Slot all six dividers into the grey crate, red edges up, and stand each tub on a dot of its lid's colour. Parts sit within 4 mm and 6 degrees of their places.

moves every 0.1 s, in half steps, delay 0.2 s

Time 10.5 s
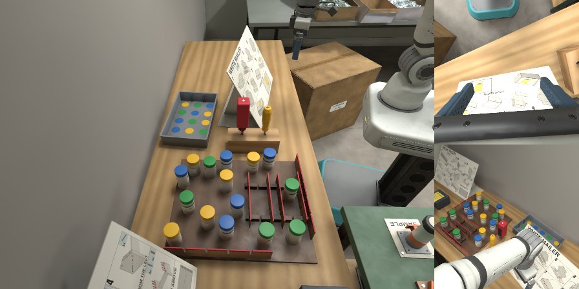C546 R570619482500600500465500406110e656527469

hold
B500500504
B500500515
B500500532
R501500497 B500500551
B500501569
R499500496 B501501584
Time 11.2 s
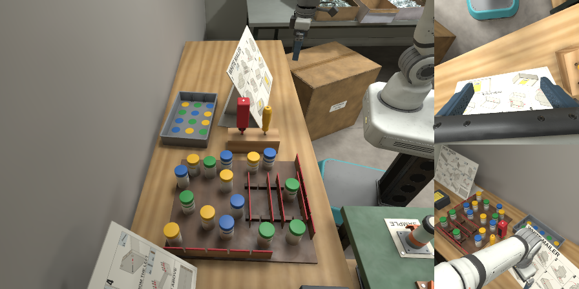C546 R570619480500600500467500406110e656527468

B501502595
B502502602
R502500499 B501503606
B502505603
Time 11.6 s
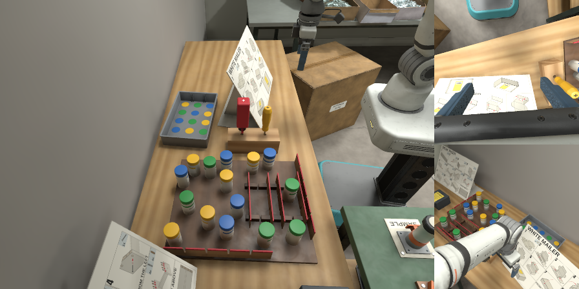C546 R568619461500600500482500402110e655527463

B502506593
B500505580
R501498504 B500507563
B500509543
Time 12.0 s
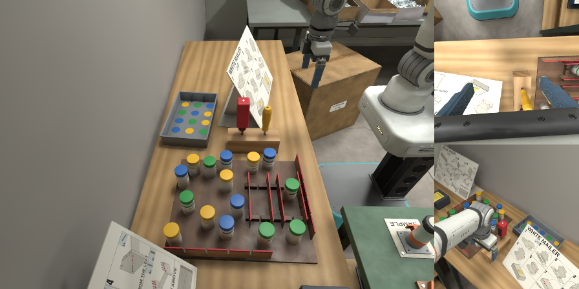C546 R571620435500600500503500400110e655527456

R498500501 B500509526
R500498504 B507509515
R499500503 B516510510
B523509502
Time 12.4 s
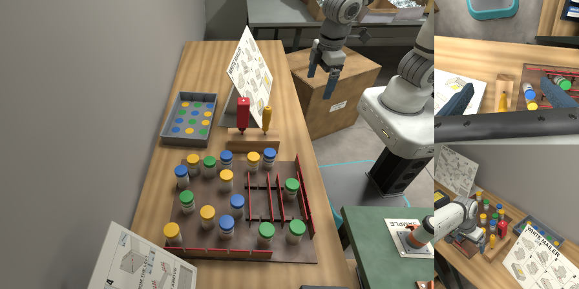C546 R574619423500600500514500401110e655527452

R497502503 B520508492
hold
B504508486
hold
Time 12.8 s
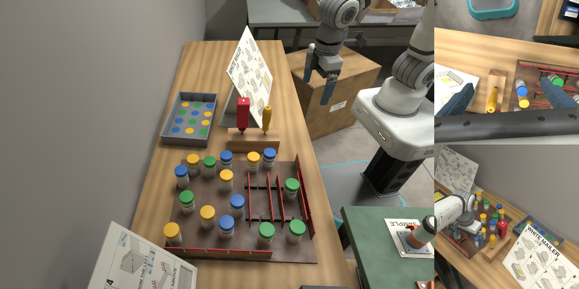C546 R568619416500600500519500402110e649527449

R500500500 B503507494
B505507495
B506507496
B507507497
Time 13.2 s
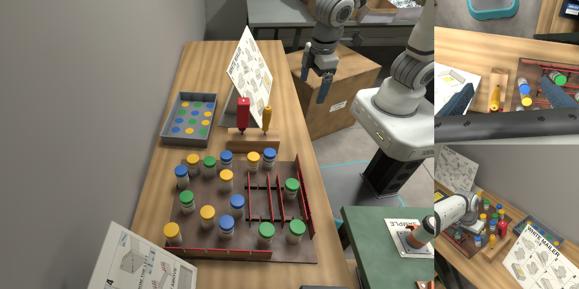C546 R566619418500600500517500401110e648527449

B508507497
B509507498
B509507498
B510507499
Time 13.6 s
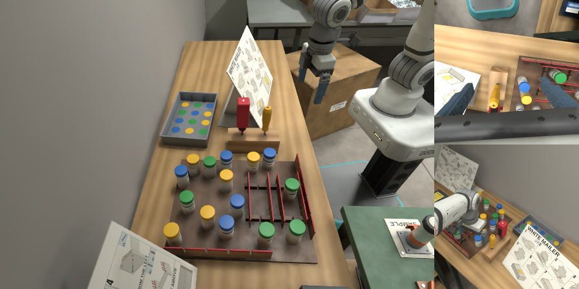C546 R564619418500600500517500401110e645527449

B511507499
B512507500
B512507501
B512507501
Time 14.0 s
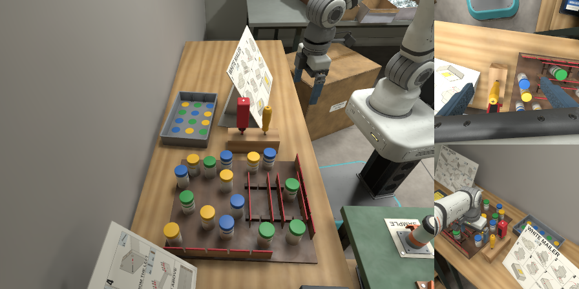C546 R561619417500600500517500401110e642527448

B513507501
B513507501
B513507500
B512507500
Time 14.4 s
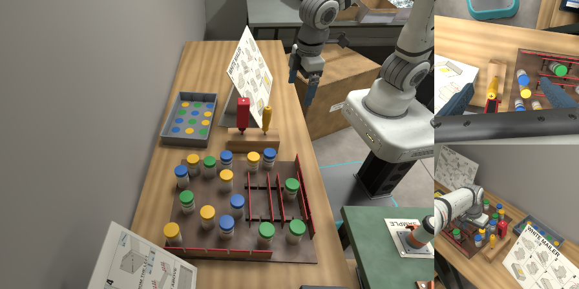C546 R557619415500600500518500402110e637527447

B512507500
B512507500
B512507500
B511507500
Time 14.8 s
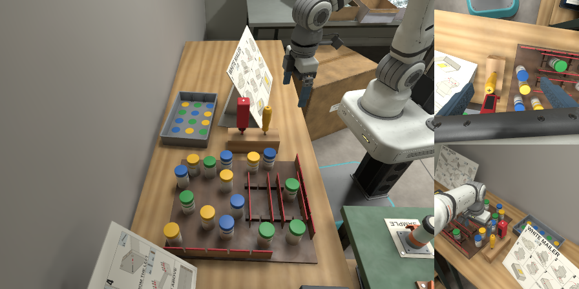C546 R552619414500600500518500402110e633527446

B510507501
B510507501
B509507502
B508507502
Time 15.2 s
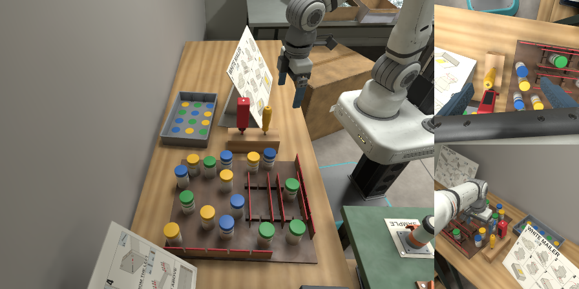C546 R548619413500600500518500402110e629527446

B507507502
B506507502
B505507502
hold
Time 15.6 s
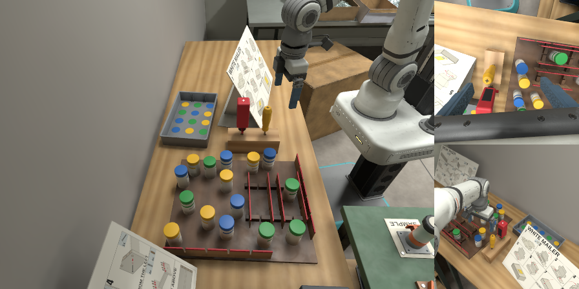C546 R545619413500600500518500402110e626527445

B503507503
hold
hold
hold
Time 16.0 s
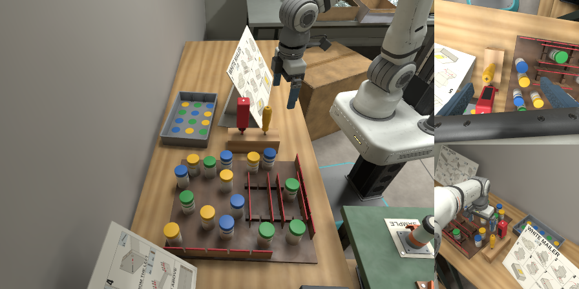C546 R544619412500600500518500402110e625527445

B503507503
hold
B503507502
B503507501
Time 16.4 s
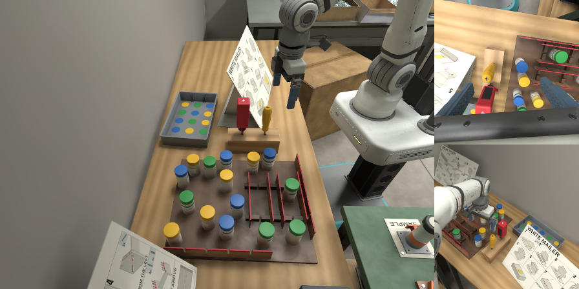C546 R544619412500600500519500402110e625527445

B504507501
B505507501
B505507501
B505508500
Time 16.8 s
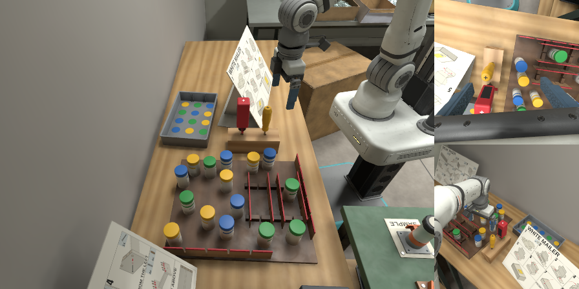C546 R543619412500600500519500402110e624527444

B505508500
B505508500
B506508501
B506508501
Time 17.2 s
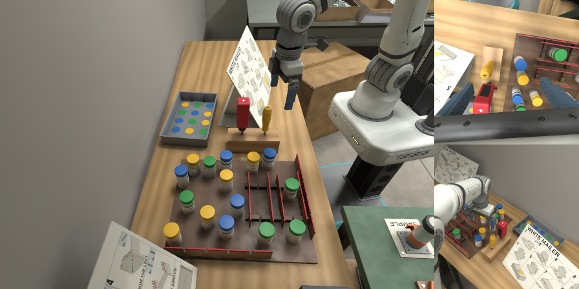C546 R542619411500600500519500402110e622527444

B507508500
B507508499
B507508499
B507508499
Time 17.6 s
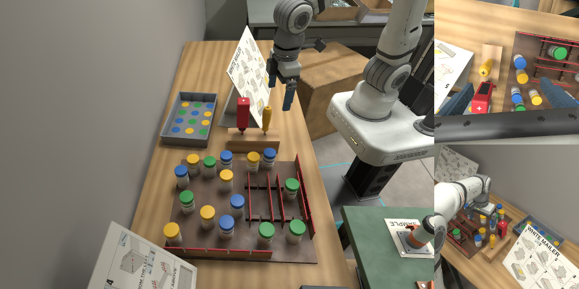C546 R540619410500600500520500402110e621527444

B507508499
B507508500
B498500500
hold
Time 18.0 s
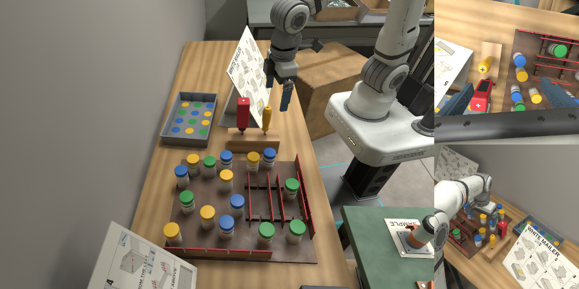C546 R538619410500600500520500402110e619527443

hold
hold
hold
hold
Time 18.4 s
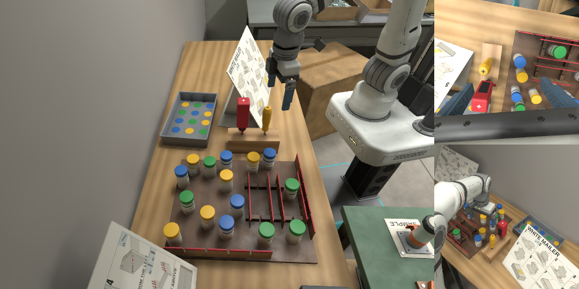C546 R540619410499600500520500402110e619527443

hold
hold
hold
hold
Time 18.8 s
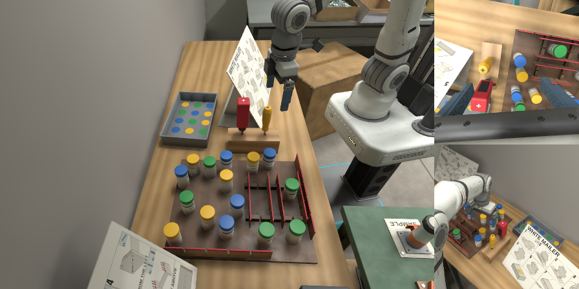C546 R539619410500600500520500402110e619527443

hold
hold
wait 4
B497500500
B495500499
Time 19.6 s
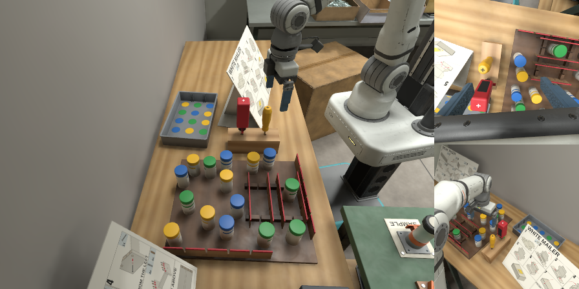C546 R539619410500600500520500402110e619527443

B495500499
B496500499
R498498501 B501500500
R500484500e500484500
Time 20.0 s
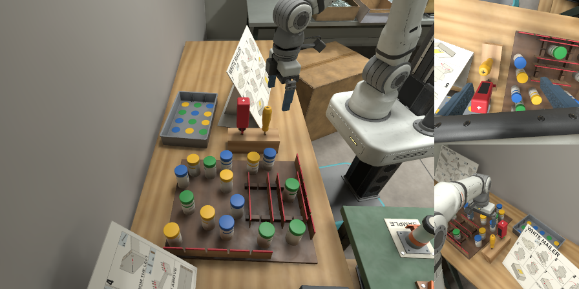C546 R541619410500600500520500402110e621527444

R497468499e500466500
R502452499e500454500
R504444500e503454501
R498448501e503456501
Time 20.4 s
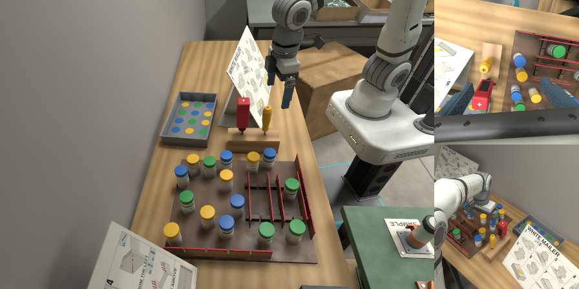C546 R540616410500600500520500402110e620524444

R498456501e500458500
R501458502e500458500
R502466499e497458499
R500480500e495468498
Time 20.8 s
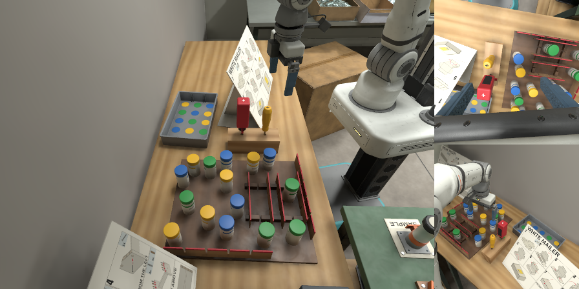C546 R540605410500600500520500402110e621515444

hold
hold
hold
hold
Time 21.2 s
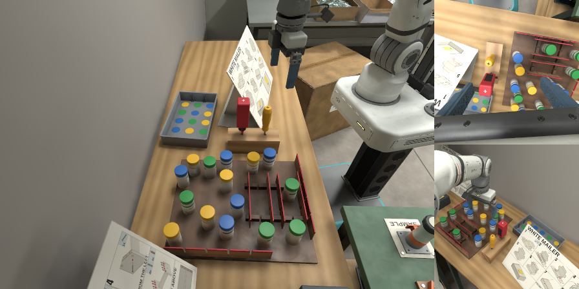C546 R540601410500600500520500402110e620508444

R503504497500494500500
R509514495500488500500
R515526490500478500500
R519534489500472500500
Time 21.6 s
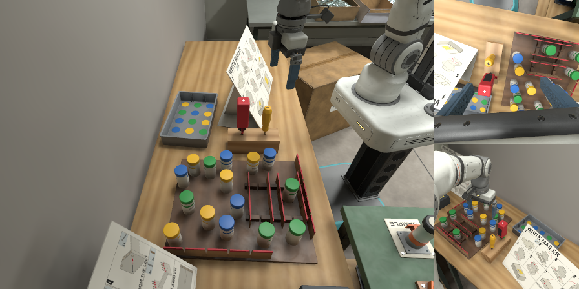C546 R540601410500600500522500403110e620509444

R522540485500466500500
R522544483500464500460
R523544483500462500460
R524546485500462500460
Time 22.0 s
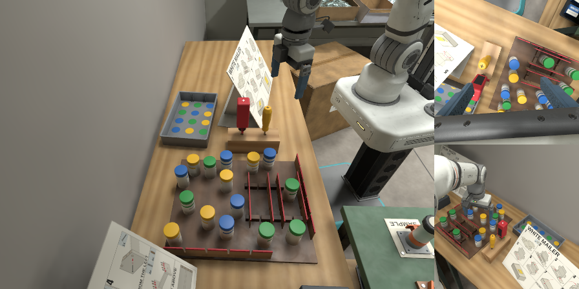C546 R544609407500600500542500409110e620509443

R524544485500462500460
R524544485500462500460
R523546483500462500460
R524546485499464498460
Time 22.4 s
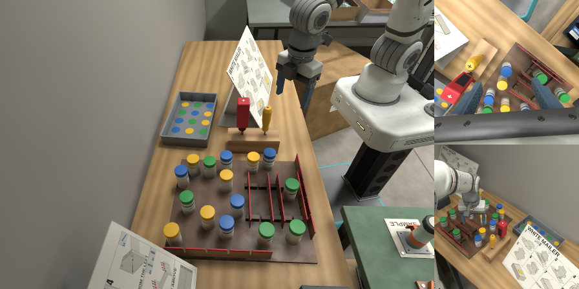C546 R549618404500600500565501424076e619509441

R523546483497464499460
R524546485498462501463
R524548485500462500500
R523550483500462500500
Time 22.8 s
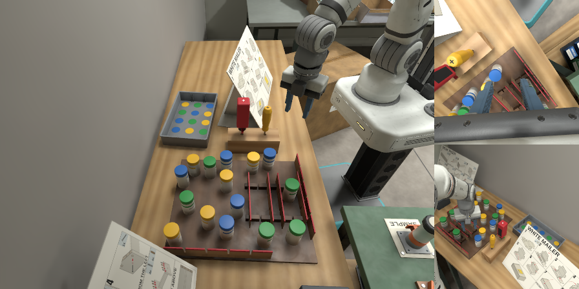C546 R554628400500600500583500444040e616510438

R522554483500464500500
R524556485500464500500
R524564485500462500500
R523574483500464500500
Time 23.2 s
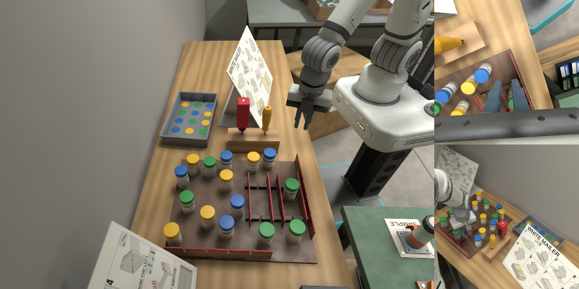C546 R559639397500600500595500469016e612512433

R518582487500470500500
R514582491500476500500
R509566496498486501500
R504544499
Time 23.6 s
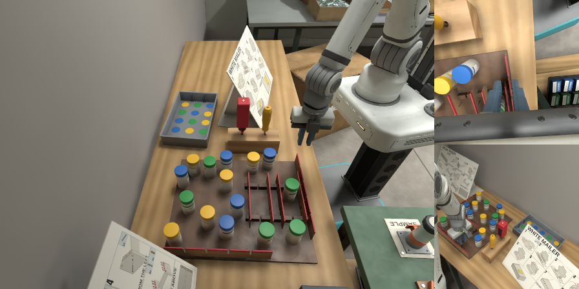C546 R563657394500600501600500494016e602519423

R500520500
R500506500500500500500
R500500500
hold
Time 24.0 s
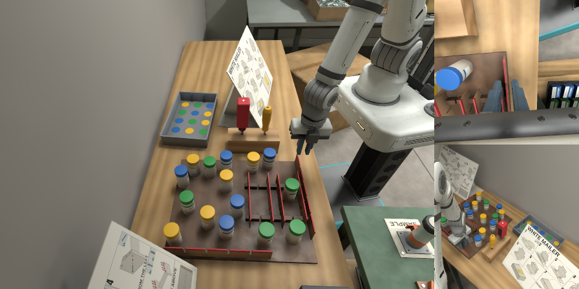C546 R564663394500600500600500496016e599522420

hold
R499504498
R497508497
R496516495
R497522497
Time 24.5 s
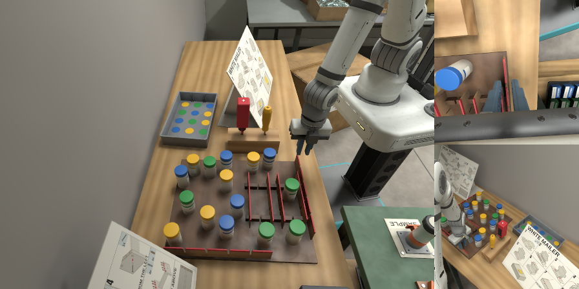C546 R564664393500600500600500496016e598522419

R499538498
R500550500500502500500
R500554500
R500546500
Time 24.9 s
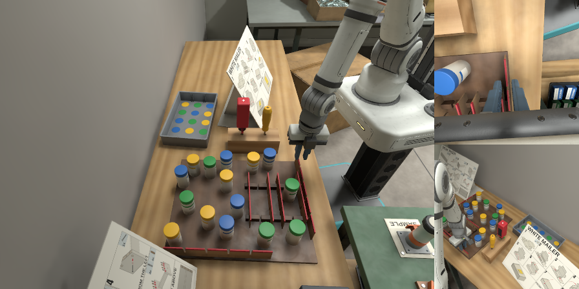C546 R563671393500600500600500496016e593527415

R501532502
R501518502500500500484
R500508500
R500504500
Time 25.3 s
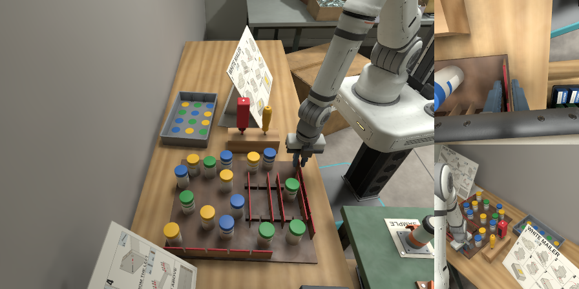C546 R563678393500600500600500495016e588532412

hold
R500500500
hold
hold
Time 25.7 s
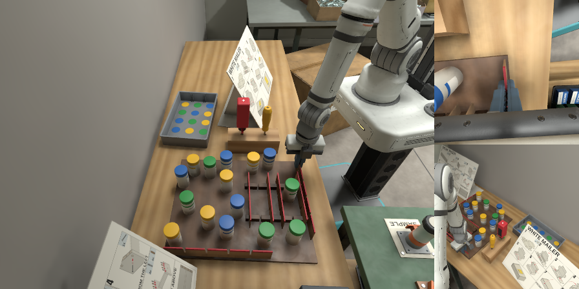C546 R563679393500600500600500495003e588533411

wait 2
R500484500
R500464500
R500434500
R494414500
R474404499498498501500
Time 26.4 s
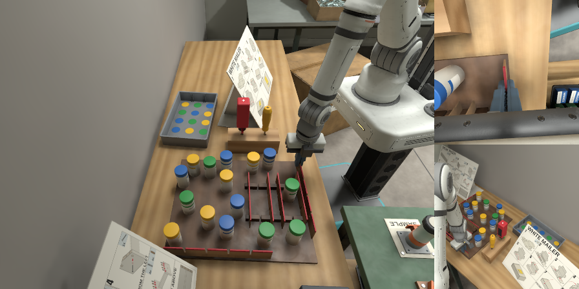C546 R563676393500600500600500496002e590530413

R452406499496498500500
R427422500
R409440502498498501500
R396458501498498501500
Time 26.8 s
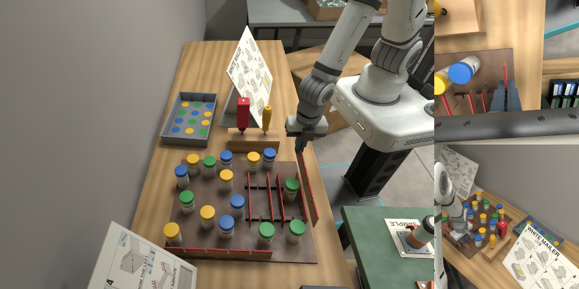C546 R558657393500600498600500496002e599520422

R392468502498498501500
R391476505498498501500
R390480507498496501500
R390484514
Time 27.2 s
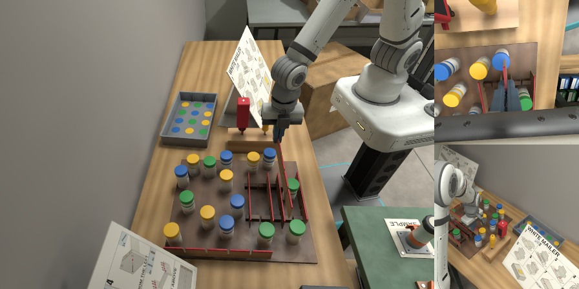C546 R538647393500600497600500497002e594522426

R391486522
R396488535
R401488548498500501500
R408490562498502501500
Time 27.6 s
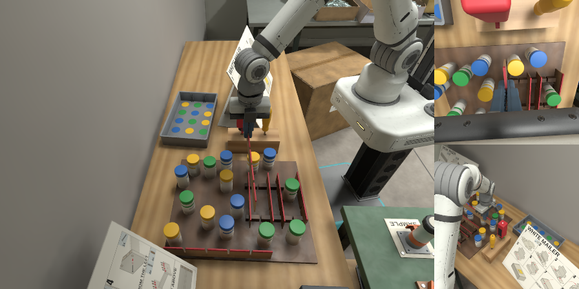C546 R515643396501600496600499499002e583529427

R417492574
R425494584501504502500
R433496589501504502500
R440500595501504502500
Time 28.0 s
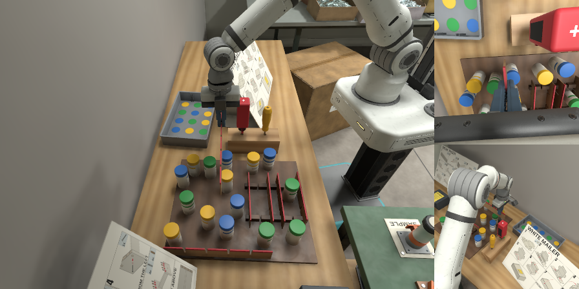C546 R496641408501600495600499498002e573536432

R445502598501504502500
R450504600500504500500
R455508602500504500500
R458510605500504500500
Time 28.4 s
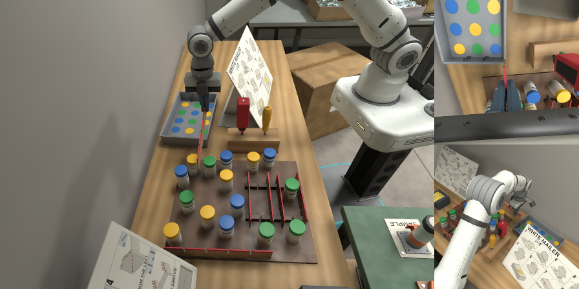C546 R483641427500600495600500495002e565542441

R460510605501504502500
R463512606501504502500
R465514605500504500500
R467520606500504500500
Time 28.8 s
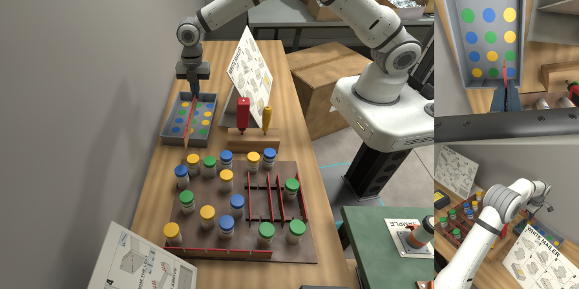C546 R474643449500600495600500493002e559548452

R468526604500504500500
R470534603501504502500
R473542598501504502500
R478552583500504500500
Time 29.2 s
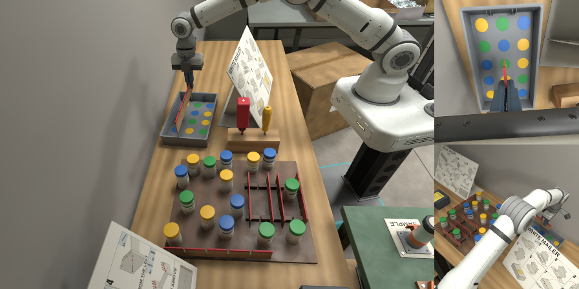C546 R467647471500600495599500490002e554558463

R483558562
R489552534
R497538514
R499520503
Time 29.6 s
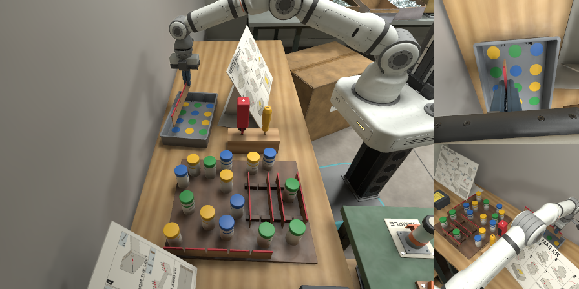C546 R462657488500600495599499488002e549572472

R500506500
hold
hold
hold
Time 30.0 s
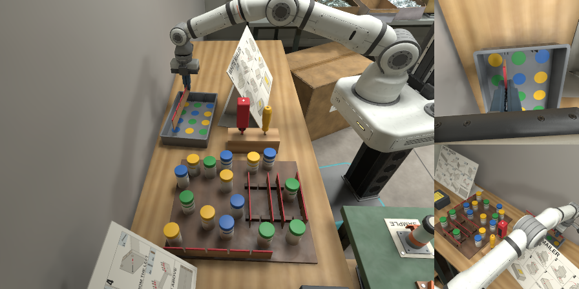C546 R461663490500600495599500487002e548576473

hold
R504512505500502500500
R507524508
R507528506500502500500
R503522503
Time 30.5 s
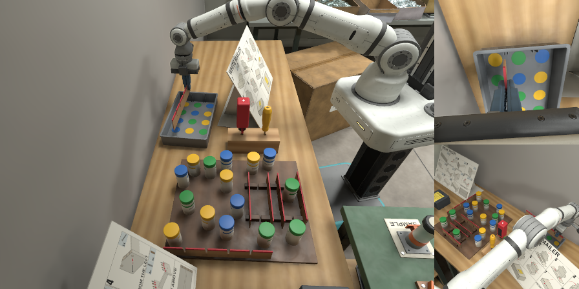C546 R461663490499600495599500487002e548576473

R501520504
R500520506
R500520504
R500516500503500501500
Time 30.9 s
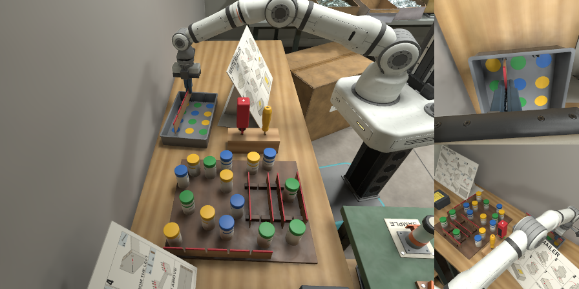C546 R462669491499600495599500486002e547578474

R501510497504500500500
R501506497506500500500
hold
R499500498502500499500
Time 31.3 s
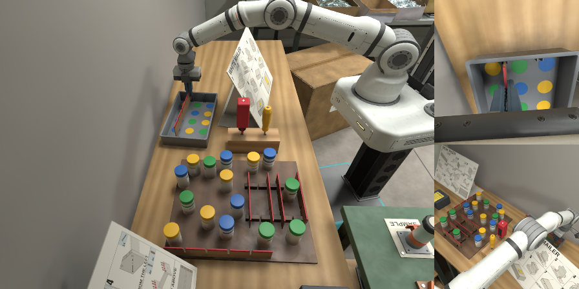C546 R462672492499600496599500486002e547580474

hold
hold
R500510500502500499500
R500520500504500499500
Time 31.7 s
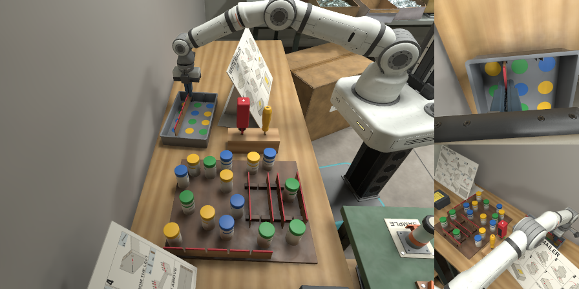C546 R462672491500600499599500486002e547580473

R500530500
R500534500
R502530499
R502522499
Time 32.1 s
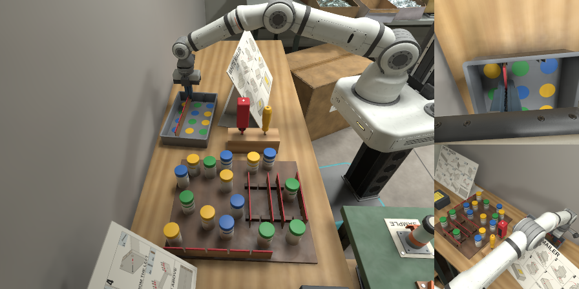C546 R462676491500600500599500486002e546582473

R500508500
hold
hold
R500502500500500500514
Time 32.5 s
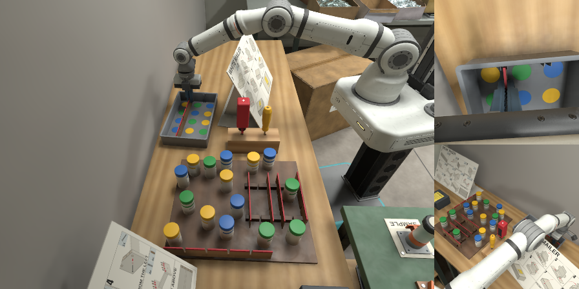C546 R462680491500600500599500486002e545585473

hold
hold
hold
hold
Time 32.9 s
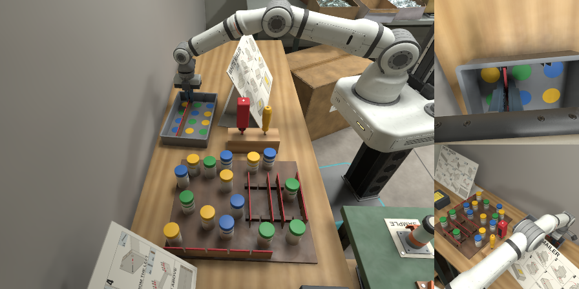C546 R462681491500600500599500486010e545585473

hold
R500490500
R500474500
R502448495500502500500
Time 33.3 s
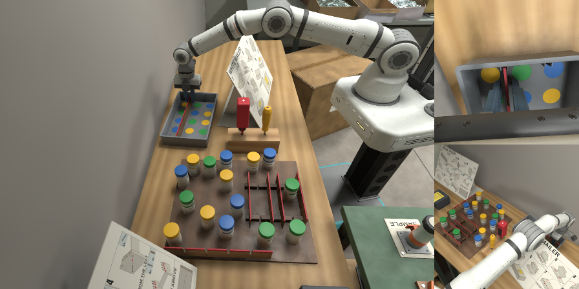C546 R462681491500600500599500486016e545585473

R503422486500504500500
R505414462498508501500
R510426430496516501500
R513446403496522501500
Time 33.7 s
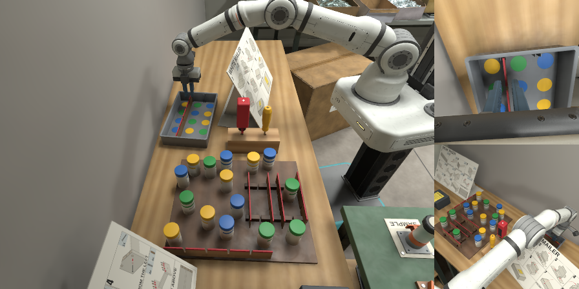C546 R462669489500600500599500484016e547578472

R514462390496524501500
R515474386496524500500
R514482384496526500500
R514486384496526501500
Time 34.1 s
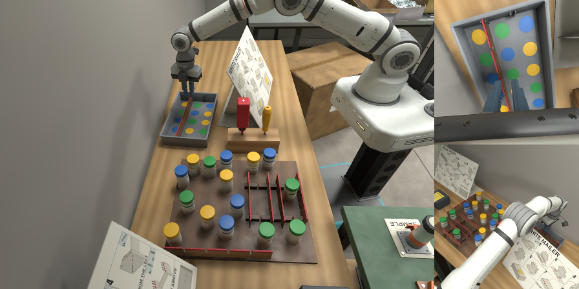C546 R465658469498600498595501469016e551565463

R516490383496526501500
R518492384494526502500
R518494384494526502500
R518494384494528502500
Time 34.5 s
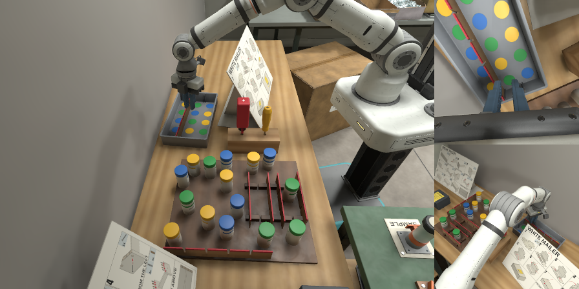C546 R468656445497600495588501452016e553558451

R521496385495528504500
R523496385495528504500
R525494386495528504500
R525494386495528504500
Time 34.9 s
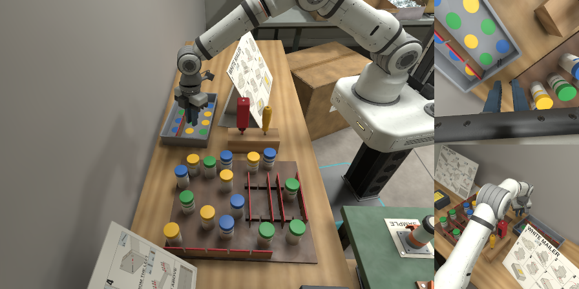C546 R472655421493600493576501435016e557554440

R526496388495528504500
R528498387495528504500
R528498387496528506500
R528498387496528506500
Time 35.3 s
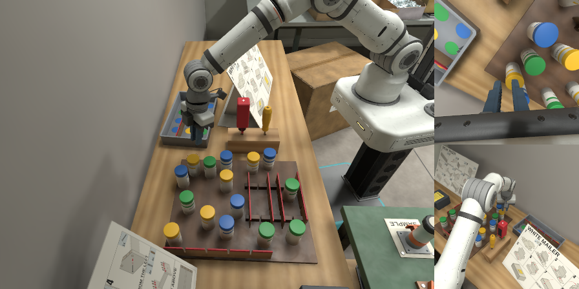C546 R477654397489599492562500421016e561551428

R528498387496528506500
R526498388496528506500
R526498388498528505500
R529498389498528505500
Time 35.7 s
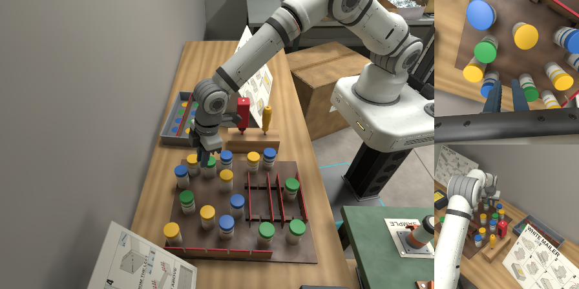C546 R483654374483598492544501410016e566551416

R529498389496528506500
R529502389496530508500
R527506390498530507500
R527514390500528506500
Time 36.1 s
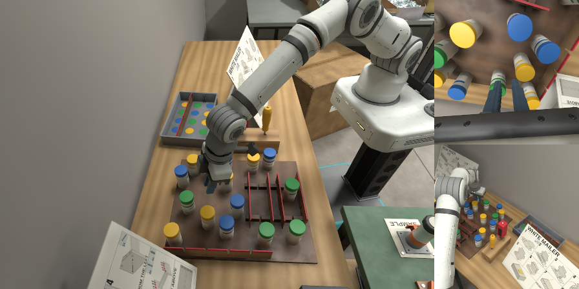C546 R488654351477597494525500403016e570556403

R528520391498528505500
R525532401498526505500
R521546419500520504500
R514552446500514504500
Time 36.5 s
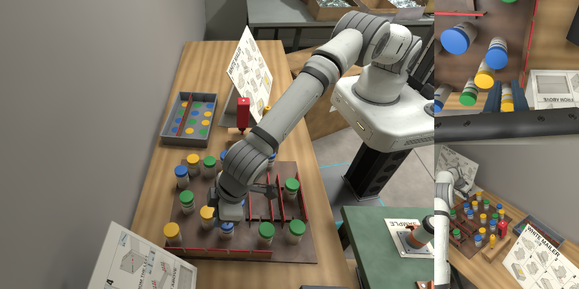C546 R494657328473596499505500400016e574567390

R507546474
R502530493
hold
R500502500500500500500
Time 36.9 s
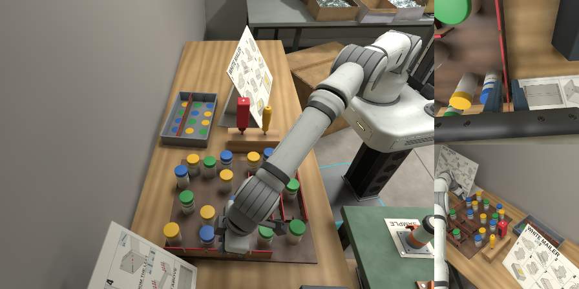C546 R496667318470595501496500400016e575581381

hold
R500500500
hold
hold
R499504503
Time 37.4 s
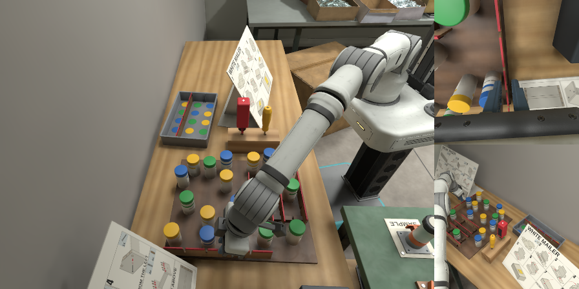C546 R496667318470595501496500400016e575582381

R498508505
R496518506500502500500
R497524503
R498538501
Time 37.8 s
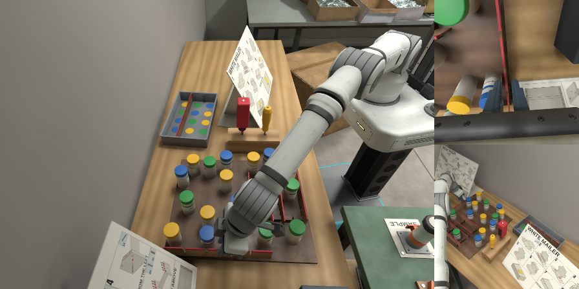C546 R496669318470595501496500400016e575583381

R498544501
R500538500
R500524500500500500484
R502510499
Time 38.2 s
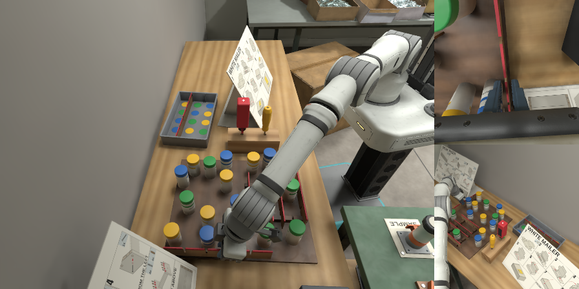C546 R496677319470596502495500400016e574588381

hold
R500500500
hold
hold
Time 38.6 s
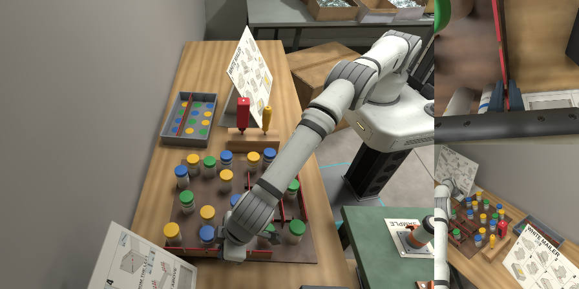C546 R496679319470595502495500400004e573590380

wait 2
R500484500
R500464500
R501436502
R500416504
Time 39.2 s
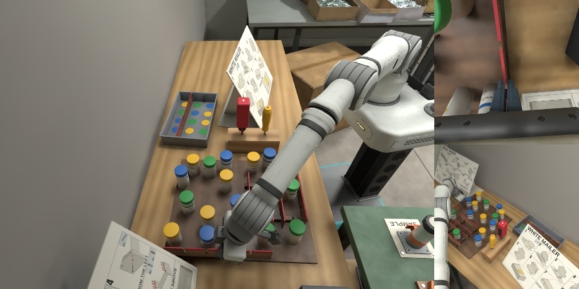C546 R496678319470595502495500400003e574589380

R495400515501504502500
R492398531501510502500
R487412556499520503500
R483432581501528502500
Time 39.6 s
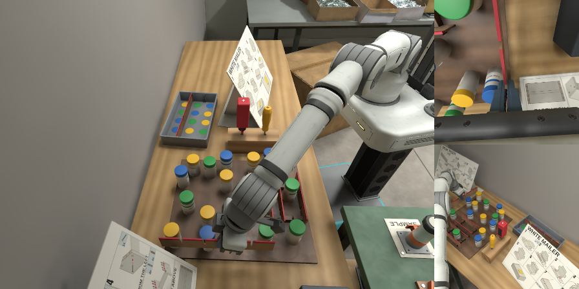C546 R495662320470595502495500400003e575579383

R479456598501534502500
R479472604503536501500
R480486606503538501500
R481490608500538500500
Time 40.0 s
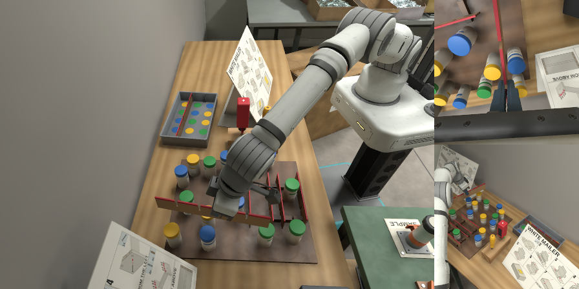C546 R492648335469595507477500403003e575563391

R481496608500536500500
R481496608500536500500
R480498606503536501500
R480500606503538501500
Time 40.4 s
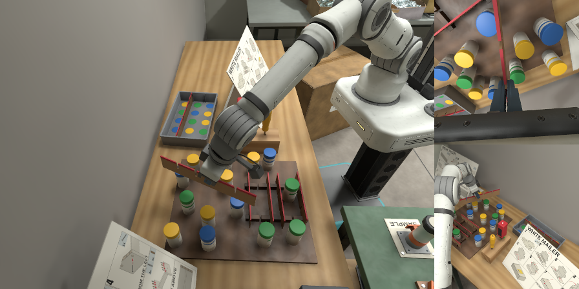C546 R488645357472595515452500412003e573555400

R481500608500538500500
R481500608500536500500
R481500608502536499500
R480502606503536501500
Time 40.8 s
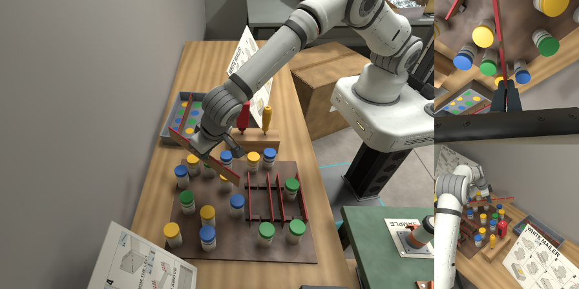C546 R484645379476595523430500428003e570551409

R480504606501536502500
R481504608500538500500
R483504609502538499500
R483504609502536499500
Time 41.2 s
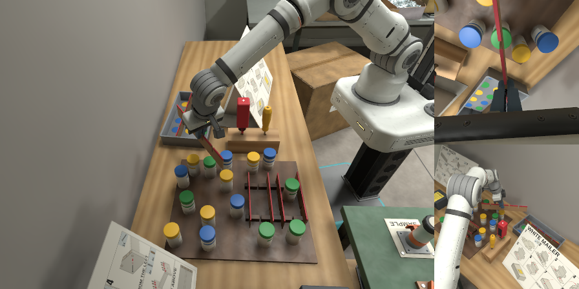C546 R479646401482594528414499449003e566549418

R484506611503536501500
R486508610501536502500
R488512609502536499500
R489516609502534499500
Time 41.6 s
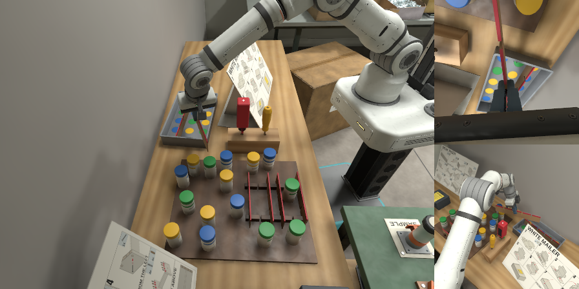C546 R476647424491594532404500473003e561551428

R489526607502534499500
R491536602501532502500
R495550583501526502500
R498554563501518502500
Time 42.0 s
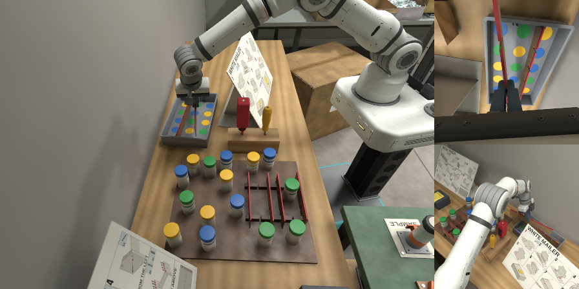C546 R473651447500594534400500498003e556555439

R500550534502510499500
R501538515
R501520502500502500500
hold
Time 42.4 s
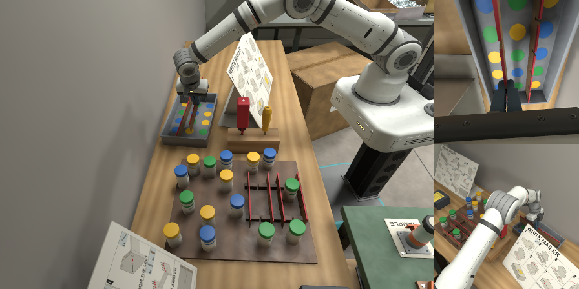C546 R473661460504594534401500513003e552562446

hold
hold
hold
R499508498
R497520499
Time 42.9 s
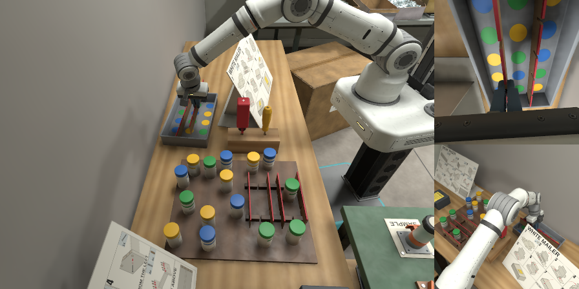C546 R473664461505594534401500514003e551563446

R497526497
R498524494
R500520496
R502516499498498501500
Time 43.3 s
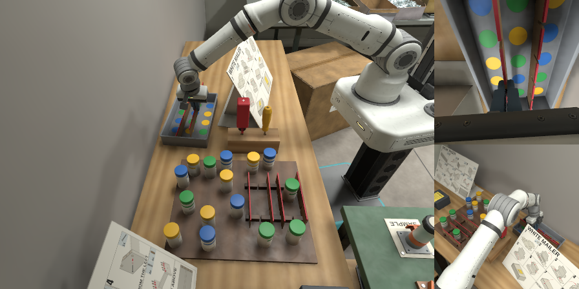C546 R472668460505594534401500514003e550565446

R501514502496498501500
R501512502494500502500
hold
hold
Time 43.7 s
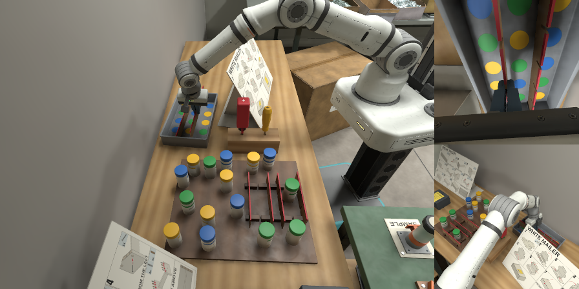C546 R472671460504594533401500513003e549567446

R500500500
hold
R500502500497500499500
R500510500
R501520502498500501500
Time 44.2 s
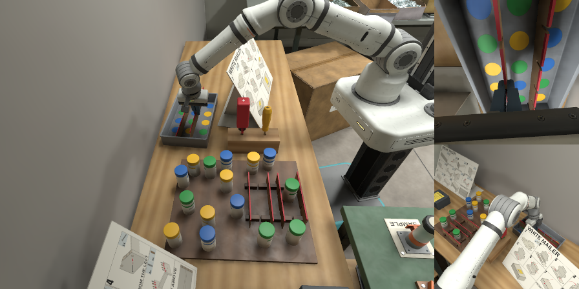C546 R472672460504595531401499513003e549567446

R501532502498500501500
R501536502
R500530500
R500520500
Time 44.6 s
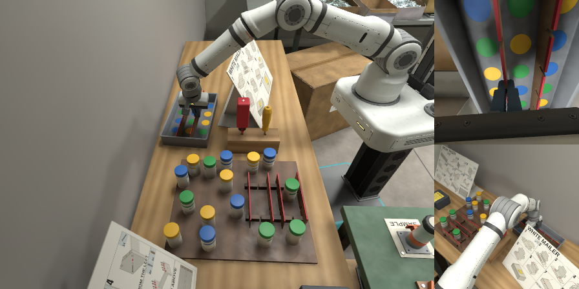C546 R473677460504595530401500514003e548569447

hold
hold
R500502500500500500514
hold
hold
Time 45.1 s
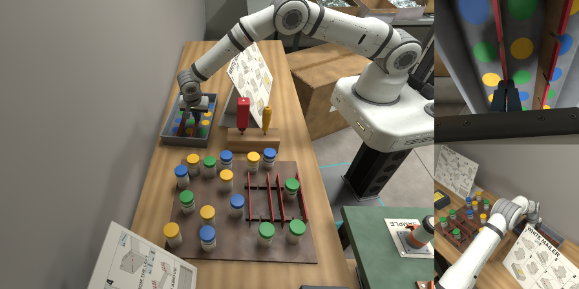C546 R472680460504595530401500514003e547572447

hold
hold
hold
R500496500
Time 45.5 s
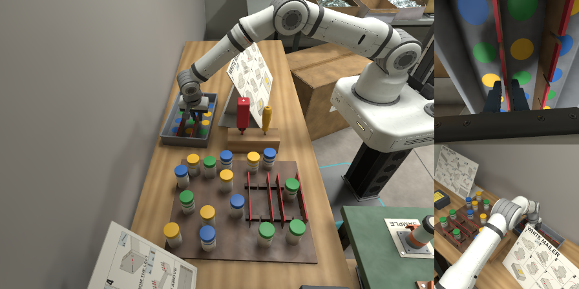C546 R472681460504595530401500514017e547573447

R500482500
R502464499
R504436492
R505420479498500501500
R508416452496498501500
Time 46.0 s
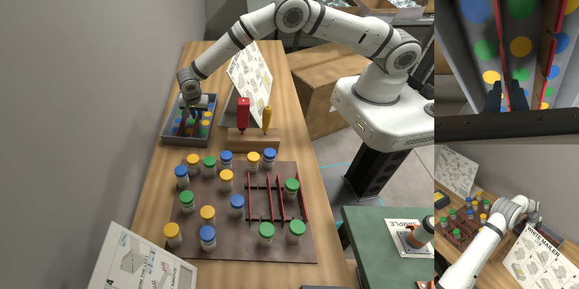C546 R472677460504595530401500514017e548570447

R512428425496498500500
R515446404494498500500
R518462393494498500500
R523476391494498500500
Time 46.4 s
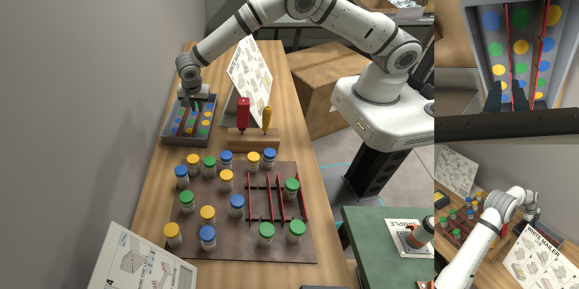C546 R474661451503596528401499513017e553560443

R525482390492498501500
R527486390492498501500
R531488390492498501500
R538492392491498499500
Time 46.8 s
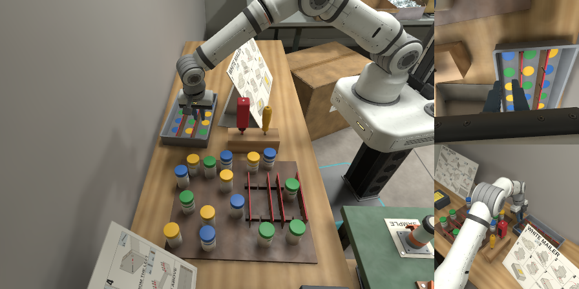C546 R478655429502597523401499511017e557555433

R544494396489498500500
R552494399490496502500
R560496403490496502500
R564500403489496500500
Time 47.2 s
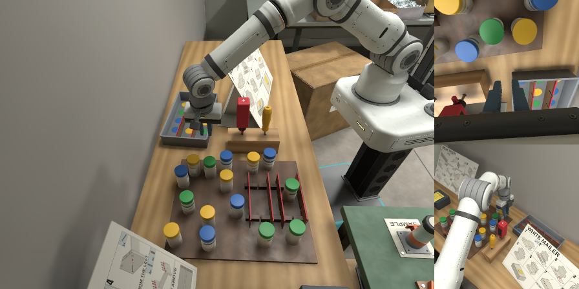C546 R486653406501599517400500510017e562552424

R566502407489498500500
R568504408489498500500
R568506408489496500500
R569516410489496500500
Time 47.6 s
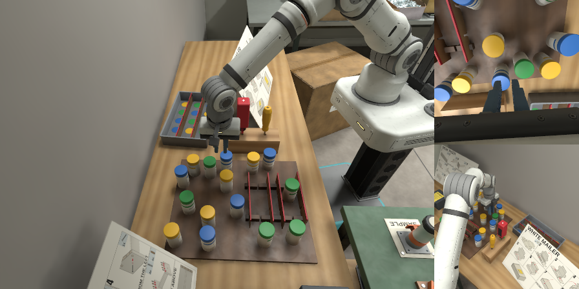C546 R499653386500599510400500507017e570547416

R565528416489496500500
R555544430
R542554446494498500500
R523552470
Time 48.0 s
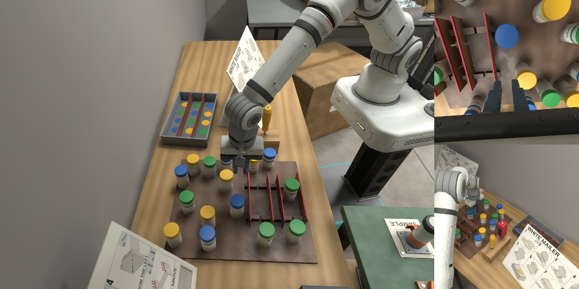C546 R512657368500600503400500504017e576545408

R510538488
R501520497
hold
hold
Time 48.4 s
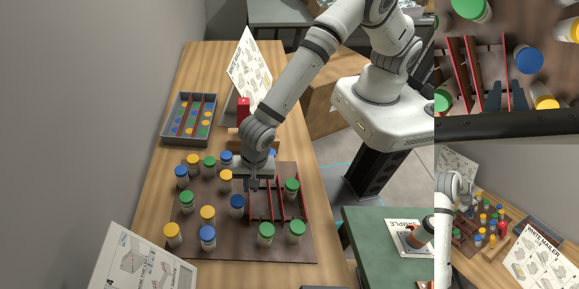C546 R518667360500600501400499504017e576549403

hold
hold
R499504498
R500510496500502500500
R500518494
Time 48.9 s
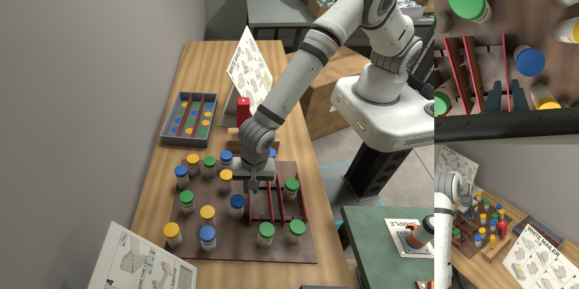C546 R518668360500600500400500504017e576549402

R499524496
R499536498
R500546500
R502538499
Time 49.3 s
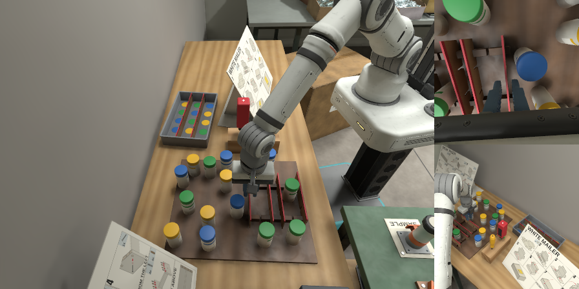C546 R518671359500600500400500504017e575552401

R500524500500500500484
R500510500
hold
hold
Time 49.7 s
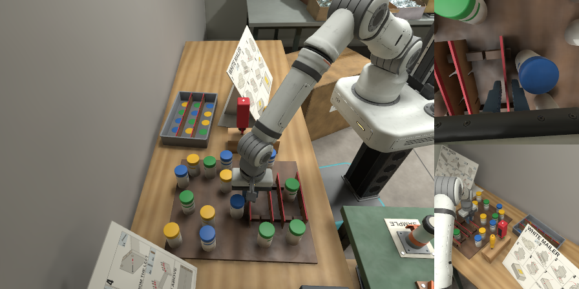C546 R518678359500600500400500504017e573556399

hold
hold
hold
hold
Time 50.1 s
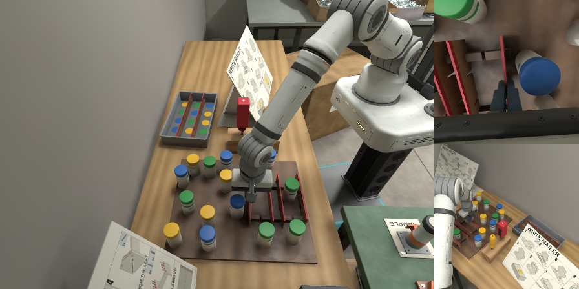C546 R518679359500600500400500504002e572557399

R500484500
R500464500
R501434502
R498412507500498500500
R490402525500490500500
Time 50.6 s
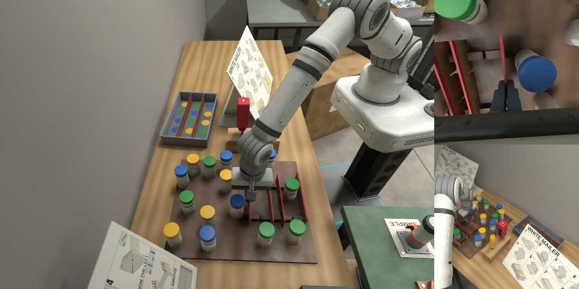C546 R518676359500600500400500504002e573555400

R479406546502482499500
R465420566502476499500
R457436580502472499500
R450454589502468499500
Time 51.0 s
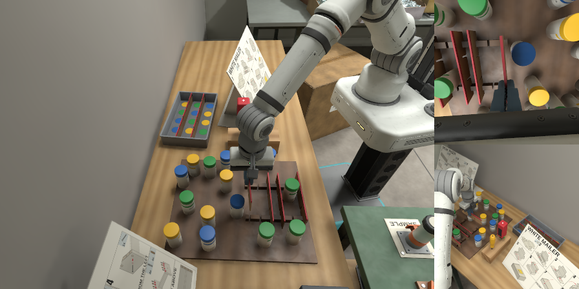C546 R516657364499600500400499498002e578544407

R445466593503468501500
R441474595503468501500
R442480596503468501500
R445486598503466501500
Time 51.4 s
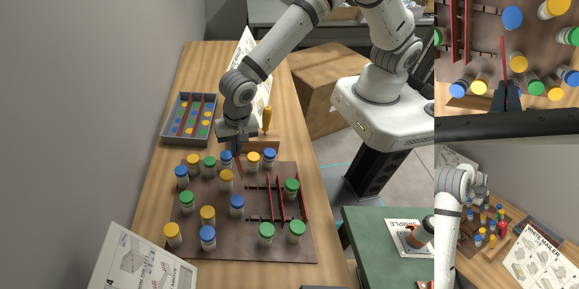C546 R506647382499600501403500476002e576539417

R445490599503466501500
R445492599503468501500
R448496601503468501500
R450498600503468501500
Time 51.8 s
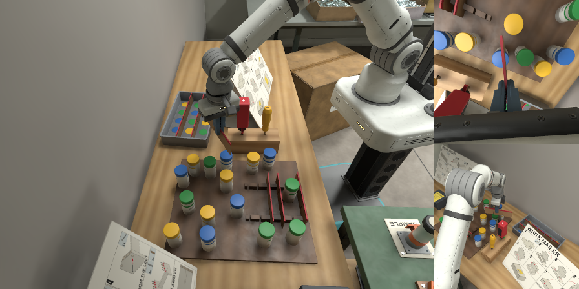C546 R494643402498600503411500454002e572539427

R451500602503468501500
R451502602503468501500
R453506603503468501500
R456506604501466504500
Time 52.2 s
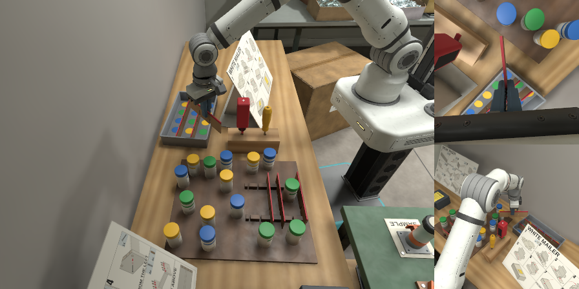C546 R484643423497600503424500435002e566541437

R458508605501466504500
R461510607501466502500
R465514605503466501500
R472518607503466501500
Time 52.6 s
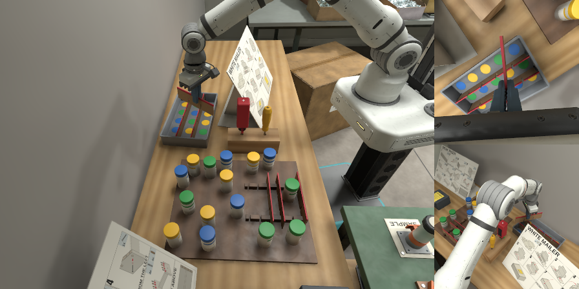C546 R474644444495600503442500419002e561546447

R480522606501464502500
R488532605501464502500
R497542601500464500500
R506554583500470500500
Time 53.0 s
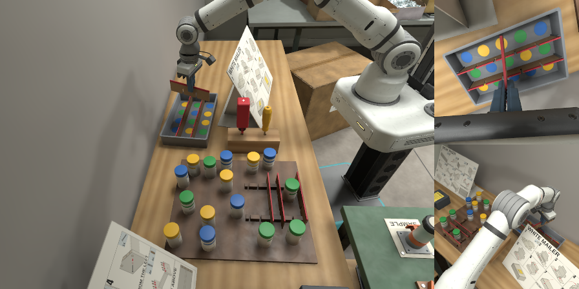C546 R468648466494600503464500407002e557552458

R506560562501478502500
R504554533501488502500
R500540513
R501522502
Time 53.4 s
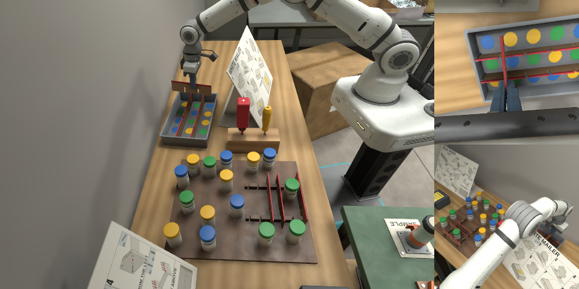C546 R468658484493600501484500401002e554558468

hold
hold
hold
hold
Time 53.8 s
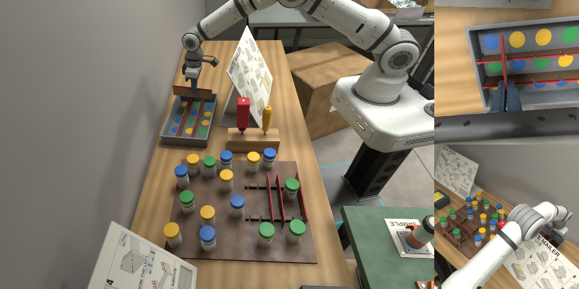C546 R469664486492600501486500401002e553561469

hold
R500510500
R502520499
R504524499
R506518498
R504516499501500497500
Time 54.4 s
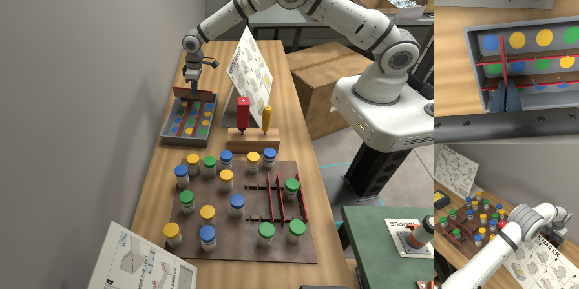C546 R469667486492600501486500401002e553563469

R500516500500498496500
R498516501500500494500
R498512501497500493500
R498512501
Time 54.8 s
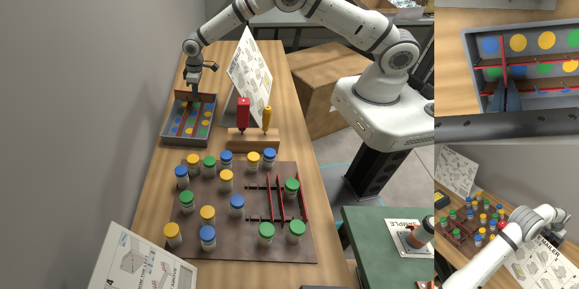C546 R469670486494600501487501401002e552564469

hold
hold
hold
R498518501500500496500
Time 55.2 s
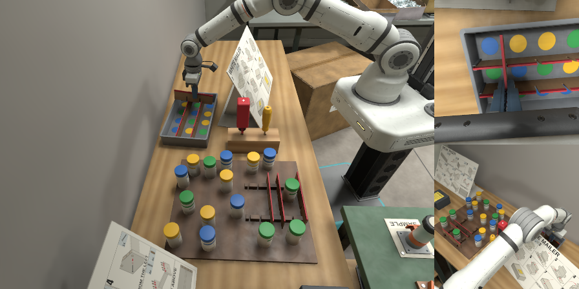C546 R469670486497600500487500401002e551567470

R496532501500500494500
R496546501
R496554501
R498552501
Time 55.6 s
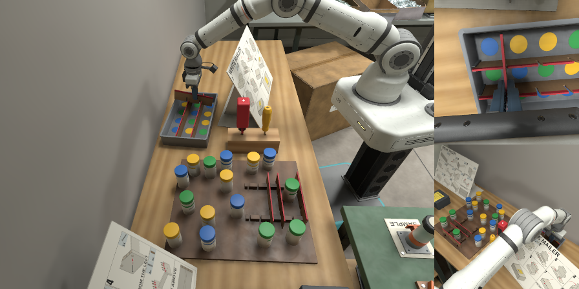C546 R469673486498600500487500401003e550569470

R500550500
R500538500
hold
hold
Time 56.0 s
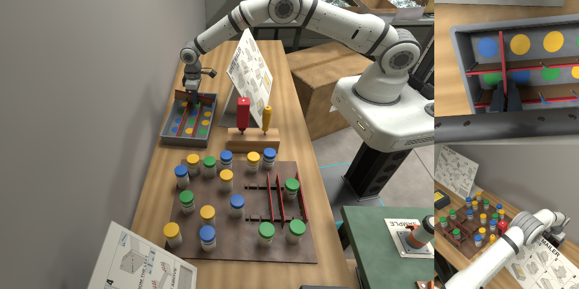C546 R469678486499600500487500401003e548573470

R502510499
R502496499499502496500
R506486498498502490500
R512478498499500485500
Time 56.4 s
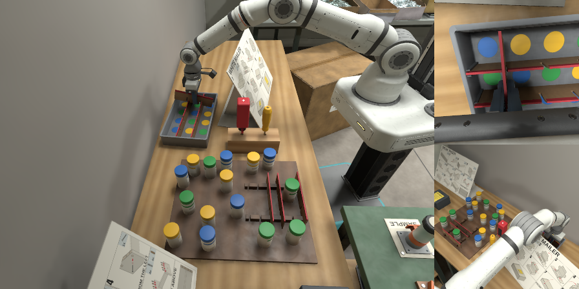C546 R469678486499600500487500401003e548573470

R516480498498500484500
R516484498499500485500
R510490498498500490500
hold
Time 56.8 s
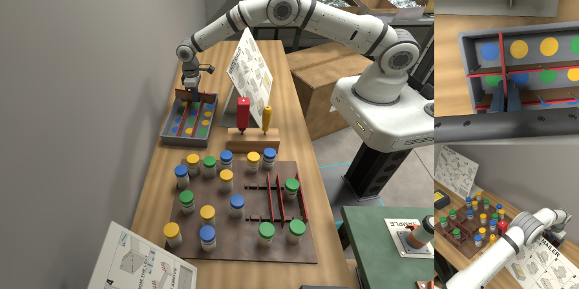C546 R471675485508600499486500401003e548574470

hold
hold
R501504502501502502500
R503506501
R504506500
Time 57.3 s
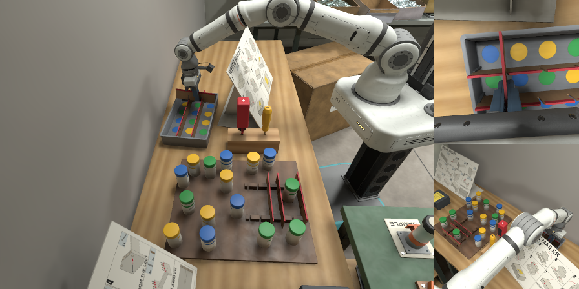C546 R471674485511599499487500401003e547576470

R506504500501500502500
hold
hold
hold
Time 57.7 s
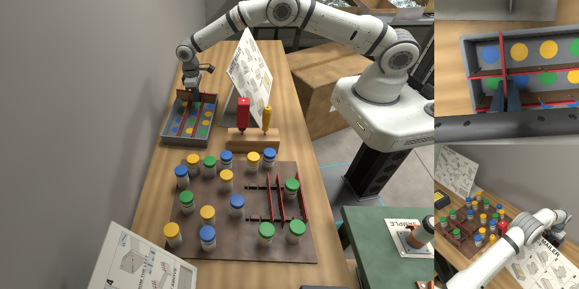C546 R472675485510600499486501401003e548575470

R503504501498500494500
R504508500496500491500
R503516501498500488500
R501518502500500489500
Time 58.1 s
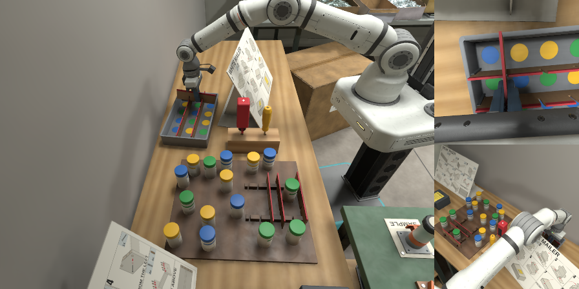C546 R472675485511599499486501401003e547575470

R500512500499500492500
hold
hold
hold
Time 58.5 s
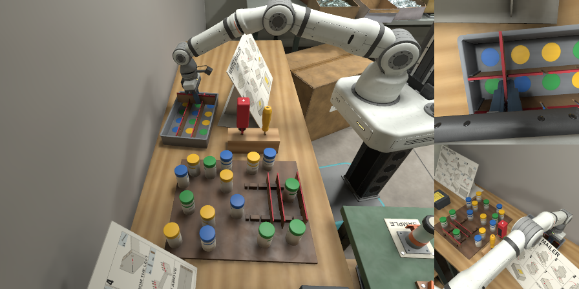C546 R472678485518598498486500401003e545583470

R500500500
R500508500
R500514500499500498500
R500518500
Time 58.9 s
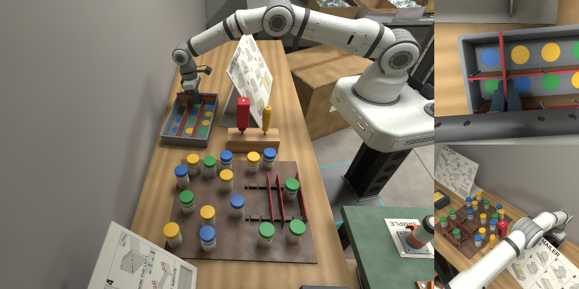C546 R472678485518598497486500401003e545583470

R500518500
hold
hold
hold
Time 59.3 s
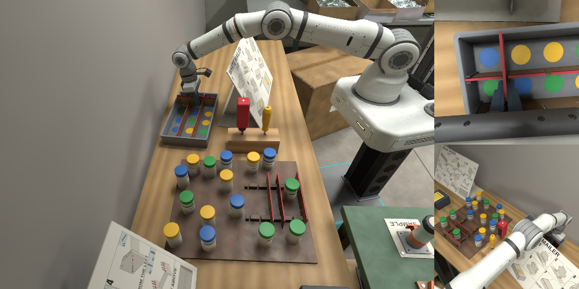C546 R472681485519598497486500401003e545586470

R500500500501500497510
R500498500502500499508
R497494499501500504500
R496488500502500510500
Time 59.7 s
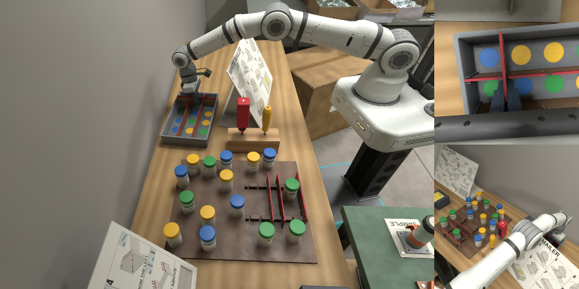C546 R472681485520598497486500401003e544587470

R492482501503500518500
R488476502503500525489
R491476504503500525500
R493480503503500518500
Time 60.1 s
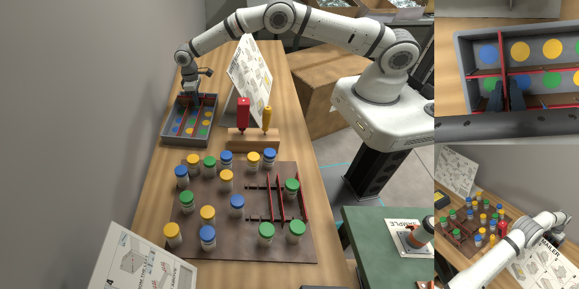C546 R471679485511599499486501401007e546581470

R494488500502500510500
hold
hold
hold
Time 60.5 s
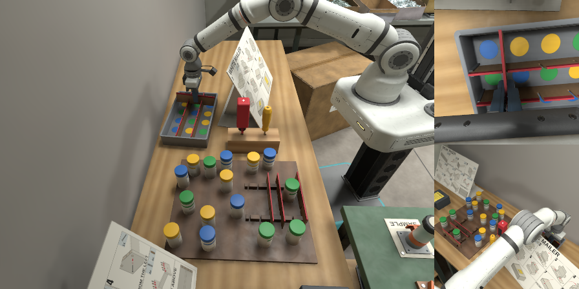C546 R470676486500600500486500401003e549571470

hold
R500504500498500494500
R500508500498500490500
R501514502498498490500
R502518499500498494500
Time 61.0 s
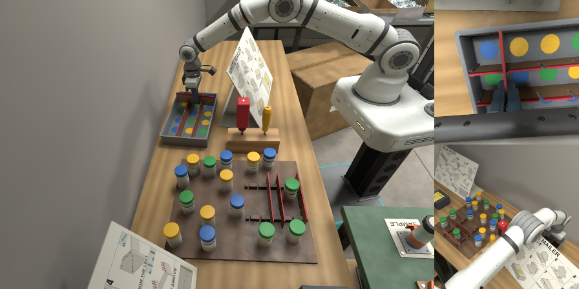C546 R470676486503600500486500401003e549572470

R502524499
R502532499
R500534500
R500528500
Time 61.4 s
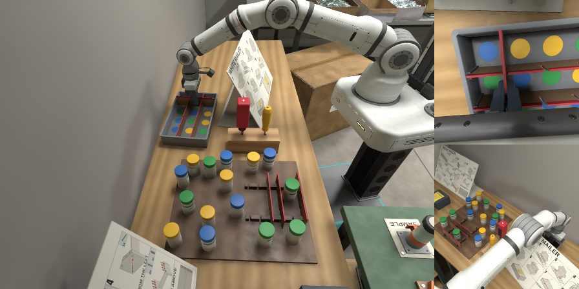C546 R470680486506600500486500401003e547578470

hold
R502508499
hold
hold
R500500500
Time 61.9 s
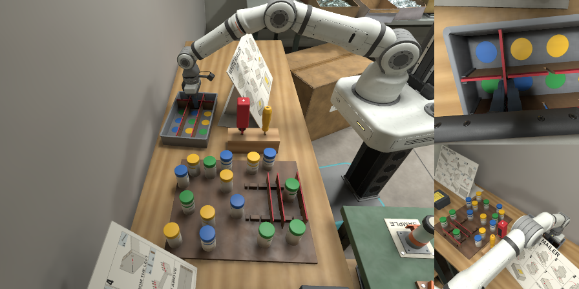C546 R470683486506600500487500401003e546580470

hold
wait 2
R500500500500500500513
hold
hold
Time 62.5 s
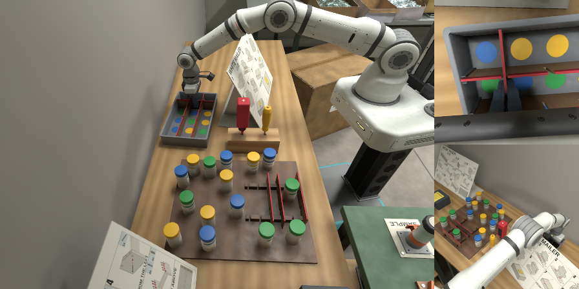C546 R470683486506600500487500401003e546580470

hold
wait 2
R500496500
R500484500
R502464499
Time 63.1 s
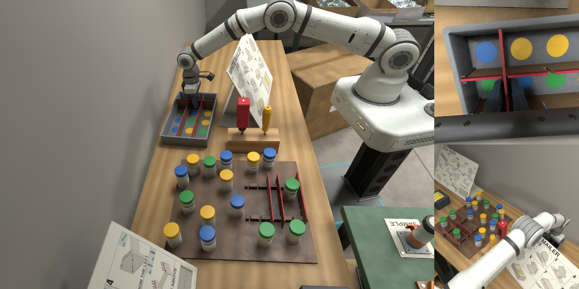C546 R469683486507600500487500401016e546580470

R502434499
R503410490500498500500
R509400473499492498500
R518406451499484498500
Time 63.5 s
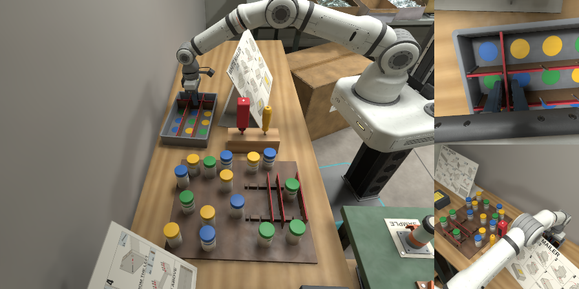C546 R470676486506600500486500401016e547576470

R524416433499476496500
R528428421500472496500
R532442413501468497500
R533454406501466497500
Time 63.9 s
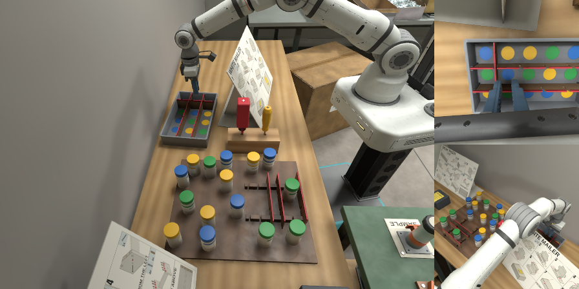C546 R473657477507600500497500400016e553561464

R537466401499464498500
R539476398499462498500
R540486397500462500500
R540492397498464501500
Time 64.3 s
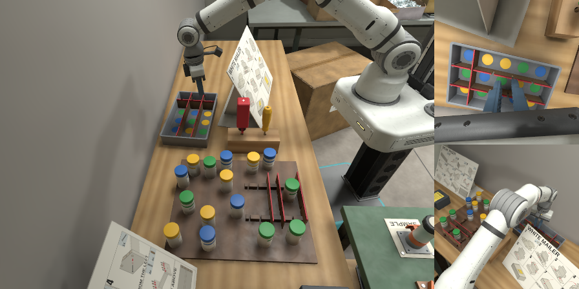C546 R479647458509600503521501402016e559549454

R542498397498464501500
R543500398499464503500
R546504400499464503500
R548506401496464501500
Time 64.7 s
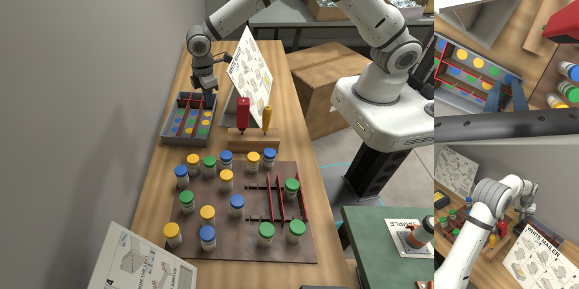C546 R488645436507600504546501411016e565542443

R551506404496464501500
R554506405496464501500
R557506406498464501500
R558508410498464501500
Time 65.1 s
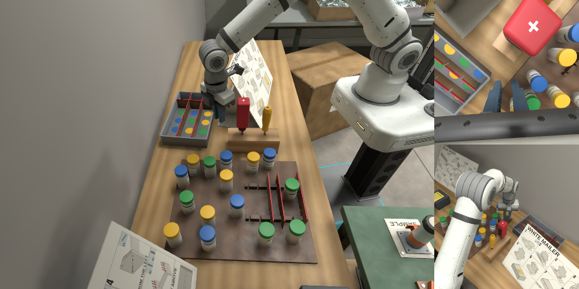C546 R498646416504600505568500426016e571538433

R557510412496462501500
R559508414496462501500
R561510413496464501500
R561512413496464501500
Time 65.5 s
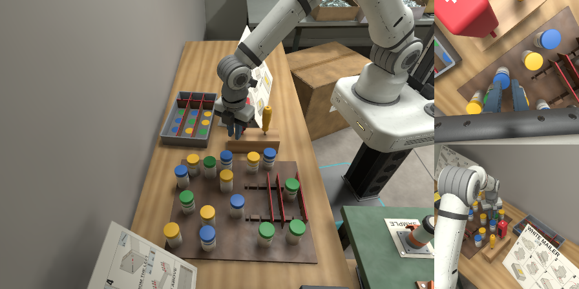C546 R509648397502600504585500447016e577535424

R561516413496464501500
R562522415496464501500
R562534415496464500500
R555546424497468499500
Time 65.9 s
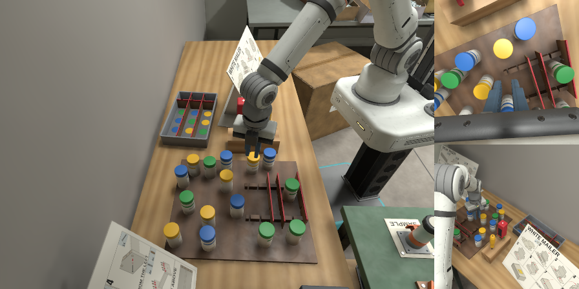C546 R522650378500600502596501471016e583533415

R540560442497476499500
R526562462498484501500
R513552484498492501500
R503534497
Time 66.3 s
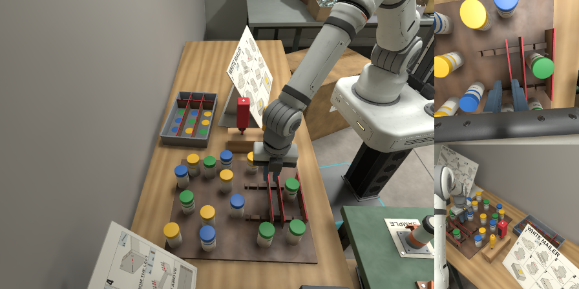C546 R534661362500600500600500494016e585539404

R498516501
hold
hold
hold
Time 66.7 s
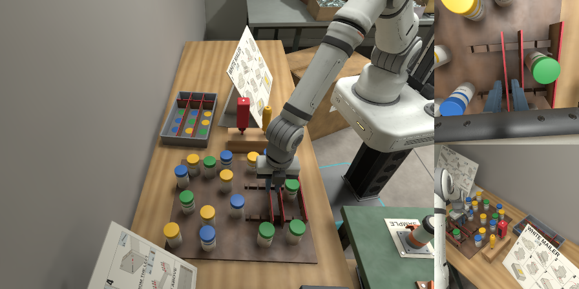C546 R535668361499600500600501497016e584541402

R500514500
R499530498500502500500
R499546498
R499548498
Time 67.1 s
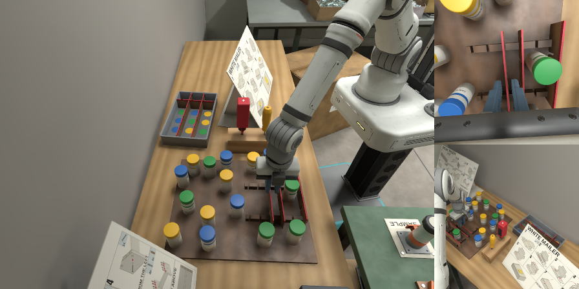C546 R535669361500600500600500496016e583542402

R501538502
R500524500500500500484
R500510500
R500504500
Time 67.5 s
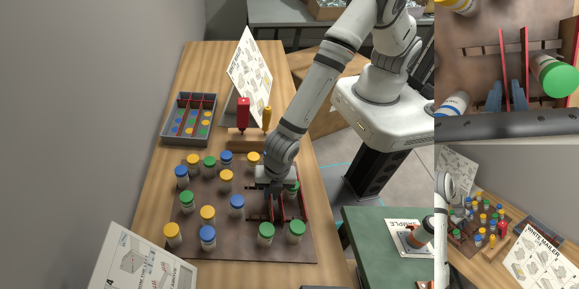C546 R534678360500600500600500496016e580547399

hold
hold
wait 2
R500484500
R500464500
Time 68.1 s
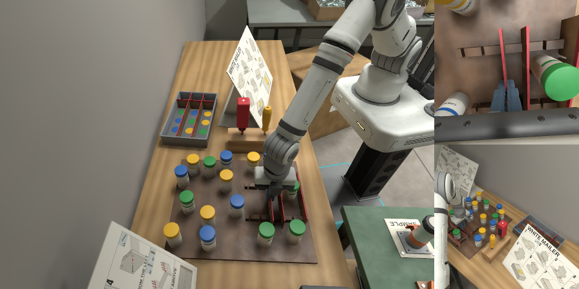C546 R534679360500600500600500496002e580548399

R498434501500502500500
R493414505500504500500
R473406519500514500500
R452412533500526500500
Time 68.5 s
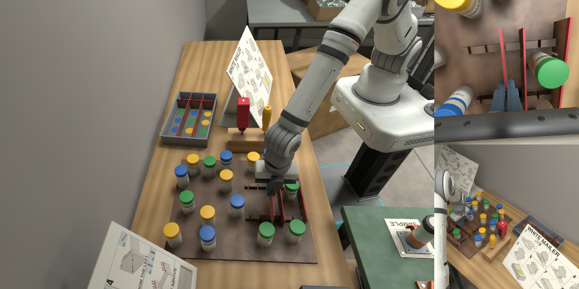C546 R534670360499600500600501495002e582544401

R434430546500534500500
R423448552500536500500
R416466559500536500500
R412478563498538501500
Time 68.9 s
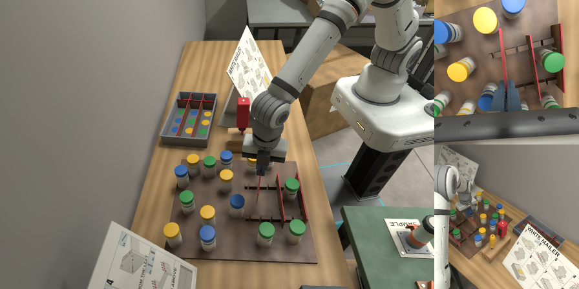C546 R524653368499600500597501476002e584537409

R412486567498538501500
R411490570499536503500
R412494574499536503500
R415496575499536503500
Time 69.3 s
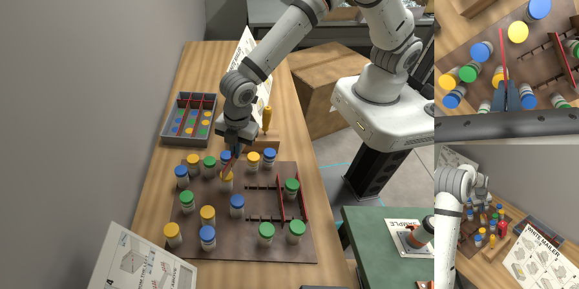C546 R505648381499600499587500451002e576539417

R421494579498538501500
R427494583499538503500
R435496588501538502500
R442496590501536502500
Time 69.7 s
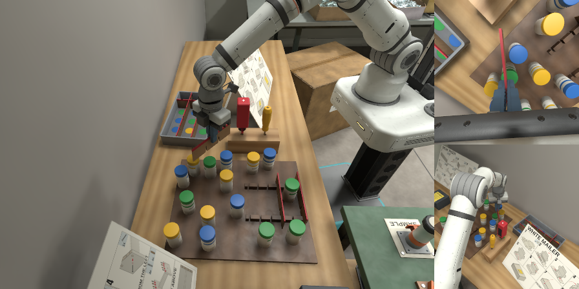C546 R488647397498600498571500430002e568544424

R450498594499536503500
R455498596499538503500
R463500599501538502500
R468500602501536502500
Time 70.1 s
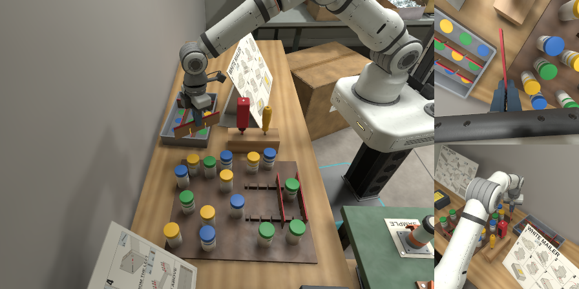C546 R476647416496600498550500413002e562548433

R471502605501536502500
R474502606499538503500
R476508607500538500500
R481514608501538502500
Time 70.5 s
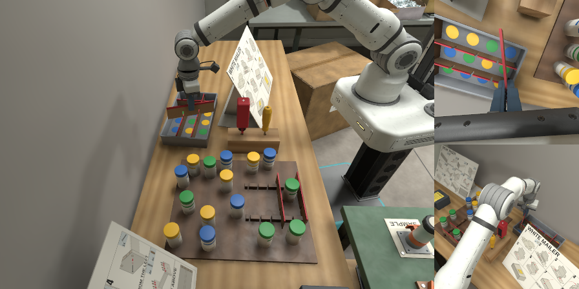C546 R470647438495600499525500403002e558551444

R487524607501536502500
R496536602501532502500
R500550585501526502500
R503558565501520502500
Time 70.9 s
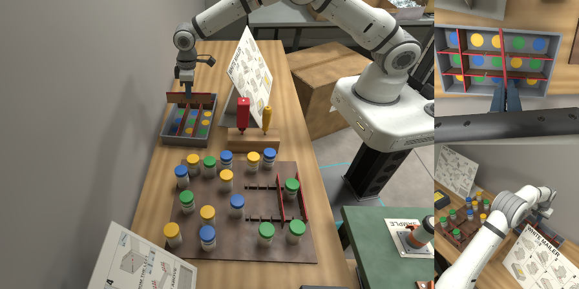C546 R466651460494600500499500400002e555555454

R503554537501512502500
R501540515
R501522502
hold
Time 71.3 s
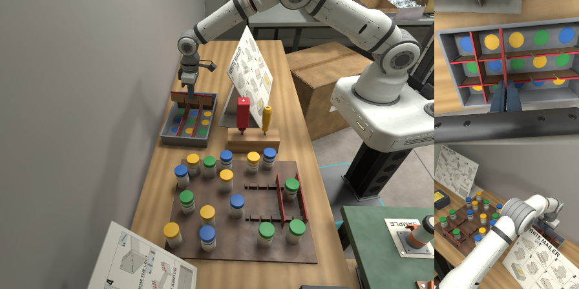C546 R467662471493600501486500401002e553560461

hold
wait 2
R500508500
R499518498
R502522499
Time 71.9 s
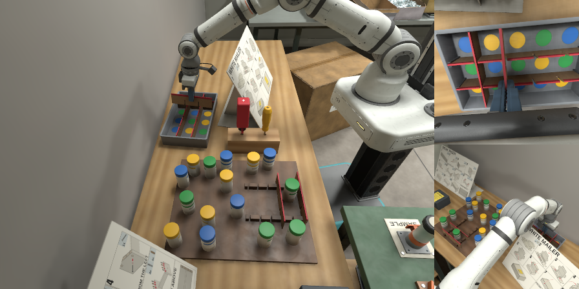C546 R467664471493600501487500401002e552561461

R504518499
R504516500
R502516499499500498500
R500514500500500494500
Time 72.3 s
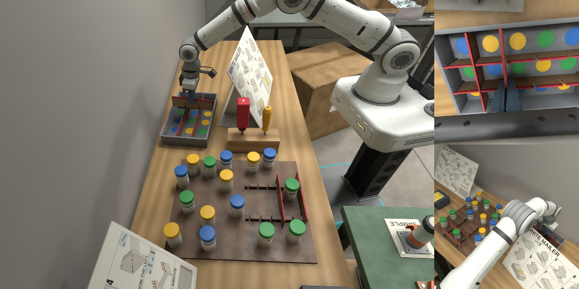C546 R467668471493600501487500401002e551563461

R498512501499500492500
hold
R500506500499500498500
R502502499
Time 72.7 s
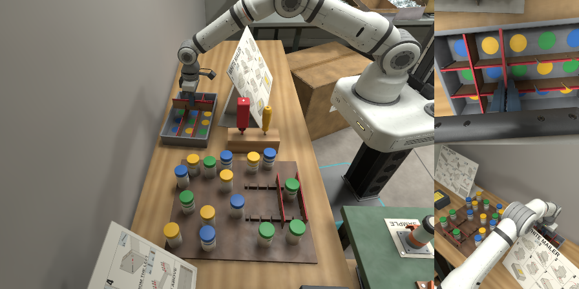C546 R467670471496600501487500401002e550566462

R500502500
R500504500
R498514501499500498500
R498528501499500496500
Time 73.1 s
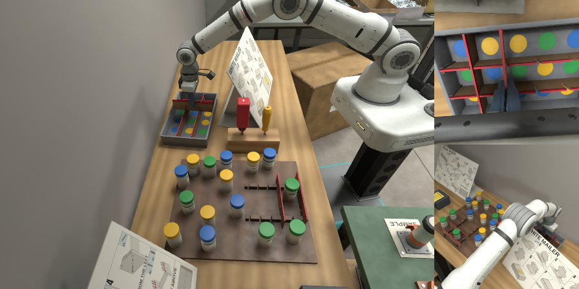C546 R467671471497600501487500401002e549567462

R498540501
R500544500
R500538500
R500530500
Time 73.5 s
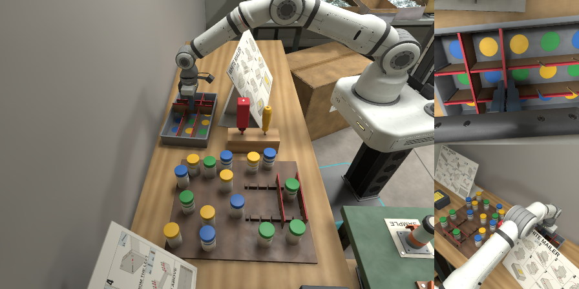C546 R467676471499600500487500401002e548571462

R500518500
hold
hold
R500500500
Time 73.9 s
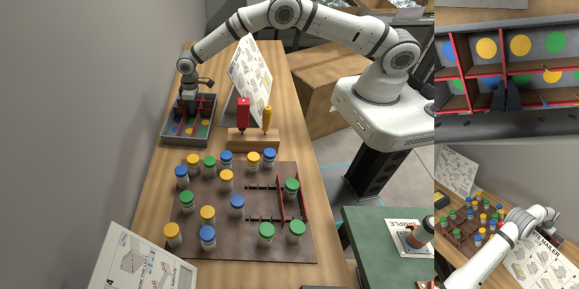C546 R466680471499600500487500401002e547575462

hold
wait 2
R500500500500500500514
hold
hold
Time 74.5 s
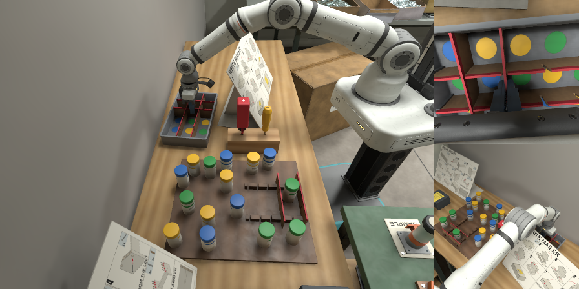C546 R466680471499600500487500401002e547574462

hold
hold
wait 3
R500494500
R500482500
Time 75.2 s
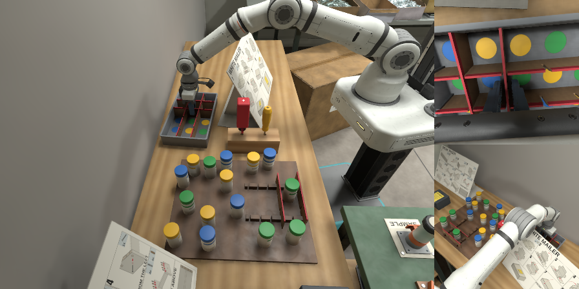C546 R466680471499600500487500401016e547574462

R501462497500502500500
R504432492499504498500
R507412478501508497500
R515410454501514497500
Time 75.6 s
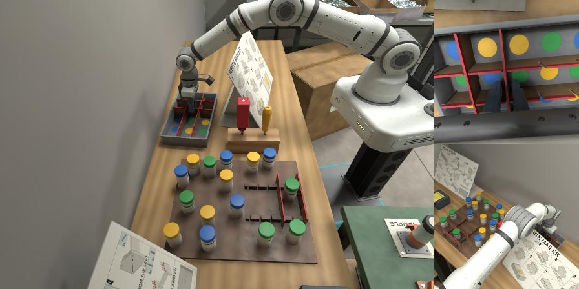C546 R467675471499600500486500401016e547572462

R523420430499522498500
R528430415499528498500
R534440408499530498500
R539450404499530498500
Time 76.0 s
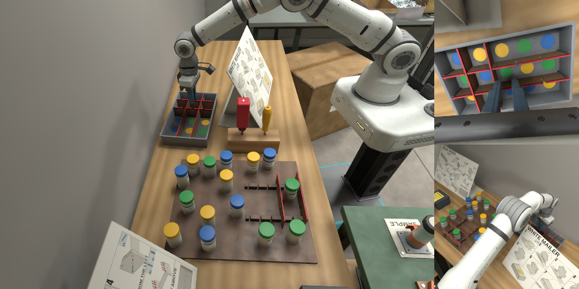C546 R470657460500600500474500403016e552560457

R543458405499532498500
R548464405500532500500
R552468406500532500500
R557472406500532500500
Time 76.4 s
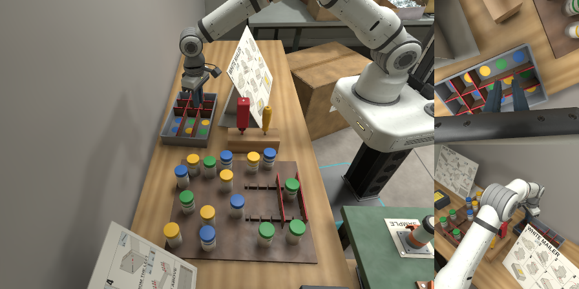C546 R478648441501600500453500412016e559549447

R561476407498534501500
R564480408498534501500
R567486411500534500500
R570492412500534500500
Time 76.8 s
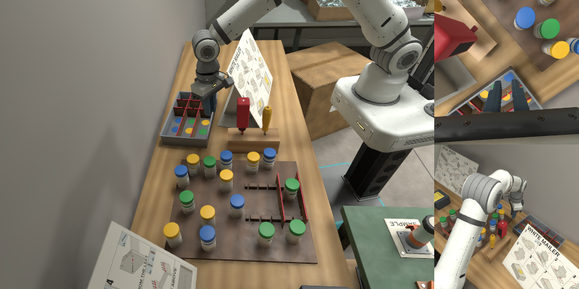C546 R490642421500600499433500425016e568539438

R570498412500534500500
R570504412500534500500
R570510412500534500500
R572516413500534500500
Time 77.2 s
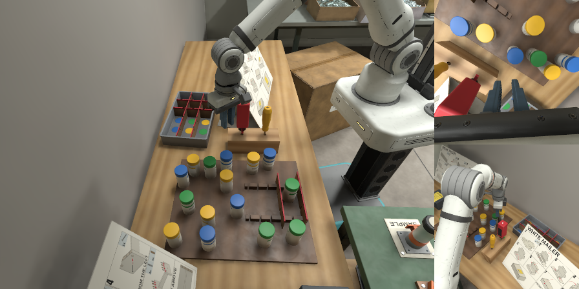C546 R504641402500600500417500444016e577533430

R572518413500534500500
R570522414500534500500
R569528416499534498500
R570534418499532498500
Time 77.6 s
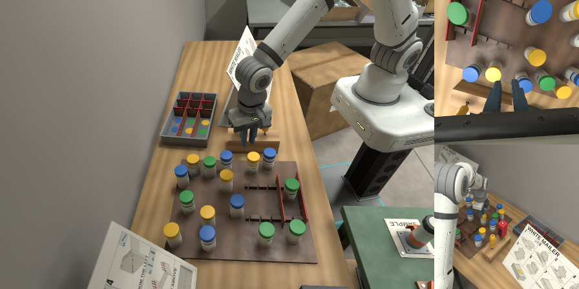C546 R521645382499600500405499468016e585530419

R568538419500532500500
R567546422498532501500
R561556430498528501500
R547564444499522498500
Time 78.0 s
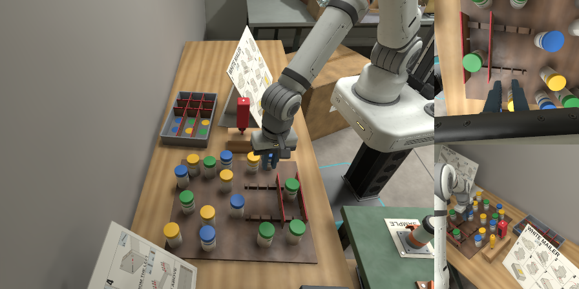C546 R533652367499600501401499488016e588532412

R532562460499516498500
R516550479
R508534493
R502516499
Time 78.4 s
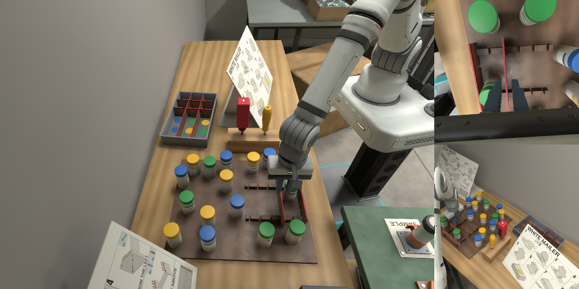C546 R542664356500600500400500503016e589538402

R501504502500502500500
hold
hold
R498504501
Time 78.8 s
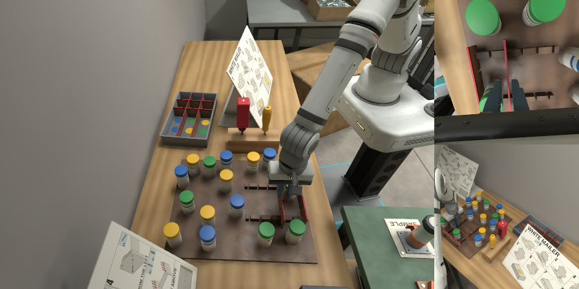C546 R543667356500600500400500504016e588540400

R497510503500502500500
R498518505
R500524504
R501538502
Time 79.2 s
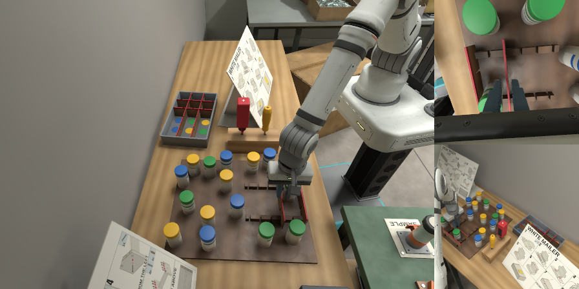C546 R542669357500600500400500505016e587541399

R500546500
R500538500
R500524500500500500484
R500510500
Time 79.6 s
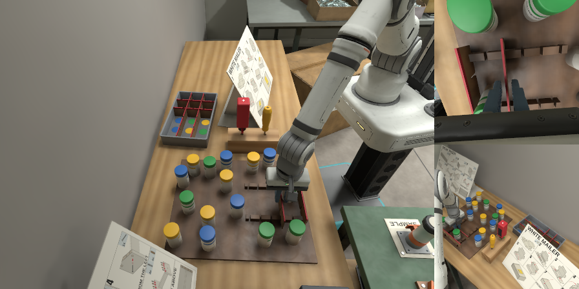C546 R542677357500600500400500505016e585545397

R500504500
hold
hold
hold
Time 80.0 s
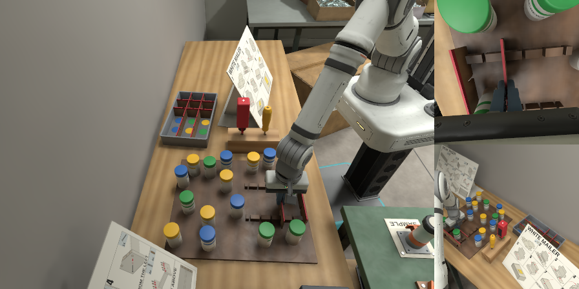C546 R542679357500600500400500505003e583547396

R500500500
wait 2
R500484500
R501464502
R499434503
R495414508500498500500
R478406526500488500500
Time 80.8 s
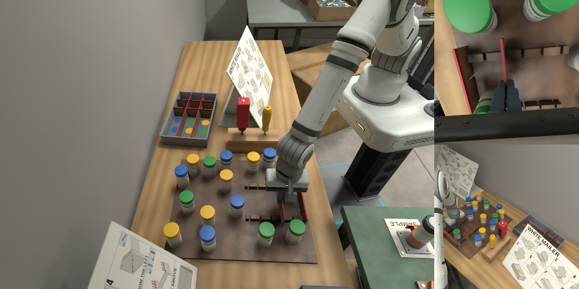C546 R542676357500600500400500505002e585545397

R462414546500480500500
R447426563500474500500
R437440571500470500500
R433450577500466500500
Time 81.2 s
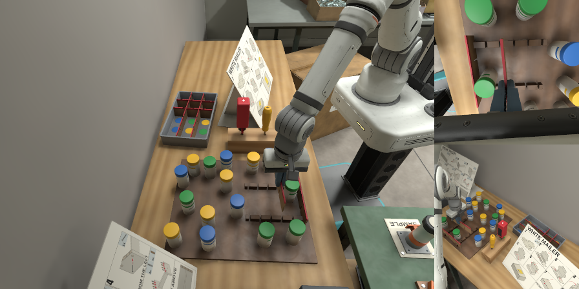C546 R538658362500600500400500497002e589535406

R432460581500466500500
R431466584500464500500
R429472584501464502500
R429478584500464500500
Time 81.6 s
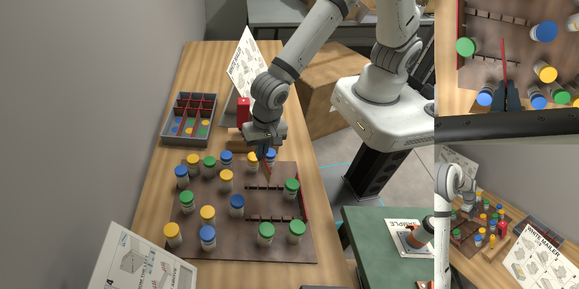C546 R524647378500600499403500475002e586531417

R429482584500464500500
R428486587500464500500
R429490589500462500500
R430498588500462500500
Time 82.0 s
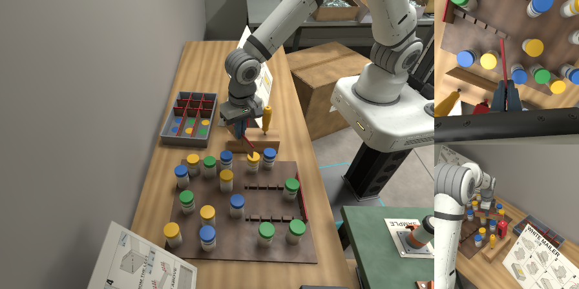C546 R510642395500600499413500451002e580531426

R430504588500462500500
R432508587499462498500
R434512587499462498500
R439516587499464498500
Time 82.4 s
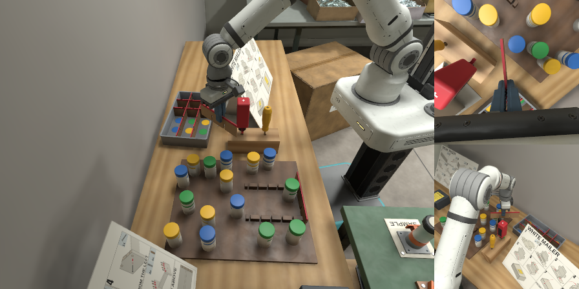C546 R495641414501600499429500429002e572536434

R442518586499464498500
R447522586499462498500
R449528585499462498500
R451536585499462498500
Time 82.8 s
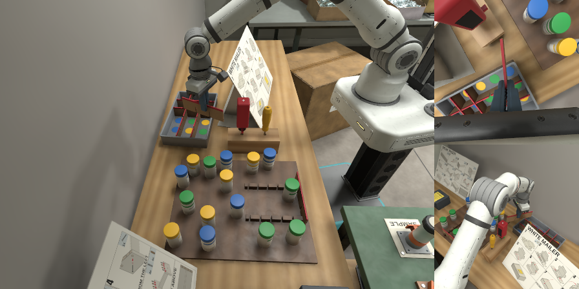C546 R482644432504600498451500413002e563545442

R454546581499464498500
R461558568499470498500
R470562552500478500500
R483554528500486500500
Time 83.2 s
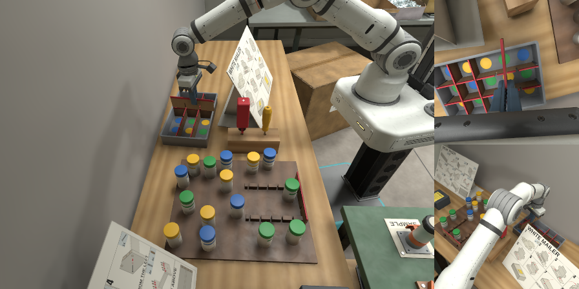C546 R472651449506600499476500403002e554557451

R493540511
R501522502
hold
hold
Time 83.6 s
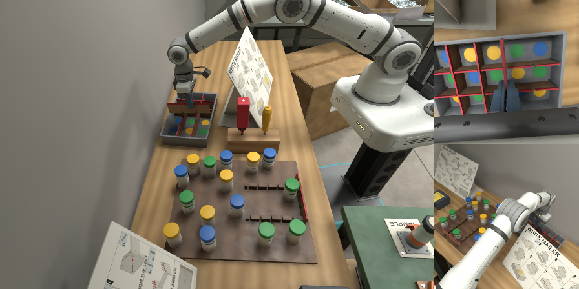C546 R467663456507600499487500401002e549568454

hold
R499510498
R497520499
R496522501
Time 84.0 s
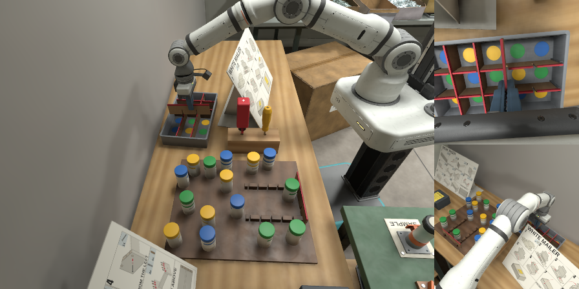C546 R468664456507600499487500401002e549567454

R496518501
R498514501501500502500
R500516500501500504500
R502514499500500506500
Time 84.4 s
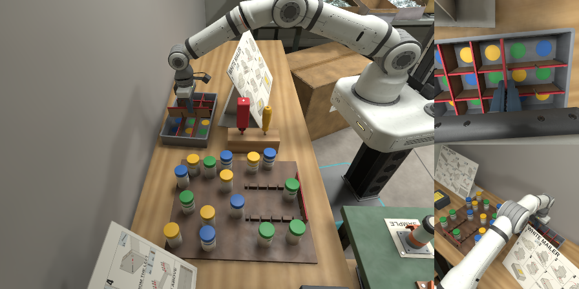C546 R467668456507600499487500401002e548570454

R504512499500500506500
R503508501500500504500
R502506499501500502500
hold
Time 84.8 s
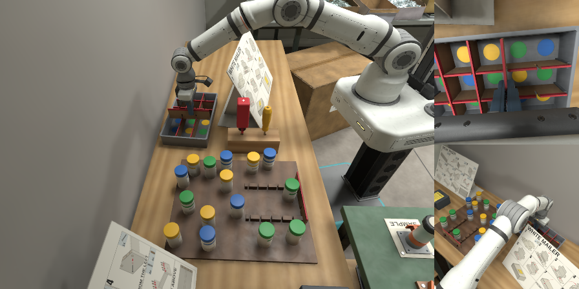C546 R467670456503600500487500401002e548569454

R500502500
R500502500
R500514500501500502500
R503528501501500504500
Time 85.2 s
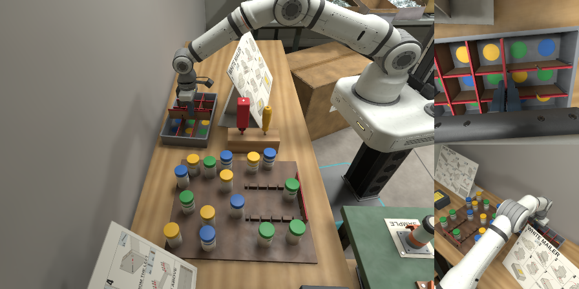C546 R467671456502600500487500401002e548569454

R502540499
R500542500
R501538502
R501530502
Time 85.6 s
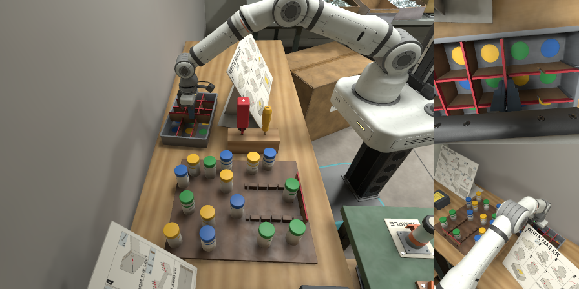C546 R467676456500600501487501401002e548570454

R500518500
hold
hold
R500500500
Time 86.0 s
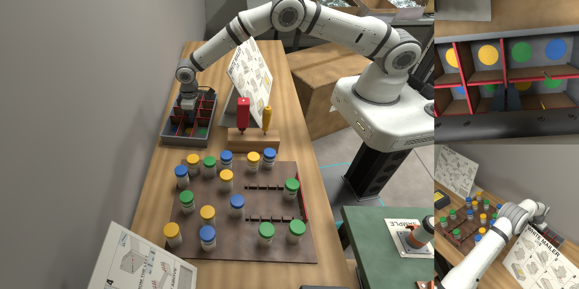C546 R467680456500600501487501401002e547573454

hold
hold
hold
R500500500500500500514
hold
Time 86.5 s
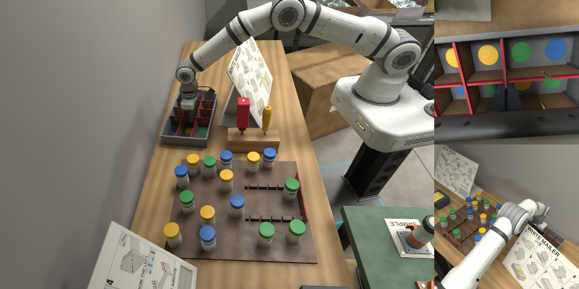C546 R467680456500600501487501401002e547573454

hold
hold
hold
hold
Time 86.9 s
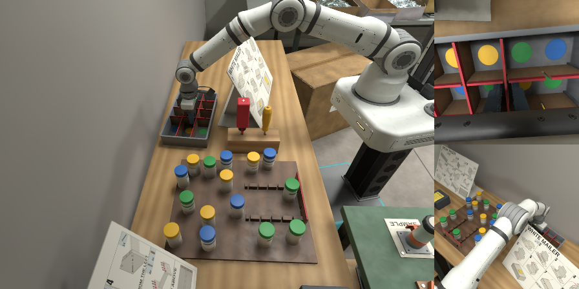C546 R467680456500600501487501401016e547573454

R500494500
R500482500
R503460497498502501500
R507430491498504501500
R514410480500508500500
R527408458500514500500
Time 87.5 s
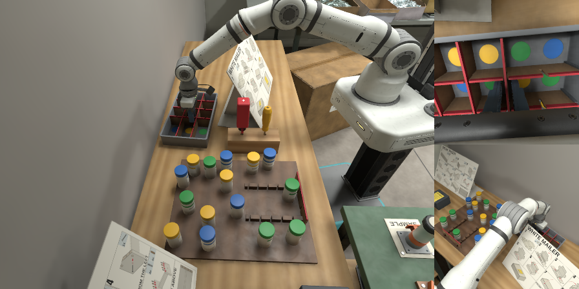C546 R467677456500600500486500401016e548571454

R540416440500522500500
R549426426499526498500
R553436420499528498500
R556444415499530498500
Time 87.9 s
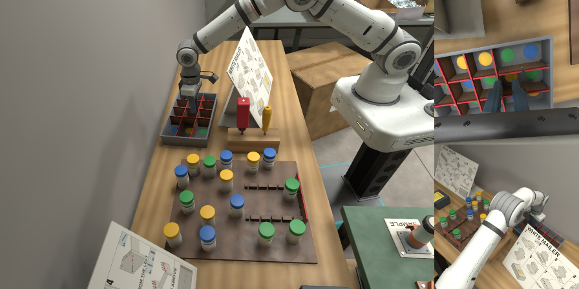C546 R472659448499600500477500403016e555556450

R557450412499530498500
R561458411499532498500
R562466410499532498500
R566474409500534500500
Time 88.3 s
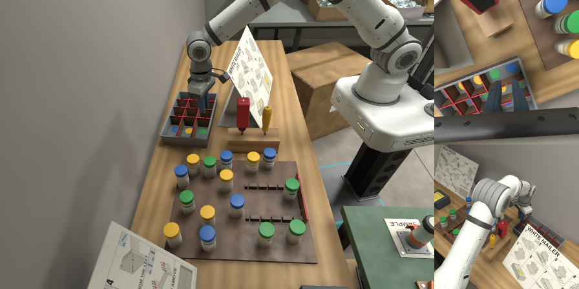C546 R484646431500600500457500410016e564543442

R569484410500534500500
R573492411500534500500
R574498412499534498500
R577504415499534498500
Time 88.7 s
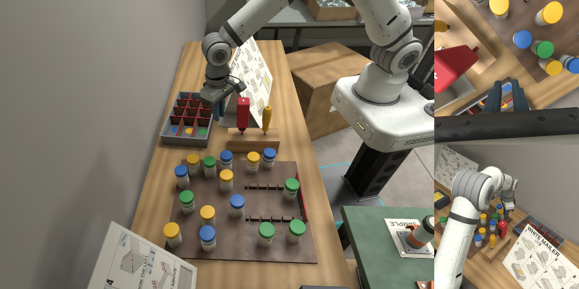C546 R497641412500600500436500423016e574534433

R578510417500534500500
R578512417500534500500
R581514419500534500500
R579518421500536500500
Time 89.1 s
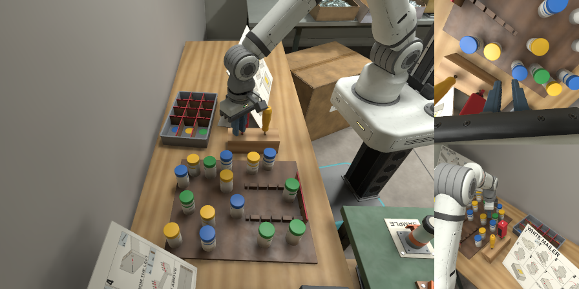C546 R513642395500600500420500441016e583530426

R579520421498534501500
R579522419498534501500
R579522419499534498500
R579526421499534498500
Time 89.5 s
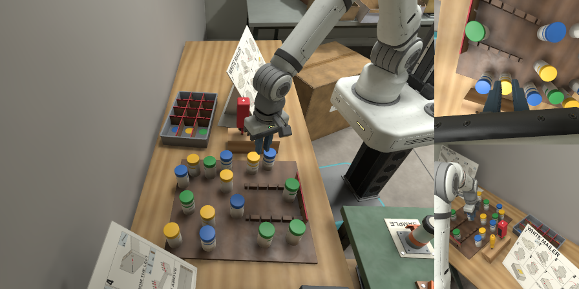C546 R529645378499600500407500462016e590528417

R577534422500532500500
R576542424500532500500
R568550432500530500500
R554560445500524500500
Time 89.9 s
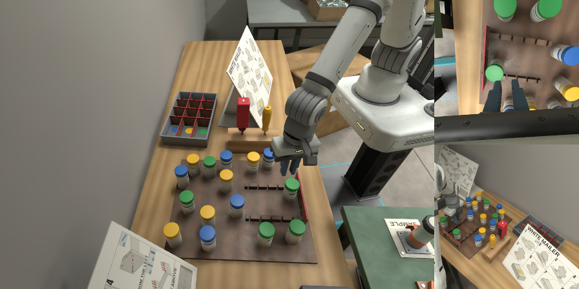C546 R546651361500600500401500485016e595529408

R539562462497516499500
R520552480497508499500
R508534493
R502516499
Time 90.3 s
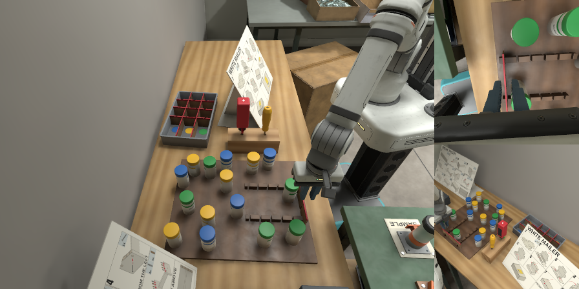C546 R557663349500600500400500503016e597535397

R500504500500500500500
hold
hold
hold
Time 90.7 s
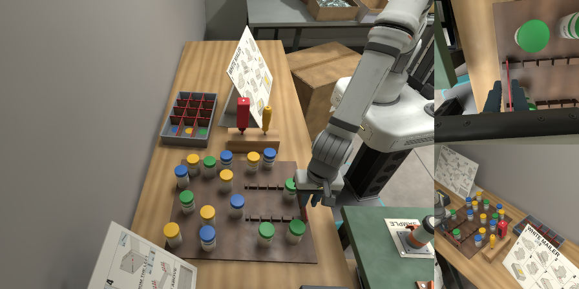C546 R559667348500600500400500504016e596538395

R497504503
R496510506500502500500
R496518506
R499526503
R500538500
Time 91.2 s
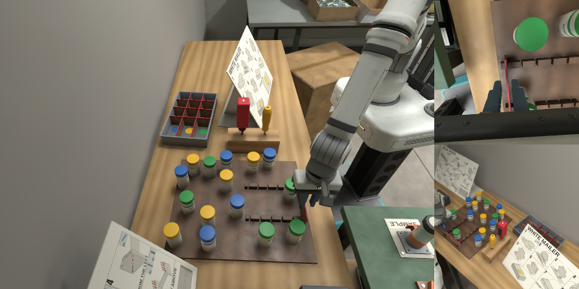C546 R558669349500600500400500505016e596538395

R500546500
R500538500
R500524500500500500484
R500510500
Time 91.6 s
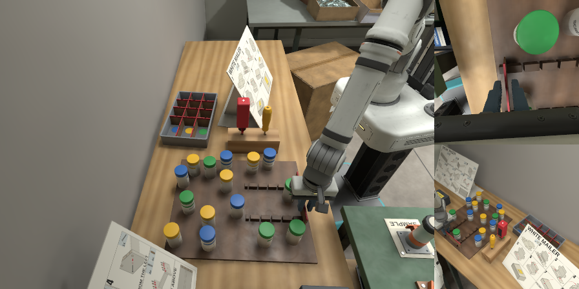C546 R558677349500600500400500505016e593542392

R500504500
hold
hold
hold
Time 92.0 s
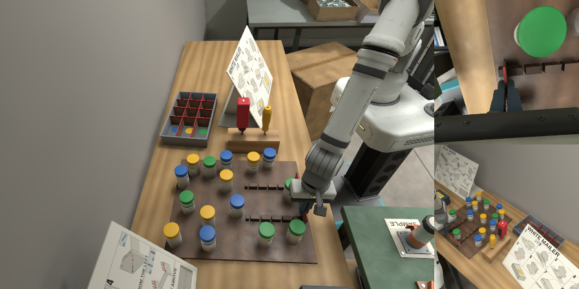C546 R558679349500600500400500505003e592545391

hold
R500484500
R500464500
R501434502
R501414502
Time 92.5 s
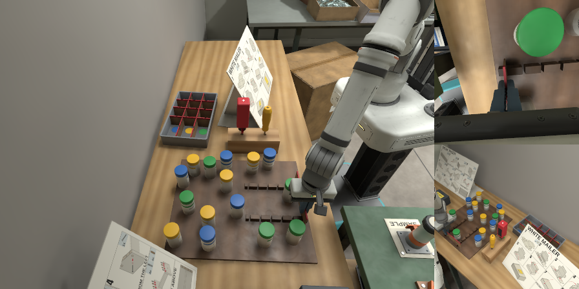C546 R558677349500600500400500505002e592544391

R496398506500498500500
R486396514500492500500
R465410532500482500500
R447430552502472499500
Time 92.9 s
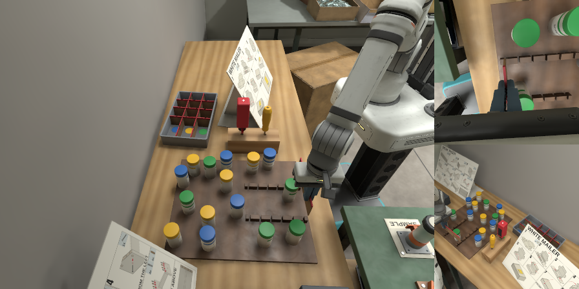C546 R557659350500600500400500504002e597534398

R434452563502466499500
R429466567503462501500
R430478569503462501500
R428484570503462501500
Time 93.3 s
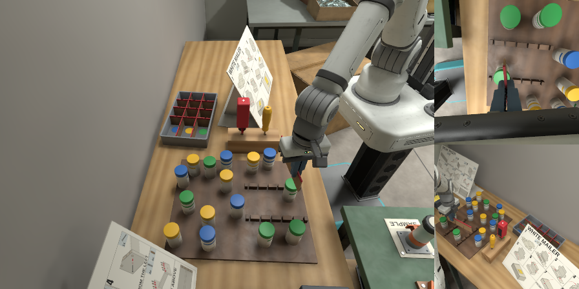C546 R546646361500600500401500483002e598527409

R429490572503464501500
R427492574503464501500
R428492576500462500500
R427494579500462500500
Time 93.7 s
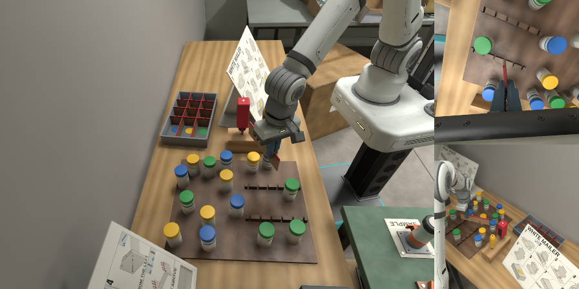C546 R531642375499600502409500458002e593527416

R425494579501462502500
R426494581503462503500
R427496583503464501500
R427496585503464501500
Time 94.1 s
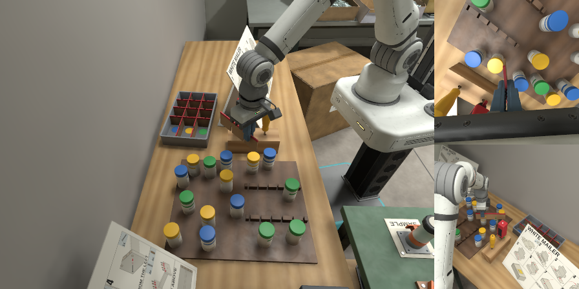C546 R516641392498600501424500435002e586528423

R425500586501464502500
R427502585501464502500
R427506585501464504500
R427512585501464504500
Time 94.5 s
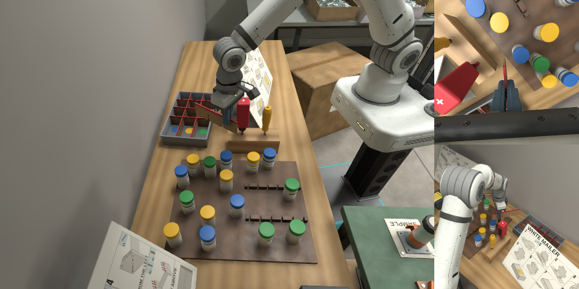C546 R500641409497600502444500417002e578532431

R429522584501464504500
R431532584501464504500
R435546578503466503500
R443558570501470504500
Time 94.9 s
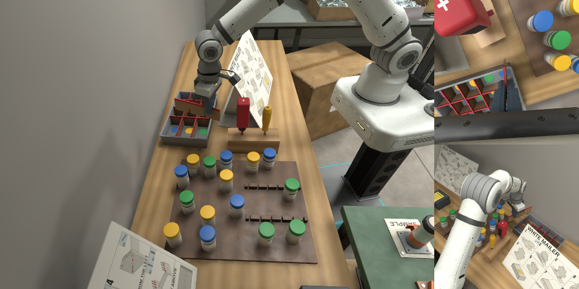C546 R485644427495600501467500406002e569538438

R459572550501478502500
R475574531501488502500
R490562512501494502500
R497542503
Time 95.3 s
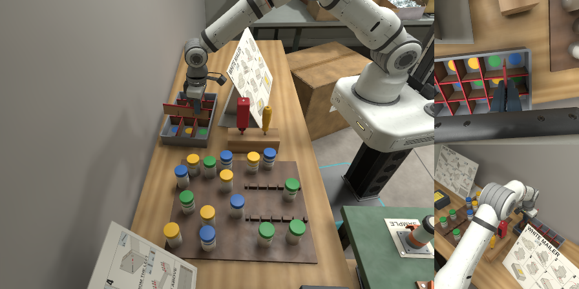C546 R475659440494600501486500401002e557552445

R502520499
hold
R502500499
hold
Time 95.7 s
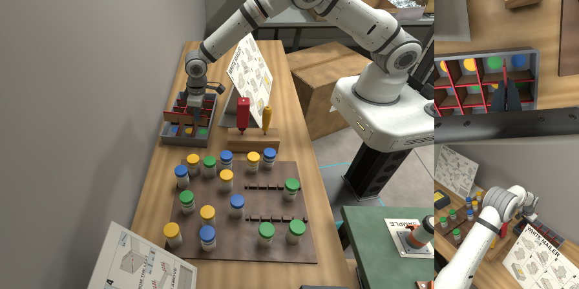C546 R474665441493600501487500401002e556555446

hold
R500510500
R499520498500502500500
R501524497
R504518499
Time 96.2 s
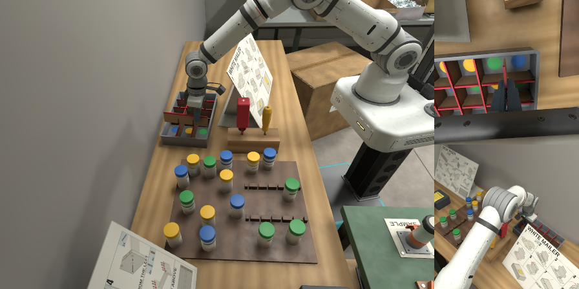C546 R474666441493600501487500401002e555555445

R504514500
R500514500499500498500
R500512500499500492500
R500510500498500490500
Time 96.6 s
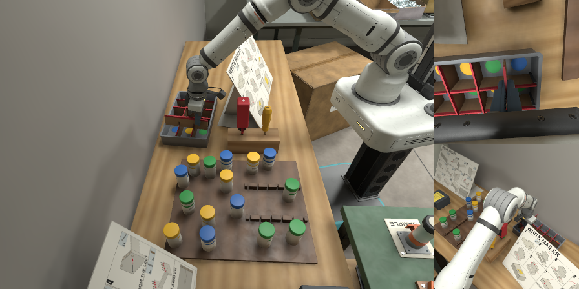C546 R474670440493600501486500401002e554557445

R500506500
R500504500
hold
hold
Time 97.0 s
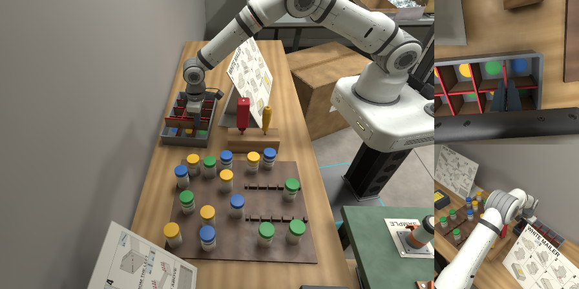C546 R474671440497600500486500401002e553560445

R500514500500500496500
R498528501500500494500
R498540501
R500542500
R502536499
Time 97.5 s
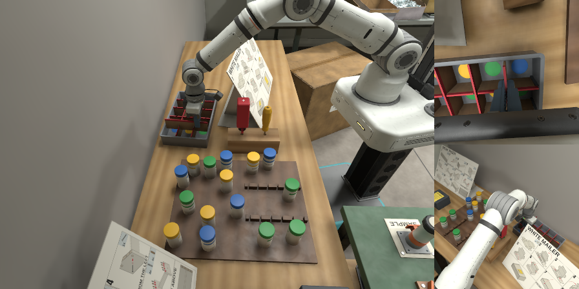C546 R474673440499600501486500401002e551563445

R502530499
hold
hold
R500500500500500500500
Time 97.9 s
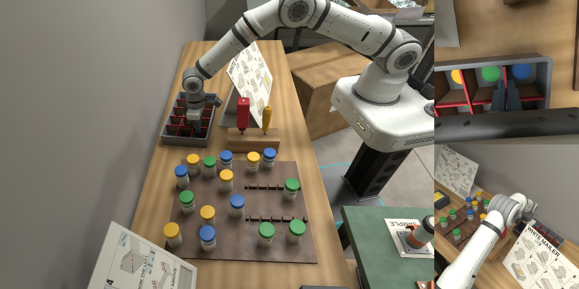C546 R474680440499600500486500401002e549567445

hold
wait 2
R500500500500500500514
hold
hold
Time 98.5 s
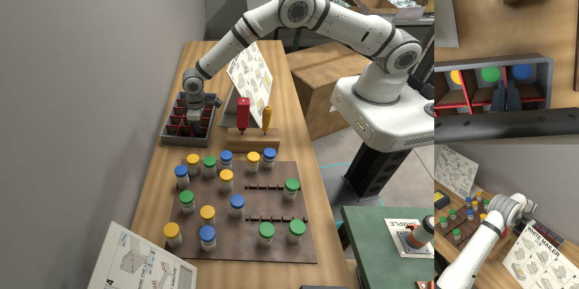C546 R474680440499600500486500401002e549567445

hold
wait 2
R500498500
R500488500
R502472499499500498500
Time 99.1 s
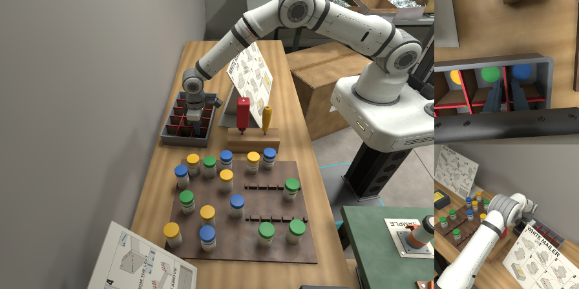C546 R474680440499600500486500401016e549567445

R504444494
R506416487
R516402468
R526404450499498498540
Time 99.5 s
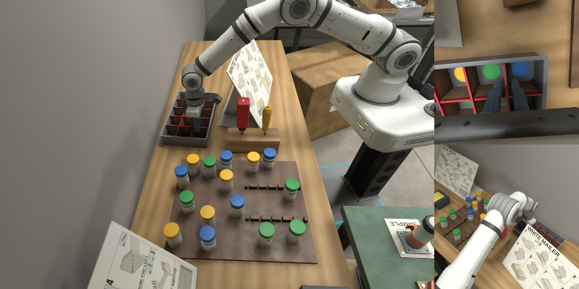C546 R474675440500600500486500401016e551564445

R540418431501498497540
R550430422501498497540
R558442416499496498536
R564450414
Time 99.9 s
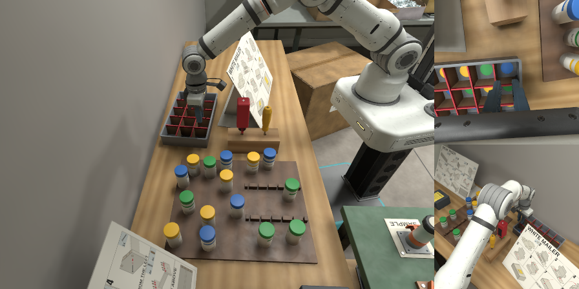C546 R479656431501600500487500401022e559551441

R568460415500498500500
R572464413500498500500
R577472415500496500500
R582482418
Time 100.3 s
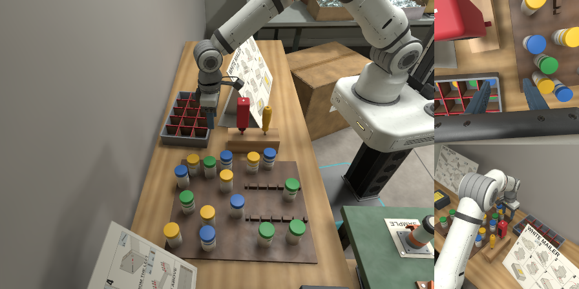C546 R492645413501600500489500401058e569539433

R586494423
R590502426
R594510431
R594514433
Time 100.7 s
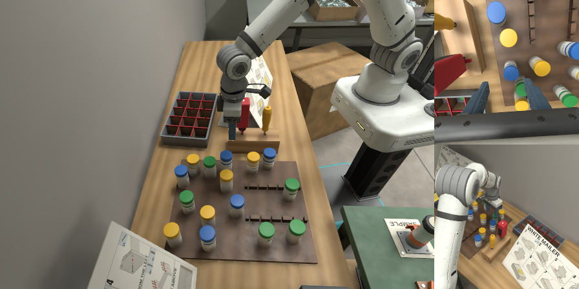C546 R509641396500600501490501400058e580532426

R594518433498498501500
R592522433
R591530436500500500500
R588540437
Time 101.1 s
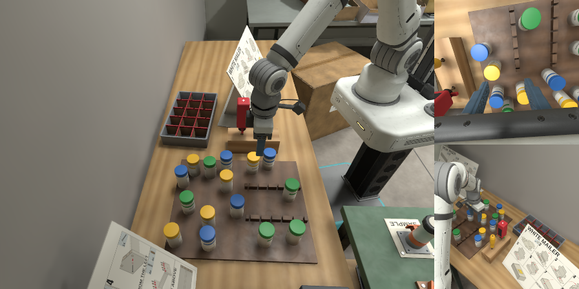C546 R528644381500600500491500400058e590527420

R576554446
R561562458
R538558475
R517546489
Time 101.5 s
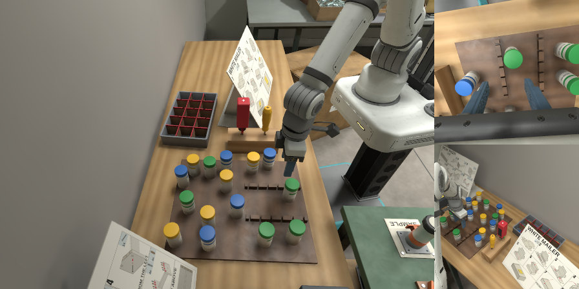C546 R546652369500600501491501400058e595527411

R504526499
hold
hold
hold
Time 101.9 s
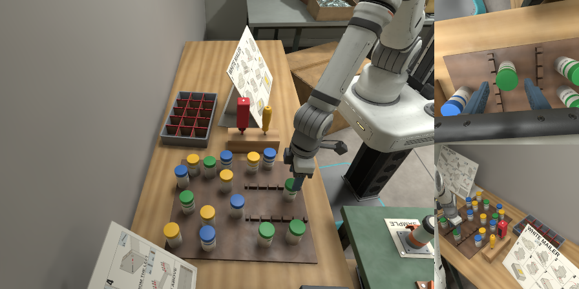C546 R551662365500600500491500400058e594531406

R500512500
R500526500
R500538500
R498540501
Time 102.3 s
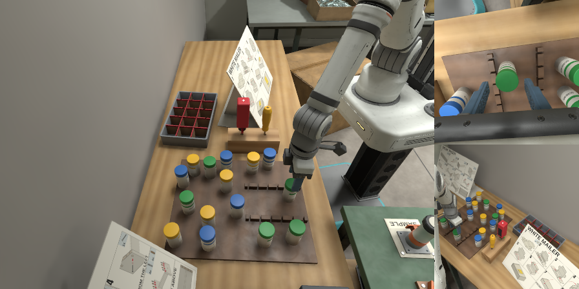C546 R551664365500600500491500400058e593532406

R500530500
R500518500500500500474
R500508500
R500504500
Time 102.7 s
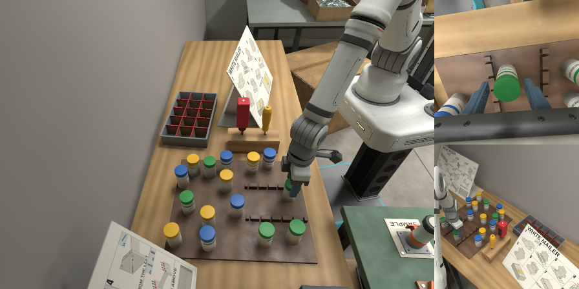C546 R551671365500600500491500400058e590536403

hold
hold
hold
hold
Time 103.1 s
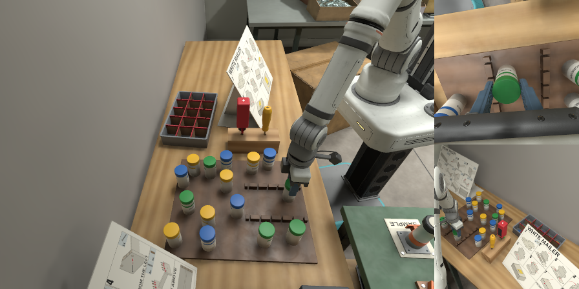C546 R551671365500600500491500400042e590537402

hold
R500484500
R498464501
R490436508
R478418517
R454418532500498500500
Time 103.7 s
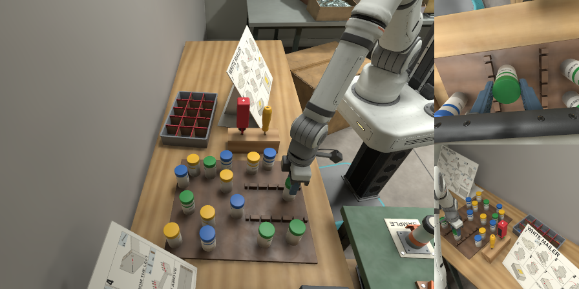C546 R550667365500600500491500400041e592533405

R434430546
R419446556500498500500
R416456559
R414464560501498502500
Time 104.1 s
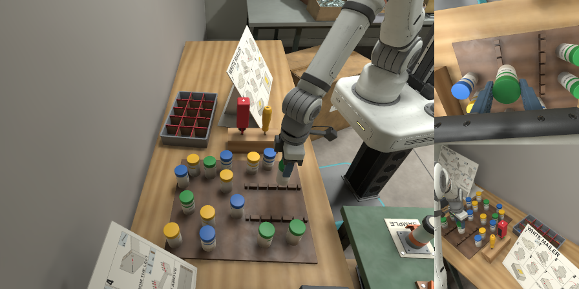C546 R540651373500600500492500400041e592528415

R411470563501496502500
R409476566
R413482569
R416484572
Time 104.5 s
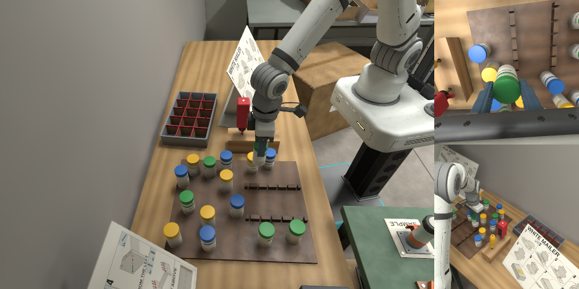C546 R524645384500600500494500400041e587528420

R420486577500498500500
R424488582
R429492589
R436494592
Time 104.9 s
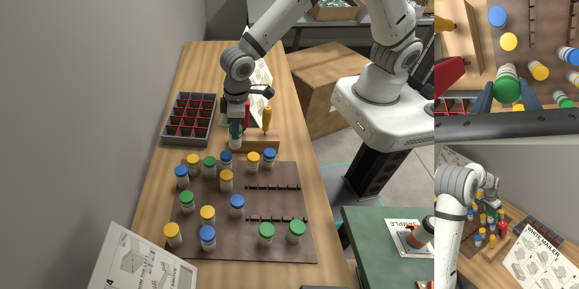C546 R506641399500600500495500400041e579532427

R444494596
R453496601
R456496604
R461498607500502500500
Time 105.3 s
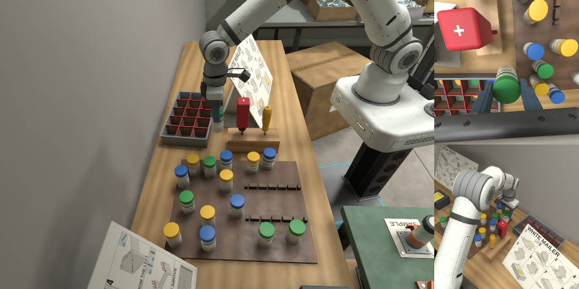C546 R493640418500600500495500400041e572536436

R465500607
R470500607502502499500
R471500609503502501500
R468502608501502502500
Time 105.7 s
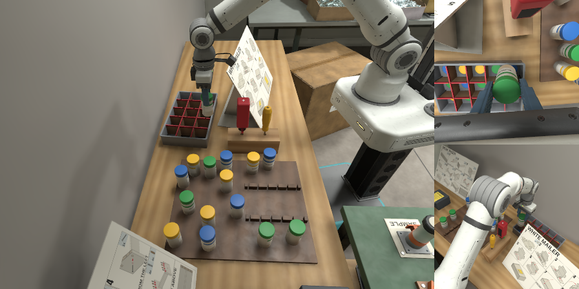C546 R484640440500600500494500400041e567539446

R468506608500502500500
R468510608500502500500
R470516607
R471524605501502502500
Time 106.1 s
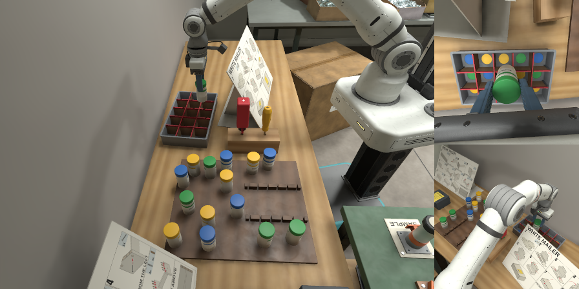C546 R478641463500600500493500400041e563544457

R473534600
R478548583
R483556564500502500500
R492550535
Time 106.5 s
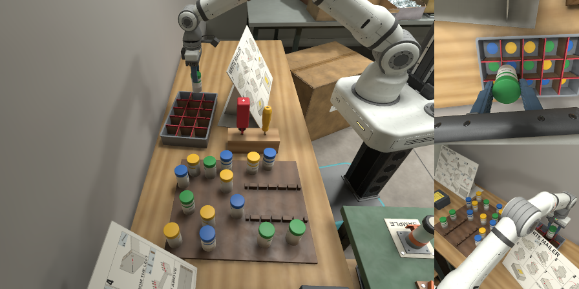C546 R472646484500600500492500400041e557554468

R497538514
R501518502503500501500
hold
R500498500
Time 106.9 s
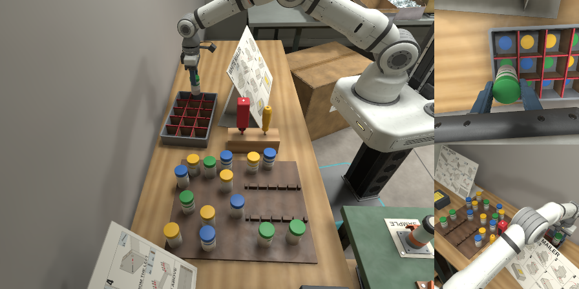C546 R469656493500600500491500400041e553563473

hold
R500502500
R500512500
R500528500
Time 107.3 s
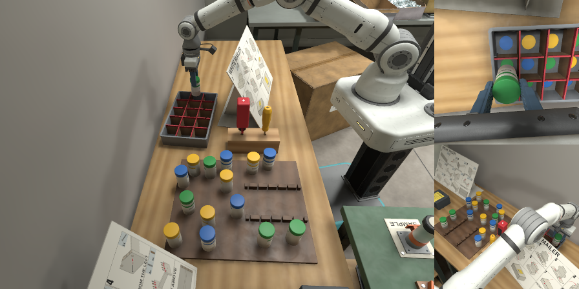C546 R470657493500600501491501400041e553563473

R500544500
R502554499
R502552499
R500542500
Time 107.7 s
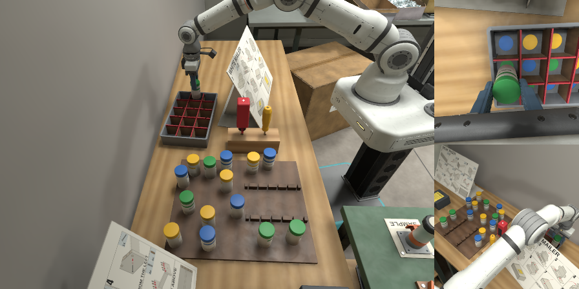C546 R469663493500600501491501400041e552566473

R500528500
R500516500500500500517
R502506499
hold
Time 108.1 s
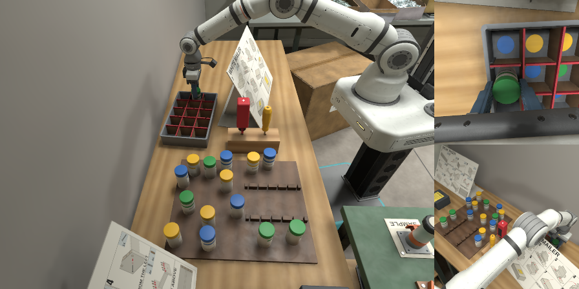C546 R469672493500600501491501400041e550571473

R500500500
hold
hold
hold
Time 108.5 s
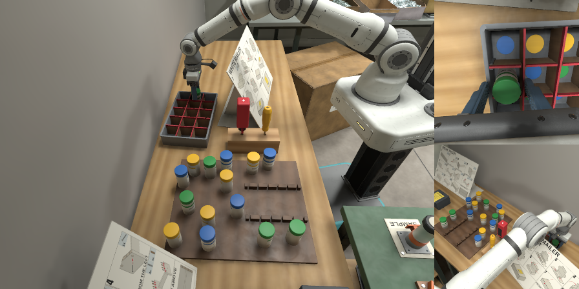C546 R469673493500600501491501400058e550571473

hold
R500482500
R501462497
R500434489
R499418475499500503500
R494418445
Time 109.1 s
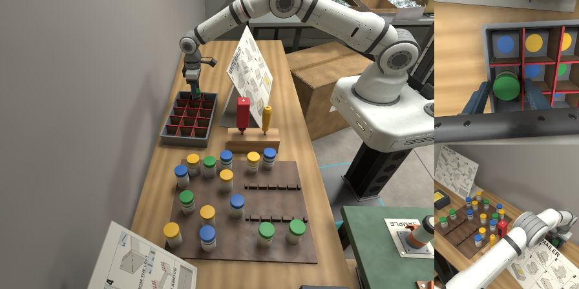C546 R470668493500600501491501400058e551567473

R492430417501500502500
R492450398501500504500
R492464392500502504500
R495474389500502504500
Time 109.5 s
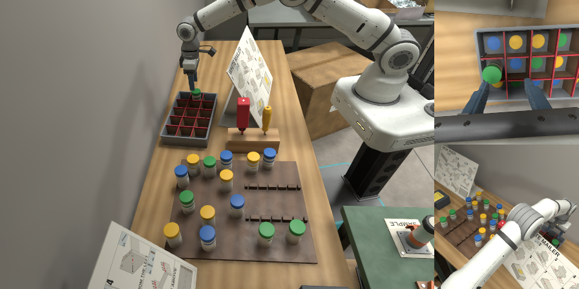C546 R468654483499600501491500400058e554560467

R496482386500500504500
R497488384500500506500
R500492385500500506500
R500496387501500508500
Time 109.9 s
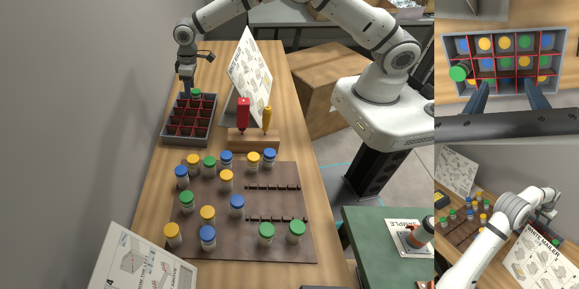C546 R467648460495600501490501400058e556554455

R502496386501500508500
R504498385499500509500
R504498385499500509500
R504500385501498508500
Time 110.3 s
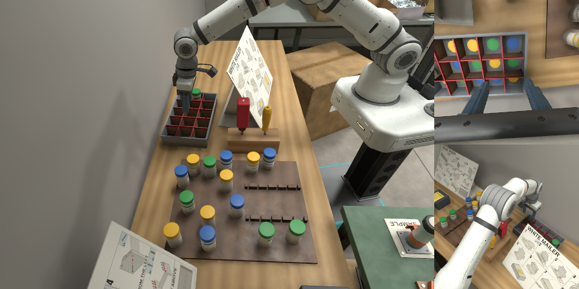C546 R467647436490599502490501401058e558551443

R504500385500498506500
R504502385500500506500
R504502385499500509500
R504502385499500509500
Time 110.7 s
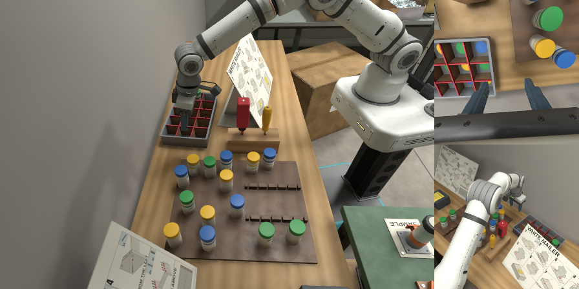C546 R468647412484599502491501400058e560552431

R504502385501500508500
R505506387501500508500
R504510385499498509500
R505518387499498509500
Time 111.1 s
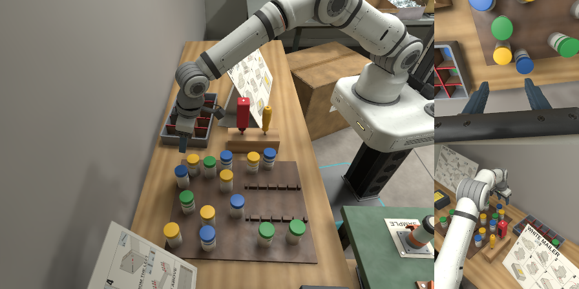C546 R468647388479598503490501400058e561556419

R504528392501500508500
R504544409500500506500
R504554430500500504500
R500550461500500504500
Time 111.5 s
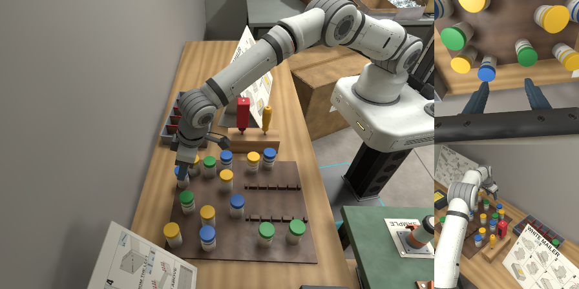C546 R469651365473596503491500400058e562565407

R499540485
R501520497
R500506500
R500498500
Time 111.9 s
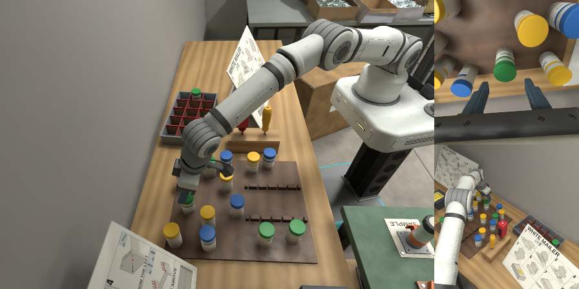C546 R469661355470595503491500400058e561575400

hold
R501502502
R501512502
R501524504
R501536504
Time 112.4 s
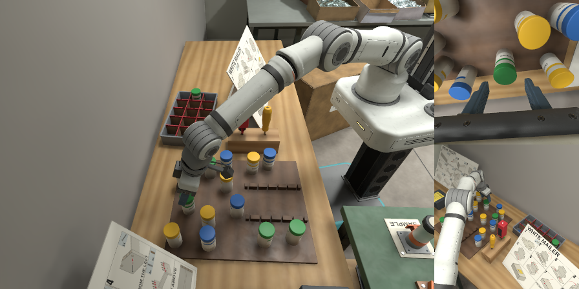C546 R469662355470595503491500400058e561576400

R501540502
R500532500
R500518500500500500473
R500508500
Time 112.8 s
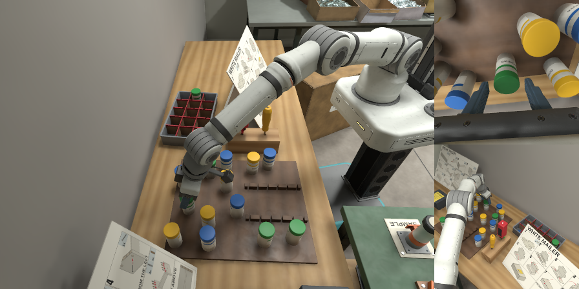C546 R470669356470595503491500400058e560579400

hold
hold
hold
hold
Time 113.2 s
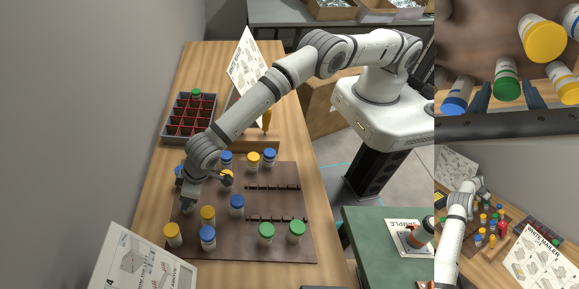C546 R469671356470595503491500400042e560580400

hold
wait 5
R502480499
R501458502
R502428510
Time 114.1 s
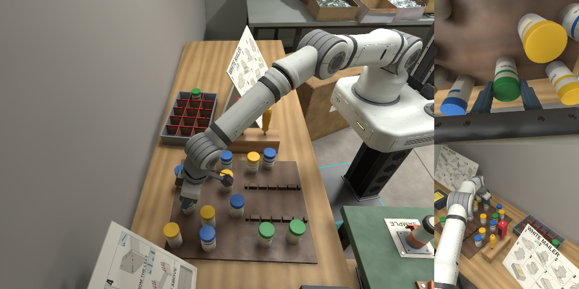C546 R469671356470595503491500400041e560581400

R500410523
R498404546
R496412570
R492430593
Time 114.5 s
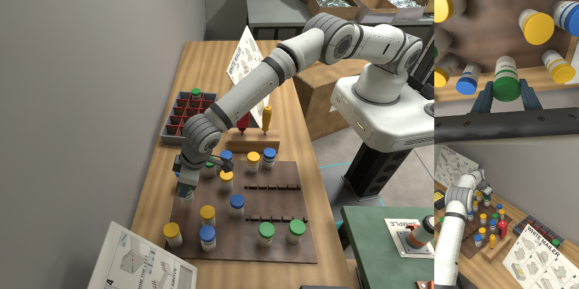C546 R469656358470595503491500400041e562572402

R490448604
R486468610
R485480613
R483488615
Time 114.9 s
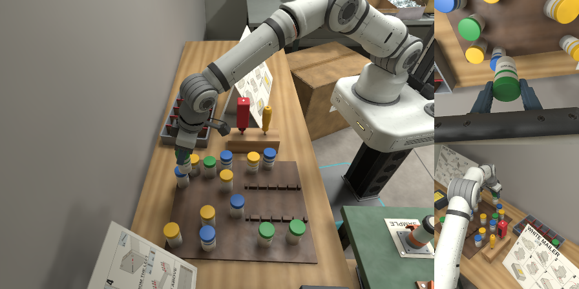C546 R468643378470595503491500400041e564557413

R484492617
R482496618
R482496618
R483498615
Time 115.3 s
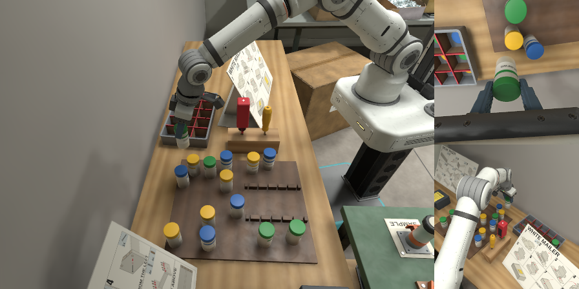C546 R464641402470595503491500400041e563549425

R483498615
R482500616
R482500616
R482502616
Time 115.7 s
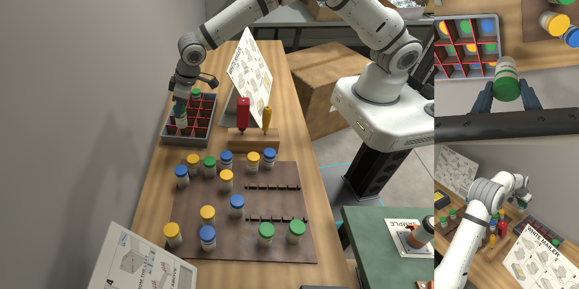C546 R461641426470595503491500400041e562547437

R483502615
R484506617
R483510615
R483518613
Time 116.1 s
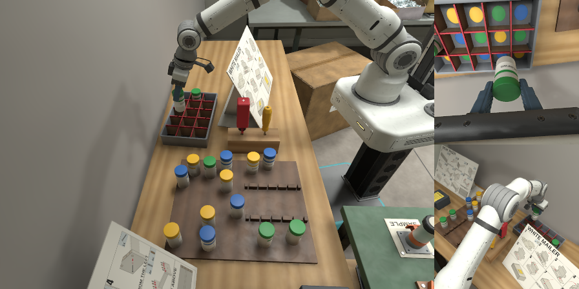C546 R457642450470595503491500400041e560548449

R483528609
R486544595
R489554573
R494552541
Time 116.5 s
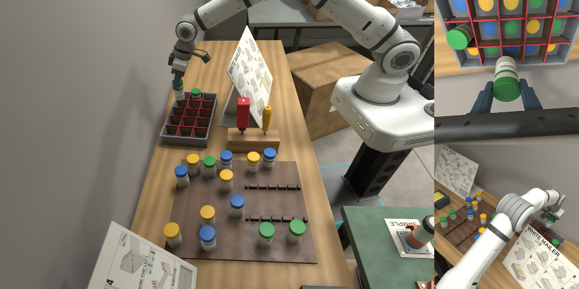C546 R453647473471596503491500400041e556553460

R498538518
R501520504
hold
hold
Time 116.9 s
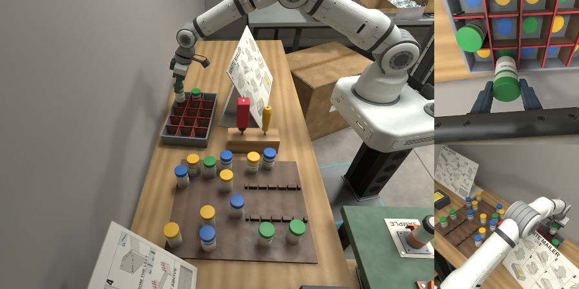C546 R452656481470595503491500400041e553561466

hold
R499512498
R497530499
R497548499
R500554500
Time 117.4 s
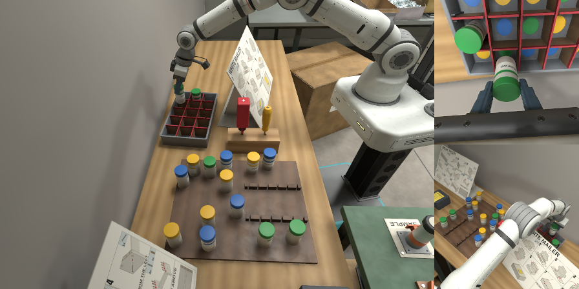C546 R452658481470595503491500400041e552562466

R500552500
R502544499
R500530500
R500516500500500500517
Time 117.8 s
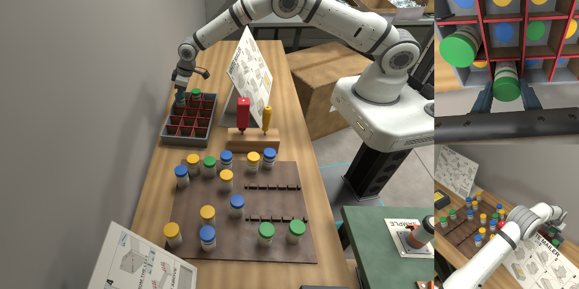C546 R452669481471596503491500400041e550568466

R501506502
hold
R502500499
hold
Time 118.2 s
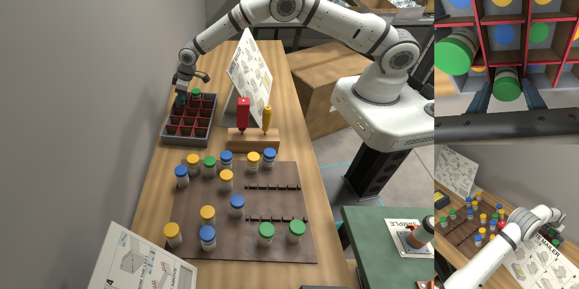C546 R452673481470595503491500400055e549570466

hold
hold
R500482500
R499462498
R502432489500498500500
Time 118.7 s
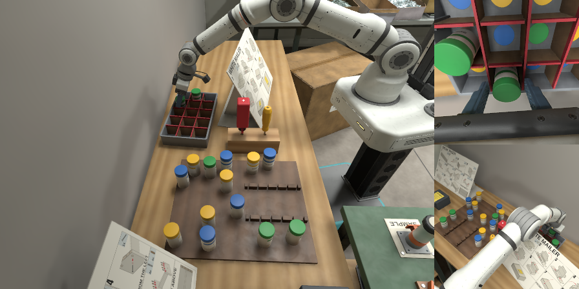C546 R452673481470595503491500400058e549570466

R507418472499494498500
R510420441499490498500
R514436413500486496500
R518456393500484494500
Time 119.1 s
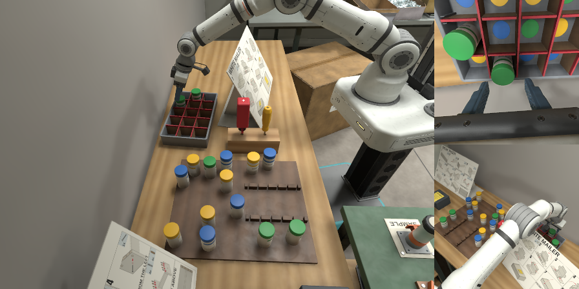C546 R452661478471596503493500400058e552563465

R520470388500482494500
R522482387500482496500
R524486386500482496500
R527492385500482496500
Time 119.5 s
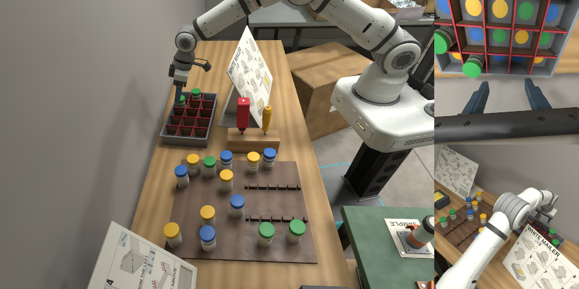C546 R455651458474597499503500400058e555555455

R527494385500482496500
R530494386499482496500
R532494386499480496500
R533496387501480497500
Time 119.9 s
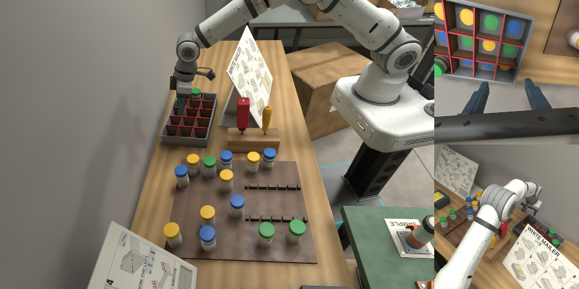C546 R461649434477597497516501401058e558551444

R532496386501482497500
R532498386500482496500
R533498387499482496500
R533498387499480498500
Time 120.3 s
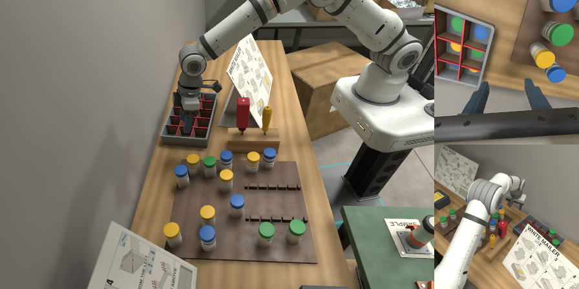C546 R467648410479598495530501405058e561550433

R533498387501480497500
R533500387501482497500
R533502387501482497500
R533502387501482497500
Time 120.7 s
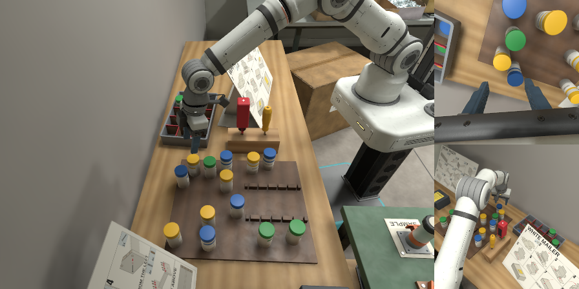C546 R474647387482598492543501410058e563552422

R533506387501480497500
R533516389500482496500
R533526394501482497500
R528542408499484498500
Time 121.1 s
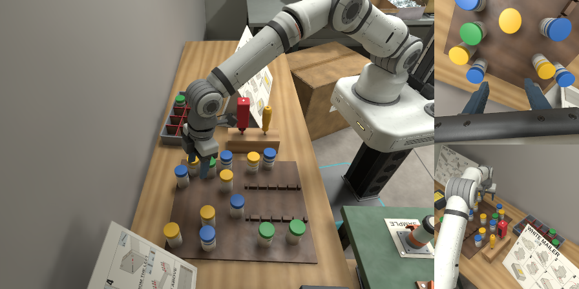C546 R480648363485599492554501416058e565557410

R520552428499488498500
R511552460
R504540483500498500500
R501520497
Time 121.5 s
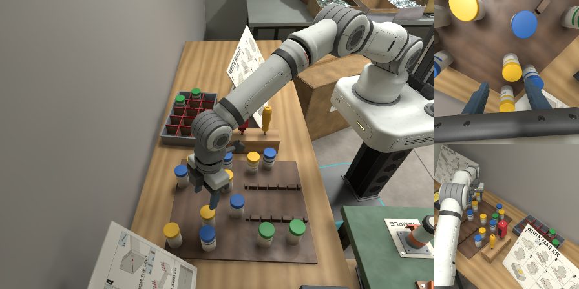C546 R486656344488599491563500422058e565568399

hold
hold
hold
R499512503
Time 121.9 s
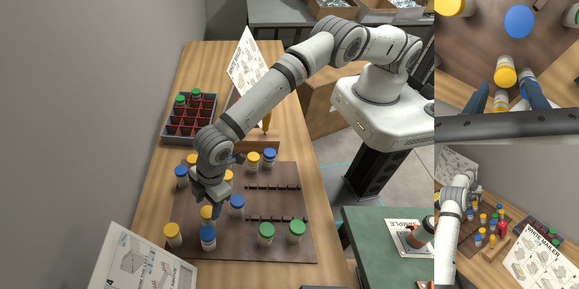C546 R487662342489599491564500423058e565572397

R497526503
R499540503
R500540500
R501532502
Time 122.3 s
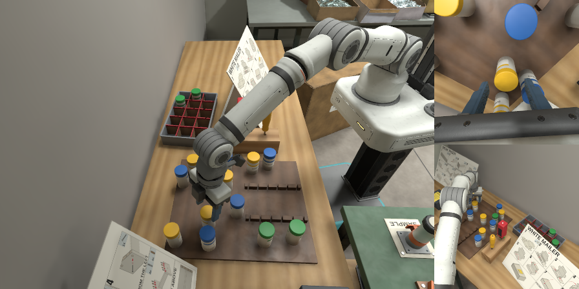C546 R486665342489599491564500423058e564573397

R500518500500500500474
R500508500
R500504500
hold
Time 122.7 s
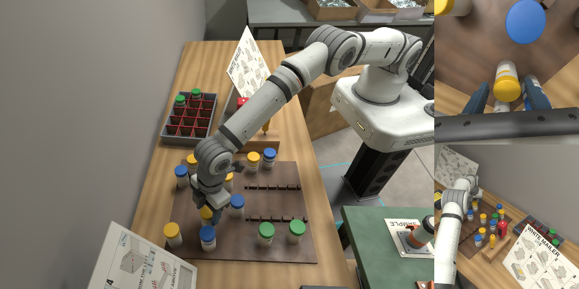C546 R486671342489599491564500423058e563577397

hold
hold
hold
hold
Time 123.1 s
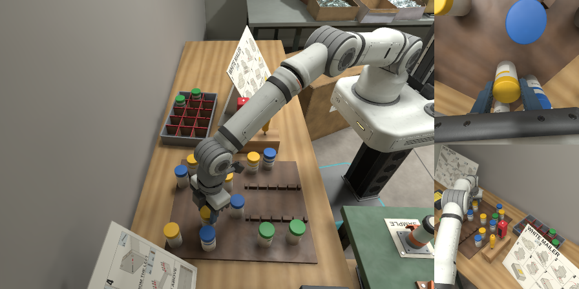C546 R486671342489599491564500423041e563577397

hold
R502484499
R501464502
R498438511
R495420526
R489420551
R485432578
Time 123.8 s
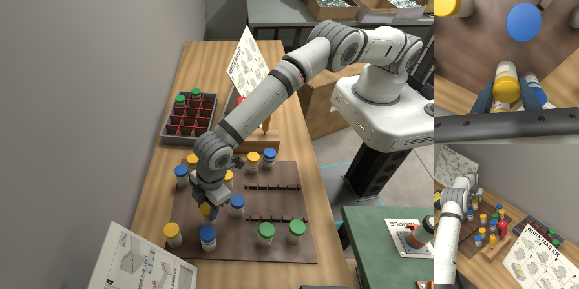C546 R486665343489599491564500423041e564573398

R480448595500502500500
R478460602
R479470604
R478476607500502500500
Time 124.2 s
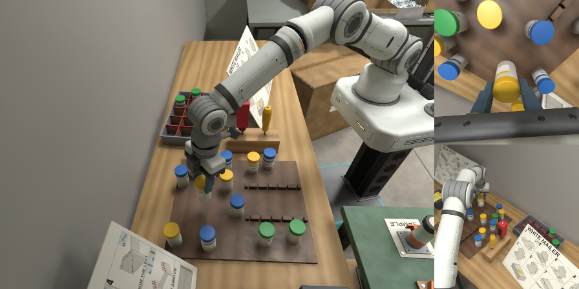C546 R483651357488599491563500423041e565560407

R479482608
R479486608502502499500
R477490609502502499500
R476492607
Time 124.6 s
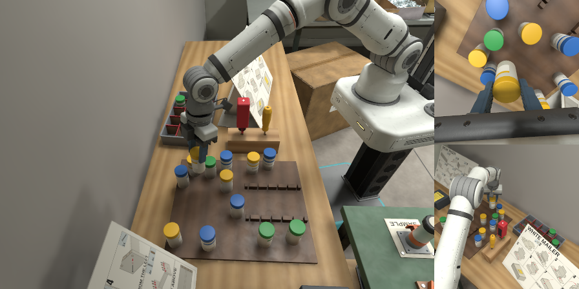C546 R479646379488599490563500422041e564552419

R477494609500502500500
R479494608
R479496608500502500500
R477496609
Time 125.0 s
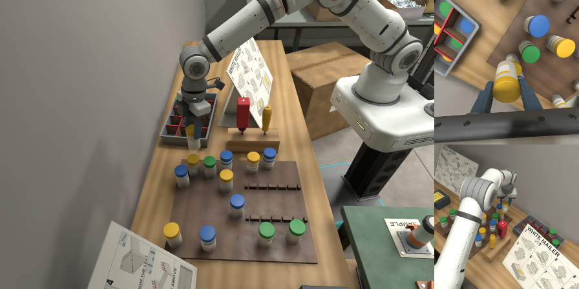C546 R474644402488599491562500421041e563548430

R477496609501502502500
R479498608
R479498608500502500500
R477498609502502499500
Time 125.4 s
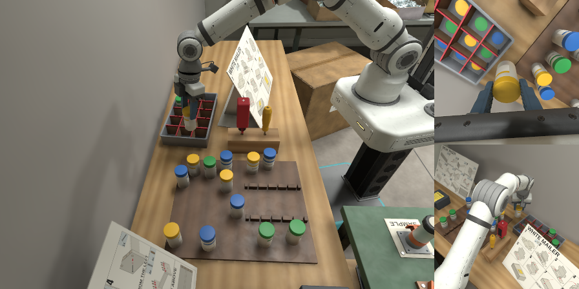C546 R469643425488599491561500421041e561548441

R477498609502502499500
R479498608500502500500
R479498608500502500500
R477502609500502500500
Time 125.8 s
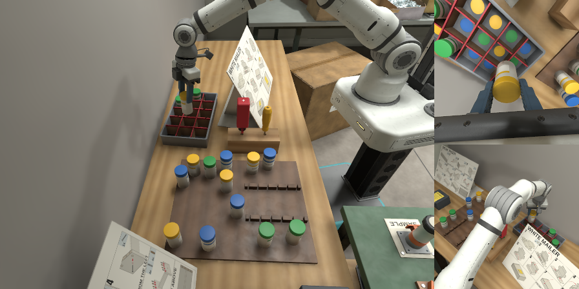C546 R464643447488599492560500420041e558551452

R477506609501502502500
R479510608
R478516607500502500500
R478526602
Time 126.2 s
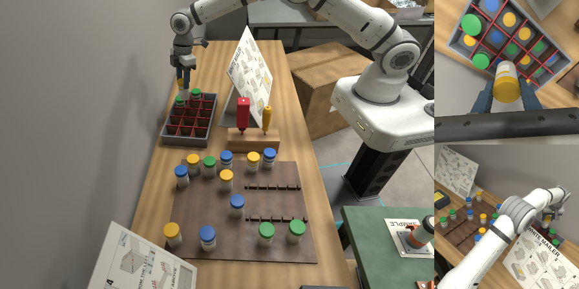C546 R460643470488599491559500419041e555557463

R483544585500502500500
R488552564
R494548534503502501500
R497536514
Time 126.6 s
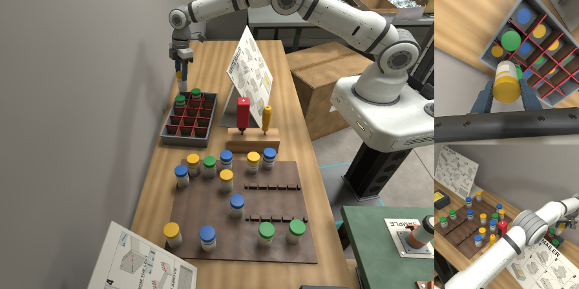C546 R456649490488599491558499418041e551569474

R501520502
R500506500
hold
hold
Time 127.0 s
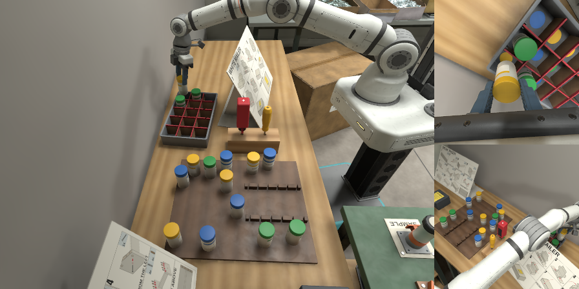C546 R455657495488599492557501418041e549575476

R499514498
R499530498
R499546498
R500552500
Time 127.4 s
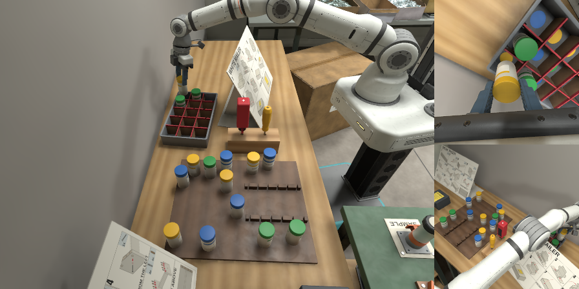C546 R455658495488599492557501418041e549576476

R500550500
R501544502
R500530500
R500516500500500500517
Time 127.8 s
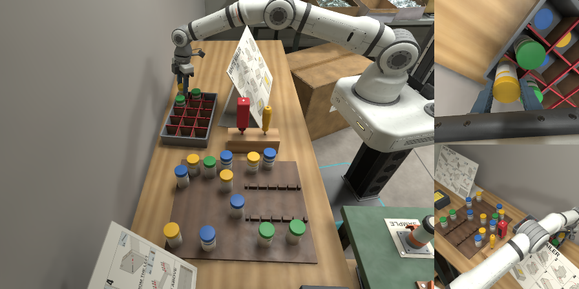C546 R454668495488599492557501418041e547581477

R500506500
hold
hold
hold
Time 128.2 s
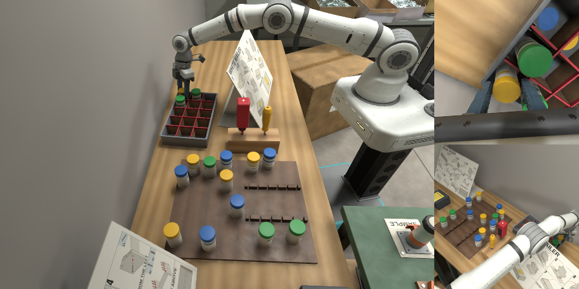C546 R454673495488599492557500418053e546584477

hold
R500482500
R501460497
R507432489
R514416474501500497500
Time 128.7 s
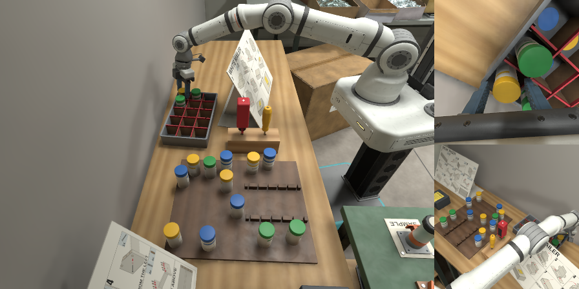C546 R454672495488599492557500418058e547584477

R523414448504498494500
R534428425505496492500
R541444410507496489500
R544456402507498489500
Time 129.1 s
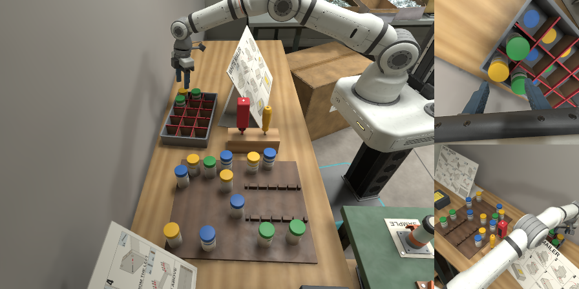C546 R457656490489599493557501418058e550571473

R547466397507498489500
R549472396507496489500
R551478397507496489500
R553484397507498491500
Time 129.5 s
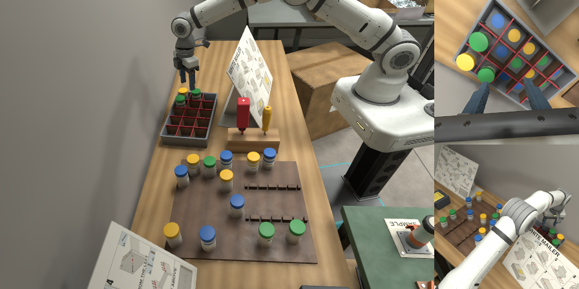C546 R466647470496600498559501419058e555556461

R555488396507498491500
R556490398507498491500
R556494400505498492500
R559496401505498492500
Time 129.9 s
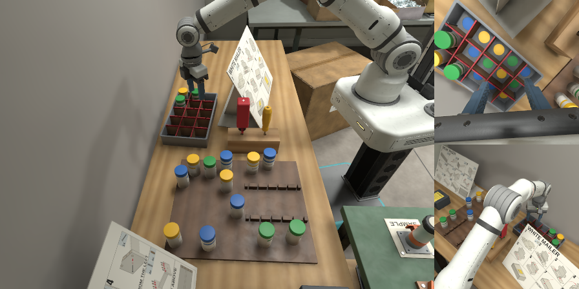C546 R476643448503600503561501421058e560547449

R561498400505498492500
R563502401505498492500
R567504404505498492500
R573504409505498492500
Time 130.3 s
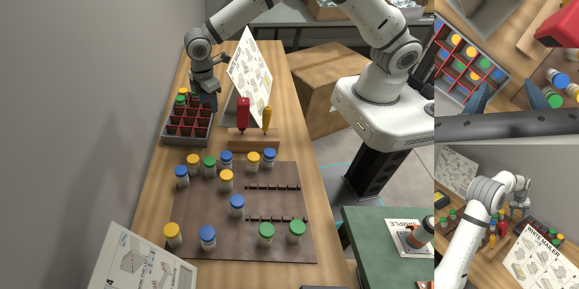C546 R489642427509599508562501422058e565542438

R582506416505500492500
R589508424505502492500
R596512438505504492500
R603516449505504492500
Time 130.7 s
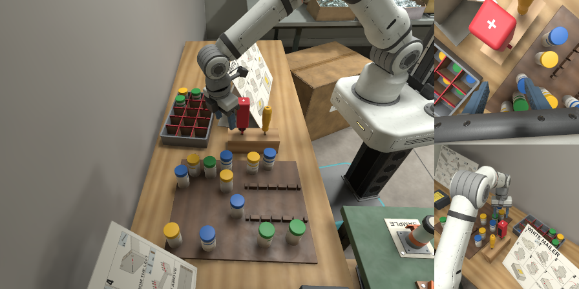C546 R503643408514598512563501422058e571539427

R607526466505506492500
R606538481504506492500
R588554501504506492500
R566560511502506495500
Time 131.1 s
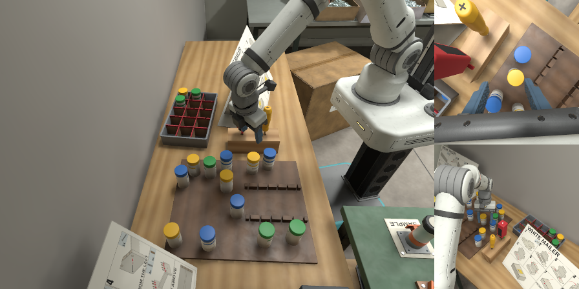C546 R524647397520597516561501420058e579534421

R537556512
R515542507499502498500
R503522503
R500508500
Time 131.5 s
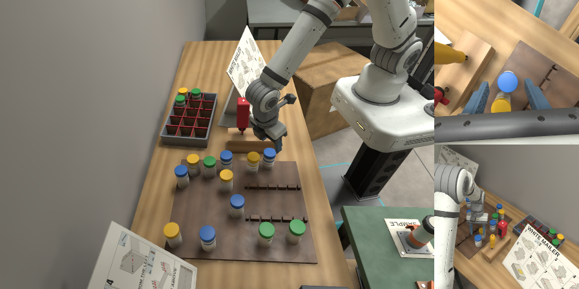C546 R539658398524596517557501418058e581534419

hold
hold
R500512500
R500526500
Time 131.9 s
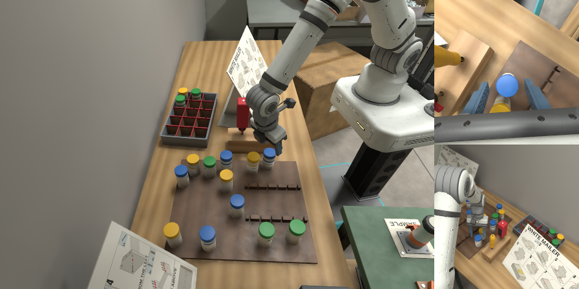C546 R539661399524596517557500418058e579536418

R500540500
R500542500
R500532500
R502520499500500500474
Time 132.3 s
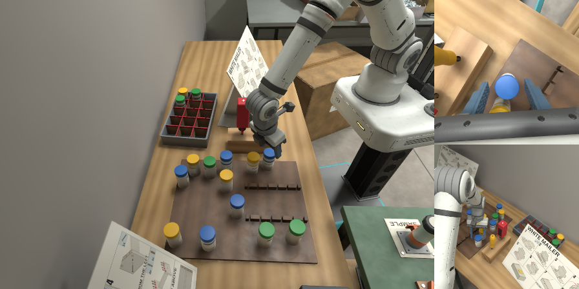C546 R539666399524596517557500418058e577538417

R500508500
R500504500
hold
hold
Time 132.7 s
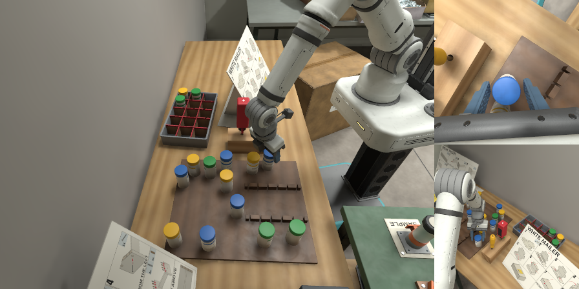C546 R539671398524595517557500418050e575541415

hold
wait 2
R500484500
R500464500
R499432503
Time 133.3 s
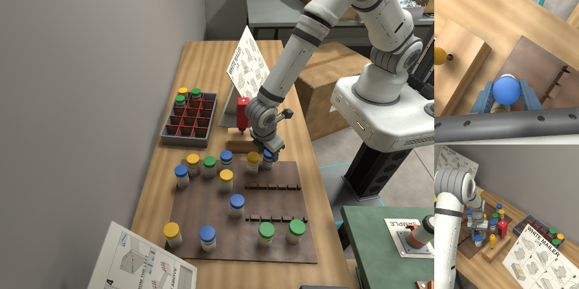C546 R539671398524595517557500418041e575541415

R498408505
R495392510502502499500
R493386515
R490386519
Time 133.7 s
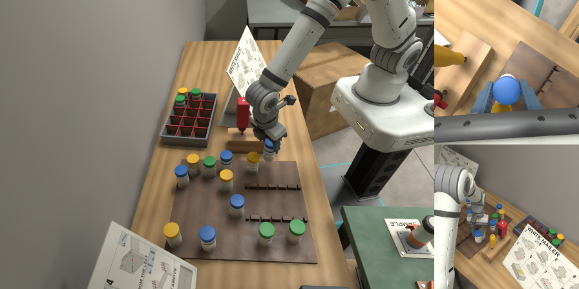C546 R539656399524596517557500418041e580534419

R488386524501502497500
R485388527
R480390531
R472396540502502499500
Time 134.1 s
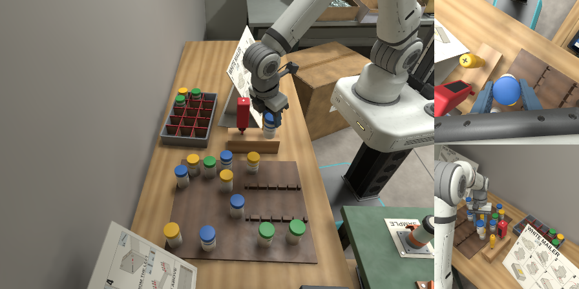C546 R537633403525595517556500417041e589525426

R464402548
R448418556
R436436563498500501500
R423464567499498503500
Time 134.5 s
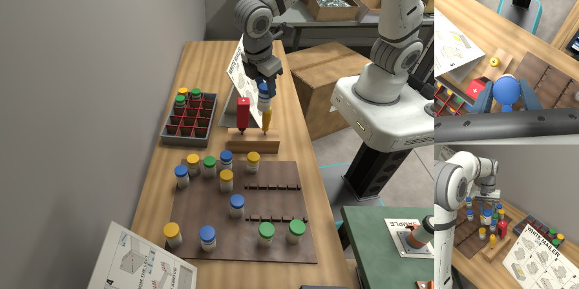C546 R529610414526595517555500416041e594520434

R414484573499498503500
R410504572500496504500
R411516570498496505500
R413528571498496505500
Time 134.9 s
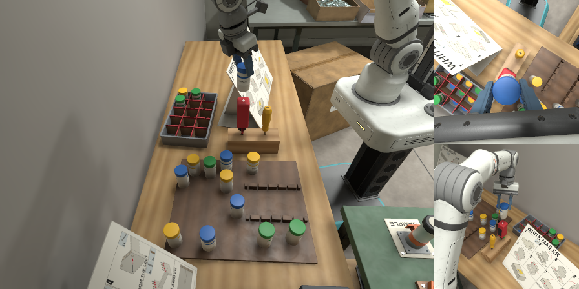C546 R514605426525595516555500417041e588523438

R416536572498498505500
R424546576498498505500
R433550578499496503500
R448556584499494503500
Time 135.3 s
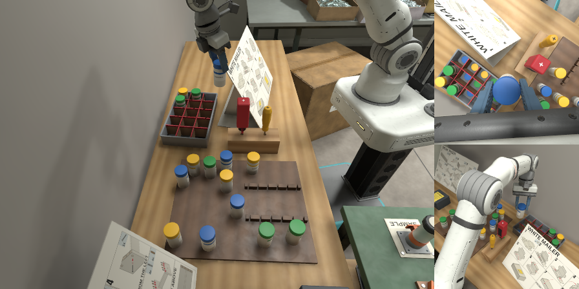C546 R496611441522596515557500418041e575532443

R458560588
R472562592502496499500
R483562592504496499500
R491568591504496499500
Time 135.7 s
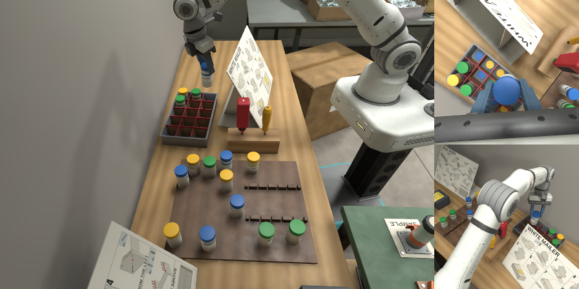C546 R485624462521597515560500420041e563544452

R498568592502496499500
R501574589501496497500
R505576581503496497500
R504578569504496499500
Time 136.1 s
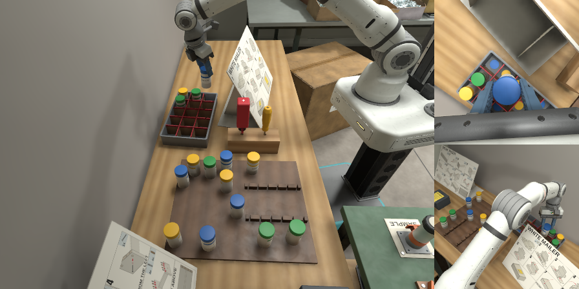C546 R484637478521596517562500422041e559549458

R505574554502496499500
R506560532
R503542514
R501520502
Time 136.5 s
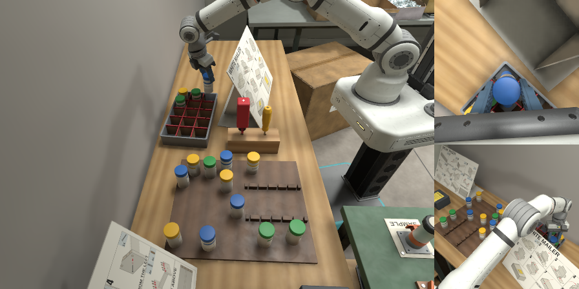C546 R485653492522596519564500423041e555556466

R500504500
hold
hold
R499512498
R499530498
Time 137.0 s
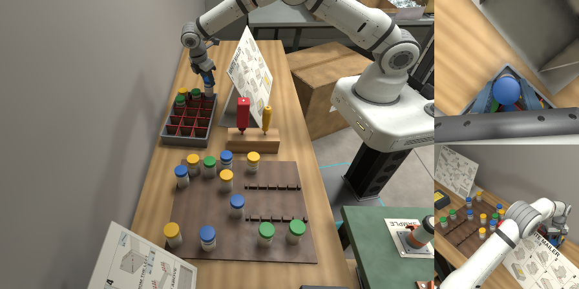C546 R485657492522596519564500423041e554559467

R501548497
R502554499
R500550500
R500544500
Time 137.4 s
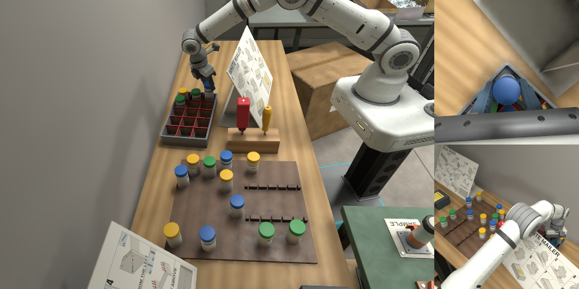C546 R485664492522596519564500423041e553562467

R500530500
R500518500500500500517
hold
hold
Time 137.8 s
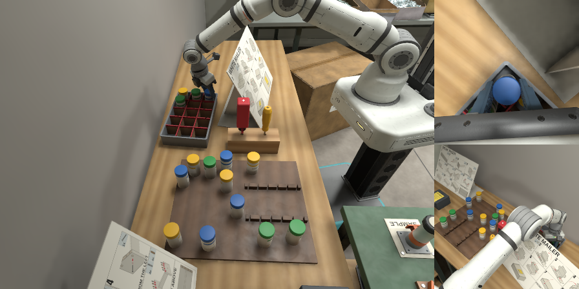C546 R485672492522596519564500423041e550567467

R502500499
hold
hold
hold
R500484500
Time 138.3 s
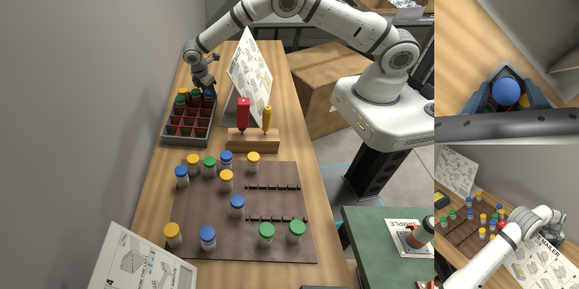C546 R485673492522596519564500423058e550568467

R499464498
R499438492
R497422480
R493420453
R487432426500502500500
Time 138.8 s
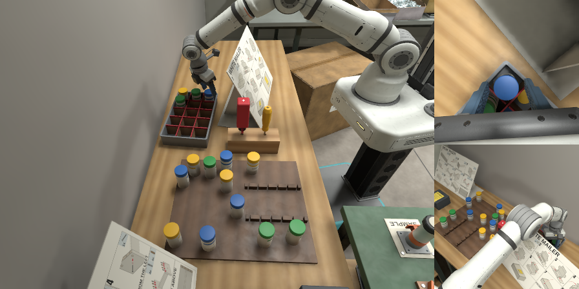C546 R485666491522596519564500423058e552564467

R486448407
R487464398500502500500
R494476393
R500484391
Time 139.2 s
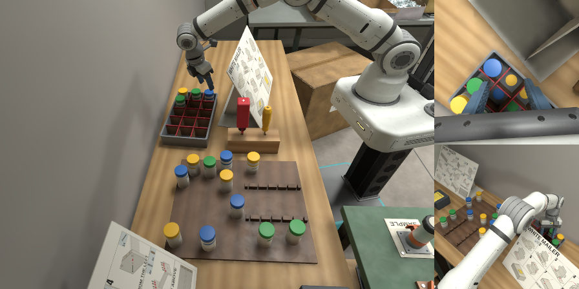C546 R483652478522596519563501423058e554557459

R506488391
R513492393
R519494392
R524496393
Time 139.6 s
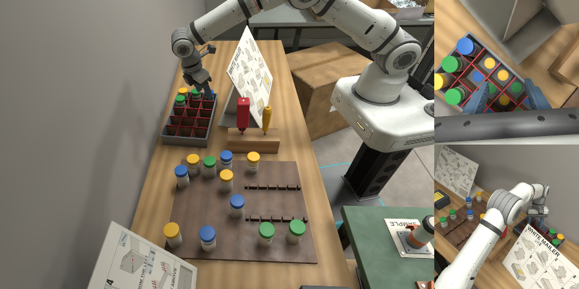C546 R482648456522596519563501422058e555556448

R526496394
R526498394
R528500393
R528500393
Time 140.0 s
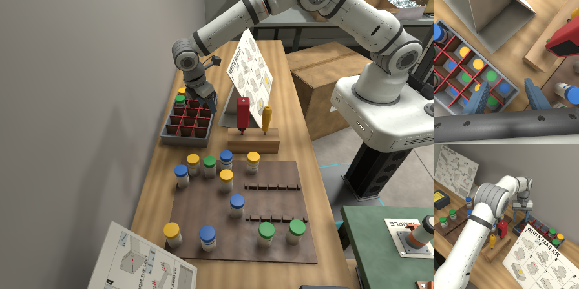C546 R487647433522596519563501423058e558553437

R528500393
R529502395
R529506395499498498500
R529510395
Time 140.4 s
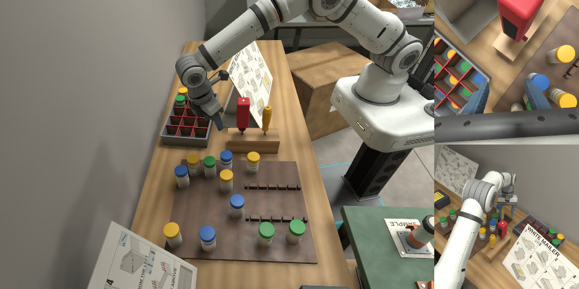C546 R492647411522596519563501422058e560553426

R528520398
R527530402
R523544419
R518552440
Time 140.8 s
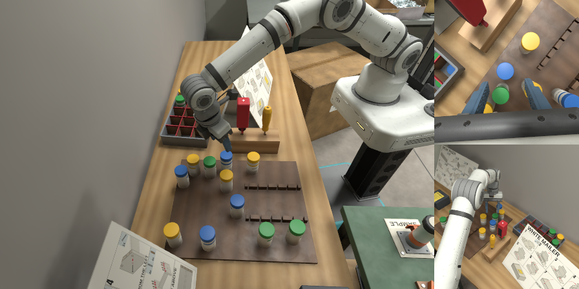C546 R498649389523595519564500423058e563557414

R510550469
R503536486
R499518498
hold
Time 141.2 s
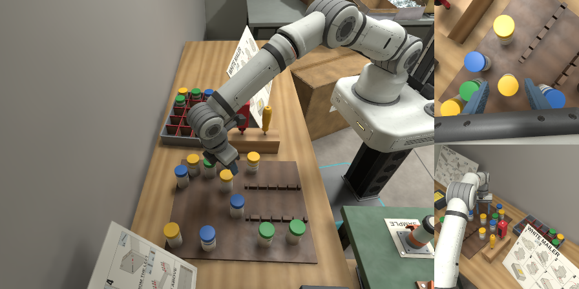C546 R502659376523595519564500423058e562565407

R501500502
hold
R500502500
R498512501
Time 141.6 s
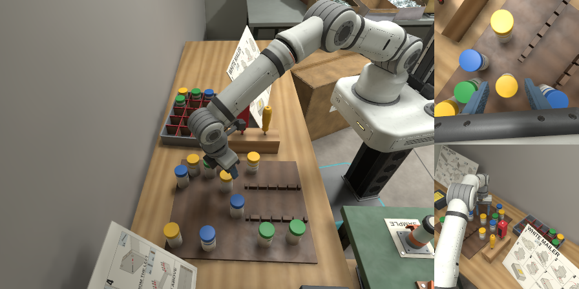C546 R502661376523595519564500423058e562566406

R498526501
R498538501
R500540500
R501532502
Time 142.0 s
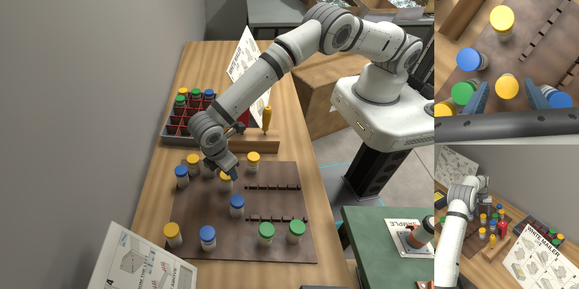C546 R502665376523596519564500423058e561568406

R500518500501500502474
R500510500
hold
hold
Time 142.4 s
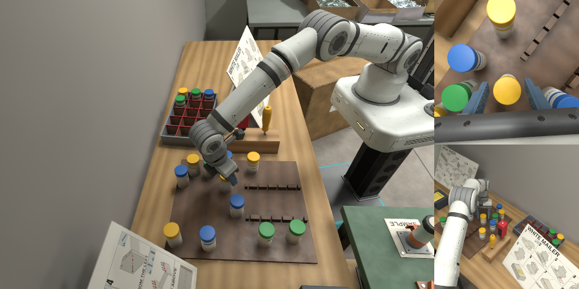C546 R502671376522596519564501423058e560571405

R501500502
hold
hold
hold
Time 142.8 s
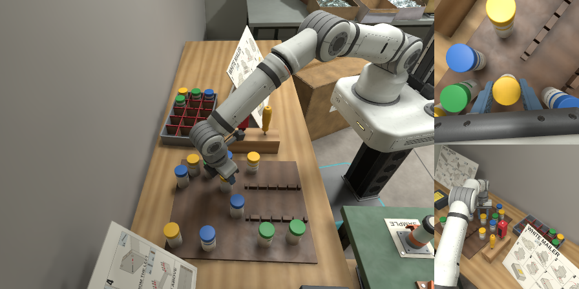C546 R502671376522596519564501423041e560572405

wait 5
R500486500
R500466500
R498436505
R497414514
R490404531
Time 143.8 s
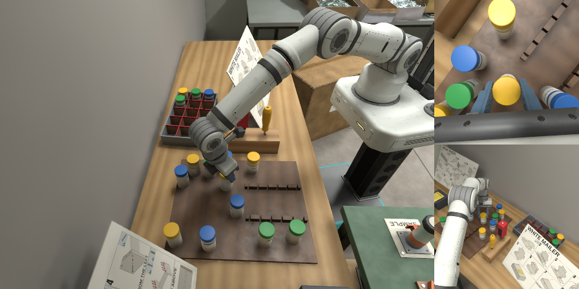C546 R502667376522596519564501423041e561570405

R487408550
R480422572
R475440588
R473462600
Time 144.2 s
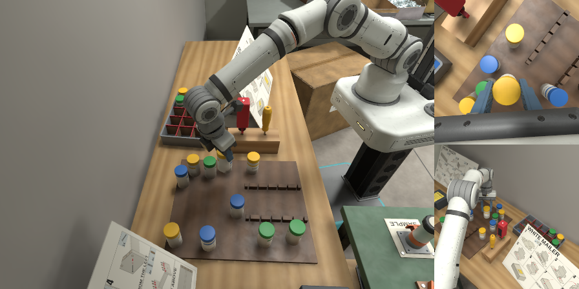C546 R499648384522596519564501423041e563559411

R473476604500498500500
R474488606
R472490607
R472496609
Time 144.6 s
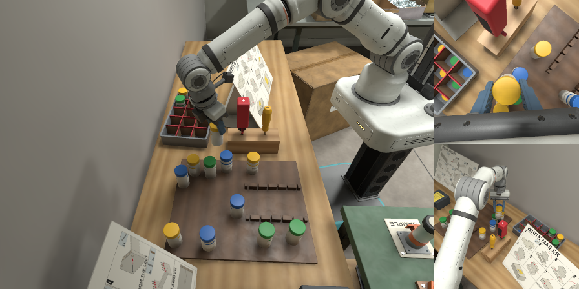C546 R494641404522596519564500423041e563552422

R472496609
R474498608
R474500608
R477504609
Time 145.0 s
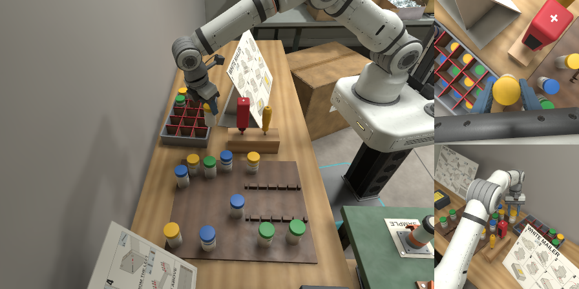C546 R488640427522596519564500423041e560551433

R479506610
R486508610
R489514609
R495524607
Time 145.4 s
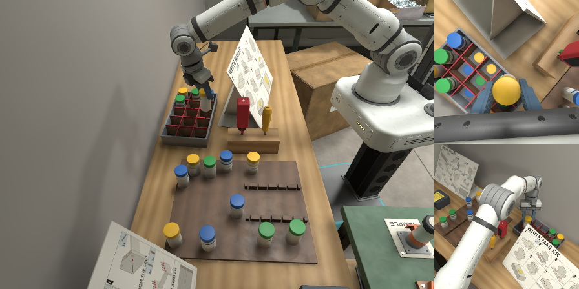C546 R484641450522596519564500423041e558552444

R499536601
R504548584
R506556562
R504552535
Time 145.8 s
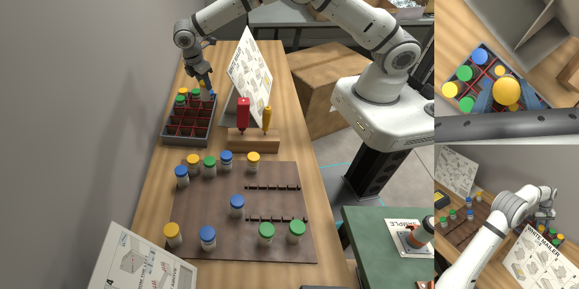C546 R483647471522596519564500423041e556554455

R500540513
R501520502
hold
R500498500500502500500
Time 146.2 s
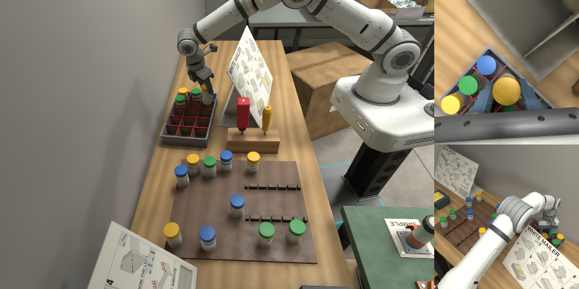C546 R483657477522596519564500424041e553559459

hold
hold
R500514500
R500530500
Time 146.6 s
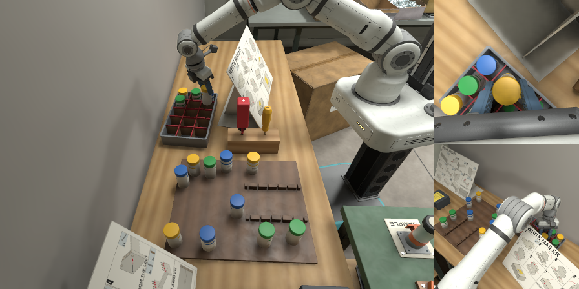C546 R483657477523596519564500423041e553559459

R499548498
R499554498
R500552500
R501544502
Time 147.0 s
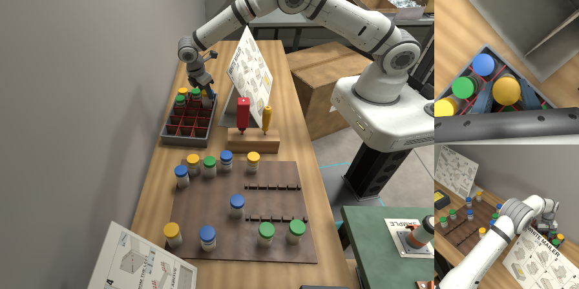C546 R483664477523596519564500423041e551562459

R501530502
R500516500500500500517
R500506500
hold
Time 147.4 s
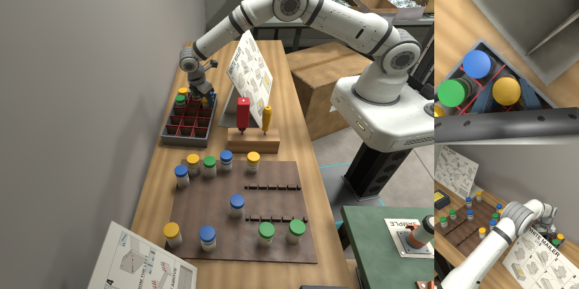C546 R483672477523596519564500423041e549567459

hold
hold
hold
R502484499
R501466497
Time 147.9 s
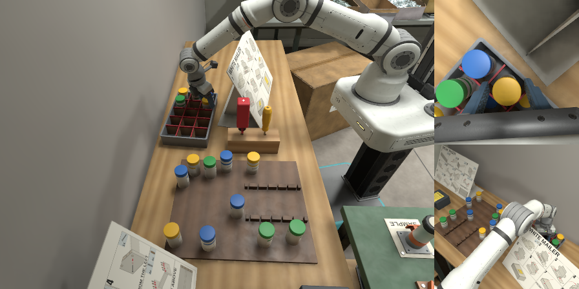C546 R483673477523596519564500423058e549568459

R499438492
R499420481
R496414456499500503500
R497422430
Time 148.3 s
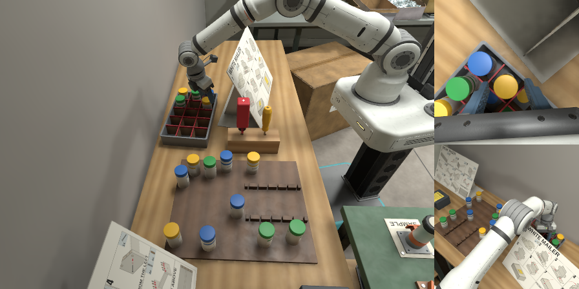C546 R483664476523596519564500423058e550564459

R499436411497500503500
R502452403
R509466398497500503500
R516476394495500504500
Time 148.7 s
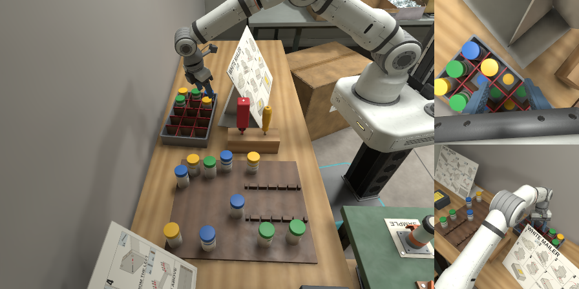C546 R483649462520596518564501423058e555555452

R519486392494500507500
R523492391494500507500
R526496392495500504500
R526498392495500504500
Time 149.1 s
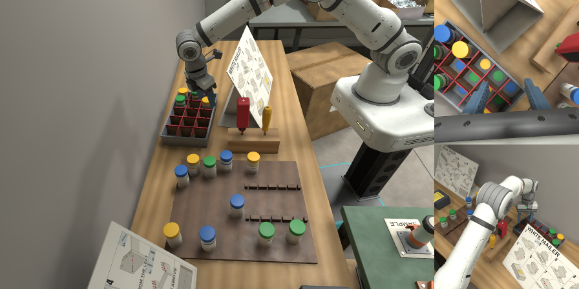C546 R486645440517597515564501423058e559550443

R526500394494500507500
R528500393494500507500
R530502393494500507500
R528504393494500507500
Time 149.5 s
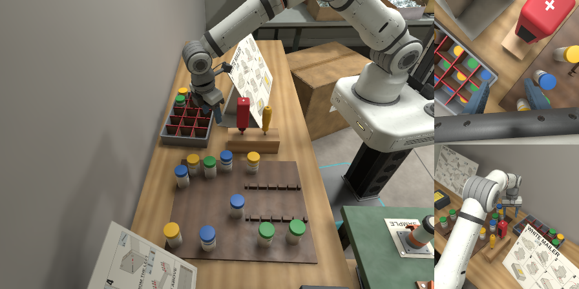C546 R491645417513598512564501423058e564546433

R528504393494500507500
R528504393493500505500
R528504393494500507500
R528508393494500507500
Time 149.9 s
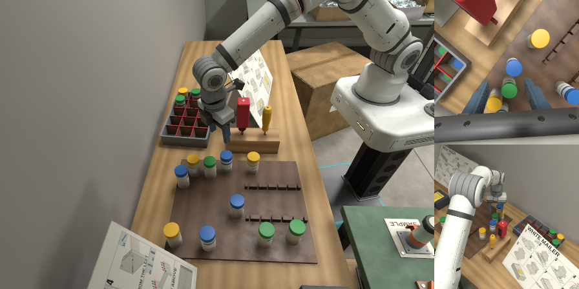C546 R497645395508599508564501423058e568545423

R531510394494500507500
R529514395493500505500
R528524398495500504500
R525534401496500506500
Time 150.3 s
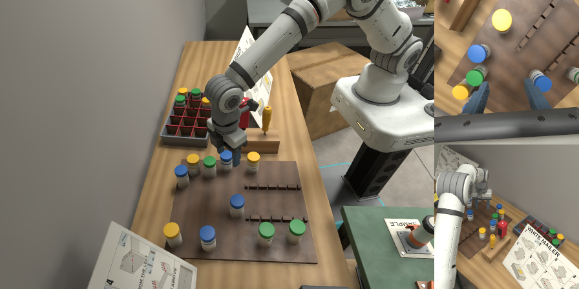C546 R503647373504600504564501423058e572546413

R523548419496500506500
R516554441495500504500
R510550469
R501538487
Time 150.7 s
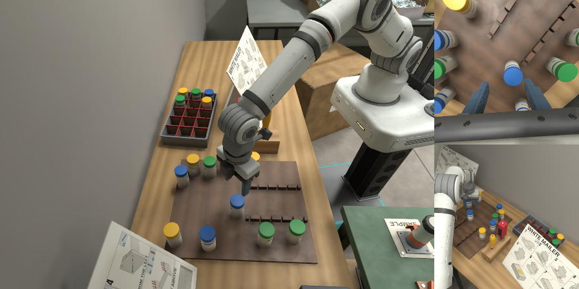C546 R508655354500600501564501423058e574551403

R501520497
hold
hold
hold
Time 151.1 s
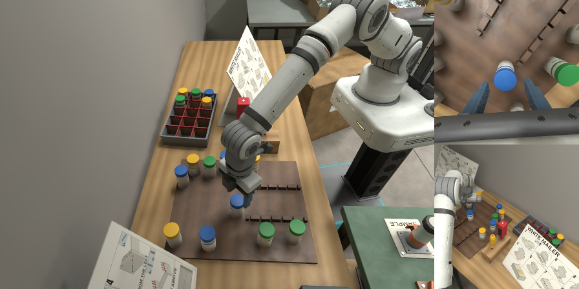C546 R509662351500600500564500423058e573556399

R499512503
R498526505
R498538505
R499540503
R500530500
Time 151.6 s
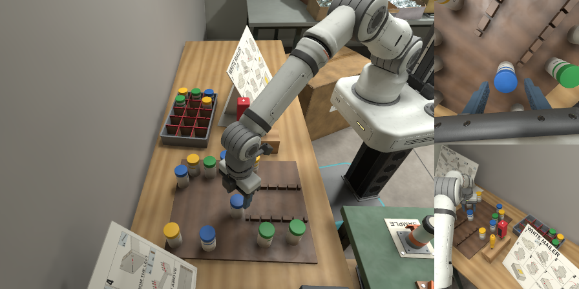C546 R508665351500600500564500423058e572557399

R502518499500500500474
R500508500
R500504500
hold
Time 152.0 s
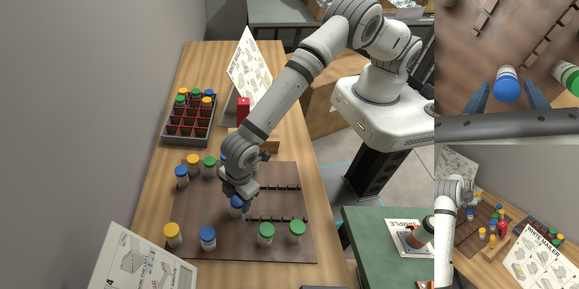C546 R508671352500600500564500423058e570561398

hold
hold
hold
hold
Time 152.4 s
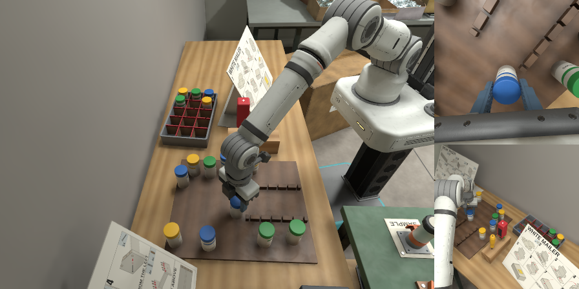C546 R508672352500600500564500423041e570561398

R500484500
R501464502
R498436511
R493420526
R483418551
R477430575
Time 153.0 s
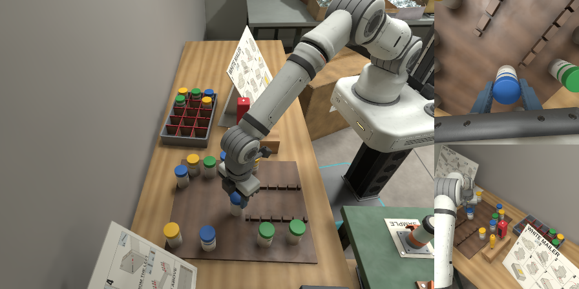C546 R508665352500600500564500423041e572557399

R471446592
R469458599
R468468602
R466476603
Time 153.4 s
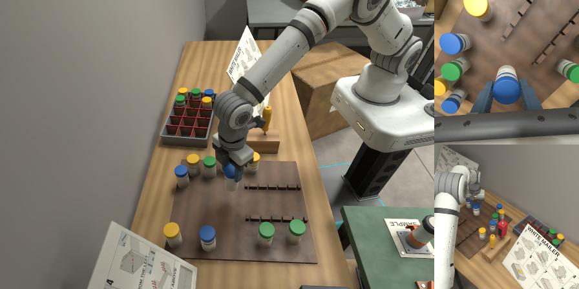C546 R504650366500600500564500423041e573547409

R467482604
R465486607
R465486607502498499500
R465488607
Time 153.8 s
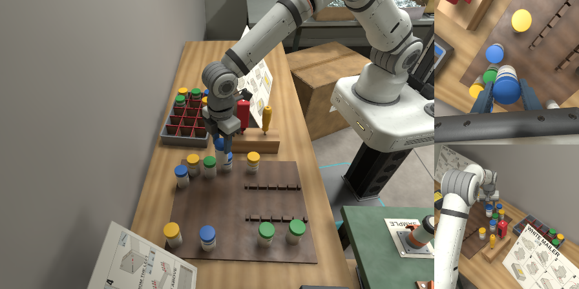C546 R497645388500600500564500423041e571542421

R465490605
R465492605
R465492607
R465494607
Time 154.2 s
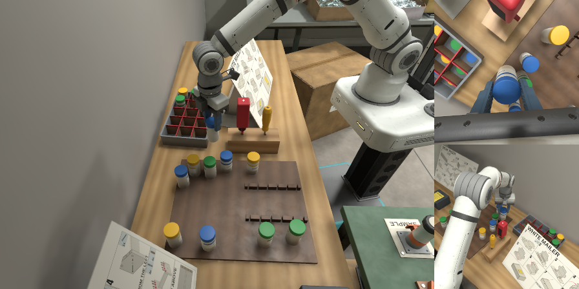C546 R489643410501600501565500424041e568541431

R465494607
R465496605
R467498604
R467500606
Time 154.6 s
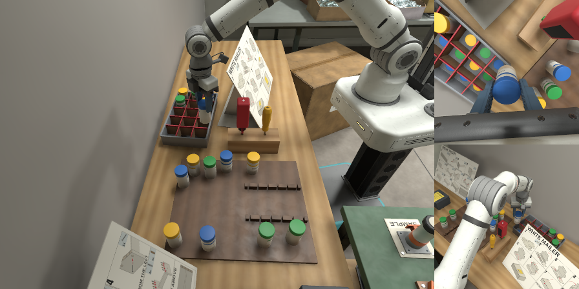C546 R482642432501600501565500424041e565542442

R467506606
R467510606
R468522604501502502500
R471532599
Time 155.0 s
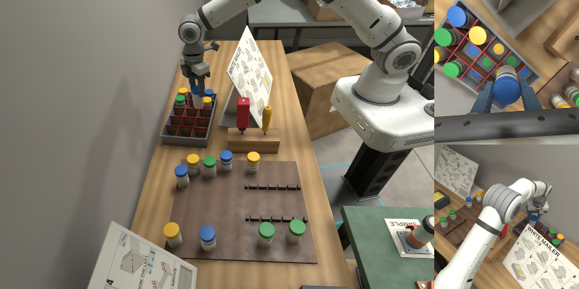C546 R475642454501600501565500424041e560547453

R475546582
R482556560
R489552534
R497538514
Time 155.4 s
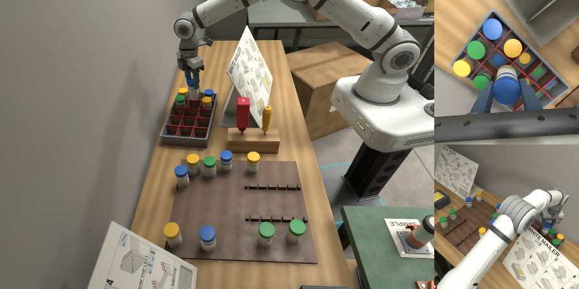C546 R469649474500600501564500423041e555556463

R501518502
hold
R500498500
hold
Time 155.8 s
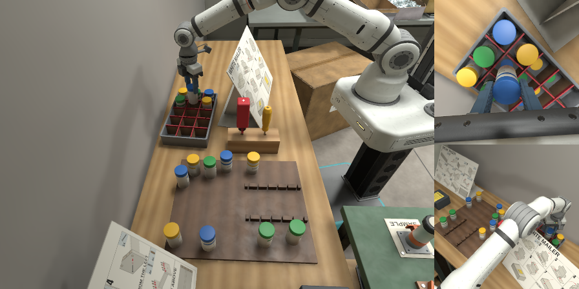C546 R468657479500600501564501423041e552562465

R500502500
R502514499
R502528499
R500544500
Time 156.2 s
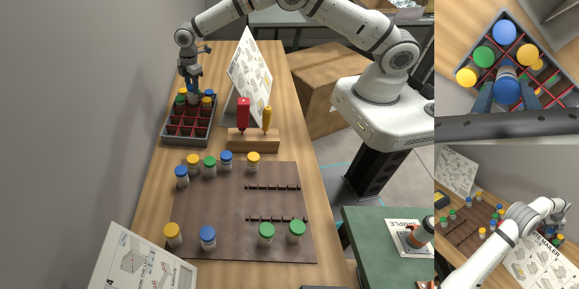C546 R468658479500600501564501423041e552562465

R500554500
R500552500
R500544500
R500528500
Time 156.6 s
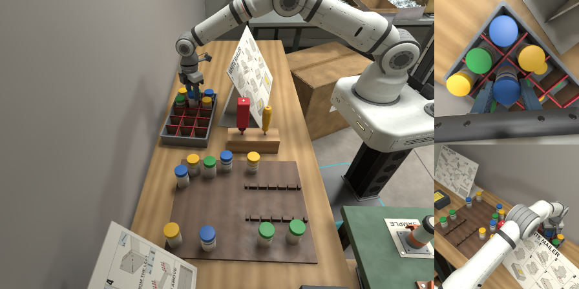C546 R468667479500600501564500423041e550566465

R502518499498500501517
hold
hold
hold
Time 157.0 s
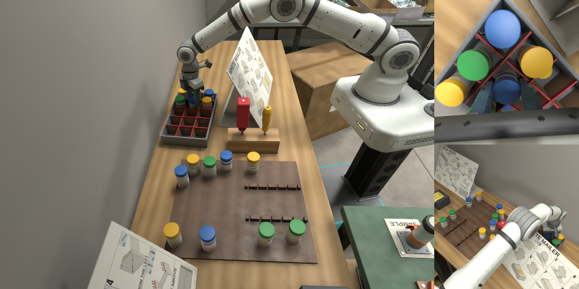C546 R468673479500600500564500423042e549570466

R500500500
hold
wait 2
R500484500
R499464498
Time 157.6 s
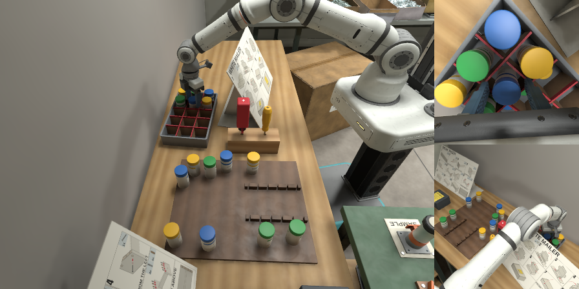C546 R468673479500600500564500423058e549570466

R501436491
R500420477500502500500
R498420449499506503500
R496432422499508503500
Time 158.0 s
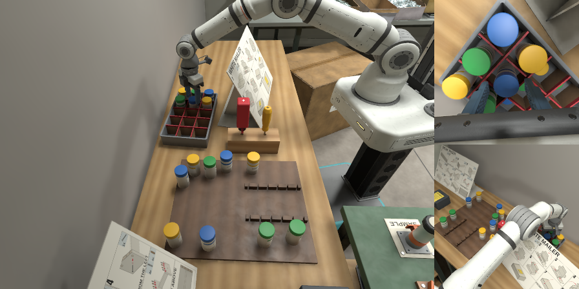C546 R468666478500600500564500423058e550566465

R496450403499510503500
R495466395497510503500
R495480391497510503500
R496486388497510503500
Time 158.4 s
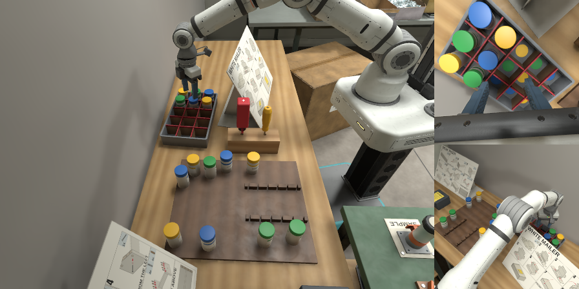C546 R467652464498600500560501420058e554558458

R496490386497512503500
R495492389495512504500
R495494389496512506500
R496496388498510505500
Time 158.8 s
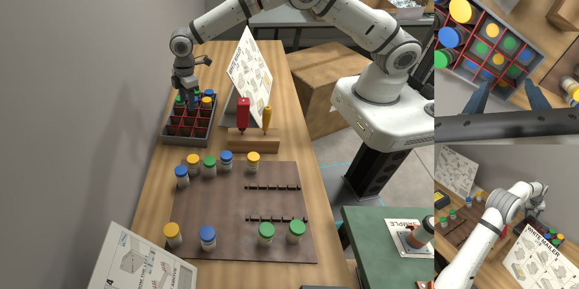C546 R466649441495600498553501415058e555556447

R498496387497510503500
R496498388497512503500
R495502391498512505500
R497506390498512505500
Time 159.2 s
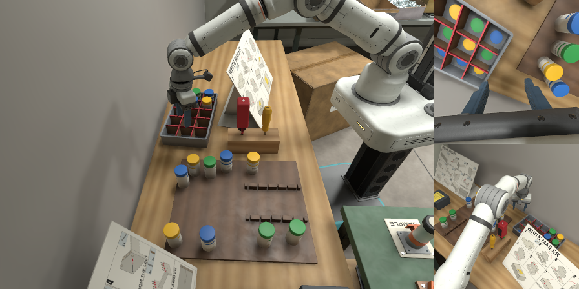C546 R465648417492600496547501411058e556557435

R497516390498510505500
R497528394498510505500
R497544413497508503500
R498554437497508503500
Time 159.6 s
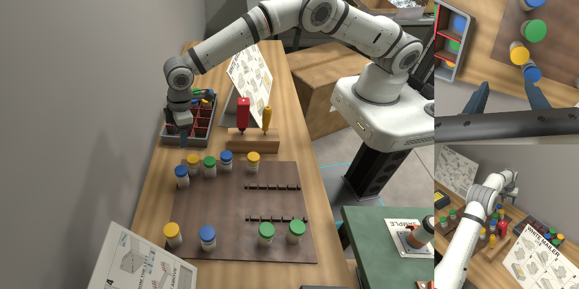C546 R464649394488599496539501408058e555563424

R498550467
R499538485
R499518498
R501506502
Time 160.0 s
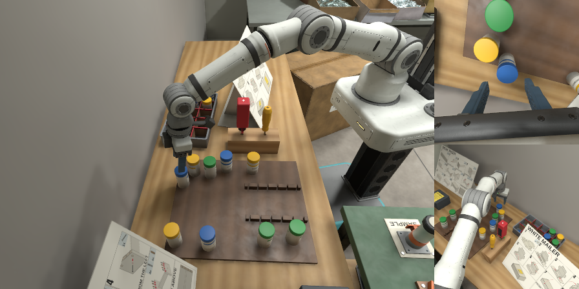C546 R464659380486599495534500406058e554573416

hold
hold
R501512502
R501526504
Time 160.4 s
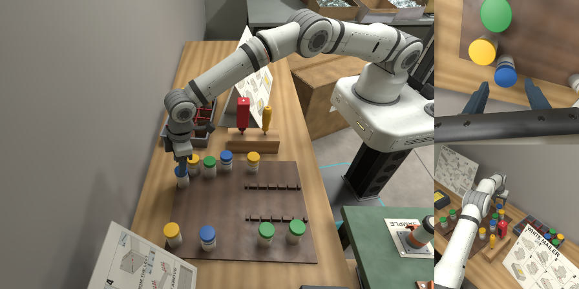C546 R464662380486599495534500406058e554574416

R501540502
R500540500
R500532500
R500520500500500500474
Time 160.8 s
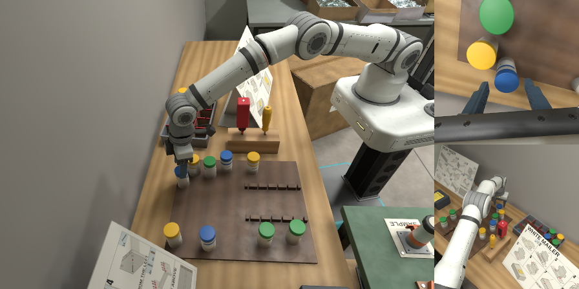C546 R464667380486599495534500406058e553576416

R500508500
hold
hold
R501500502
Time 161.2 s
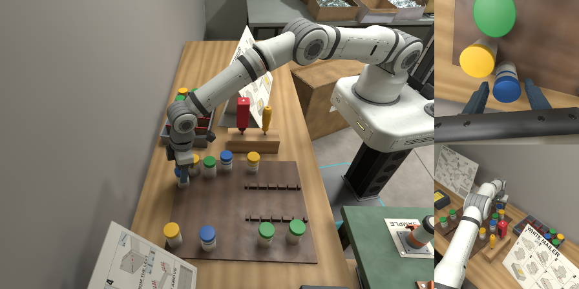C546 R463672380486599495534500406058e552579415

hold
hold
R500500500
hold
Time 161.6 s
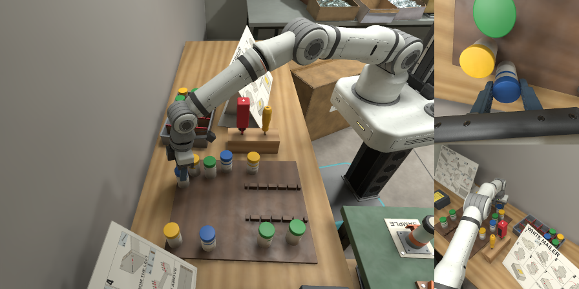C546 R464672380486599495534500406041e552579415

hold
R500484500
R500466500
R494438507
R485420518501502502500
R471418541499502503500
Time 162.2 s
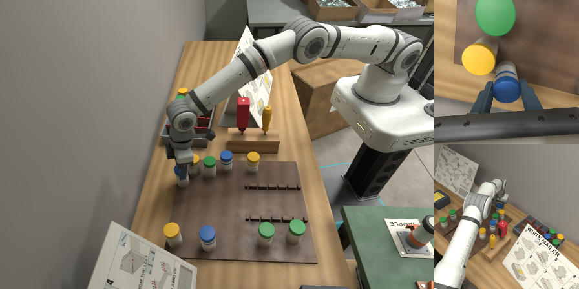C546 R463669380486599495534500406041e553578416

R461428562499504503500
R461448585499506503500
R467460596501508502500
R475470603500508500500
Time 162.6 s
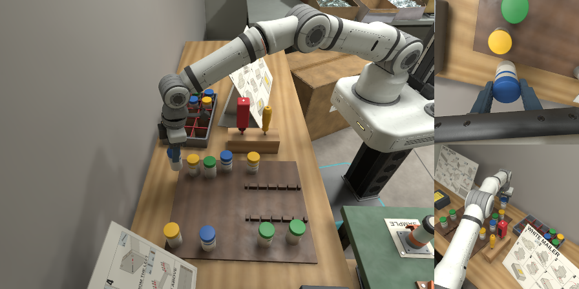C546 R458653388485599495532500405041e552572421

R480478606500508500500
R485484608500506500500
R489488609502508499500
R490492610502508499500
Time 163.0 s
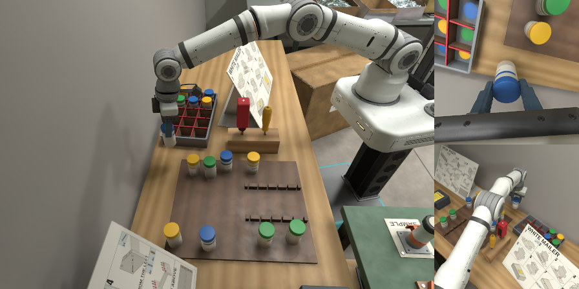C546 R452647409484599495527500404041e551569431

R490498610501508497500
R491506608499508498500
R492518603500508500500
R494536586502506499500
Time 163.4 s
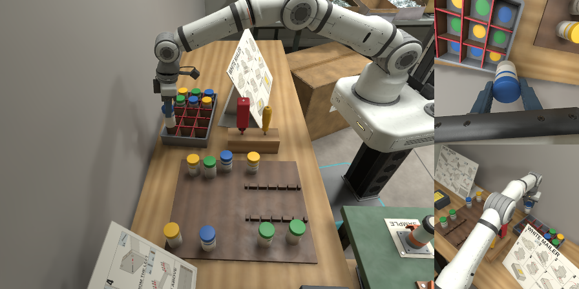C546 R450645431484599497522500402041e550567442

R496550563502504499500
R497550533
R499536515
R501518502500500500500
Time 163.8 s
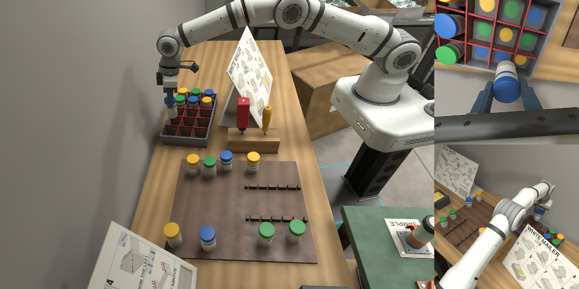C546 R449652449485599498518501402041e548571451

hold
hold
hold
hold
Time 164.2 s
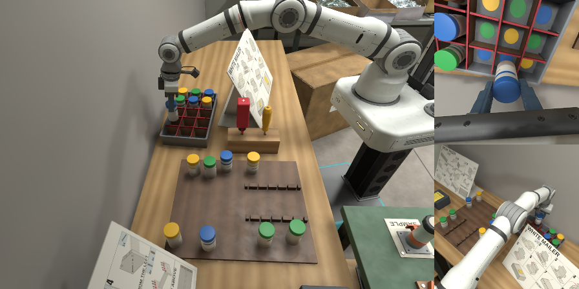C546 R449657451485599498517501401041e547573452

R500512500
R500530500
R500548500
R500554500
R500550500
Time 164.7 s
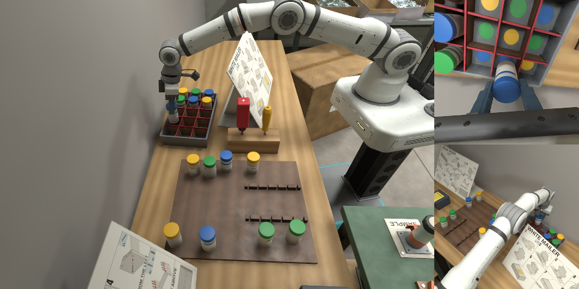C546 R448661451485599498517501401041e546575452

R501542502
R501528502
R500518500500500500517
R500506500
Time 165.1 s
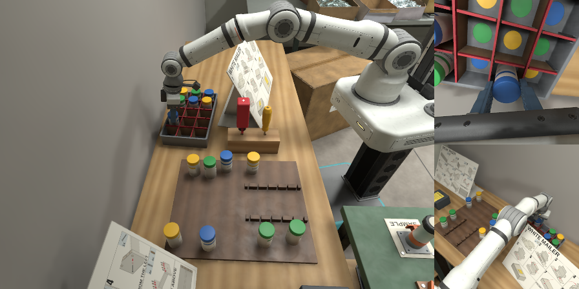C546 R448671451485599498517501401041e544580452

hold
hold
hold
hold
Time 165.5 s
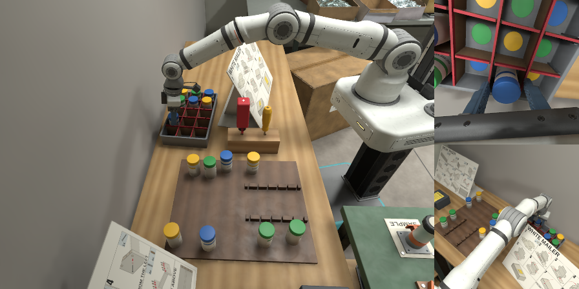C546 R448673451485599498517501401059e544582452

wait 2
R500484500
R501466497
R505438492
R513422482
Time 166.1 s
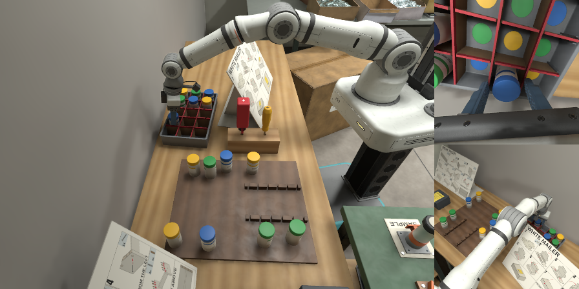C546 R448671451485599498517501401058e544581452

R526418460501500497500
R539430438500500496500
R550450422500500494500
R556466415502500493500
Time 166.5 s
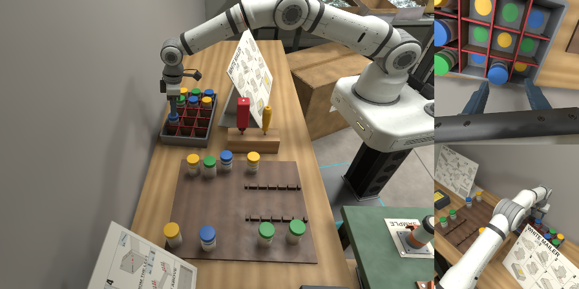C546 R452656446486599498517501401058e548570450

R558478410502500493500
R559484407502500493500
R559490407501500491500
R559494407
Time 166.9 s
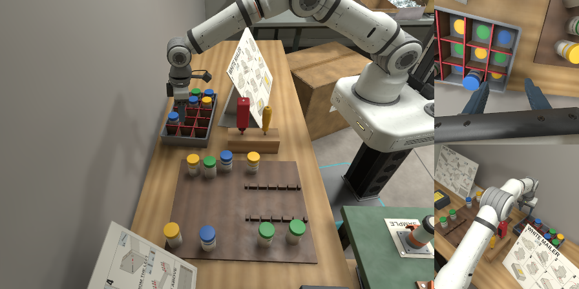C546 R465649425491600499517501401058e556556439

R559498407500500494500
R559504407500500494500
R557514408501500491500
R555526413
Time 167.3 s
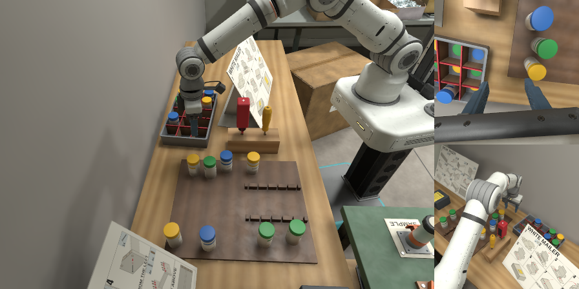C546 R475648408495600500517501401058e560552431

R544542430500500494500
R533552451
R517552472
R508538488
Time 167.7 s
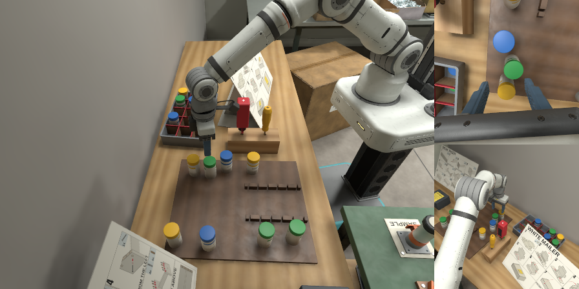C546 R486655392499600500517500401058e563552422

R503520497500500500500
hold
R498498501
hold
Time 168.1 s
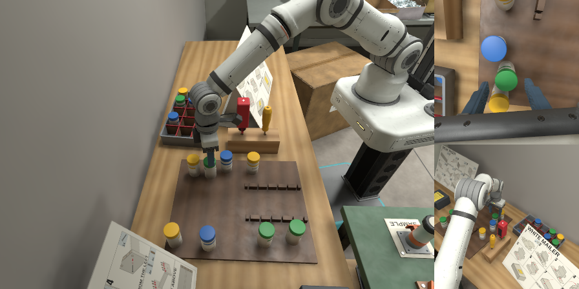C546 R487662389500600500517500401058e562555419

hold
hold
R501512502
R501526502
R501540502
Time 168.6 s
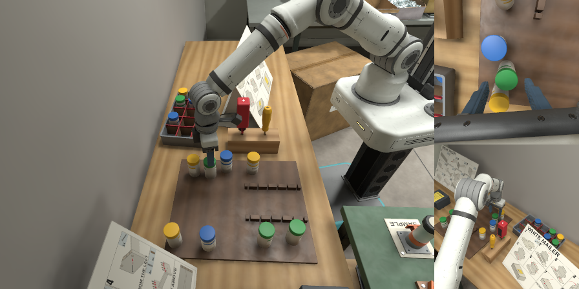C546 R487662389499600500517500401058e562555419

R500542500
R500532500
R500518500500500500473
R500508500
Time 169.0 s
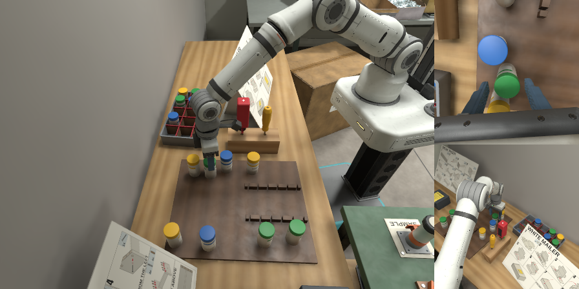C546 R487669390500600500517500401058e560559419

R500504500
hold
hold
hold
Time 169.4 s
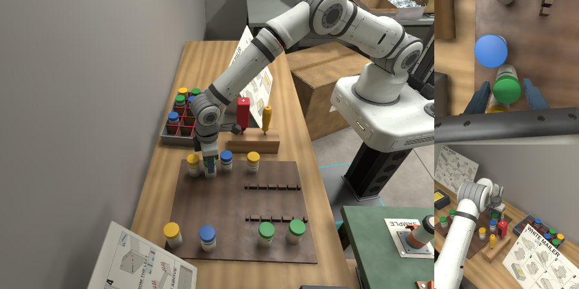C546 R487672390500600500517500401046e559561418

hold
hold
R501484502
R501466502
R501440508500502500500
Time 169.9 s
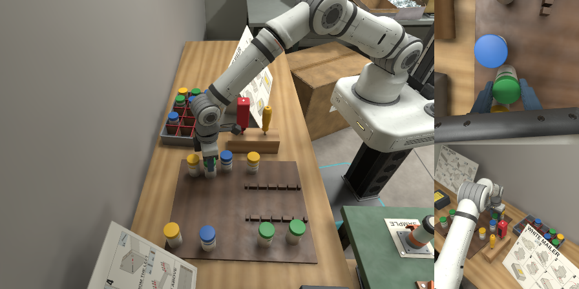C546 R487672390500600500517500401041e559561418

R501424519500504500500
R497420544500510500500
R496428568500514500500
R492444586499518498500
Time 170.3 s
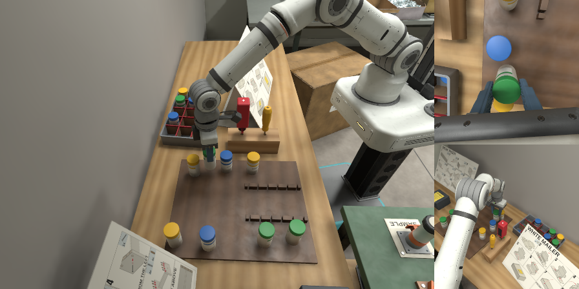C546 R487659392499600500515500401041e562554420

R488458594499520498500
R487472601502522499500
R483478603502522499500
R481484603500522500500
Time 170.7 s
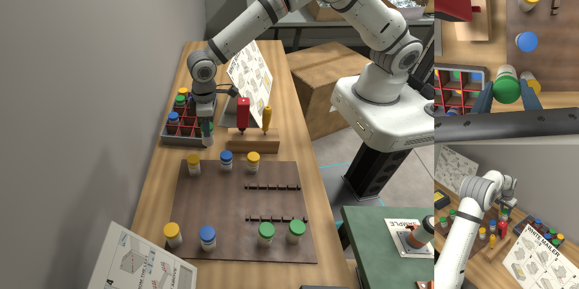C546 R485648410500600500502500400041e564546430

R481492603500522500500
R483504603501522502500
R482516599501522502500
R485534580500518500500
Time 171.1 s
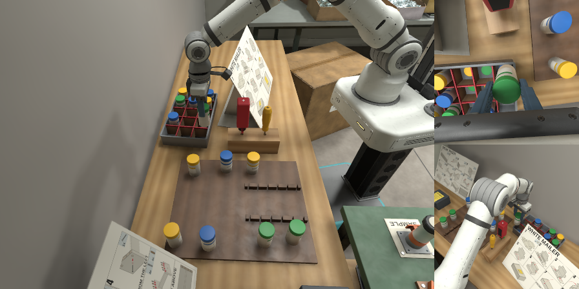C546 R481646432500600500486500401041e563544441

R489546555500512500500
R493546528503506501500
R498534511
R501518502500502500500
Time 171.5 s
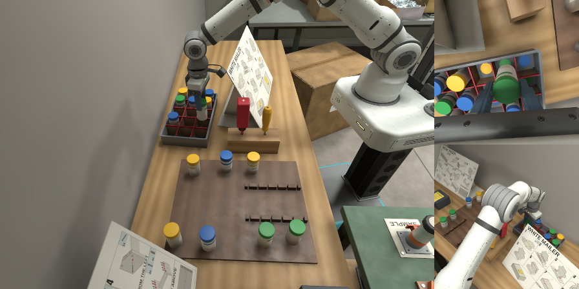C546 R479654447500600500475500403041e560548449

hold
R500498500
hold
R500502500
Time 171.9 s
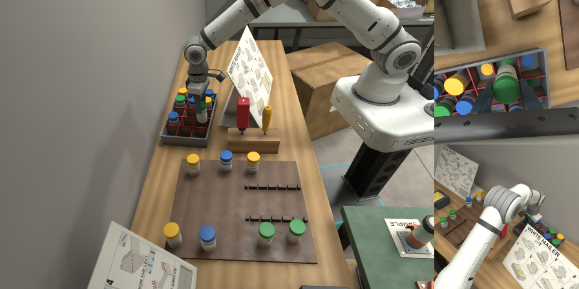C546 R478657448500600500474500404041e558550449

R500514500
R497528499
R499544498
R500554500
R500552500
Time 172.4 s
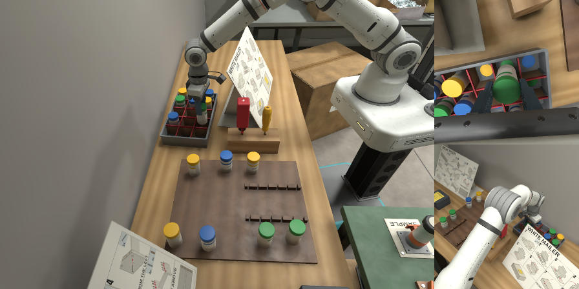C546 R478660448500600500474500404041e557552449

R500544500
R500528500
R503516501500500500517
hold
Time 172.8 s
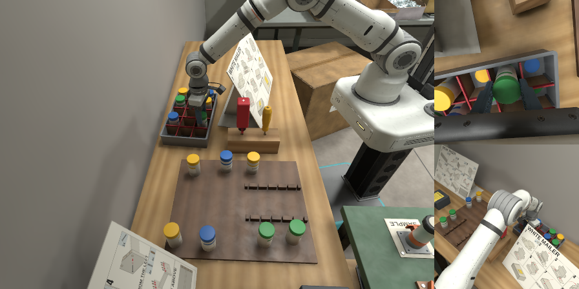C546 R478671447500600500474500404041e554558449

R502502499
R500500500
hold
hold
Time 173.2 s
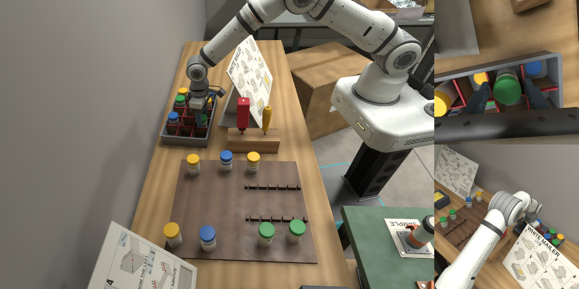C546 R478673448500600500474500404058e553559449

hold
R500484500
R501462497
R500434489500498500500
R498416473500496500500
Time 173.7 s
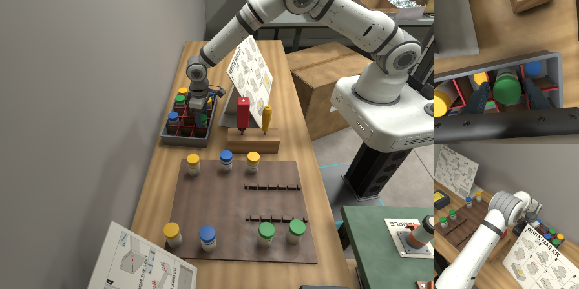C546 R478671448500600500474500404058e554557449

R494418445500492500500
R493434419500488500500
R492454398500486500500
R493470390500486500500
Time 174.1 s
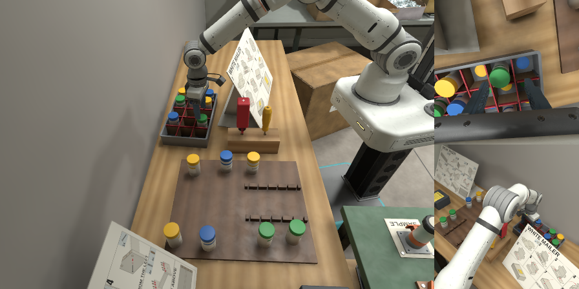C546 R478657442500600500476500403058e558551446

R491484386500484500500
R491494386500484500500
R492506388500484500500
R491516390500486500500
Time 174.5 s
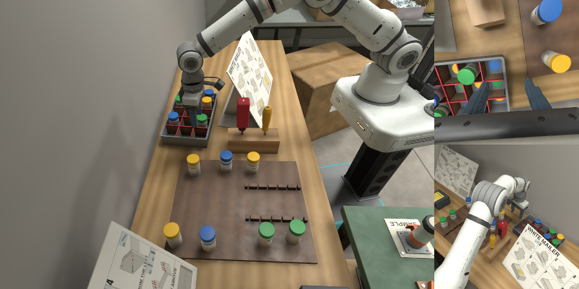C546 R476650420500600501487501401058e559552436

R493536407498488501500
R495550429498490501500
R497550463
R499540485500498500500
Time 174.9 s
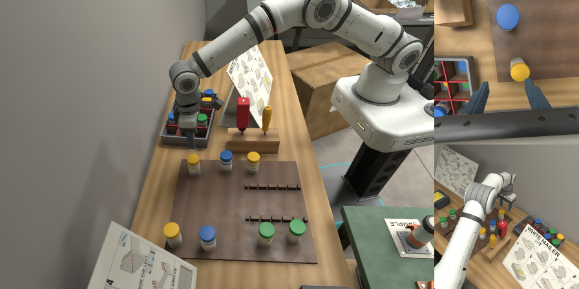C546 R474653398500600501497501400058e557561424

R499522496
hold
hold
R503500501
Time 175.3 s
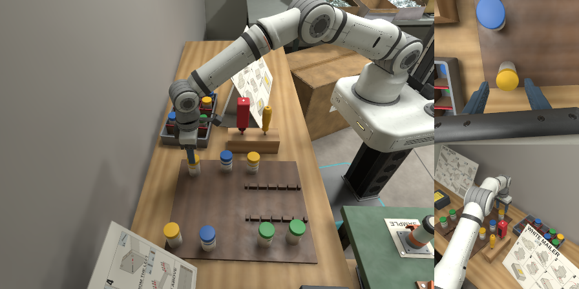C546 R473662392500600501500501400058e554567421

hold
hold
R500512500
R500526500
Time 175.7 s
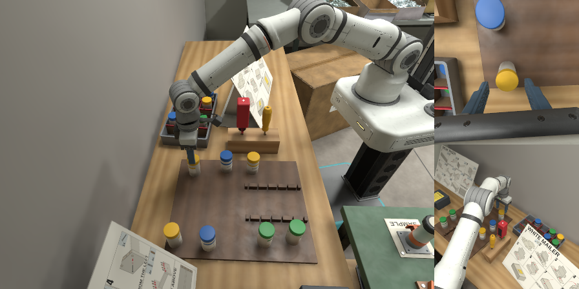C546 R474662392500600501499501400058e555567421

R500540500
R500542500
R500532500
R500518500500500500473
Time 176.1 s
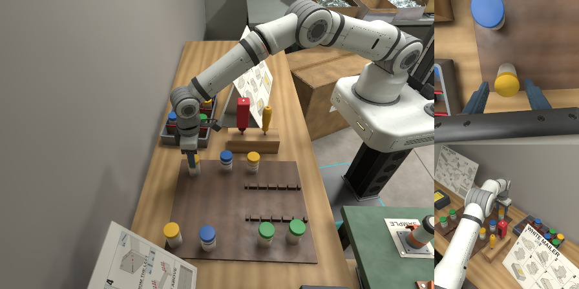C546 R473668392500600501499501400058e554570420

R500508500
hold
hold
R500500500
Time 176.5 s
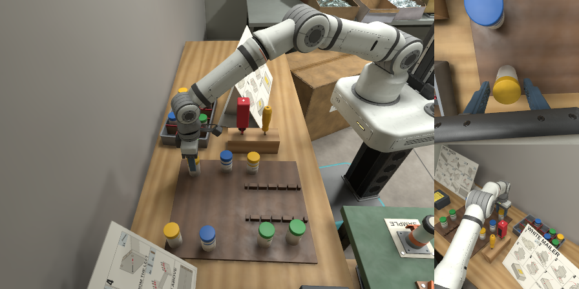C546 R473672392500600501499501400051e553573420

hold
hold
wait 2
R501486502
R501468502
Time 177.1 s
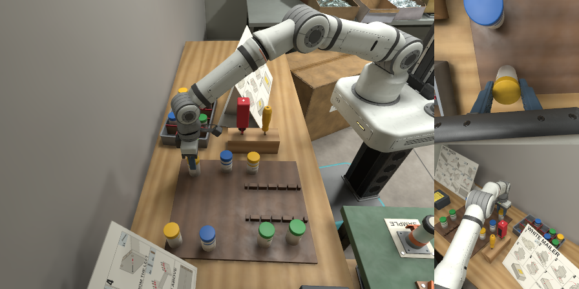C546 R473672392500600501499501400041e552573420

R499442509
R498426518
R492420541
R490428566
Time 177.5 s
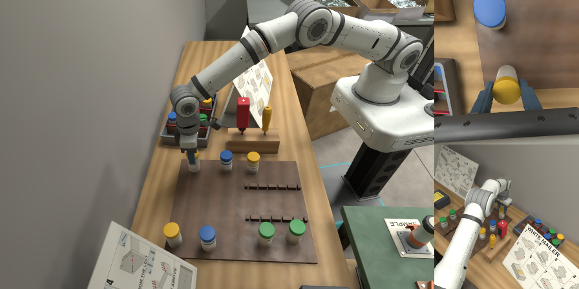C546 R473664393500600501500501400041e554569421

R486444587
R485458596
R483470598
R484478600
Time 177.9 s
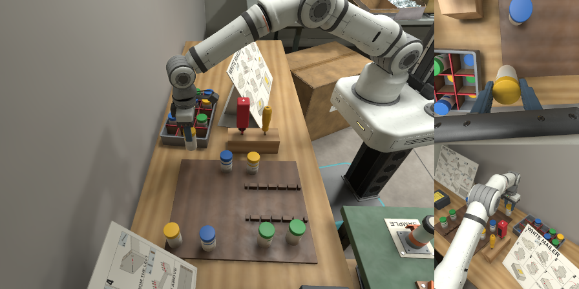C546 R471650408500600500500500400041e556560428

R483486603
R482492605
R483504603
R483516598
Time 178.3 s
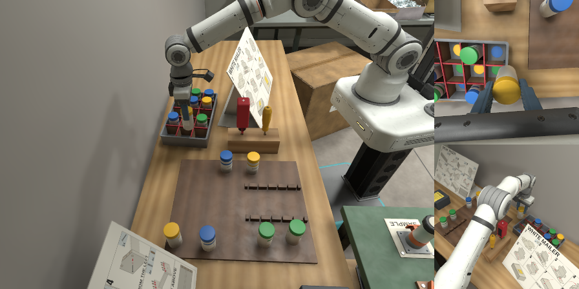C546 R467646429500600500500500400041e555557439

R486534578
R491548557
R496548529
R498534511
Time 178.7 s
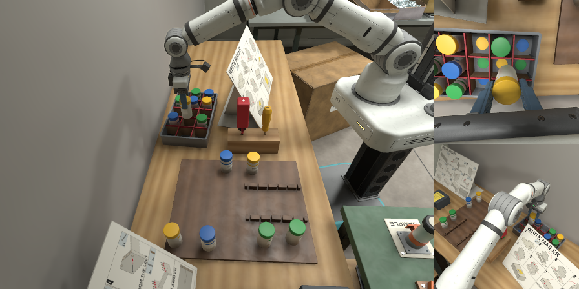C546 R464651447500600500499500400041e552560448

R499518503
hold
hold
R502498499
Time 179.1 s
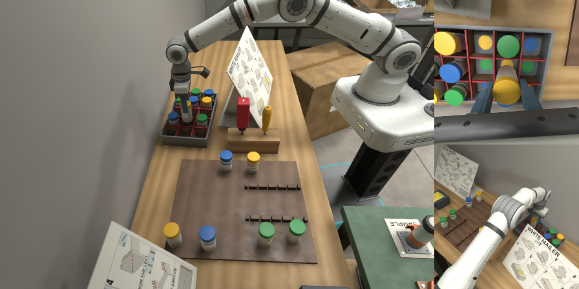C546 R464657450500600501500501400041e550564450

R502500499
R502512499
R500528500
R500546500
R500556500
R500554500
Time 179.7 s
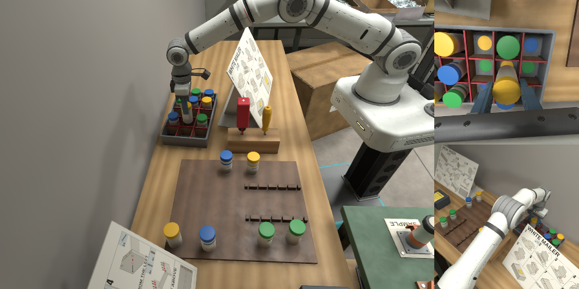C546 R464660449500600501499501400041e550566450

R500546500
R500528500
R500516500500500500517
R500506500
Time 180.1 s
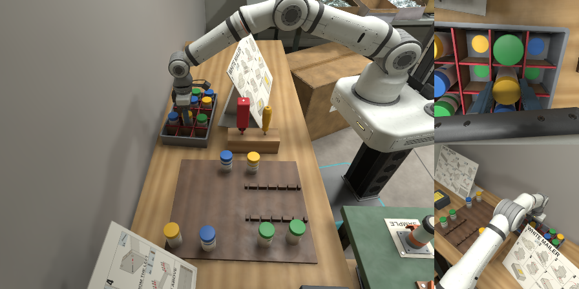C546 R464671449500600501499501400041e547571450

hold
hold
hold
hold
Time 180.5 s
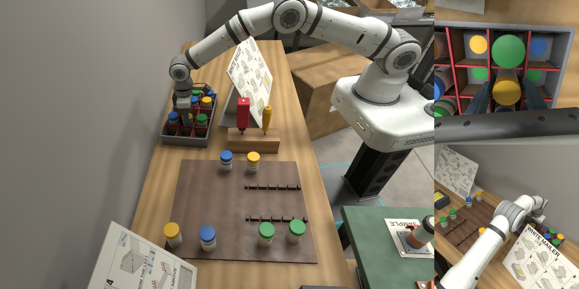C546 R464673449500600501499501400056e547573450

hold
hold
R500482500
R501462497
R503436490499498503500
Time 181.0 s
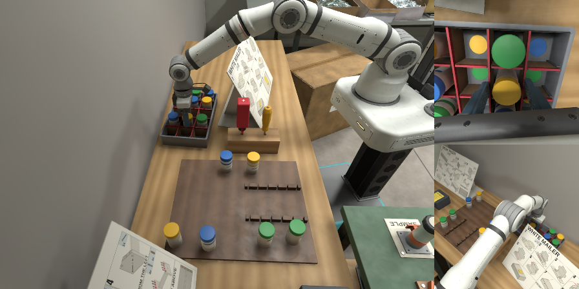C546 R464673449500600501500501400058e547573450

R506422476499496503500
R510420447500492504500
R516434417500488504500
R520454399500486506500
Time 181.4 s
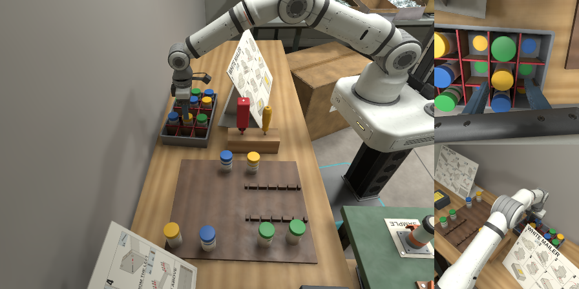C546 R464660446498600500501500400058e550565449

R520470394500484506500
R521482392498484507500
R520488388498484507500
R522490387498484507500
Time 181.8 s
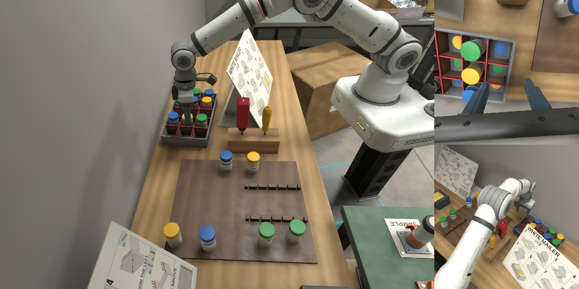C546 R468651425494600500512501401058e555556440

R522492387498484507500
R522494389498484507500
R521494390496484508500
R521494390496484508500
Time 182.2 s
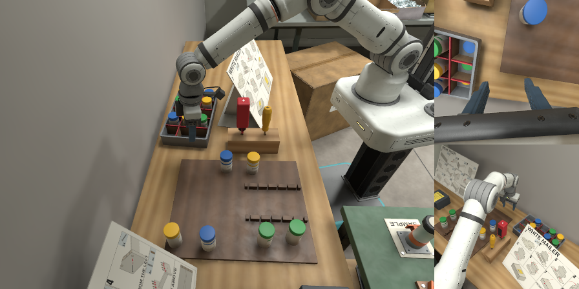C546 R472649402489599498523501403058e560553429

R520496388496484508500
R522498387496484508500
R522498387496484508500
R522498387496484508500
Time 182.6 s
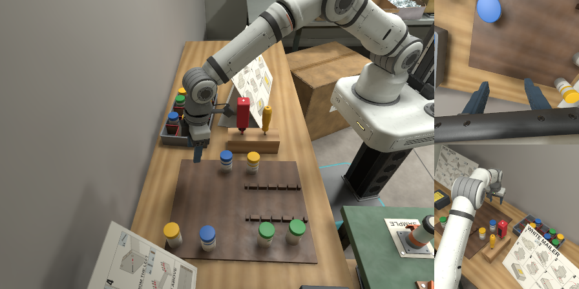C546 R477648379484599495534500406058e564553418

R522500387496484508500
R522502387496484508500
R522506389496484506500
R522516389496484506500
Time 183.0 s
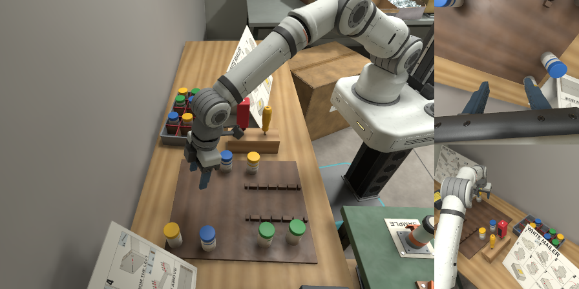C546 R481648355479597490545501411058e567557407

R520526394496486506500
R518542410496488506500
R513552433495490504500
R507550463497494503500
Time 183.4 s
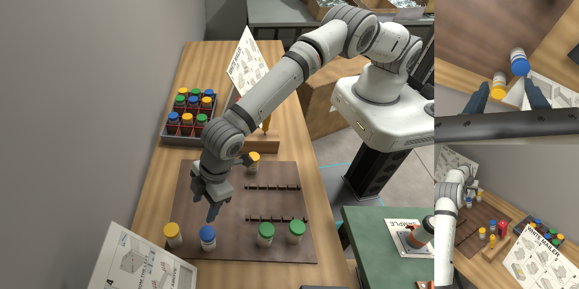C546 R485652333477596486554501416058e569565396

R503538484
R501520497
hold
hold
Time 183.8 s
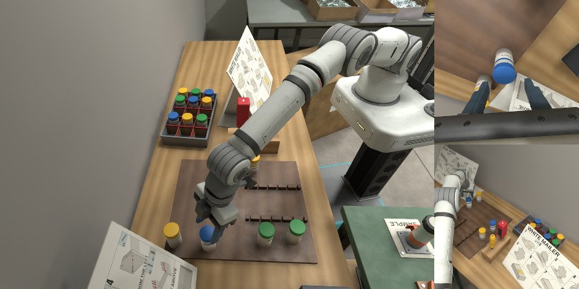C546 R487662326475596484557501418058e569574391

R500498500
hold
R499502503
R497508503
R495514504
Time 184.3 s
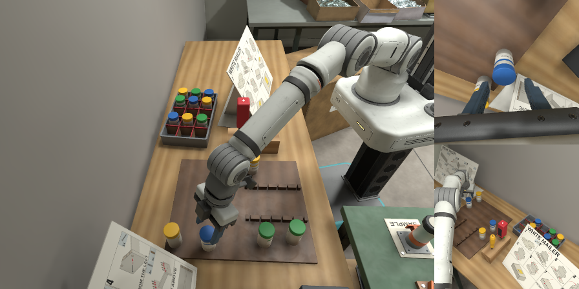C546 R487662326475595483557500418058e569574391

R497520503
R499530503
R501536502
R500532500
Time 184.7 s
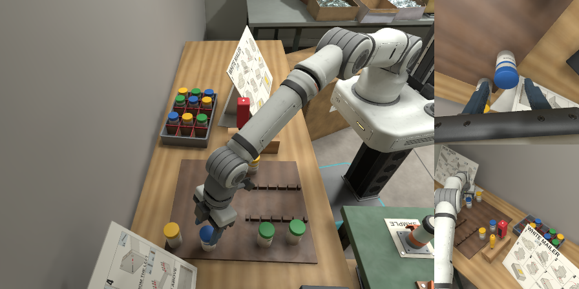C546 R486665327475595483557500418058e568576391

R500518500500500500474
R500508500
hold
hold
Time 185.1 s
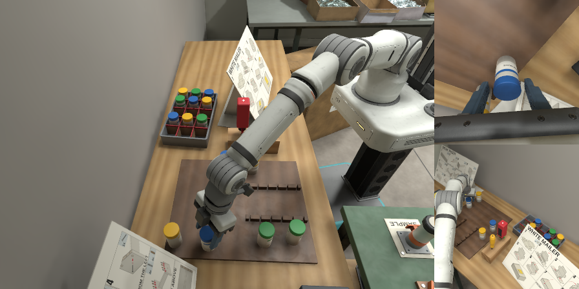C546 R486671327475595483557500418054e567579391

hold
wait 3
R503482501
R501462504
R497432514
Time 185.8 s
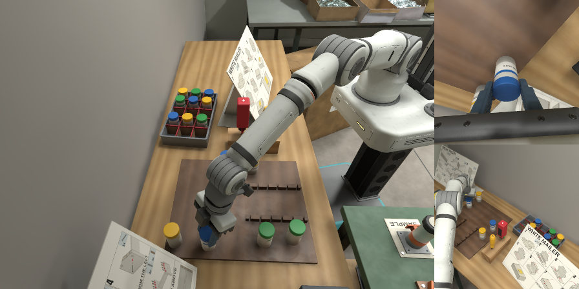C546 R486671327475595483557500418041e567580391

R490416531
R483420562
R478438589
R473458604
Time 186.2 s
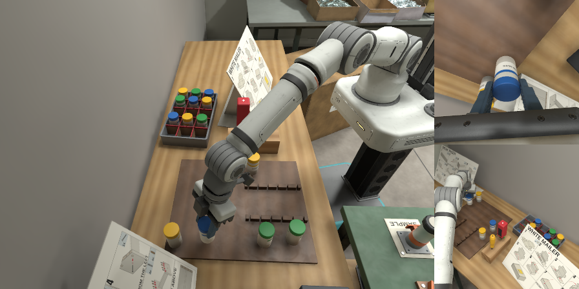C546 R485660329475595483557501418041e568571393

R472468609
R471478611
R472484613
R470490614
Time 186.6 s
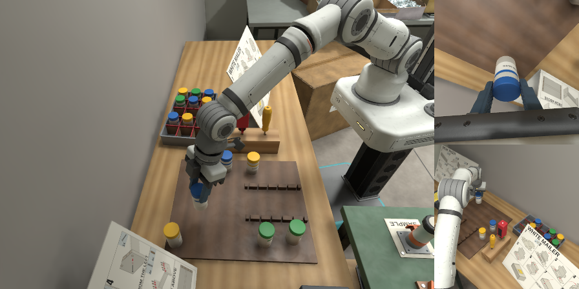C546 R480650349475595483557500418041e567558405

R470490614
R470490614
R472490613
R472492613
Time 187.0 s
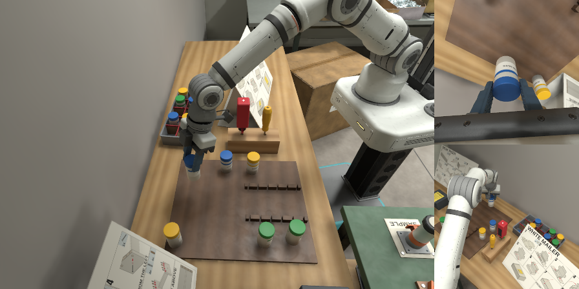C546 R474648373476596483557500418041e565552417

R470492614
R470492614
R472494613
R472494613
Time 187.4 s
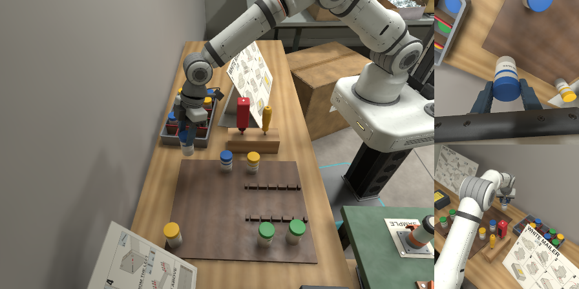C546 R468646397475596483557500418041e563549429

R472494613
R470494614
R470494614
R472498613
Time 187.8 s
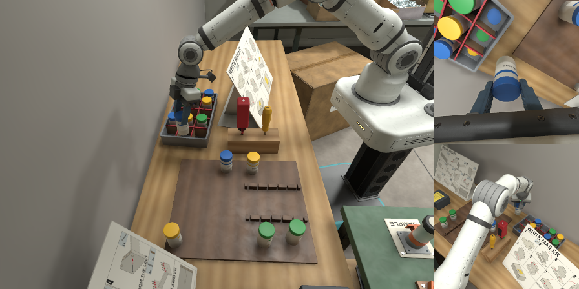C546 R462645420476596483557500418041e560549441

R472502613
R471512611
R472520607
R475536593
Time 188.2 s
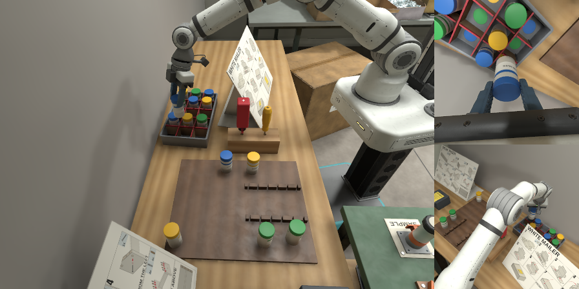C546 R456645444476596483557500418041e556553452

R481548574
R490550542
R496540517
R501520502
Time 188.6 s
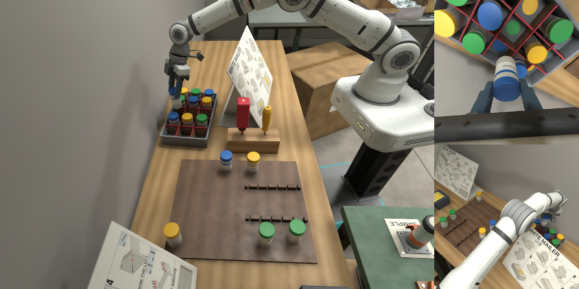C546 R451652463476596483557500418041e551563462

hold
hold
hold
hold
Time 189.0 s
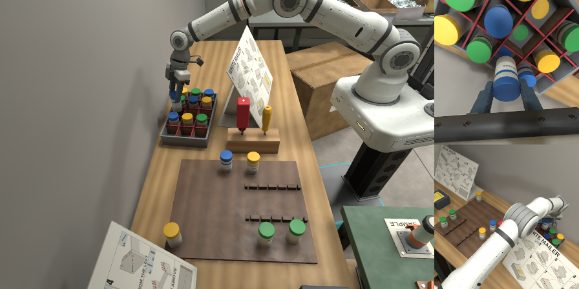C546 R450657465476596484557501418041e550566464

hold
R499514498
R497530499
R497546499
R500552500
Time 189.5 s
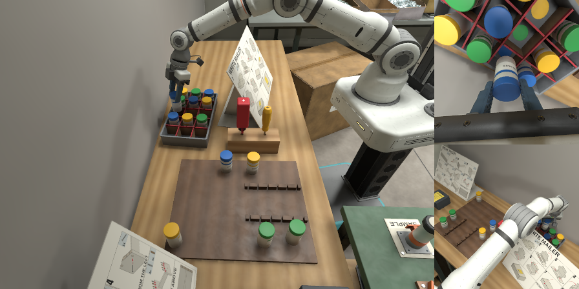C546 R450658465476596484557501418041e550567464

R502552499
R502544499
R500528500
R501516502500500500517
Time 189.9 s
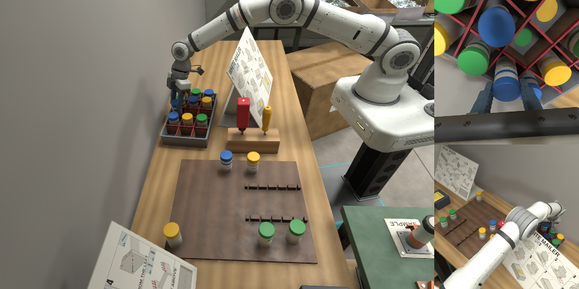C546 R450668465476596484557500418041e548572464

R501506502
hold
hold
hold
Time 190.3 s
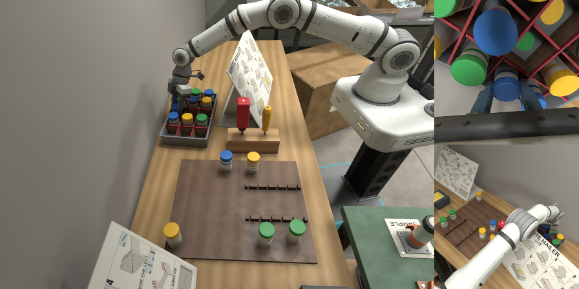C546 R450673465476596484557500418044e547575464

hold
R500500500
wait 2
R500484500
R501464497
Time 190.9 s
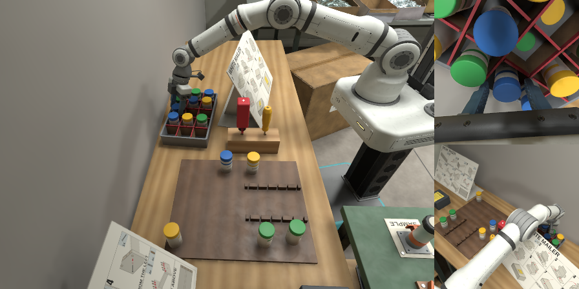C546 R450673465476596484557500418058e547575464

R506438493
R513422484503498497500
R526416467505498492500
R542424446508498486500
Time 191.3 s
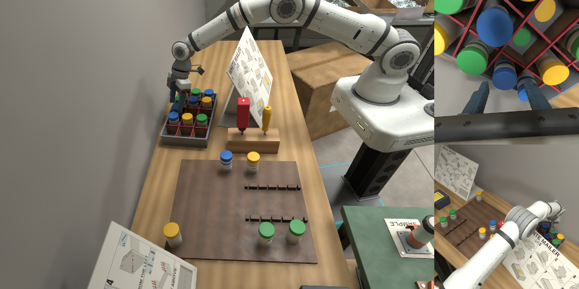C546 R451664464476596484557501418058e548571463

R554438433511498485500
R562450426513498482500
R567464422513498482500
R570474418511498483500
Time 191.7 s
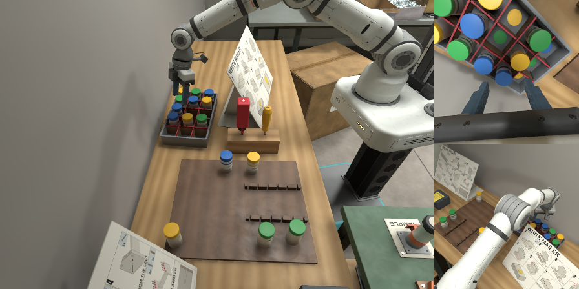C546 R459650453484598490558501419058e554558457

R572484419511498483500
R575490421511498483500
R577496420511500485500
R577496420510500486500
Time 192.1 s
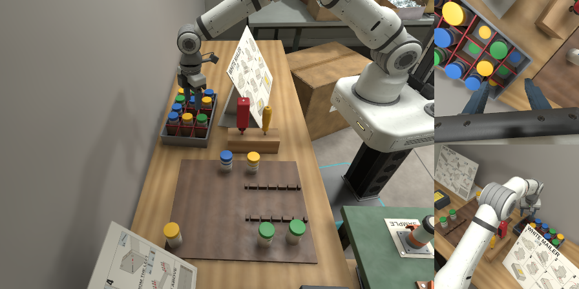C546 R474645436496600498559501420058e560548446

R579498421510500486500
R581502425510500486500
R581504425510500486500
R581506425510500486500
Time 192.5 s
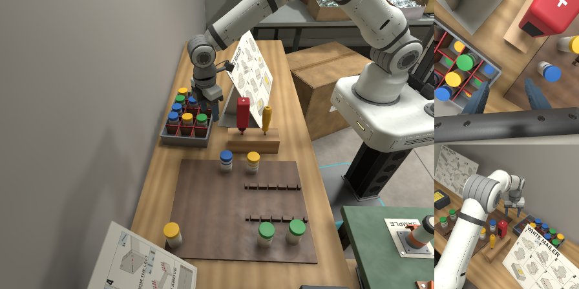C546 R490644420506600506559501420058e566543436

R581510427508500486500
R583516430508500486500
R586526438508502486500
R583538448508504488500
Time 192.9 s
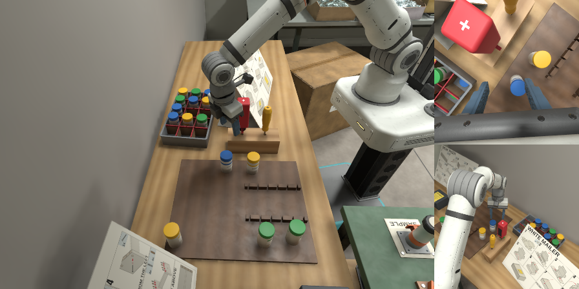C546 R507646405515598512560501420058e571540426

R570552463505504492500
R554560478504504494500
R531552493
R512538498
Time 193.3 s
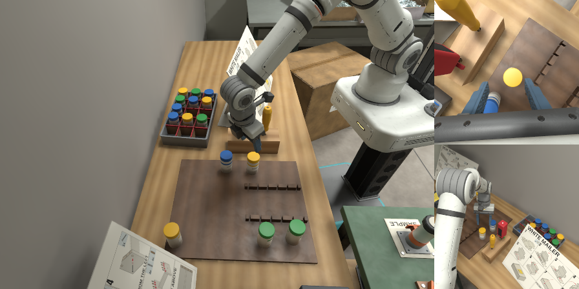C546 R523655395522596517558501418058e574540418

R503520501499500498500
hold
hold
hold
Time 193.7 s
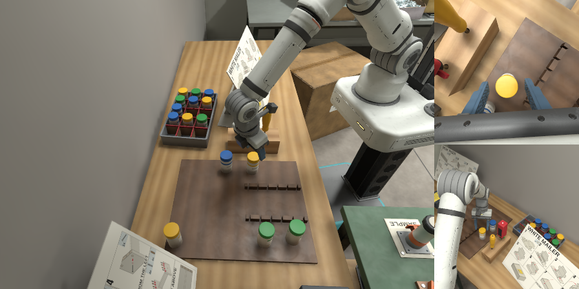C546 R525662394524595517557501418058e573543416

R498512501
R497526499
R497538499
R498540501
R501532502
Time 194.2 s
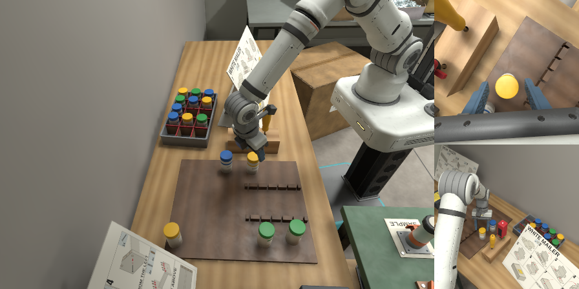C546 R525664394524595517557500418058e571545415

R500520500500500500473
R500510500
hold
R500500500
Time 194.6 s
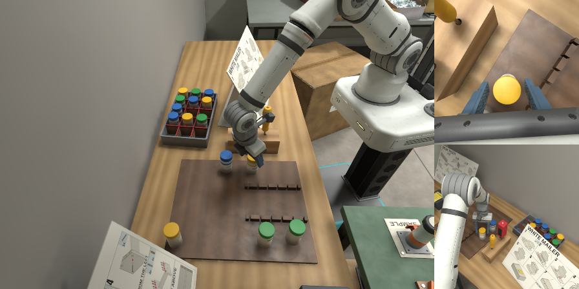C546 R525671394525595517557500418056e568549414

hold
hold
hold
hold
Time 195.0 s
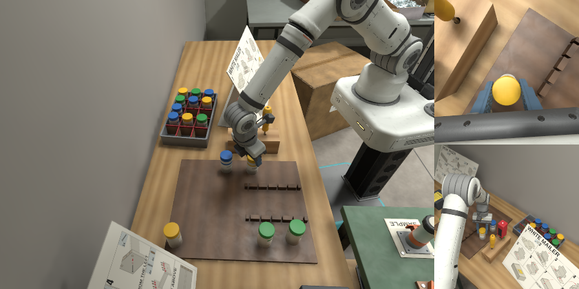C546 R525672394524595517557500418041e568549414

hold
R500482500
R498462501
R493434503
R484414508500498500500
R466404517498496501500
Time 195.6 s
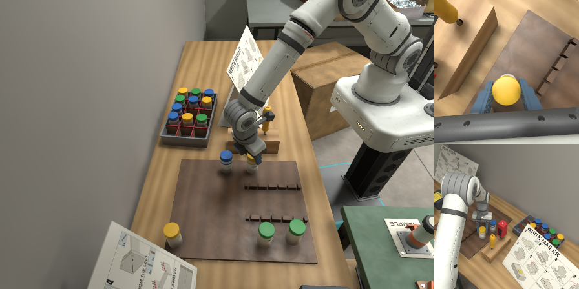C546 R525668394524595517557500418041e570547414

R449408528499496503500
R431426543499494503500
R420446555499494503500
R417466570498494501500
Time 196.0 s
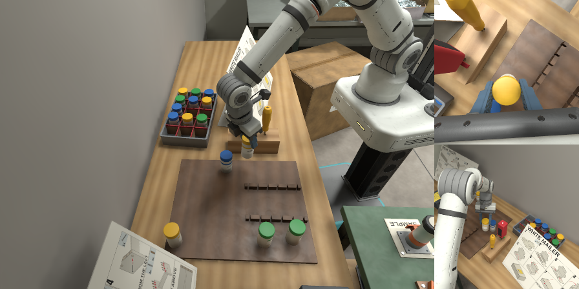C546 R516648399523596517559500419041e573540421

R418478578499494503500
R425490586501494502500
R434494591501494502500
R445500599500494500500
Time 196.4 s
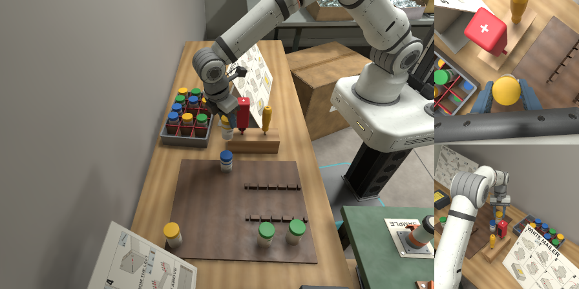C546 R501641411521596517562500422041e568543427

R452504606500494500500
R462510608502494499500
R466512609504492499500
R472522609504492499500
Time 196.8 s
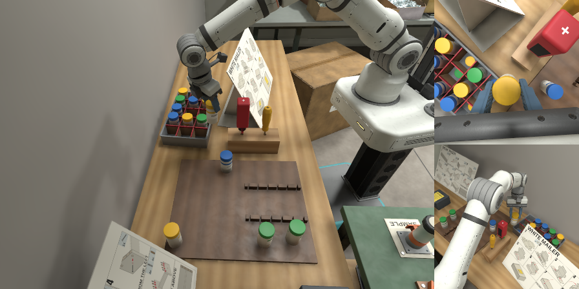C546 R489641431521596517566500424041e561548437

R475532603502494499500
R482548588502496499500
R489556566502496499500
R495554538
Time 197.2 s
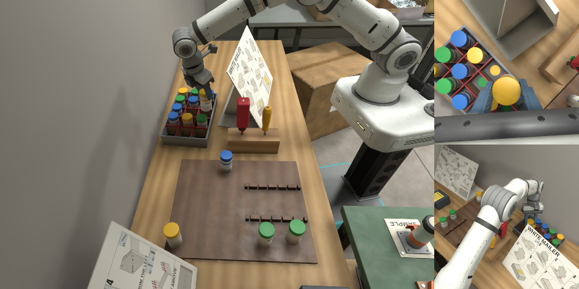C546 R483646454521596520569500428041e556553447

R499540515
R501520502
R502508499
R500500500
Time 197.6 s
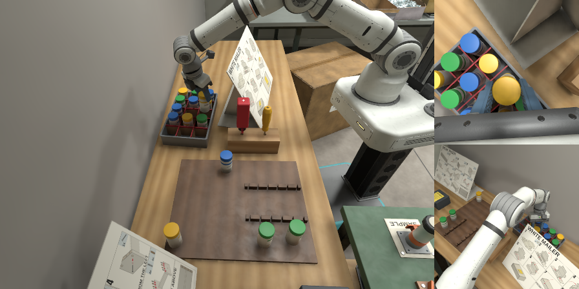C546 R481656463521595521571500429041e553559451

hold
hold
hold
R497514499
R497530497
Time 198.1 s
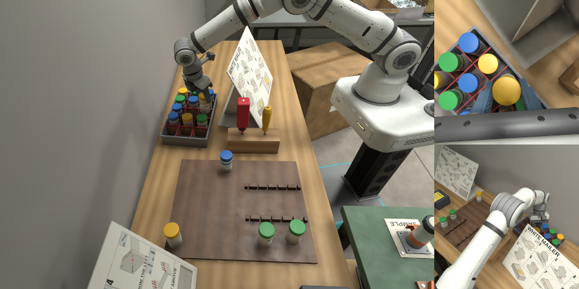C546 R481657463521595521570500429041e552560451

R497548497
R497556499
R500556500
R500546500
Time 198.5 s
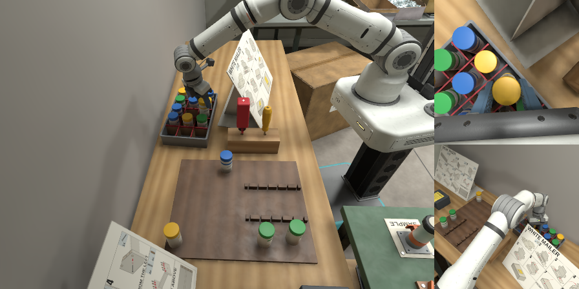C546 R481664463521595521570500429041e551563451

R500530500
R500516500500500500517
R500506500
hold
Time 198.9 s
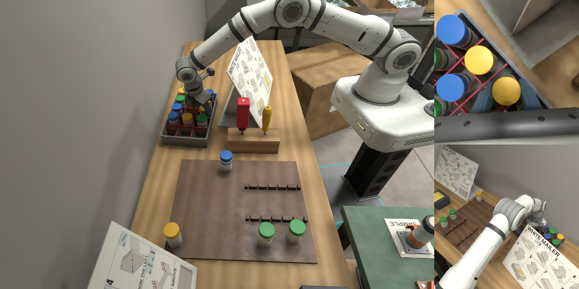C546 R481673463521595521570500429041e548569451

hold
hold
hold
hold
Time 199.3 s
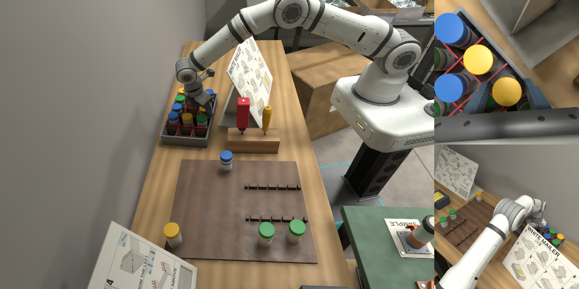C546 R481674463521595521570500429058e548570451

hold
R502482499
R502462499
R501432491
R504414477
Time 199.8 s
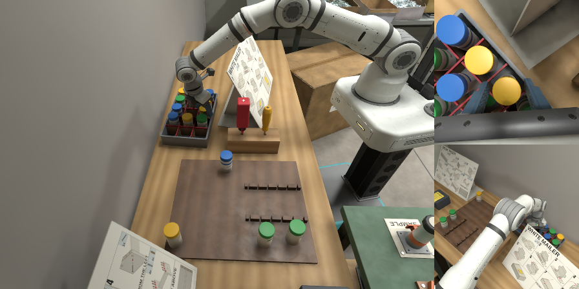C546 R481671463521595521570500429058e548569451

R508410448499500503500
R516422423
R524442404497498503500
R529460395497498503500
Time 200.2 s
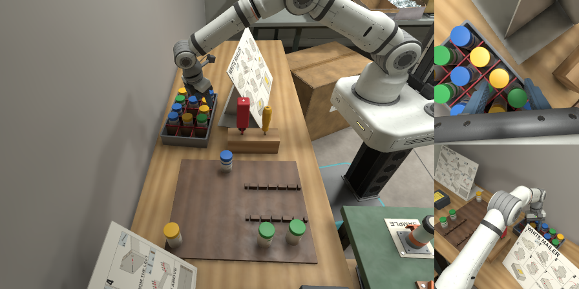C546 R482655455520596521570501429058e553559448

R534474391495500504500
R538486390495500504500
R541494388493500505500
R541496388493500505500
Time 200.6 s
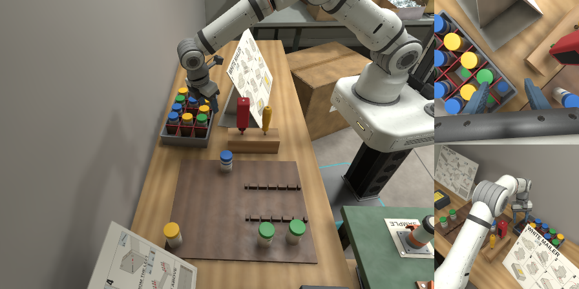C546 R488647434517597519571501430058e559550438

R541496388493500505500
R542498390493500505500
R542500390493500505500
R542500390493500505500
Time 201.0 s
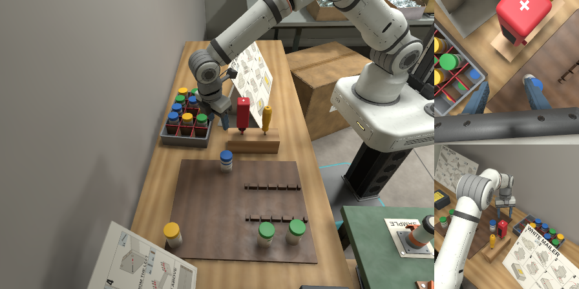C546 R497646410513598514571501430058e566545428

R542500390493500505500
R542500390493500505500
R542502390494500507500
R542502390496500506500
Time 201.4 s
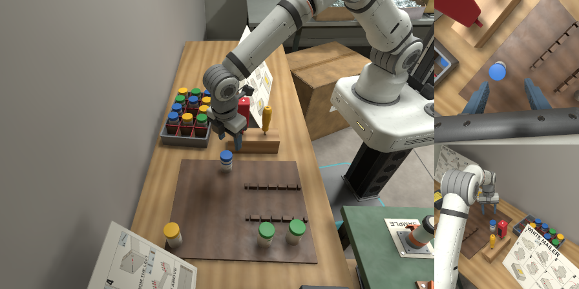C546 R505647387510599510571500430058e571543419

R541502388493500505500
R541504388493502505500
R542508390493502505500
R542512390493500505500
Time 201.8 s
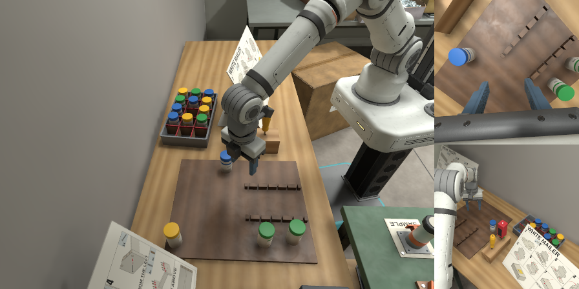C546 R514647364506600506571500429058e577543408

R541518393494500507500
R540528397494500507500
R535542410495500504500
R527554430496500501500
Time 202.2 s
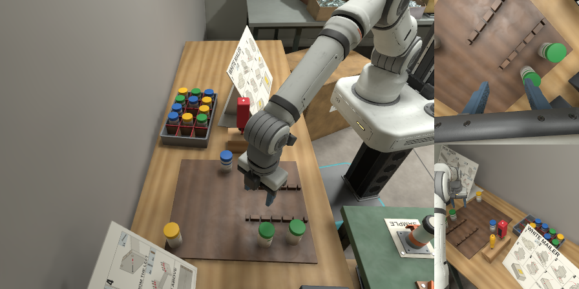C546 R522650342502600503570501429058e581548398

R515552460496500501500
R507542485
R502522499
hold
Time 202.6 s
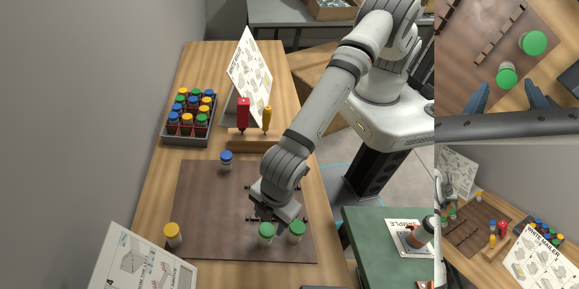C546 R527660329500600500570500429058e583556389

hold
R500498500
R500502500
R497512499
R496524500
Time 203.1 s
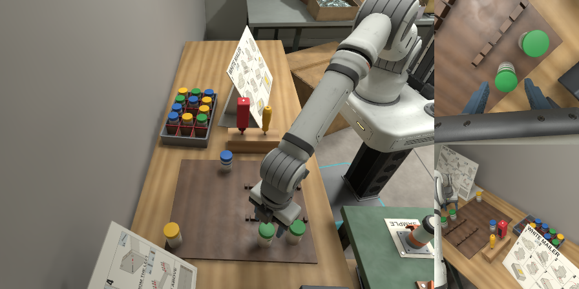C546 R527662329500600500570500429058e582557388

R496536500
R498540501
R500530500
R500516500500500500474
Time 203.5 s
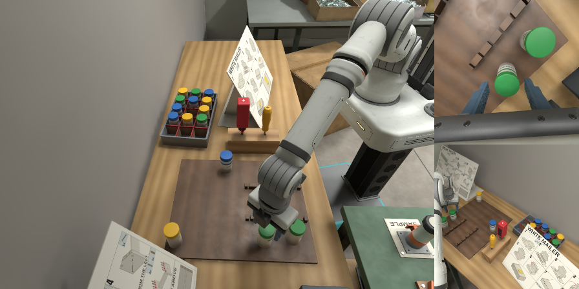C546 R526668329500600500570500429058e581560387

R502508499
hold
R500502500
hold
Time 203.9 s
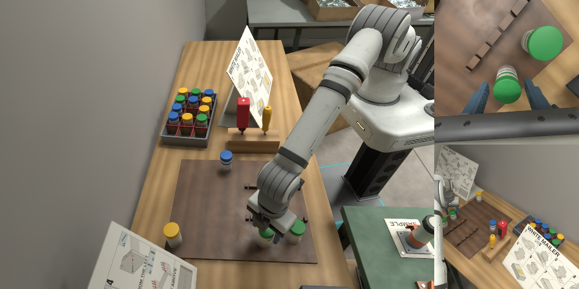C546 R527672329500600500570500429054e580562386

hold
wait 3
R500484500
R499464503
R495436510
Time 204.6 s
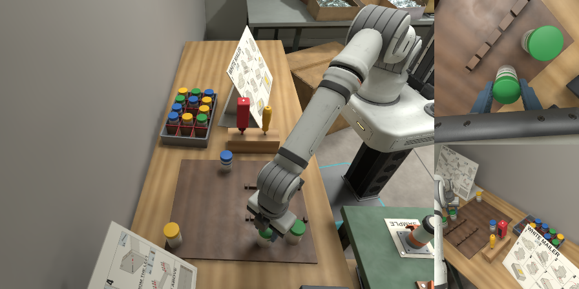C546 R526672329500600500570500429041e580563386

R488418526
R477420552
R465436577500502500500
R458454593
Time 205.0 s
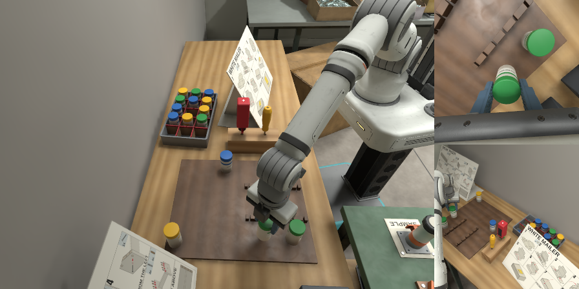C546 R525661332500600500570500429041e582556390

R456466598502502499500
R454476600502502499500
R453482601
R453484601500502500500
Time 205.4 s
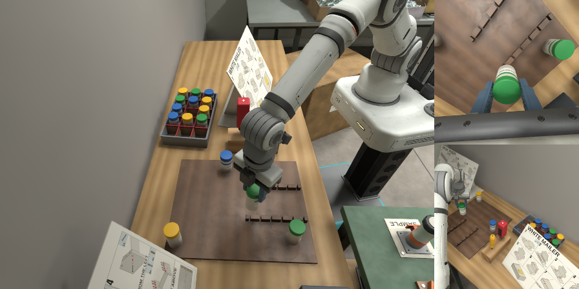C546 R517650349500600500570500428041e580546401

R453486601
R453488601501502502500
R453490603
R453492603502502499500
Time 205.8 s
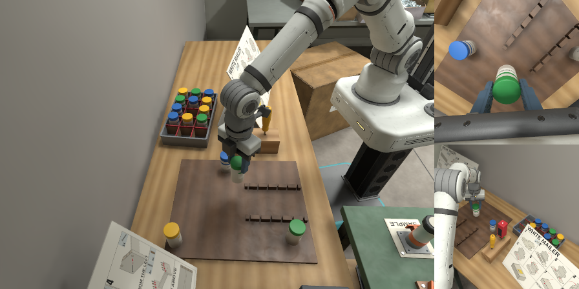C546 R507647370500600500569500427041e576542412

R453490603502504499500
R453492601
R453492601
R453492603500502500500
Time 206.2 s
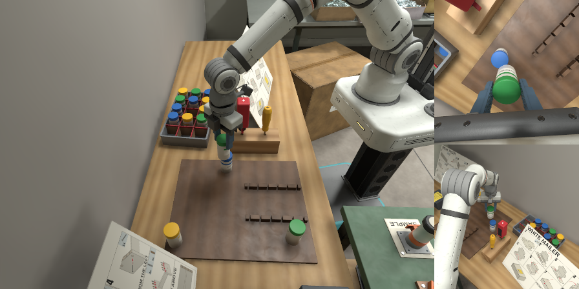C546 R496645394500600501567500426041e571540425

R453494603
R453494603
R453496603500502500500
R453496603
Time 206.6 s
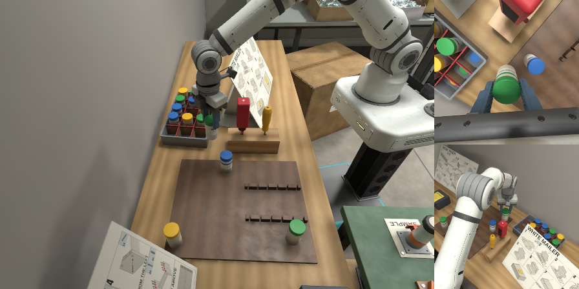C546 R488644413500600500567500425041e567542433

R455498602501502502500
R455502602503502501500
R455506602
R457516602500502500500
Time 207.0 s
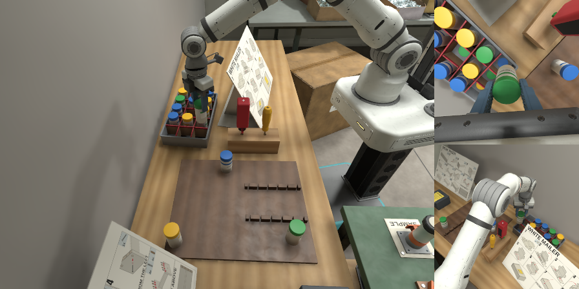C546 R477643437500600500566500425041e561547446

R460526598
R467542583501502502500
R474552561501502502500
R487550533
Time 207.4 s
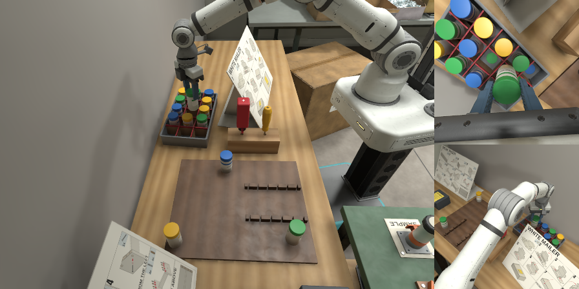C546 R469647455501600500565500424041e556554453

R496536512
R501518502
hold
R500500500
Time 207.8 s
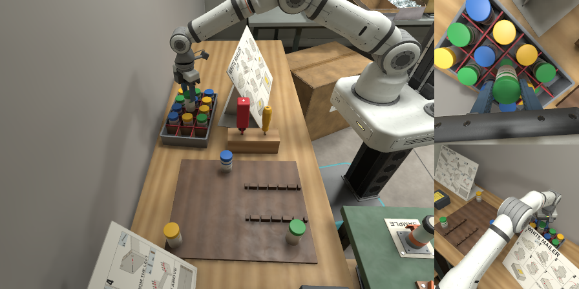C546 R466656464500600501564500423041e551562458

hold
R502502499
R500514500
R500528500
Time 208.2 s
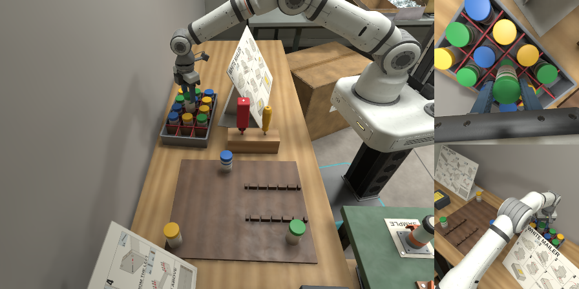C546 R466657464500600501564501423041e551562458

R500544500
R500552500
R500552500
R500542500
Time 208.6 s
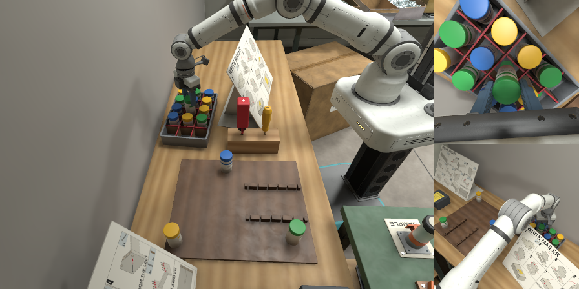C546 R466663464500600501564501423041e550565458

R500528500
R500516500500500500517
R500506500
hold
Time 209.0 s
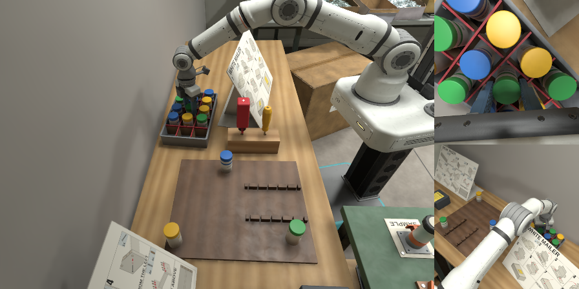C546 R466672464500600501564501423041e548570458

hold
hold
hold
R500484500
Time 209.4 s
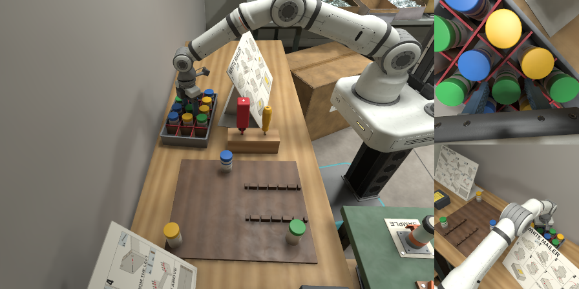C546 R465673464500600501564501423058e548571458

R502466499
R501438491498500501500
R500420477497500503500
R497422446496500506500
R499436417494502507500
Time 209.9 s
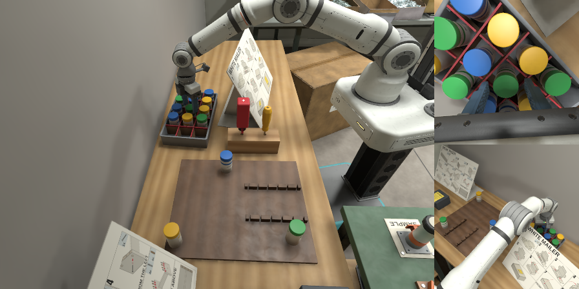C546 R466667463500600500564500423058e549567458

R499456400492502507500
R496468393493502509500
R496480388493502509500
R496486386491502510500
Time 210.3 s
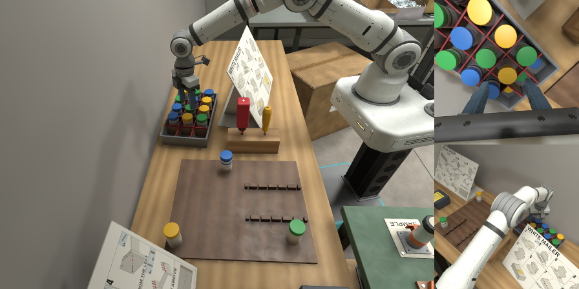C546 R465653448495600496563500423058e553558451

R496490388492502512500
R498492387492502512500
R498494386491502510500
R496496386491502510500
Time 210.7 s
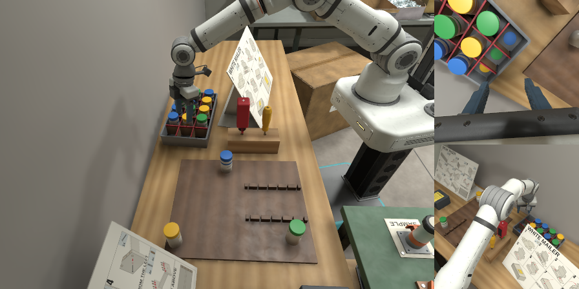C546 R464650425488599491562501422058e556555441

R496496388491502510500
R498494387492502512500
R498494387492502512500
R496496388492502512500
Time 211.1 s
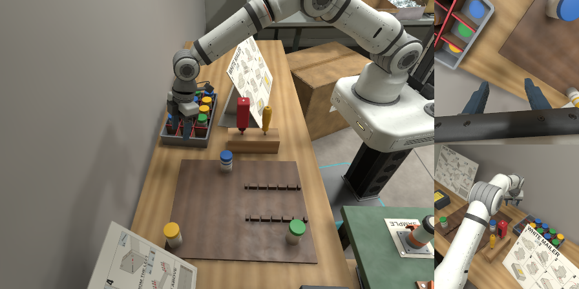C546 R463649402480597486561501421058e558555431

R496498388491502510500
R498498387491502510500
R498498386492502512500
R498498387492502512500
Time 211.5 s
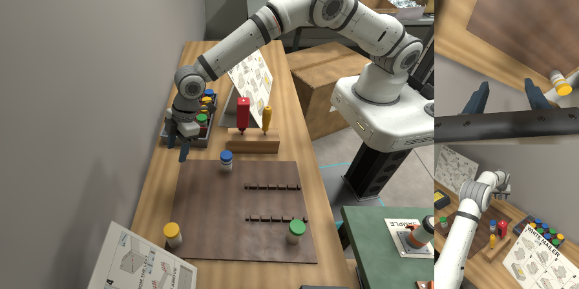C546 R463648378473594481560501420058e559558420

R496502388492502512500
R496508388491502510500
R496516388492502512500
R497526394492502512500
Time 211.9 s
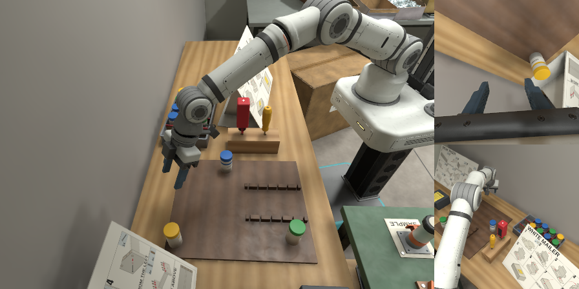C546 R462648352464590475558501419058e561568407

R499540413493500509500
R499550434494500507500
R497548465
R499536485
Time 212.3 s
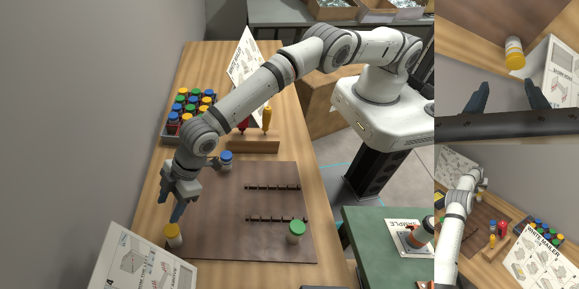C546 R462653333459586471557500418058e561578399

R499518498
R502508499
hold
hold
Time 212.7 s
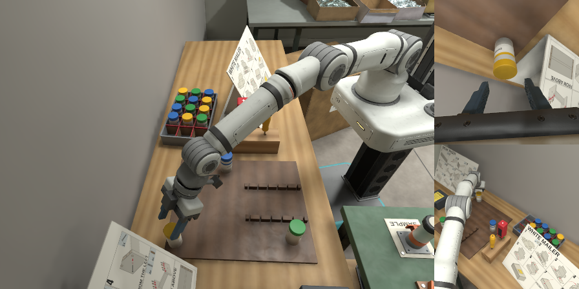C546 R461661328457585470557500418058e561587396

R499510503
R498526501
R498538501
R500540500
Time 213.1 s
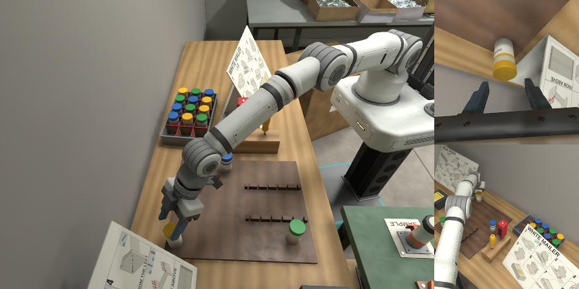C546 R461662328457585470557500418058e561587396

R501532502
R500518500500500500474
R500508500
R500504500
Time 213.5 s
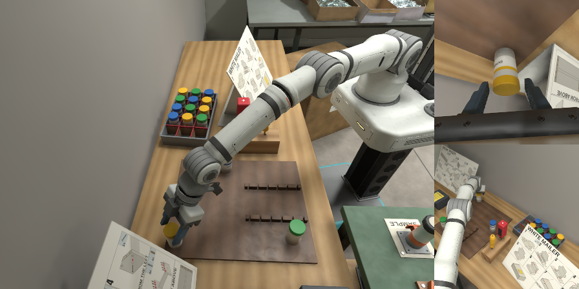C546 R461670328457585470557500418058e560592396

hold
hold
hold
hold
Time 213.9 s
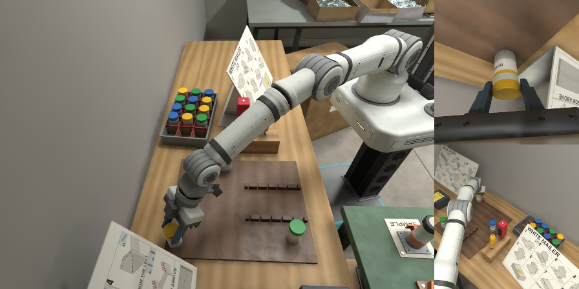C546 R461671328457585470557500418042e560594396

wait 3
R502484499
R501466502
R500438511
R497424527
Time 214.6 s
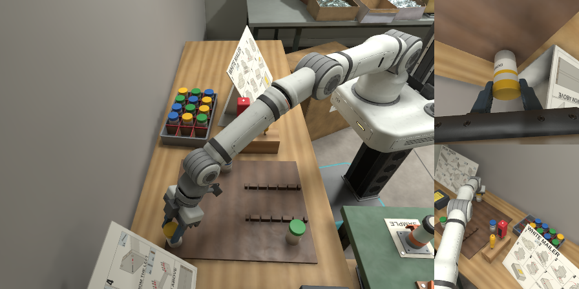C546 R461668328457585470557500418041e560591396

R492420552
R490434576
R486450595
R486464604
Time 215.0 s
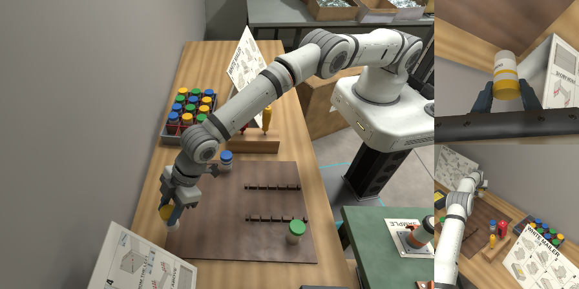C546 R460655336457585470557500418041e560580399

R484476606
R484482606
R485486608
R485486608
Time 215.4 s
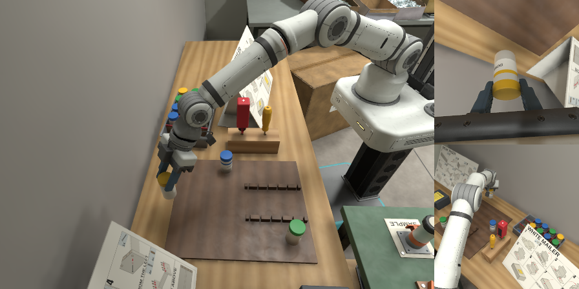C546 R457648357457585470557500418041e560565411

R483488609
R485490608
R485492608
R485494608
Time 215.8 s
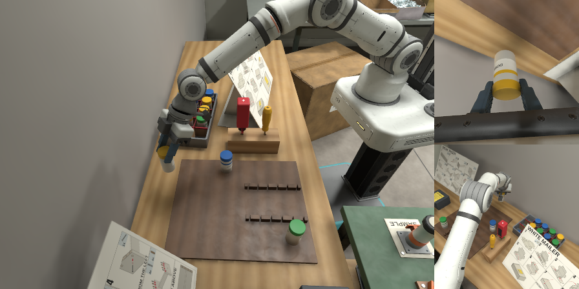C546 R453646379457585470557500418041e559557422

R483494609
R483494609
R485498608
R485502608
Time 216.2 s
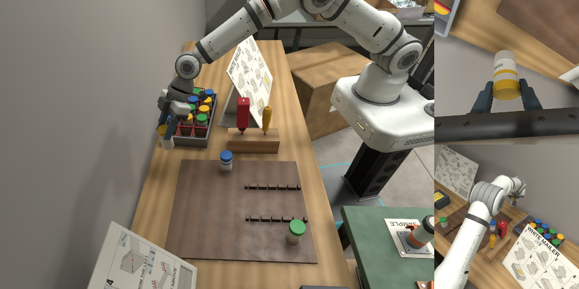C546 R450644402457585470557500418041e558554434

R484512606
R485522602
R489540583
R492548563501502502500
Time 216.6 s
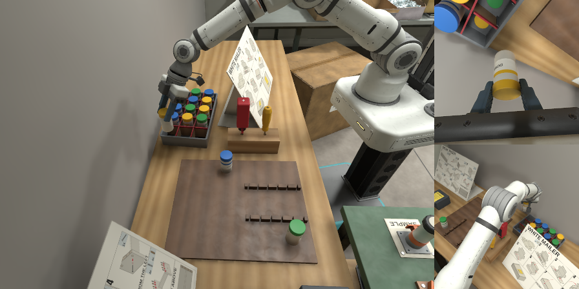C546 R447646424457585470557500418041e556554445

R496548534
R499536513
R501520502
hold
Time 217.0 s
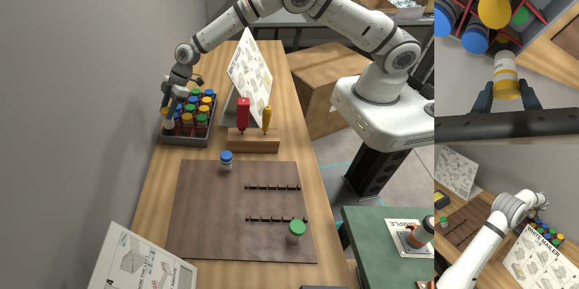C546 R446655436457585471557500418041e553559452

hold
hold
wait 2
R498512501
R497530499
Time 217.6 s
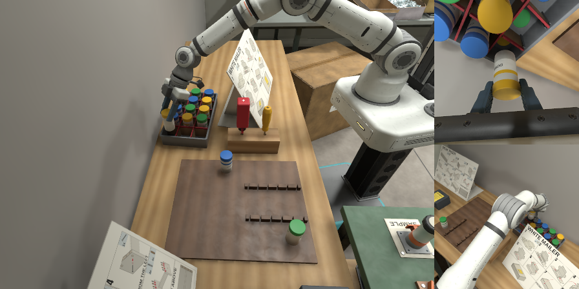C546 R446657436457585471557501418041e552561452

R497548499
R500556500
R501552502
R503544501
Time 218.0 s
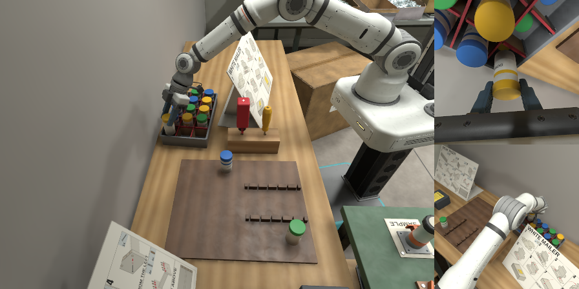C546 R445664435457585471557501418041e550564452

R500528500
R502518499500500500517
hold
hold
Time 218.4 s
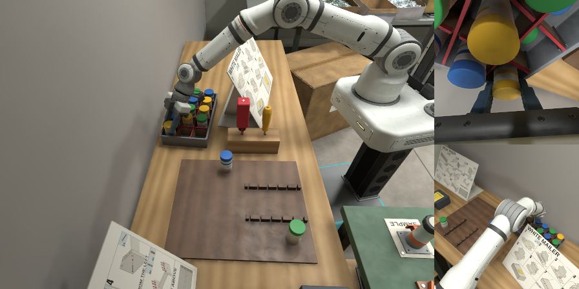C546 R445672436457585471557501418041e548570452

R500500500
hold
hold
hold
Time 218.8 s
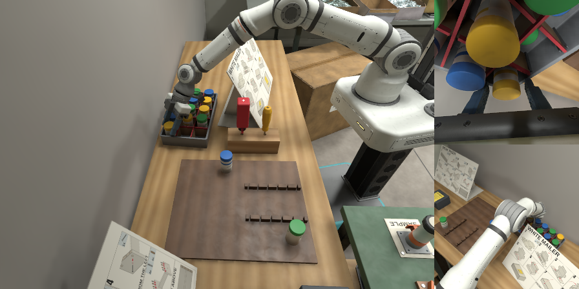C546 R445673436457585471557501418058e548570452

hold
R500482500
R502462499
R506434493
R515420484501498497500
R533416462504498494500
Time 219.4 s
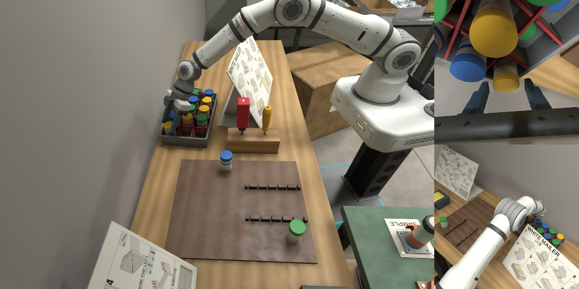C546 R445668435457585471557501418058e549568452

R551428442507498489500
R562442427508500488500
R567456422510500488500
R572466418510498486500
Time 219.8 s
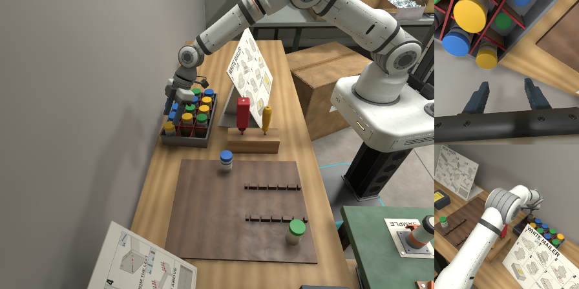C546 R453652426461588473558500418058e555555448

R573474417508498486500
R576482418508500486500
R578488417508500488500
R578492417508500488500
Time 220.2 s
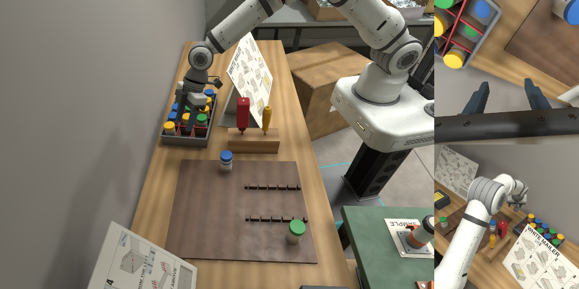C546 R468645410469593479558501419058e564545438

R581496419507500489500
R581500420507500489500
R582502422507500491500
R581502420505500492500
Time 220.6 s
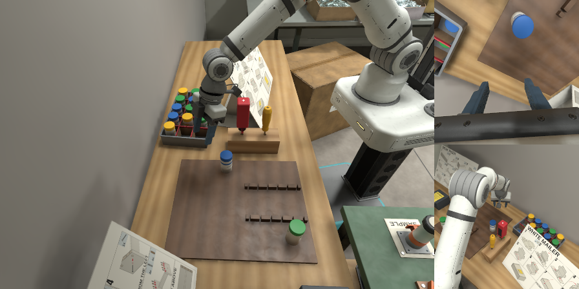C546 R484644393477596484558501418058e571539429

R581502420505500492500
R581504420505500490500
R582504422505500490500
R584506422505500492500
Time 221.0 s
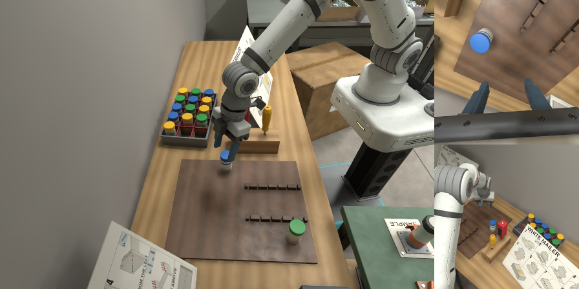C546 R501645376482598489558501418058e579535420

R584506422507500491500
R583506420507500491500
R581508420505500490500
R581510420505500490500
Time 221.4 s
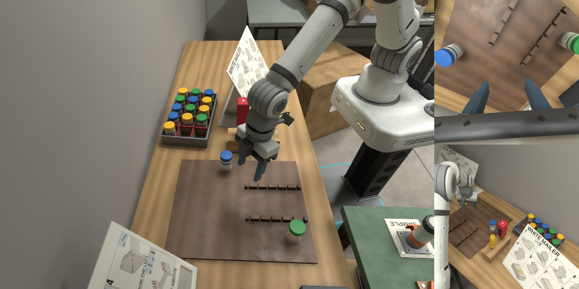C546 R518646360489599493557501418058e585534411

R580514423505500492500
R580524423505500492500
R578534428505500492500
R565546439504500492500
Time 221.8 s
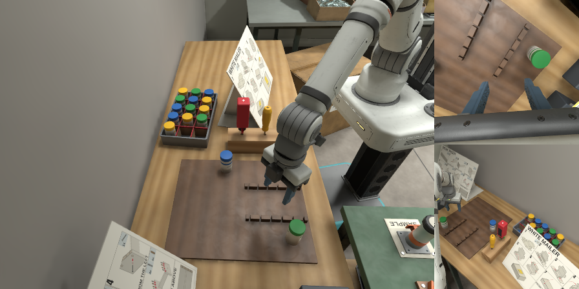C546 R535648343495600497557501418058e591537401

R547554455502500495500
R526550473
R511540489499500498500
R504522499
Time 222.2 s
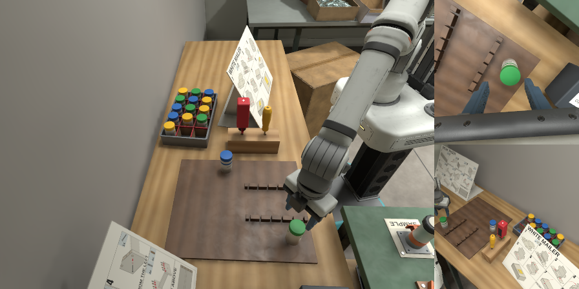C546 R547658332499600500557501418058e594543391

hold
hold
hold
R496512500
R495526498
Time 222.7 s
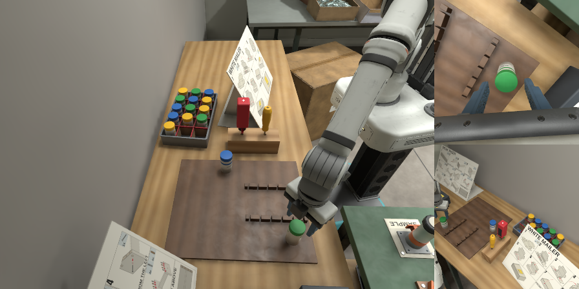C546 R548662331500600500557500418058e593546389

R497538499
R499538498
R501530502
R500518500500500500474
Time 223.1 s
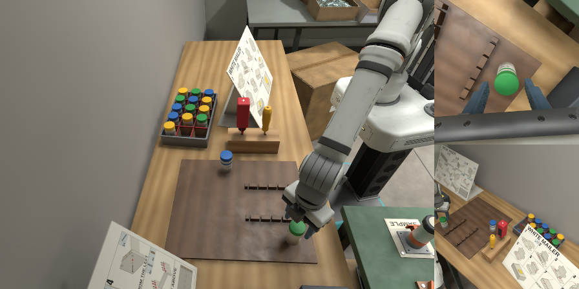C546 R547667331500600500557500418058e591549387

R500508500
R500504500
hold
hold
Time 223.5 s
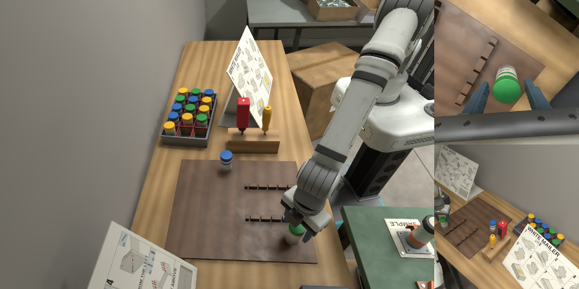C546 R547671331500600500557500418056e590551386

hold
hold
hold
R500484500
R499464503
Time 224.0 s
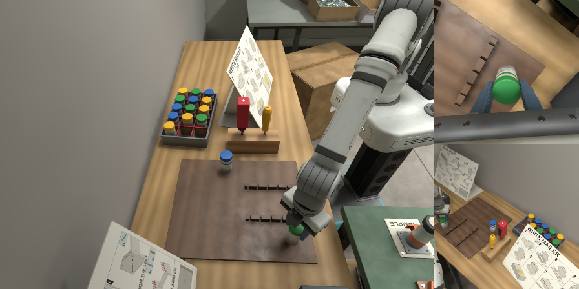C546 R547672331500600500557500418041e590552386

R493436509
R482420522
R465422543
R449436564
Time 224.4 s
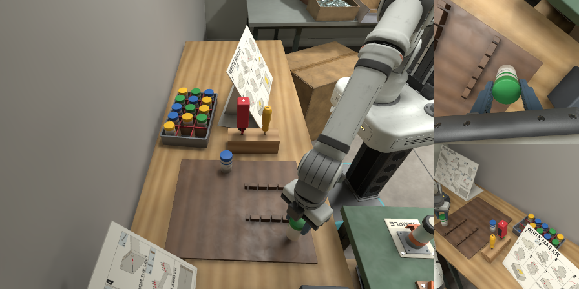C546 R546663332500600500557500418041e592548388

R437454577
R432466581
R431476584
R430484586
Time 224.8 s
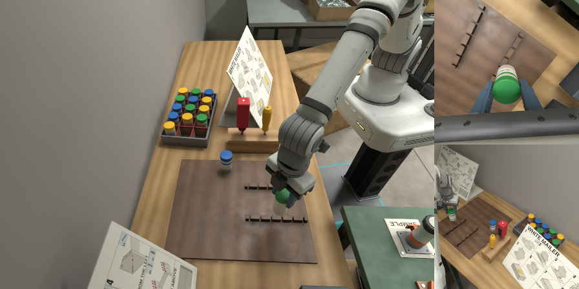C546 R535651345500600500557500418041e590540398

R430488586
R430488586
R430490586
R430490586
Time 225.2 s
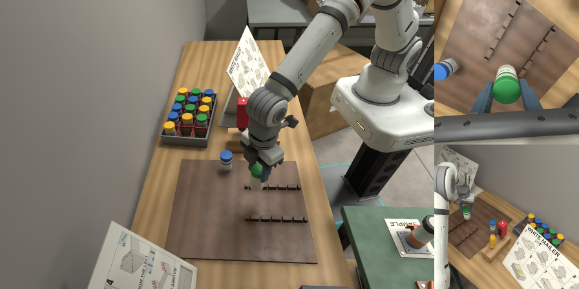C546 R521648363500600500557500418041e584537408

R430492586
R430492586
R430492586
R430492586
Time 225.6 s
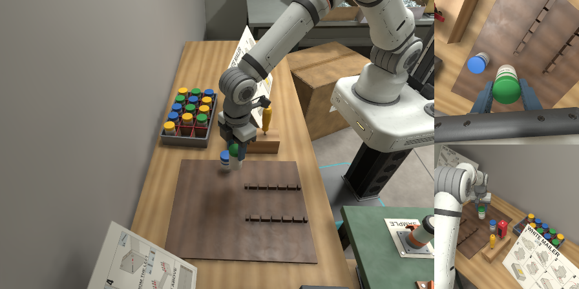C546 R506646381500600500557500418041e577538417

R430494586
R429494584
R429496584
R430496586
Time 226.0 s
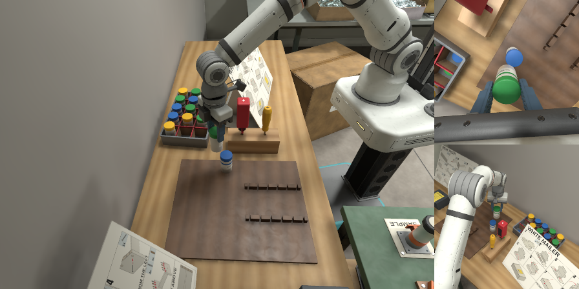C546 R491645399500600500557500418041e570542425

R430500586
R430504586
R432514585
R435524582
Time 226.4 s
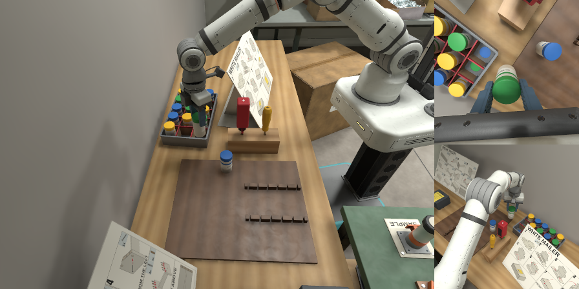C546 R477644417500600500557500418041e562549433

R444538568
R457550550
R476548528
R492536512
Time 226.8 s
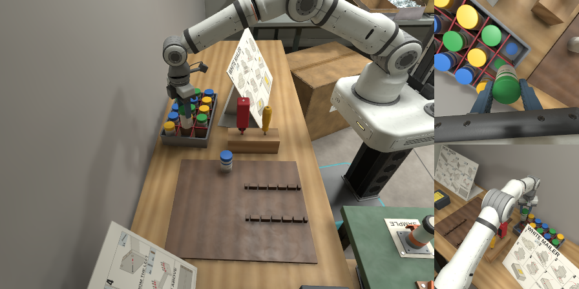C546 R464651432500600500557500418041e553561441

R501518502
hold
hold
hold
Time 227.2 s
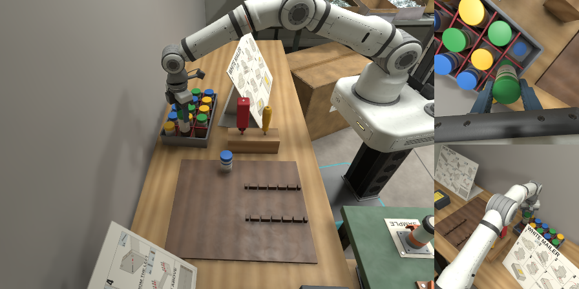C546 R462658435500600500557500418041e549568443

hold
hold
R499496498
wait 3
R500514500
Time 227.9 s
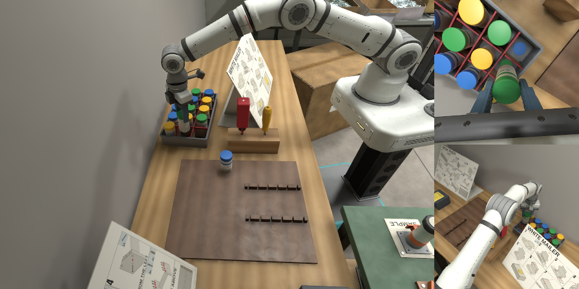C546 R462657435500600500557500418041e549568443

R497530499
R497546499
R498552501
R501552502
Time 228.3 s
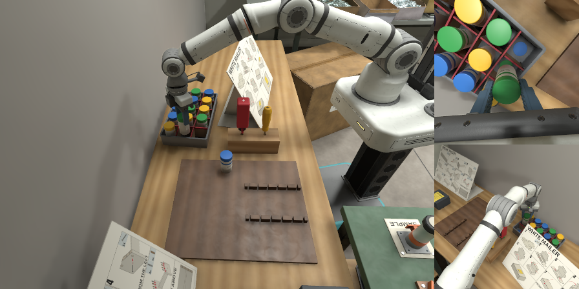C546 R461662434500600500557500418041e549569443

R501544502
R500530500
R502516499500500500517
R502506499
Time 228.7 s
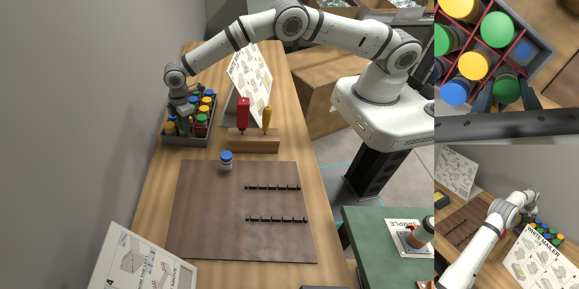C546 R461672435500600500557500418041e546575442

hold
hold
hold
hold
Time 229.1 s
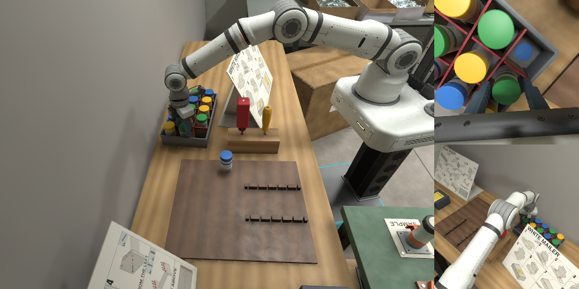C546 R461673435500600500557500418058e546576442

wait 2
R500482500
R502462499
R508432493
R519416482500502500500
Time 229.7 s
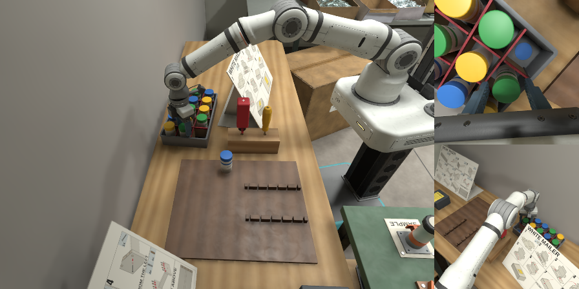C546 R461671435500600500557500418058e546576442

R538416460
R559432441500504500500
R575452427500506500500
R580470423500506500500
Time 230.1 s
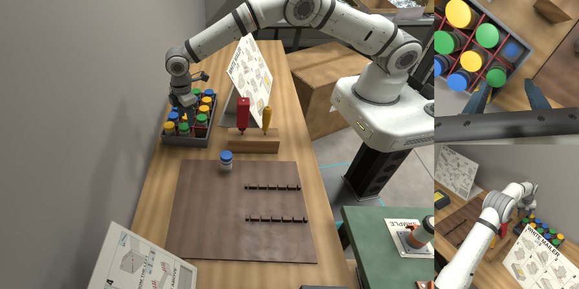C546 R467656429500600500556500417058e551564441

R582484422500504500500
R583492420499504498500
R583502420499506498500
R580516423
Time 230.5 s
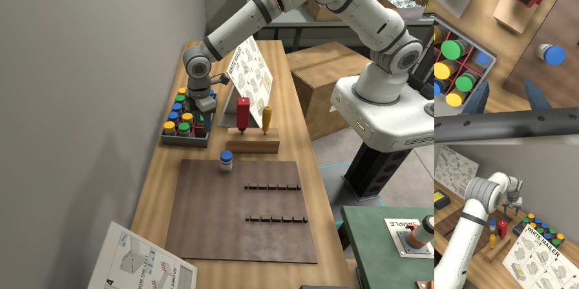C546 R483650413499600500553501415058e562548433

R568536436500504500500
R552550451
R530552472
R510542488
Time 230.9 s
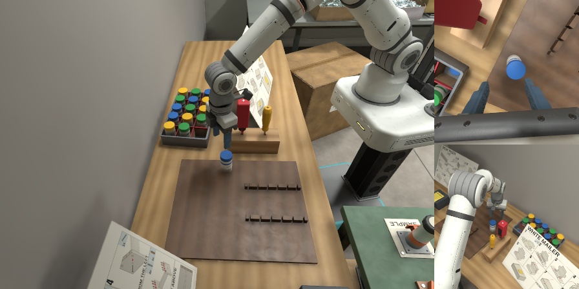C546 R499655398499600500550501413058e570542425

R501522497
hold
R501498502500502500500
hold
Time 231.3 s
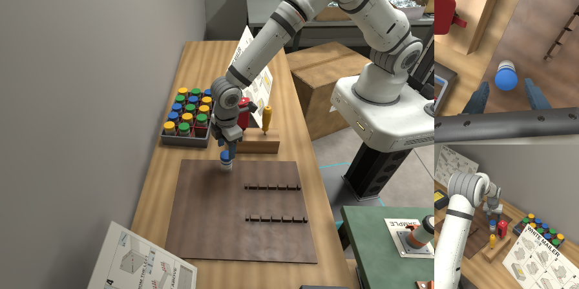C546 R501662395499600500550501413058e568544422

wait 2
R502500499
R502506499
R500518500
R500532500
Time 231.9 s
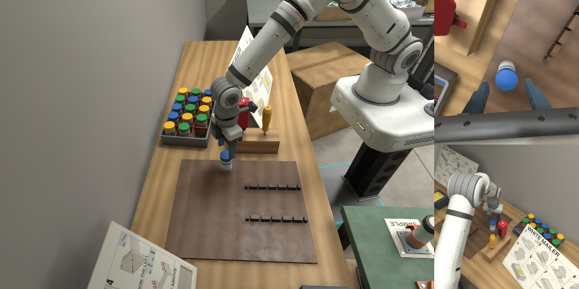C546 R501662396500600500549501413058e568544422

R500540500
R500538500
R500526500
R500514500500500500474
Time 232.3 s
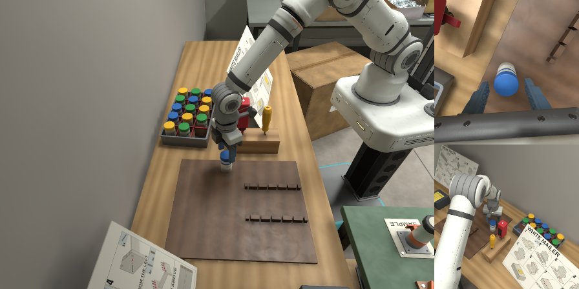C546 R501668396500600500549501413058e566547421

R500506500
hold
hold
hold
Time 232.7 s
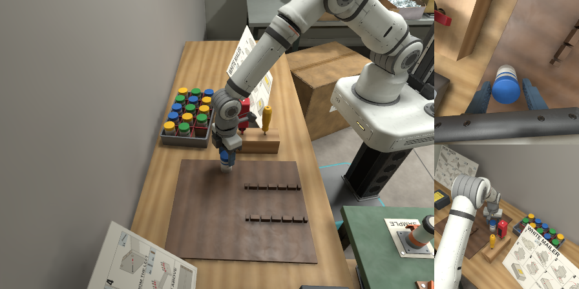C546 R501672396500600500549501413047e565550421

hold
hold
R500482500
R499462503
R493436511
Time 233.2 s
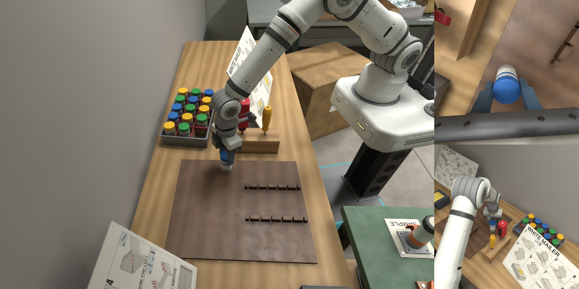C546 R501671396500600500549500413041e565550421

R486420525
R468418546
R453432569
R442452586
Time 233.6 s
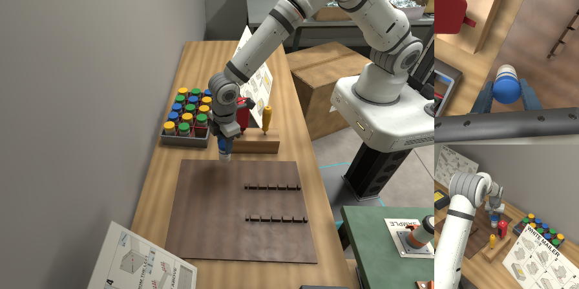C546 R499658399500600500549501413041e568544424

R438468592
R438482592
R438494592
R447518580
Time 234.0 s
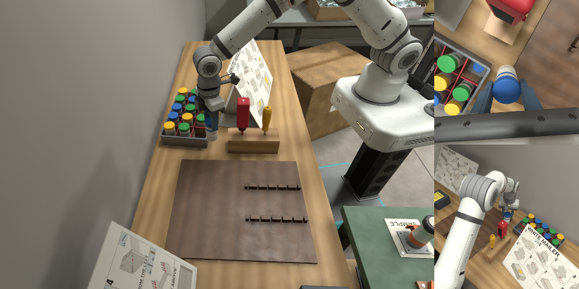C546 R487649416500600500549500413041e566543433

R457538563
R475544537
R491538516
R501520502
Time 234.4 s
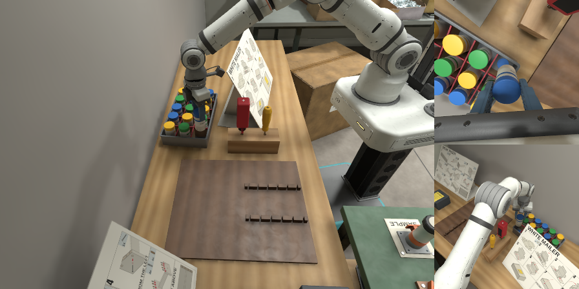C546 R477654432500600500549500413041e559550441

R502506499
hold
hold
R497514499
R496530500
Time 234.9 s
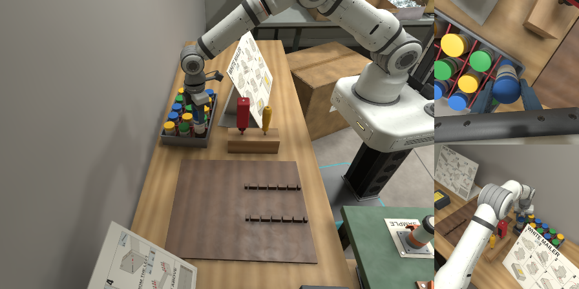C546 R476657433500600501549501413041e557553442

R497546499
R500552500
R502550499
R500544500
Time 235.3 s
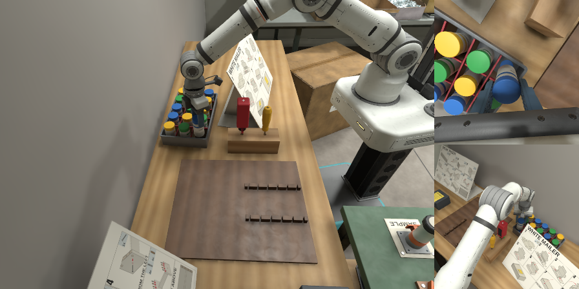C546 R476663433500600501549501413041e555556441

R500528500
R501516502500500500517
R501506502
hold
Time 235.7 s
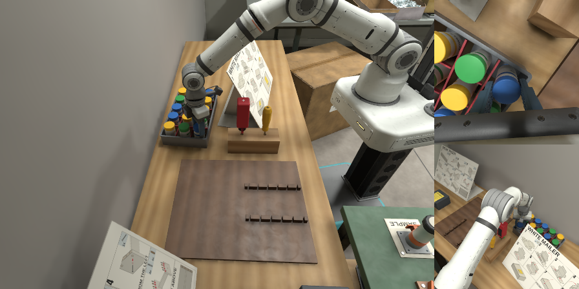C546 R476672432500600501549501413041e552561441

hold
R502498499
hold
hold
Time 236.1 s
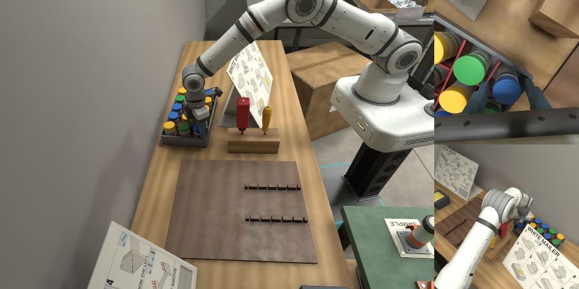C546 R476673433500600501549501413058e552562441

R500500500
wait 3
R500484500
R500464500
R502434499
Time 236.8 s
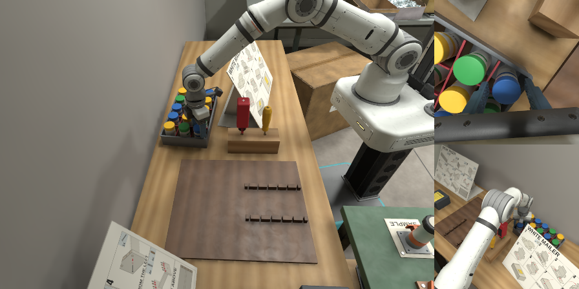C546 R476673433500600501549501413058e552562441

R506412500
R518398502
R529396504500500500522
R543408505
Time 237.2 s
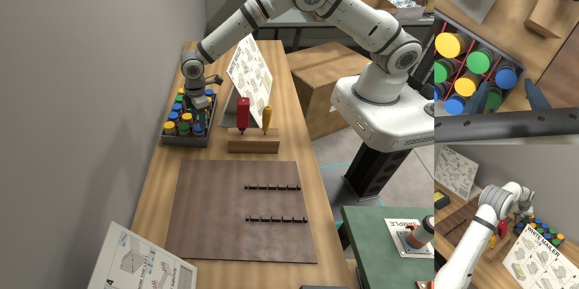C546 R477658433500600501549501413058e556555441

R549426505
R543448505
R531468503
R516486503
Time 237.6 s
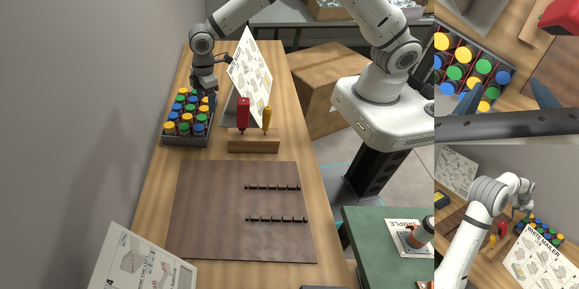C546 R485641434499600501549501413080e566540443

hold
hold
R500500500
hold
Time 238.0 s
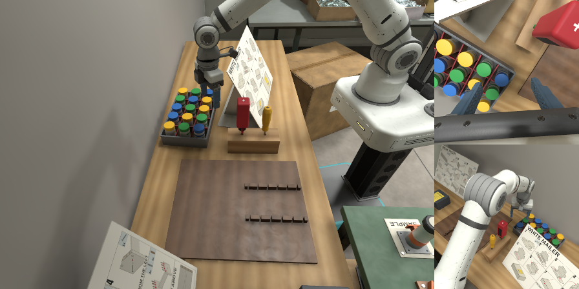C546 R488638434500600501549501413080e570536443

hold
hold
hold
hold
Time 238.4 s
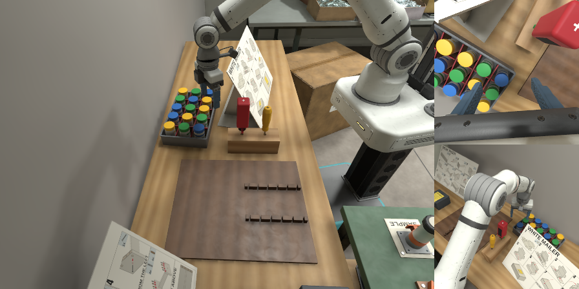C546 R488638434500600501549501413080e570536443

hold
hold
hold
hold
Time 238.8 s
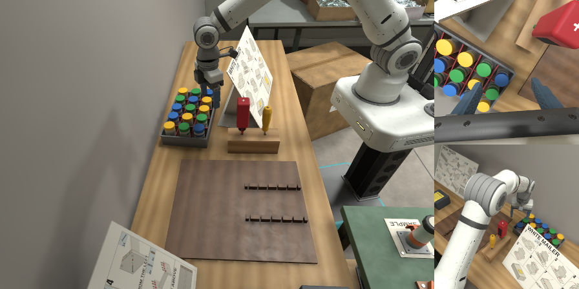C546 R488638434500600501549501413080e570536443

done
